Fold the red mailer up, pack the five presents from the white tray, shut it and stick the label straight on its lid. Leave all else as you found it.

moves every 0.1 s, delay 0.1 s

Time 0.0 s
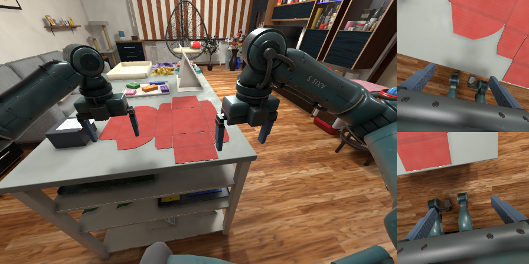C537 R528564322500600501597499522110e594542312 L436572339500600499597501523110e397547283 E486537

hold
E490504
E466513
E433526
E401539
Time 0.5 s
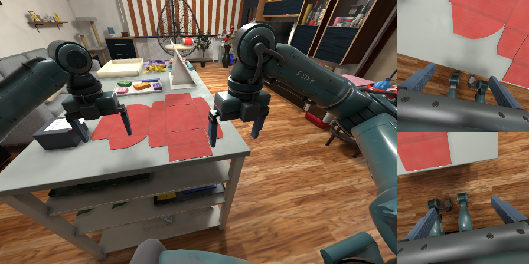C539 R521563324500600501595499530110e587541320 L427571334500600499595500530110e393547275 E482538

E379548
E374550
E386545
E414533
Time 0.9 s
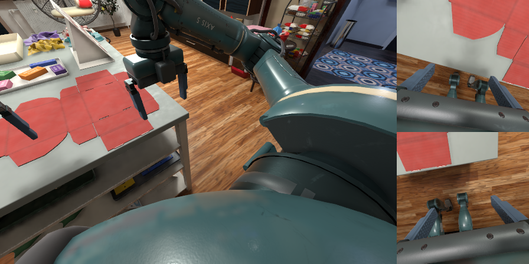C550 R472559325500600501569499572110e532537353 L385567289500600499569500572110e383543221 E453550

hold
hold
hold
hold
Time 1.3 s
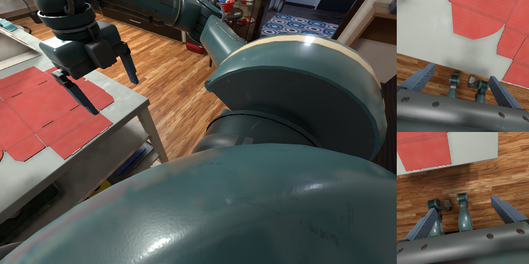C555 R451557318500600501551499586110e503535359 L375566263500600499551500586110e389541196 E440555

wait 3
R500499500 L500499500
R500495500e500495500 L500495500e500495500
R500489500e500489500 L500489500e500489500
R500483500e500483500 L500483500e500483500
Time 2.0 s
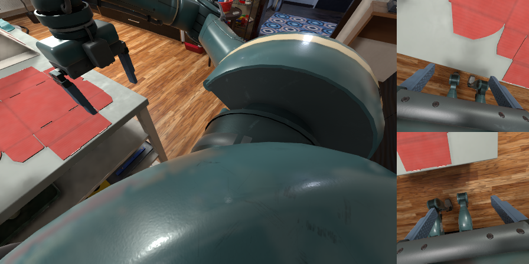C555 R451557317500600501551499586110e503535359 L375565262500600499551500586110e389541195 E440555

R500478500e499479500 L500478500e500479501
R500474500e499477500 L500474500e500476501
R500475500e499476500 L500475500e500476501
R500476500e500477500 L500476500e500477500
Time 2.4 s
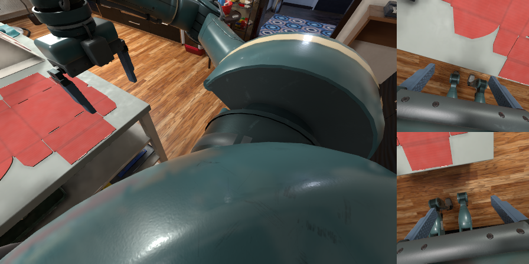C555 R451556317500600501551499586110e502535359 L375564262500600499551500586110e389540196 E440555

R500479500e500479500 L500479500e500479500
R500479500e500480500 L500479500e500480500
R500483500e500482500 L500482500e500482500
R500483500e500482500 L500483500e500482500
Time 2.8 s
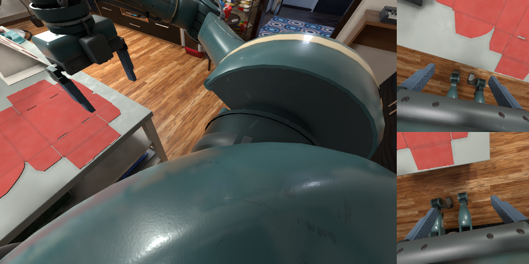C555 R451555317500600501551499586110e502534359 L375563262500600499551500586110e389540196 E440555

R500481500e500481500 L500481500e500481500
R500481500e500481500 L500481500e500481500
R500482500e500481500 L500482500e500482500
R500481500e500481500 L500482500e500481500
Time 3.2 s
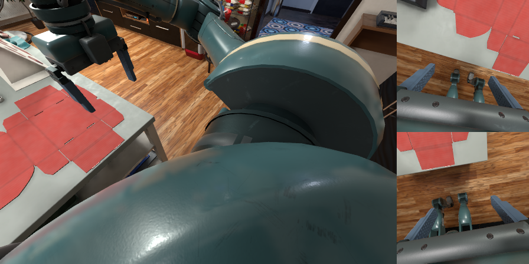C555 R451555317500600501551499586110e502535359 L375564262500600499551500586110e389540196 E440555

R500482500e501481500 L500483500e500481499
R500487500e502483501 L500486500e500483498
R500494500 L500493500
hold
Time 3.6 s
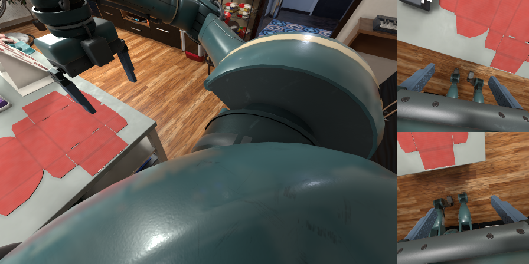C555 R451557317500600501551499586110e503535359 L375565262500600499551500586110e389541196 E440555

hold
hold
hold
hold
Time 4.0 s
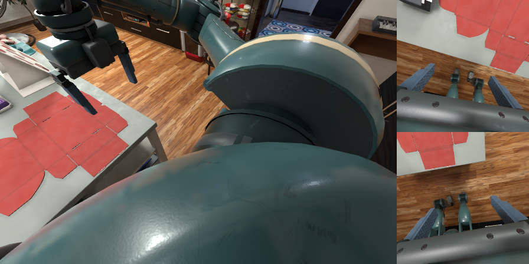C555 R451557317500600501551499586110e503535359 L375565262500600499551500586110e389541196 E440555

B500499501
B500497502
B499495504
B499493505
B499490507
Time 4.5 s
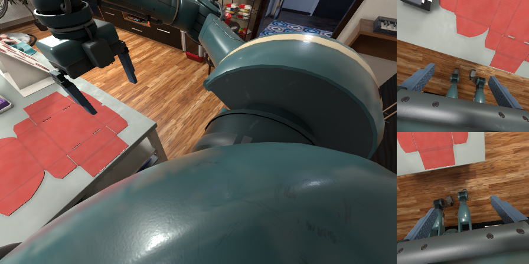C555 R451557317500600501551499586110e503535359 L375565262500600499551500586110e389541196 E440555

B499488509
B498485511
B498483513
B498481515
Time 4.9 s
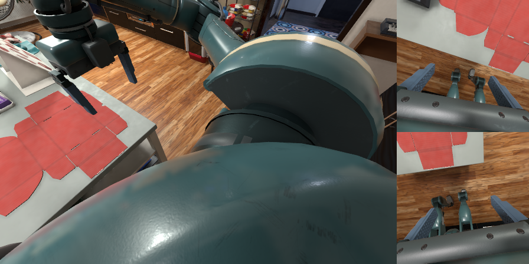C555 R451557317500600501551499586110e503535359 L375565262500600499551500586110e389541196 E440555

B497479516
B497477517
B497475519
B497473521
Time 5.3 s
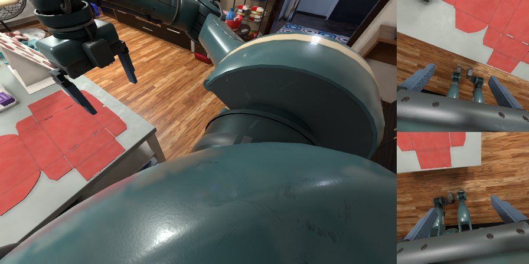C555 R451557317500600501551499586110e503535359 L375565262500600499551500586110e389541196 E440555

B497472522
B497470523
B497468524
B496466525
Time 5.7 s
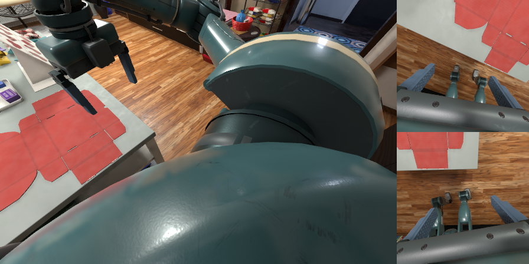C555 R451557317500600501551499586110e503535359 L375565262500600499551500586110e389541196 E440555

B496465526
B496464528
B497464528
B496463529
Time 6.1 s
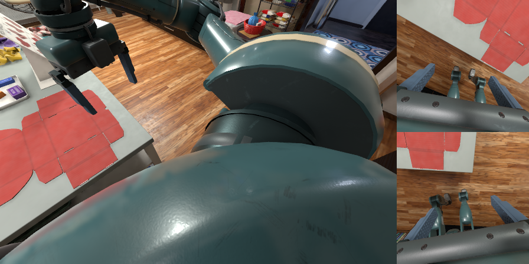C555 R451557317500600501551499586110e503535359 L375565262500600499551500586110e389541196 E440555

B496461529
B496461530
B496460530
B496460531
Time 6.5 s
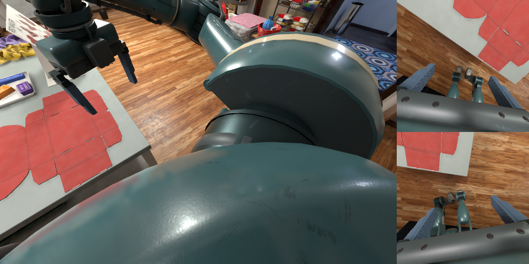C555 R451557317500600501551499586110e503535359 L375565262500600499551500586110e389541196 E440555

B496460531
B496459531
B496459531
B496460530
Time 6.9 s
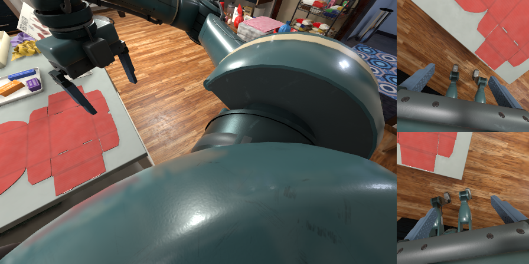C555 R451557317500600501551499586110e503535359 L375565262500600499551500586110e389541196 E440555

B496460530
B496460530
B496461530
B496462529
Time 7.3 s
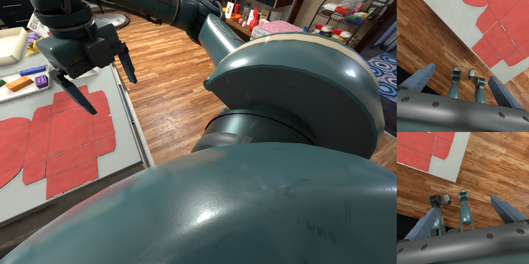C555 R451557317500600501551499586110e503535359 L375565262500600499551500586110e389541196 E440555

B496463528
B496464527
B496466527
B496466526
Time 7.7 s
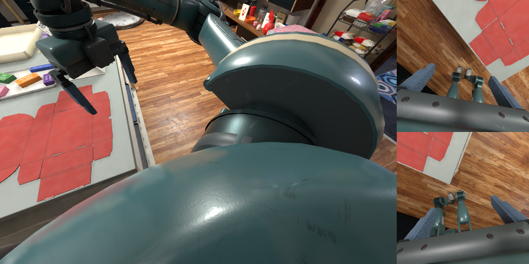C555 R451557317500600501551499586110e503535359 L375565262500600499551500586110e389541195 E440555

B497468524
B497469523
B497471522
B497473521
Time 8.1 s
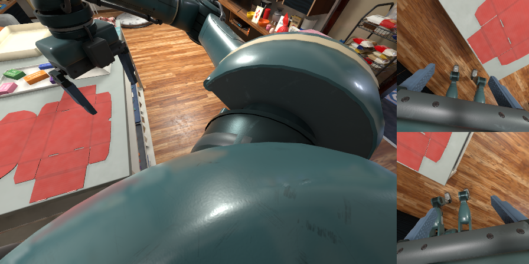C555 R451557317500600501551499586110e503535359 L375565262500600499551500586110e389541195 E440555

B497475520
B497477518
B497479516
B498480514
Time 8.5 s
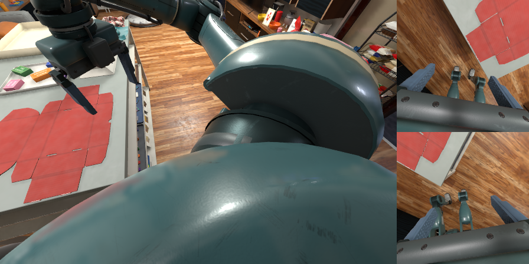C555 R451557317500600501551499586110e503535359 L375565262500600499551500586110e389541195 E440555

B498482513
B498485512
B498488510
B499490508
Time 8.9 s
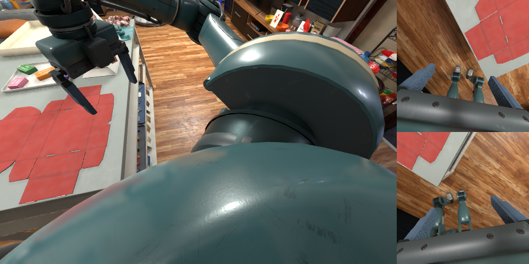C555 R451557317500600501551500586110e503535359 L375565262500600499551501586110e389541195 E440555

B499492506
B500494504
hold
B500499501
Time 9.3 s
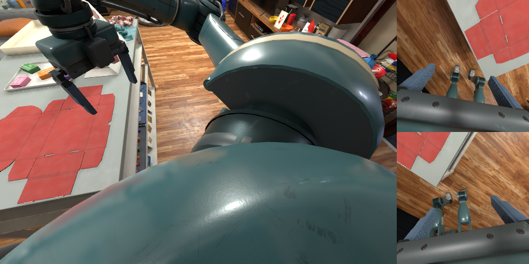C555 R451557317500600501551499586110e503535359 L375565262500600499551501586110e389541195 E440555

B500498502
B501495504
B501492506
B502489508
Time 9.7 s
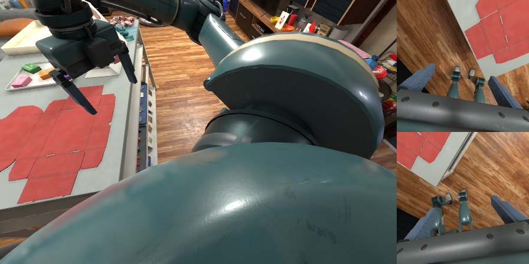C555 R451557317500600501551499586110e503535359 L375565262500600499551500586110e389541196 E440555

B503486511
B504484513
B504481515
B504479516
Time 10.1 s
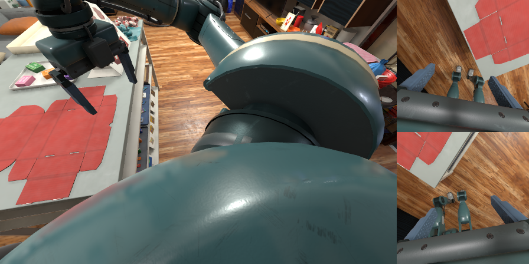C555 R451557317500600501551499586110e503535359 L375565262500600499551500586110e389541196 E440555

B505476518
B506474520
B506472523
B506470524
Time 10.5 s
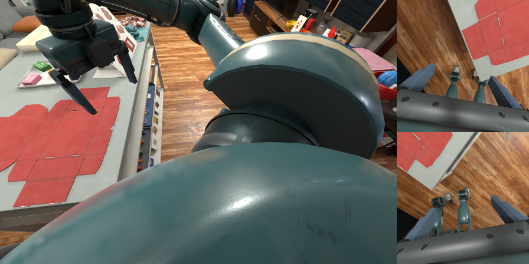C555 R451557317500600501551499586110e503535359 L375565262500600499551500586110e389541196 E440555

B507468525
B508467526
B508465528
B508464529
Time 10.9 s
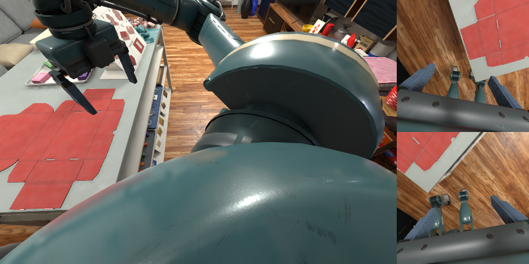C555 R451557317500600501551499586110e503535359 L375565262500600499551500586110e389541196 E440555

B508463529
B509462530
B509461530
B509460531
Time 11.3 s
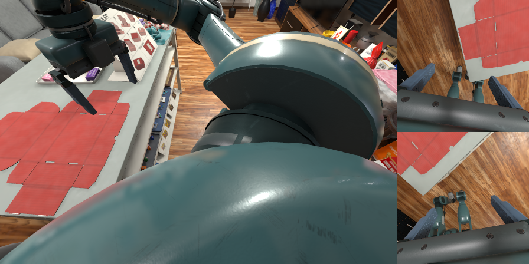C555 R451557317500600501551499586110e503535359 L375565262500600499551500586110e389541195 E440555

B509461531
B509461531
B509460532
B509460531
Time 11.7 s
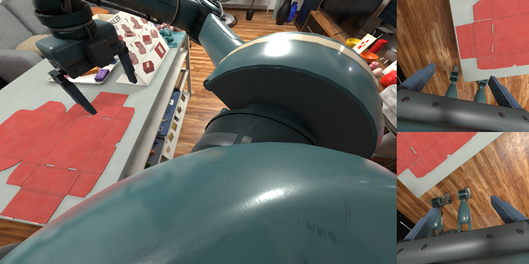C555 R451557317500600501551499586110e503535359 L375565262500600499551500586110e389541196 E440555

B509461530
B508463530
B508464529
B508464528
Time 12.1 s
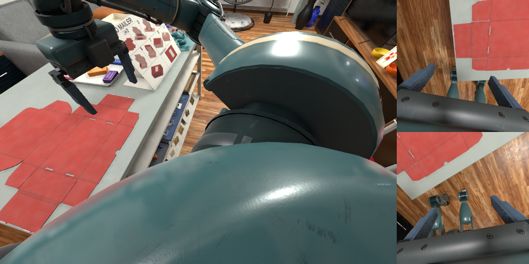C555 R451557317500600501551499586110e503535359 L375565262500600499551500586110e389541195 E440555

B508465527
B507467526
B507469525
B506471523
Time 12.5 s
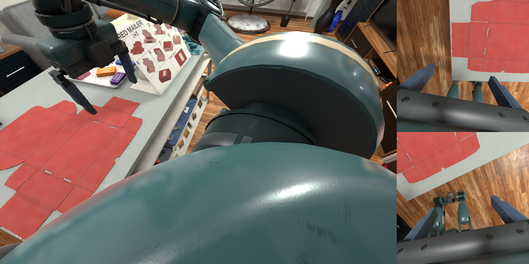C555 R451557317500600501551499586110e503535359 L375565262500600499551500586110e389541195 E440555

B506473521
B506475519
B505478518
B504481516
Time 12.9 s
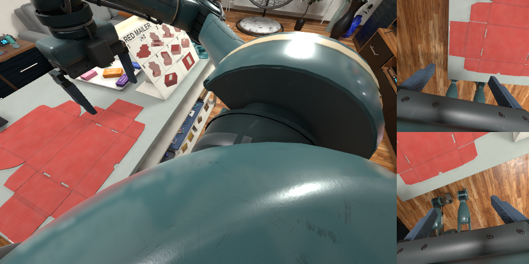C555 R451557317500600501551499586110e503535359 L375565262500600499551500586110e389541195 E440555

B503483514
B503485511
B503487509
B502490507
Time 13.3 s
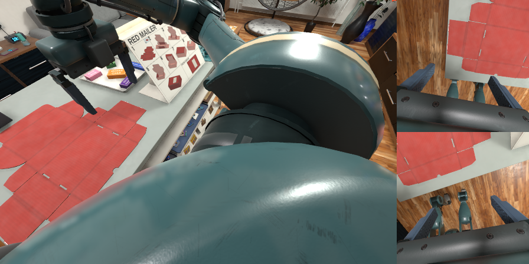C555 R451557317500600501551499586110e503535359 L375565262500600499551500586110e389541196 E440555

B501494505
B501497503
hold
hold
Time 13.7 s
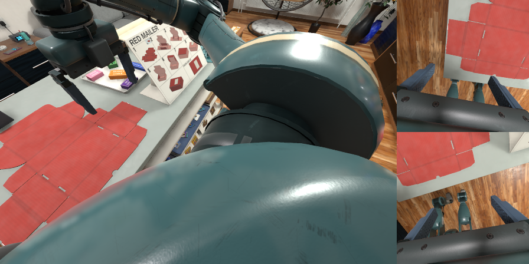C555 R451557317500600501551499586110e503535359 L375565262500600499551500586110e389541196 E440555

hold
hold
E505500
E525497
E557493
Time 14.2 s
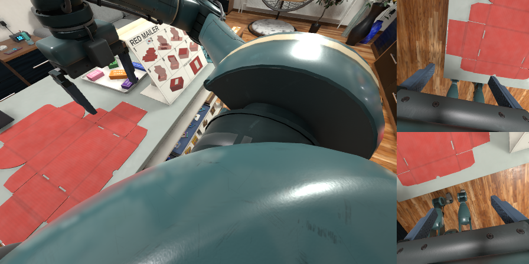C555 R451557318500600501551499586110e503535359 L375565263500600499551500586110e389541196 E440555

E591488
E619484
E636482
E640481
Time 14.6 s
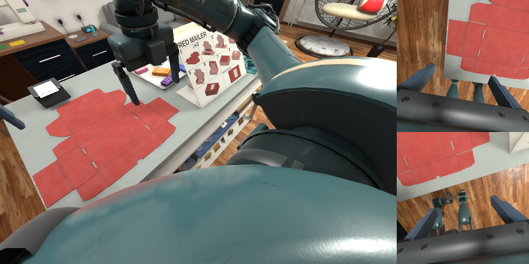C553 R481558328500600501576499565110e543536350 L391566300500600499576500565110e383541232 E459552

E631483
E609486
E576490
hold
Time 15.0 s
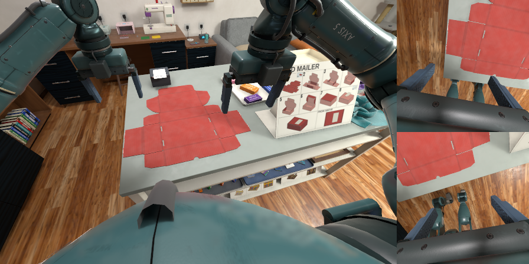C548 R536559321500600501599499514110e601537306 L446567346500600499599500514110e402543294 E492548

hold
hold
hold
hold
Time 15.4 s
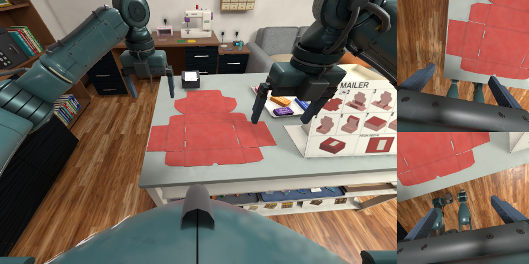C547 R549560314501600501600499499110e611538290 L463568352500600499600500500110e412543307 E500547

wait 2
R487498502495508509500e503493497 L502502499e500500500
R474495505490517519500e506488494 L504505498e498499499
R467489509486523526500e505495495 L505507497e497497499
R464483512483526529500 L506507497e498498499
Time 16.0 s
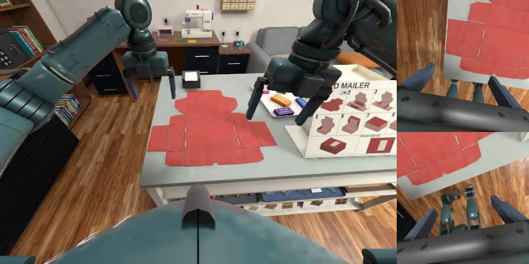C547 R543559315487599494598512487110e612535289 L464569352500600499600500499110e412543307 E500547

R465476517481529530500 L506507497e499497500
R467470523479530531500 L507507496e498498499
R472465528478530530500e499516501 L506507496500499500500e500498500
R478460533477530529500 L506507496e500499500
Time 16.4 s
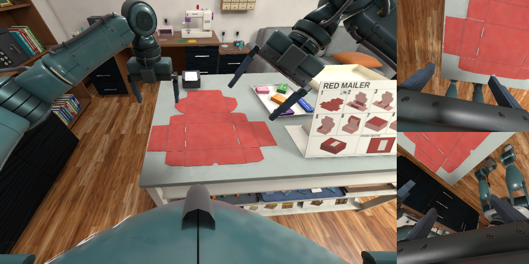C547 R528549322442580484571541443110e612538289 L466572350499600500600501499110e411542307 E500547

R485458537476529529500 L506508497e500500500
R492457541475528530500 L506508497e498498499
R500457545474527530500 L507507497e498496499
R507457548474526529500 L506507497e500498500
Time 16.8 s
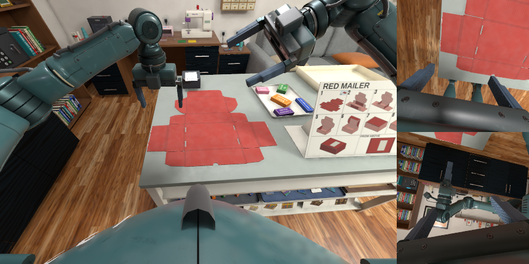C547 R522531338409542496520534408110e612544289 L469575349499600499600501500110e411541307 E500547

R514459550473525530500 L506507496e500499500
R521462551472524530500 L506508496e500498500
R528467552472523531500 L507507497e500496500
R533471552472522532500 L507507496500499500500e500497500
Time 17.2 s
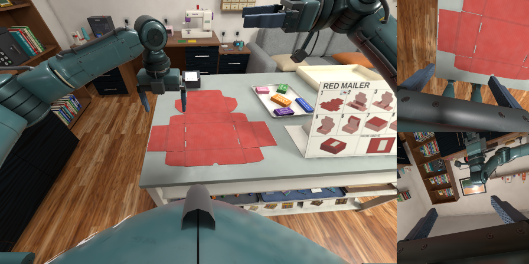C547 R527514359403503522478493403110e612546288 L472579347499600499600501500110e411540307 E500547

R537478551471520532500 L506507496e502500501
R540484549471518533500 L506507497e502501501
R543492546472518534500 L506508497e501503500
R544500544472517534500 L507507497
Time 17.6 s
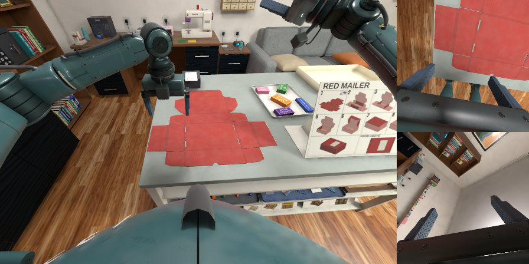C547 R543503380420476554468441426110e612547288 L475581346499600499600501501110e412539307 E500547

R543508539472516534500 L507507496
R540517535471515534500 L507509496
R537524531471514534500 L507508496500499499500
R533532526471514534500 L506507496
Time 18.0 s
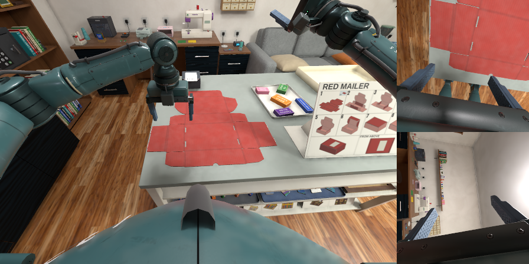C547 R561507398450471582496407465110e614545286 L477586344499600499600501501110e414542307 E500547

R527542521471514534500 L506508496
R520549515470514534500 L507508496
R512556508470513533500e497490503 L507508496
R505560500469513532500 L507508496
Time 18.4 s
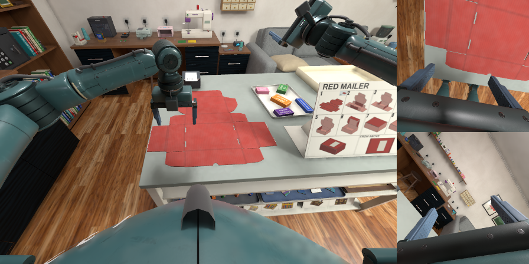C547 R573524407479493598543410502110e614536286 L480589342500600500600500502110e415544308 E500547

R495568491467514531500 L507509496
R487569482466514529500 L507509496500499500500
R480571471465514526500 L507509496
R475570462464514523500e494502507 L508508496e503503501
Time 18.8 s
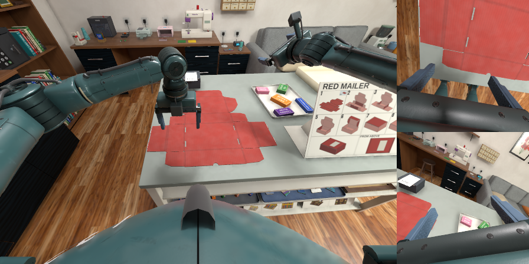C547 R572551404493533594581447524110e613535288 L483593340500600499600500503110e416546308 E500547

R471565454464513519500e492501508 L507508496
R470558447465513515500e493504507 L506507497
R470553438465512511500e494504507 L507508497
R472546433466511507500e494503507 L507508496
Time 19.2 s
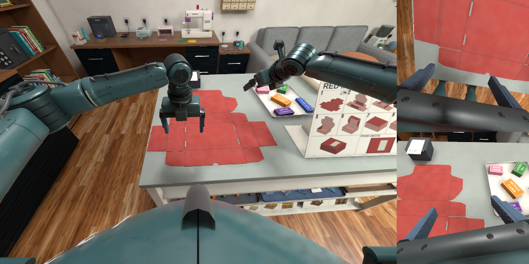C547 R560579385494575566597488523110e610537291 L486596339500600499600500503110e418547309 E500547

R476538430466510503500e493503507 L506508496500499500500
R479530429467509500500e493502507 L506507497
R484522432471507497500 L506506497
R489515440475505496500 L505506497
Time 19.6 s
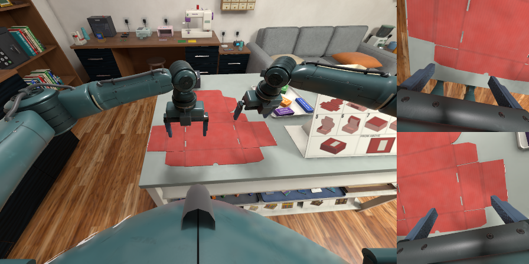C547 R550596355496597523600502509110e607538293 L489599337500600499600500504110e420548309 E500547

R494507465485502497500
R498502489
R499500500499500500500
hold
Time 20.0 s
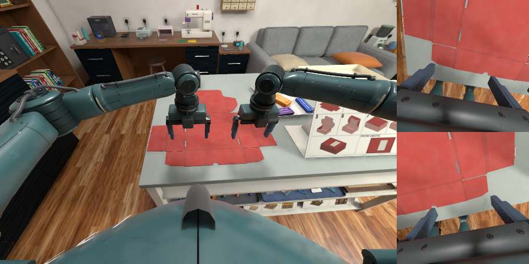C547 R547600339501600500600499504110e606539294 L491600337500600499600500504110e421549309 E500547

R500501502500500500460 L500502501500500500460
R499509506500500501460 L498510505501500500460
R498518511500500501460 L497519509500499500460
R497523514501500500460 L496524512500499500460
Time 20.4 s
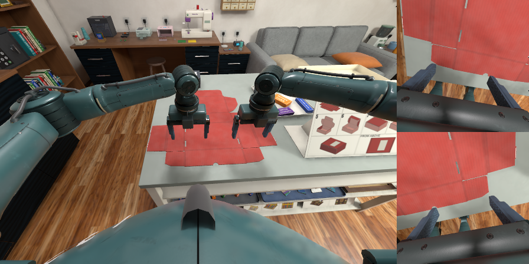C547 R546602340500600500600500504100e605540295 L490602337500600500600500504101e421550309 E500547

R497523514501500500460 L496524513500500500460
R497523513500500500460 L496523512500500500460
R498523514500500500460 L496524512500499500460
R497522513501499501460 L496524512501499500460
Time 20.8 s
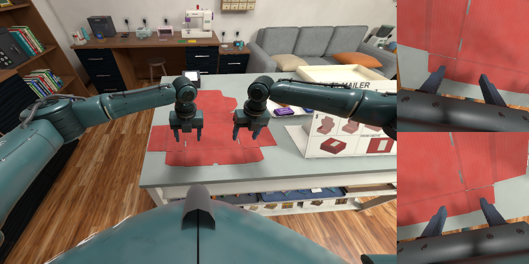C547 R545612346500600500600500504064e601545298 L488612343500600499600500505065e422555308 E500547

R497522512501500501460e490509505 L497524511501500500460
R498523511501500500460e490507505 L497523509500500500460
R498523509500500500463 L498523508500499501462
R499523506 L499523506
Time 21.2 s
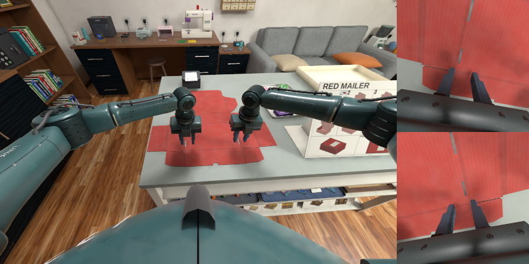C547 R544622351499600500600501504028e596549301 L487623347500600500600500505029e424559308 E500547

R500521504 L500521504
R500513502501500500500 L499513503
R499505500 L499504500
R494505491 L495504492500501500500
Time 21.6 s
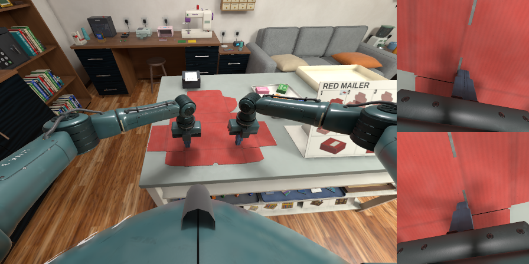C547 R544629353499600501600501504000e593553302 L487630350499600500600501506000e427563308 E500547

R490505482 L491504483
R487505475 L488504477e479500494
R488505475499501500500 L488504477e479499494
R488505475 L489504478499501500500
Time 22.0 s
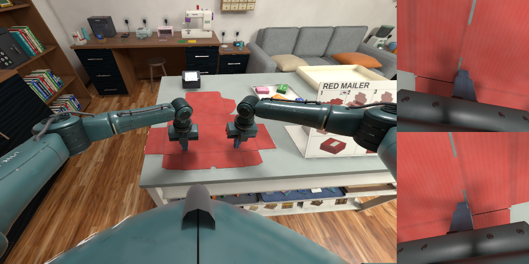C547 R541629348500600501600500504000e595553301 L484630344499600501600501505000e421563306 E500547

R488505475499501501500 L488504478
R487505475499501501500 L488504477499501500500
R488505475 L488504477
R488505475e500500500 L489504477
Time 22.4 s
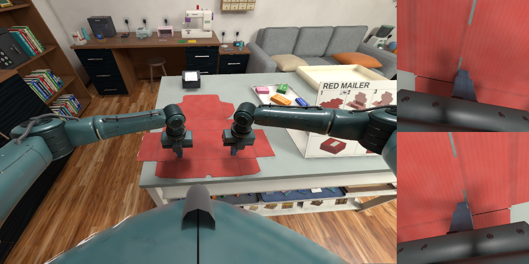C547 R536629338499600502600501503000e596553300 L479630335499600501600501504000e412563303 E500547

R488505475499501500500 L489504477499501500500
R487505475 L488505477
R488503477 L489503479
R494494487 L491493489
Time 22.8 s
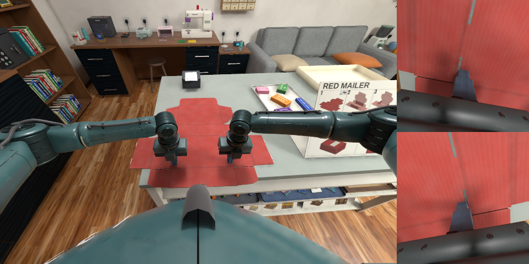C547 R531629329500600502600500502000e596553300 L474630326500600501600500503000e405563299 E500547

R501484502 L492484503
R509483521 L487484520500500500500
R515491534 L480491533e496488501
R517497540 L476496539e497488502
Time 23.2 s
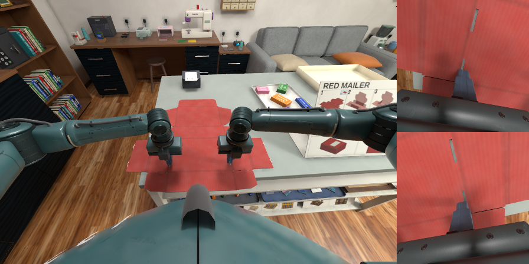C547 R531624329499600501600501502000e597551300 L469625327500600500600500503000e401561298 E500547

R517499542 L475498541
R517498542 L475498540
R518498542 L476498540
R518499541e486499508 L476498540
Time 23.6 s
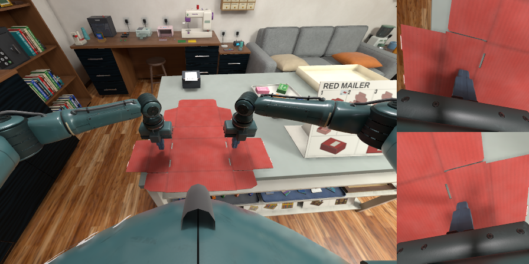C547 R539623347499600500600501502000e595550301 L459624344500600500600500503000e401557299 E500547

R518499541e483499509 L476498541
R517498542e480499509 L476498541
R516498539e477501510 L477498538
R510499524 L486499523
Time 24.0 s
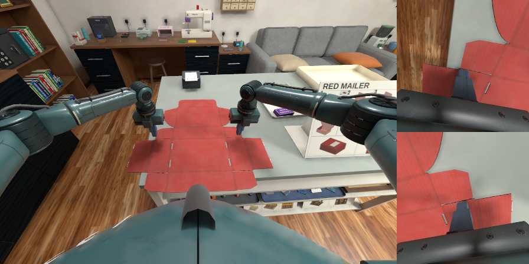C547 R547623365499600500600501502000e587550305 L448624362500600499600500503000e406556302 E500547

hold
L500500500
hold
R501500500
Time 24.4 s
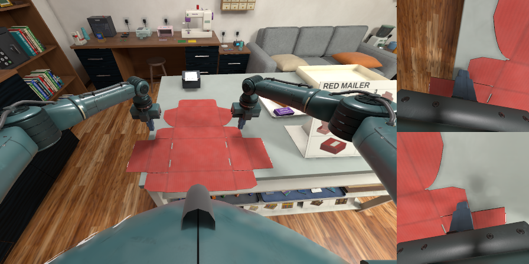C547 R549622371499600501600501502000e583551307 L445623368500600500600500503000e409555303 E500547

L500500500
R499504500 L500504500
R497513500 L499512500
R496520500 L499518499
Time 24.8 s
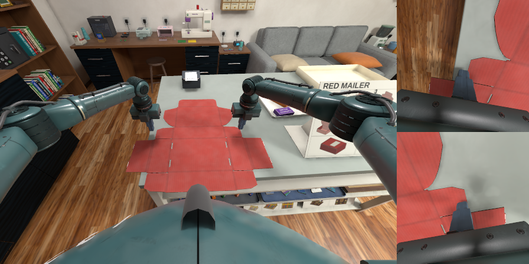C547 R550623371499600501600501502000e583551307 L444624368499600500600501503000e409556303 E500547

R497521499 L498520499
R497516499 L503515499
L510507500
R499508500499500500500 L512498501499500499500
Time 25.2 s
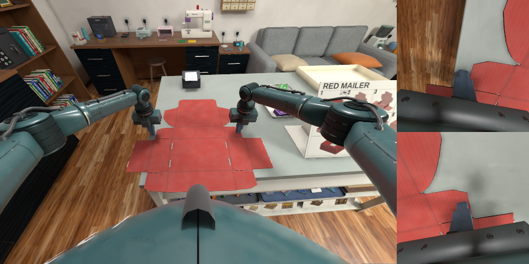C547 R548629372500600501600500502000e581555307 L444631368500600500600500503000e411559303 E500547

L507490501499500496500
L508483501500500489500
L509482501501500483500
L511485501501501479500
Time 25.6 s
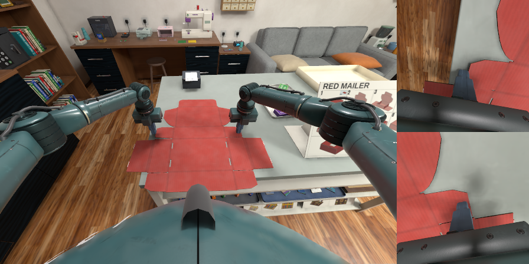C547 R549629372500600500600500502000e580555307 L446627368505600500600495503000e409558303 E500547

L513486501501501478500e485503491
L515487501500500477500e489504492
L517489501500500477500
L521493501500501483500
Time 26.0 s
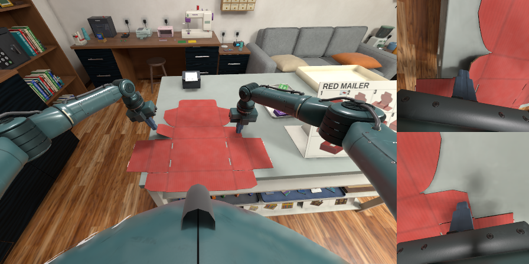C547 R549629372500600501600500502000e580555307 L450621368535594501594465503000e403560299 E500547

L529496501500501492500
L537500501500500499500
L533500502500500504500
R499508499 L529503502500500509500
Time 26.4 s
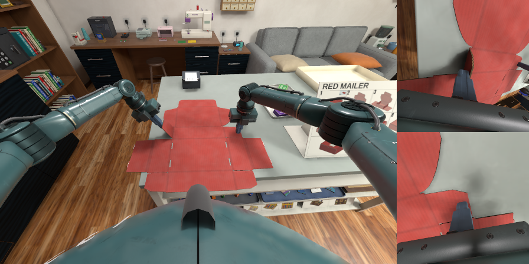C547 R548629372500600500600500502000e580555307 L460618368548588501588452503000e404562299 E500547

L527507502500500515500
L525513502499500518500
R500506499 L521517502499500520500
R504500499 L516520501499500521500
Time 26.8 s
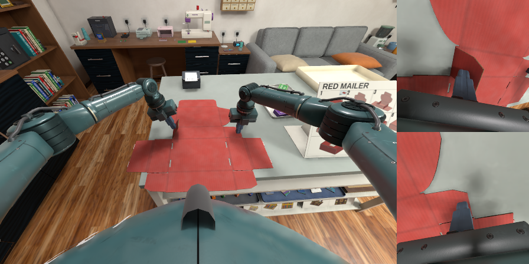C547 R548629372500600501600500502000e580555307 L472621369530595501595470503000e416560305 E500547

R510491500 L511521501499500520500
R517489501 L506517500500500515500
R520498501 L502510500500500509500
R516509500 L500507500
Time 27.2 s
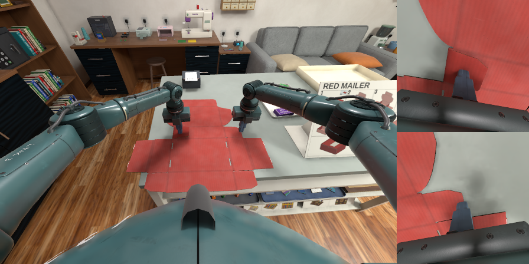C547 R552627371500600500600500502000e583553306 L477629369502600500600498503000e432559309 E500547

R506512500 L500510500
R496509500 L500511500
R488505501
R488498501500500502500
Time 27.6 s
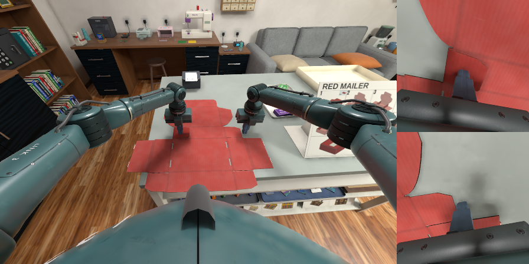C547 R556630371500600500600500502000e584555306 L477629369499600500600501503000e435559310 E500547

R492490501500500505500e506493499
R491484501499500511500
R490483501499499517500
R488485501499499521500
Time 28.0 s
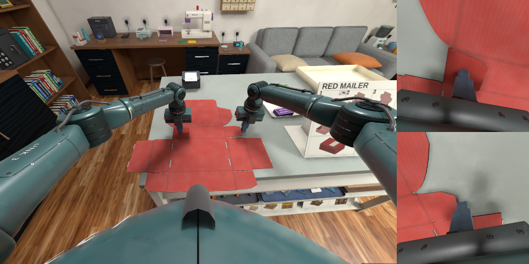C547 R554626372494600500600506501000e586553306 L477629369499600500600501503000e435559310 E500547

R486487500499500522500
R484488500499500523500
R483490500499500523500
R478493500499499517500
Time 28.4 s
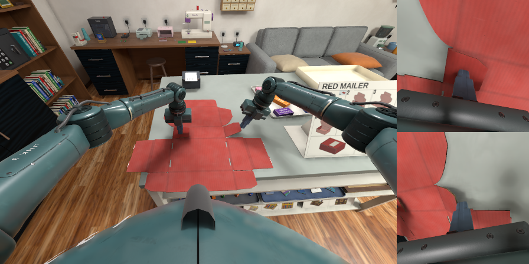C547 R551619372464593500593536501000e592556302 L477629369499600500600501503000e435559310 E500547

R471497500499499508500
R465501500500500501500e490499506
R469500501500500497500
R472502500500500492500
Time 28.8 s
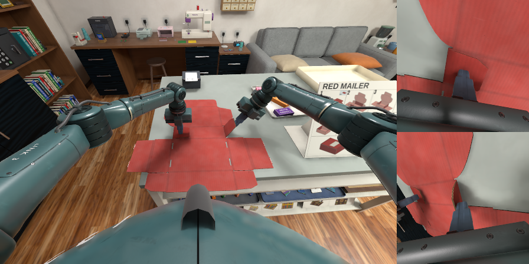C547 R540617371451587499587549501000e591557302 L477629369499600500600501503000e435559310 E500547

R473507500500500487500
R475512500500500483500
R479516501500500480500
R483521501500500479500
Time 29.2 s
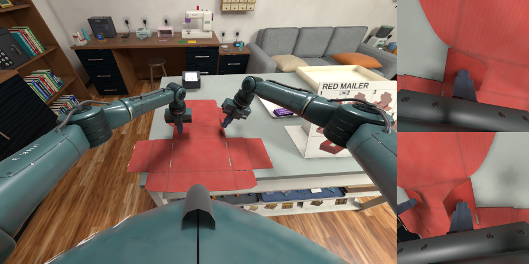C547 R528619371467594500594533502000e581555307 L477629369499600500600501503000e435559310 E500547

R488523501501500478500
R493520501501500482500
R497513501500500491500
R502499501500500497500 L497502500500500500500e495497501
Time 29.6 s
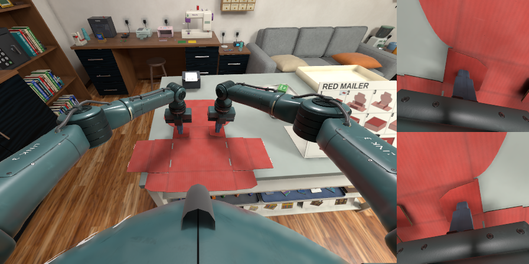C547 R523627371497600500600503501000e565555311 L477629369499600500600501503000e435559310 E500547

R508483501e512486502 L493485500e485488501
R514468501 L486468499
R518461500 L481458499
R523462500 L476460498
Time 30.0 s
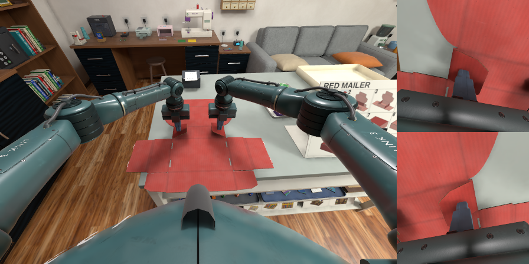C547 R526620370500600501600500501000e568549311 L474622368499600500600501503000e430554310 E500547

R529464500 L472463498
R530471488 L472470486
R527483469e544487486 L475483468
R523494453e551491478 L479495452
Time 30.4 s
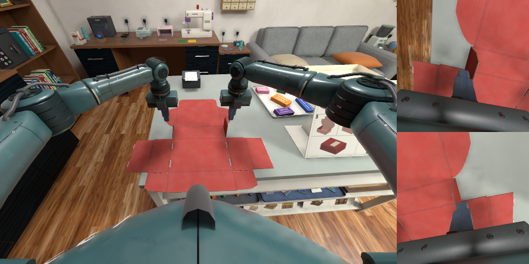C547 R537605368499600501600501502000e581542308 L463606366499600500600501503000e416548308 E500547

R521501444e549495474 L483501442e452500474
R520505440 L484505438e456500472
R519505440 L484505438e462501471
R516512442 L484512441e466504470
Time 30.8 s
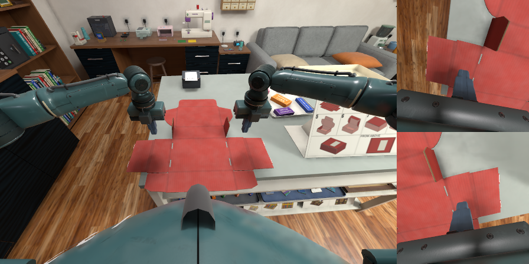C547 R546604346499600501600501502000e602539297 L455605343499600500600501503000e396547297 E500547

R511521446 L485521446
R504533452 L485534451499500500500
R499543458 L485543457
R497537469 L489537468
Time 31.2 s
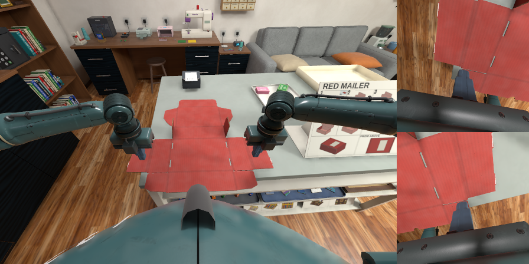C547 R551613323499600501600501501000e614542286 L448614319499600500600501503000e383550284 E500547

R498518486 L495518486
R500504497 L499504497
L500500500
hold
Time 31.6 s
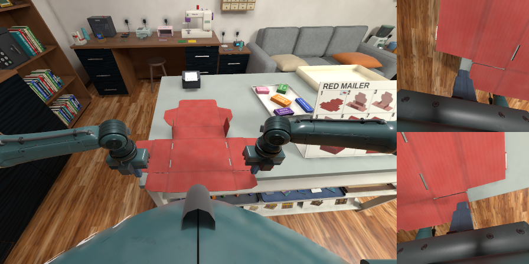C547 R550623315499600500600501501000e615547284 L445624311499600499600501503000e379554279 E500547

R499504500 L501504500
R499513500500500499500 L501511500
R498519499500499499500 L501517500
R498521499 L501519500
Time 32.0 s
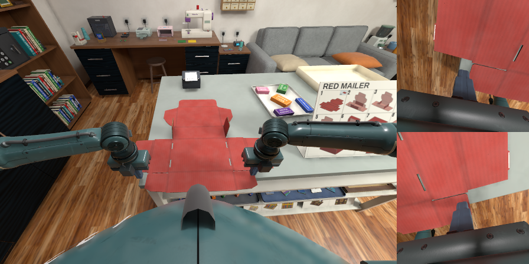C547 R550626315500600500600500502000e614548285 L445627311499600499600501503000e380555279 E500547

R499516499 L506514500
R500508499 L511506500
L512498501500500498500
L508489501500500495500e497494499
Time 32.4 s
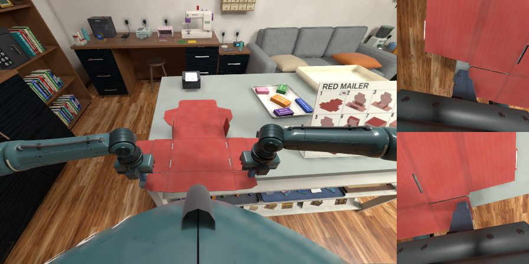C547 R549630315500600501600499502000e613550286 L448631311499600499600501503000e382558281 E500547

L508482501501500489500e490488491
L510481501501501483500e484490481
L511484501501501479500
L513485500501501477500
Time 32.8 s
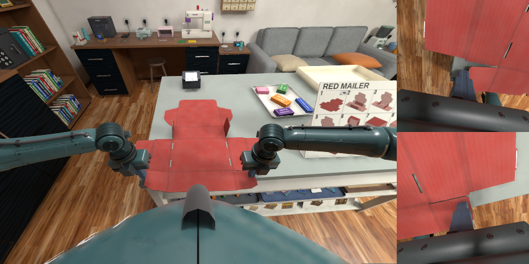C547 R550629315501600501600499502000e614550286 L449625311516599500599484503000e378554277 E500547

L515486500500500477500
L517488500500500478500
L522492500500500483500
L529496501500500491500
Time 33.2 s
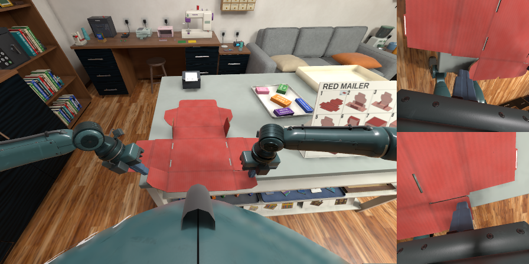C547 R550629315501600501600499502000e614550286 L454619312545589501589455503000e372552267 E500547

L534499502500500499500
L532499502500500504500
L529502501500500509500
L527506502500500514500e530505540
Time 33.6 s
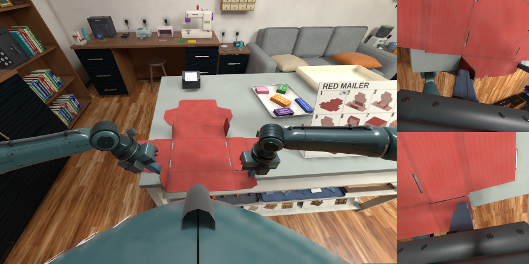C547 R549629315500600501600499502000e613550286 L467618312545589501589455503000e377556274 E500547

L524511502499500518500
R501506499 L520516502499500520500
R505500499 L516520501499500521500
R511491500e508490493 L511521501500500520500
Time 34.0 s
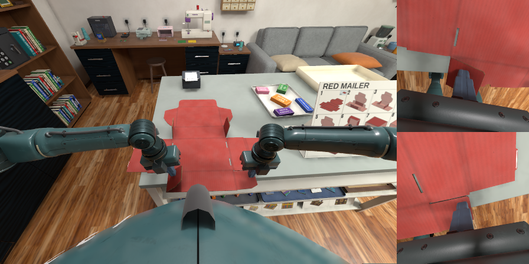C547 R550629315500600501600500502000e614550286 L477624312519598500598481503000e392559291 E500547

R517489500 L507517500500500515500
R520498501 L503511500500500508500
R516509501 L500507500500500503500
R506512501 L500509500
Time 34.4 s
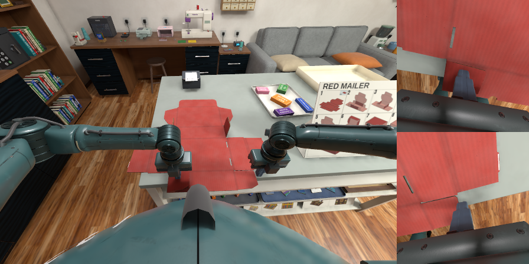C547 R557628315500600501600500502000e618547281 L479629312500600500600500503000e406561300 E500547

R496509500 L500510499
R488504500 L500510499499500500500
R486498500500500502500
R491490500500500505500
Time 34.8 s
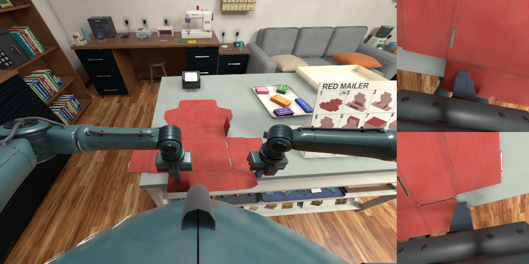C547 R556630315501600500600499502000e617549282 L479629312499600500600501503000e407561301 E500547

R490483501500499512500 L500510500
R488481501499499518500
R487483500499500522500
R485486500499500523500
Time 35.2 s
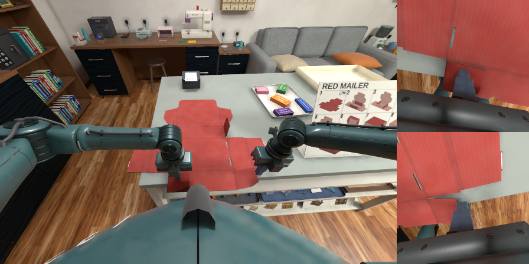C547 R554624315485599500599515502000e620547277 L479629313499600500600501503000e407561301 E500547

R483488500499499523500
R482489500499499523500
R477492500500500518500
R475494500500501509500e496501507
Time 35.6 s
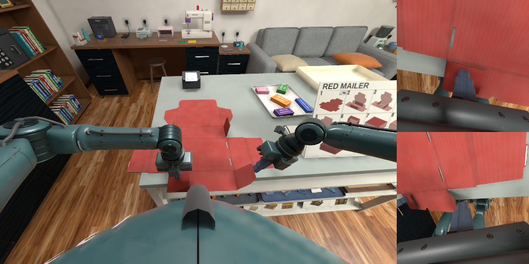C547 R549618315455589499589545502000e626547268 L479629312499600500600501503000e407561301 E500547

R470497500500500501500
R470499500500500497500
R471503500500500492500
R474506500500500487500
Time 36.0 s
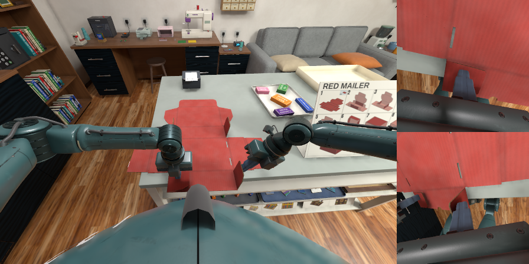C547 R536617314454589499589546502000e622548274 L479629312499600500600501503000e407561301 E500547

R476510500501500483500
R479516500501500480500
R483520500500500479500
R488522500500500479500e454504535
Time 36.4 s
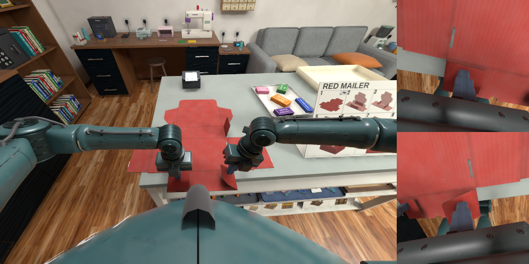C547 R526622314479598500598521503000e609549291 L479629312499600500600501503000e407561301 E500547

R493519501501500483500e463502525
R497513501501500491500
R502498501500500497500 L497501499
R507483501 L492485499
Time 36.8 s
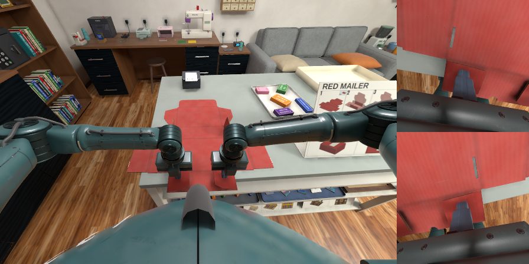C547 R524628314500600501600500502000e594550302 L479629313499600500600501503000e407561301 E500547

R513469501 L486469499
R518463500 L483460499e481476496
R522463501 L478460499e477475492
R526464503500499500500 L471463501e473478486
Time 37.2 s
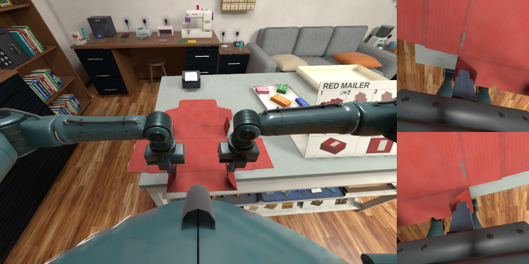C547 R530615314500600501600500503000e600544299 L473616312499600500600501503000e401555299 E500547

R521470509500492499540 L466470505e472481482
R508480519499482499540 L464482512e473486480
R495490530499474500540 L464493520
R486496537500468500540 L463500525
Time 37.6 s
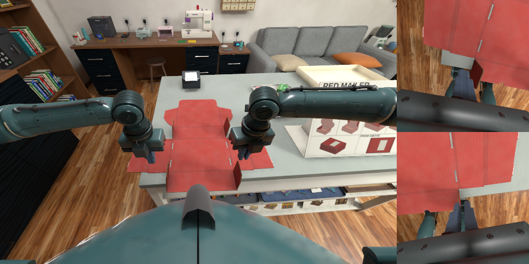C547 R536603320500600500598500520013e606537294 L458605315500600500600500503000e389547292 E500547

R482499538500465500540e473497519 L462503526
R481499538500464500540 L462504526
R481500538500464500540 L462504526
R482503537500463500540 L463506527
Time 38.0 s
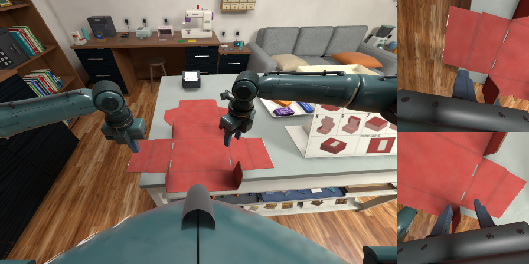C547 R529602336500600500575500566049e596536302 L442606327500600499600500503000e382545285 E500547

R485511533501463500537 L466512527
R488523526501464500500 L470522526
R492537518501464500500e481517507 L474532525e503507502
R495547513501464500500e484522504 L477540526
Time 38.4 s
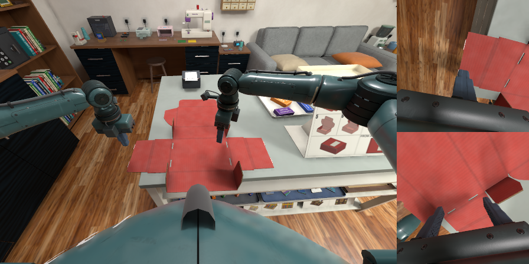C547 R523609349500600500530500595085e584540307 L428613338500600499600500503000e380547282 E500547

R498541508501472500500e489518502 L483535520
R499522503500486500500e495510500 L493518509
R500504500 L499504502
hold
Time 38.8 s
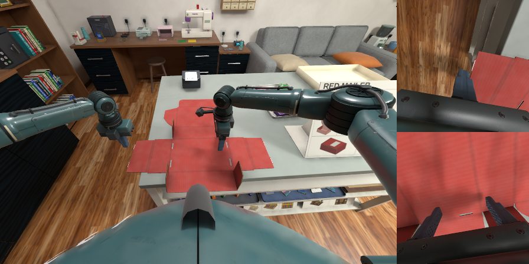C547 R522622352500600500497500600090e579547308 L422624344500600499600500503000e383551284 E500547

hold
hold
R500509500 L502507500
R501519500 L503514500
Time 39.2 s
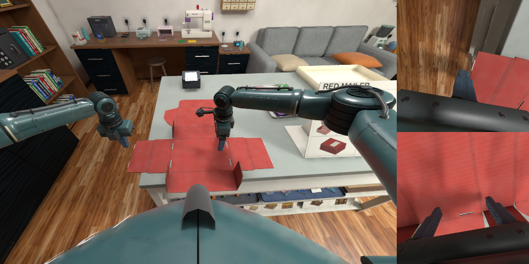C547 R522622352500600500498500600090e579547308 L422624345500600499600501503000e383551284 E500547

R501524500500500501500 L503518500
R501520500 L503516500
R501512499 L504510499
L505504500
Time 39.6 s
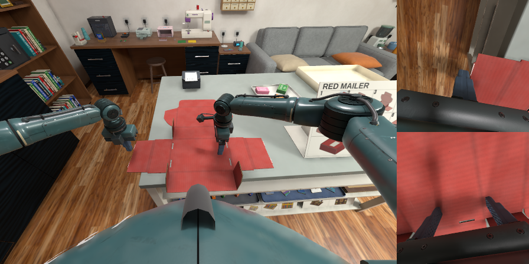C547 R523630352499600500498500600090e578552309 L424631345499600499600501503000e384554286 E500547

L507501502
L509499501
L509491501500501498500
L510483501500501494500
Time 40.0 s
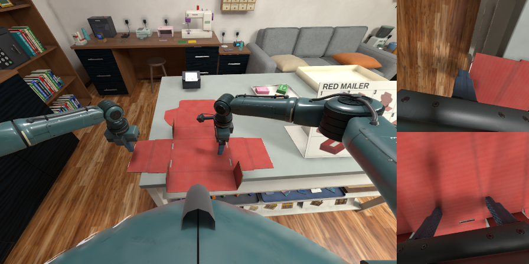C547 R523629352500600500498500600090e578552308 L426631345499600499600501504000e386555286 E500547

L512476502501501489500
R499509499 L516474501501501484500
L521476501501501481500
L524481501500501479500
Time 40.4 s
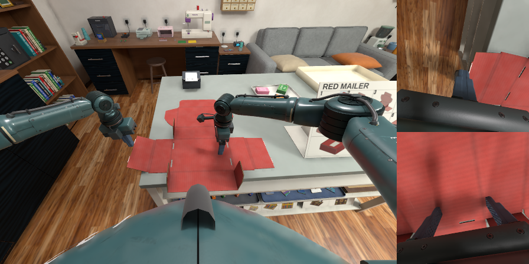C547 R523630353500600500498500600090e578552309 L429621345515599500599485503000e382552284 E500547

L525492501500501479500
L523502501500500480500
L519506501500500485500
L517504501500500490500e501504500
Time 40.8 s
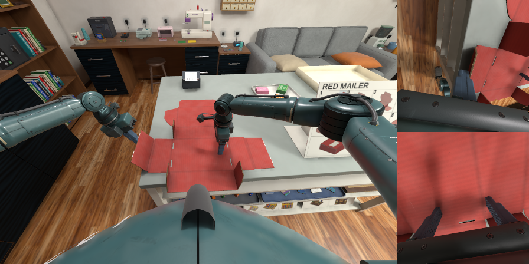C547 R523629352500600500498500600090e578552308 L438618345542591501591458503000e380554280 E500547

L518493501
L522480501
L527475501500501500500
L522477501500500502500
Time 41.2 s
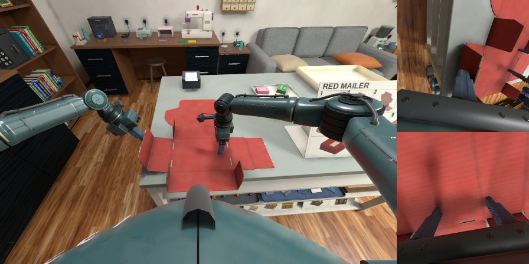C547 R523629352500600500498500600090e578552308 L446613345547588501588453503000e381554281 E500547

L507476496500500505500
L491476491499500508500
L482475489499500509500
L485477487501502508540
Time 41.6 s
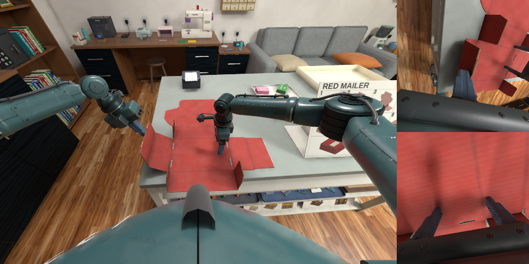C547 R523629353500600500498500600090e578552308 L447603343539592501592461503000e381550283 E500547

L502485474507513506540
L520495460513524505540e489494485
L530499453516529504540e491496487
L533499454516530503540e495499492
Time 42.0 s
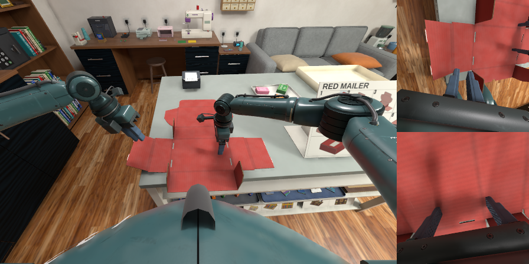C547 R523630352500600500498500600090e578552308 L450597329532595506592471476020e377546278 E500547

L537502460516531503540e502501503
L542504469516531503540e510505515
L549508480516530503540e522510529
L555510488516530503540
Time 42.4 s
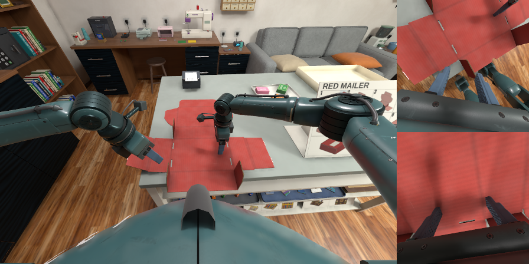C547 R523629353500600500498500600090e578552309 L467598313532594515572486432056e377546279 E500547

L558513491516530503540
L557515493516529503500
L551524494515526503500
L546534495513524502500
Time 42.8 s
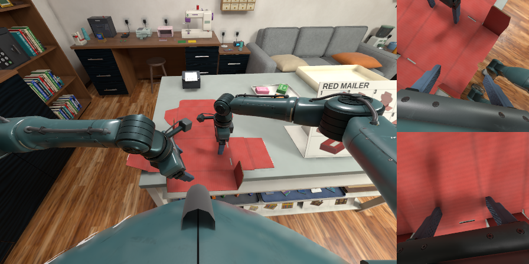C547 R523629352500600500498500600090e578552308 L491604309536591523535509407092e394552295 E500547

L542541496512523502500e537522515
L537542497511520502500e534521511
L522528498507512501500
L506511500
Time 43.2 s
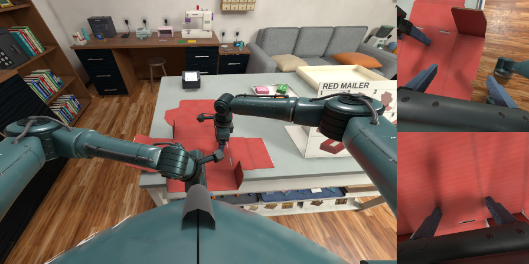C547 R523629352500600500498500600090e578551308 L508620306541588526503527404101e411562303 E500547

L499502502
hold
hold
hold
L499501502
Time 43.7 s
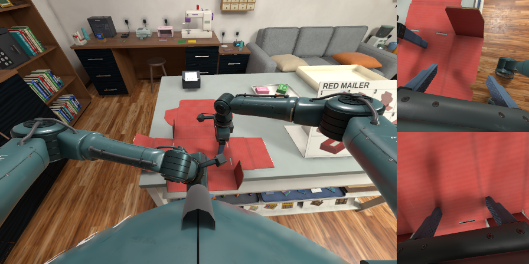C547 R523629352500600500498500600090e578551308 L509621306541587526503527404101e413563303 E500547

L499502503
hold
L500501501
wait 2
R500509499 L501510504
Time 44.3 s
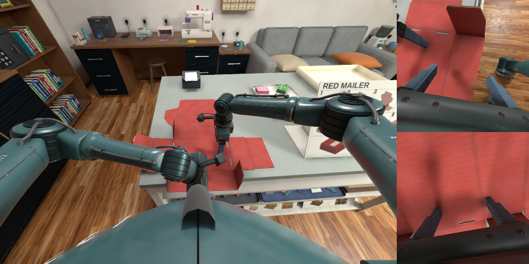C547 R523629352500600500498500600090e578551308 L509621307541587526503527404101e412563303 E500547

R501509499 L501520506
L501524507
R502509499 L502521508
L501511511
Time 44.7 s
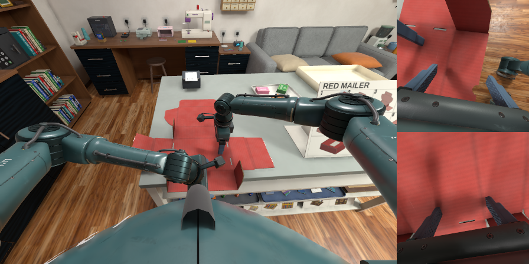C547 R523629352500600500498500600090e578551308 L509628309541587526503527404101e413566302 E500547

L500500513500500500490
L500489509
L500483502500500500478
L500479503
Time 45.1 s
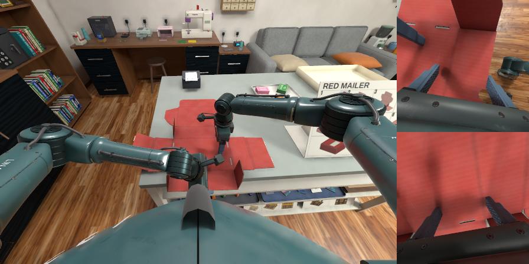C547 R523629353499600500498500600090e579551308 L509629312541588525502527404092e413566302 E500547

L500479505501499500483
L500482507e500486505
L500486509501499500490
L501488507
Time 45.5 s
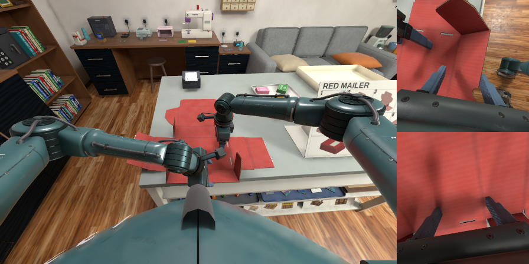C547 R523629353499600500498500600089e578551308 L509621312541588525502527404067e413561304 E500547

L500489510500500499484
L500489512
L500490517498499500479
L500498517491499500500
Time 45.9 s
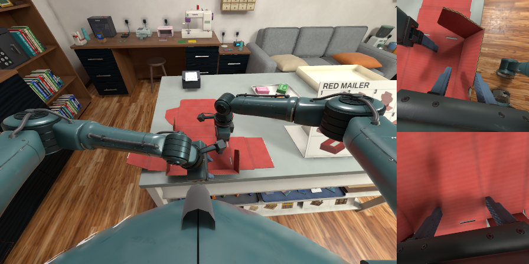C547 R523629353499600501498499600089e579552308 L509616314542588524502526403045e412558305 E500547

L500505515486499500480
L499509511484499500500
L499510507485500500487
L500507503490500500500
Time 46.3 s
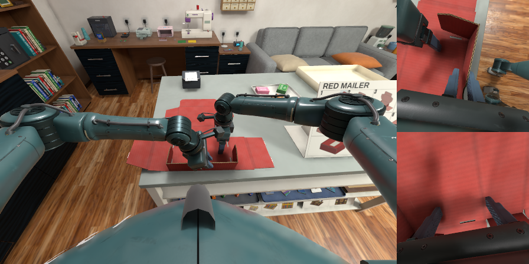C547 R523629353499600501498499600089e578552308 L509617319541591509503508400017e413556305 E500547

L500504500496500500492
L500502498
R501506498 L500501498
R502491498 L500503498
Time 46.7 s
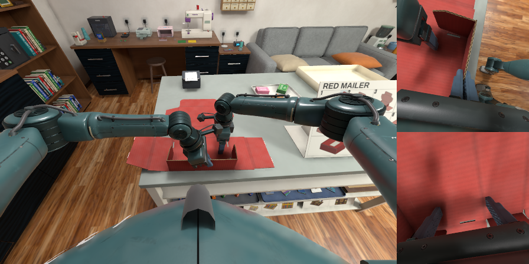C547 R523629353499600500498500600089e579551308 L509618319541591501502500400003e414557305 E500547

R502474500500499500520e507483500 L500504498
R503459508e506476501
R505457514e502476502 L500505498
R509459521e499481502
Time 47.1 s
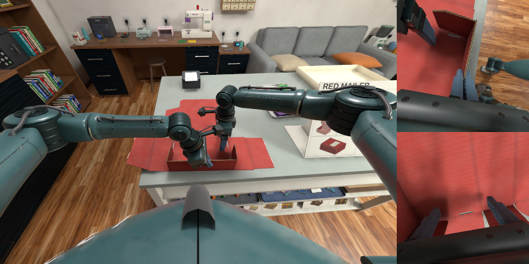C547 R524620353499600501497499600100e581546308 L509619319541591502502501400003e413557305 E500547

R513465527
R519481533
R522496536
R515503523
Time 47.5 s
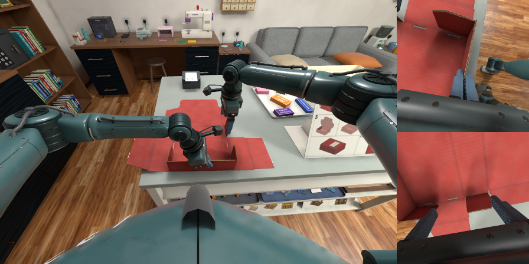C547 R530606365499600501497499600109e579540309 L509619319541591502502501400003e414557305 E500547

R506502508
hold
hold
hold
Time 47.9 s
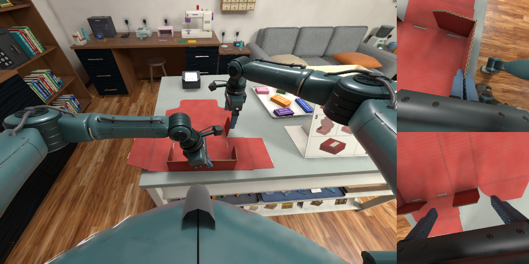C547 R534606370499600500497500600109e577541310 L509619319541591502502501400003e413557305 E500547

hold
R500501501
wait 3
R500517501500501500500
R501533501
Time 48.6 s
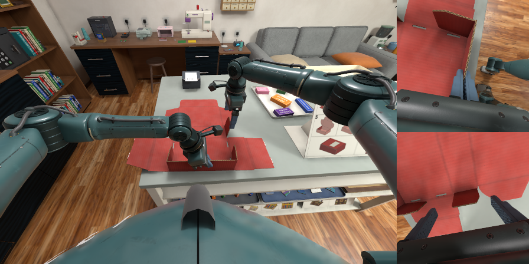C547 R534607371499600501497499600109e577541310 L509619319541591502502501400003e413557305 E500547

R501541500500501500500
R501537500501501500500e495516500
R500524498
R500509496
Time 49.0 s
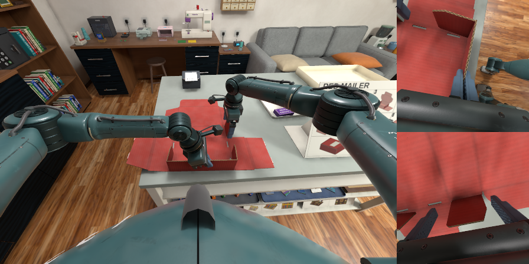C547 R534622370500600501499499600109e574548310 L509618319541591502502501400003e413557305 E500547

R501501493
R501499492
R500490492
R500483491
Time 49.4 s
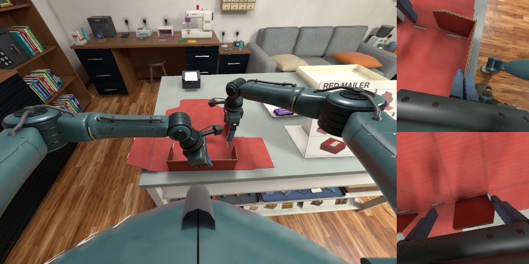C547 R534622367500600502499498600110e577549309 L509618319541591502502501400003e413557305 E500547

R500481487
R500483483
R500485481
R501488478
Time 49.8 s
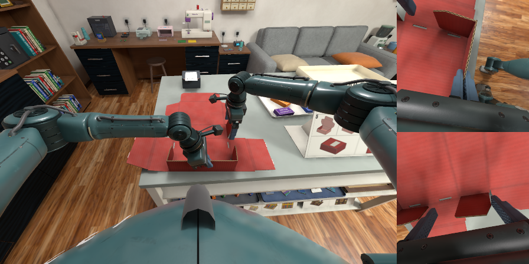C547 R534614362499600503499497600110e583544308 L509618318542591500501500400003e413557305 E500547

R501491475e514491495
R500495473498500500492
R500500472
R501503473
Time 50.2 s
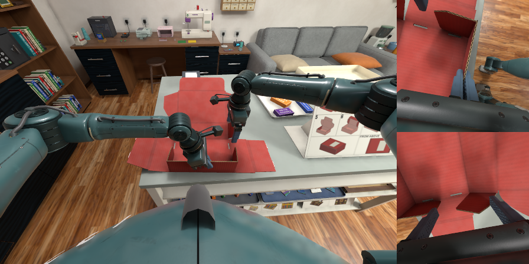C547 R534609353499600504499496600103e590541305 L509619318542591500500499400003e413557305 E500547

R501505482
R501506492
hold
hold
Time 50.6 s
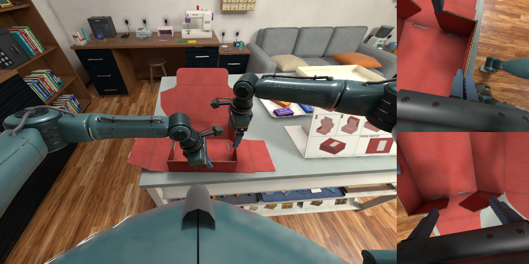C547 R534609348499600505499495600103e594540303 L509619318542591500500500400003e414557305 E500547

R502507507496501500500
R504508516496503500500
R503510520
R502510520497502500507
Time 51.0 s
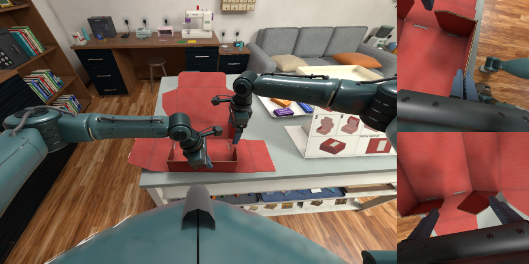C547 R535610353499600503502497600103e592541304 L509619318542591500500499400003e414557305 E500547

R501507520498501500500
R501503519
R500502512
R500501505
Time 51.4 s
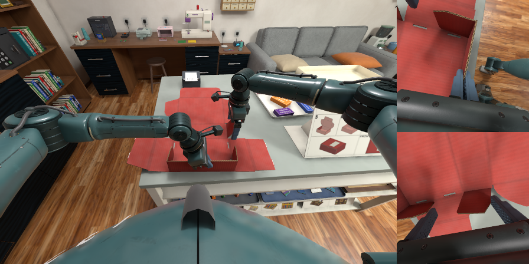C547 R536612361500600501503499600110e586543307 L509619319542591501501500400003e413557305 E500547

hold
hold
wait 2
R501511510500498500500
R502520518500497500500e483508506
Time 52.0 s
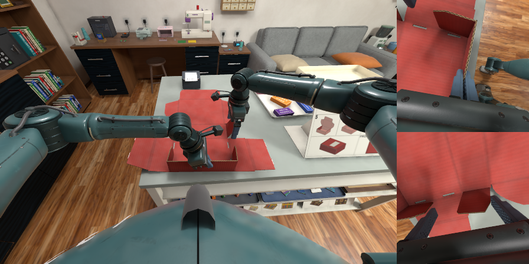C547 R536612362499600501503499600110e585543307 L509619319542591501501500400003e414557305 E500547

R501519512
R500511502
R501506495
R500502493
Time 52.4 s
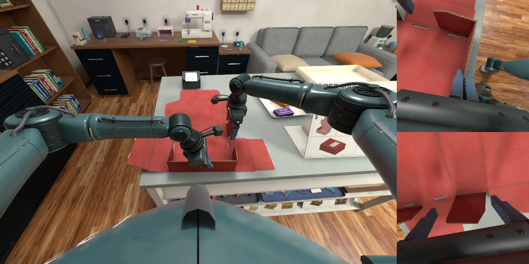C547 R536619366500600501500499600110e581547308 L509619319542591501501500400003e414557305 E500547

R500494490
R501486487
R501484482
R501487480
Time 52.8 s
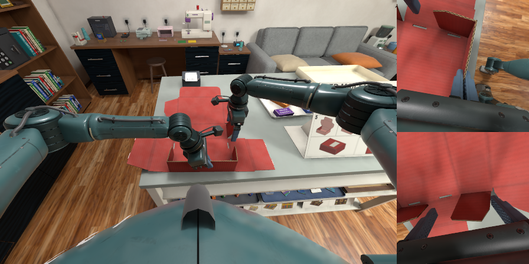C547 R537616362499600502500498600110e585545307 L509619319542591501501500400003e414557305 E500547

R501491478
R502494476498500500492
R501498473
R501501474e510496495
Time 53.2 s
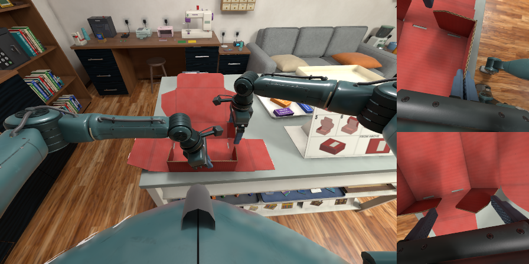C547 R537610353499600503500497600107e592542304 L509619319542591501501500400003e414557305 E500547

R501503483
hold
hold
hold
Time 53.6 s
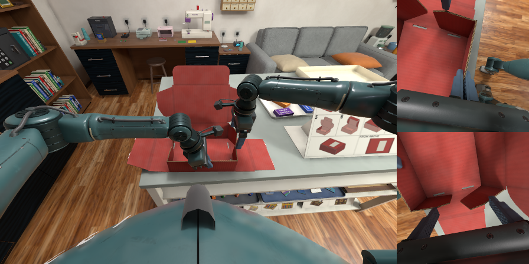C547 R537610347499600503500497600103e596540302 L509619319542591501501500400003e414557305 E500547

R498503494498500500490
R495504489498500500479
R496506485
R499508486
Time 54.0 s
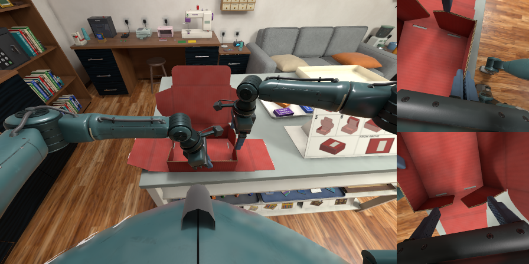C547 R536610345499600502500498600092e596540302 L509619319542591501501500400003e414557305 E500547

R500509491
R500510497
hold
R501508500
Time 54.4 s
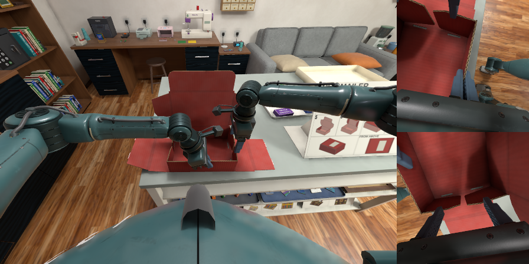C547 R535612341499600502500498600081e597541301 L509619319542591501501501400003e414558305 E500547

hold
hold
L499505501499498500514
L499505501499498500507
hold
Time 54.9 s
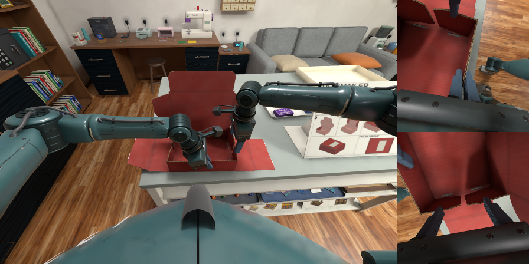C547 R535612341499600502500498600081e597541301 L509620319541591501502500400011e414558305 E500547

hold
L500500501500500500511
hold
hold
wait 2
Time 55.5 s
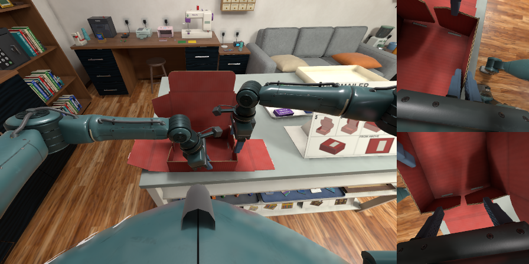C547 R535612341499600502500498600081e597541301 L509620319542591501503500400010e413558305 E500547

hold
L495490501
L485470501499499500500
R501508501499500499500 L471460504497493500480
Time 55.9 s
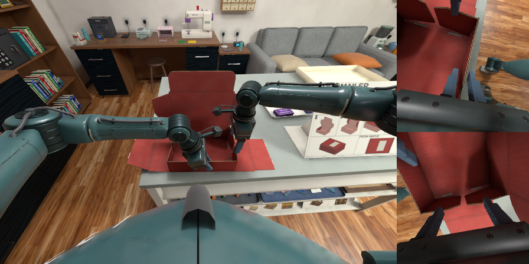C547 R535612341499600502500498600081e597541301 L508619319542591501503500400021e412557305 E500547

L456463509493483501500
L445470513489475502500e457479478
L440474516487470502500e457481473
L438476517486467502500e461484470
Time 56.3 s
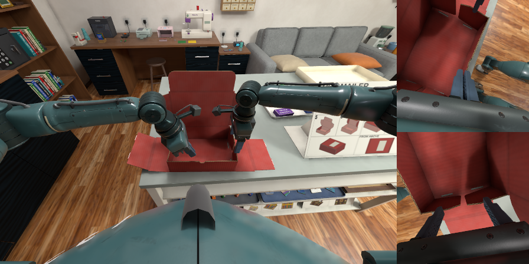C547 R535611341500600502500498600081e597541301 L491602322540592502525491404000e397548299 E500547

L437478517486467502500e467485470
L438487517486467502500e471490470
L440500518487467502500e476495472
L442516517487467502500e482500476
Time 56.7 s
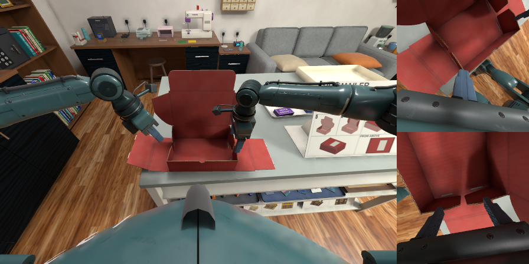C547 R535611341499600502500498600081e597541301 L464593329536593503567476430000e382542285 E500547

L443529516486467502500
L443536517486467502500
L444538517487468503500
L457530513490475502500
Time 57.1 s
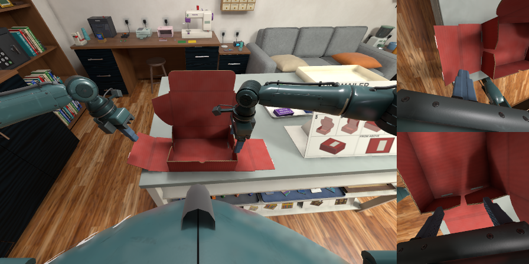C547 R535611341499600502500498600081e597541301 L439604336533594501592468477000e376544276 E500547

L479515506
L496503502499497501500
L501500501
hold
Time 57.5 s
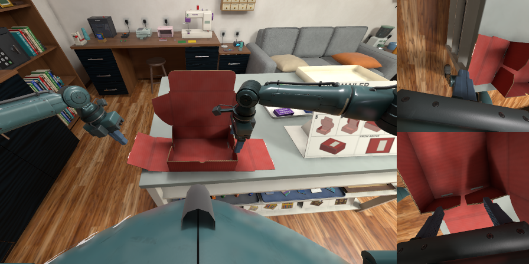C547 R535611341500600502500498600081e597541301 L428611339531595500595469501000e375546275 E500547

L501507501501500498500
L501517502501500494500
L501525502500500492500
L501527502500501491500
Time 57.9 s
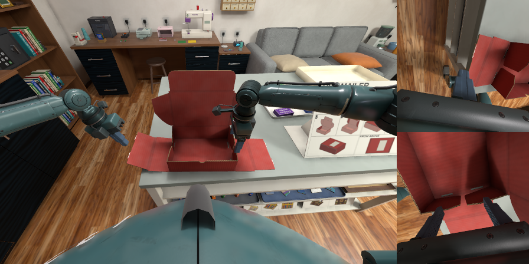C547 R535611341499600502500498600081e597541301 L428615339534594500594466501000e375547274 E500547

L508520501500501492500e502508501
L519507501500500494500e503501505
L527496502501500496500e504500507
L529490501500500497500
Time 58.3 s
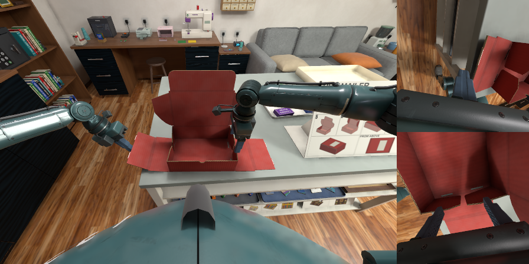C547 R536611341500600502500498600081e597541301 L432622339545589500589455501000e376550275 E500547

L527487500500500498514
L525483501500500499511
L522483501500500500522
R501508500 L520484501500500501500
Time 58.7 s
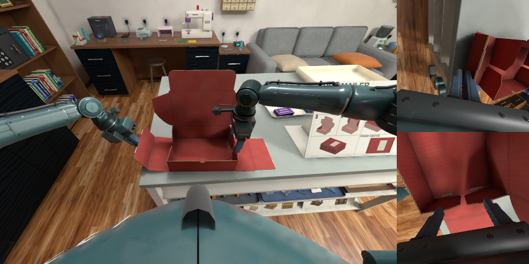C547 R536611341500600502500498600081e597541301 L443616339547588501588453501011e378550278 E500547

L517486501500500501522
L519488500
L521491500499500500519
L523494501
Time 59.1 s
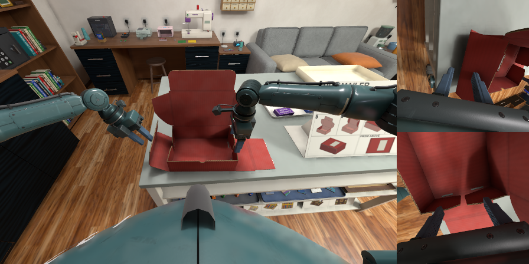C547 R535611341500600502500498600081e597541301 L451609339547588501588453501037e380548281 E500547

L526497501500500500519
L528501501
L530506501e515502516
L531510501e517503517
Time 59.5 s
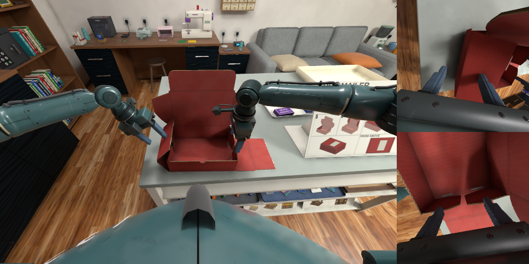C547 R535611341499600502500498600081e597541301 L462607339547588501588453501065e384548286 E500547

L527513501500500499493e515505514
L520516500500500498500
L512516500499501503485
L504514500499501513500
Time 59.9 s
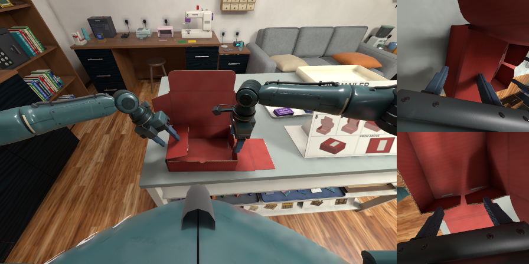C547 R535611341499600502500498600081e597541301 L473612339549587501587451501059e390550292 E500547

L499511500499500521490
L498509500500500524500
L497509501500500524492
L496509501500500523500
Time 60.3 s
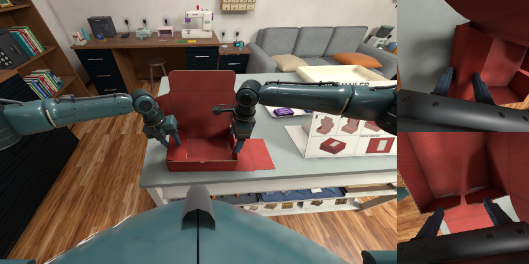C547 R535611341499600502500498600081e597541301 L474616339525597500597475501041e399547300 E500547

L496508501500500517490
L496506501500500510500
L497505501499500504496
L498504501
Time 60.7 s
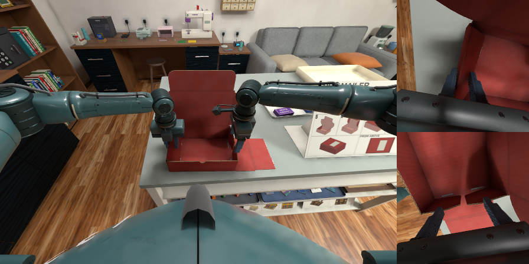C547 R535611341499600502500498600081e597541301 L472618339500600501600500501024e408545305 E500547

hold
hold
R503489500499501500500
R506473501499505500460e506485497
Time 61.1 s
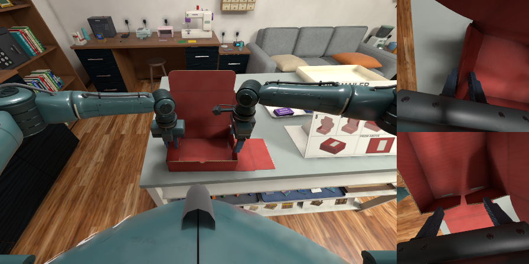C547 R536611341500600502500498600081e597541301 L472619339499600500600501501023e409545305 E500547

R514473502500515500460e510484493 L499502500
R524486501500525500460 Le500499500
R532496501499531500460 L499502500500499500500
R534499501500534500460
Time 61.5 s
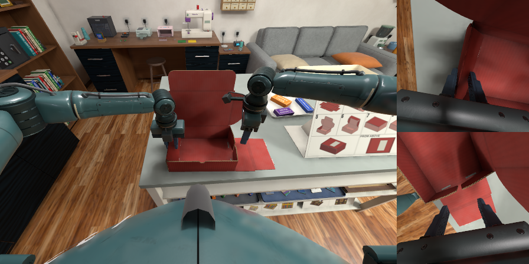C547 R543602341499600501527499596054e602536298 L472619339499600500600501501023e409545305 E500547

R535503501500535500460
R534507501500534500460
R535513501500535500500
R535519501500534500500
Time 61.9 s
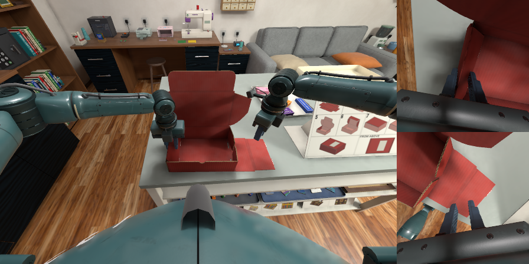C547 R558604341500600501572499570018e610537290 L472620339499600500600501501023e408545305 E500547

R535526501500534500500
R534532501500535500500e510509488
R535535501500535500500e508508490
R532533501500532500500
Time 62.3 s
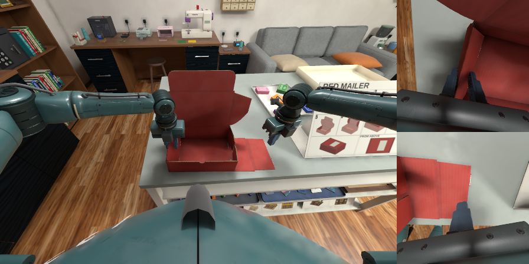C547 R573616341500600501597500524000e616541284 L472619339499600500600501501023e408545305 E500547

R520521500500520500500
R507508500
hold
L500501500
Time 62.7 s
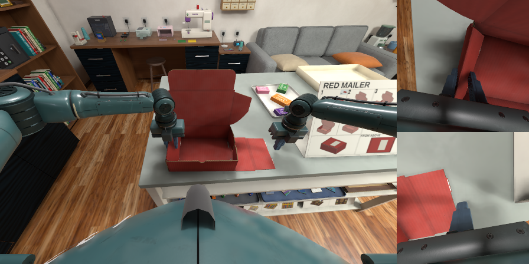C547 R581622341500600501600500500000e618543281 L472619339499600500600501501023e408544305 E500547

R499502500500500500500
R498514499
R497525498
R495520499
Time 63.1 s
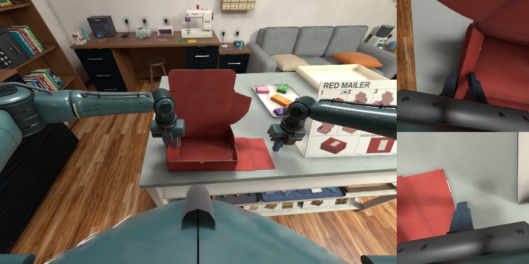C547 R580626341500600501600500500000e618544282 L472619339499600500600501501023e408544305 E500547

R494507500
R492502500
R490500500500500501500
R490493500500500503500
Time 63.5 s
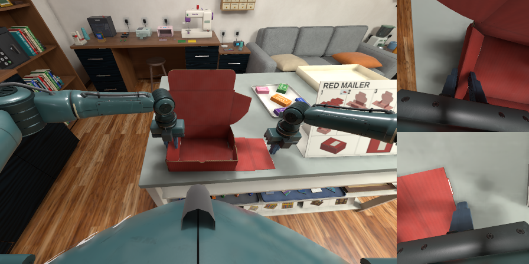C547 R578629341500600501600500500000e616546283 L472619339499600500600501501023e408544305 E500547

R493484500500500505500
R491476500500500510500
R487473500500500515500
R481475500500500520500 L502501500
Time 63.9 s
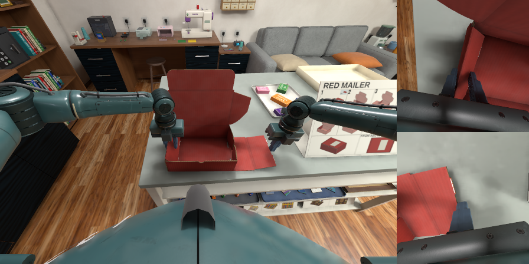C547 R576622341491600501600509499000e618545281 L471619339499600500600501502024e408544305 E500547

R477480500500499522500
R478491500500499521500
R478501500500499520500e502507495
R481506500500500515500e499507500
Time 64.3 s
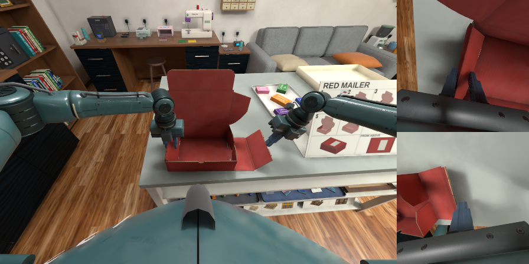C547 R568616341463593501593537500000e621545277 L471619339499600500600501502024e408544305 E500547

R484504500500500509514e498505502
R484493499500500504513
R483481499500500502524
R481479499500500500500
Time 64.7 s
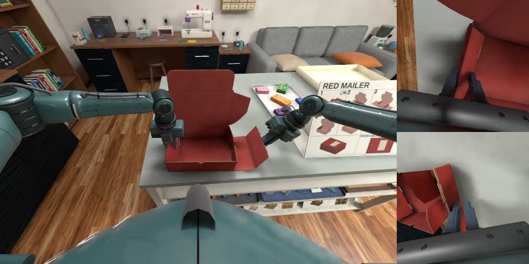C547 R561615340452588501588548500013e621547277 L471619339499600500600501502024e408545305 E500547

R484483500500500499522
R483486500
R480489500500500500519
R478492500
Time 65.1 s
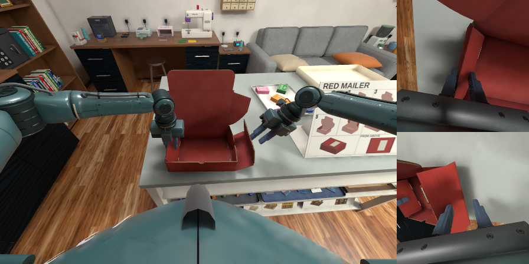C547 R554608340453588501588547500043e620545279 L471619339499600500600501501024e408545305 E500547

R477496500500500500518
R474500500
R472504500e488499515
R470507500
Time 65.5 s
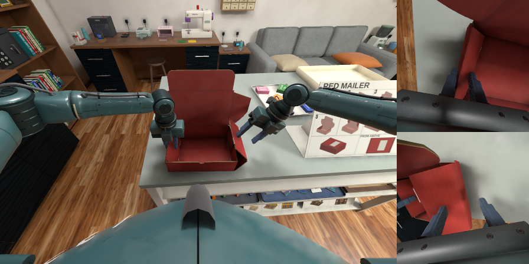C547 R543606340453588501588547500066e617545283 L472619339499600500600501501024e408545305 E500547

R471510500500500500492
R477514499500500502500
R485516499500500501481
R493515499500500492500
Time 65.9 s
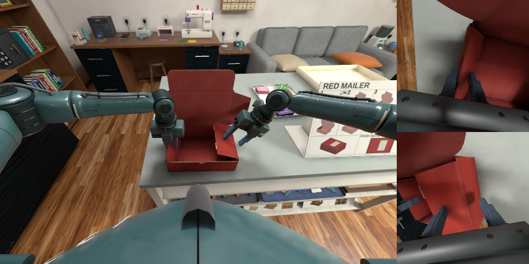C547 R532610340451587501587549500066e611546289 L472619339499600500600501501024e408545305 E500547

R498511500500499482474
R502508500500499477500
R503508500500500476482
R503508500500500478500e470486522
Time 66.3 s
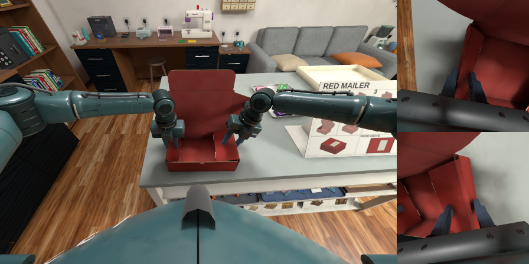C547 R531614340474597501597526500039e604544296 L472619339499600500600501501024e408545305 E500547

R503508500500500480490
R505507500500500486490
R503507500500500494494
R502506500
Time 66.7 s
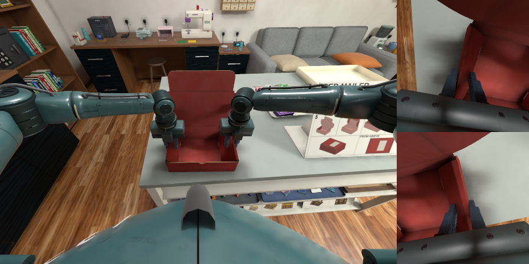C547 R532617340499600501600501500024e594540303 L472620339499600500600501501024e409545305 E500547

R501504500
hold
hold
R498502500500500500510 L502501500500500500509
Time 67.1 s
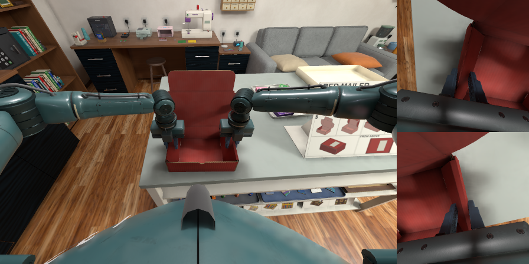C547 R533618340499600501600501500023e593540303 L472620339499600500600501501024e408545305 E500547

R496502500500500500521 L504501500500500500520
R494502500 L504501500
R495503501501499500500 L503501500501500501500
R497507504506499498500 L502506503506500502500
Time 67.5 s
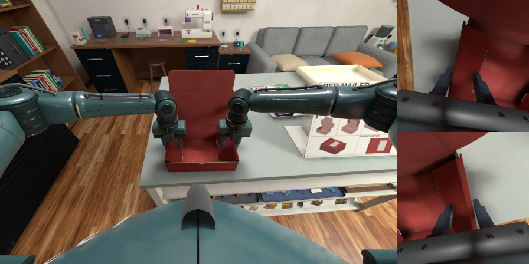C547 R531618340499600501600501500044e592540304 L473620339499600500600501501044e409545305 E500547

R499513506511500497500 L501512506512500503500
R499516507514500497500 L500516507515501504500
R500515506515499496500 L500515507515501504500e504500502
R500511506515499496500 L500510506514501504500e504500502
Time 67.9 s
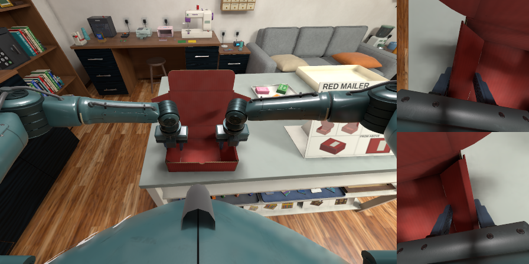C547 R530623343504598518600496501044e591542304 L474625341495598518600505501044e410546306 E500547

R500506506514499497500 L500505506514501504500e505501502
R499504506514499497500 L501503506514501504500
R499503506513499496500 L500503505513501504500
R505502503508499497500e500500500 L495502503508500503500
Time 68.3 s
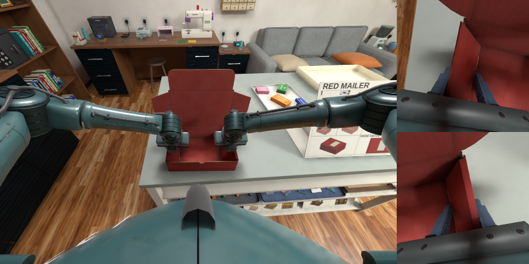C547 R531624346508592538600491501046e590543305 L473626344490592538599511501046e412546307 E500547

R511501501e506497497 L488502500503500501500
R517501501e512497494 L483501500
R517499501e514497493 L482500500
R522500501e515497492 L479499501
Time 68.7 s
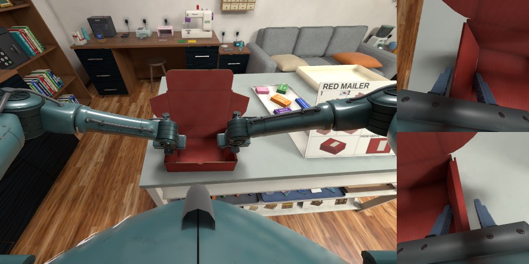C547 R533625346508590543600491502047e592542303 L470627344490590542599511500046e409546305 E500547

R524501502e512498493 L477499501
R519503502e507498496 L482500502
R516506502 L486503502500499502507
R516513502 L488509502
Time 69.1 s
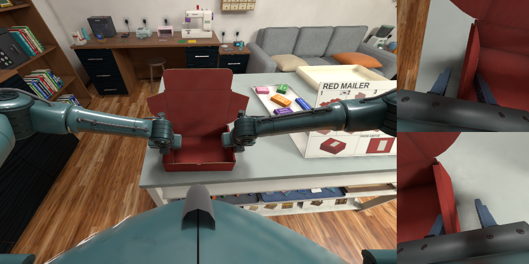C547 R536623346505590543600493503048e597541301 L467626344490591541599511500047e406545304 E500547

R516519502 L488515502
R516522502500502495506 L489519501
R515523501 L490524501
R500500501500500500500 L500501501500500500500
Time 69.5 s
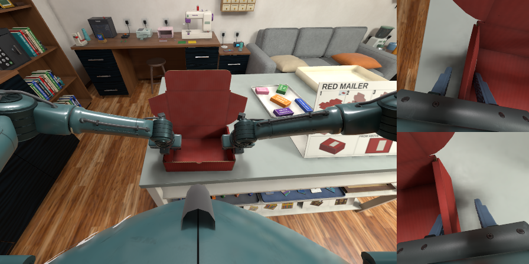C547 R536627347504590544600495503048e597544302 L466628345490591540599511501045e406546305 E500547

hold
hold
hold
R501500501500500499500
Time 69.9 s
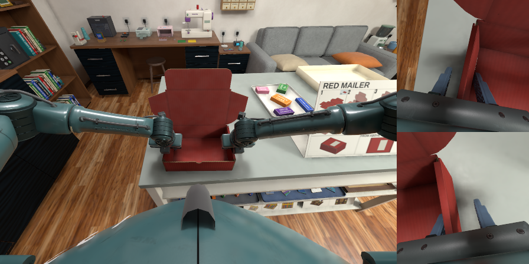C547 R536626346503590544600495503045e597543301 L467627344490592539599511501045e406546304 E500547

hold
R501500501500501498500 L500500501
R501500502499502495500 L502498502503501501500
R501500503499503494500 L502497502504501501500
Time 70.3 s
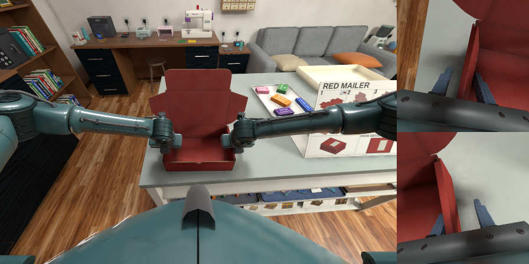C547 R536626346505590543600493502045e596543301 L467627344490591540599511501045e406546304 E500547

R501500502500502496500 L496497501
R502501500 L490497501e493494497
R502501500 L488497501
R503501500 L488498501
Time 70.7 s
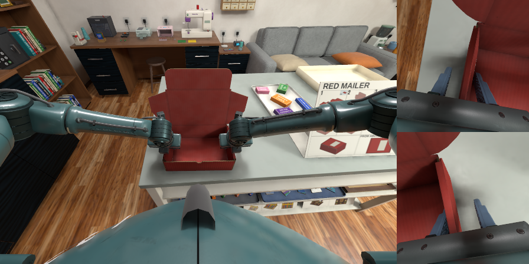C547 R536626346510590542599489501046e593543303 L466626345490590543599511500046e405545303 E500547

L487499501
L489500501
hold
R507502501
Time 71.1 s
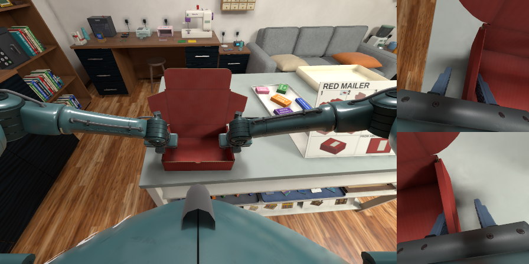C547 R535626346509590543600490501047e594543303 L463625345491590543599510500046e403545302 E500547

L494500501
hold
hold
hold
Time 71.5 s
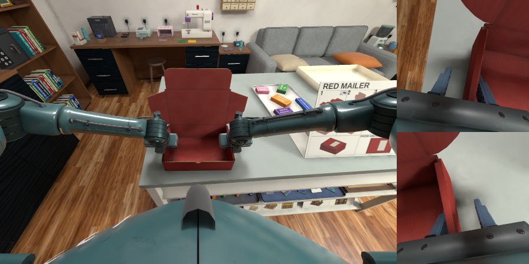C547 R535626346508590543600490501046e594543303 L463626345491590543599510500046e403545302 E500547

hold
hold
hold
hold
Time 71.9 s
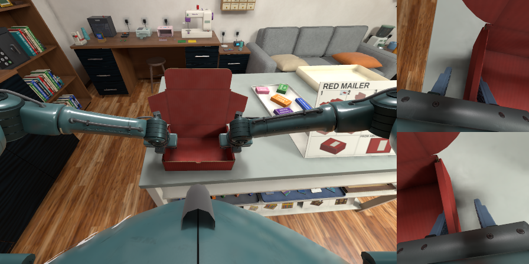C547 R535626346509590543600490501046e594543303 L463626345490590542599511500046e403545302 E500547

hold
hold
hold
L495500501
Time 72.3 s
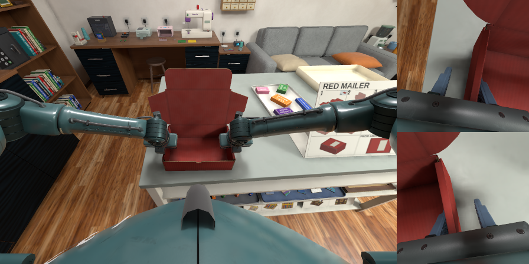C547 R535626346509590543599490501046e594543303 L463626345490590542599511500046e403545302 E500547

R506501502 L492500502
R507501503 L490500503500499501500
R508501503 L490501502
R508502502 L492503502
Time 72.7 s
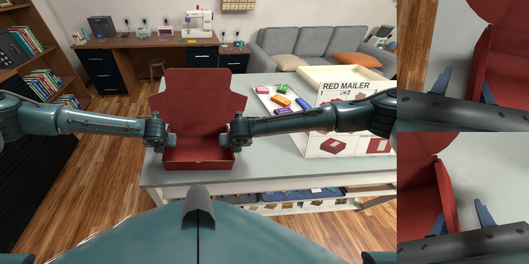C547 R535626347508590543600490501047e594543302 L462626345491590542600510500047e402545302 E500547

R508507501500501497500e499498501 L492510501
R508512501 L492516501
R508516501 L492520501
R508521501 L492525501
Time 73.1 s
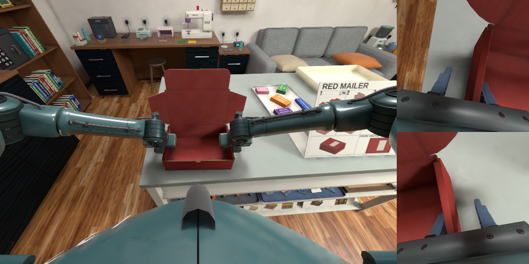C547 R535627348508590543600491501046e593543304 L462627346492590543600508500046e402546302 E500547

R508521500 L492524500
R508521500
L492522501
R508520501
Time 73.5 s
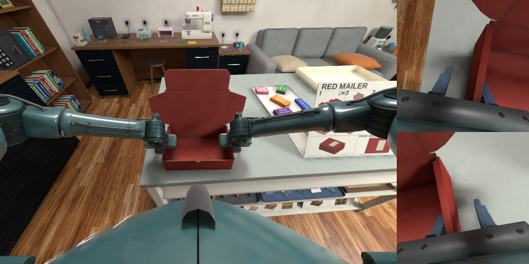C547 R535627348507590542600492501045e593544304 L462628347493591541600508500045e402547303 E500547

R506520501 L494521502
R504520501 L496521502
R503520502 L497520502
R502520502 L498520502
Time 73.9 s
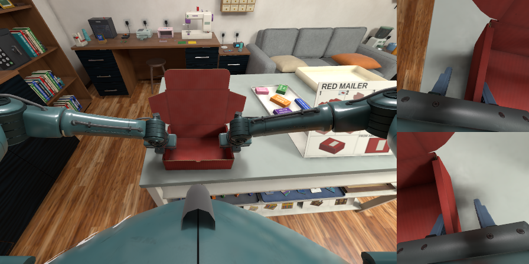C547 R535627349507591541600491501045e593544305 L462628347493591541600508500045e402547303 E500547

R499518502 L501518502
R495514501 L505515502e514505507
R491504501 L509505502
R488495501 L511495502
R492494502 L507494502
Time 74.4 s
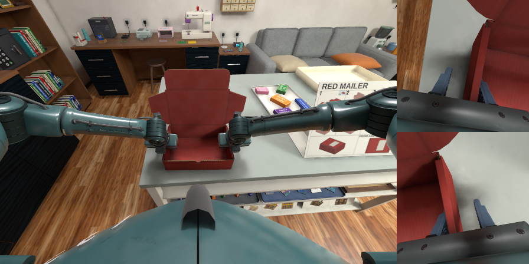C547 R534627347507591540600491502044e592543304 L464628346493591540600508499044e403546303 E500547

R497494501 L503495501
hold
hold
hold
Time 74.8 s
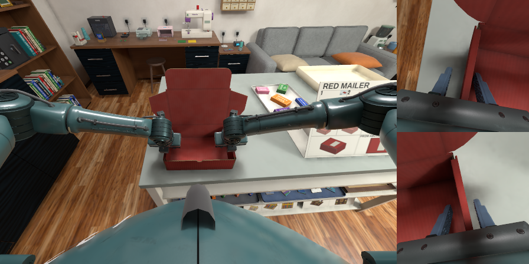C547 R531625347510590542599488501044e590543305 L466626346489590542599511501044e406546304 E500547

hold
L500501499
L501501498
hold
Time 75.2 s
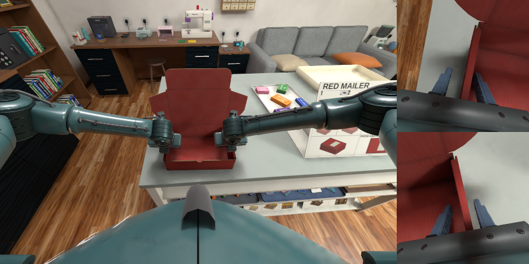C547 R532625347511590543599488501044e590543305 L466626345489590542599512501044e406546304 E500547

L500500500
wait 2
E509500
E533500
E563500
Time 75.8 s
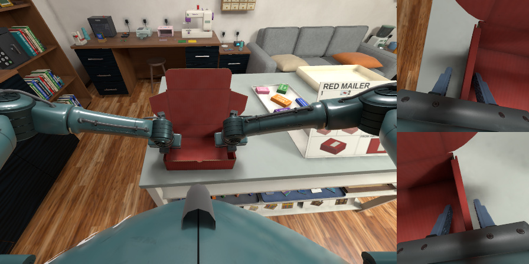C547 R532625347511590542599488500044e590543304 L467626345489590542599512500044e406546304 E500547

E584500
E586500
E566500
hold
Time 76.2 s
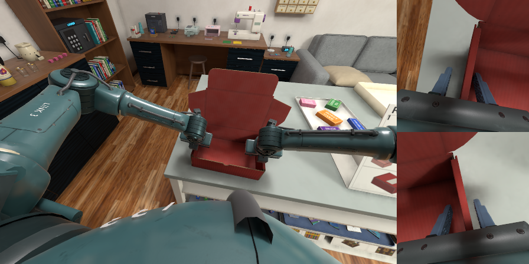C547 R565625332523590537595488470044e608543274 L502626350502590544595512471044e433546328 E518547

hold
hold
hold
hold
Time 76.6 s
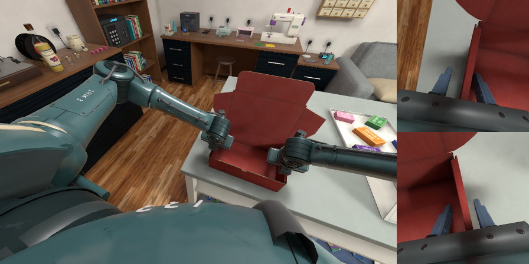C547 R578625322528590534590488458044e613543259 L518626348508590543590512459044e446546336 E525547

hold
R500500500500500501495 L500500500500500500495
R500500501501500503500 L502499500499500497500
R501499502503499506494 L503498500498500494495
R501498502504499507500 L503499499497500493500
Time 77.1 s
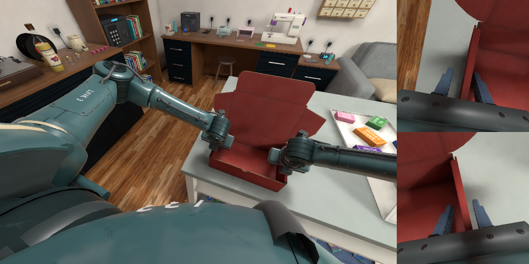C547 R578625322525590535590491458035e613543258 L518626348511590542591508459035e445546336 E525547

R501498502503500507500 L503499499497499493500
R500499501502500504500 L502499500
L501499501499500498500
L501500500
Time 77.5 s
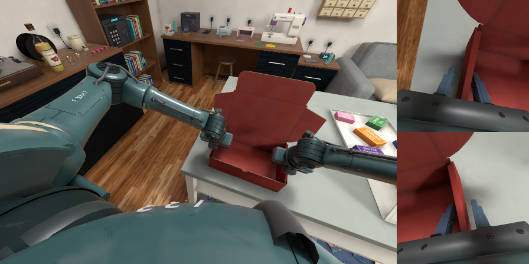C547 R578624323518590539591500459034e617544254 L519626348517590539591500459035e441547336 E525547

R501501500500500500466 L500500500500500500466
hold
hold
hold
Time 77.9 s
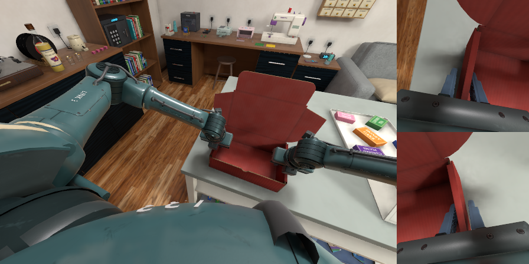C547 R579624323518590539591500459018e617544254 L519625348518590539591500459020e441547336 E525547

hold
hold
R500497500 L500498500
R500483500e500487501 L500484500
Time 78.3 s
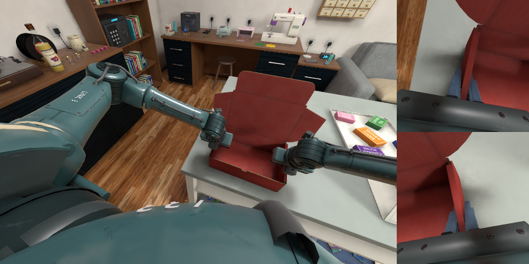C547 R579624323517590539591500459009e617544254 L520625348518590539591500459009e441547336 E525547

R500467500 L499467500
R500459500 L499459499e495474501
R500460501 L499460499
R496466504499499500500 L495466500
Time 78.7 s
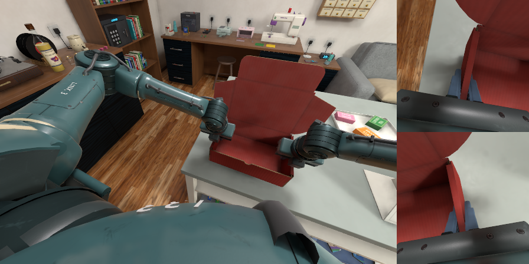C547 R578610323517590539591500459009e618537252 L519612348518590539591500459009e440540336 E525547

R491473507499498500500 L489473501500499500500
R483485512500497500500e490489513 L481485503500497500500
R476495516500496500500e485497521 L475495505500495500500
R473500519500495500500e483502523 L472500506500494499500
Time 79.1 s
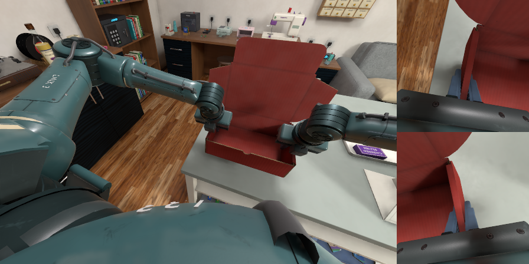C547 R573601327516590540593500463009e616530254 L513602349516590540593500463009e434534335 E525547

R472500519500494500500e482501522 L472500505500494499500
R472501518500494500500e481501521 L472500504500494500500
R471499519500494501500 L473499505500494500500
R471500519500494501500 L472499505500494499500
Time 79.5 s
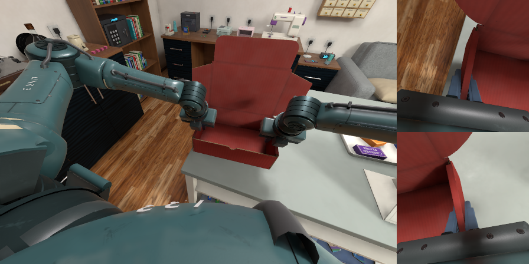C547 R562601335513591540596499472009e609531263 L500602351512591541596500472009e423534332 E525547

R470500519501494501500 L472500505501494499500
R470500518501494501500 L473500505501494499500
R470501518500494501500 L473500505500494499500e477500487
R470501518500494501500 L473499505500494499500e477499486
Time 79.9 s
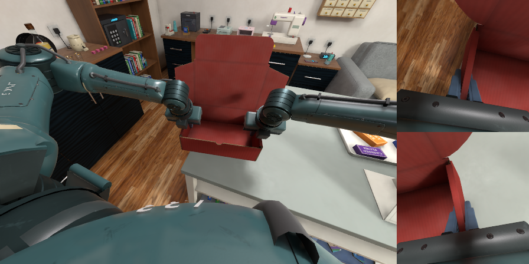C547 R551601343509590542598499481009e600532271 L487602353508590542598500481009e412535327 E525547

R470500518500494501500e476502516 L473499505500494499500e480499486
R470500518500494501500e474502516 L473499505500494499500
R470500518500494501500e475504514 L472500506501494499500
R470501518500494501500e474506513 L472500506501494499500
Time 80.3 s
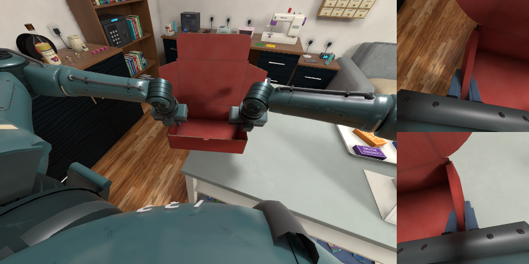C547 R539601351505591542599499490009e590534278 L475602356504591542600500490009e402535321 E525547

R471500518500494501500 L472499506501494500500
R472501518500494500500 L472499506500494500500
R474501517500494500500 L473500505500494500500
R484501510 L484500503
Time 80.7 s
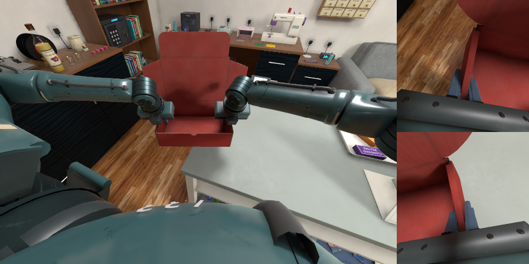C547 R527601359501591542600500499009e579536283 L463602358500591542600500499009e393536313 E525547

R495500503501499500500 L495500502501499499500
L500499501
hold
hold
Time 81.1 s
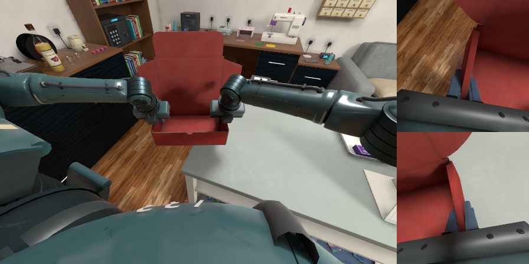C547 R524601361500590543600500501009e575538285 L460602358500590543600500501009e391537310 E525547

B499503498
B498508494
B496514489
B495520485
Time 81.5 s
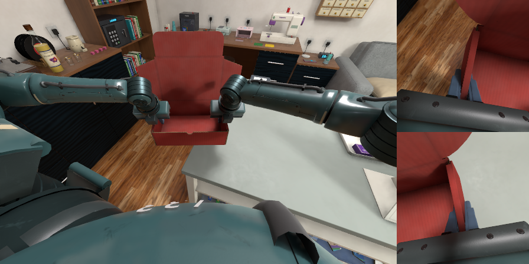C547 R524601361500590543600500501009e575538285 L460602359500590543600500501009e391537310 E525547

B493525481
B492529478
B491532475
B491534474
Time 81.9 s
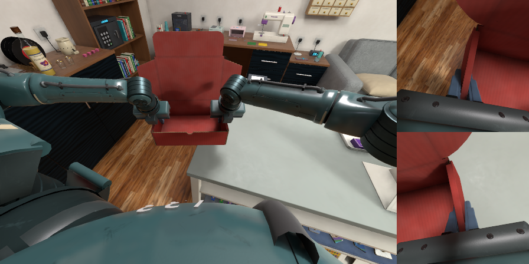C547 R524601361500590543600500501009e576538285 L460602359500590543600500501009e392537309 E525547

B491535473
B491536472
B491536472
B491534473
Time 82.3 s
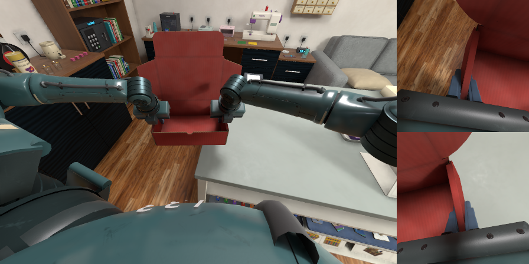C547 R524601360500590543600500501009e576538285 L460602359500590543600500501009e392537309 E525547

B492532475
B492528478
B493524482
B495519485
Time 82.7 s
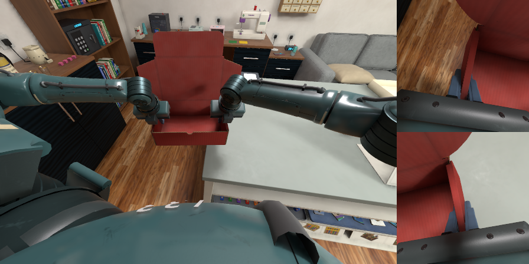C547 R524601360500590543600500501009e576538285 L460603359500590543600500501009e392536309 E525547

B497514489
B498508493
B499503497
B499502498
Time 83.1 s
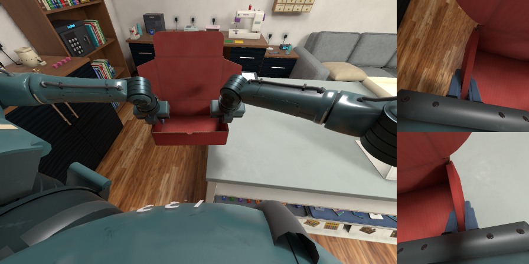C547 R524601360500590543600500501009e575538284 L460603359500590543600500501009e391536310 E525547

B499504495
B499507491
B499510487
B499513484
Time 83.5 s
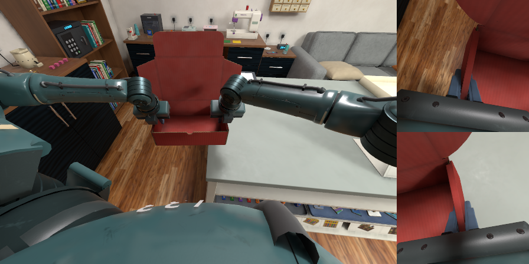C547 R524601360500590543600500501009e575538285 L460602359500590543600500501009e391537310 E525547

B498515481
B498517477
R500500500 B497519474
B497522471
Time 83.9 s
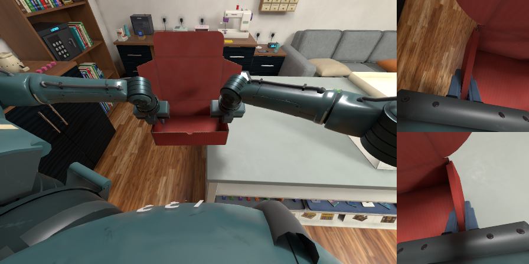C547 R524601361500590543600500501009e575538285 L460602359500590543600500501009e391537309 E525547

B497524469
B498526466
B497528463
B497530460
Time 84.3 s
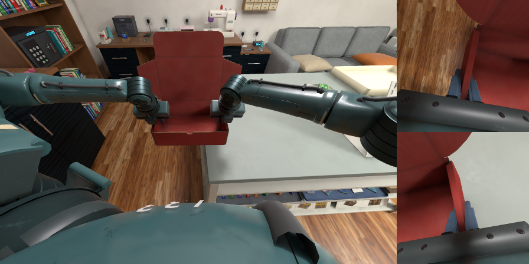C547 R524601361500590543600500501009e576538285 L460602359500590543600500501009e391537308 E525547

B497532458
B497533456
B496534454
B496535453
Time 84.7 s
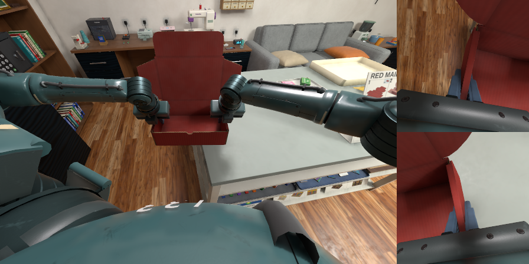C547 R524601360500590543600500501009e576538285 L460602359500590543600500501009e391536308 E525547

B496537451
B497538450
B497539448
B496539448
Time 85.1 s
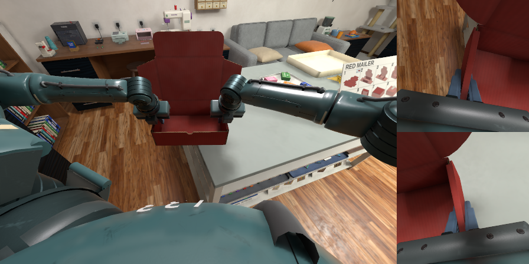C547 R524601361500590543600500501009e575538285 L460602359500590543600500501009e391537310 E525547

B496540447
B496540447
B496541446
B496540447
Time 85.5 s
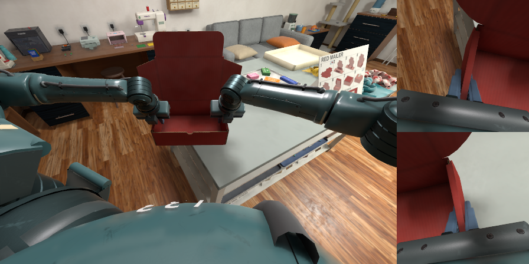C547 R524601360500590543600500501009e576538285 L460602359500590543600500501009e391537308 E525547

B497540447
B497539448
B496539449
B496538450
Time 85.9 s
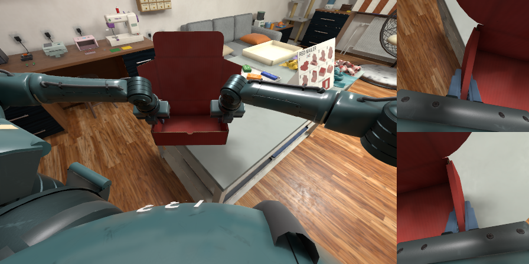C547 R524601360500590543600500501009e576538285 L460602359500590543600500501009e391536308 E525547

B496538450
B497537451
B497535454
B497534455
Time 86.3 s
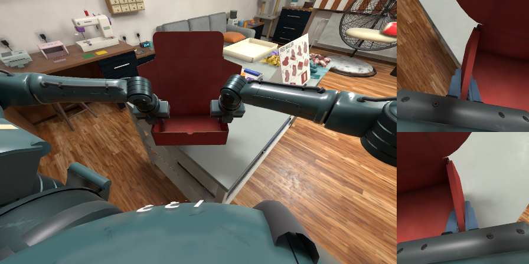C547 R524601361500590543600500501009e576538285 L460602359500590543600500501009e391537308 E525547

B496532457
B497530459
B497528463
B497526465
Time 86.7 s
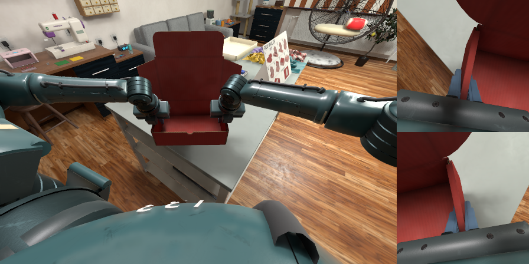C547 R524601361500590543600500501009e576538285 L460602359500590543600500501009e391537309 E525547

B497524468
B497523470
B498521473
B498518477
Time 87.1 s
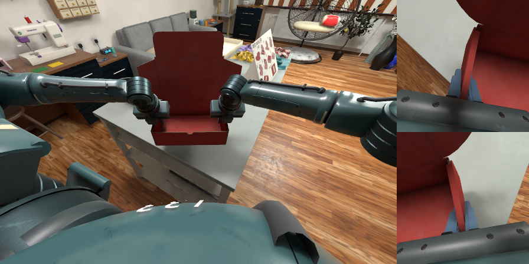C547 R524601361500590543600500501009e576538285 L460602359500590543600500501009e391537309 E525547

B498515480
B498512483
B499510486
B499508490
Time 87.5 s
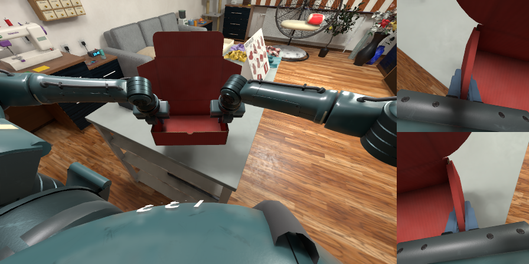C547 R524601361500590543600500501009e575538285 L460602359500590543600500501009e391537310 E525547

B499505493
hold
B500501499
B500502500
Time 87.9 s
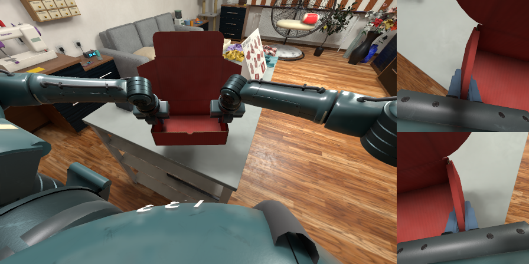C547 R524601361500590543600500501009e575538285 L460602359500590543600500501009e391537310 E525547

B500504499
B500506499
B499508499
B499509498
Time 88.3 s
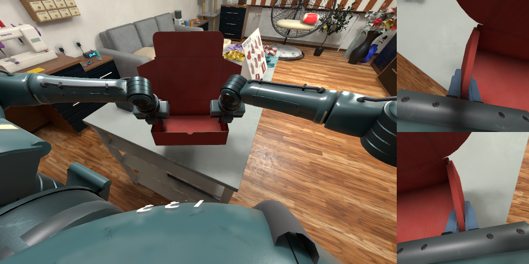C547 R524601361500590543600500501009e575538284 L460602359500590543600500501009e391537310 E525547

B499510498
B499512498
B498514498
B498516497
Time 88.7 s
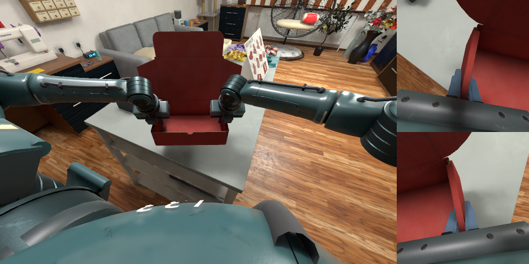C547 R524601361500590543600500501009e576538284 L460602359500590543600500501009e391537310 E525547

B498518497
B499519497
B498520496
B498522496
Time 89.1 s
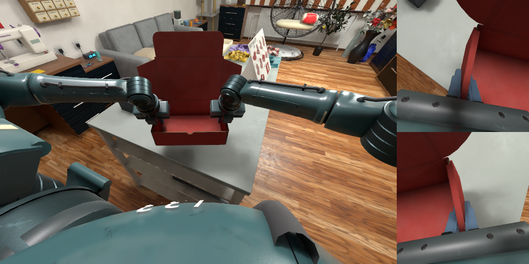C547 R524601361500590543600500501009e576538284 L460602359500590543600500501009e392537310 E525547

B498523496
B498525496
B497526495
B497528495
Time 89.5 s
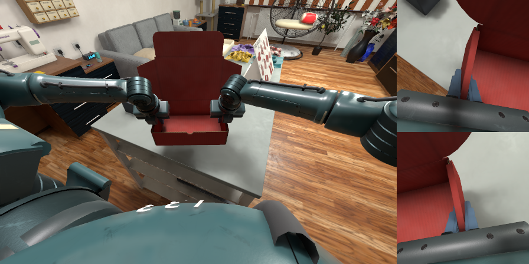C547 R524601360500590543600500501009e576538284 L460602359500590543600500501009e392536310 E525547

B497529495
B497530495
B497531494
B497532494
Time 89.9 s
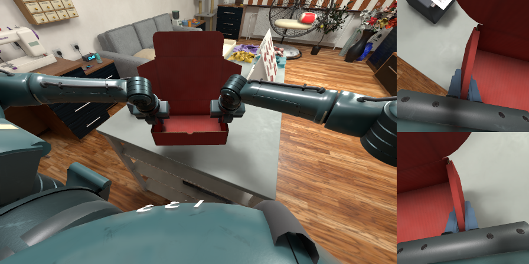C547 R524601360500590543600500501009e576538284 L460602359500590543600500501009e392537310 E525547

B497533494
B497534494
B497535494
B497537494
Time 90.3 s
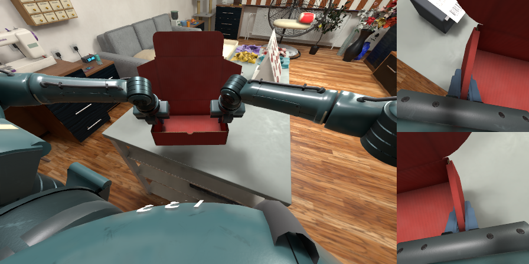C547 R524601361500590543600500501009e577538284 L460602359500590543600500501009e393537309 E525547

B496538493
B496538493
B496538493
B497539493
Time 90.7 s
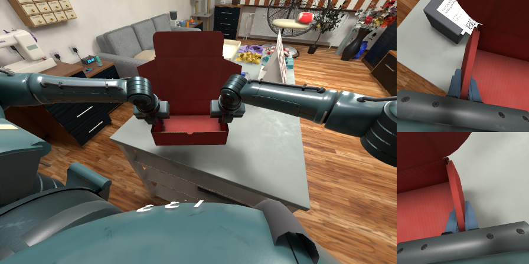C547 R524601361500590543600500501009e577538284 L460602359500590543600500501009e393537310 E525547

B497539493
B496540493
B496540493
B496541493
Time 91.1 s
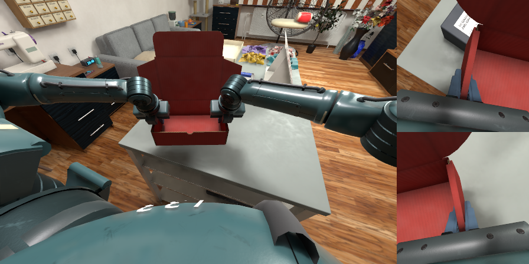C547 R524601360500590543600500501009e577538284 L460602359500590543600500501009e393536309 E525547

B496541493
B496541493
B496541493
B496541493
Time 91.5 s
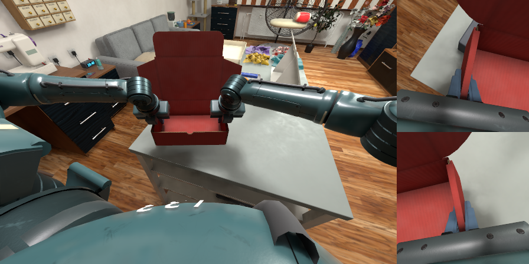C547 R524601361500590543600500501009e577538284 L460602359500590543600500501009e393537309 E525547

B496541493
B497541492
B497541492
B496540493
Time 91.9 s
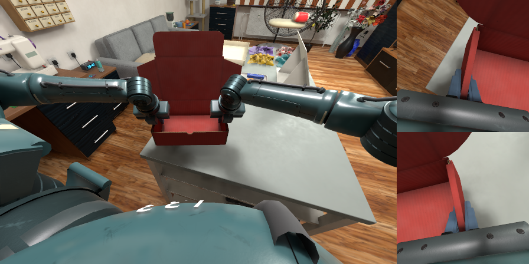C547 R524601361500590543600500501009e577538284 L460602359500590543600500501009e393537309 E525547

B496540493
B496539493
B496539493
B496539493
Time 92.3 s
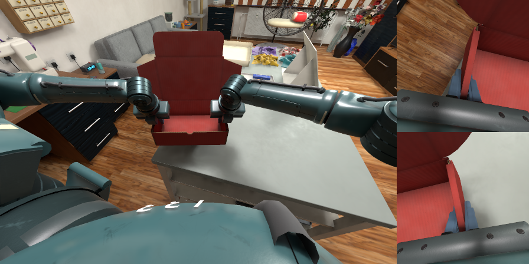C547 R524601360500590543600500501009e577538284 L460602359500590543600500501009e393537309 E525547

B497538494
B497537494
B497536494
B496536493
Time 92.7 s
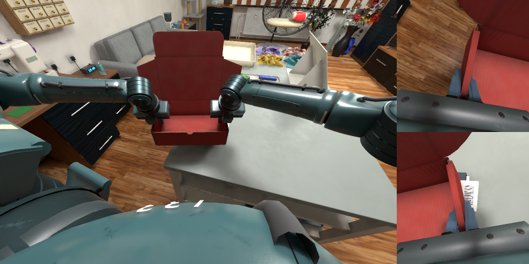C547 R524601360500590543600500501009e577538284 L460602359500590543600500501009e393536309 E525547

B496535494
B497533494
B497532494
B497531494
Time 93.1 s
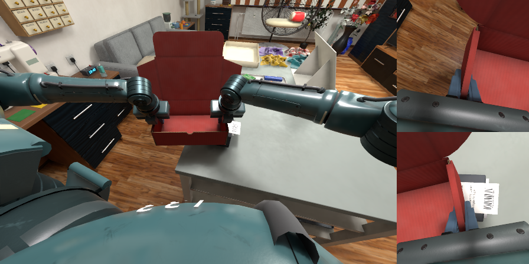C547 R524601361500590543600500501009e577538284 L460602359500590543600500501009e392537310 E525547

B497530495
B498529495
B498528495
B497527495
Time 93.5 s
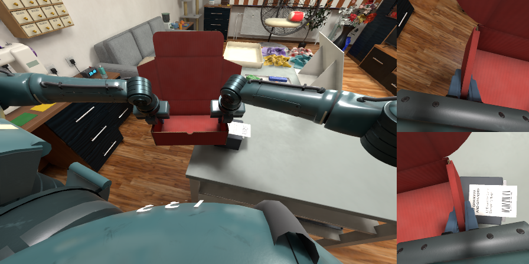C547 R524601361500590543600500501009e576538284 L460602359500590543600500501009e392537310 E525547

B497525496
B498523496
B498522496
B498520496
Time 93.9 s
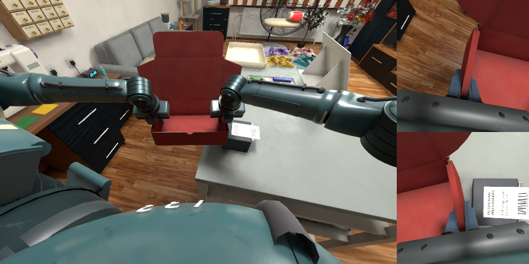C547 R524601361500590543600500501009e576538284 L460602359500590543600500501009e392537310 E525547

B498519497
B498517497
B498516497
B499514498
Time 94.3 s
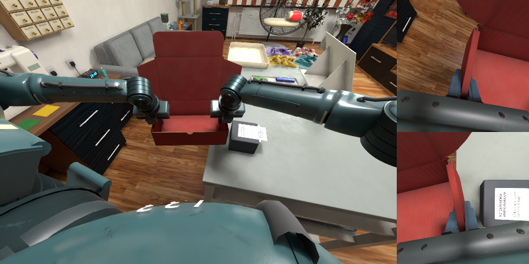C547 R524601360500590543600500501009e576538284 L460602359500590543600500501009e392537310 E525547

B499512498
B499511498
B499509498
B499507499
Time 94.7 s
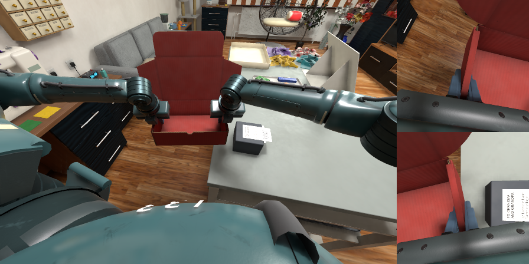C547 R524601361500590543600500501009e575538284 L460602359500590543600500501009e391537310 E525547

B500505499
B500504499
hold
B500501499
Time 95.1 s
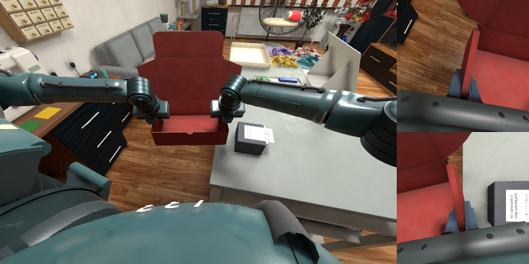C547 R524601360500590543600500501009e575538284 L460602359500590543600500501009e391536310 E525547

B500502497
B499505494
B499508491
B500511487
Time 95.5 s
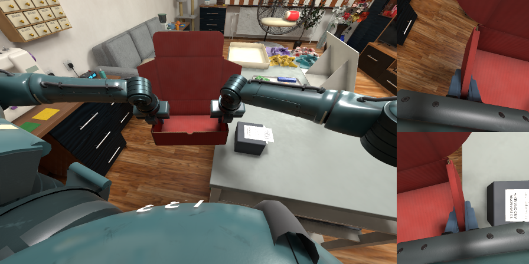C547 R524601361500590543600500501009e575538285 L460602359500590543600500501009e391537310 E525547

B500513483
B500515480
B499517477
B499520474
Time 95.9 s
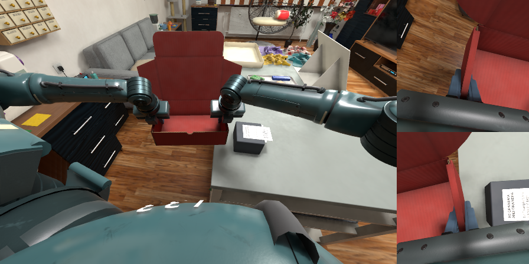C547 R524601361500590543600500501009e575538285 L460602359500590543600500501009e391537309 E525547

B499522471
B500525468
B500526466
B499528463
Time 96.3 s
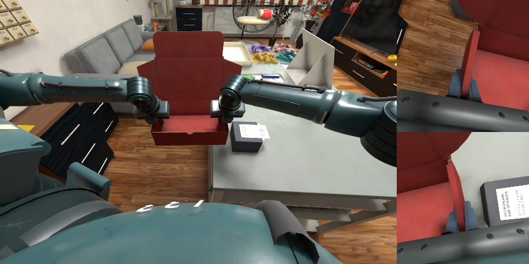C547 R524601361500590543600500501009e576538285 L460602359500590543600500501009e391537309 E525547

B499530460
B500532458
B500533457
B499535454
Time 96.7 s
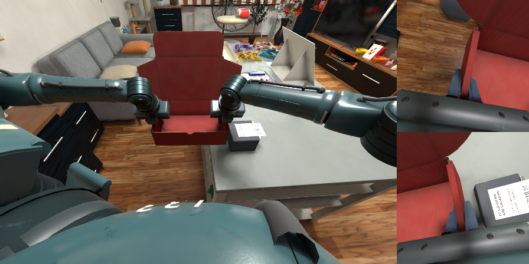C547 R524601361500590543600500501009e576538285 L460602359500590543600500501009e391537308 E525547

B499536453
B500537451
B500538450
B500539449
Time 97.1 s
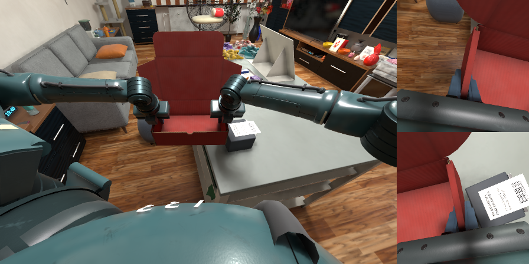C547 R524601361500590543600500501009e576538285 L460602359500590543600500501009e391537308 E525547

B500540448
B500540448
B500540448
B500540447
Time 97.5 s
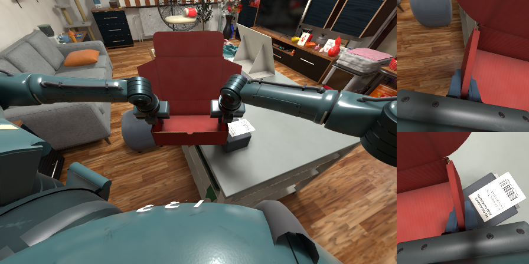C547 R524601360500590543600500501009e576538285 L460602359500590543600500501009e391537308 E525547

B500540447
B499540448
B499539449
B500539449
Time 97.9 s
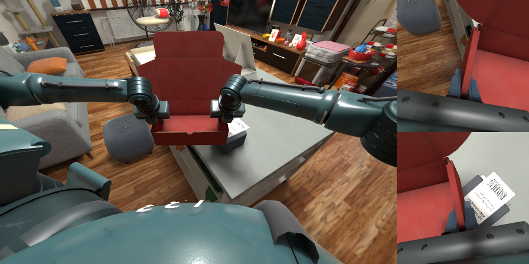C547 R524601360500590543600500501009e576538285 L460602359500590543600500501009e391536308 E525547

B500538449
B500537451
B500536452
B500535454
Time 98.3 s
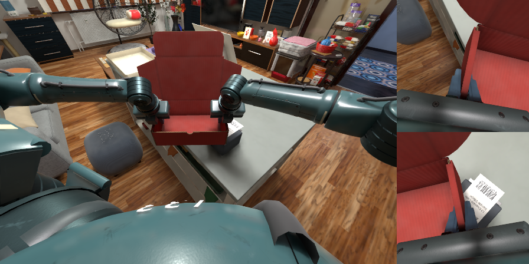C547 R524601361500590543600500501009e576538285 L460602359500590543600500501009e391537308 E525547

B499534456
B499532459
L500499499501500499500 B499530460
B500528463
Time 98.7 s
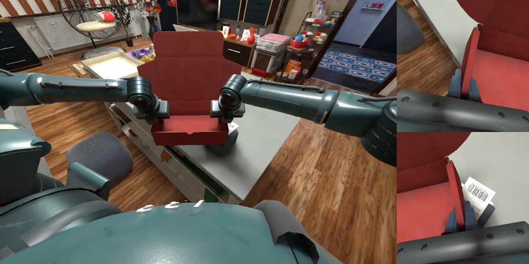C547 R524601361500590543600500501009e576538285 L460602359500590543600500501009e391537308 E525547

B500527465
B499525468
B499522470
B499520474
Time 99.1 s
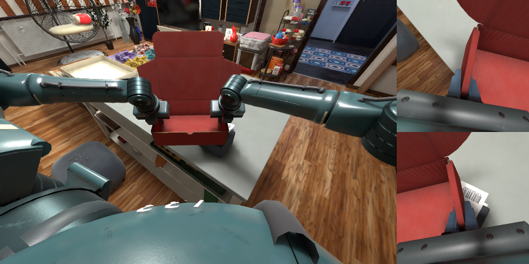C547 R524601360500590543600500501009e576538285 L460603358500590543600499501009e391537309 E525547

B500518477
B500515480
B500513483
B499511486
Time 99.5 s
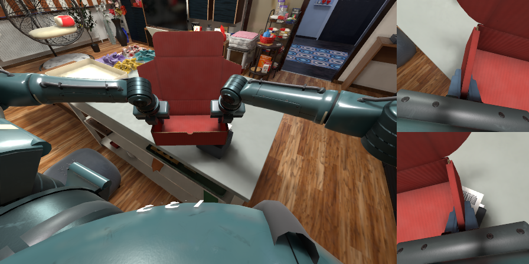C547 R524601360500590543600500501009e576538285 L460603358500590543600499501009e391537309 E525547

B499508490
B500505493
hold
B499502498
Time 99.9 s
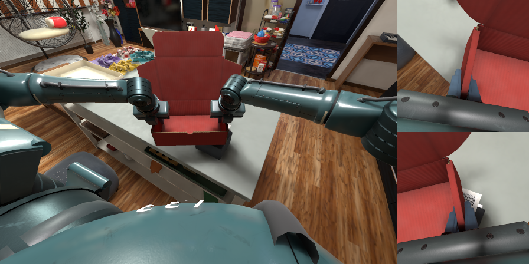C547 R524601361500590543600500501009e575538284 L460602358500590543600499501009e391537310 E525547

B498504497
B497507493
B496510490
B495514487
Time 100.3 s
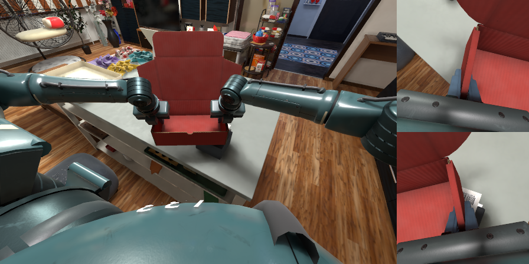C547 R524601361500590543600500501009e575538285 L460602358500590543600500501009e391537310 E525547

B494518485
B492521482
B491524479
B490527476
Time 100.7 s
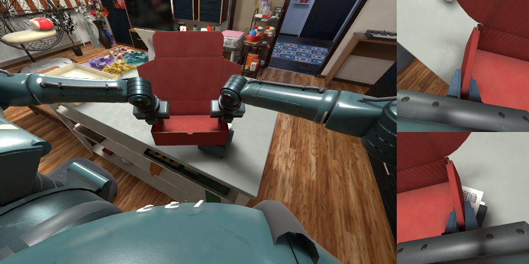C547 R524601360500590543600500501009e576538285 L460602358500590543600500501009e392537309 E525547

B489529474
B489531472
B488533470
B487535468
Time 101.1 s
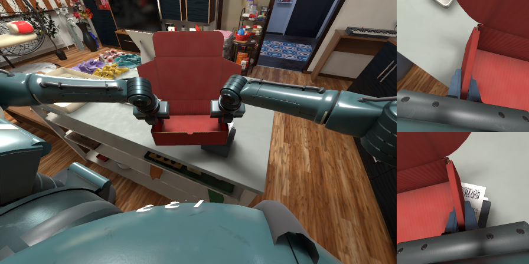C547 R524601361500590543600500501009e576538285 L460602359500590543600500501009e392537309 E525547

B487537467
B487538466
B486538465
B486539465
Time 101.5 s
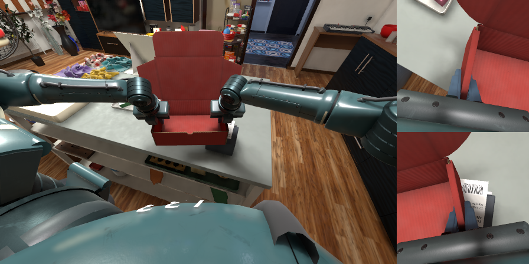C547 R524601360500590543600500501009e577538285 L460602358500590543600500501009e392537309 E525547

B486539465
B486540464
B486539465
B486538466
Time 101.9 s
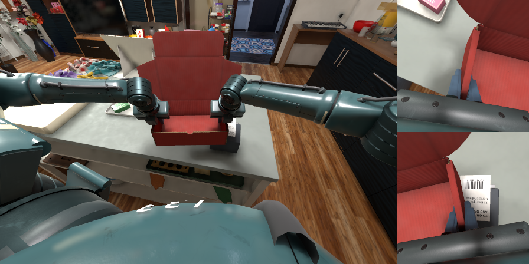C547 R524601361500590543600500501009e577538285 L460602358500590543600500501009e392537309 E525547

B486537467
B487536468
B488534469
L501500500500500500500 B488532471
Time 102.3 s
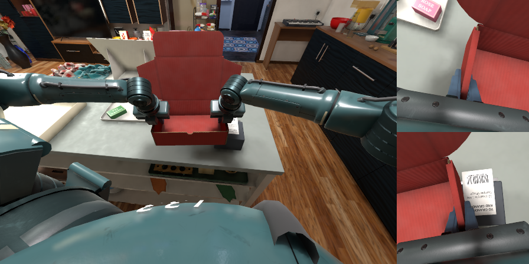C547 R524601361500590543600500501009e577538285 L460602358500590543600499501009e392537309 E525547

B489530473
L500499500 B490528475
B491525478
B492522481
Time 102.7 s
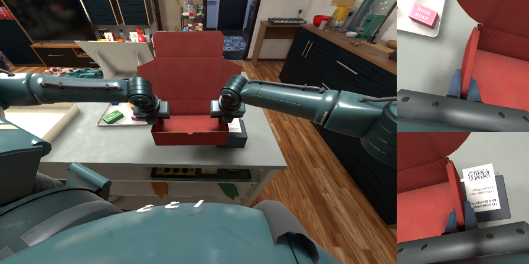C547 R524601361500590543600500501009e576538285 L460602358500590543600500501009e392537309 E525547

B493518483
L500499500500500499500 B494515486
B495512489
B497509492
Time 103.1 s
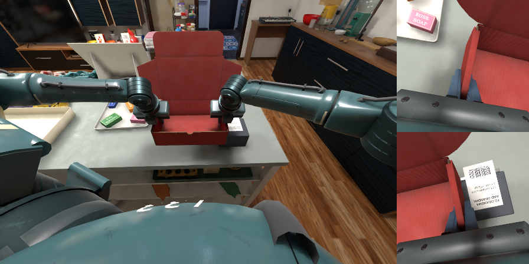C547 R524601360500590543600500501009e576538285 L460602359500590543600500501009e391537310 E525547

B498505496
L501500500
B500500499
B500501498
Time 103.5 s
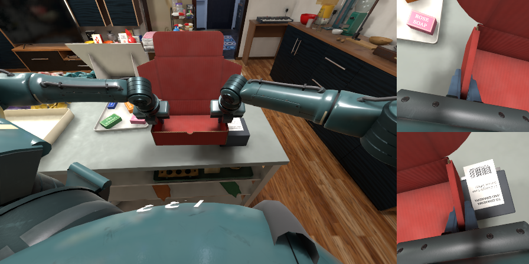C547 R524601361500590543600500501009e575538285 L460602359500590543600500501009e391537310 E525547

B499503498
B498504497
B498505496
B498505495
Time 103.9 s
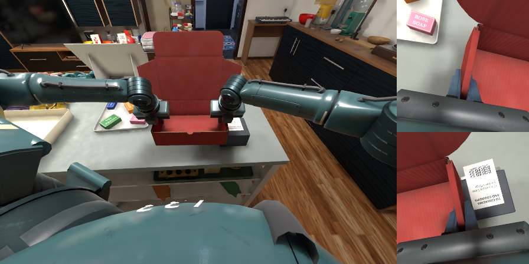C547 R524601361500590543600500501009e575538285 L460603359500590543600499501009e391537310 E525547

B498506494
B497507494
B497508493
B497508493
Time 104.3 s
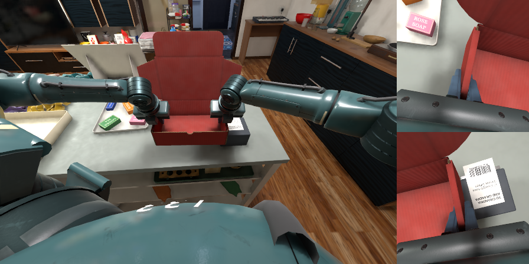C547 R524601361500590543600500501009e575538285 L460602359500590543600500501009e391537310 E525547

B497509492
B496509492
B496509491
B496510491
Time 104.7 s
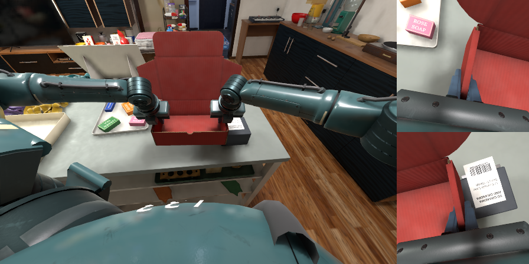C547 R524601360500590543600500501009e575538285 L460603359500590543600499501009e391537310 E525547

B496510491
B496510491
B497510491
B497510491
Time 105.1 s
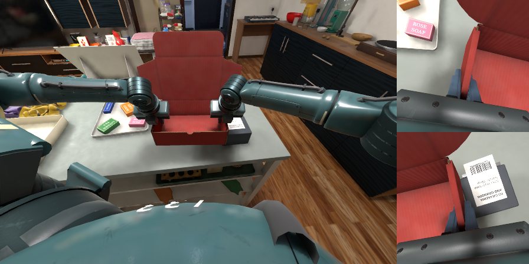C547 R524601361500590543600500501009e575538285 L460602359500590543600500501009e391537310 E525547

B496509492
B496509492
B496509492
B497509492
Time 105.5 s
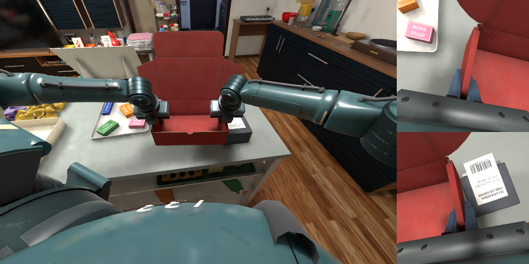C547 R524601361500590543600500501009e575538285 L460602359500590543600500501009e391537310 E525547

B497508493
B497507493
B497506494
B498506495
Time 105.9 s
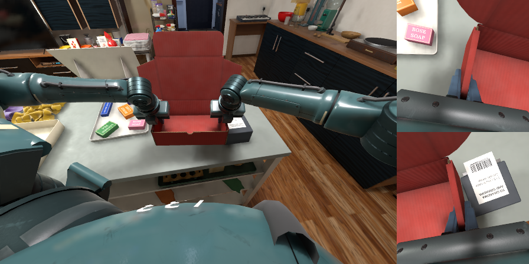C547 R524601361500590543600500501009e575538285 L460602359500590543600499501009e391537310 E525547

B499505496
B499504496
B499503497
B499502498
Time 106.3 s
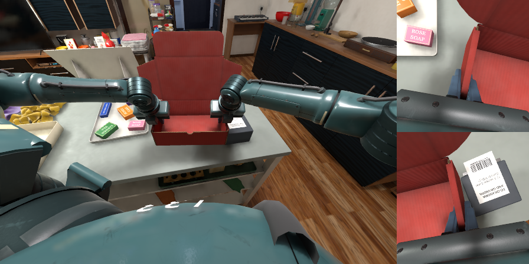C547 R524601360500590543600500501009e575538284 L460603359500590543600500501009e391537310 E525547

hold
hold
B500501499
hold
B499501499
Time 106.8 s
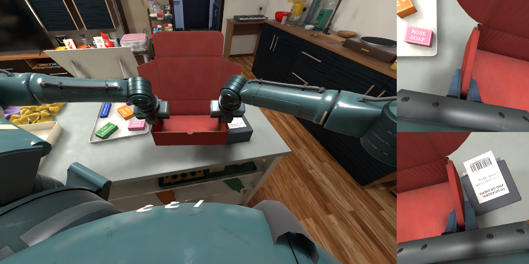C547 R524601361500590543600500501009e575538285 L460602359500590543600500501009e391537310 E525547

hold
B499502499
B499503498
B499503497
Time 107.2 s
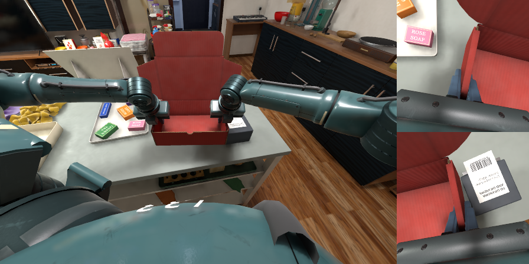C547 R524601361500590543600500501009e575538285 L460602359500590543600500501009e391537310 E525547

B499502497
B499502498
B499503498
B499504497
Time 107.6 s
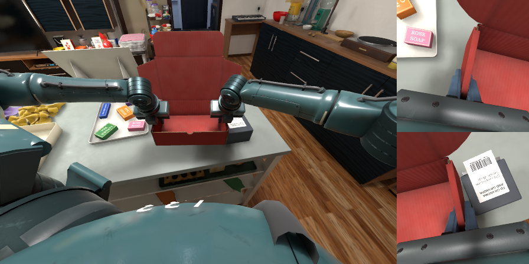C547 R524601361500590543600500501009e575538284 L460602359500590543600500501009e391537310 E525547

B499504496
B498504496
B498504496
B498504496
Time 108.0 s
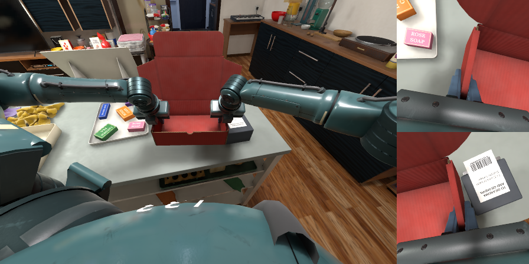C547 R524601360500590543600500501009e575538284 L460603359500590543600500501009e391537310 E525547

B498504496
B498505496
B499505496
B499505496
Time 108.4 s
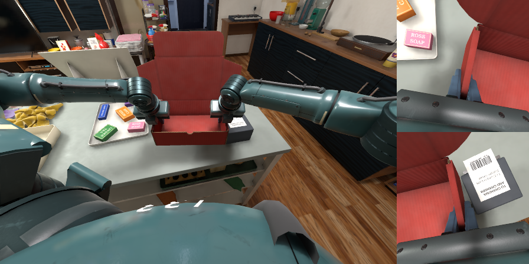C547 R524601361500590543600500501009e575538285 L460602359500590543600500501009e391537310 E525547

B498505496
B497505495
B498505495
B498505495
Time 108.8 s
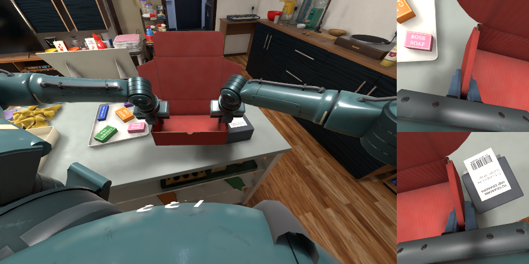C547 R524601361500590543600500501009e575538284 L460602359500590543600499501009e391537310 E525547

B498505496
B498505496
B498505495
B498505495
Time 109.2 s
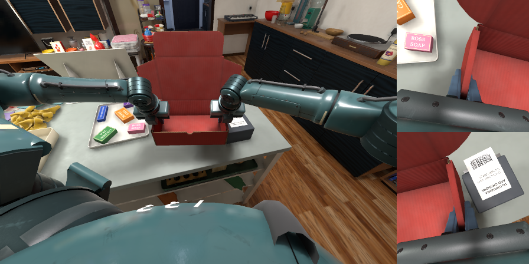C547 R524601361500590543600500501009e575538285 L460602359500590543600499501009e391537310 E525547

B498505496
B498505496
B498505496
B499504496
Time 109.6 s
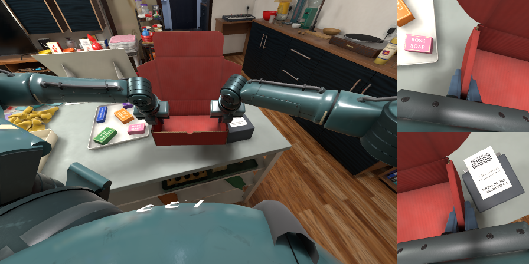C547 R524601361500590543600500501009e575538284 L460602359500590543600499501009e391537310 E525547

B499504496
B498504496
B498504497
B499503497
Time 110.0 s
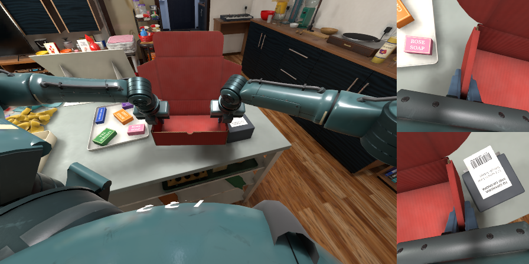C547 R524601360500590543600500501009e575538284 L460603358500590543600500501009e391537310 E525547

B499503497
B499503497
B499503497
B499503498
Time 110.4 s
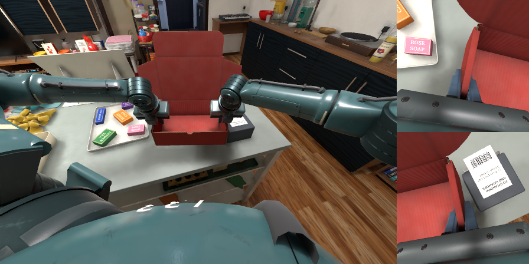C547 R524601360500590543600500501009e575538284 L460602359500590543600500501009e391537310 E525547

B499502498
B499502499
B499501499
hold
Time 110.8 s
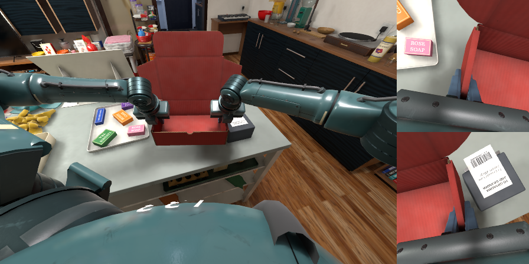C547 R524601361500590543600500501009e575538284 L460602359500590543600500501009e391537310 E525547

B500501499
hold
B500501499
B499502497
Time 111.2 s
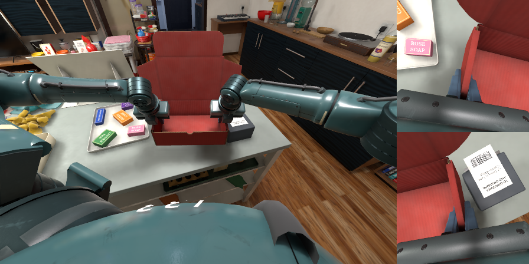C547 R524601361500590543600500501009e575538284 L460602359500590543600500501009e391537310 E525547

B498505495
B497507495
B498506496
hold
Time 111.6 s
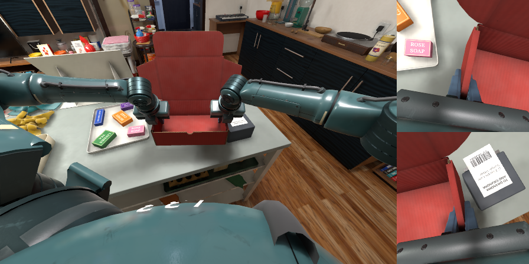C547 R524601361500590543600500501009e575538284 L460602359500590543600500501009e391537310 E525547

hold
hold
hold
hold
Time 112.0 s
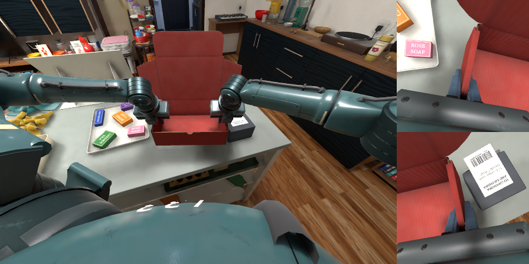C547 R524601361500590543600500501009e575538284 L460602359500590543600500501009e391537310 E525547

R500500500
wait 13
R499501499500501500500 L500500501500501499500
R496505492500506500500 L498504504500505500500
R492510484500511500500 L495509508500510500500
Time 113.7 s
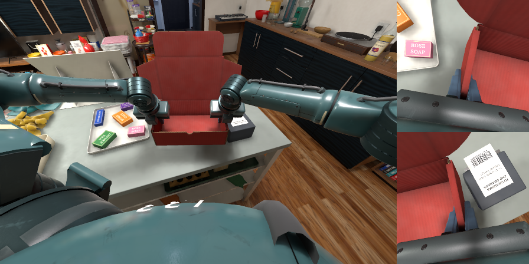C547 R524601360500590543600500500009e575538285 L460603359500590543600499501009e391537310 E525547

R490512481500512500500 L494512509500512500500
R490515482501511501500 L495515508499511500500
R493522488501507501500 L498522506499507500500
R496529495500503500500 L500529503
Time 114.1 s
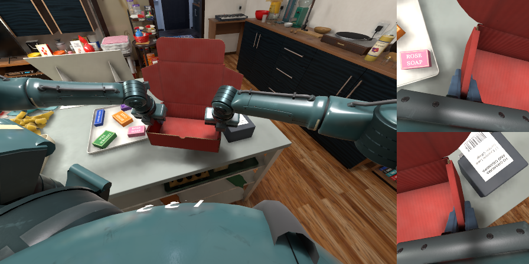C547 R521607353507591542599500483009e574539285 L458608362507590542599500484009e389538308 E525547

R498533499e492516501 L501533501499500500500
R498533499 L501533500
R498526499 L501525499
R498517499501499500519 L501517499500499500519
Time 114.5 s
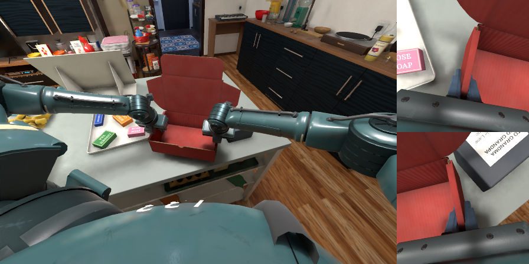C547 R520620352508591541598500480009e571546285 L457621363508591541598500481009e391540310 E525547

R498508500 L501508500
hold
hold
R501497501 L500497500
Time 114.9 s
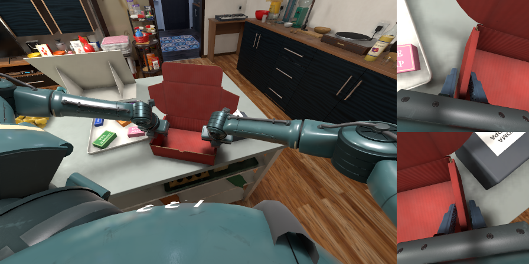C547 R520625352508590542598500480028e570549285 L457626363508591542598500481028e392542312 E525547

R501482501 L500482500
R500466500499500501505 L499466500499500500505
R500459499496500501500e505474501 L499459501496500501500
R501459500492500501511 L499459501491500502508
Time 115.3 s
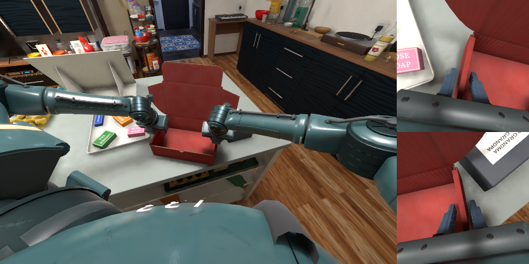C547 R520617352507591542598501481029e571546285 L457618363508591541598500481032e390540310 E525547

R501460501488500502500 L499460501488500503500
R502463498486498502540 L499463500487500503520
R505476485490485500540 L497475497489500502500
R509491472494471498540 L495490495493500501500
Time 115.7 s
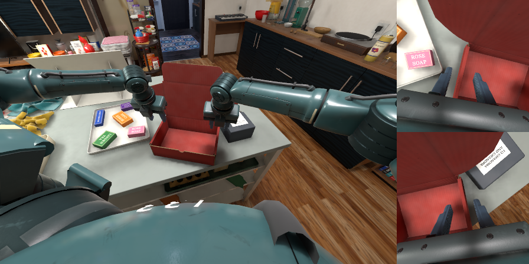C547 R520600352505596527598500482048e571537286 L457601363505596526598500481049e391536310 E525547

R512498465497465497540e534494489 L493496494495500501500
R511499464497464497539e533495487 L492497495495500501500
R511499464497464496500e529496487 L492497495496500501500
R512499464497464497500e526496487 L492496495496500501500
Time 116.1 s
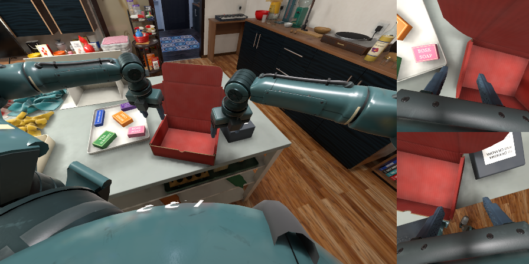C547 R524597338497598521596497529084e584534281 L454598361504598517598500481061e390536310 E525547

R512500464496464497500 L492496494495500501500
R512499463496463497500 L493496494495500501500
R512499463497463497500 L493497495496500501500
R512499464497464497500 L492497495496500501500
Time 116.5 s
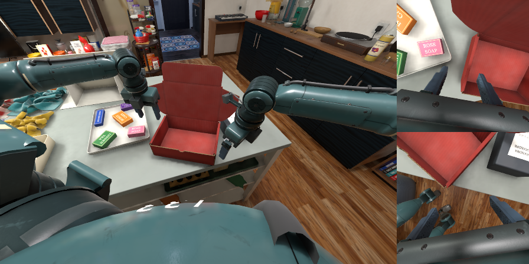C547 R529596322492599514566495575105e595533275 L451596358502599510598500481061e389535308 E525547

R512499464497464496500 L492497494495499501500
R513499464497464496500e515496487 L492496495495499501500
R513499464496464497500e514494487 L492496495495500501500
R512498467496467497500 L493496495496500501500
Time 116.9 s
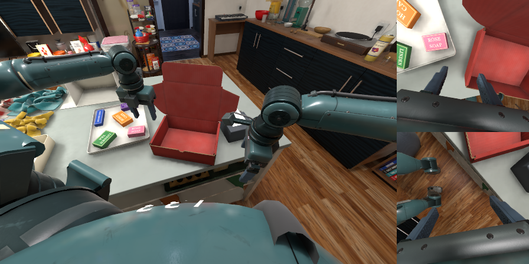C547 R534596306492600506517496598105e604532268 L447594356501600504598500482061e388535307 E525547

R508499479498479498500 L496498497498500501500
hold
R500500499499499500500
hold
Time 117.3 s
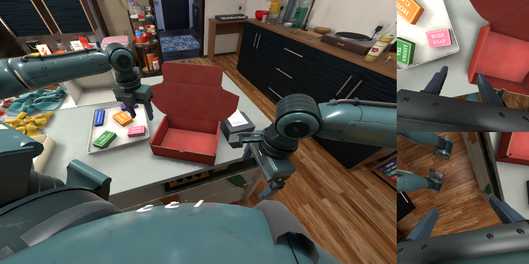C547 R538595297494600501485498599105e607531265 L445593355500600500598500482061e388535307 E525547

hold
hold
hold
L472505501500484500522
L444510503500467500500
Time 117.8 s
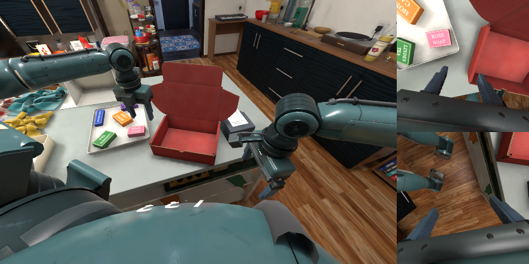C547 R538595297494600500485499599105e607531265 L446593355500600500598500482061e388535307 E525547

R499500500 L432512503500461499500
L433512503500461500500
L434512504499462500500e488508472
L434512504500462500500e491509476
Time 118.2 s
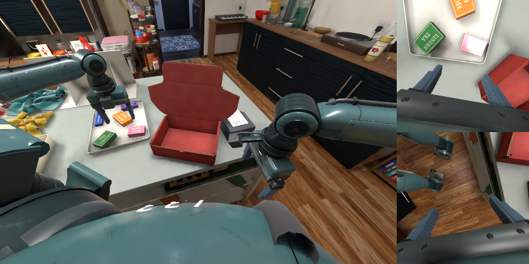C547 R538595297494600500485499599105e607531265 L419598356500600500594500534083e379538293 E525547

L433512503500461500500e493507480
L435511503500461500500e495503486
L435512503500462501500e498502493
L439511503500465501500e499501499
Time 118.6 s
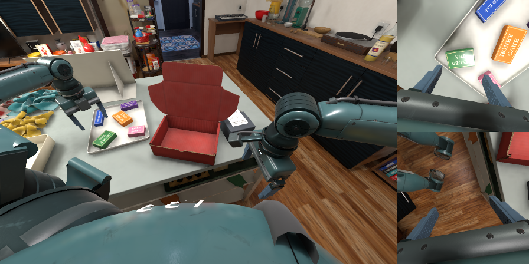C547 R538595297494600500485499599105e607531265 L391603358501600499559500581083e376541285 E525547

L462506502500478501500e501501501
L487502501500492501500
hold
hold
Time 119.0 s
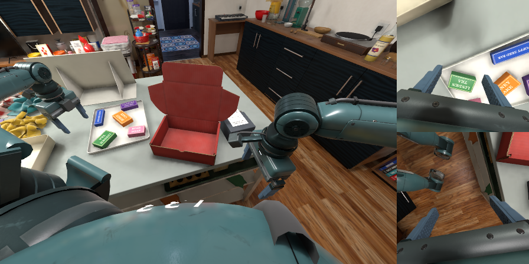C547 R538595297494600500485499599105e607531265 L373606358500600499528501596083e376542284 E525547

hold
hold
hold
L501499501
hold
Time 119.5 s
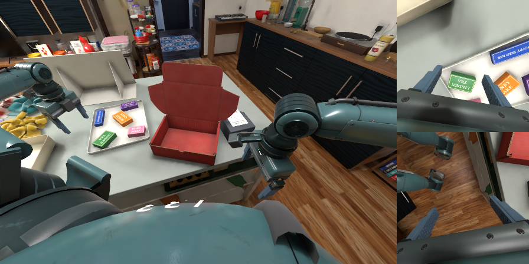C547 R538595297494600500485499599105e607531265 L374606358500600499529501596083e376542284 E525547

hold
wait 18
L498504518504513504469
L495508535508526508500
L495510543509531510500
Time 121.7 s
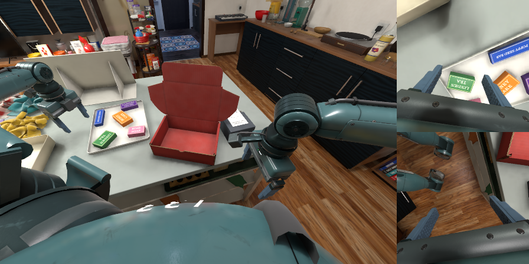C547 R538595297494600500485499599105e607531265 L373607362498600502536499593079e377541287 E525547

L495509543509532510500
L496509543510532510500
L496509543510532509500
L496509543510532510500
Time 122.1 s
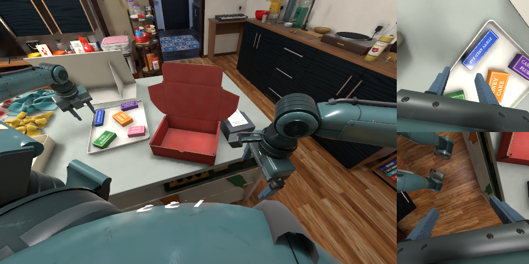C547 R538595297494600500485499599105e607531265 L371611380488598519574496567052e381539297 E525547

L497508541509530509500
L498504526506519506500
hold
hold
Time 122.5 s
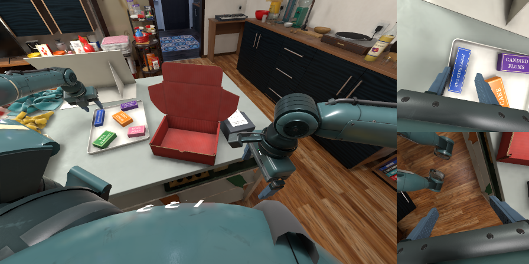C547 R538595297494600500485499599105e607531265 L370614395488593534595500532052e387539306 E525547

L500500500
L500502501
L500512501
L500523500
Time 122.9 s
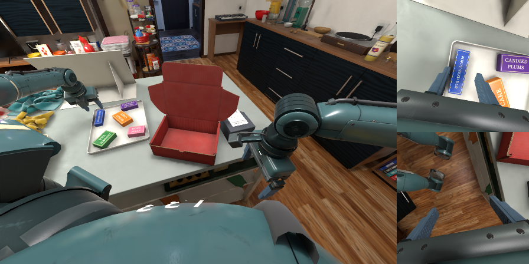C547 R538595297494600500485499599105e607531265 L370614396488593535595500532052e387539306 E525547

L500528501
L500526501
L500516501
Le503499503
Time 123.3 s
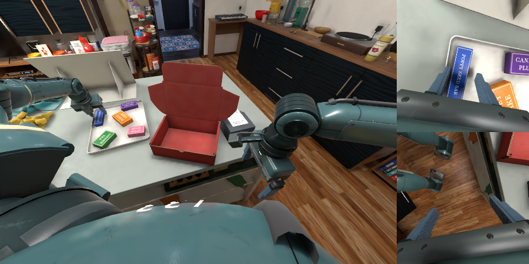C547 R538595297494600500485499599105e607531265 L370625396488593535595500532052e391542310 E525547

L502499501
L505500502
L504505501
L502508500500500500474
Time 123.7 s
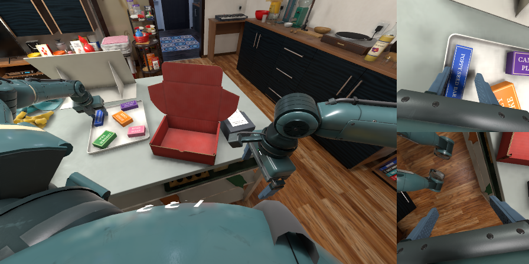C547 R538595297494600500485499599105e607531265 L370626396488593535595501532052e392542311 E525547

L500507500
hold
hold
hold
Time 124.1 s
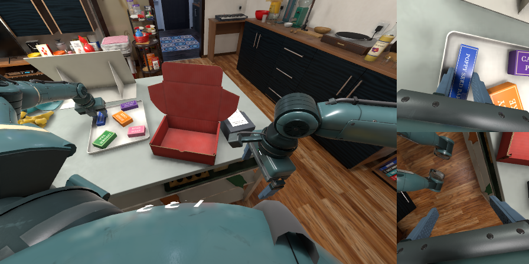C547 R538595297494600500485499599105e607531265 L371628396488593535595501532035e392543312 E525547

hold
L500497500
L500481500
L501465499
L509461495501501500500
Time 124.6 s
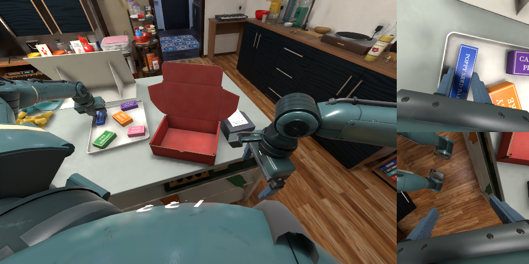C547 R538595297494600500485499599105e607531265 L371625396487593535595501532034e391542310 E525547

L519467489500503500500
L535477480500505500500
L548485472500506499500
L555488468500507499500
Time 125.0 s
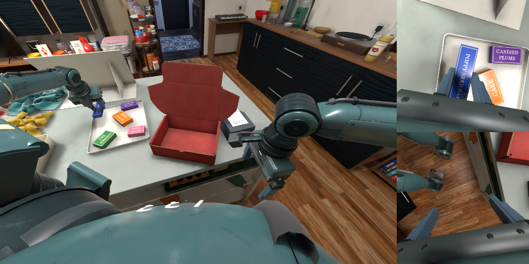C547 R538595297494600500485499599105e607531265 L379611391489593536596501528034e383538300 E525547

L556489467499507500500
L555491468499507500500
L556491468499508499500
L556491468499508499500
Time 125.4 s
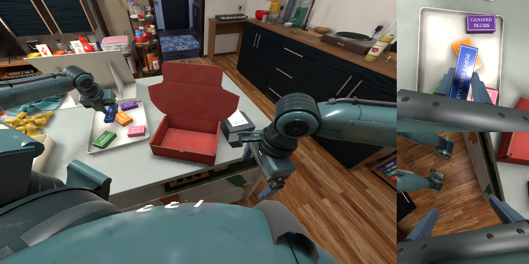C547 R538595297494600500485499599105e607531265 L403606378493593537598501518034e378540290 E525547

L557492469500507500500
L557495473499507500500
L559497477499508499500
L561500483499508499500
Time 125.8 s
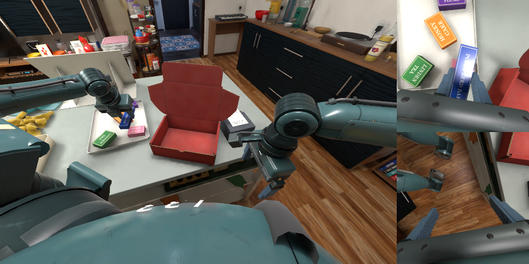C547 R538595297494600500485499599105e607531265 L427602365497592538600500508034e378539291 E525547

Re500500499 L562502487499508500500e522491538
L562503489499508500500e529488542
L562502491500508499500e534486542
L562503491500507499500
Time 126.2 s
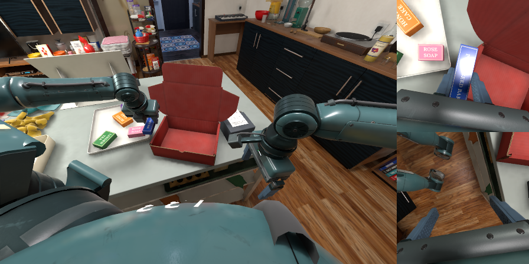C547 R538596297494600500485499599105e607532265 L454603359501593537600500496034e387537306 E525547

L562502491500507500500
L562503490500508500500
L557503491500507499500
L536502494500505499500
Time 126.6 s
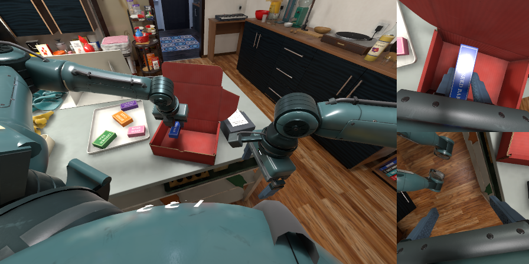C547 R538595297494600500485499599105e607531265 L480604355505593537599500485034e406532323 E525547

hold
hold
hold
hold
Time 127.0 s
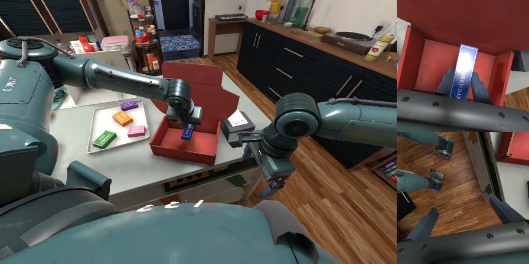C547 R538595297494600500485499599105e607531265 L490604354508593537598500481034e414532328 E525547

hold
L500514500
L500528500e507507504
L500534501
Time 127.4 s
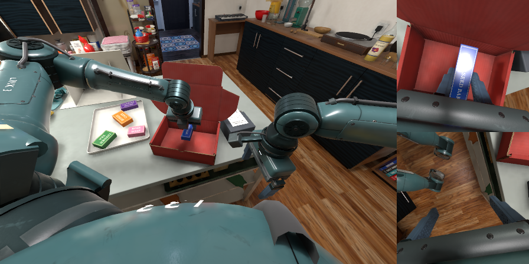C547 R538595297494600500485499599105e607531265 L489607354508593537598500481034e414533328 E525547

L500533501500500500500
L500533500
L500532500
L500523500
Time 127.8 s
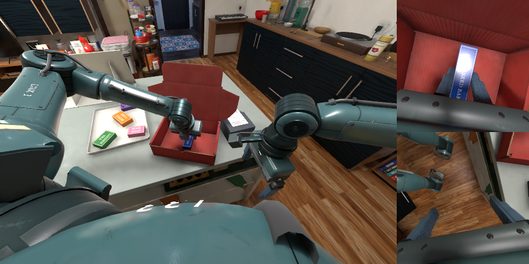C547 R538595297494600500485499599105e607531265 L489622354507593537598500481034e418539330 E525547

L500513500499500500515
L500505500499500500509
L500501500
hold
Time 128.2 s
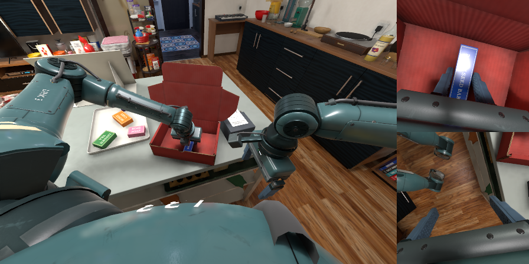C547 R538595297494600500485499599105e607531265 L489629354507593536598500481043e419542330 E525547

L500496500
L500477500
Re500501500 L499457500500499500539e491478497
L496450500500498501500
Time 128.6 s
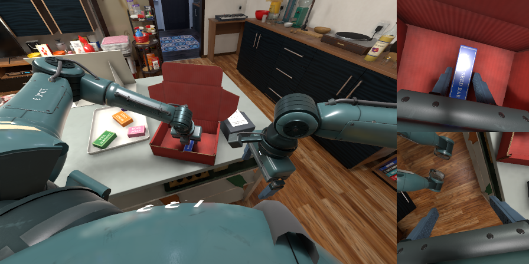C547 R538595297494600500485499599105e607531265 L489625354507593536598500481043e418541330 E525547

L489456502500496500500
L469473507498490500500
L448488512497484499500
L438497514497480499500
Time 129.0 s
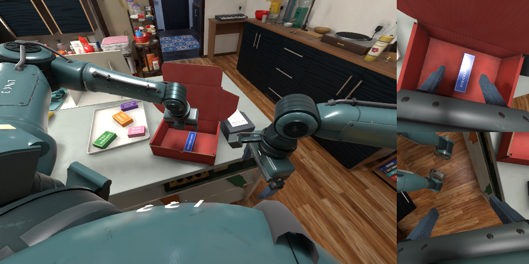C547 R538596297494600500485499599105e607532265 L483607355504593536599500489075e409533326 E525547

L435499514497479499500e463504469
L436499514497479499500e468504469
L437499513497480499500e472504469
L437500515496479499500
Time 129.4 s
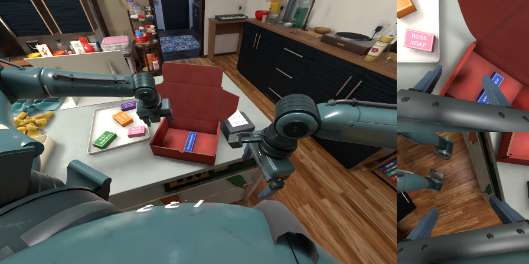C547 R538596297494600500485499599105e607532265 L456606361496595531598498519082e393535312 E525547

L438501518496480500500
L442504524497480500500
L445508529497481500500
L448512536497481499500
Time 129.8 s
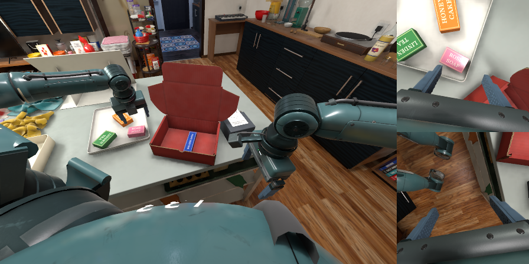C547 R538595297494600500485499599105e607532265 L429606369489597524588498548082e385537303 E525547

L451514540497482499500
L453514541498483500500
L457513539498484500500e525499528
L472508526499490500500
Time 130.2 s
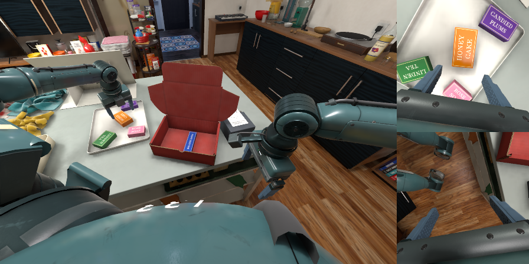C547 R538595297494600500485499599105e607532265 L407612385485598515571500570082e390537309 E525547

L490503511
hold
hold
L501512501
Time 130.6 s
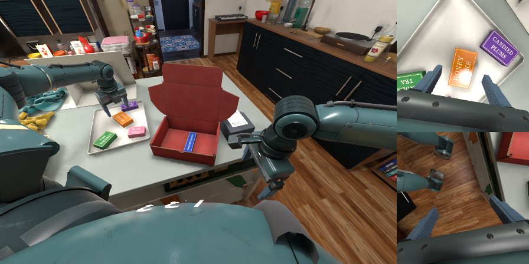C547 R538596297494600500485499599105e607532265 L400615392484598513565501576082e395538315 E525547

L501524501
L501529502
L500527502501500500500
L500520501
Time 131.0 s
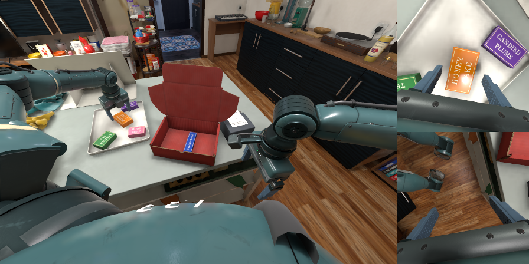C547 R538596297494600500485499599105e607532265 L400623392483598513565501576082e397541317 E525547

L500511500500500500467
L500504500
hold
hold
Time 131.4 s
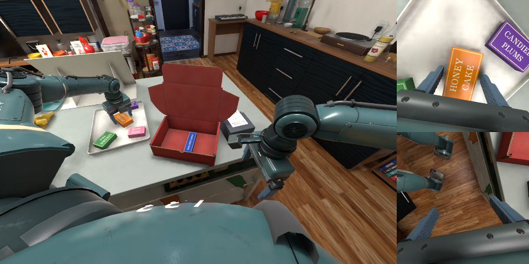C547 R538596297494600500485499599105e607532265 L400629393483598513565501576071e399543318 E525547

hold
hold
L500497500
L500482500
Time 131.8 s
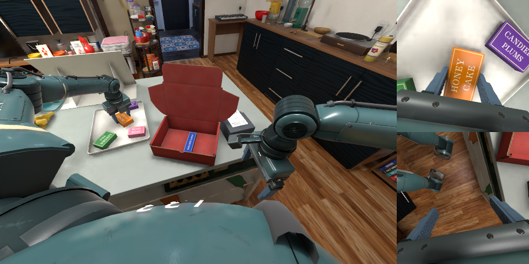C547 R538596297494600500485499599105e607532265 L400629393483598513565501576058e399543318 E525547

L501466499501501500500
L506462493500502500500
L513466485500504500500
L524475473500508500500
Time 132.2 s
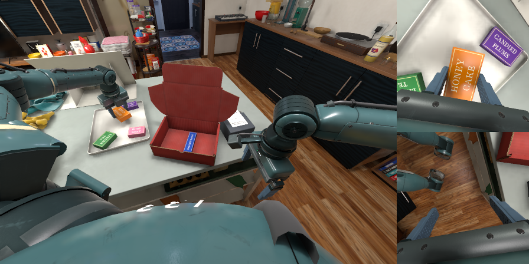C547 R538596297494600500485499599105e607532265 L401617392484598514566500575057e395539314 E525547

L533481462500511500500
L538484457499512500500
L540485457499512500500
L542488460499513500500
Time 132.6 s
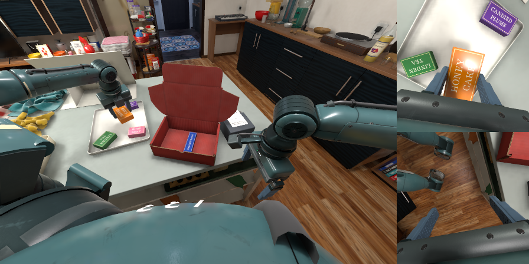C547 R538596297494600500485499599105e607532265 L414608377486598517576500564057e386538304 E525547

L544490464499514499500
L548493471499514499500
L553497479499515500500
L557500486499516500500
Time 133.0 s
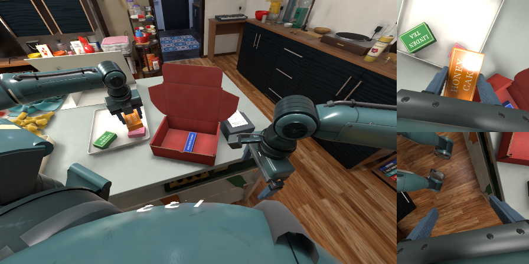C547 R538596297494600500485499599105e607532265 L433603362490598519588500548057e384538301 E525547

Re500500499 L559502490500516500500e526488532
L559502492500516500500e532484534
L559501493500516500500
L560503492499516499500
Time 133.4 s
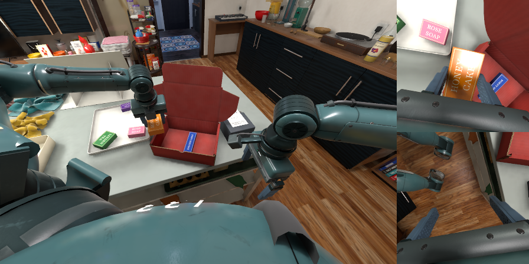C547 R538596297494600500485499599105e607532265 L458603357494598521597501526057e395533314 E525547

L559503492499516499500
L559502493500517500500
L559502493500517500500e547495524
L560502492500516499500e548495520
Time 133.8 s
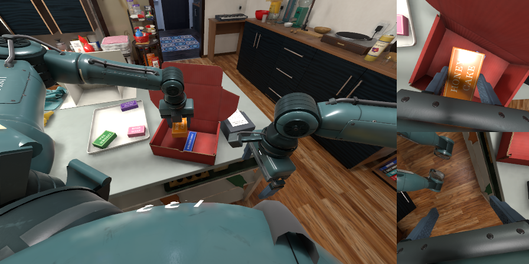C547 R538595297494600500485499599105e607532265 L483604354499598521600501502057e413531327 E525547

L555502493500515499500e545498515
Re500498500 L534501496500509500500
hold
L500500500
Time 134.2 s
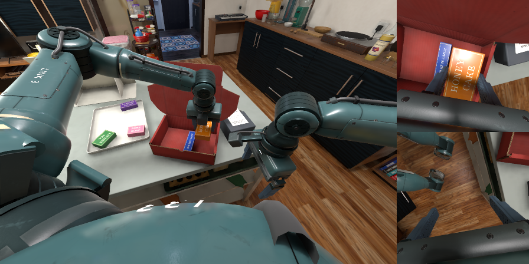C547 R538595297494600500485499599105e607531265 L505605351503598520598501481057e431529334 E525547

hold
hold
hold
L499499500
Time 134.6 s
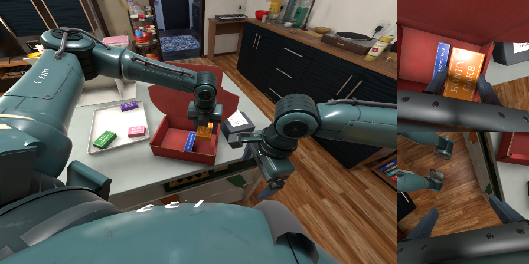C547 R538596297494600500485499599105e607532265 L505605351503598520598501481057e432529334 E525547

L499499500
hold
hold
L499513500
L499527500
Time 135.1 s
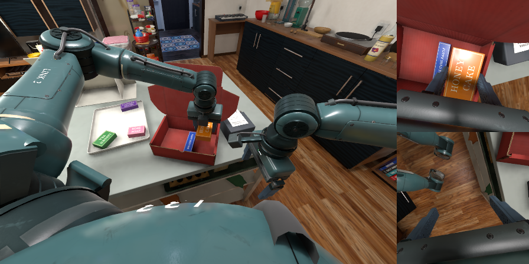C547 R538596297494600500485499599105e607532265 L505605351503598520598501482057e431529334 E525547

L499534499500501499500
L500533499
L499532499
L499530499
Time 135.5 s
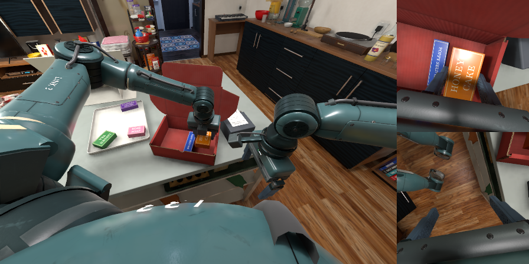C547 R538596297494600500485499599105e607532265 L504618351504598520598500481057e433536335 E525547

L500522499
L500513500500500500515
L500505500501500500509
hold
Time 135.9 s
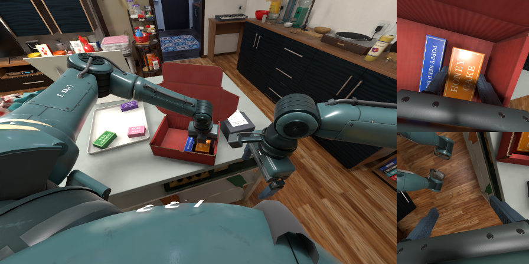C547 R538596297494600500485499599105e607532265 L504628351504598520598500481062e434542335 E525547

hold
L500496500
L500477500e496486500
Re500500500 L499458500499500500513e491476498
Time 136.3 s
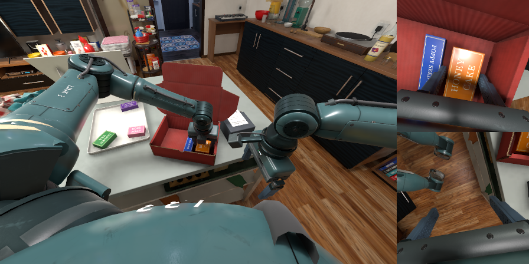C547 R538596297494600500485499599105e607532265 L504628350504598521598500481066e434541335 E525547

L496451500
L489456501499501500500
L469473502499502501500
L449489503498502501500
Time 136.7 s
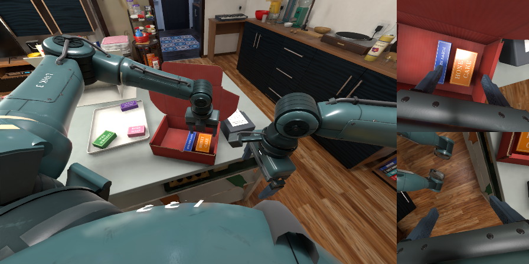C547 R538595297494600500485499599105e607531265 L502609351505598520598499480079e428532334 E525547

L438498503496502501500e445501475
L436500504496502502500e448501471
L437500504497502502500e451504467
L437500503497502501500
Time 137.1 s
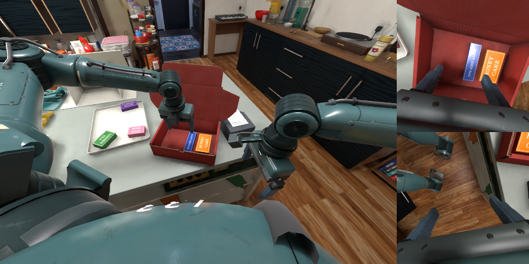C547 R538596297494600500485499599105e607531265 L478606352504599516597500477079e406532323 E525547

L436500503496502501500
L437499504497502502500
L436500504497502502500
L437501504497502502500
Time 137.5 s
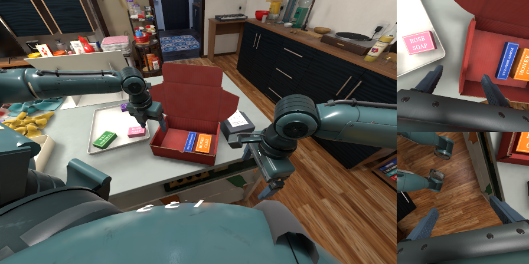C547 R538596297494600500485499599105e607532265 L450606353503599511597500474079e388536306 E525547

L436504504496502502500
L437508504496503501500e486509471
L436512504497503502500e490510475
L438515503497502502500e492508481
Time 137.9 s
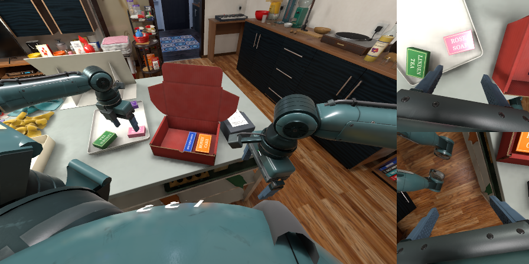C547 R538596297494600500485499599105e607531265 L423608355502600505595499470079e379539292 E525547

L438516504497502502500
L441516503497502502500
L463510502
L487504501
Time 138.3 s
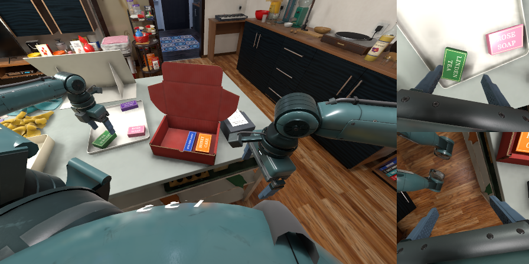C547 R538595297494600500485499599105e607531265 L396614356500600500595500467079e376541286 E525547

hold
hold
L501500500
hold
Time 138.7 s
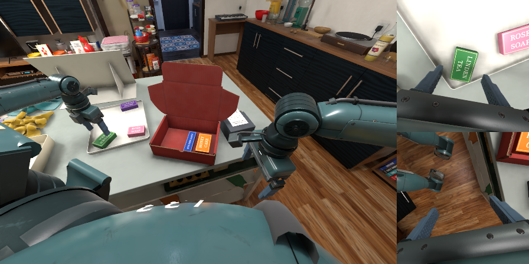C547 R538595297494600500485499599105e607531265 L393615356500600500594500467079e376541286 E525547

L501500500
L501500500
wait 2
L501511500
L501523500
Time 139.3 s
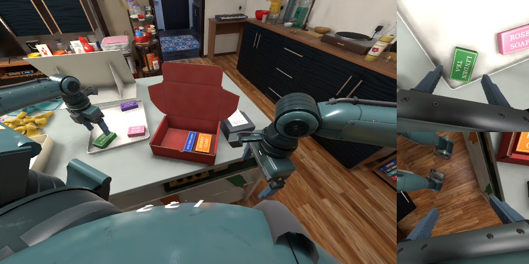C547 R538595297494600500485499599105e607531265 L393615356500600500594500467079e376541286 E525547

L500528500499500499500
L500526500
L500519500
L500510500500500500467
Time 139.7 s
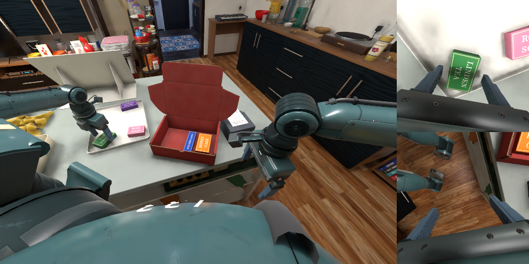C547 R538595297494600500485499599105e607531265 L393625356500600499594499467079e378540290 E525547

L500504500
hold
hold
hold
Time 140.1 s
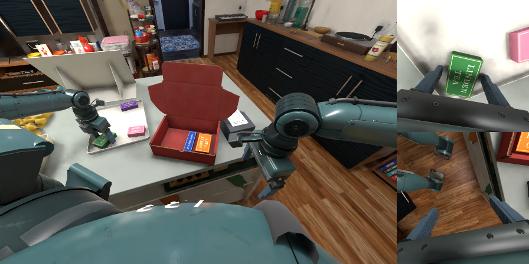C547 R538595297494600500485499599105e607531265 L393628356500600499594499467079e378540291 E525547

hold
hold
hold
hold
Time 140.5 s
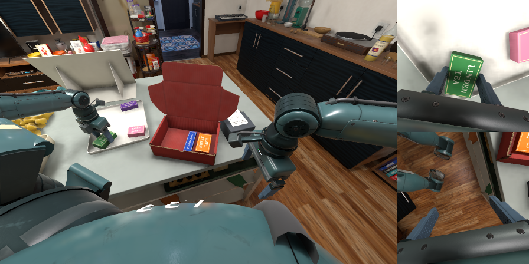C547 R538595297494600500485499599105e607531265 L393628356500600499594499467055e378540291 E525547

hold
L500497500500500500492
L500482500
L501466500
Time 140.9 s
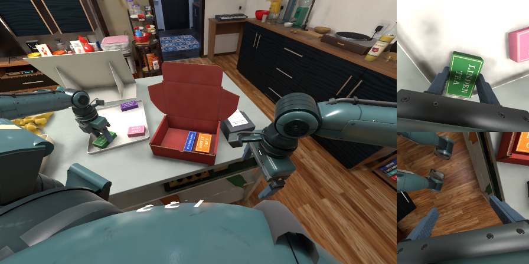C547 R538595297494600500485499599105e607531265 L393627356500600499594499467053e378540291 E525547

L508461499
L518465499500499500500
L535472501500498500500
L551478500499497500500
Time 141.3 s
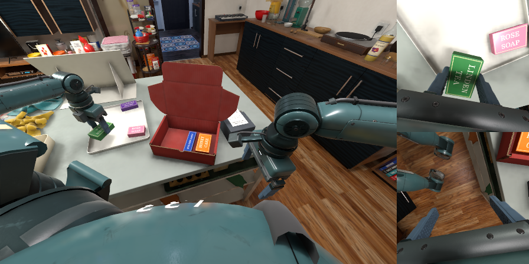C547 R538595297494600500485499599105e607531265 L399611356501600500595500468053e376540286 E525547

L559481500499497500500
L559484500500498500500
L559488499500498500500
L559492499500497499500e518492531
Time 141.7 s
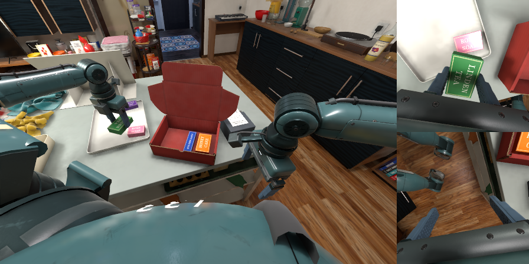C547 R538595297494600500485499599105e607531265 L424603356500600500596500472053e380539294 E525547

Re499499500 L560497500500497499500e523489534
L560500500500497499500e527487535
L559502500500497500500e530490535
L560503499500497500500e536493536
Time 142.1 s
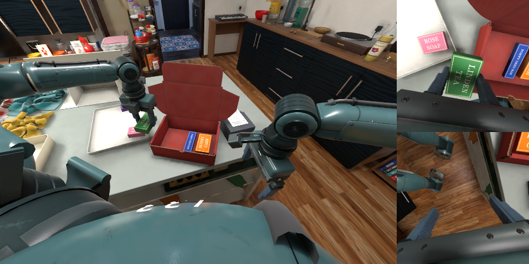C547 R538595297494600500485499599105e607531265 L449603356500600500597500476053e390534309 E525547

L560504499500497499500e538494533
L556503500500497499500e538496529
L534502500e525497517
hold
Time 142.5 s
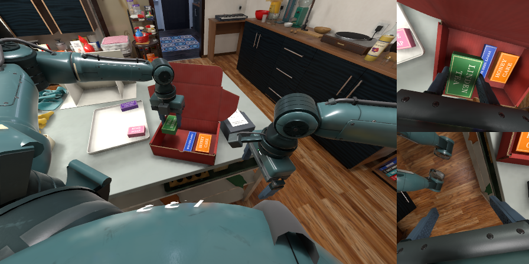C547 R538595297494600500485499599105e607531265 L474604356500600500598500480053e406532323 E525547

L500499500
hold
L500500500
hold
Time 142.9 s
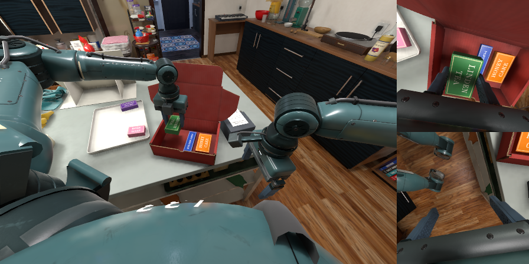C547 R538595297494600500485499599105e607531265 L475604356500600500598500481053e409531325 E525547

L499501500
L498501500
hold
hold
hold
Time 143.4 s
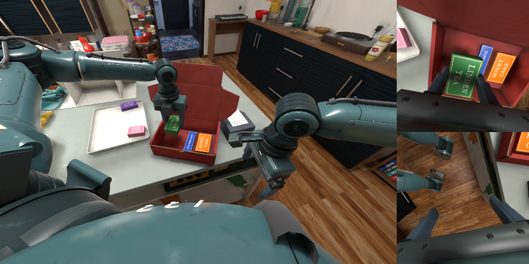C547 R538595297494600500485499599105e607531265 L474604356500600500598500481053e408531325 E525547

L500514500
L501528500
L501534501
L501534501
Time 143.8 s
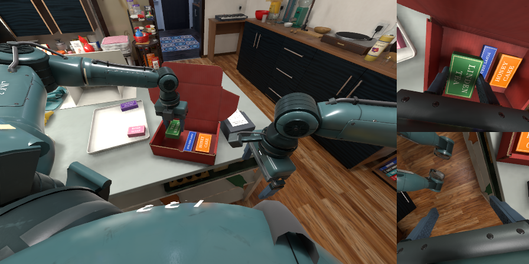C547 R538595297494600500485499599105e607531265 L474612356500600500598500481053e409533325 E525547

L500534500
L500532500
L500523500
L500513501500500500515e504503502
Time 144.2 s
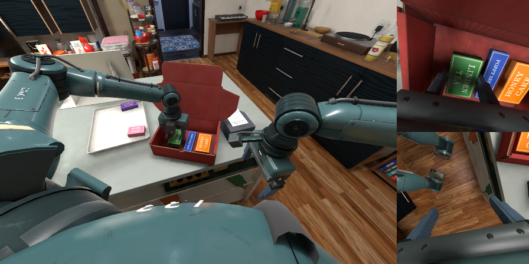C547 R538595297494600500485499599105e607531265 L474626356500600499598500481053e412539327 E525547

L500505500500500500510e504500502
Le502499501
L500500500
L500496500
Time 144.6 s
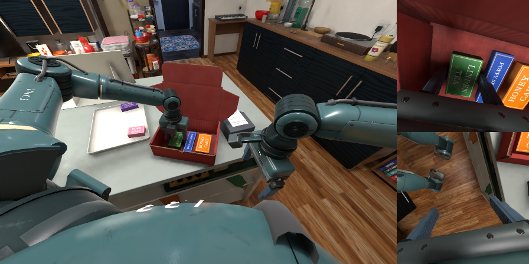C547 R538596297494600500485499599105e607531265 L474629356500600500598500481063e413540328 E525547

L500478500
L499458501500499500540
L497450501500499500540
L491456502501499500540
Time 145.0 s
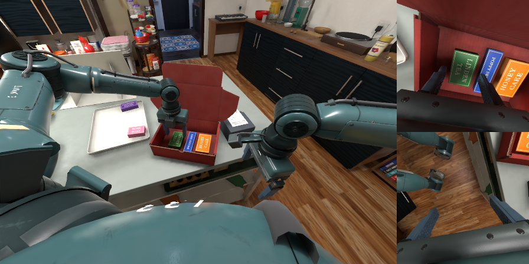C547 R538596297494600500485499599105e607531265 L474617356500600500598500481070e411537327 E525547

L471472509504496501535e477489484
L452488515506492501500
L441497517507490501500
L439499517507490502500
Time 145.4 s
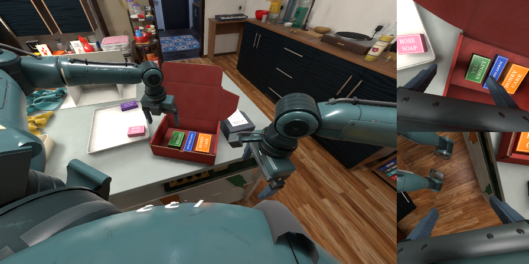C547 R538595297494600500485499599105e607531265 L459606361499600506599501489106e401533319 E525547

L439499518508491502500
L439499519508491502500
L438500518508490501500
L439500519508490501500
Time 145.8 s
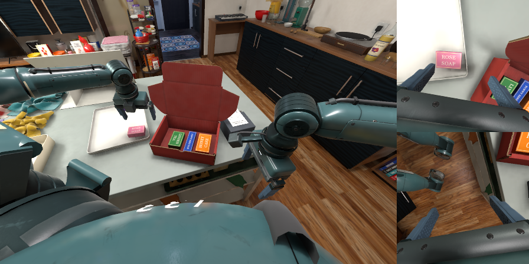C547 R538595297494600500485499599105e607531265 L433606369495598517600504504110e387536306 E525547

L445501524508490502500
L453502532509489502500
L464506542510488502500
L474509551510488502500e516496526
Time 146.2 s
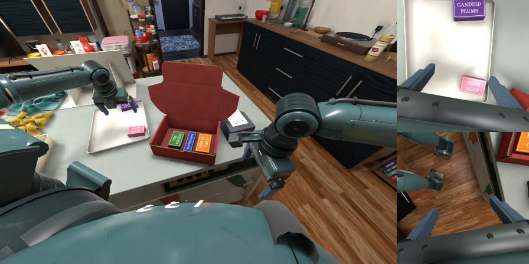C547 R538595297494600500485499599105e607531265 L410607380490595528598504520110e382538299 E525547

L482511560510488502500e527495537
L488511564511488502500e535498543
L491511560510488502500e540504541
L492510555510489502500e543510536
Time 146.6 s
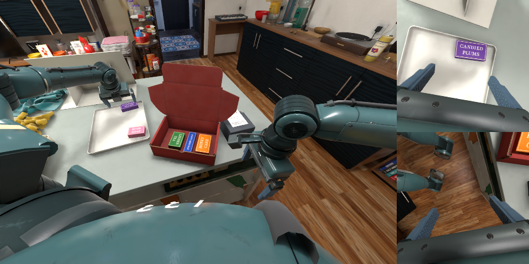C547 R538596297494600500485499599105e607531265 L402612406481590540592503538110e393538313 E525547

L494507541508492501500e535512526
L499503520e519507513
hold
L502500501
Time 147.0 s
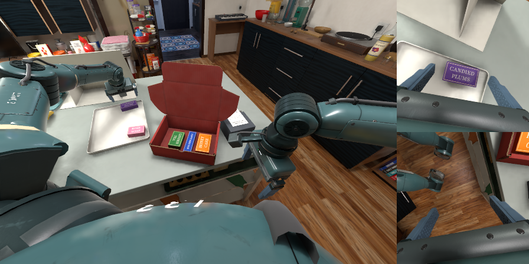C547 R538595297494600500485499599105e607531265 L399614419476586545588500547110e407541324 E525547

hold
hold
hold
hold
L501499500
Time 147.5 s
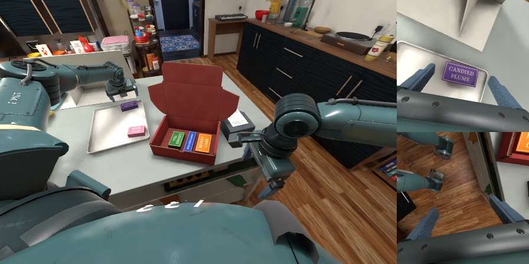C547 R538595297494600500485499599105e607531265 L399614420476586545588500547110e407541324 E525547

hold
hold
hold
L500512501500501500500
L500524501
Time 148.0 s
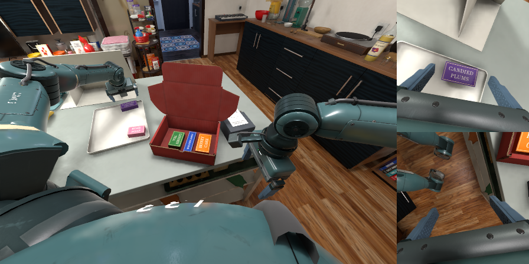C547 R538595297494600500485499599105e607531265 L400613419476586545588500547110e407541324 E525547

L500529501500502501500
L500526501
L500519501501502500500
L500511500501501500471
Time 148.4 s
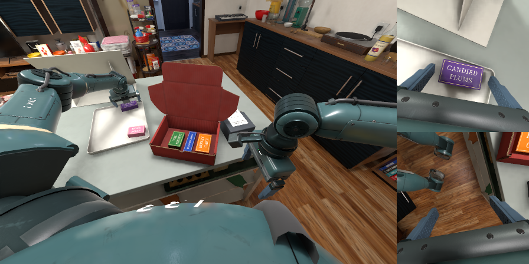C547 R538595297494600500485499599105e607531265 L400624420476586546589501545110e411547326 E525547

L499504500500500500500
hold
L500500500
hold
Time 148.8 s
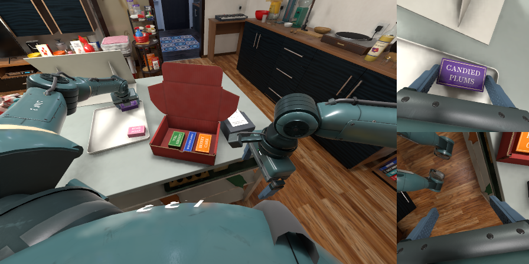C547 R538595297494600500485499599105e607531265 L399627420477586546590501544090e412549326 E525547

hold
L500497500
L500481500
L501464498
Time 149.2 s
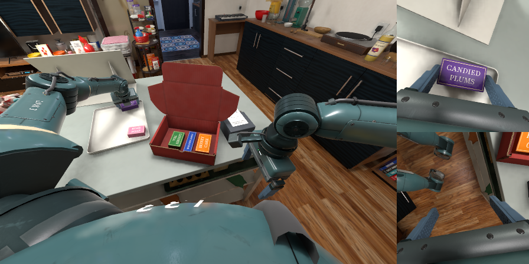C547 R538595297494600500485499599105e607531265 L400626420477586546590501544089e412549326 E525547

L505461485500502500500e471470484
L510468472500504500500
L515478458500505500500
L519485450500506500500
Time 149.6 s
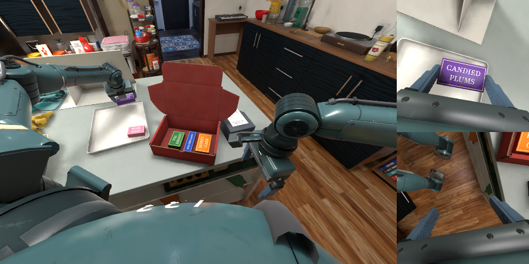C547 R538595297494600500485499599105e607531265 L403611412479585547591501540089e400538319 E525547

L521488445499507500500
L522487441499508499500
L525488442500508499500
L528489445500509500500
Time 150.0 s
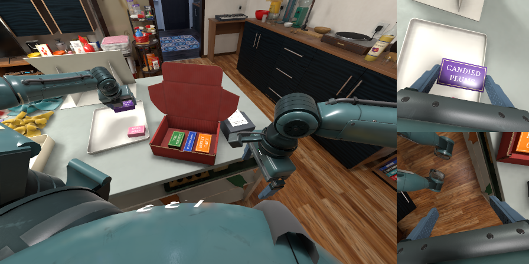C547 R538595297494600500485499599105e607531265 L412605387484586549595500530089e384538301 E525547

L536492454499509500500
L545495465499509500500
L555499476499509500500
L562502484499510500500
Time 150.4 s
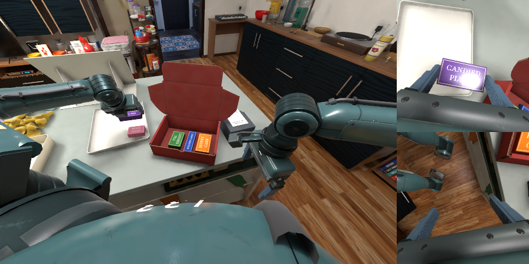C547 R538595297494600500485499599105e607531265 L429602370491586551598500518089e379540292 E525547

L565503487499510500500
Re499500500 L564503488500510500500e530489542
L565502489500510500500
L565502489500510500500
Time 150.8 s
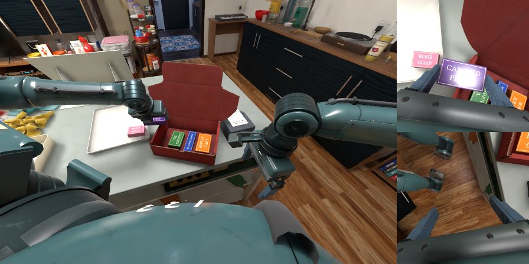C547 R538595297494600500485499599105e607531265 L457603364498586551600501503089e388536307 E525547

L566503488500509499500
L565503488500509499500e549494536
L564502488500510500500e553495532
L563502488500510500500e552499526
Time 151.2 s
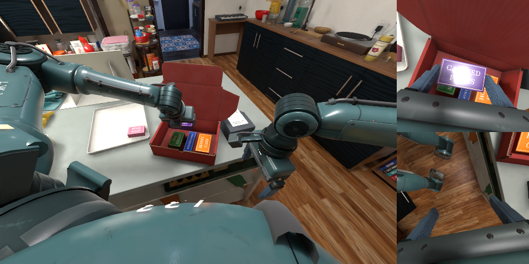C547 R538596297494600500485499599105e607531265 L485605359505586551599501489089e408534325 E525547

L545502491499507499500e539499516
L519500497e514500505
Le501500500
hold
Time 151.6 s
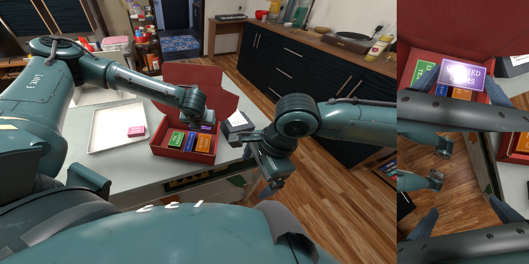C547 R538595297494600500485499599105e607530265 L500604356510586550598500481089e424532332 E525547

L500499500
hold
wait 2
L499499500
hold
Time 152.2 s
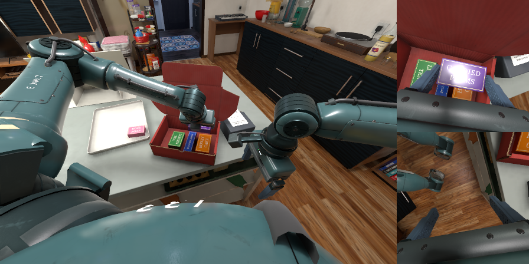C547 R538595297494600500485499599105e607531265 L500605356510586550598500481089e424533332 E525547

hold
L500514500
L500529500
L500535500501500500500
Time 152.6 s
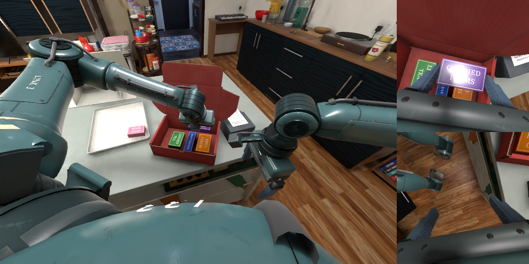C547 R538595297494600500485499599105e607531265 L500607356510586550598500481089e424534332 E525547

L500532500e507515502
L500523499e507508502
L500513500500500500514e504505501
L500505500500500500509
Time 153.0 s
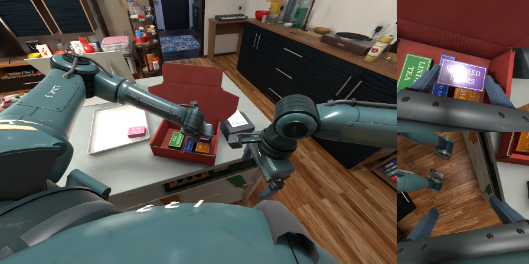C547 R538596297494600500485499599105e607531265 L500621356510586551598500481089e427541333 E525547

hold
hold
L500497500
L500478500
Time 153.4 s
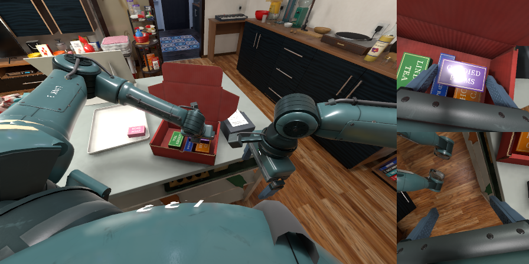C547 R538595297494600500485499599105e607531265 L500622356510586551598500481098e427541333 E525547

L497460500500501501476
L482463501498505502500
L465477503497509503500e459482482
L450488505496513504500e447488472
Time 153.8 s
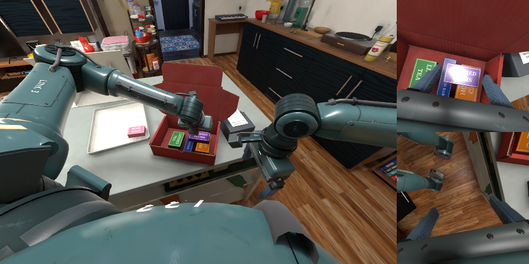C547 R538596297494600500485499599105e607531265 L497609356510586550598501478081e421535331 E525547

L442495505495515506500e443498464
L438499505494515506500e443505457
L438499505494516506500
L440500506494517507500
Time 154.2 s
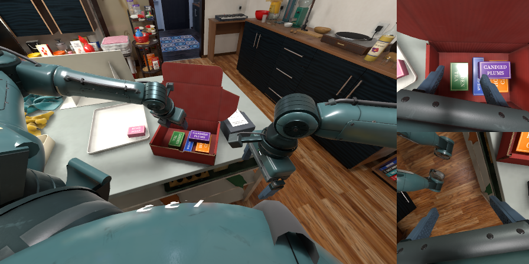C547 R538595297494600500485499599105e607531265 L473606358514590540591505458074e397533316 E525547

L442502507494519508500
L447505509493523509500
L453509511491526510500
L458513513490530511500
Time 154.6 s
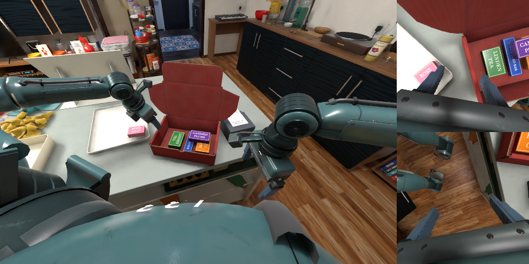C547 R538595297494600500485499599105e607531265 L448606361514595527574508434074e384537301 E525547

L462515514489532512500
L463515515489534513500
L466514514490532512500e517493521
L479509509494520507500
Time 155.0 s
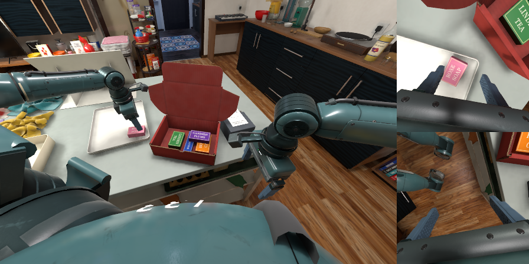C547 R538595297494600500485499599105e607531265 L431612367506600506535504406074e386537305 E525547

L492502504498507503500
L499500500
hold
hold
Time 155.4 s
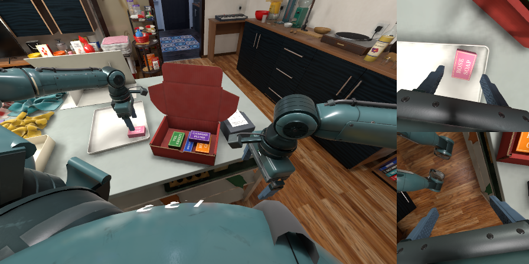C547 R538596297494600500485499599105e607531265 L425615369500600500518500402074e389536308 E525547

hold
L500512500
L500524500
L500529499
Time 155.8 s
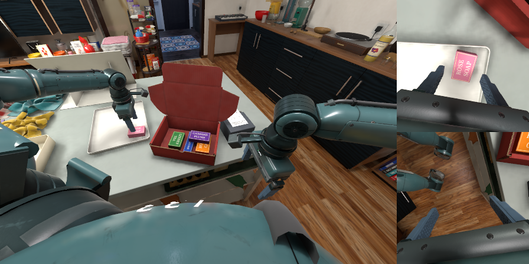C547 R538596297494600500485499599105e607531265 L425618370500600500518500402074e390536309 E525547

L500527499500499500500
L500519499
L500511500500500500467
hold
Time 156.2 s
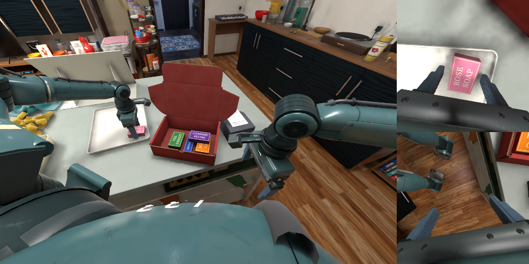C547 R538596297494600500485499599105e607531265 L425628369499600500519500402074e392538312 E525547

L500501500
hold
hold
hold
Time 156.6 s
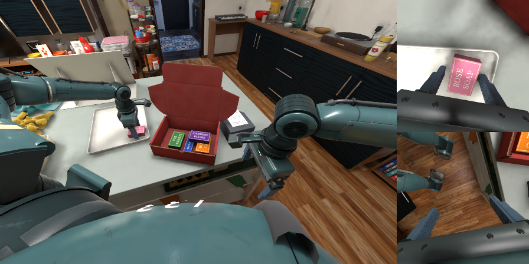C547 R538596297494600500485499599105e607531265 L425629369499600500519500402065e393538312 E525547

hold
hold
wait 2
L500497500
L500481500
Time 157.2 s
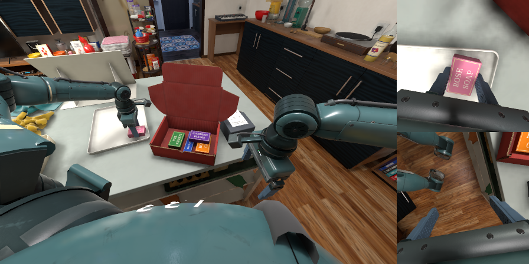C547 R538596297494600500485499599105e607531265 L425629369499600500519500402049e392538312 E525547

L501465499500499500500
L505460495500493500500
L510464491500486500500
L516471486500476500500
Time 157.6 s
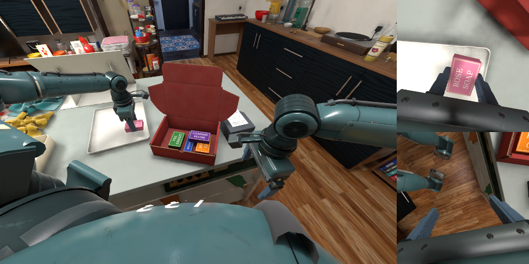C547 R538596297494600500485499599105e607531265 L426617368500600500523500403049e389536308 E525547

L523476481499468499500
L529481478499465499500
L534485479500465500500
L541490481500468500500
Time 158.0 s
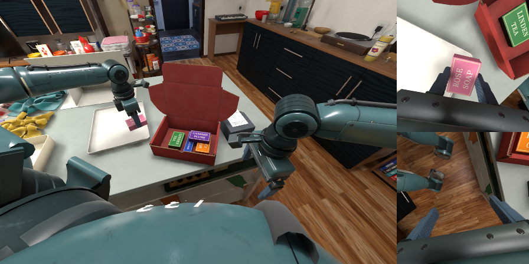C547 R538596297494600500485499599105e607531265 L436606361500600500561500421049e387536306 E525547

L548494483499471499500
L554500484499474499500e526491527
L558503486500476499500e532488530
L560504486500478499500
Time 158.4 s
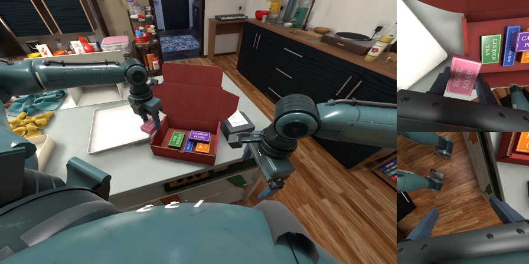C547 R538596297494600500485499599105e607531265 L456603353499600500589500455049e394533314 E525547

L557504487500479499500
L535502492500487499500
L512501497
hold
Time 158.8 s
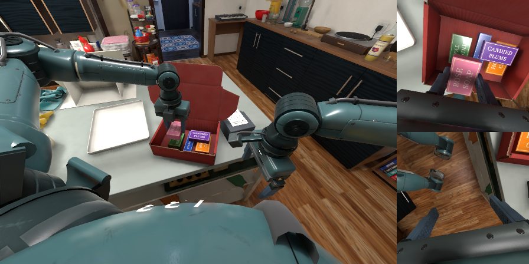C547 R538595297494600500485499599105e607531265 L477604348499600500598501481049e409529325 E525547

hold
L500515501
L500530501
L499537500499499501500
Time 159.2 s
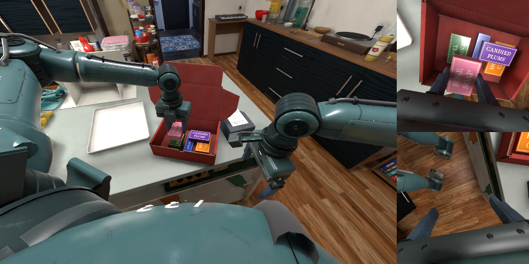C547 R538595297494600500485499599105e607531265 L478607348500600500598500481049e409531325 E525547

L499535500
L500525500e507507504
L500513500500500499514
L499504501501500499509
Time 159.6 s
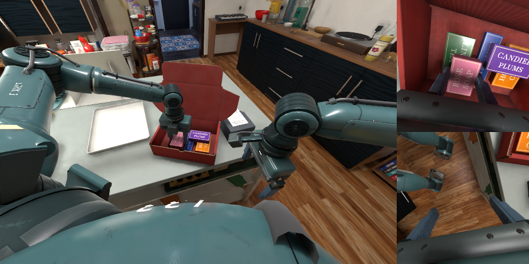C547 R538595297494600500485499599105e607531265 L477621348499600499598501482049e413535327 E525547

L499501500
hold
L500497500
L500478500
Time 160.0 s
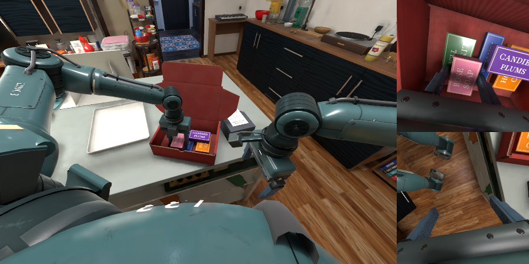C547 R538595297494600500485499599105e607531265 L477622348500600500598500482058e412536327 E525547

R502499501500501500460 L498459499500500500460
R513494504499505500460 L489453497500500500460
R526488510499511499460 L478458495499500501460e476487483
R540481516498517499500 L466464492499500501460e467492475
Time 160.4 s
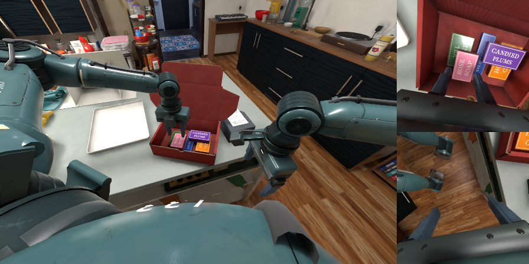C547 R540594298494600499488500599094e608531264 L475608348500600500598500482041e407531324 E525547

R549477519497521499460 L459467490500501500488e462499468
R548478518497521499460 L462471489500506500500
R541481515498518499460 L472475491499513501500
R531486512498513499462 L487479494498523501500
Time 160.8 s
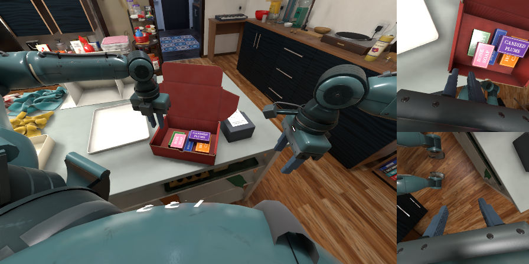C547 R559585305495600497517504599058e615527255 L460594344501600500598499478020e393531312 E525547

R524489509499510499500 L499482495498531500500
R519491507499508499500 L506484496498535500500
R516492506499507500500 L508485496498536500500
R516493507499507500500 L509486497498536500500
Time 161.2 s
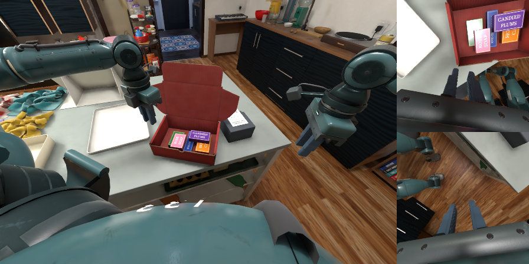C547 R570580309495600496533505594022e617525252 L458585342500600497580498441020e391530310 E525547

R517493507499507499500 L509486497498536500500e507492507
R516492506499507499500 L509485497498536499500e509490507
R516492506499507500500 L508485497498536499500e508490506
R516492507500507500500 L508485496498537500500
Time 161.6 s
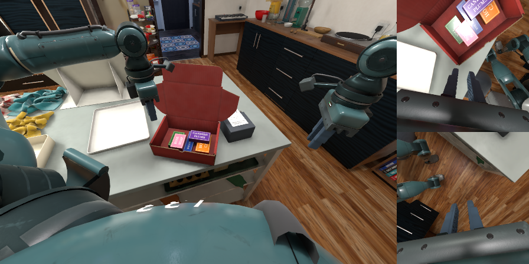C547 R577577312495600495543507590020e618524251 L462579340499600495538495408020e394527313 E525547

R516493506499507499500 L509485497498536500500
R517493506499507499500 L509485497498536499500
R516493506499507500500 L508485497498536499500
R516492506499507500500 L508485497498536500500
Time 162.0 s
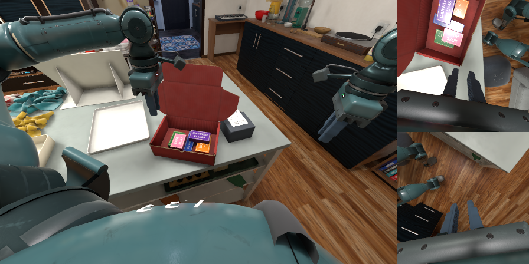C547 R584574314495600494552508585020e618524250 L466572339497600493484492402020e398524316 E525547

R515493506499506499500e498493500 L508486497498534500500
R510496504500504499500 L505492498499521500500
hold
L499500500500501500500
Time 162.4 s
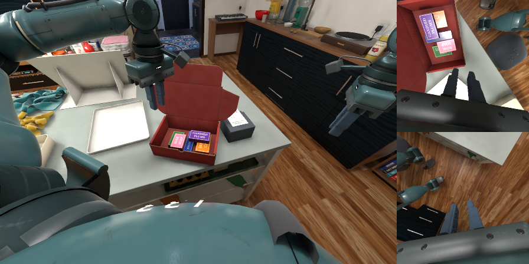C547 R590571317494600493560509580020e617521250 L469567338494599492443490419020e401522318 E525547

hold
L500500500
B500500501
B502499508
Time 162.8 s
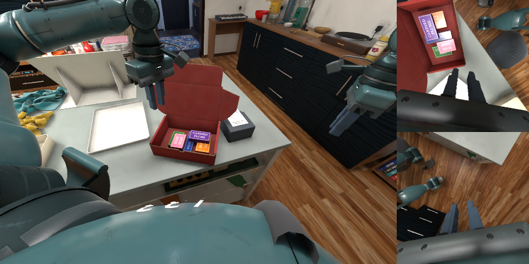C547 R591571317495600494560508580020e617521250 L468567338494599492442490419020e401522318 E525547

B505498522
R500500501 B508497539
B511497553
B513496563
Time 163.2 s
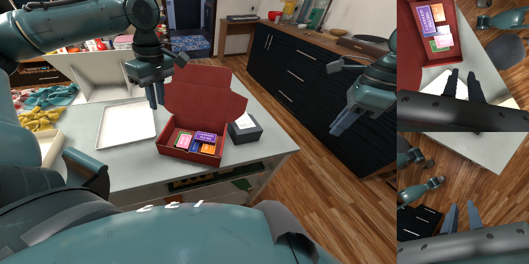C547 R591571317495600494560508580020e617521247 L468566338494600492442490419020e403522320 E525547

B514495568
B514495570
B514495567
B513496560
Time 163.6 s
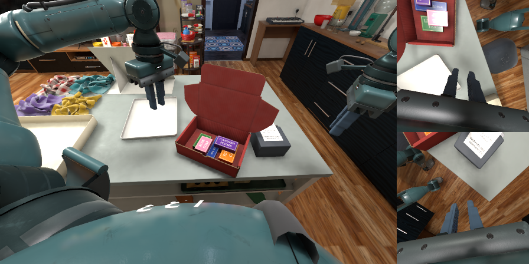C547 R591571317495600494560508580020e617521246 L468567338494600492442490419020e403522320 E525547

B511497550
B507498537
B504498522
hold
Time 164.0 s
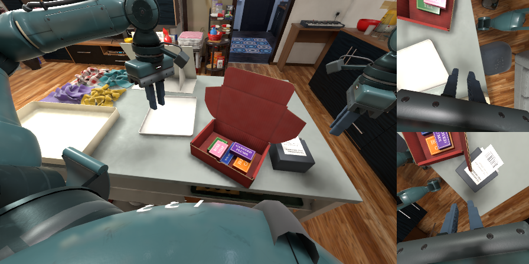C547 R591571317495600493560508580020e617521249 L469567338494600492442490419020e402522319 E525547

hold
hold
hold
hold
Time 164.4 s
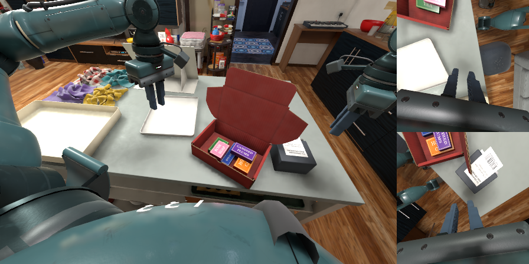C547 R591571317495600494560508580020e617521250 L468567338494600492442490419020e401522318 E525547

hold
R500505500 L510507519
R499509500 L519513537
R500512501 L524517545
R500512501 L524517545e533499519
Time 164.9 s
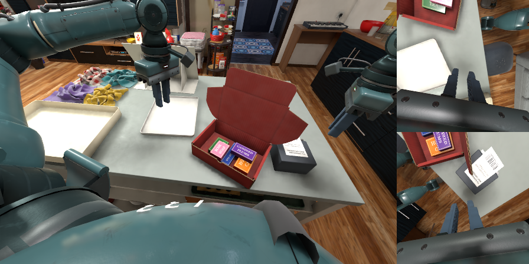C547 R590573317495600494560508580020e618522250 L473569346494599492442490419020e407522322 E525547

R500511500 L523516545e535500518
R499511500 L523516546e537502517
R499511501 L524516545e540505516
R500511501500499500500 L524517545e543507514
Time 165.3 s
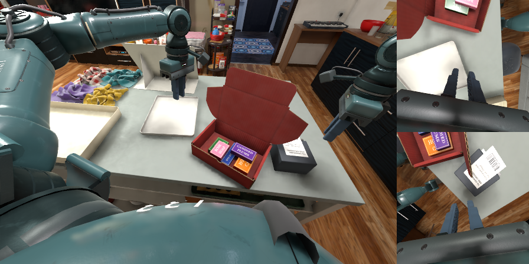C547 R590578317495600494560508580020e618524250 L482576365493599492442489419020e422522330 E525547

R500511501 L523517545e546511512
R500511500 L522515542e548511509
R499507500 L514510526501500499500
L505503509
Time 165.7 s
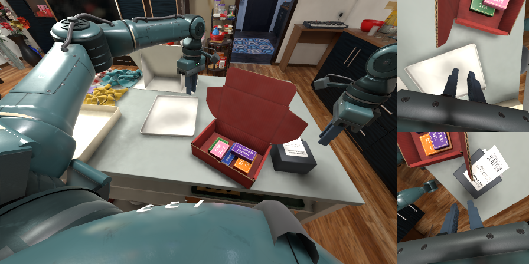C547 R590582317495600494559508580020e618526251 L492583384493599492442489419020e442526335 E525547

hold
hold
hold
hold
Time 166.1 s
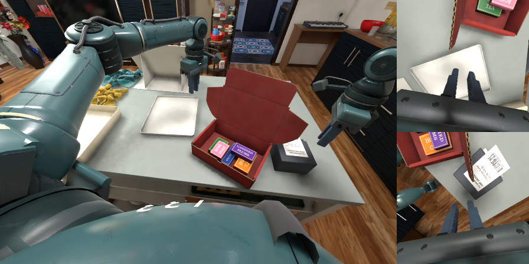C547 R590583317495600494559508580020e618527251 L493584386494600493442491419020e445527336 E525547

L500500501
R501499499
hold
R500500500
hold
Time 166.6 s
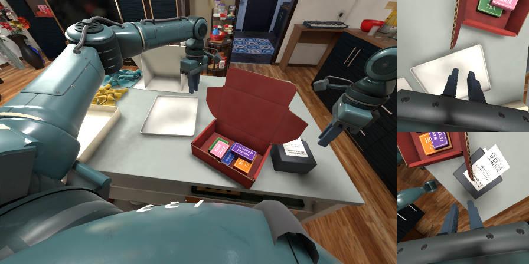C547 R590583317495600494559508580020e618527251 L493584386494600493442491419020e445527336 E525547

hold
R501507516 L515507506
R501513531499500501500 L529513512499499500500
R498514533 L533514509
R494510526 L527509502
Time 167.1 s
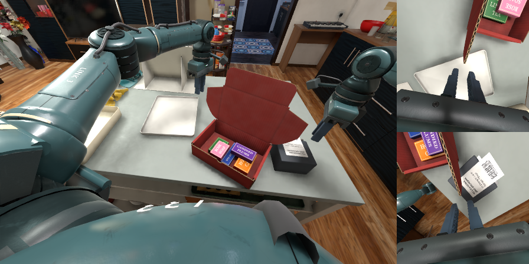C547 R590586325494600492559510580020e614529256 L501587389494599491443490419020e454529336 E525547

R491504516 L517503497
R492501508 L509501495
R491499498 L501500491
R485499492501500501500e504495495 L499499484
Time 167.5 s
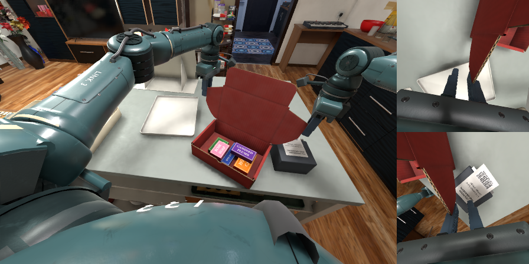C547 R588588331494600492559510580020e609531263 L507589389494599492443490418020e463532335 E525547

R480498489503500504500 L498498478498500496500
R477497490506501507500 L499498476495500492500e469497502
R476497493509502512500 L503497475491499488500e471500500
R477497496511502516510 L505498476488498484510e472507500
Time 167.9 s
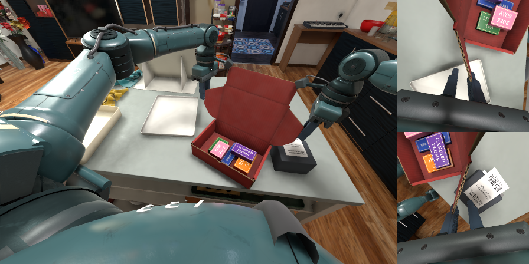C547 R581587326487599498559509580020e613530259 L505588381501599488442491419020e451530336 E525547

R480498501513502519500 L508498480486498481500e477512500
R482497504514503521525 L510497485485497480523e483513499
R485497508514503520500 L513498488486497481500
R487497511513502518522 L515498491488498482521
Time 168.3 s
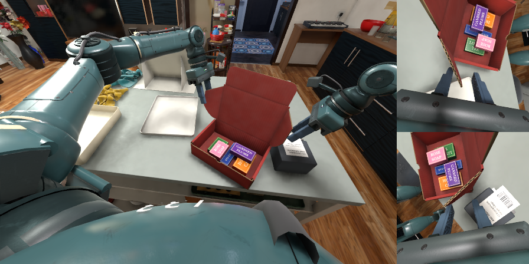C547 R573586327461591518559509580043e620535249 L508587373528591469443490418043e441533336 E525547

R489498513511502516500 L515499494489498484500
R491499514510502514520 L515500496490499486520
R493500514508502512500 L516500497491499488500
R494501514507501510496 L515500498493499490497
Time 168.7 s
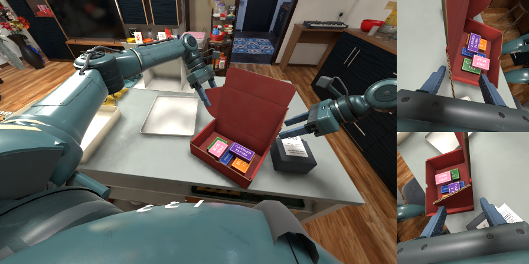C547 R568585333443576533559509580073e622543244 L515586370548576457443490419073e440540336 E525547

R492500513504501506500e497505504 L514500497496499494500
R490501510501501502481 L513500494499500498478
R491500508 L510500495500500500500
R495501507500500500480 L508502497500500500479
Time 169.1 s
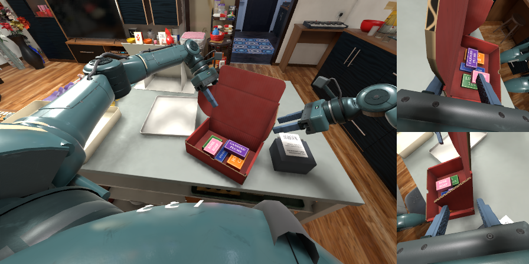C547 R565585337438570537559510580052e621547246 L521586369554570454443490419052e443544336 E525547

R497501508 L509503498
R497501509500500500480 L511503498500500501481
R498501510 L512504499
R497501511501500500480 L513504499499501500479
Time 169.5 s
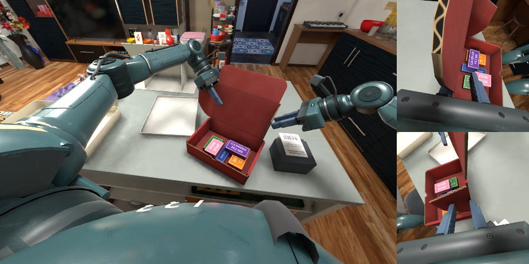C547 R565585340439570536559510580024e619547249 L523586370554571455444490418026e446544336 E525547

R496501511 L514503498
R495501509501499501492 L513503497499502500489
hold
R490500503501499501495 L509503492500503501494
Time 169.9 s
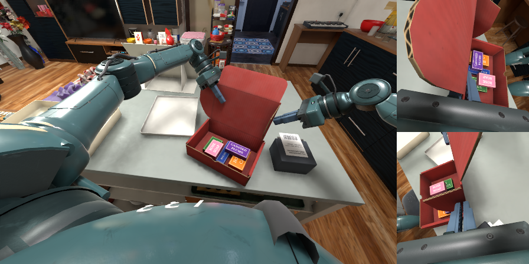C547 R567586343440571537560509580005e618547251 L525587372555570455445490417007e450544336 E525547

L509502491
R489500503501499501534
R491500504 L510503493
R492500505
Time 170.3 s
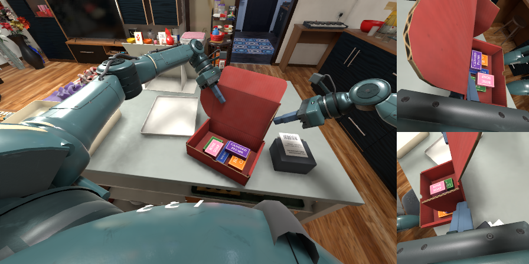C547 R567586343440571537560509580000e618547251 L525586372554570454444490418004e451544336 E525547

R494500507
R497500506501499502526 L509503492501502501500
R510495497
R525489488501500501512
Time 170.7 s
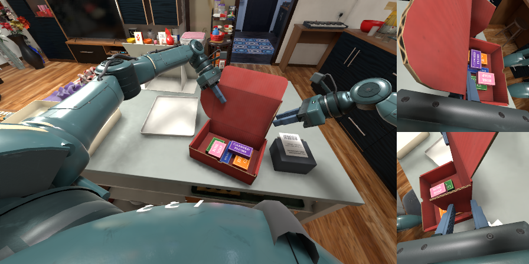C547 R568586343439571536559510580037e618548251 L526587371556570455446490417005e450545336 E525547

R535481486502500501500e513492478 L502502495501503501500
R533473490504500502532e511490481 L498502497502502500500
R523461504508500502500e505491492 L496503497505501498500
R511453518510500502500e498488506 L496503496506501497500
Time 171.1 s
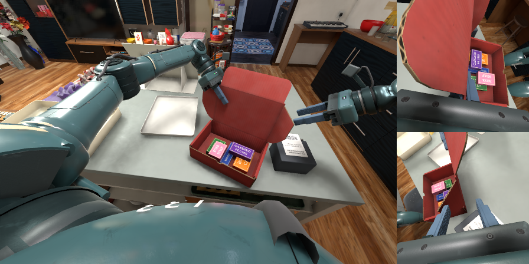C547 R581576339438567540559507580057e622545244 L527586369555570455443492418004e449545336 E525547

R487461528507500498500e490483521 L495503496506501497500
R466476532502501493500 L495503496506501497500
R454483534500501489500 L495504497506501497500
R451484533499501488500 L495504497505501497500e485499498
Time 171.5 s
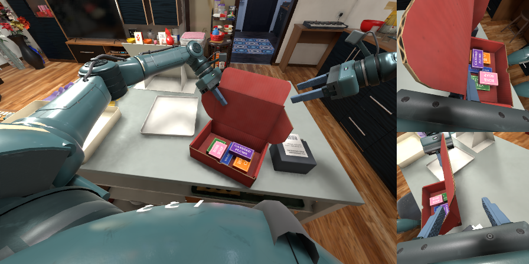C547 R573561351442567545559497580076e618538252 L526586367559571461443503418004e441545336 E525547

R449486529498501486500 L495504497505501497500
R447487526497501484500e455465538 L495504497506501496500
R446486520496502482500 L495505497506500496500
R449486515495503482500 L495505497506500496500
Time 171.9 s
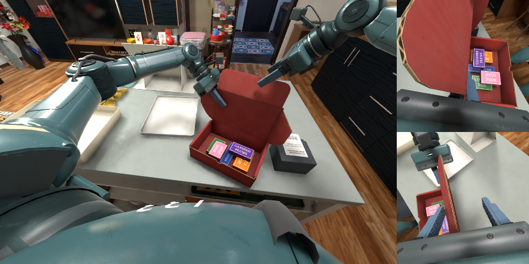C547 R551554363458580543558487580076e602526269 L524586365562571467443512419004e434544335 E525547

R468492509497502488500 L496505499
hold
R502501501
hold
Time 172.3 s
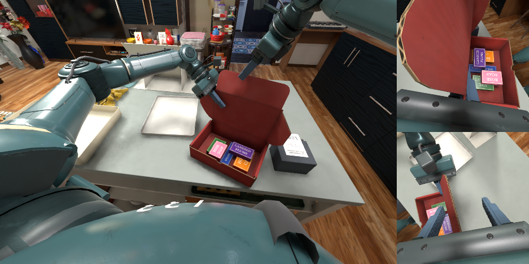C547 R540551366471587541558482579076e586517278 L524586364564570469444516419004e430545334 E525547

hold
hold
R500501501
R499502502
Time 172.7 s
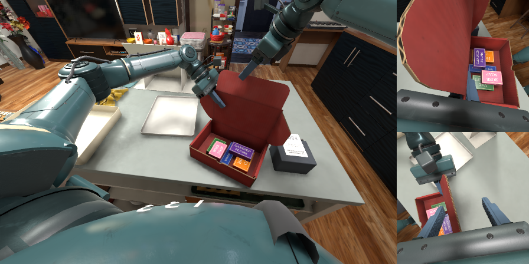C547 R540551366471586541558482579076e586518277 L524586364564570469444516419004e430545334 E525547

hold
hold
hold
R507497497 L497503502500501499515
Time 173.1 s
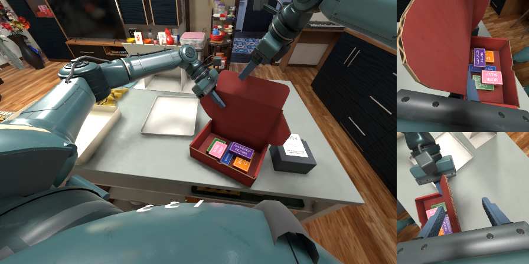C547 R539552366471586541558482579076e586518278 L524586364564570469444516419004e430545334 E525547

R513493493 L496501502500501499526
R515492492 L497500501
R516493490500500500494 L497498501
R522495485 L492491504
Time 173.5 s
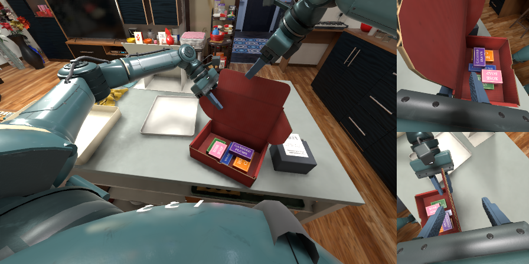C547 R544549363471586541558482579076e590517275 L523586364564570469443516419030e430545334 E525547

R529497480500500500487e528497480 L486486507
R533499477e530498477 L484483508
R534501477499500501485e529502475 L483484508500499500496
R535506476499499504500 L481483512499499501500
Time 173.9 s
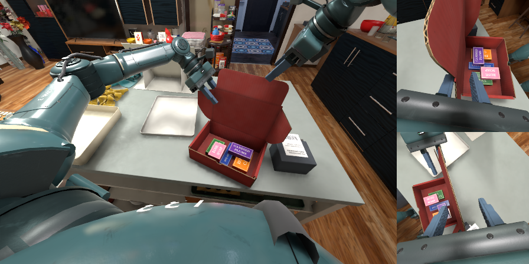C547 R557548354471586541558482579059e601516267 L517581367565570469443517419030e427543333 E525547

R536511475499497507500 L479482516497498502500
R538518472499496512500 L477481522494497504500
R539524471499495516500 L474481527492496505494
R537528473499495516500e525531466 L476486527492496505500e521487507
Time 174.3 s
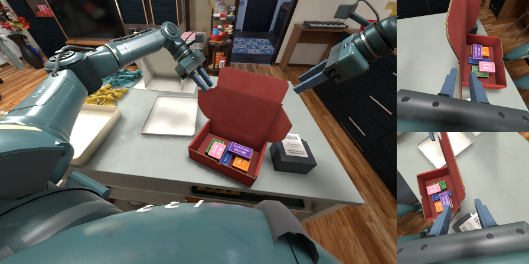C547 R573554343458582539557490582048e615524254 L507572376563570467446509416022e427540333 E525547

R532531476500496514500e519526469 L479494525493497505500
R521535482501497509500 L484509519
R513540488501499505500 L490523513
R508542492501500503500 L492531511
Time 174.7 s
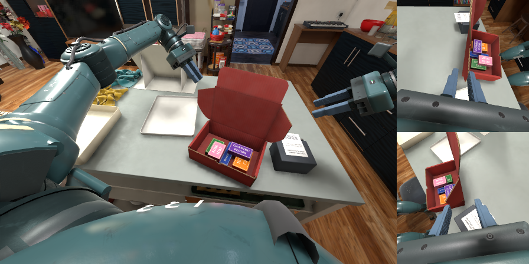C547 R584568333442573537553499585048e624536241 L499572385561571464449500414020e436536336 E525547

R508539493501500502500 L494530510
R505525495 L496519506
L499506502
R499500499
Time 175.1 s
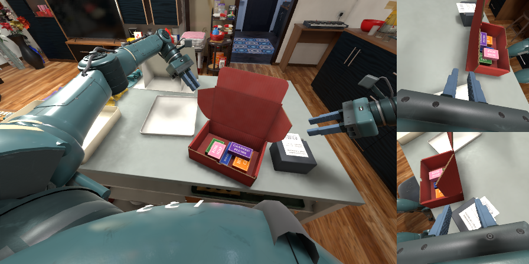C547 R587581331440570538553500585048e625545236 L497582388561571464448500414020e442541336 E525547

R500500500500500500500
hold
R500500500
R498501501 L500500501500499501500
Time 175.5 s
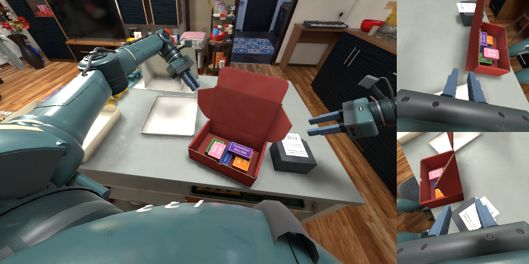C547 R587581331440570538553500585048e626545236 L497582388560571464449500414020e442541336 E525547

R493506511497498502500 L499503503499498507500
R487512521495497503500 L498507504500498513500
R484512522495497503500e485503531 L499508506502498516500
R483508515497498502500e489499521 L500506505504499515500
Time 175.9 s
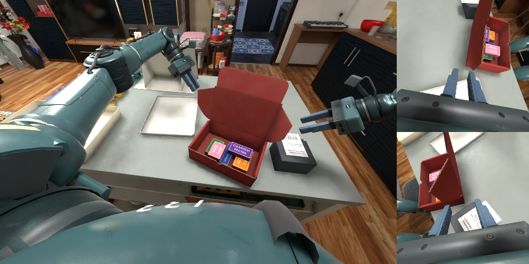C547 R583585336437570533550505586048e623546242 L496584390552578465451494413020e446540336 E525547

R482502506e495499510 L503504502504500512500
R481500500 L503503502504500509500
R479498498500500500500 L502502502503500505500
R478498499
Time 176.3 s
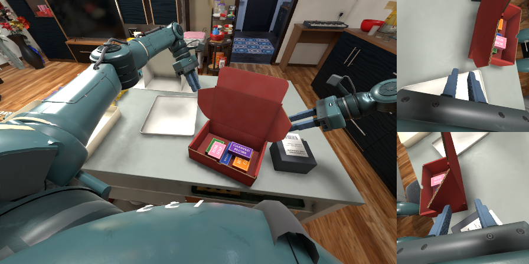C547 R575585339435570531549508587048e620546248 L497585391538588470453491412020e451537337 E525547

R477499502
R477499506500500500495
R478499509
R479500511500500500485
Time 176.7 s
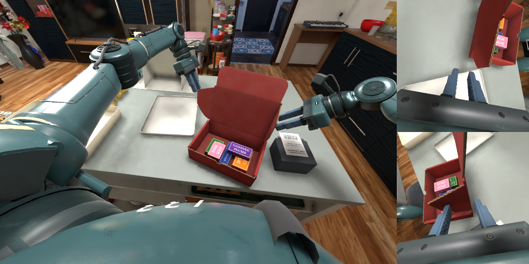C547 R566585340436570530549507587043e618546251 L497585391538588471453491412020e451537337 E525547

R485500510
R492500508500500500487
R496500507
R497501507500500500485
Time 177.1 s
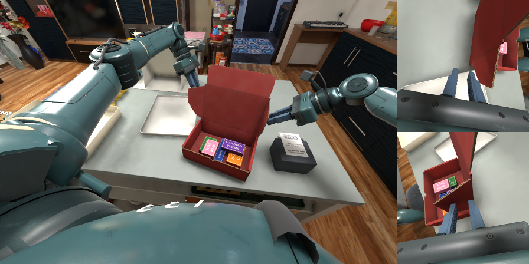C547 R560585344436570530549508587021e615546256 L497585391538588471453491412020e451537337 E525547

R498501507
R500501507500500500494 L501500499
L506501496499500499500
R500500501500501500495 L512502493
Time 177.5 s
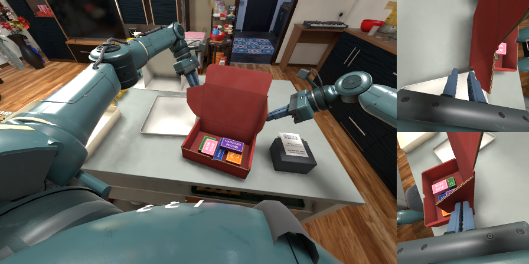C547 R560585347436570530549508587004e613546258 L498585391538588471453491412020e450537337 E525547

R499500499 L515503492499500498500
Re501496499 L514503492499500498500
L509502495
hold
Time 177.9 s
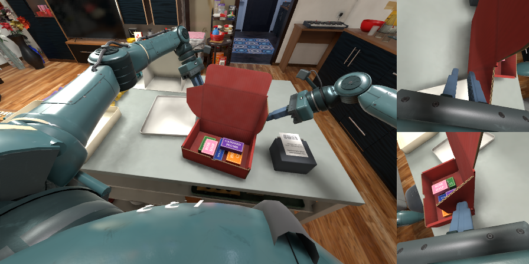C547 R560586347436570530550508587000e613546258 L504587387540586469453491412020e449538337 E525547

hold
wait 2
R510487496500499501540 L499500500
R520474494500499503500 L496500500499499499500
R520467505499498509500 L487500502498496499500
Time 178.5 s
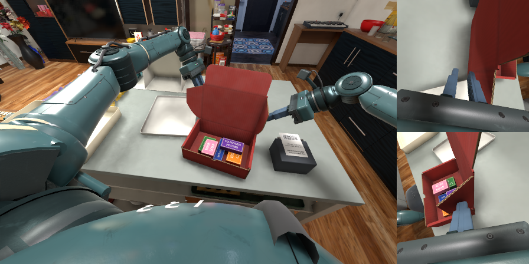C547 R561584346435570530549508587000e614545257 L504587387540586469453491412020e449538336 E525547

R512467518498497516500 L479501503497494500500
R505469525499496518500 L475503504496493500500
R503472525499496518500 L476502504496493499500e484499500
R495479520499497514500 L483501503497495499500
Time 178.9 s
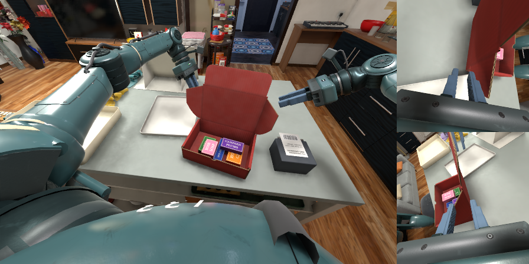C547 R568570352422557526543518589035e609545263 L496588388543585469460487409020e443539336 E525547

R484489515500498507500 L491500502
R477496513500500502500 L497500500
R474499512e488496509
R473500511
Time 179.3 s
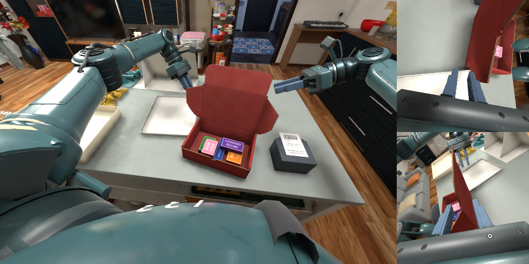C547 R562563359414546523537524590040e598544273 L491587389545583469464485408020e440539336 E525547

R473500511500500500460
R481501508
R491500504
hold
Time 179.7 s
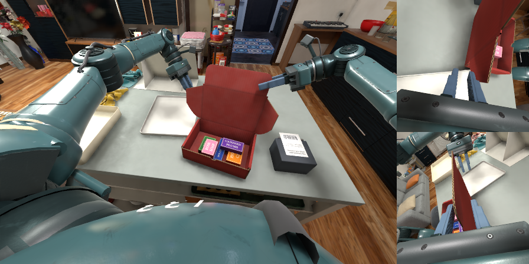C547 R552563364414546523537524590030e592543277 L491588389545583469463485408020e440539336 E525547

hold
hold
hold
hold
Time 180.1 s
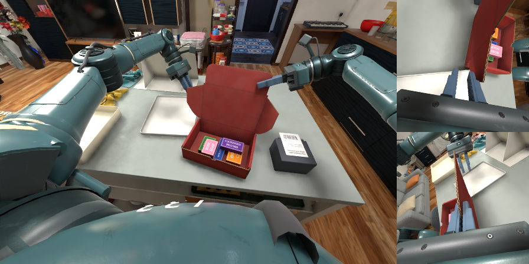C547 R551563364414546523537525590003e592543277 L491588389545584469463485408020e440539336 E525547

hold
hold
R501501500
R501501499
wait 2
L500500499499499499514
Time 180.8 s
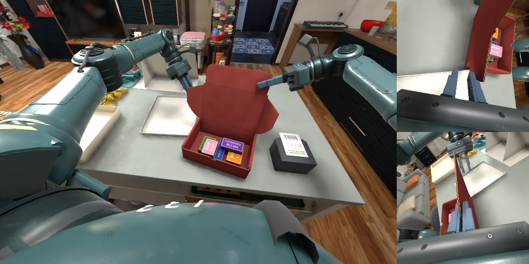C547 R551563364414546523537524590002e592543277 L491588389545584469463485408020e440539336 E525547

L498499492497499496500
L498498484495499492523
R501501500 L501498482495498489500
L506498483495498489513
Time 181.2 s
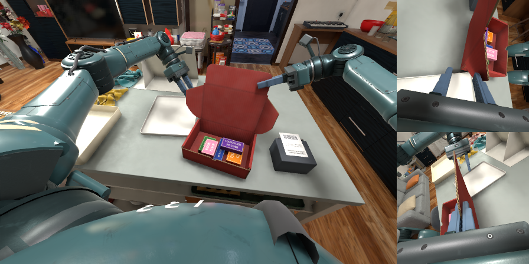C547 R551563364414546523537525590002e592543277 L491587385552578466464484408047e434540335 E525547

L512498483496499491500
L518497482497499494500
L521498482
L522498485500500499489
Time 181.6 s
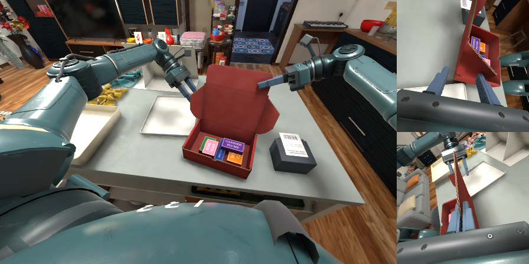C547 R552563364414546523537525590002e592543277 L496586377561570463464483408056e426544333 E525547

L523499489
L522500493499500500480e508497502
L518501497
L512501500500500500484
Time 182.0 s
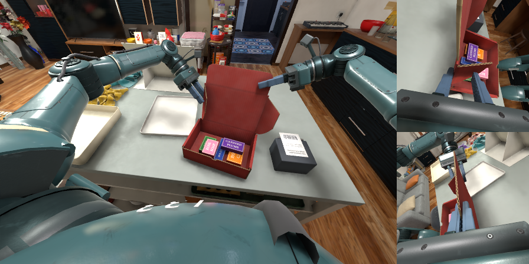C547 R552563364414546523537525590002e592543277 L505586373561570463464483408034e427543333 E525547

L509501502
L507501503500500499490
L507501504499500499487
L506502505
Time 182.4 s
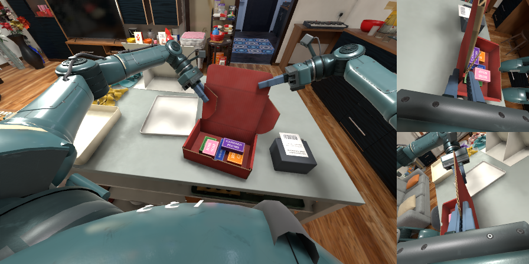C547 R552563364414546523537525590002e592543277 L509586374562569463464484408014e430543334 E525547

L503501502500500500497
hold
L501501499
hold
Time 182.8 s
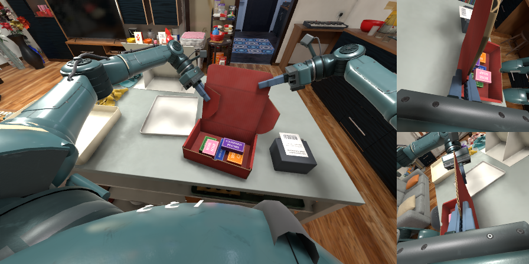C547 R552563364414546523537525590002e592543277 L510586375562569463463484408007e432544334 E525547

L501501498
hold
L501501499
hold
R498501501500500500514
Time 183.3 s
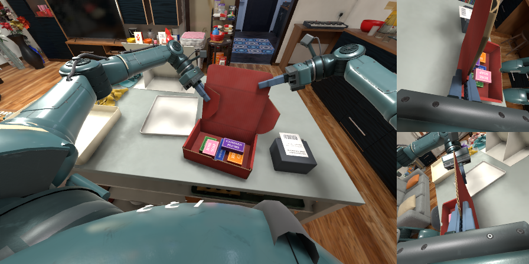C547 R552563363414546523537525590002e592543277 L509586375562569463463484408007e431544334 E525547

R498501501500500500510
R499500501
hold
R501499500501500500512
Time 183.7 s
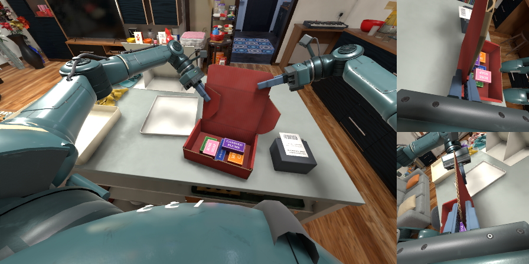C547 R551563364414546522537525590012e592543277 L510586374562569463463484408007e432544334 E525547

hold
hold
hold
R503499500500501500503
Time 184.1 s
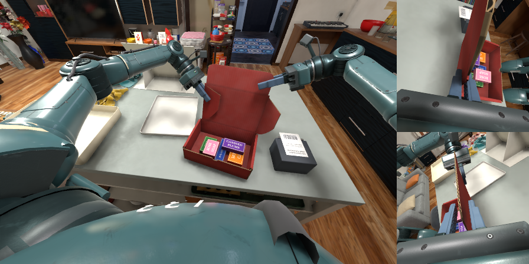C547 R552563364414546523537524590024e592543277 L510586374562569463463484408007e431544334 E525547

R517491496
R533484492500500500519
R541488488500499498500
R539500486500499495500
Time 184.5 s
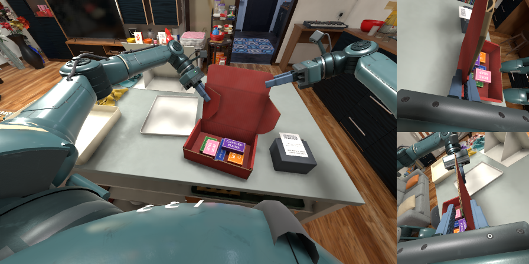C547 R559560362414546524537524590036e595541275 L510586374562569463463484408007e432544334 E525547

R537520484501499491500e520498487
R534537483501498487500
R526545484501498485500
R517545487500498486504
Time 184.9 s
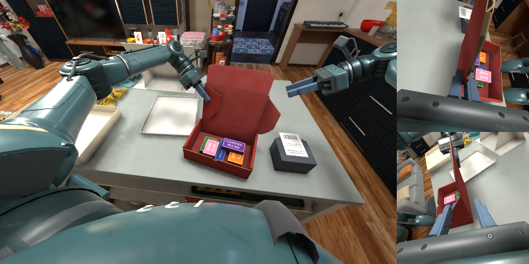C547 R575567355420556522538518591046e602541270 L510586374562569463463484408007e431544334 E525547

R503541491499498489500
R489534496498498492500
R479519498498499495500
R475505496499500498505
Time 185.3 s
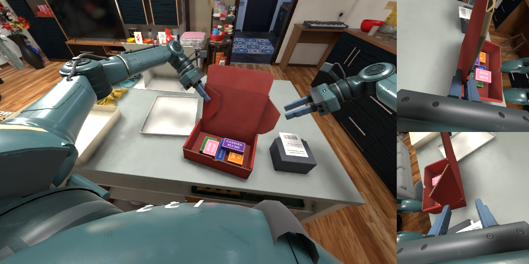C547 R577584351430569520538513592050e606546266 L510586374562569463463484408007e431544334 E525547

R474499496e505498495
R474498497
R474498501
R474499504500500501490
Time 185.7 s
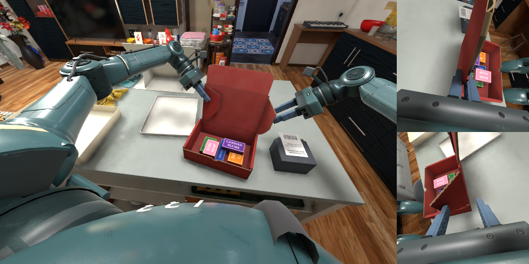C547 R566586350432570519538513591055e607546265 L510587374562569463463484408007e431544334 E525547

R476499507
R479500510500500500483
R484500510
R489500508500500500484
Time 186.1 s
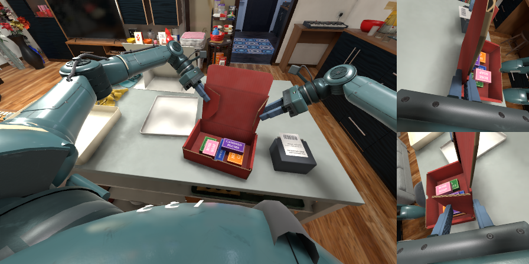C547 R556585352431570519538513591037e604547268 L509587375562569463463484408007e431544334 E525547

R494501507
R495501507500500500490
R496501507500500500490
R498501507500500500490
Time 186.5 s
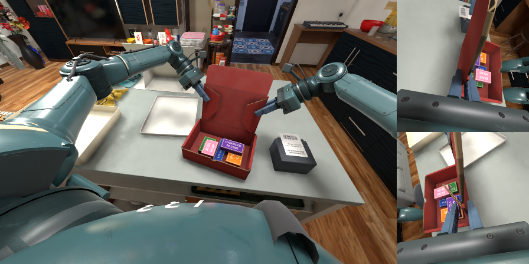C547 R554586355432570519539513591017e600547271 L509587375562569463463484409007e431544334 E525547

hold
hold
R498500500
hold
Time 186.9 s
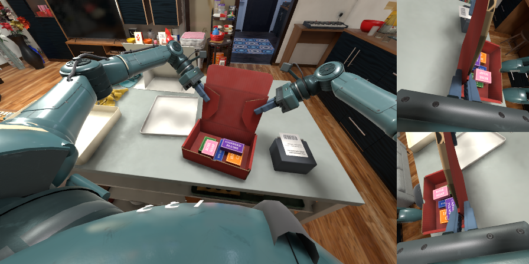C547 R554586357431570519539513591007e598547272 L509587375562569463463484409007e432544334 E525547

hold
R499501500500500500527
R500501501
R501501502
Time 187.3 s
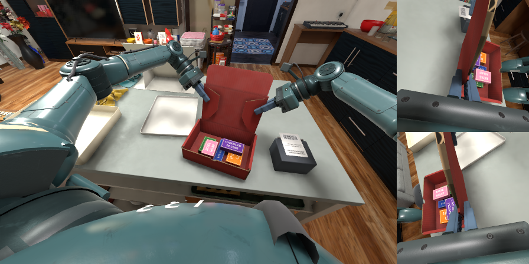C547 R553586357431570519539513591008e598547272 L509587375562569463463484409007e431544334 E525547

R506500501500500501523
R521495496e508494495
R536488492500500500508
R541479496502501501500 L501500498501499500500
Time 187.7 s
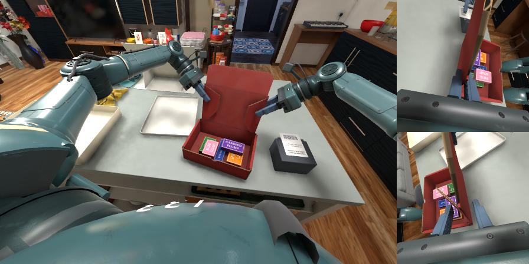C547 R557585356431570518538514591041e599546272 L510587375562569463463484408007e432544334 E525547

R535472503504501502532 L500500497503499499500
R524462516508501503500 L498500496506499498500
R509456526510500504500 L497500494508500497500
R482464528508500499500 L497500494508500497500
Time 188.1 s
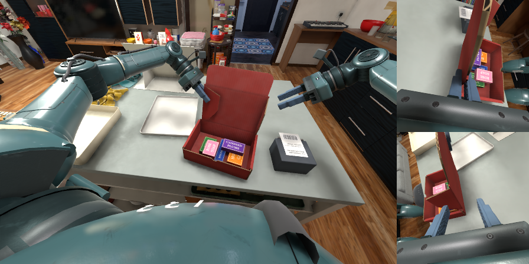C547 R572573358429566524539509592061e601541271 L509587373563570466463489408007e428544333 E525547

R459476525505500492500 L497501495507499497500
R447483522504500489500e474479515 L497501495506499498500
R444485520503501488500 L497501495506500498500
R441486516502501486500 L499501494507500497500
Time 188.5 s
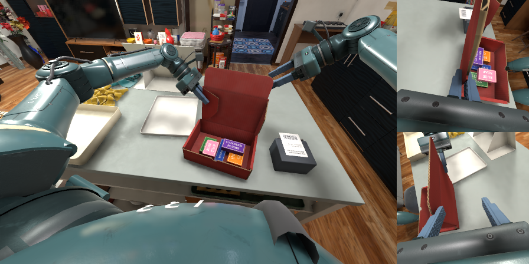C547 R558560369434569529538497592075e589533279 L508587371566570474463500407007e420544331 E525547

R441485512502502483500 L499501494507500497500
R443485506501502481500 L498502493507500497500
R447486502501502481500 L498502494507500497500
R466491500501502488500 L499501496
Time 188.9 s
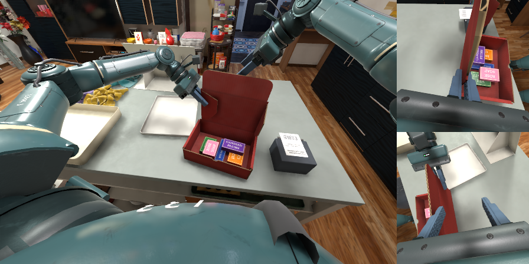C547 R533554374453582532538486591076e572523284 L507587368569570481463512408007e414544328 E525547

R490497500 L500501498
L501501500500499500500
hold
hold
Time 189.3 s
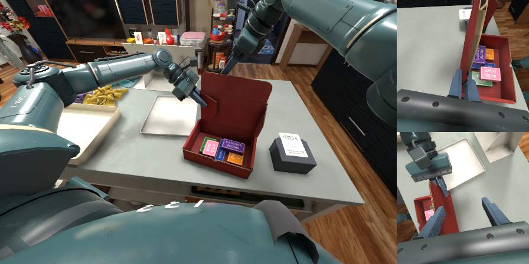C547 R524552374463587534538481590076e563520285 L506587367570569484464515408007e411545327 E525547

hold
hold
R494503487499498500500e518495495 L501501499501500500500
R488507473499497500500e535493491
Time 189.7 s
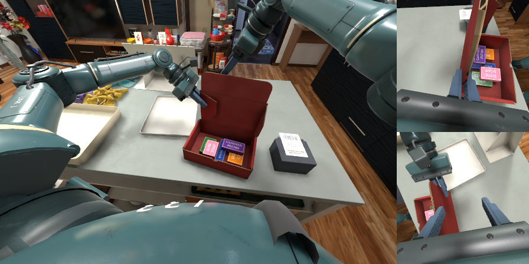C547 R524552374463587533538482591076e564520285 L506587367570569484464516408007e412545327 E525547

R487512467e538495489 L500501498503500499500
R488518468499498500500e531498489 L500502497505499498500
R489526472497499501500 L499501497506499497500
R491533477494499502500 L499500498506499497500
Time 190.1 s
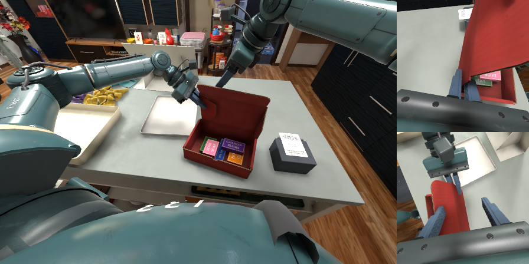C547 R519557360461587532536482592075e578517281 L506588365571569487464521409008e409545326 E525547

R493538479492499502500 L498500497507499497500
R494539481492500502500 L498501495509499497500
R495536483 L496504492511499496500
R495533485500499499500e508509498 L496505491514499494500
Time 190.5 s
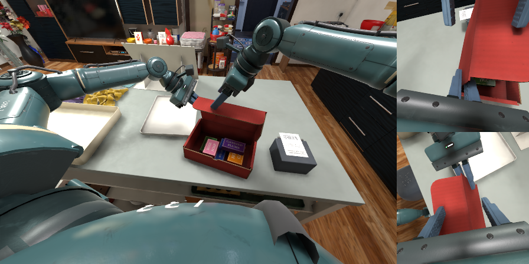C547 R515571351457588523536494593075e583523280 L505589363574567496465534413007e405545322 E525547

R496531487503499498500e507505498 L495506490516500494500
R497531488505499497500 L495507489517500494500
R498530492506500497500 L495508489516499493500
R499529495506500496500 L495508489516499493500
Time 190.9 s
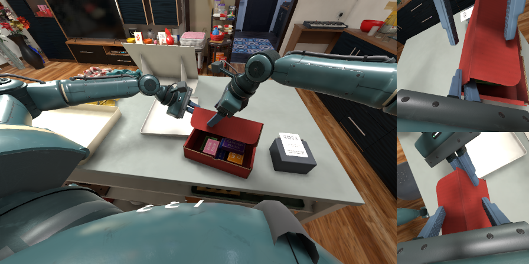C547 R513583345459587526535489593076e587526279 L503592358580559512469557424007e397546315 E525547

R500525498507500496500 L496510489516500494500
R500524499508500497500 L496511489516501494500
R500522500509500497500e498499501 L497512489516501494500
R501521500509500496500 L497513489516500494500
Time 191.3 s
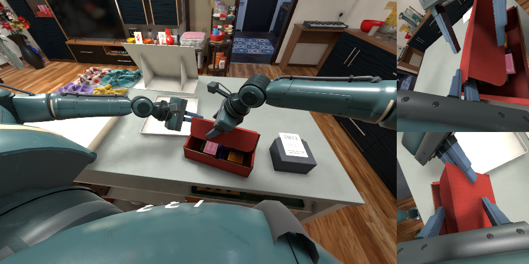C547 R512594343462586535535479591076e588528279 L501596354585546525476577441007e391547310 E525547

R500519499510500495500 L498514491517500494500
R500518498511500495500 L498514492517500494500e499513495
R500516498510500496500 L499513492514500495500
R499512498508500497500 L500511493511501496500
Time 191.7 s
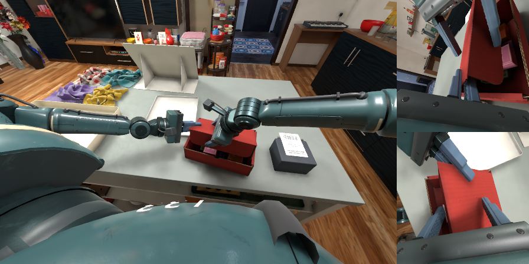C547 R511602342467582546533464587076e587527279 L500602351588530536484591462007e389550307 E525547

R500507499 L501507495506501497500
R500502501 L501503497502501499500
hold
hold
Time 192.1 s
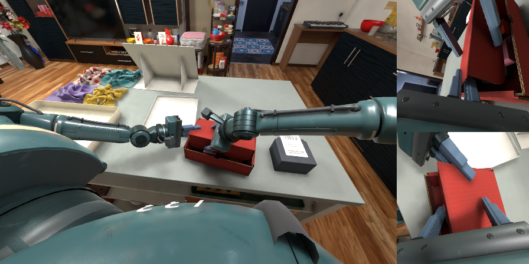C547 R511605340468581550532460586076e587529279 L500604350589524537487595470007e390553306 E525547

R498499497498498501500e499496500
R496499493495496502503e500493499 L501501498499501500507
R497499493494497502500e498494500 L501500498
R498499495493499502503 L502498500500500499519
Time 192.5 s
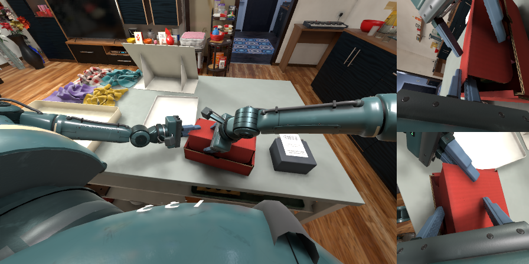C547 R510604339465582545530464589080e587528279 L500604350590525537486594470013e390553307 E525547

R499500496492500502500 L502496501
R499500497492500502500 L501496501500500500517
R499500496492500503503 L501496502
R498501494492500503508 L499497502
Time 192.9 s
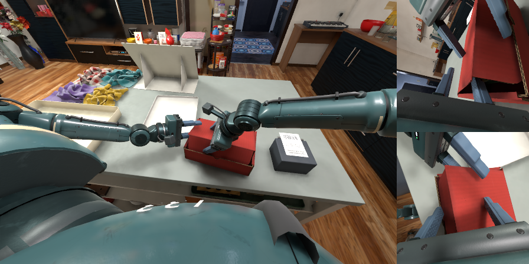C547 R509603337462585536530474592087e587527279 L500602350590524537487595470040e389552306 E525547

R498501494494500502500 L491498505
R498501495495500501505 L481499507
R498502495495500501500 L476499508
R498502496495500501500 L476498509
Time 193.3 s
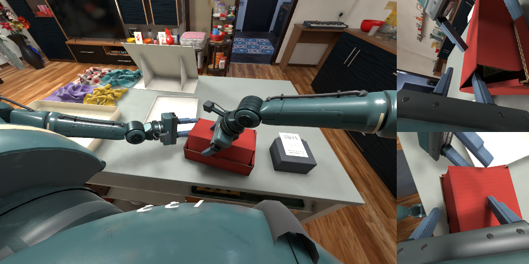C547 R509603335460587530531482593098e588528279 L495601352590524537487595470040e388550305 E525547

R498503495494500502500 L477494510
R498505495493500502500 L478487511
R498508496493500502500e499508501 L480482513
R499510496493500502500e497509502 L482478515
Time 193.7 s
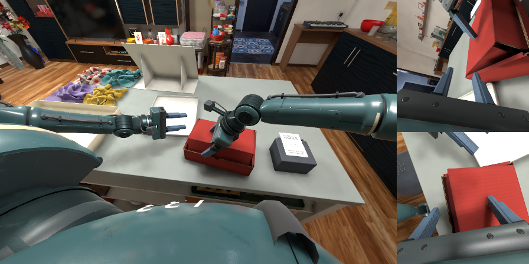C547 R509604334458588524532490594098e588531279 L485597356590524537487595470040e384545301 E525547

R499514496493500502500 L485475514
R499515497494500502500 L489475512
R499510498496500501500 L495484508
R500502500 L498494503
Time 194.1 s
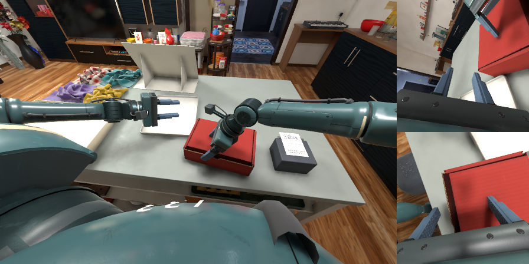C547 R508609333456588516532498595098e587535280 L479587362590524537487595470040e381540296 E525547

R500487500
R500475501
R500480500
hold
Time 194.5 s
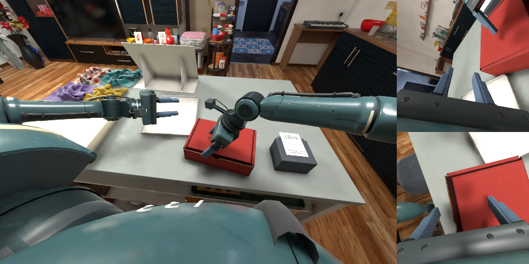C547 R508603333456588516532499595098e588534279 L479586362590524537487595470040e381540296 E525547

hold
R500500501
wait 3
R499500500
hold
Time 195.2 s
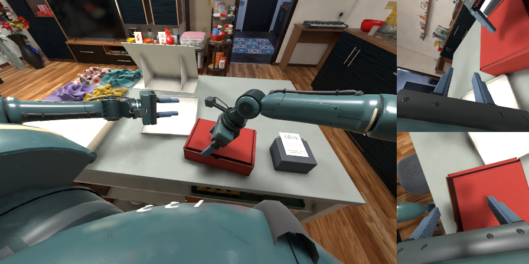C547 R508602333456588515532499595098e588533279 L479586362590524537487595470040e381540296 E525547

hold
hold
R529495506502507503460e521493488 L493502507504508499496
R557490511503515505460e542492474 L486504513508516499500
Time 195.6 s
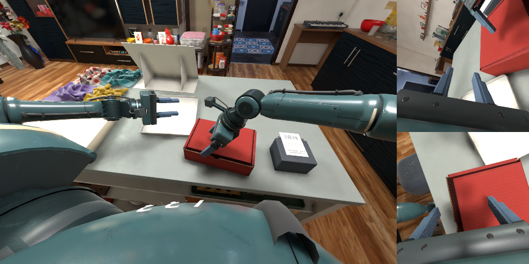C547 R509602333455588516532499595098e588533279 L479586362590523536487595471040e381540296 E525547

R570489513504518506460e548494466 L482506514510519499500
R568490512504517505460 L482506513510520498500
R567489512504517505460 L481507513510520498500
R568489512504518505460 L481506514510519499500
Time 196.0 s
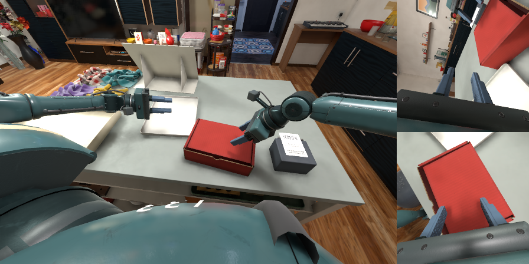C547 R538598338455583533556497583065e606531266 L471589369598518511484598490036e385544303 E525547

R568490512504518505460e527501466 L481506514510519499500
R568489512504517505468e523501467 L480506514510519498500
R563490511504516505500e518503472 L481507513509517498500
R558491510503515505500 L483506511508516498500
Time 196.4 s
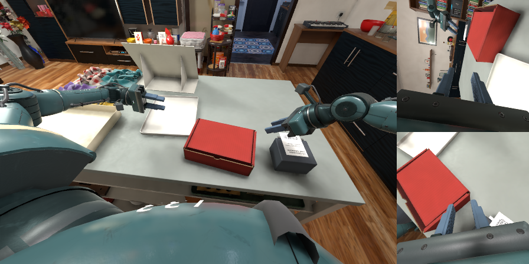C547 R568592343459577550576498565029e618532251 L462592375598516486486599509036e396550314 E525547

R543493507502511503500 L488504508506512499500
R521497504501505501500
hold
R499500500
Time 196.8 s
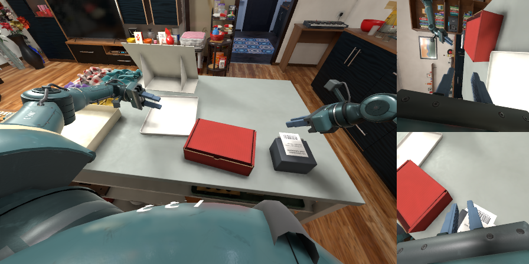C547 R582590345463574557584499555019e622533244 L458593377595516474489598517036e408555322 E525547

L500500500500500500500
B500500498
B501499495
B501499494
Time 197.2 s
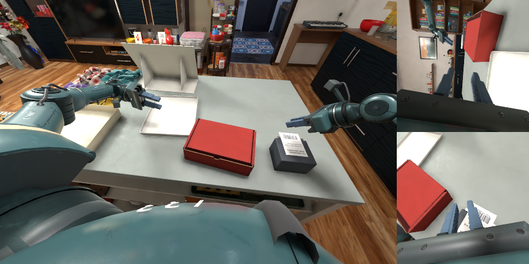C547 R582590345463574557583499555019e622533245 L458593377595516474489598517036e408555322 E525547

hold
hold
hold
B500499499
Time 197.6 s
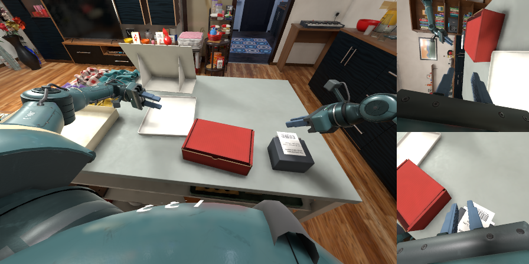C547 R582590345463574557583499555019e622533244 L458593377595516474489598517036e408555322 E525547

B500499497
B501499496
B501500497
L500500501 B501499497
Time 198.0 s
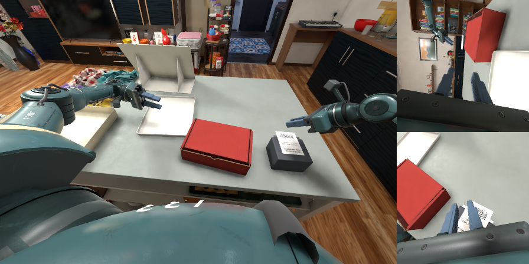C547 R582590345463574557583499555019e622533245 L458593377595516474489598517036e408555322 E525547

B500499496
B500499494
B501499494
B501499494
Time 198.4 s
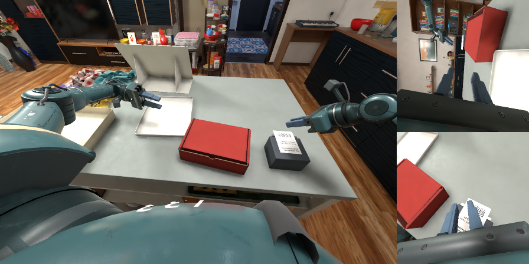C547 R582590345463574557583499555019e622533245 L458593377595516474489598517036e408555322 E525547

B501499494
B501498493
B501498493
B501499492
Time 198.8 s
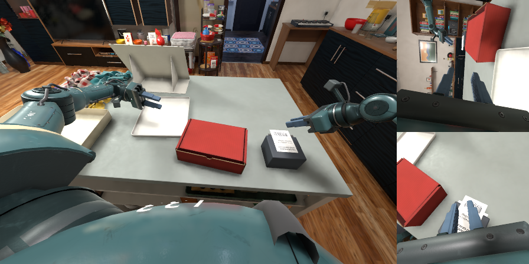C547 R582590345463574557583499555019e622533245 L458593377595516474489598517036e408555322 E525547

B502499492
B502498492
L500500500 B501498492
B501498491
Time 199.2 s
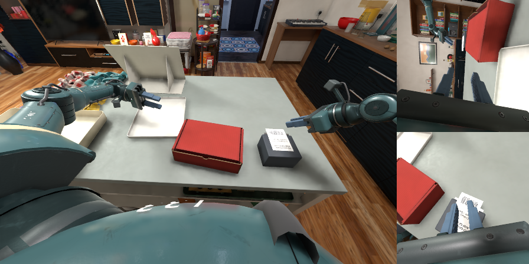C547 R582590345463574557583499555019e622533245 L458593377595516474489598517036e408555322 E525547

B501498491
B501498491
B502498491
B502498491
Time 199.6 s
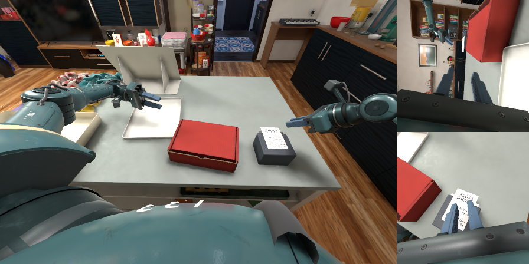C547 R582590345463574557583499555019e622533245 L458593377595516474489598517036e408555322 E525547

B501498491
B501499491
B501499492
B502498492
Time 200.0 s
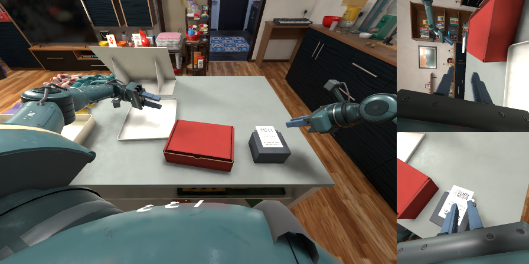C547 R582590345463574557583499555019e622533245 L458593377595516474489598517036e408555322 E525547

B502498491
B501498491
B501498492
B501498493
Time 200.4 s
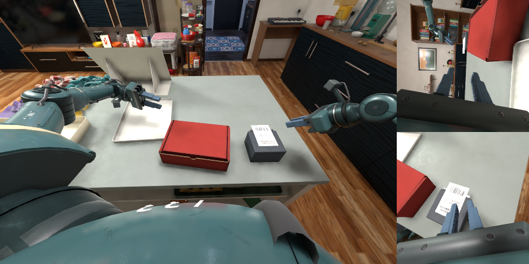C547 R582590345463574557583499555019e622533245 L458593377595516474489598517036e408555322 E525547

B501499493
B501499493
B501499493
B501498493
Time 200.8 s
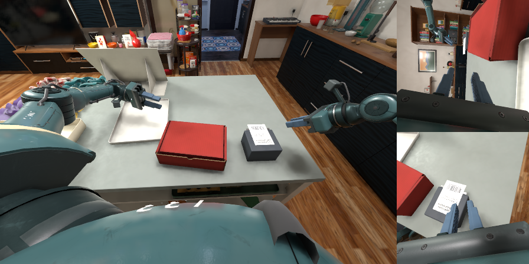C547 R582590345463574557583499555019e622533245 L458593377595516474489598517036e408555322 E525547

B501498494
B501499495
B501500495
B501499496
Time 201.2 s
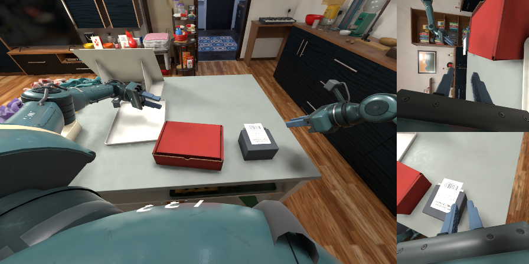C547 R582590345463574557583499555019e622533245 L458593377595516474489598517036e408555322 E525547

B500499496
B500499497
B500500497
hold
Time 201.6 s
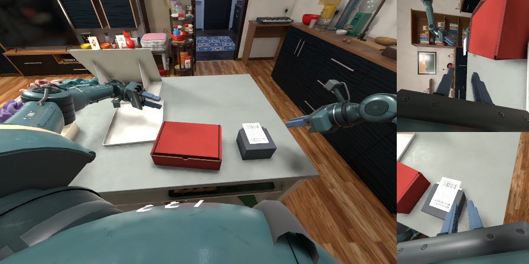C547 R582590345463574557583499555019e622533245 L458593377595516474489598517036e408555323 E525547

B501500499
hold
B501499497
B501497488
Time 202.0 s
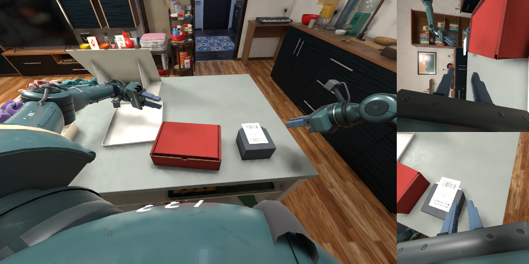C547 R582590345463574557583499555019e622533244 L458593377595516474489598517036e408555322 E525547

B503494474
B506491458
B509489446
B510487437
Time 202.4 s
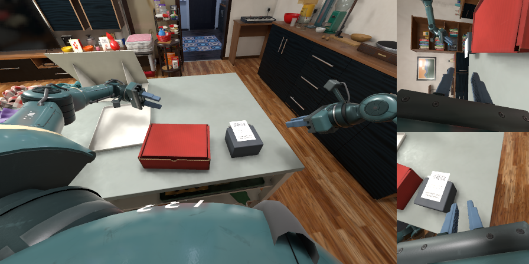C547 R582590345463574557584499555019e621533247 L458593377595516474489598517036e405555320 E525547

B510485431
B510484429
B510485430
B509486435
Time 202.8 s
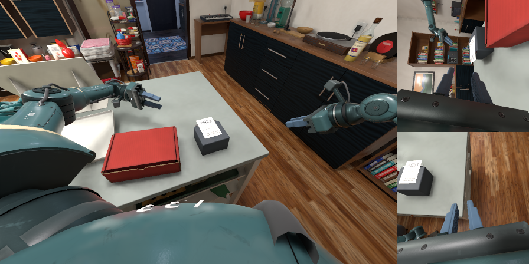C547 R582590345463574557583499555019e620533248 L458593377595516474489598517036e404555320 E525547

B508488444
B506491456
B504494470
B502497485
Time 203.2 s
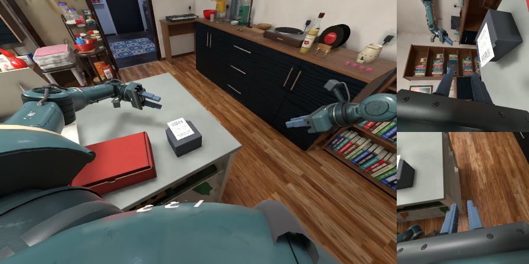C547 R582590345463574557583499555019e621533246 L458593377595516474488598517036e406555321 E525547

hold
hold
hold
hold
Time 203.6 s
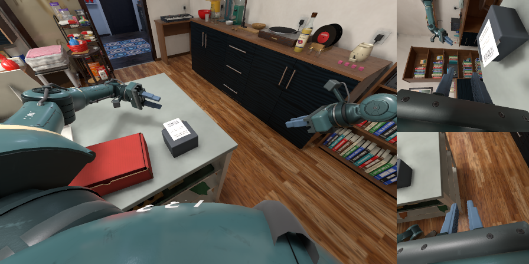C547 R582590345463574557583499555019e622533244 L458593377595516474489598517036e408555323 E525547

L501514496
L500528492
L501534490
L502532490
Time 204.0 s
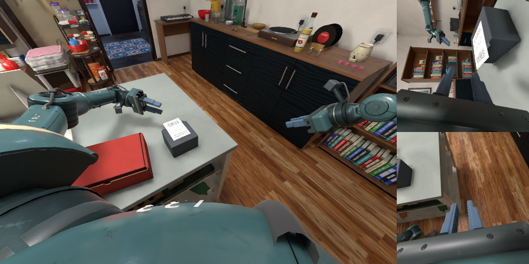C547 R582590345463574557583499555019e622533244 L458600375595516474489598517036e409558322 E525547

L507526491
L511518492
L516511493
L519507494
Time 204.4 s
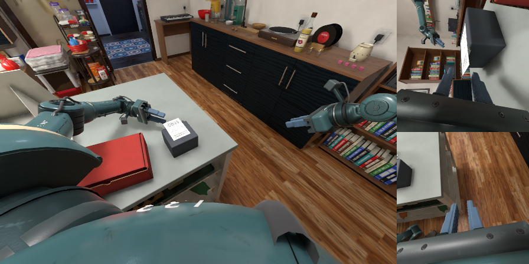C547 R582590345463574557583499555019e622533244 L462611371595516474489598517036e411563321 E525547

L517504495
L512502497500500500464
L506501499
L502500499
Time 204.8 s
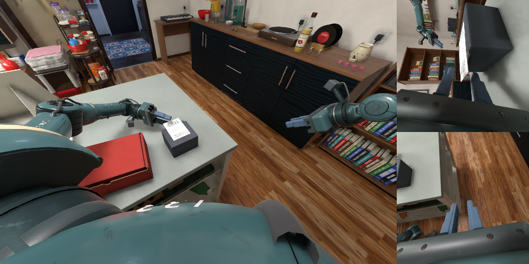C547 R582590345463574557583499555019e622533244 L468612370595516474489598517031e410563321 E525547

hold
hold
hold
L500500500
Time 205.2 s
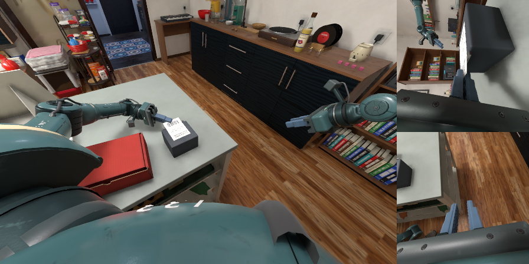C547 R582590345463574557583499555019e622533245 L469611369595515474490598517001e410563321 E525547

L499498501
L499493501
L499488501
L499485501501500500500
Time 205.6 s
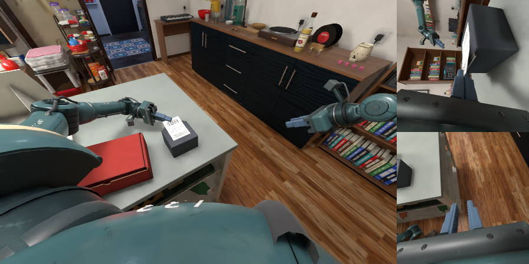C547 R582590345463574557583499555019e622533244 L469610369595515474489598517000e408562320 E525547

L500486500
L500485500
L496479501
L493473502
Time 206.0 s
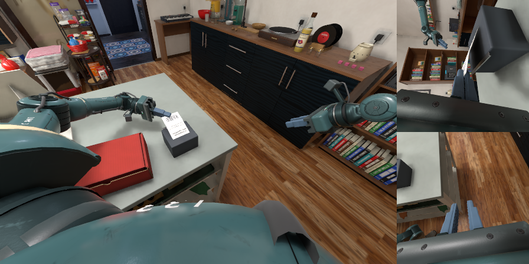C547 R582590345463574557583499555019e622533244 L468603369595516474489598518000e405559319 E525547

L500473502500496500500e485482494
L513476500500491500500
L530481498500484500500
L543485497500479499500
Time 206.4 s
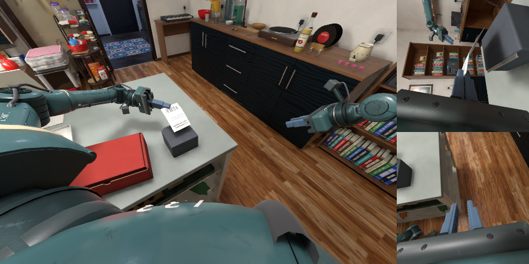C547 R582590345463574557583499555019e622533244 L471592370597516483487598517000e398551316 E525547

L549487496500477499500
L550488496500475500500
L549488497500475500500
L546488497500476499500
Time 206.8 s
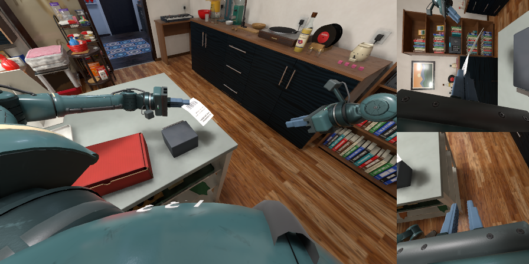C547 R582590345463574557583499555019e622533244 L492586368597515517483598511000e391548310 E525547

L535492496500482500500
L525497496499488501500
L520497497500491501500
L518497498500491500500
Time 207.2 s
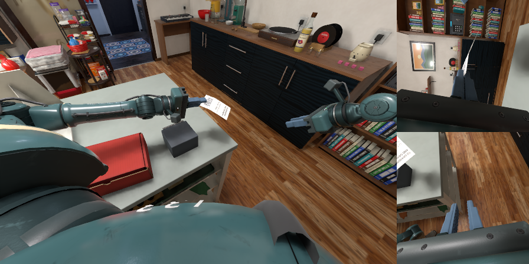C547 R582590345463574557583499555019e622533244 L507583367590516540480598507000e393556309 E525547

L516496499500490500500e515547489
L510497500500493500500e512534491
L503498501e506514496
Le501503499
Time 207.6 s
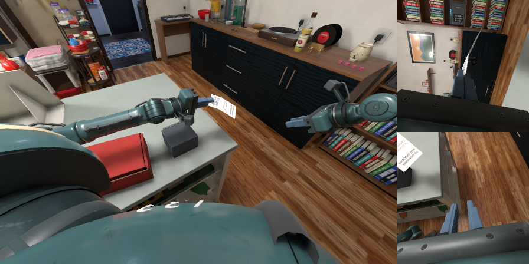C547 R582590345463574557583499555019e622533244 L512582366585516549479598505000e398573306 E525547

hold
hold
B500499503
B499498509
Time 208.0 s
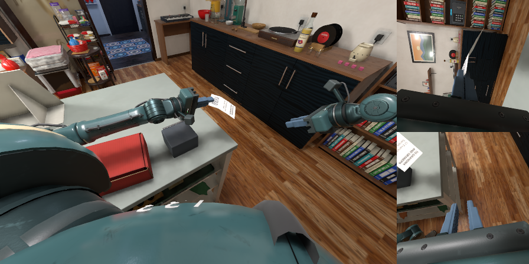C547 R582590345463574557583499555019e622533244 L512582366585516549479598505000e398573306 E525547

B499496517
B499493525
B499491533
B498489540
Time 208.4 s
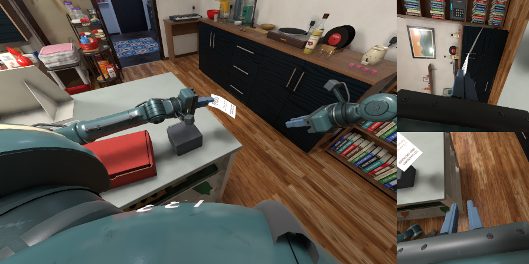C547 R582590345463574557583499555019e622533243 L512582366585516549479598505000e399573307 E525547

B498487546
B498486552
B498484559
B498483564
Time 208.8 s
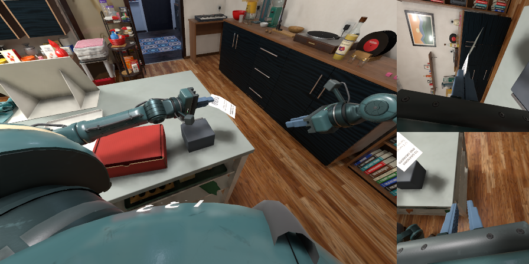C547 R582590345463574557583499555019e622533242 L512582366585516549479598505000e399573308 E525547

B498481569
B497480572
B497479576
B498479580
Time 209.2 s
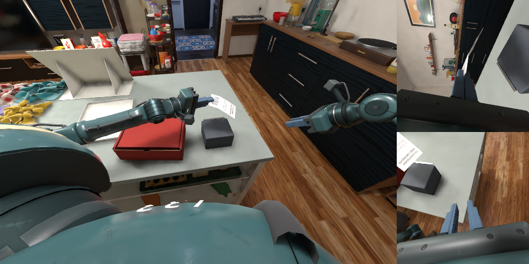C547 R582590345463574557583499555019e622533241 L512582366585516549479598505000e400573309 E525547

B498478582
B497478582
B497477584
B498477584
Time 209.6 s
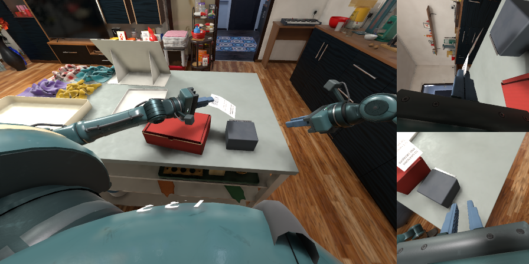C547 R582590345463574557583499555019e622533241 L512582366586516549479598505000e400573309 E525547

B498477583
B497478582
B497479578
B498480576
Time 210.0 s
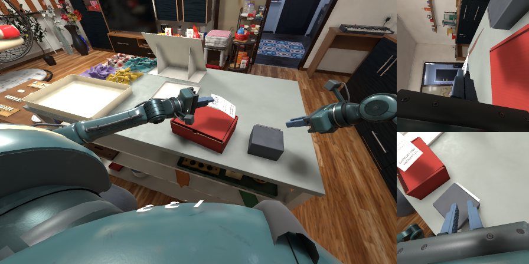C547 R582590345463574557583499555019e622533241 L512582366586516549479598505000e400573309 E525547

B498480573
B498481569
B497483564
B498485557
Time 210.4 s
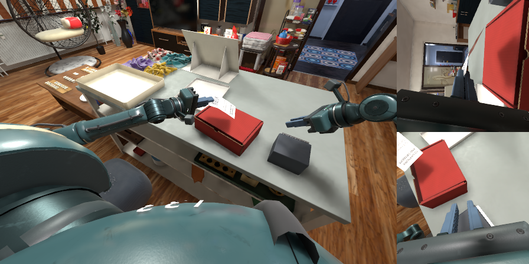C547 R582590345463574557583499555019e622533242 L512581366586516549479598505000e399573309 E525547

B498486551
B498487546
B498490539
B499492531
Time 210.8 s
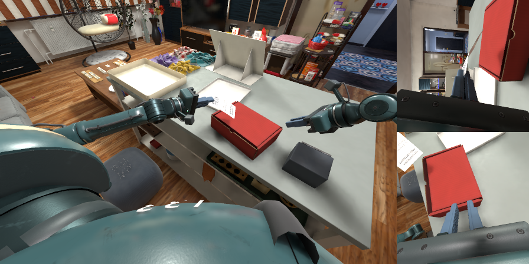C547 R582590345463574557583499555019e622533243 L512581366586516549479598505000e399573307 E525547

B499494524
B499495517
B499497509
hold
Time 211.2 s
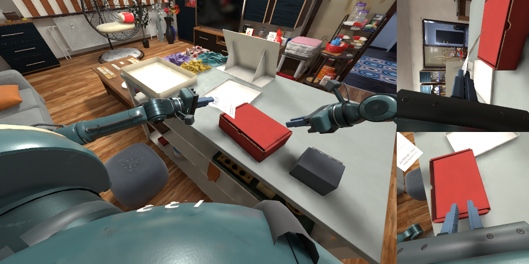C547 R582590345463574557583499555019e622533244 L512581366585516549479598505000e398573306 E525547

hold
hold
hold
R499500501 L517504498500491500500e524536493
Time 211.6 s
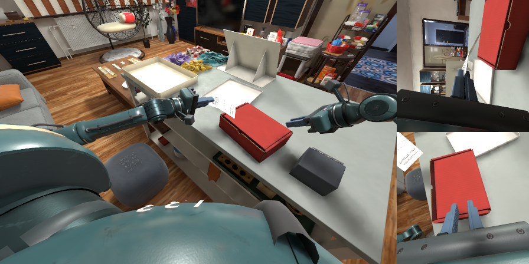C547 R582590345463574557583499555019e622533244 L512582366585516549479598505000e398573306 E525547

R498500502 L533508498500482500500e551565487
R498500502 L540510499500476500500e569567485
R498500503500499500500 L543510498500473500500e579553487
R497499503 L545509497500472499500e587542485
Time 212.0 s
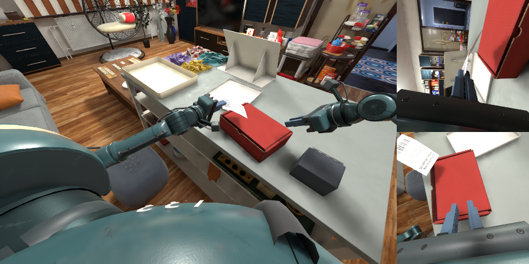C547 R581590346463574557583499555019e622533245 L526585366570516570478597500000e416594302 E525547

R497500503 L546509496500472499500e594532477
R498500503 L547510494500472499500e596519472
R498500502 L547511492499472500500e593503473
R498500502500499500500 L537508493500478500500
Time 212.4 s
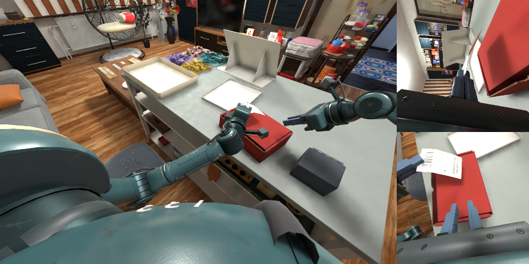C547 R580590347463574556583499556019e621533247 L546589364536516592481598491000e455607293 E525547

L518502495
L504501498
L500501500500500500500
hold
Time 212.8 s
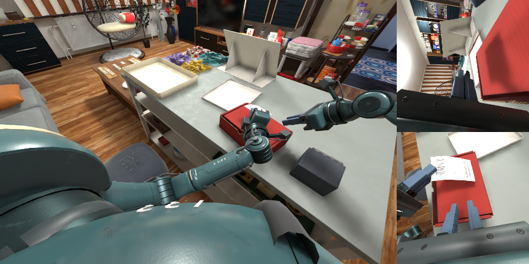C547 R580590348462574556582499557019e621534247 L553591362522515596482598489000e473606288 E525547

hold
R494504516500501500500 L502503499
R487509532 L503507499499501500500
R484512537500501500500 L504512499499502500500
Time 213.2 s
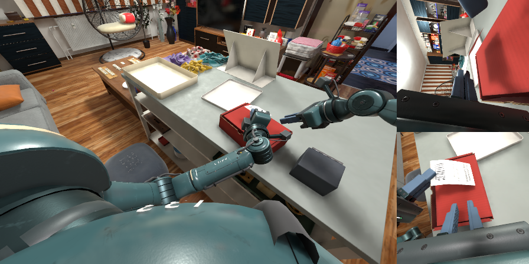C547 R578591352463574556583499556019e619534250 L554592362522515596482598489000e473606288 E525547

R485512533 L503513499
R486512527 L501515498
R487511522 L499516499
R490510516 L499515500
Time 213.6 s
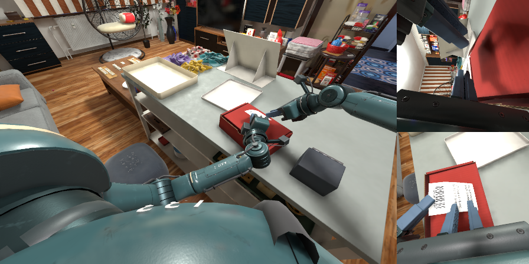C547 R572597366463574556583499556019e610540263 L554598361524516596482598488000e472606287 E525547

R492508511 L499511499
R494507510e489502510 L499509499
R494508509 L498512498
R497512506 L497519497
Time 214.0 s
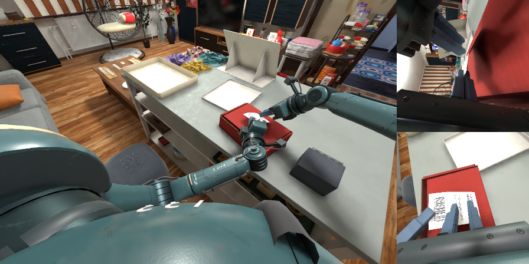C547 R569600371463574556583499555019e604543269 L554601362524515596483598488000e471607286 E525547

R500517502 L496524497
R500519500 L498511499
R500519500 L499503499500500500514
R500513500 L500498500500500500510
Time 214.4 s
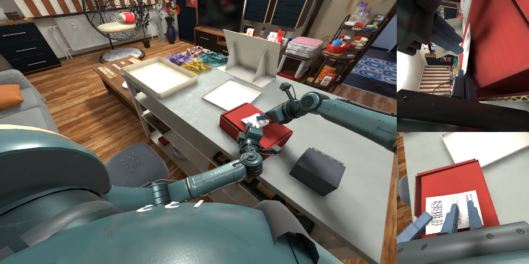C547 R568607372463574556583499555019e601547270 L553608361524516596482598488000e469608285 E525547

L500495500500500500517
L500494501
L498495500
L489496493
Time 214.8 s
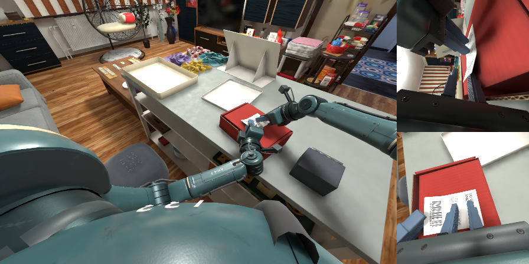C547 R568609372463573557583499555019e601549270 L553606361524516596482598488021e469608285 E525547

L479498486
L474499483
R500503499 L473498484
R498495498 L475494494
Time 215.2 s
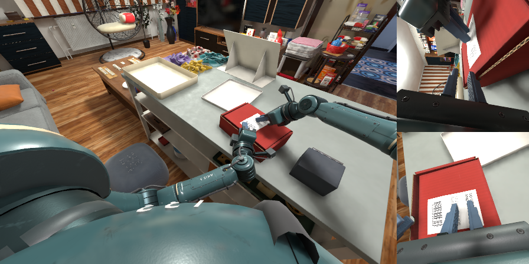C547 R568609372463573557583499555019e601549270 L544605354524516596482598488021e462611281 E525547

R494488496 L476488506
R486486491 L476485516
R478492485e507482496 L477484521
R476498484e504482498 L479485522
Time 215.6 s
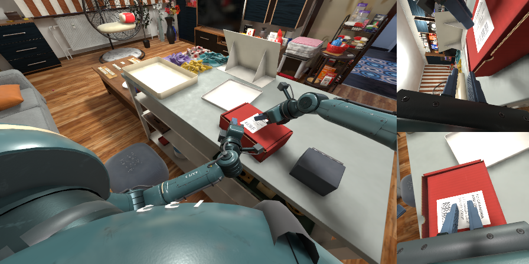C547 R563604369463574557583499555019e603545269 L533600358524516596482598488021e453612281 E525547

R479503485 L482487519
R486512490 L489492511
R495518496
R499514499 L500500501
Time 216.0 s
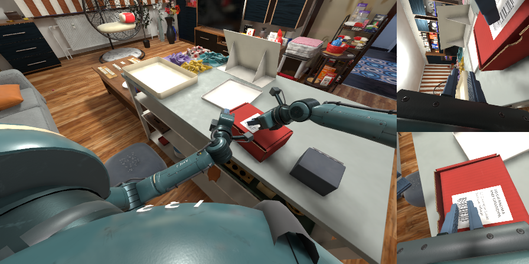C547 R556607364463574556583499555019e604540269 L527595364524516596482598488021e448610286 E525547

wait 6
L500501500
hold
hold
hold
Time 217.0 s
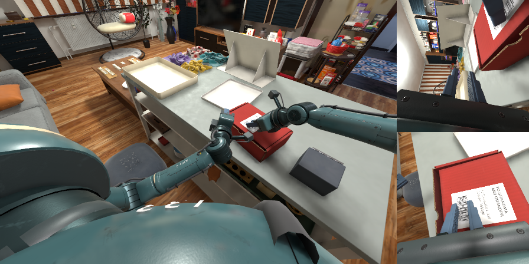C547 R556609364463573557583499555019e603542269 L527595364524516596482598488021e448610286 E525547

R501484498499500500540 L500500501500500500540
R504466494499500500540e509476492 L498498503500500500540e499500500
R513459482500500500540e519470481 L494493508500500500540e495496508
R521467467500500500540e528474469 L491489513501500500540
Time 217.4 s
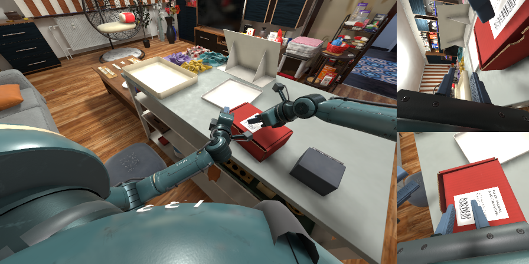C547 R557599362463574557583499555038e605537267 L526595365524516596482598488037e448610286 E525547

R526470460500500500540e531477460 L490487516501500500540
R526470458500500500540e528480458 L489487517500500500540
R526470458500500501535e526484454 L488486518500500500535
R525472461 L489487516
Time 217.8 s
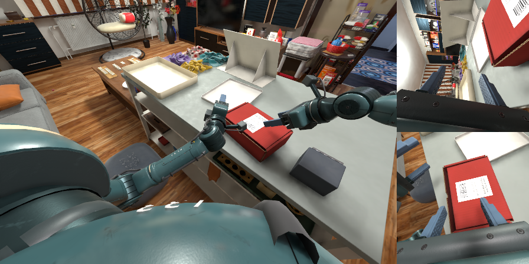C547 R567586344464573557584499555074e617526251 L522589372524516596482598488073e445608291 E525547

R515484476499499500500 L493492509
R505494491
R500500499 L499501501
hold
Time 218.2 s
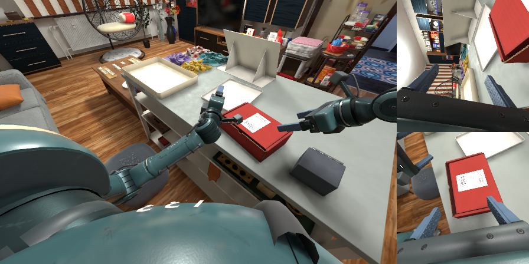C547 R573580336463574557583499555095e623523239 L519586376524516596482598488095e443606294 E525547

hold
hold
hold
hold
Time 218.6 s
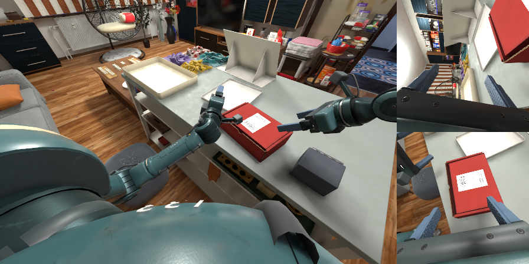C547 R573580336463574557583499555095e623523239 L519586376524516596482598489095e443606295 E525547

hold
hold
hold
hold
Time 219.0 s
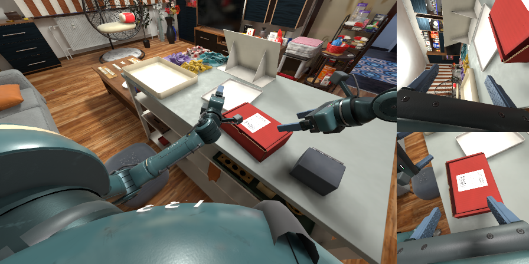C547 R573580336463574557583499555095e623523239 L519586376524516596482598488095e443606294 E525547

done
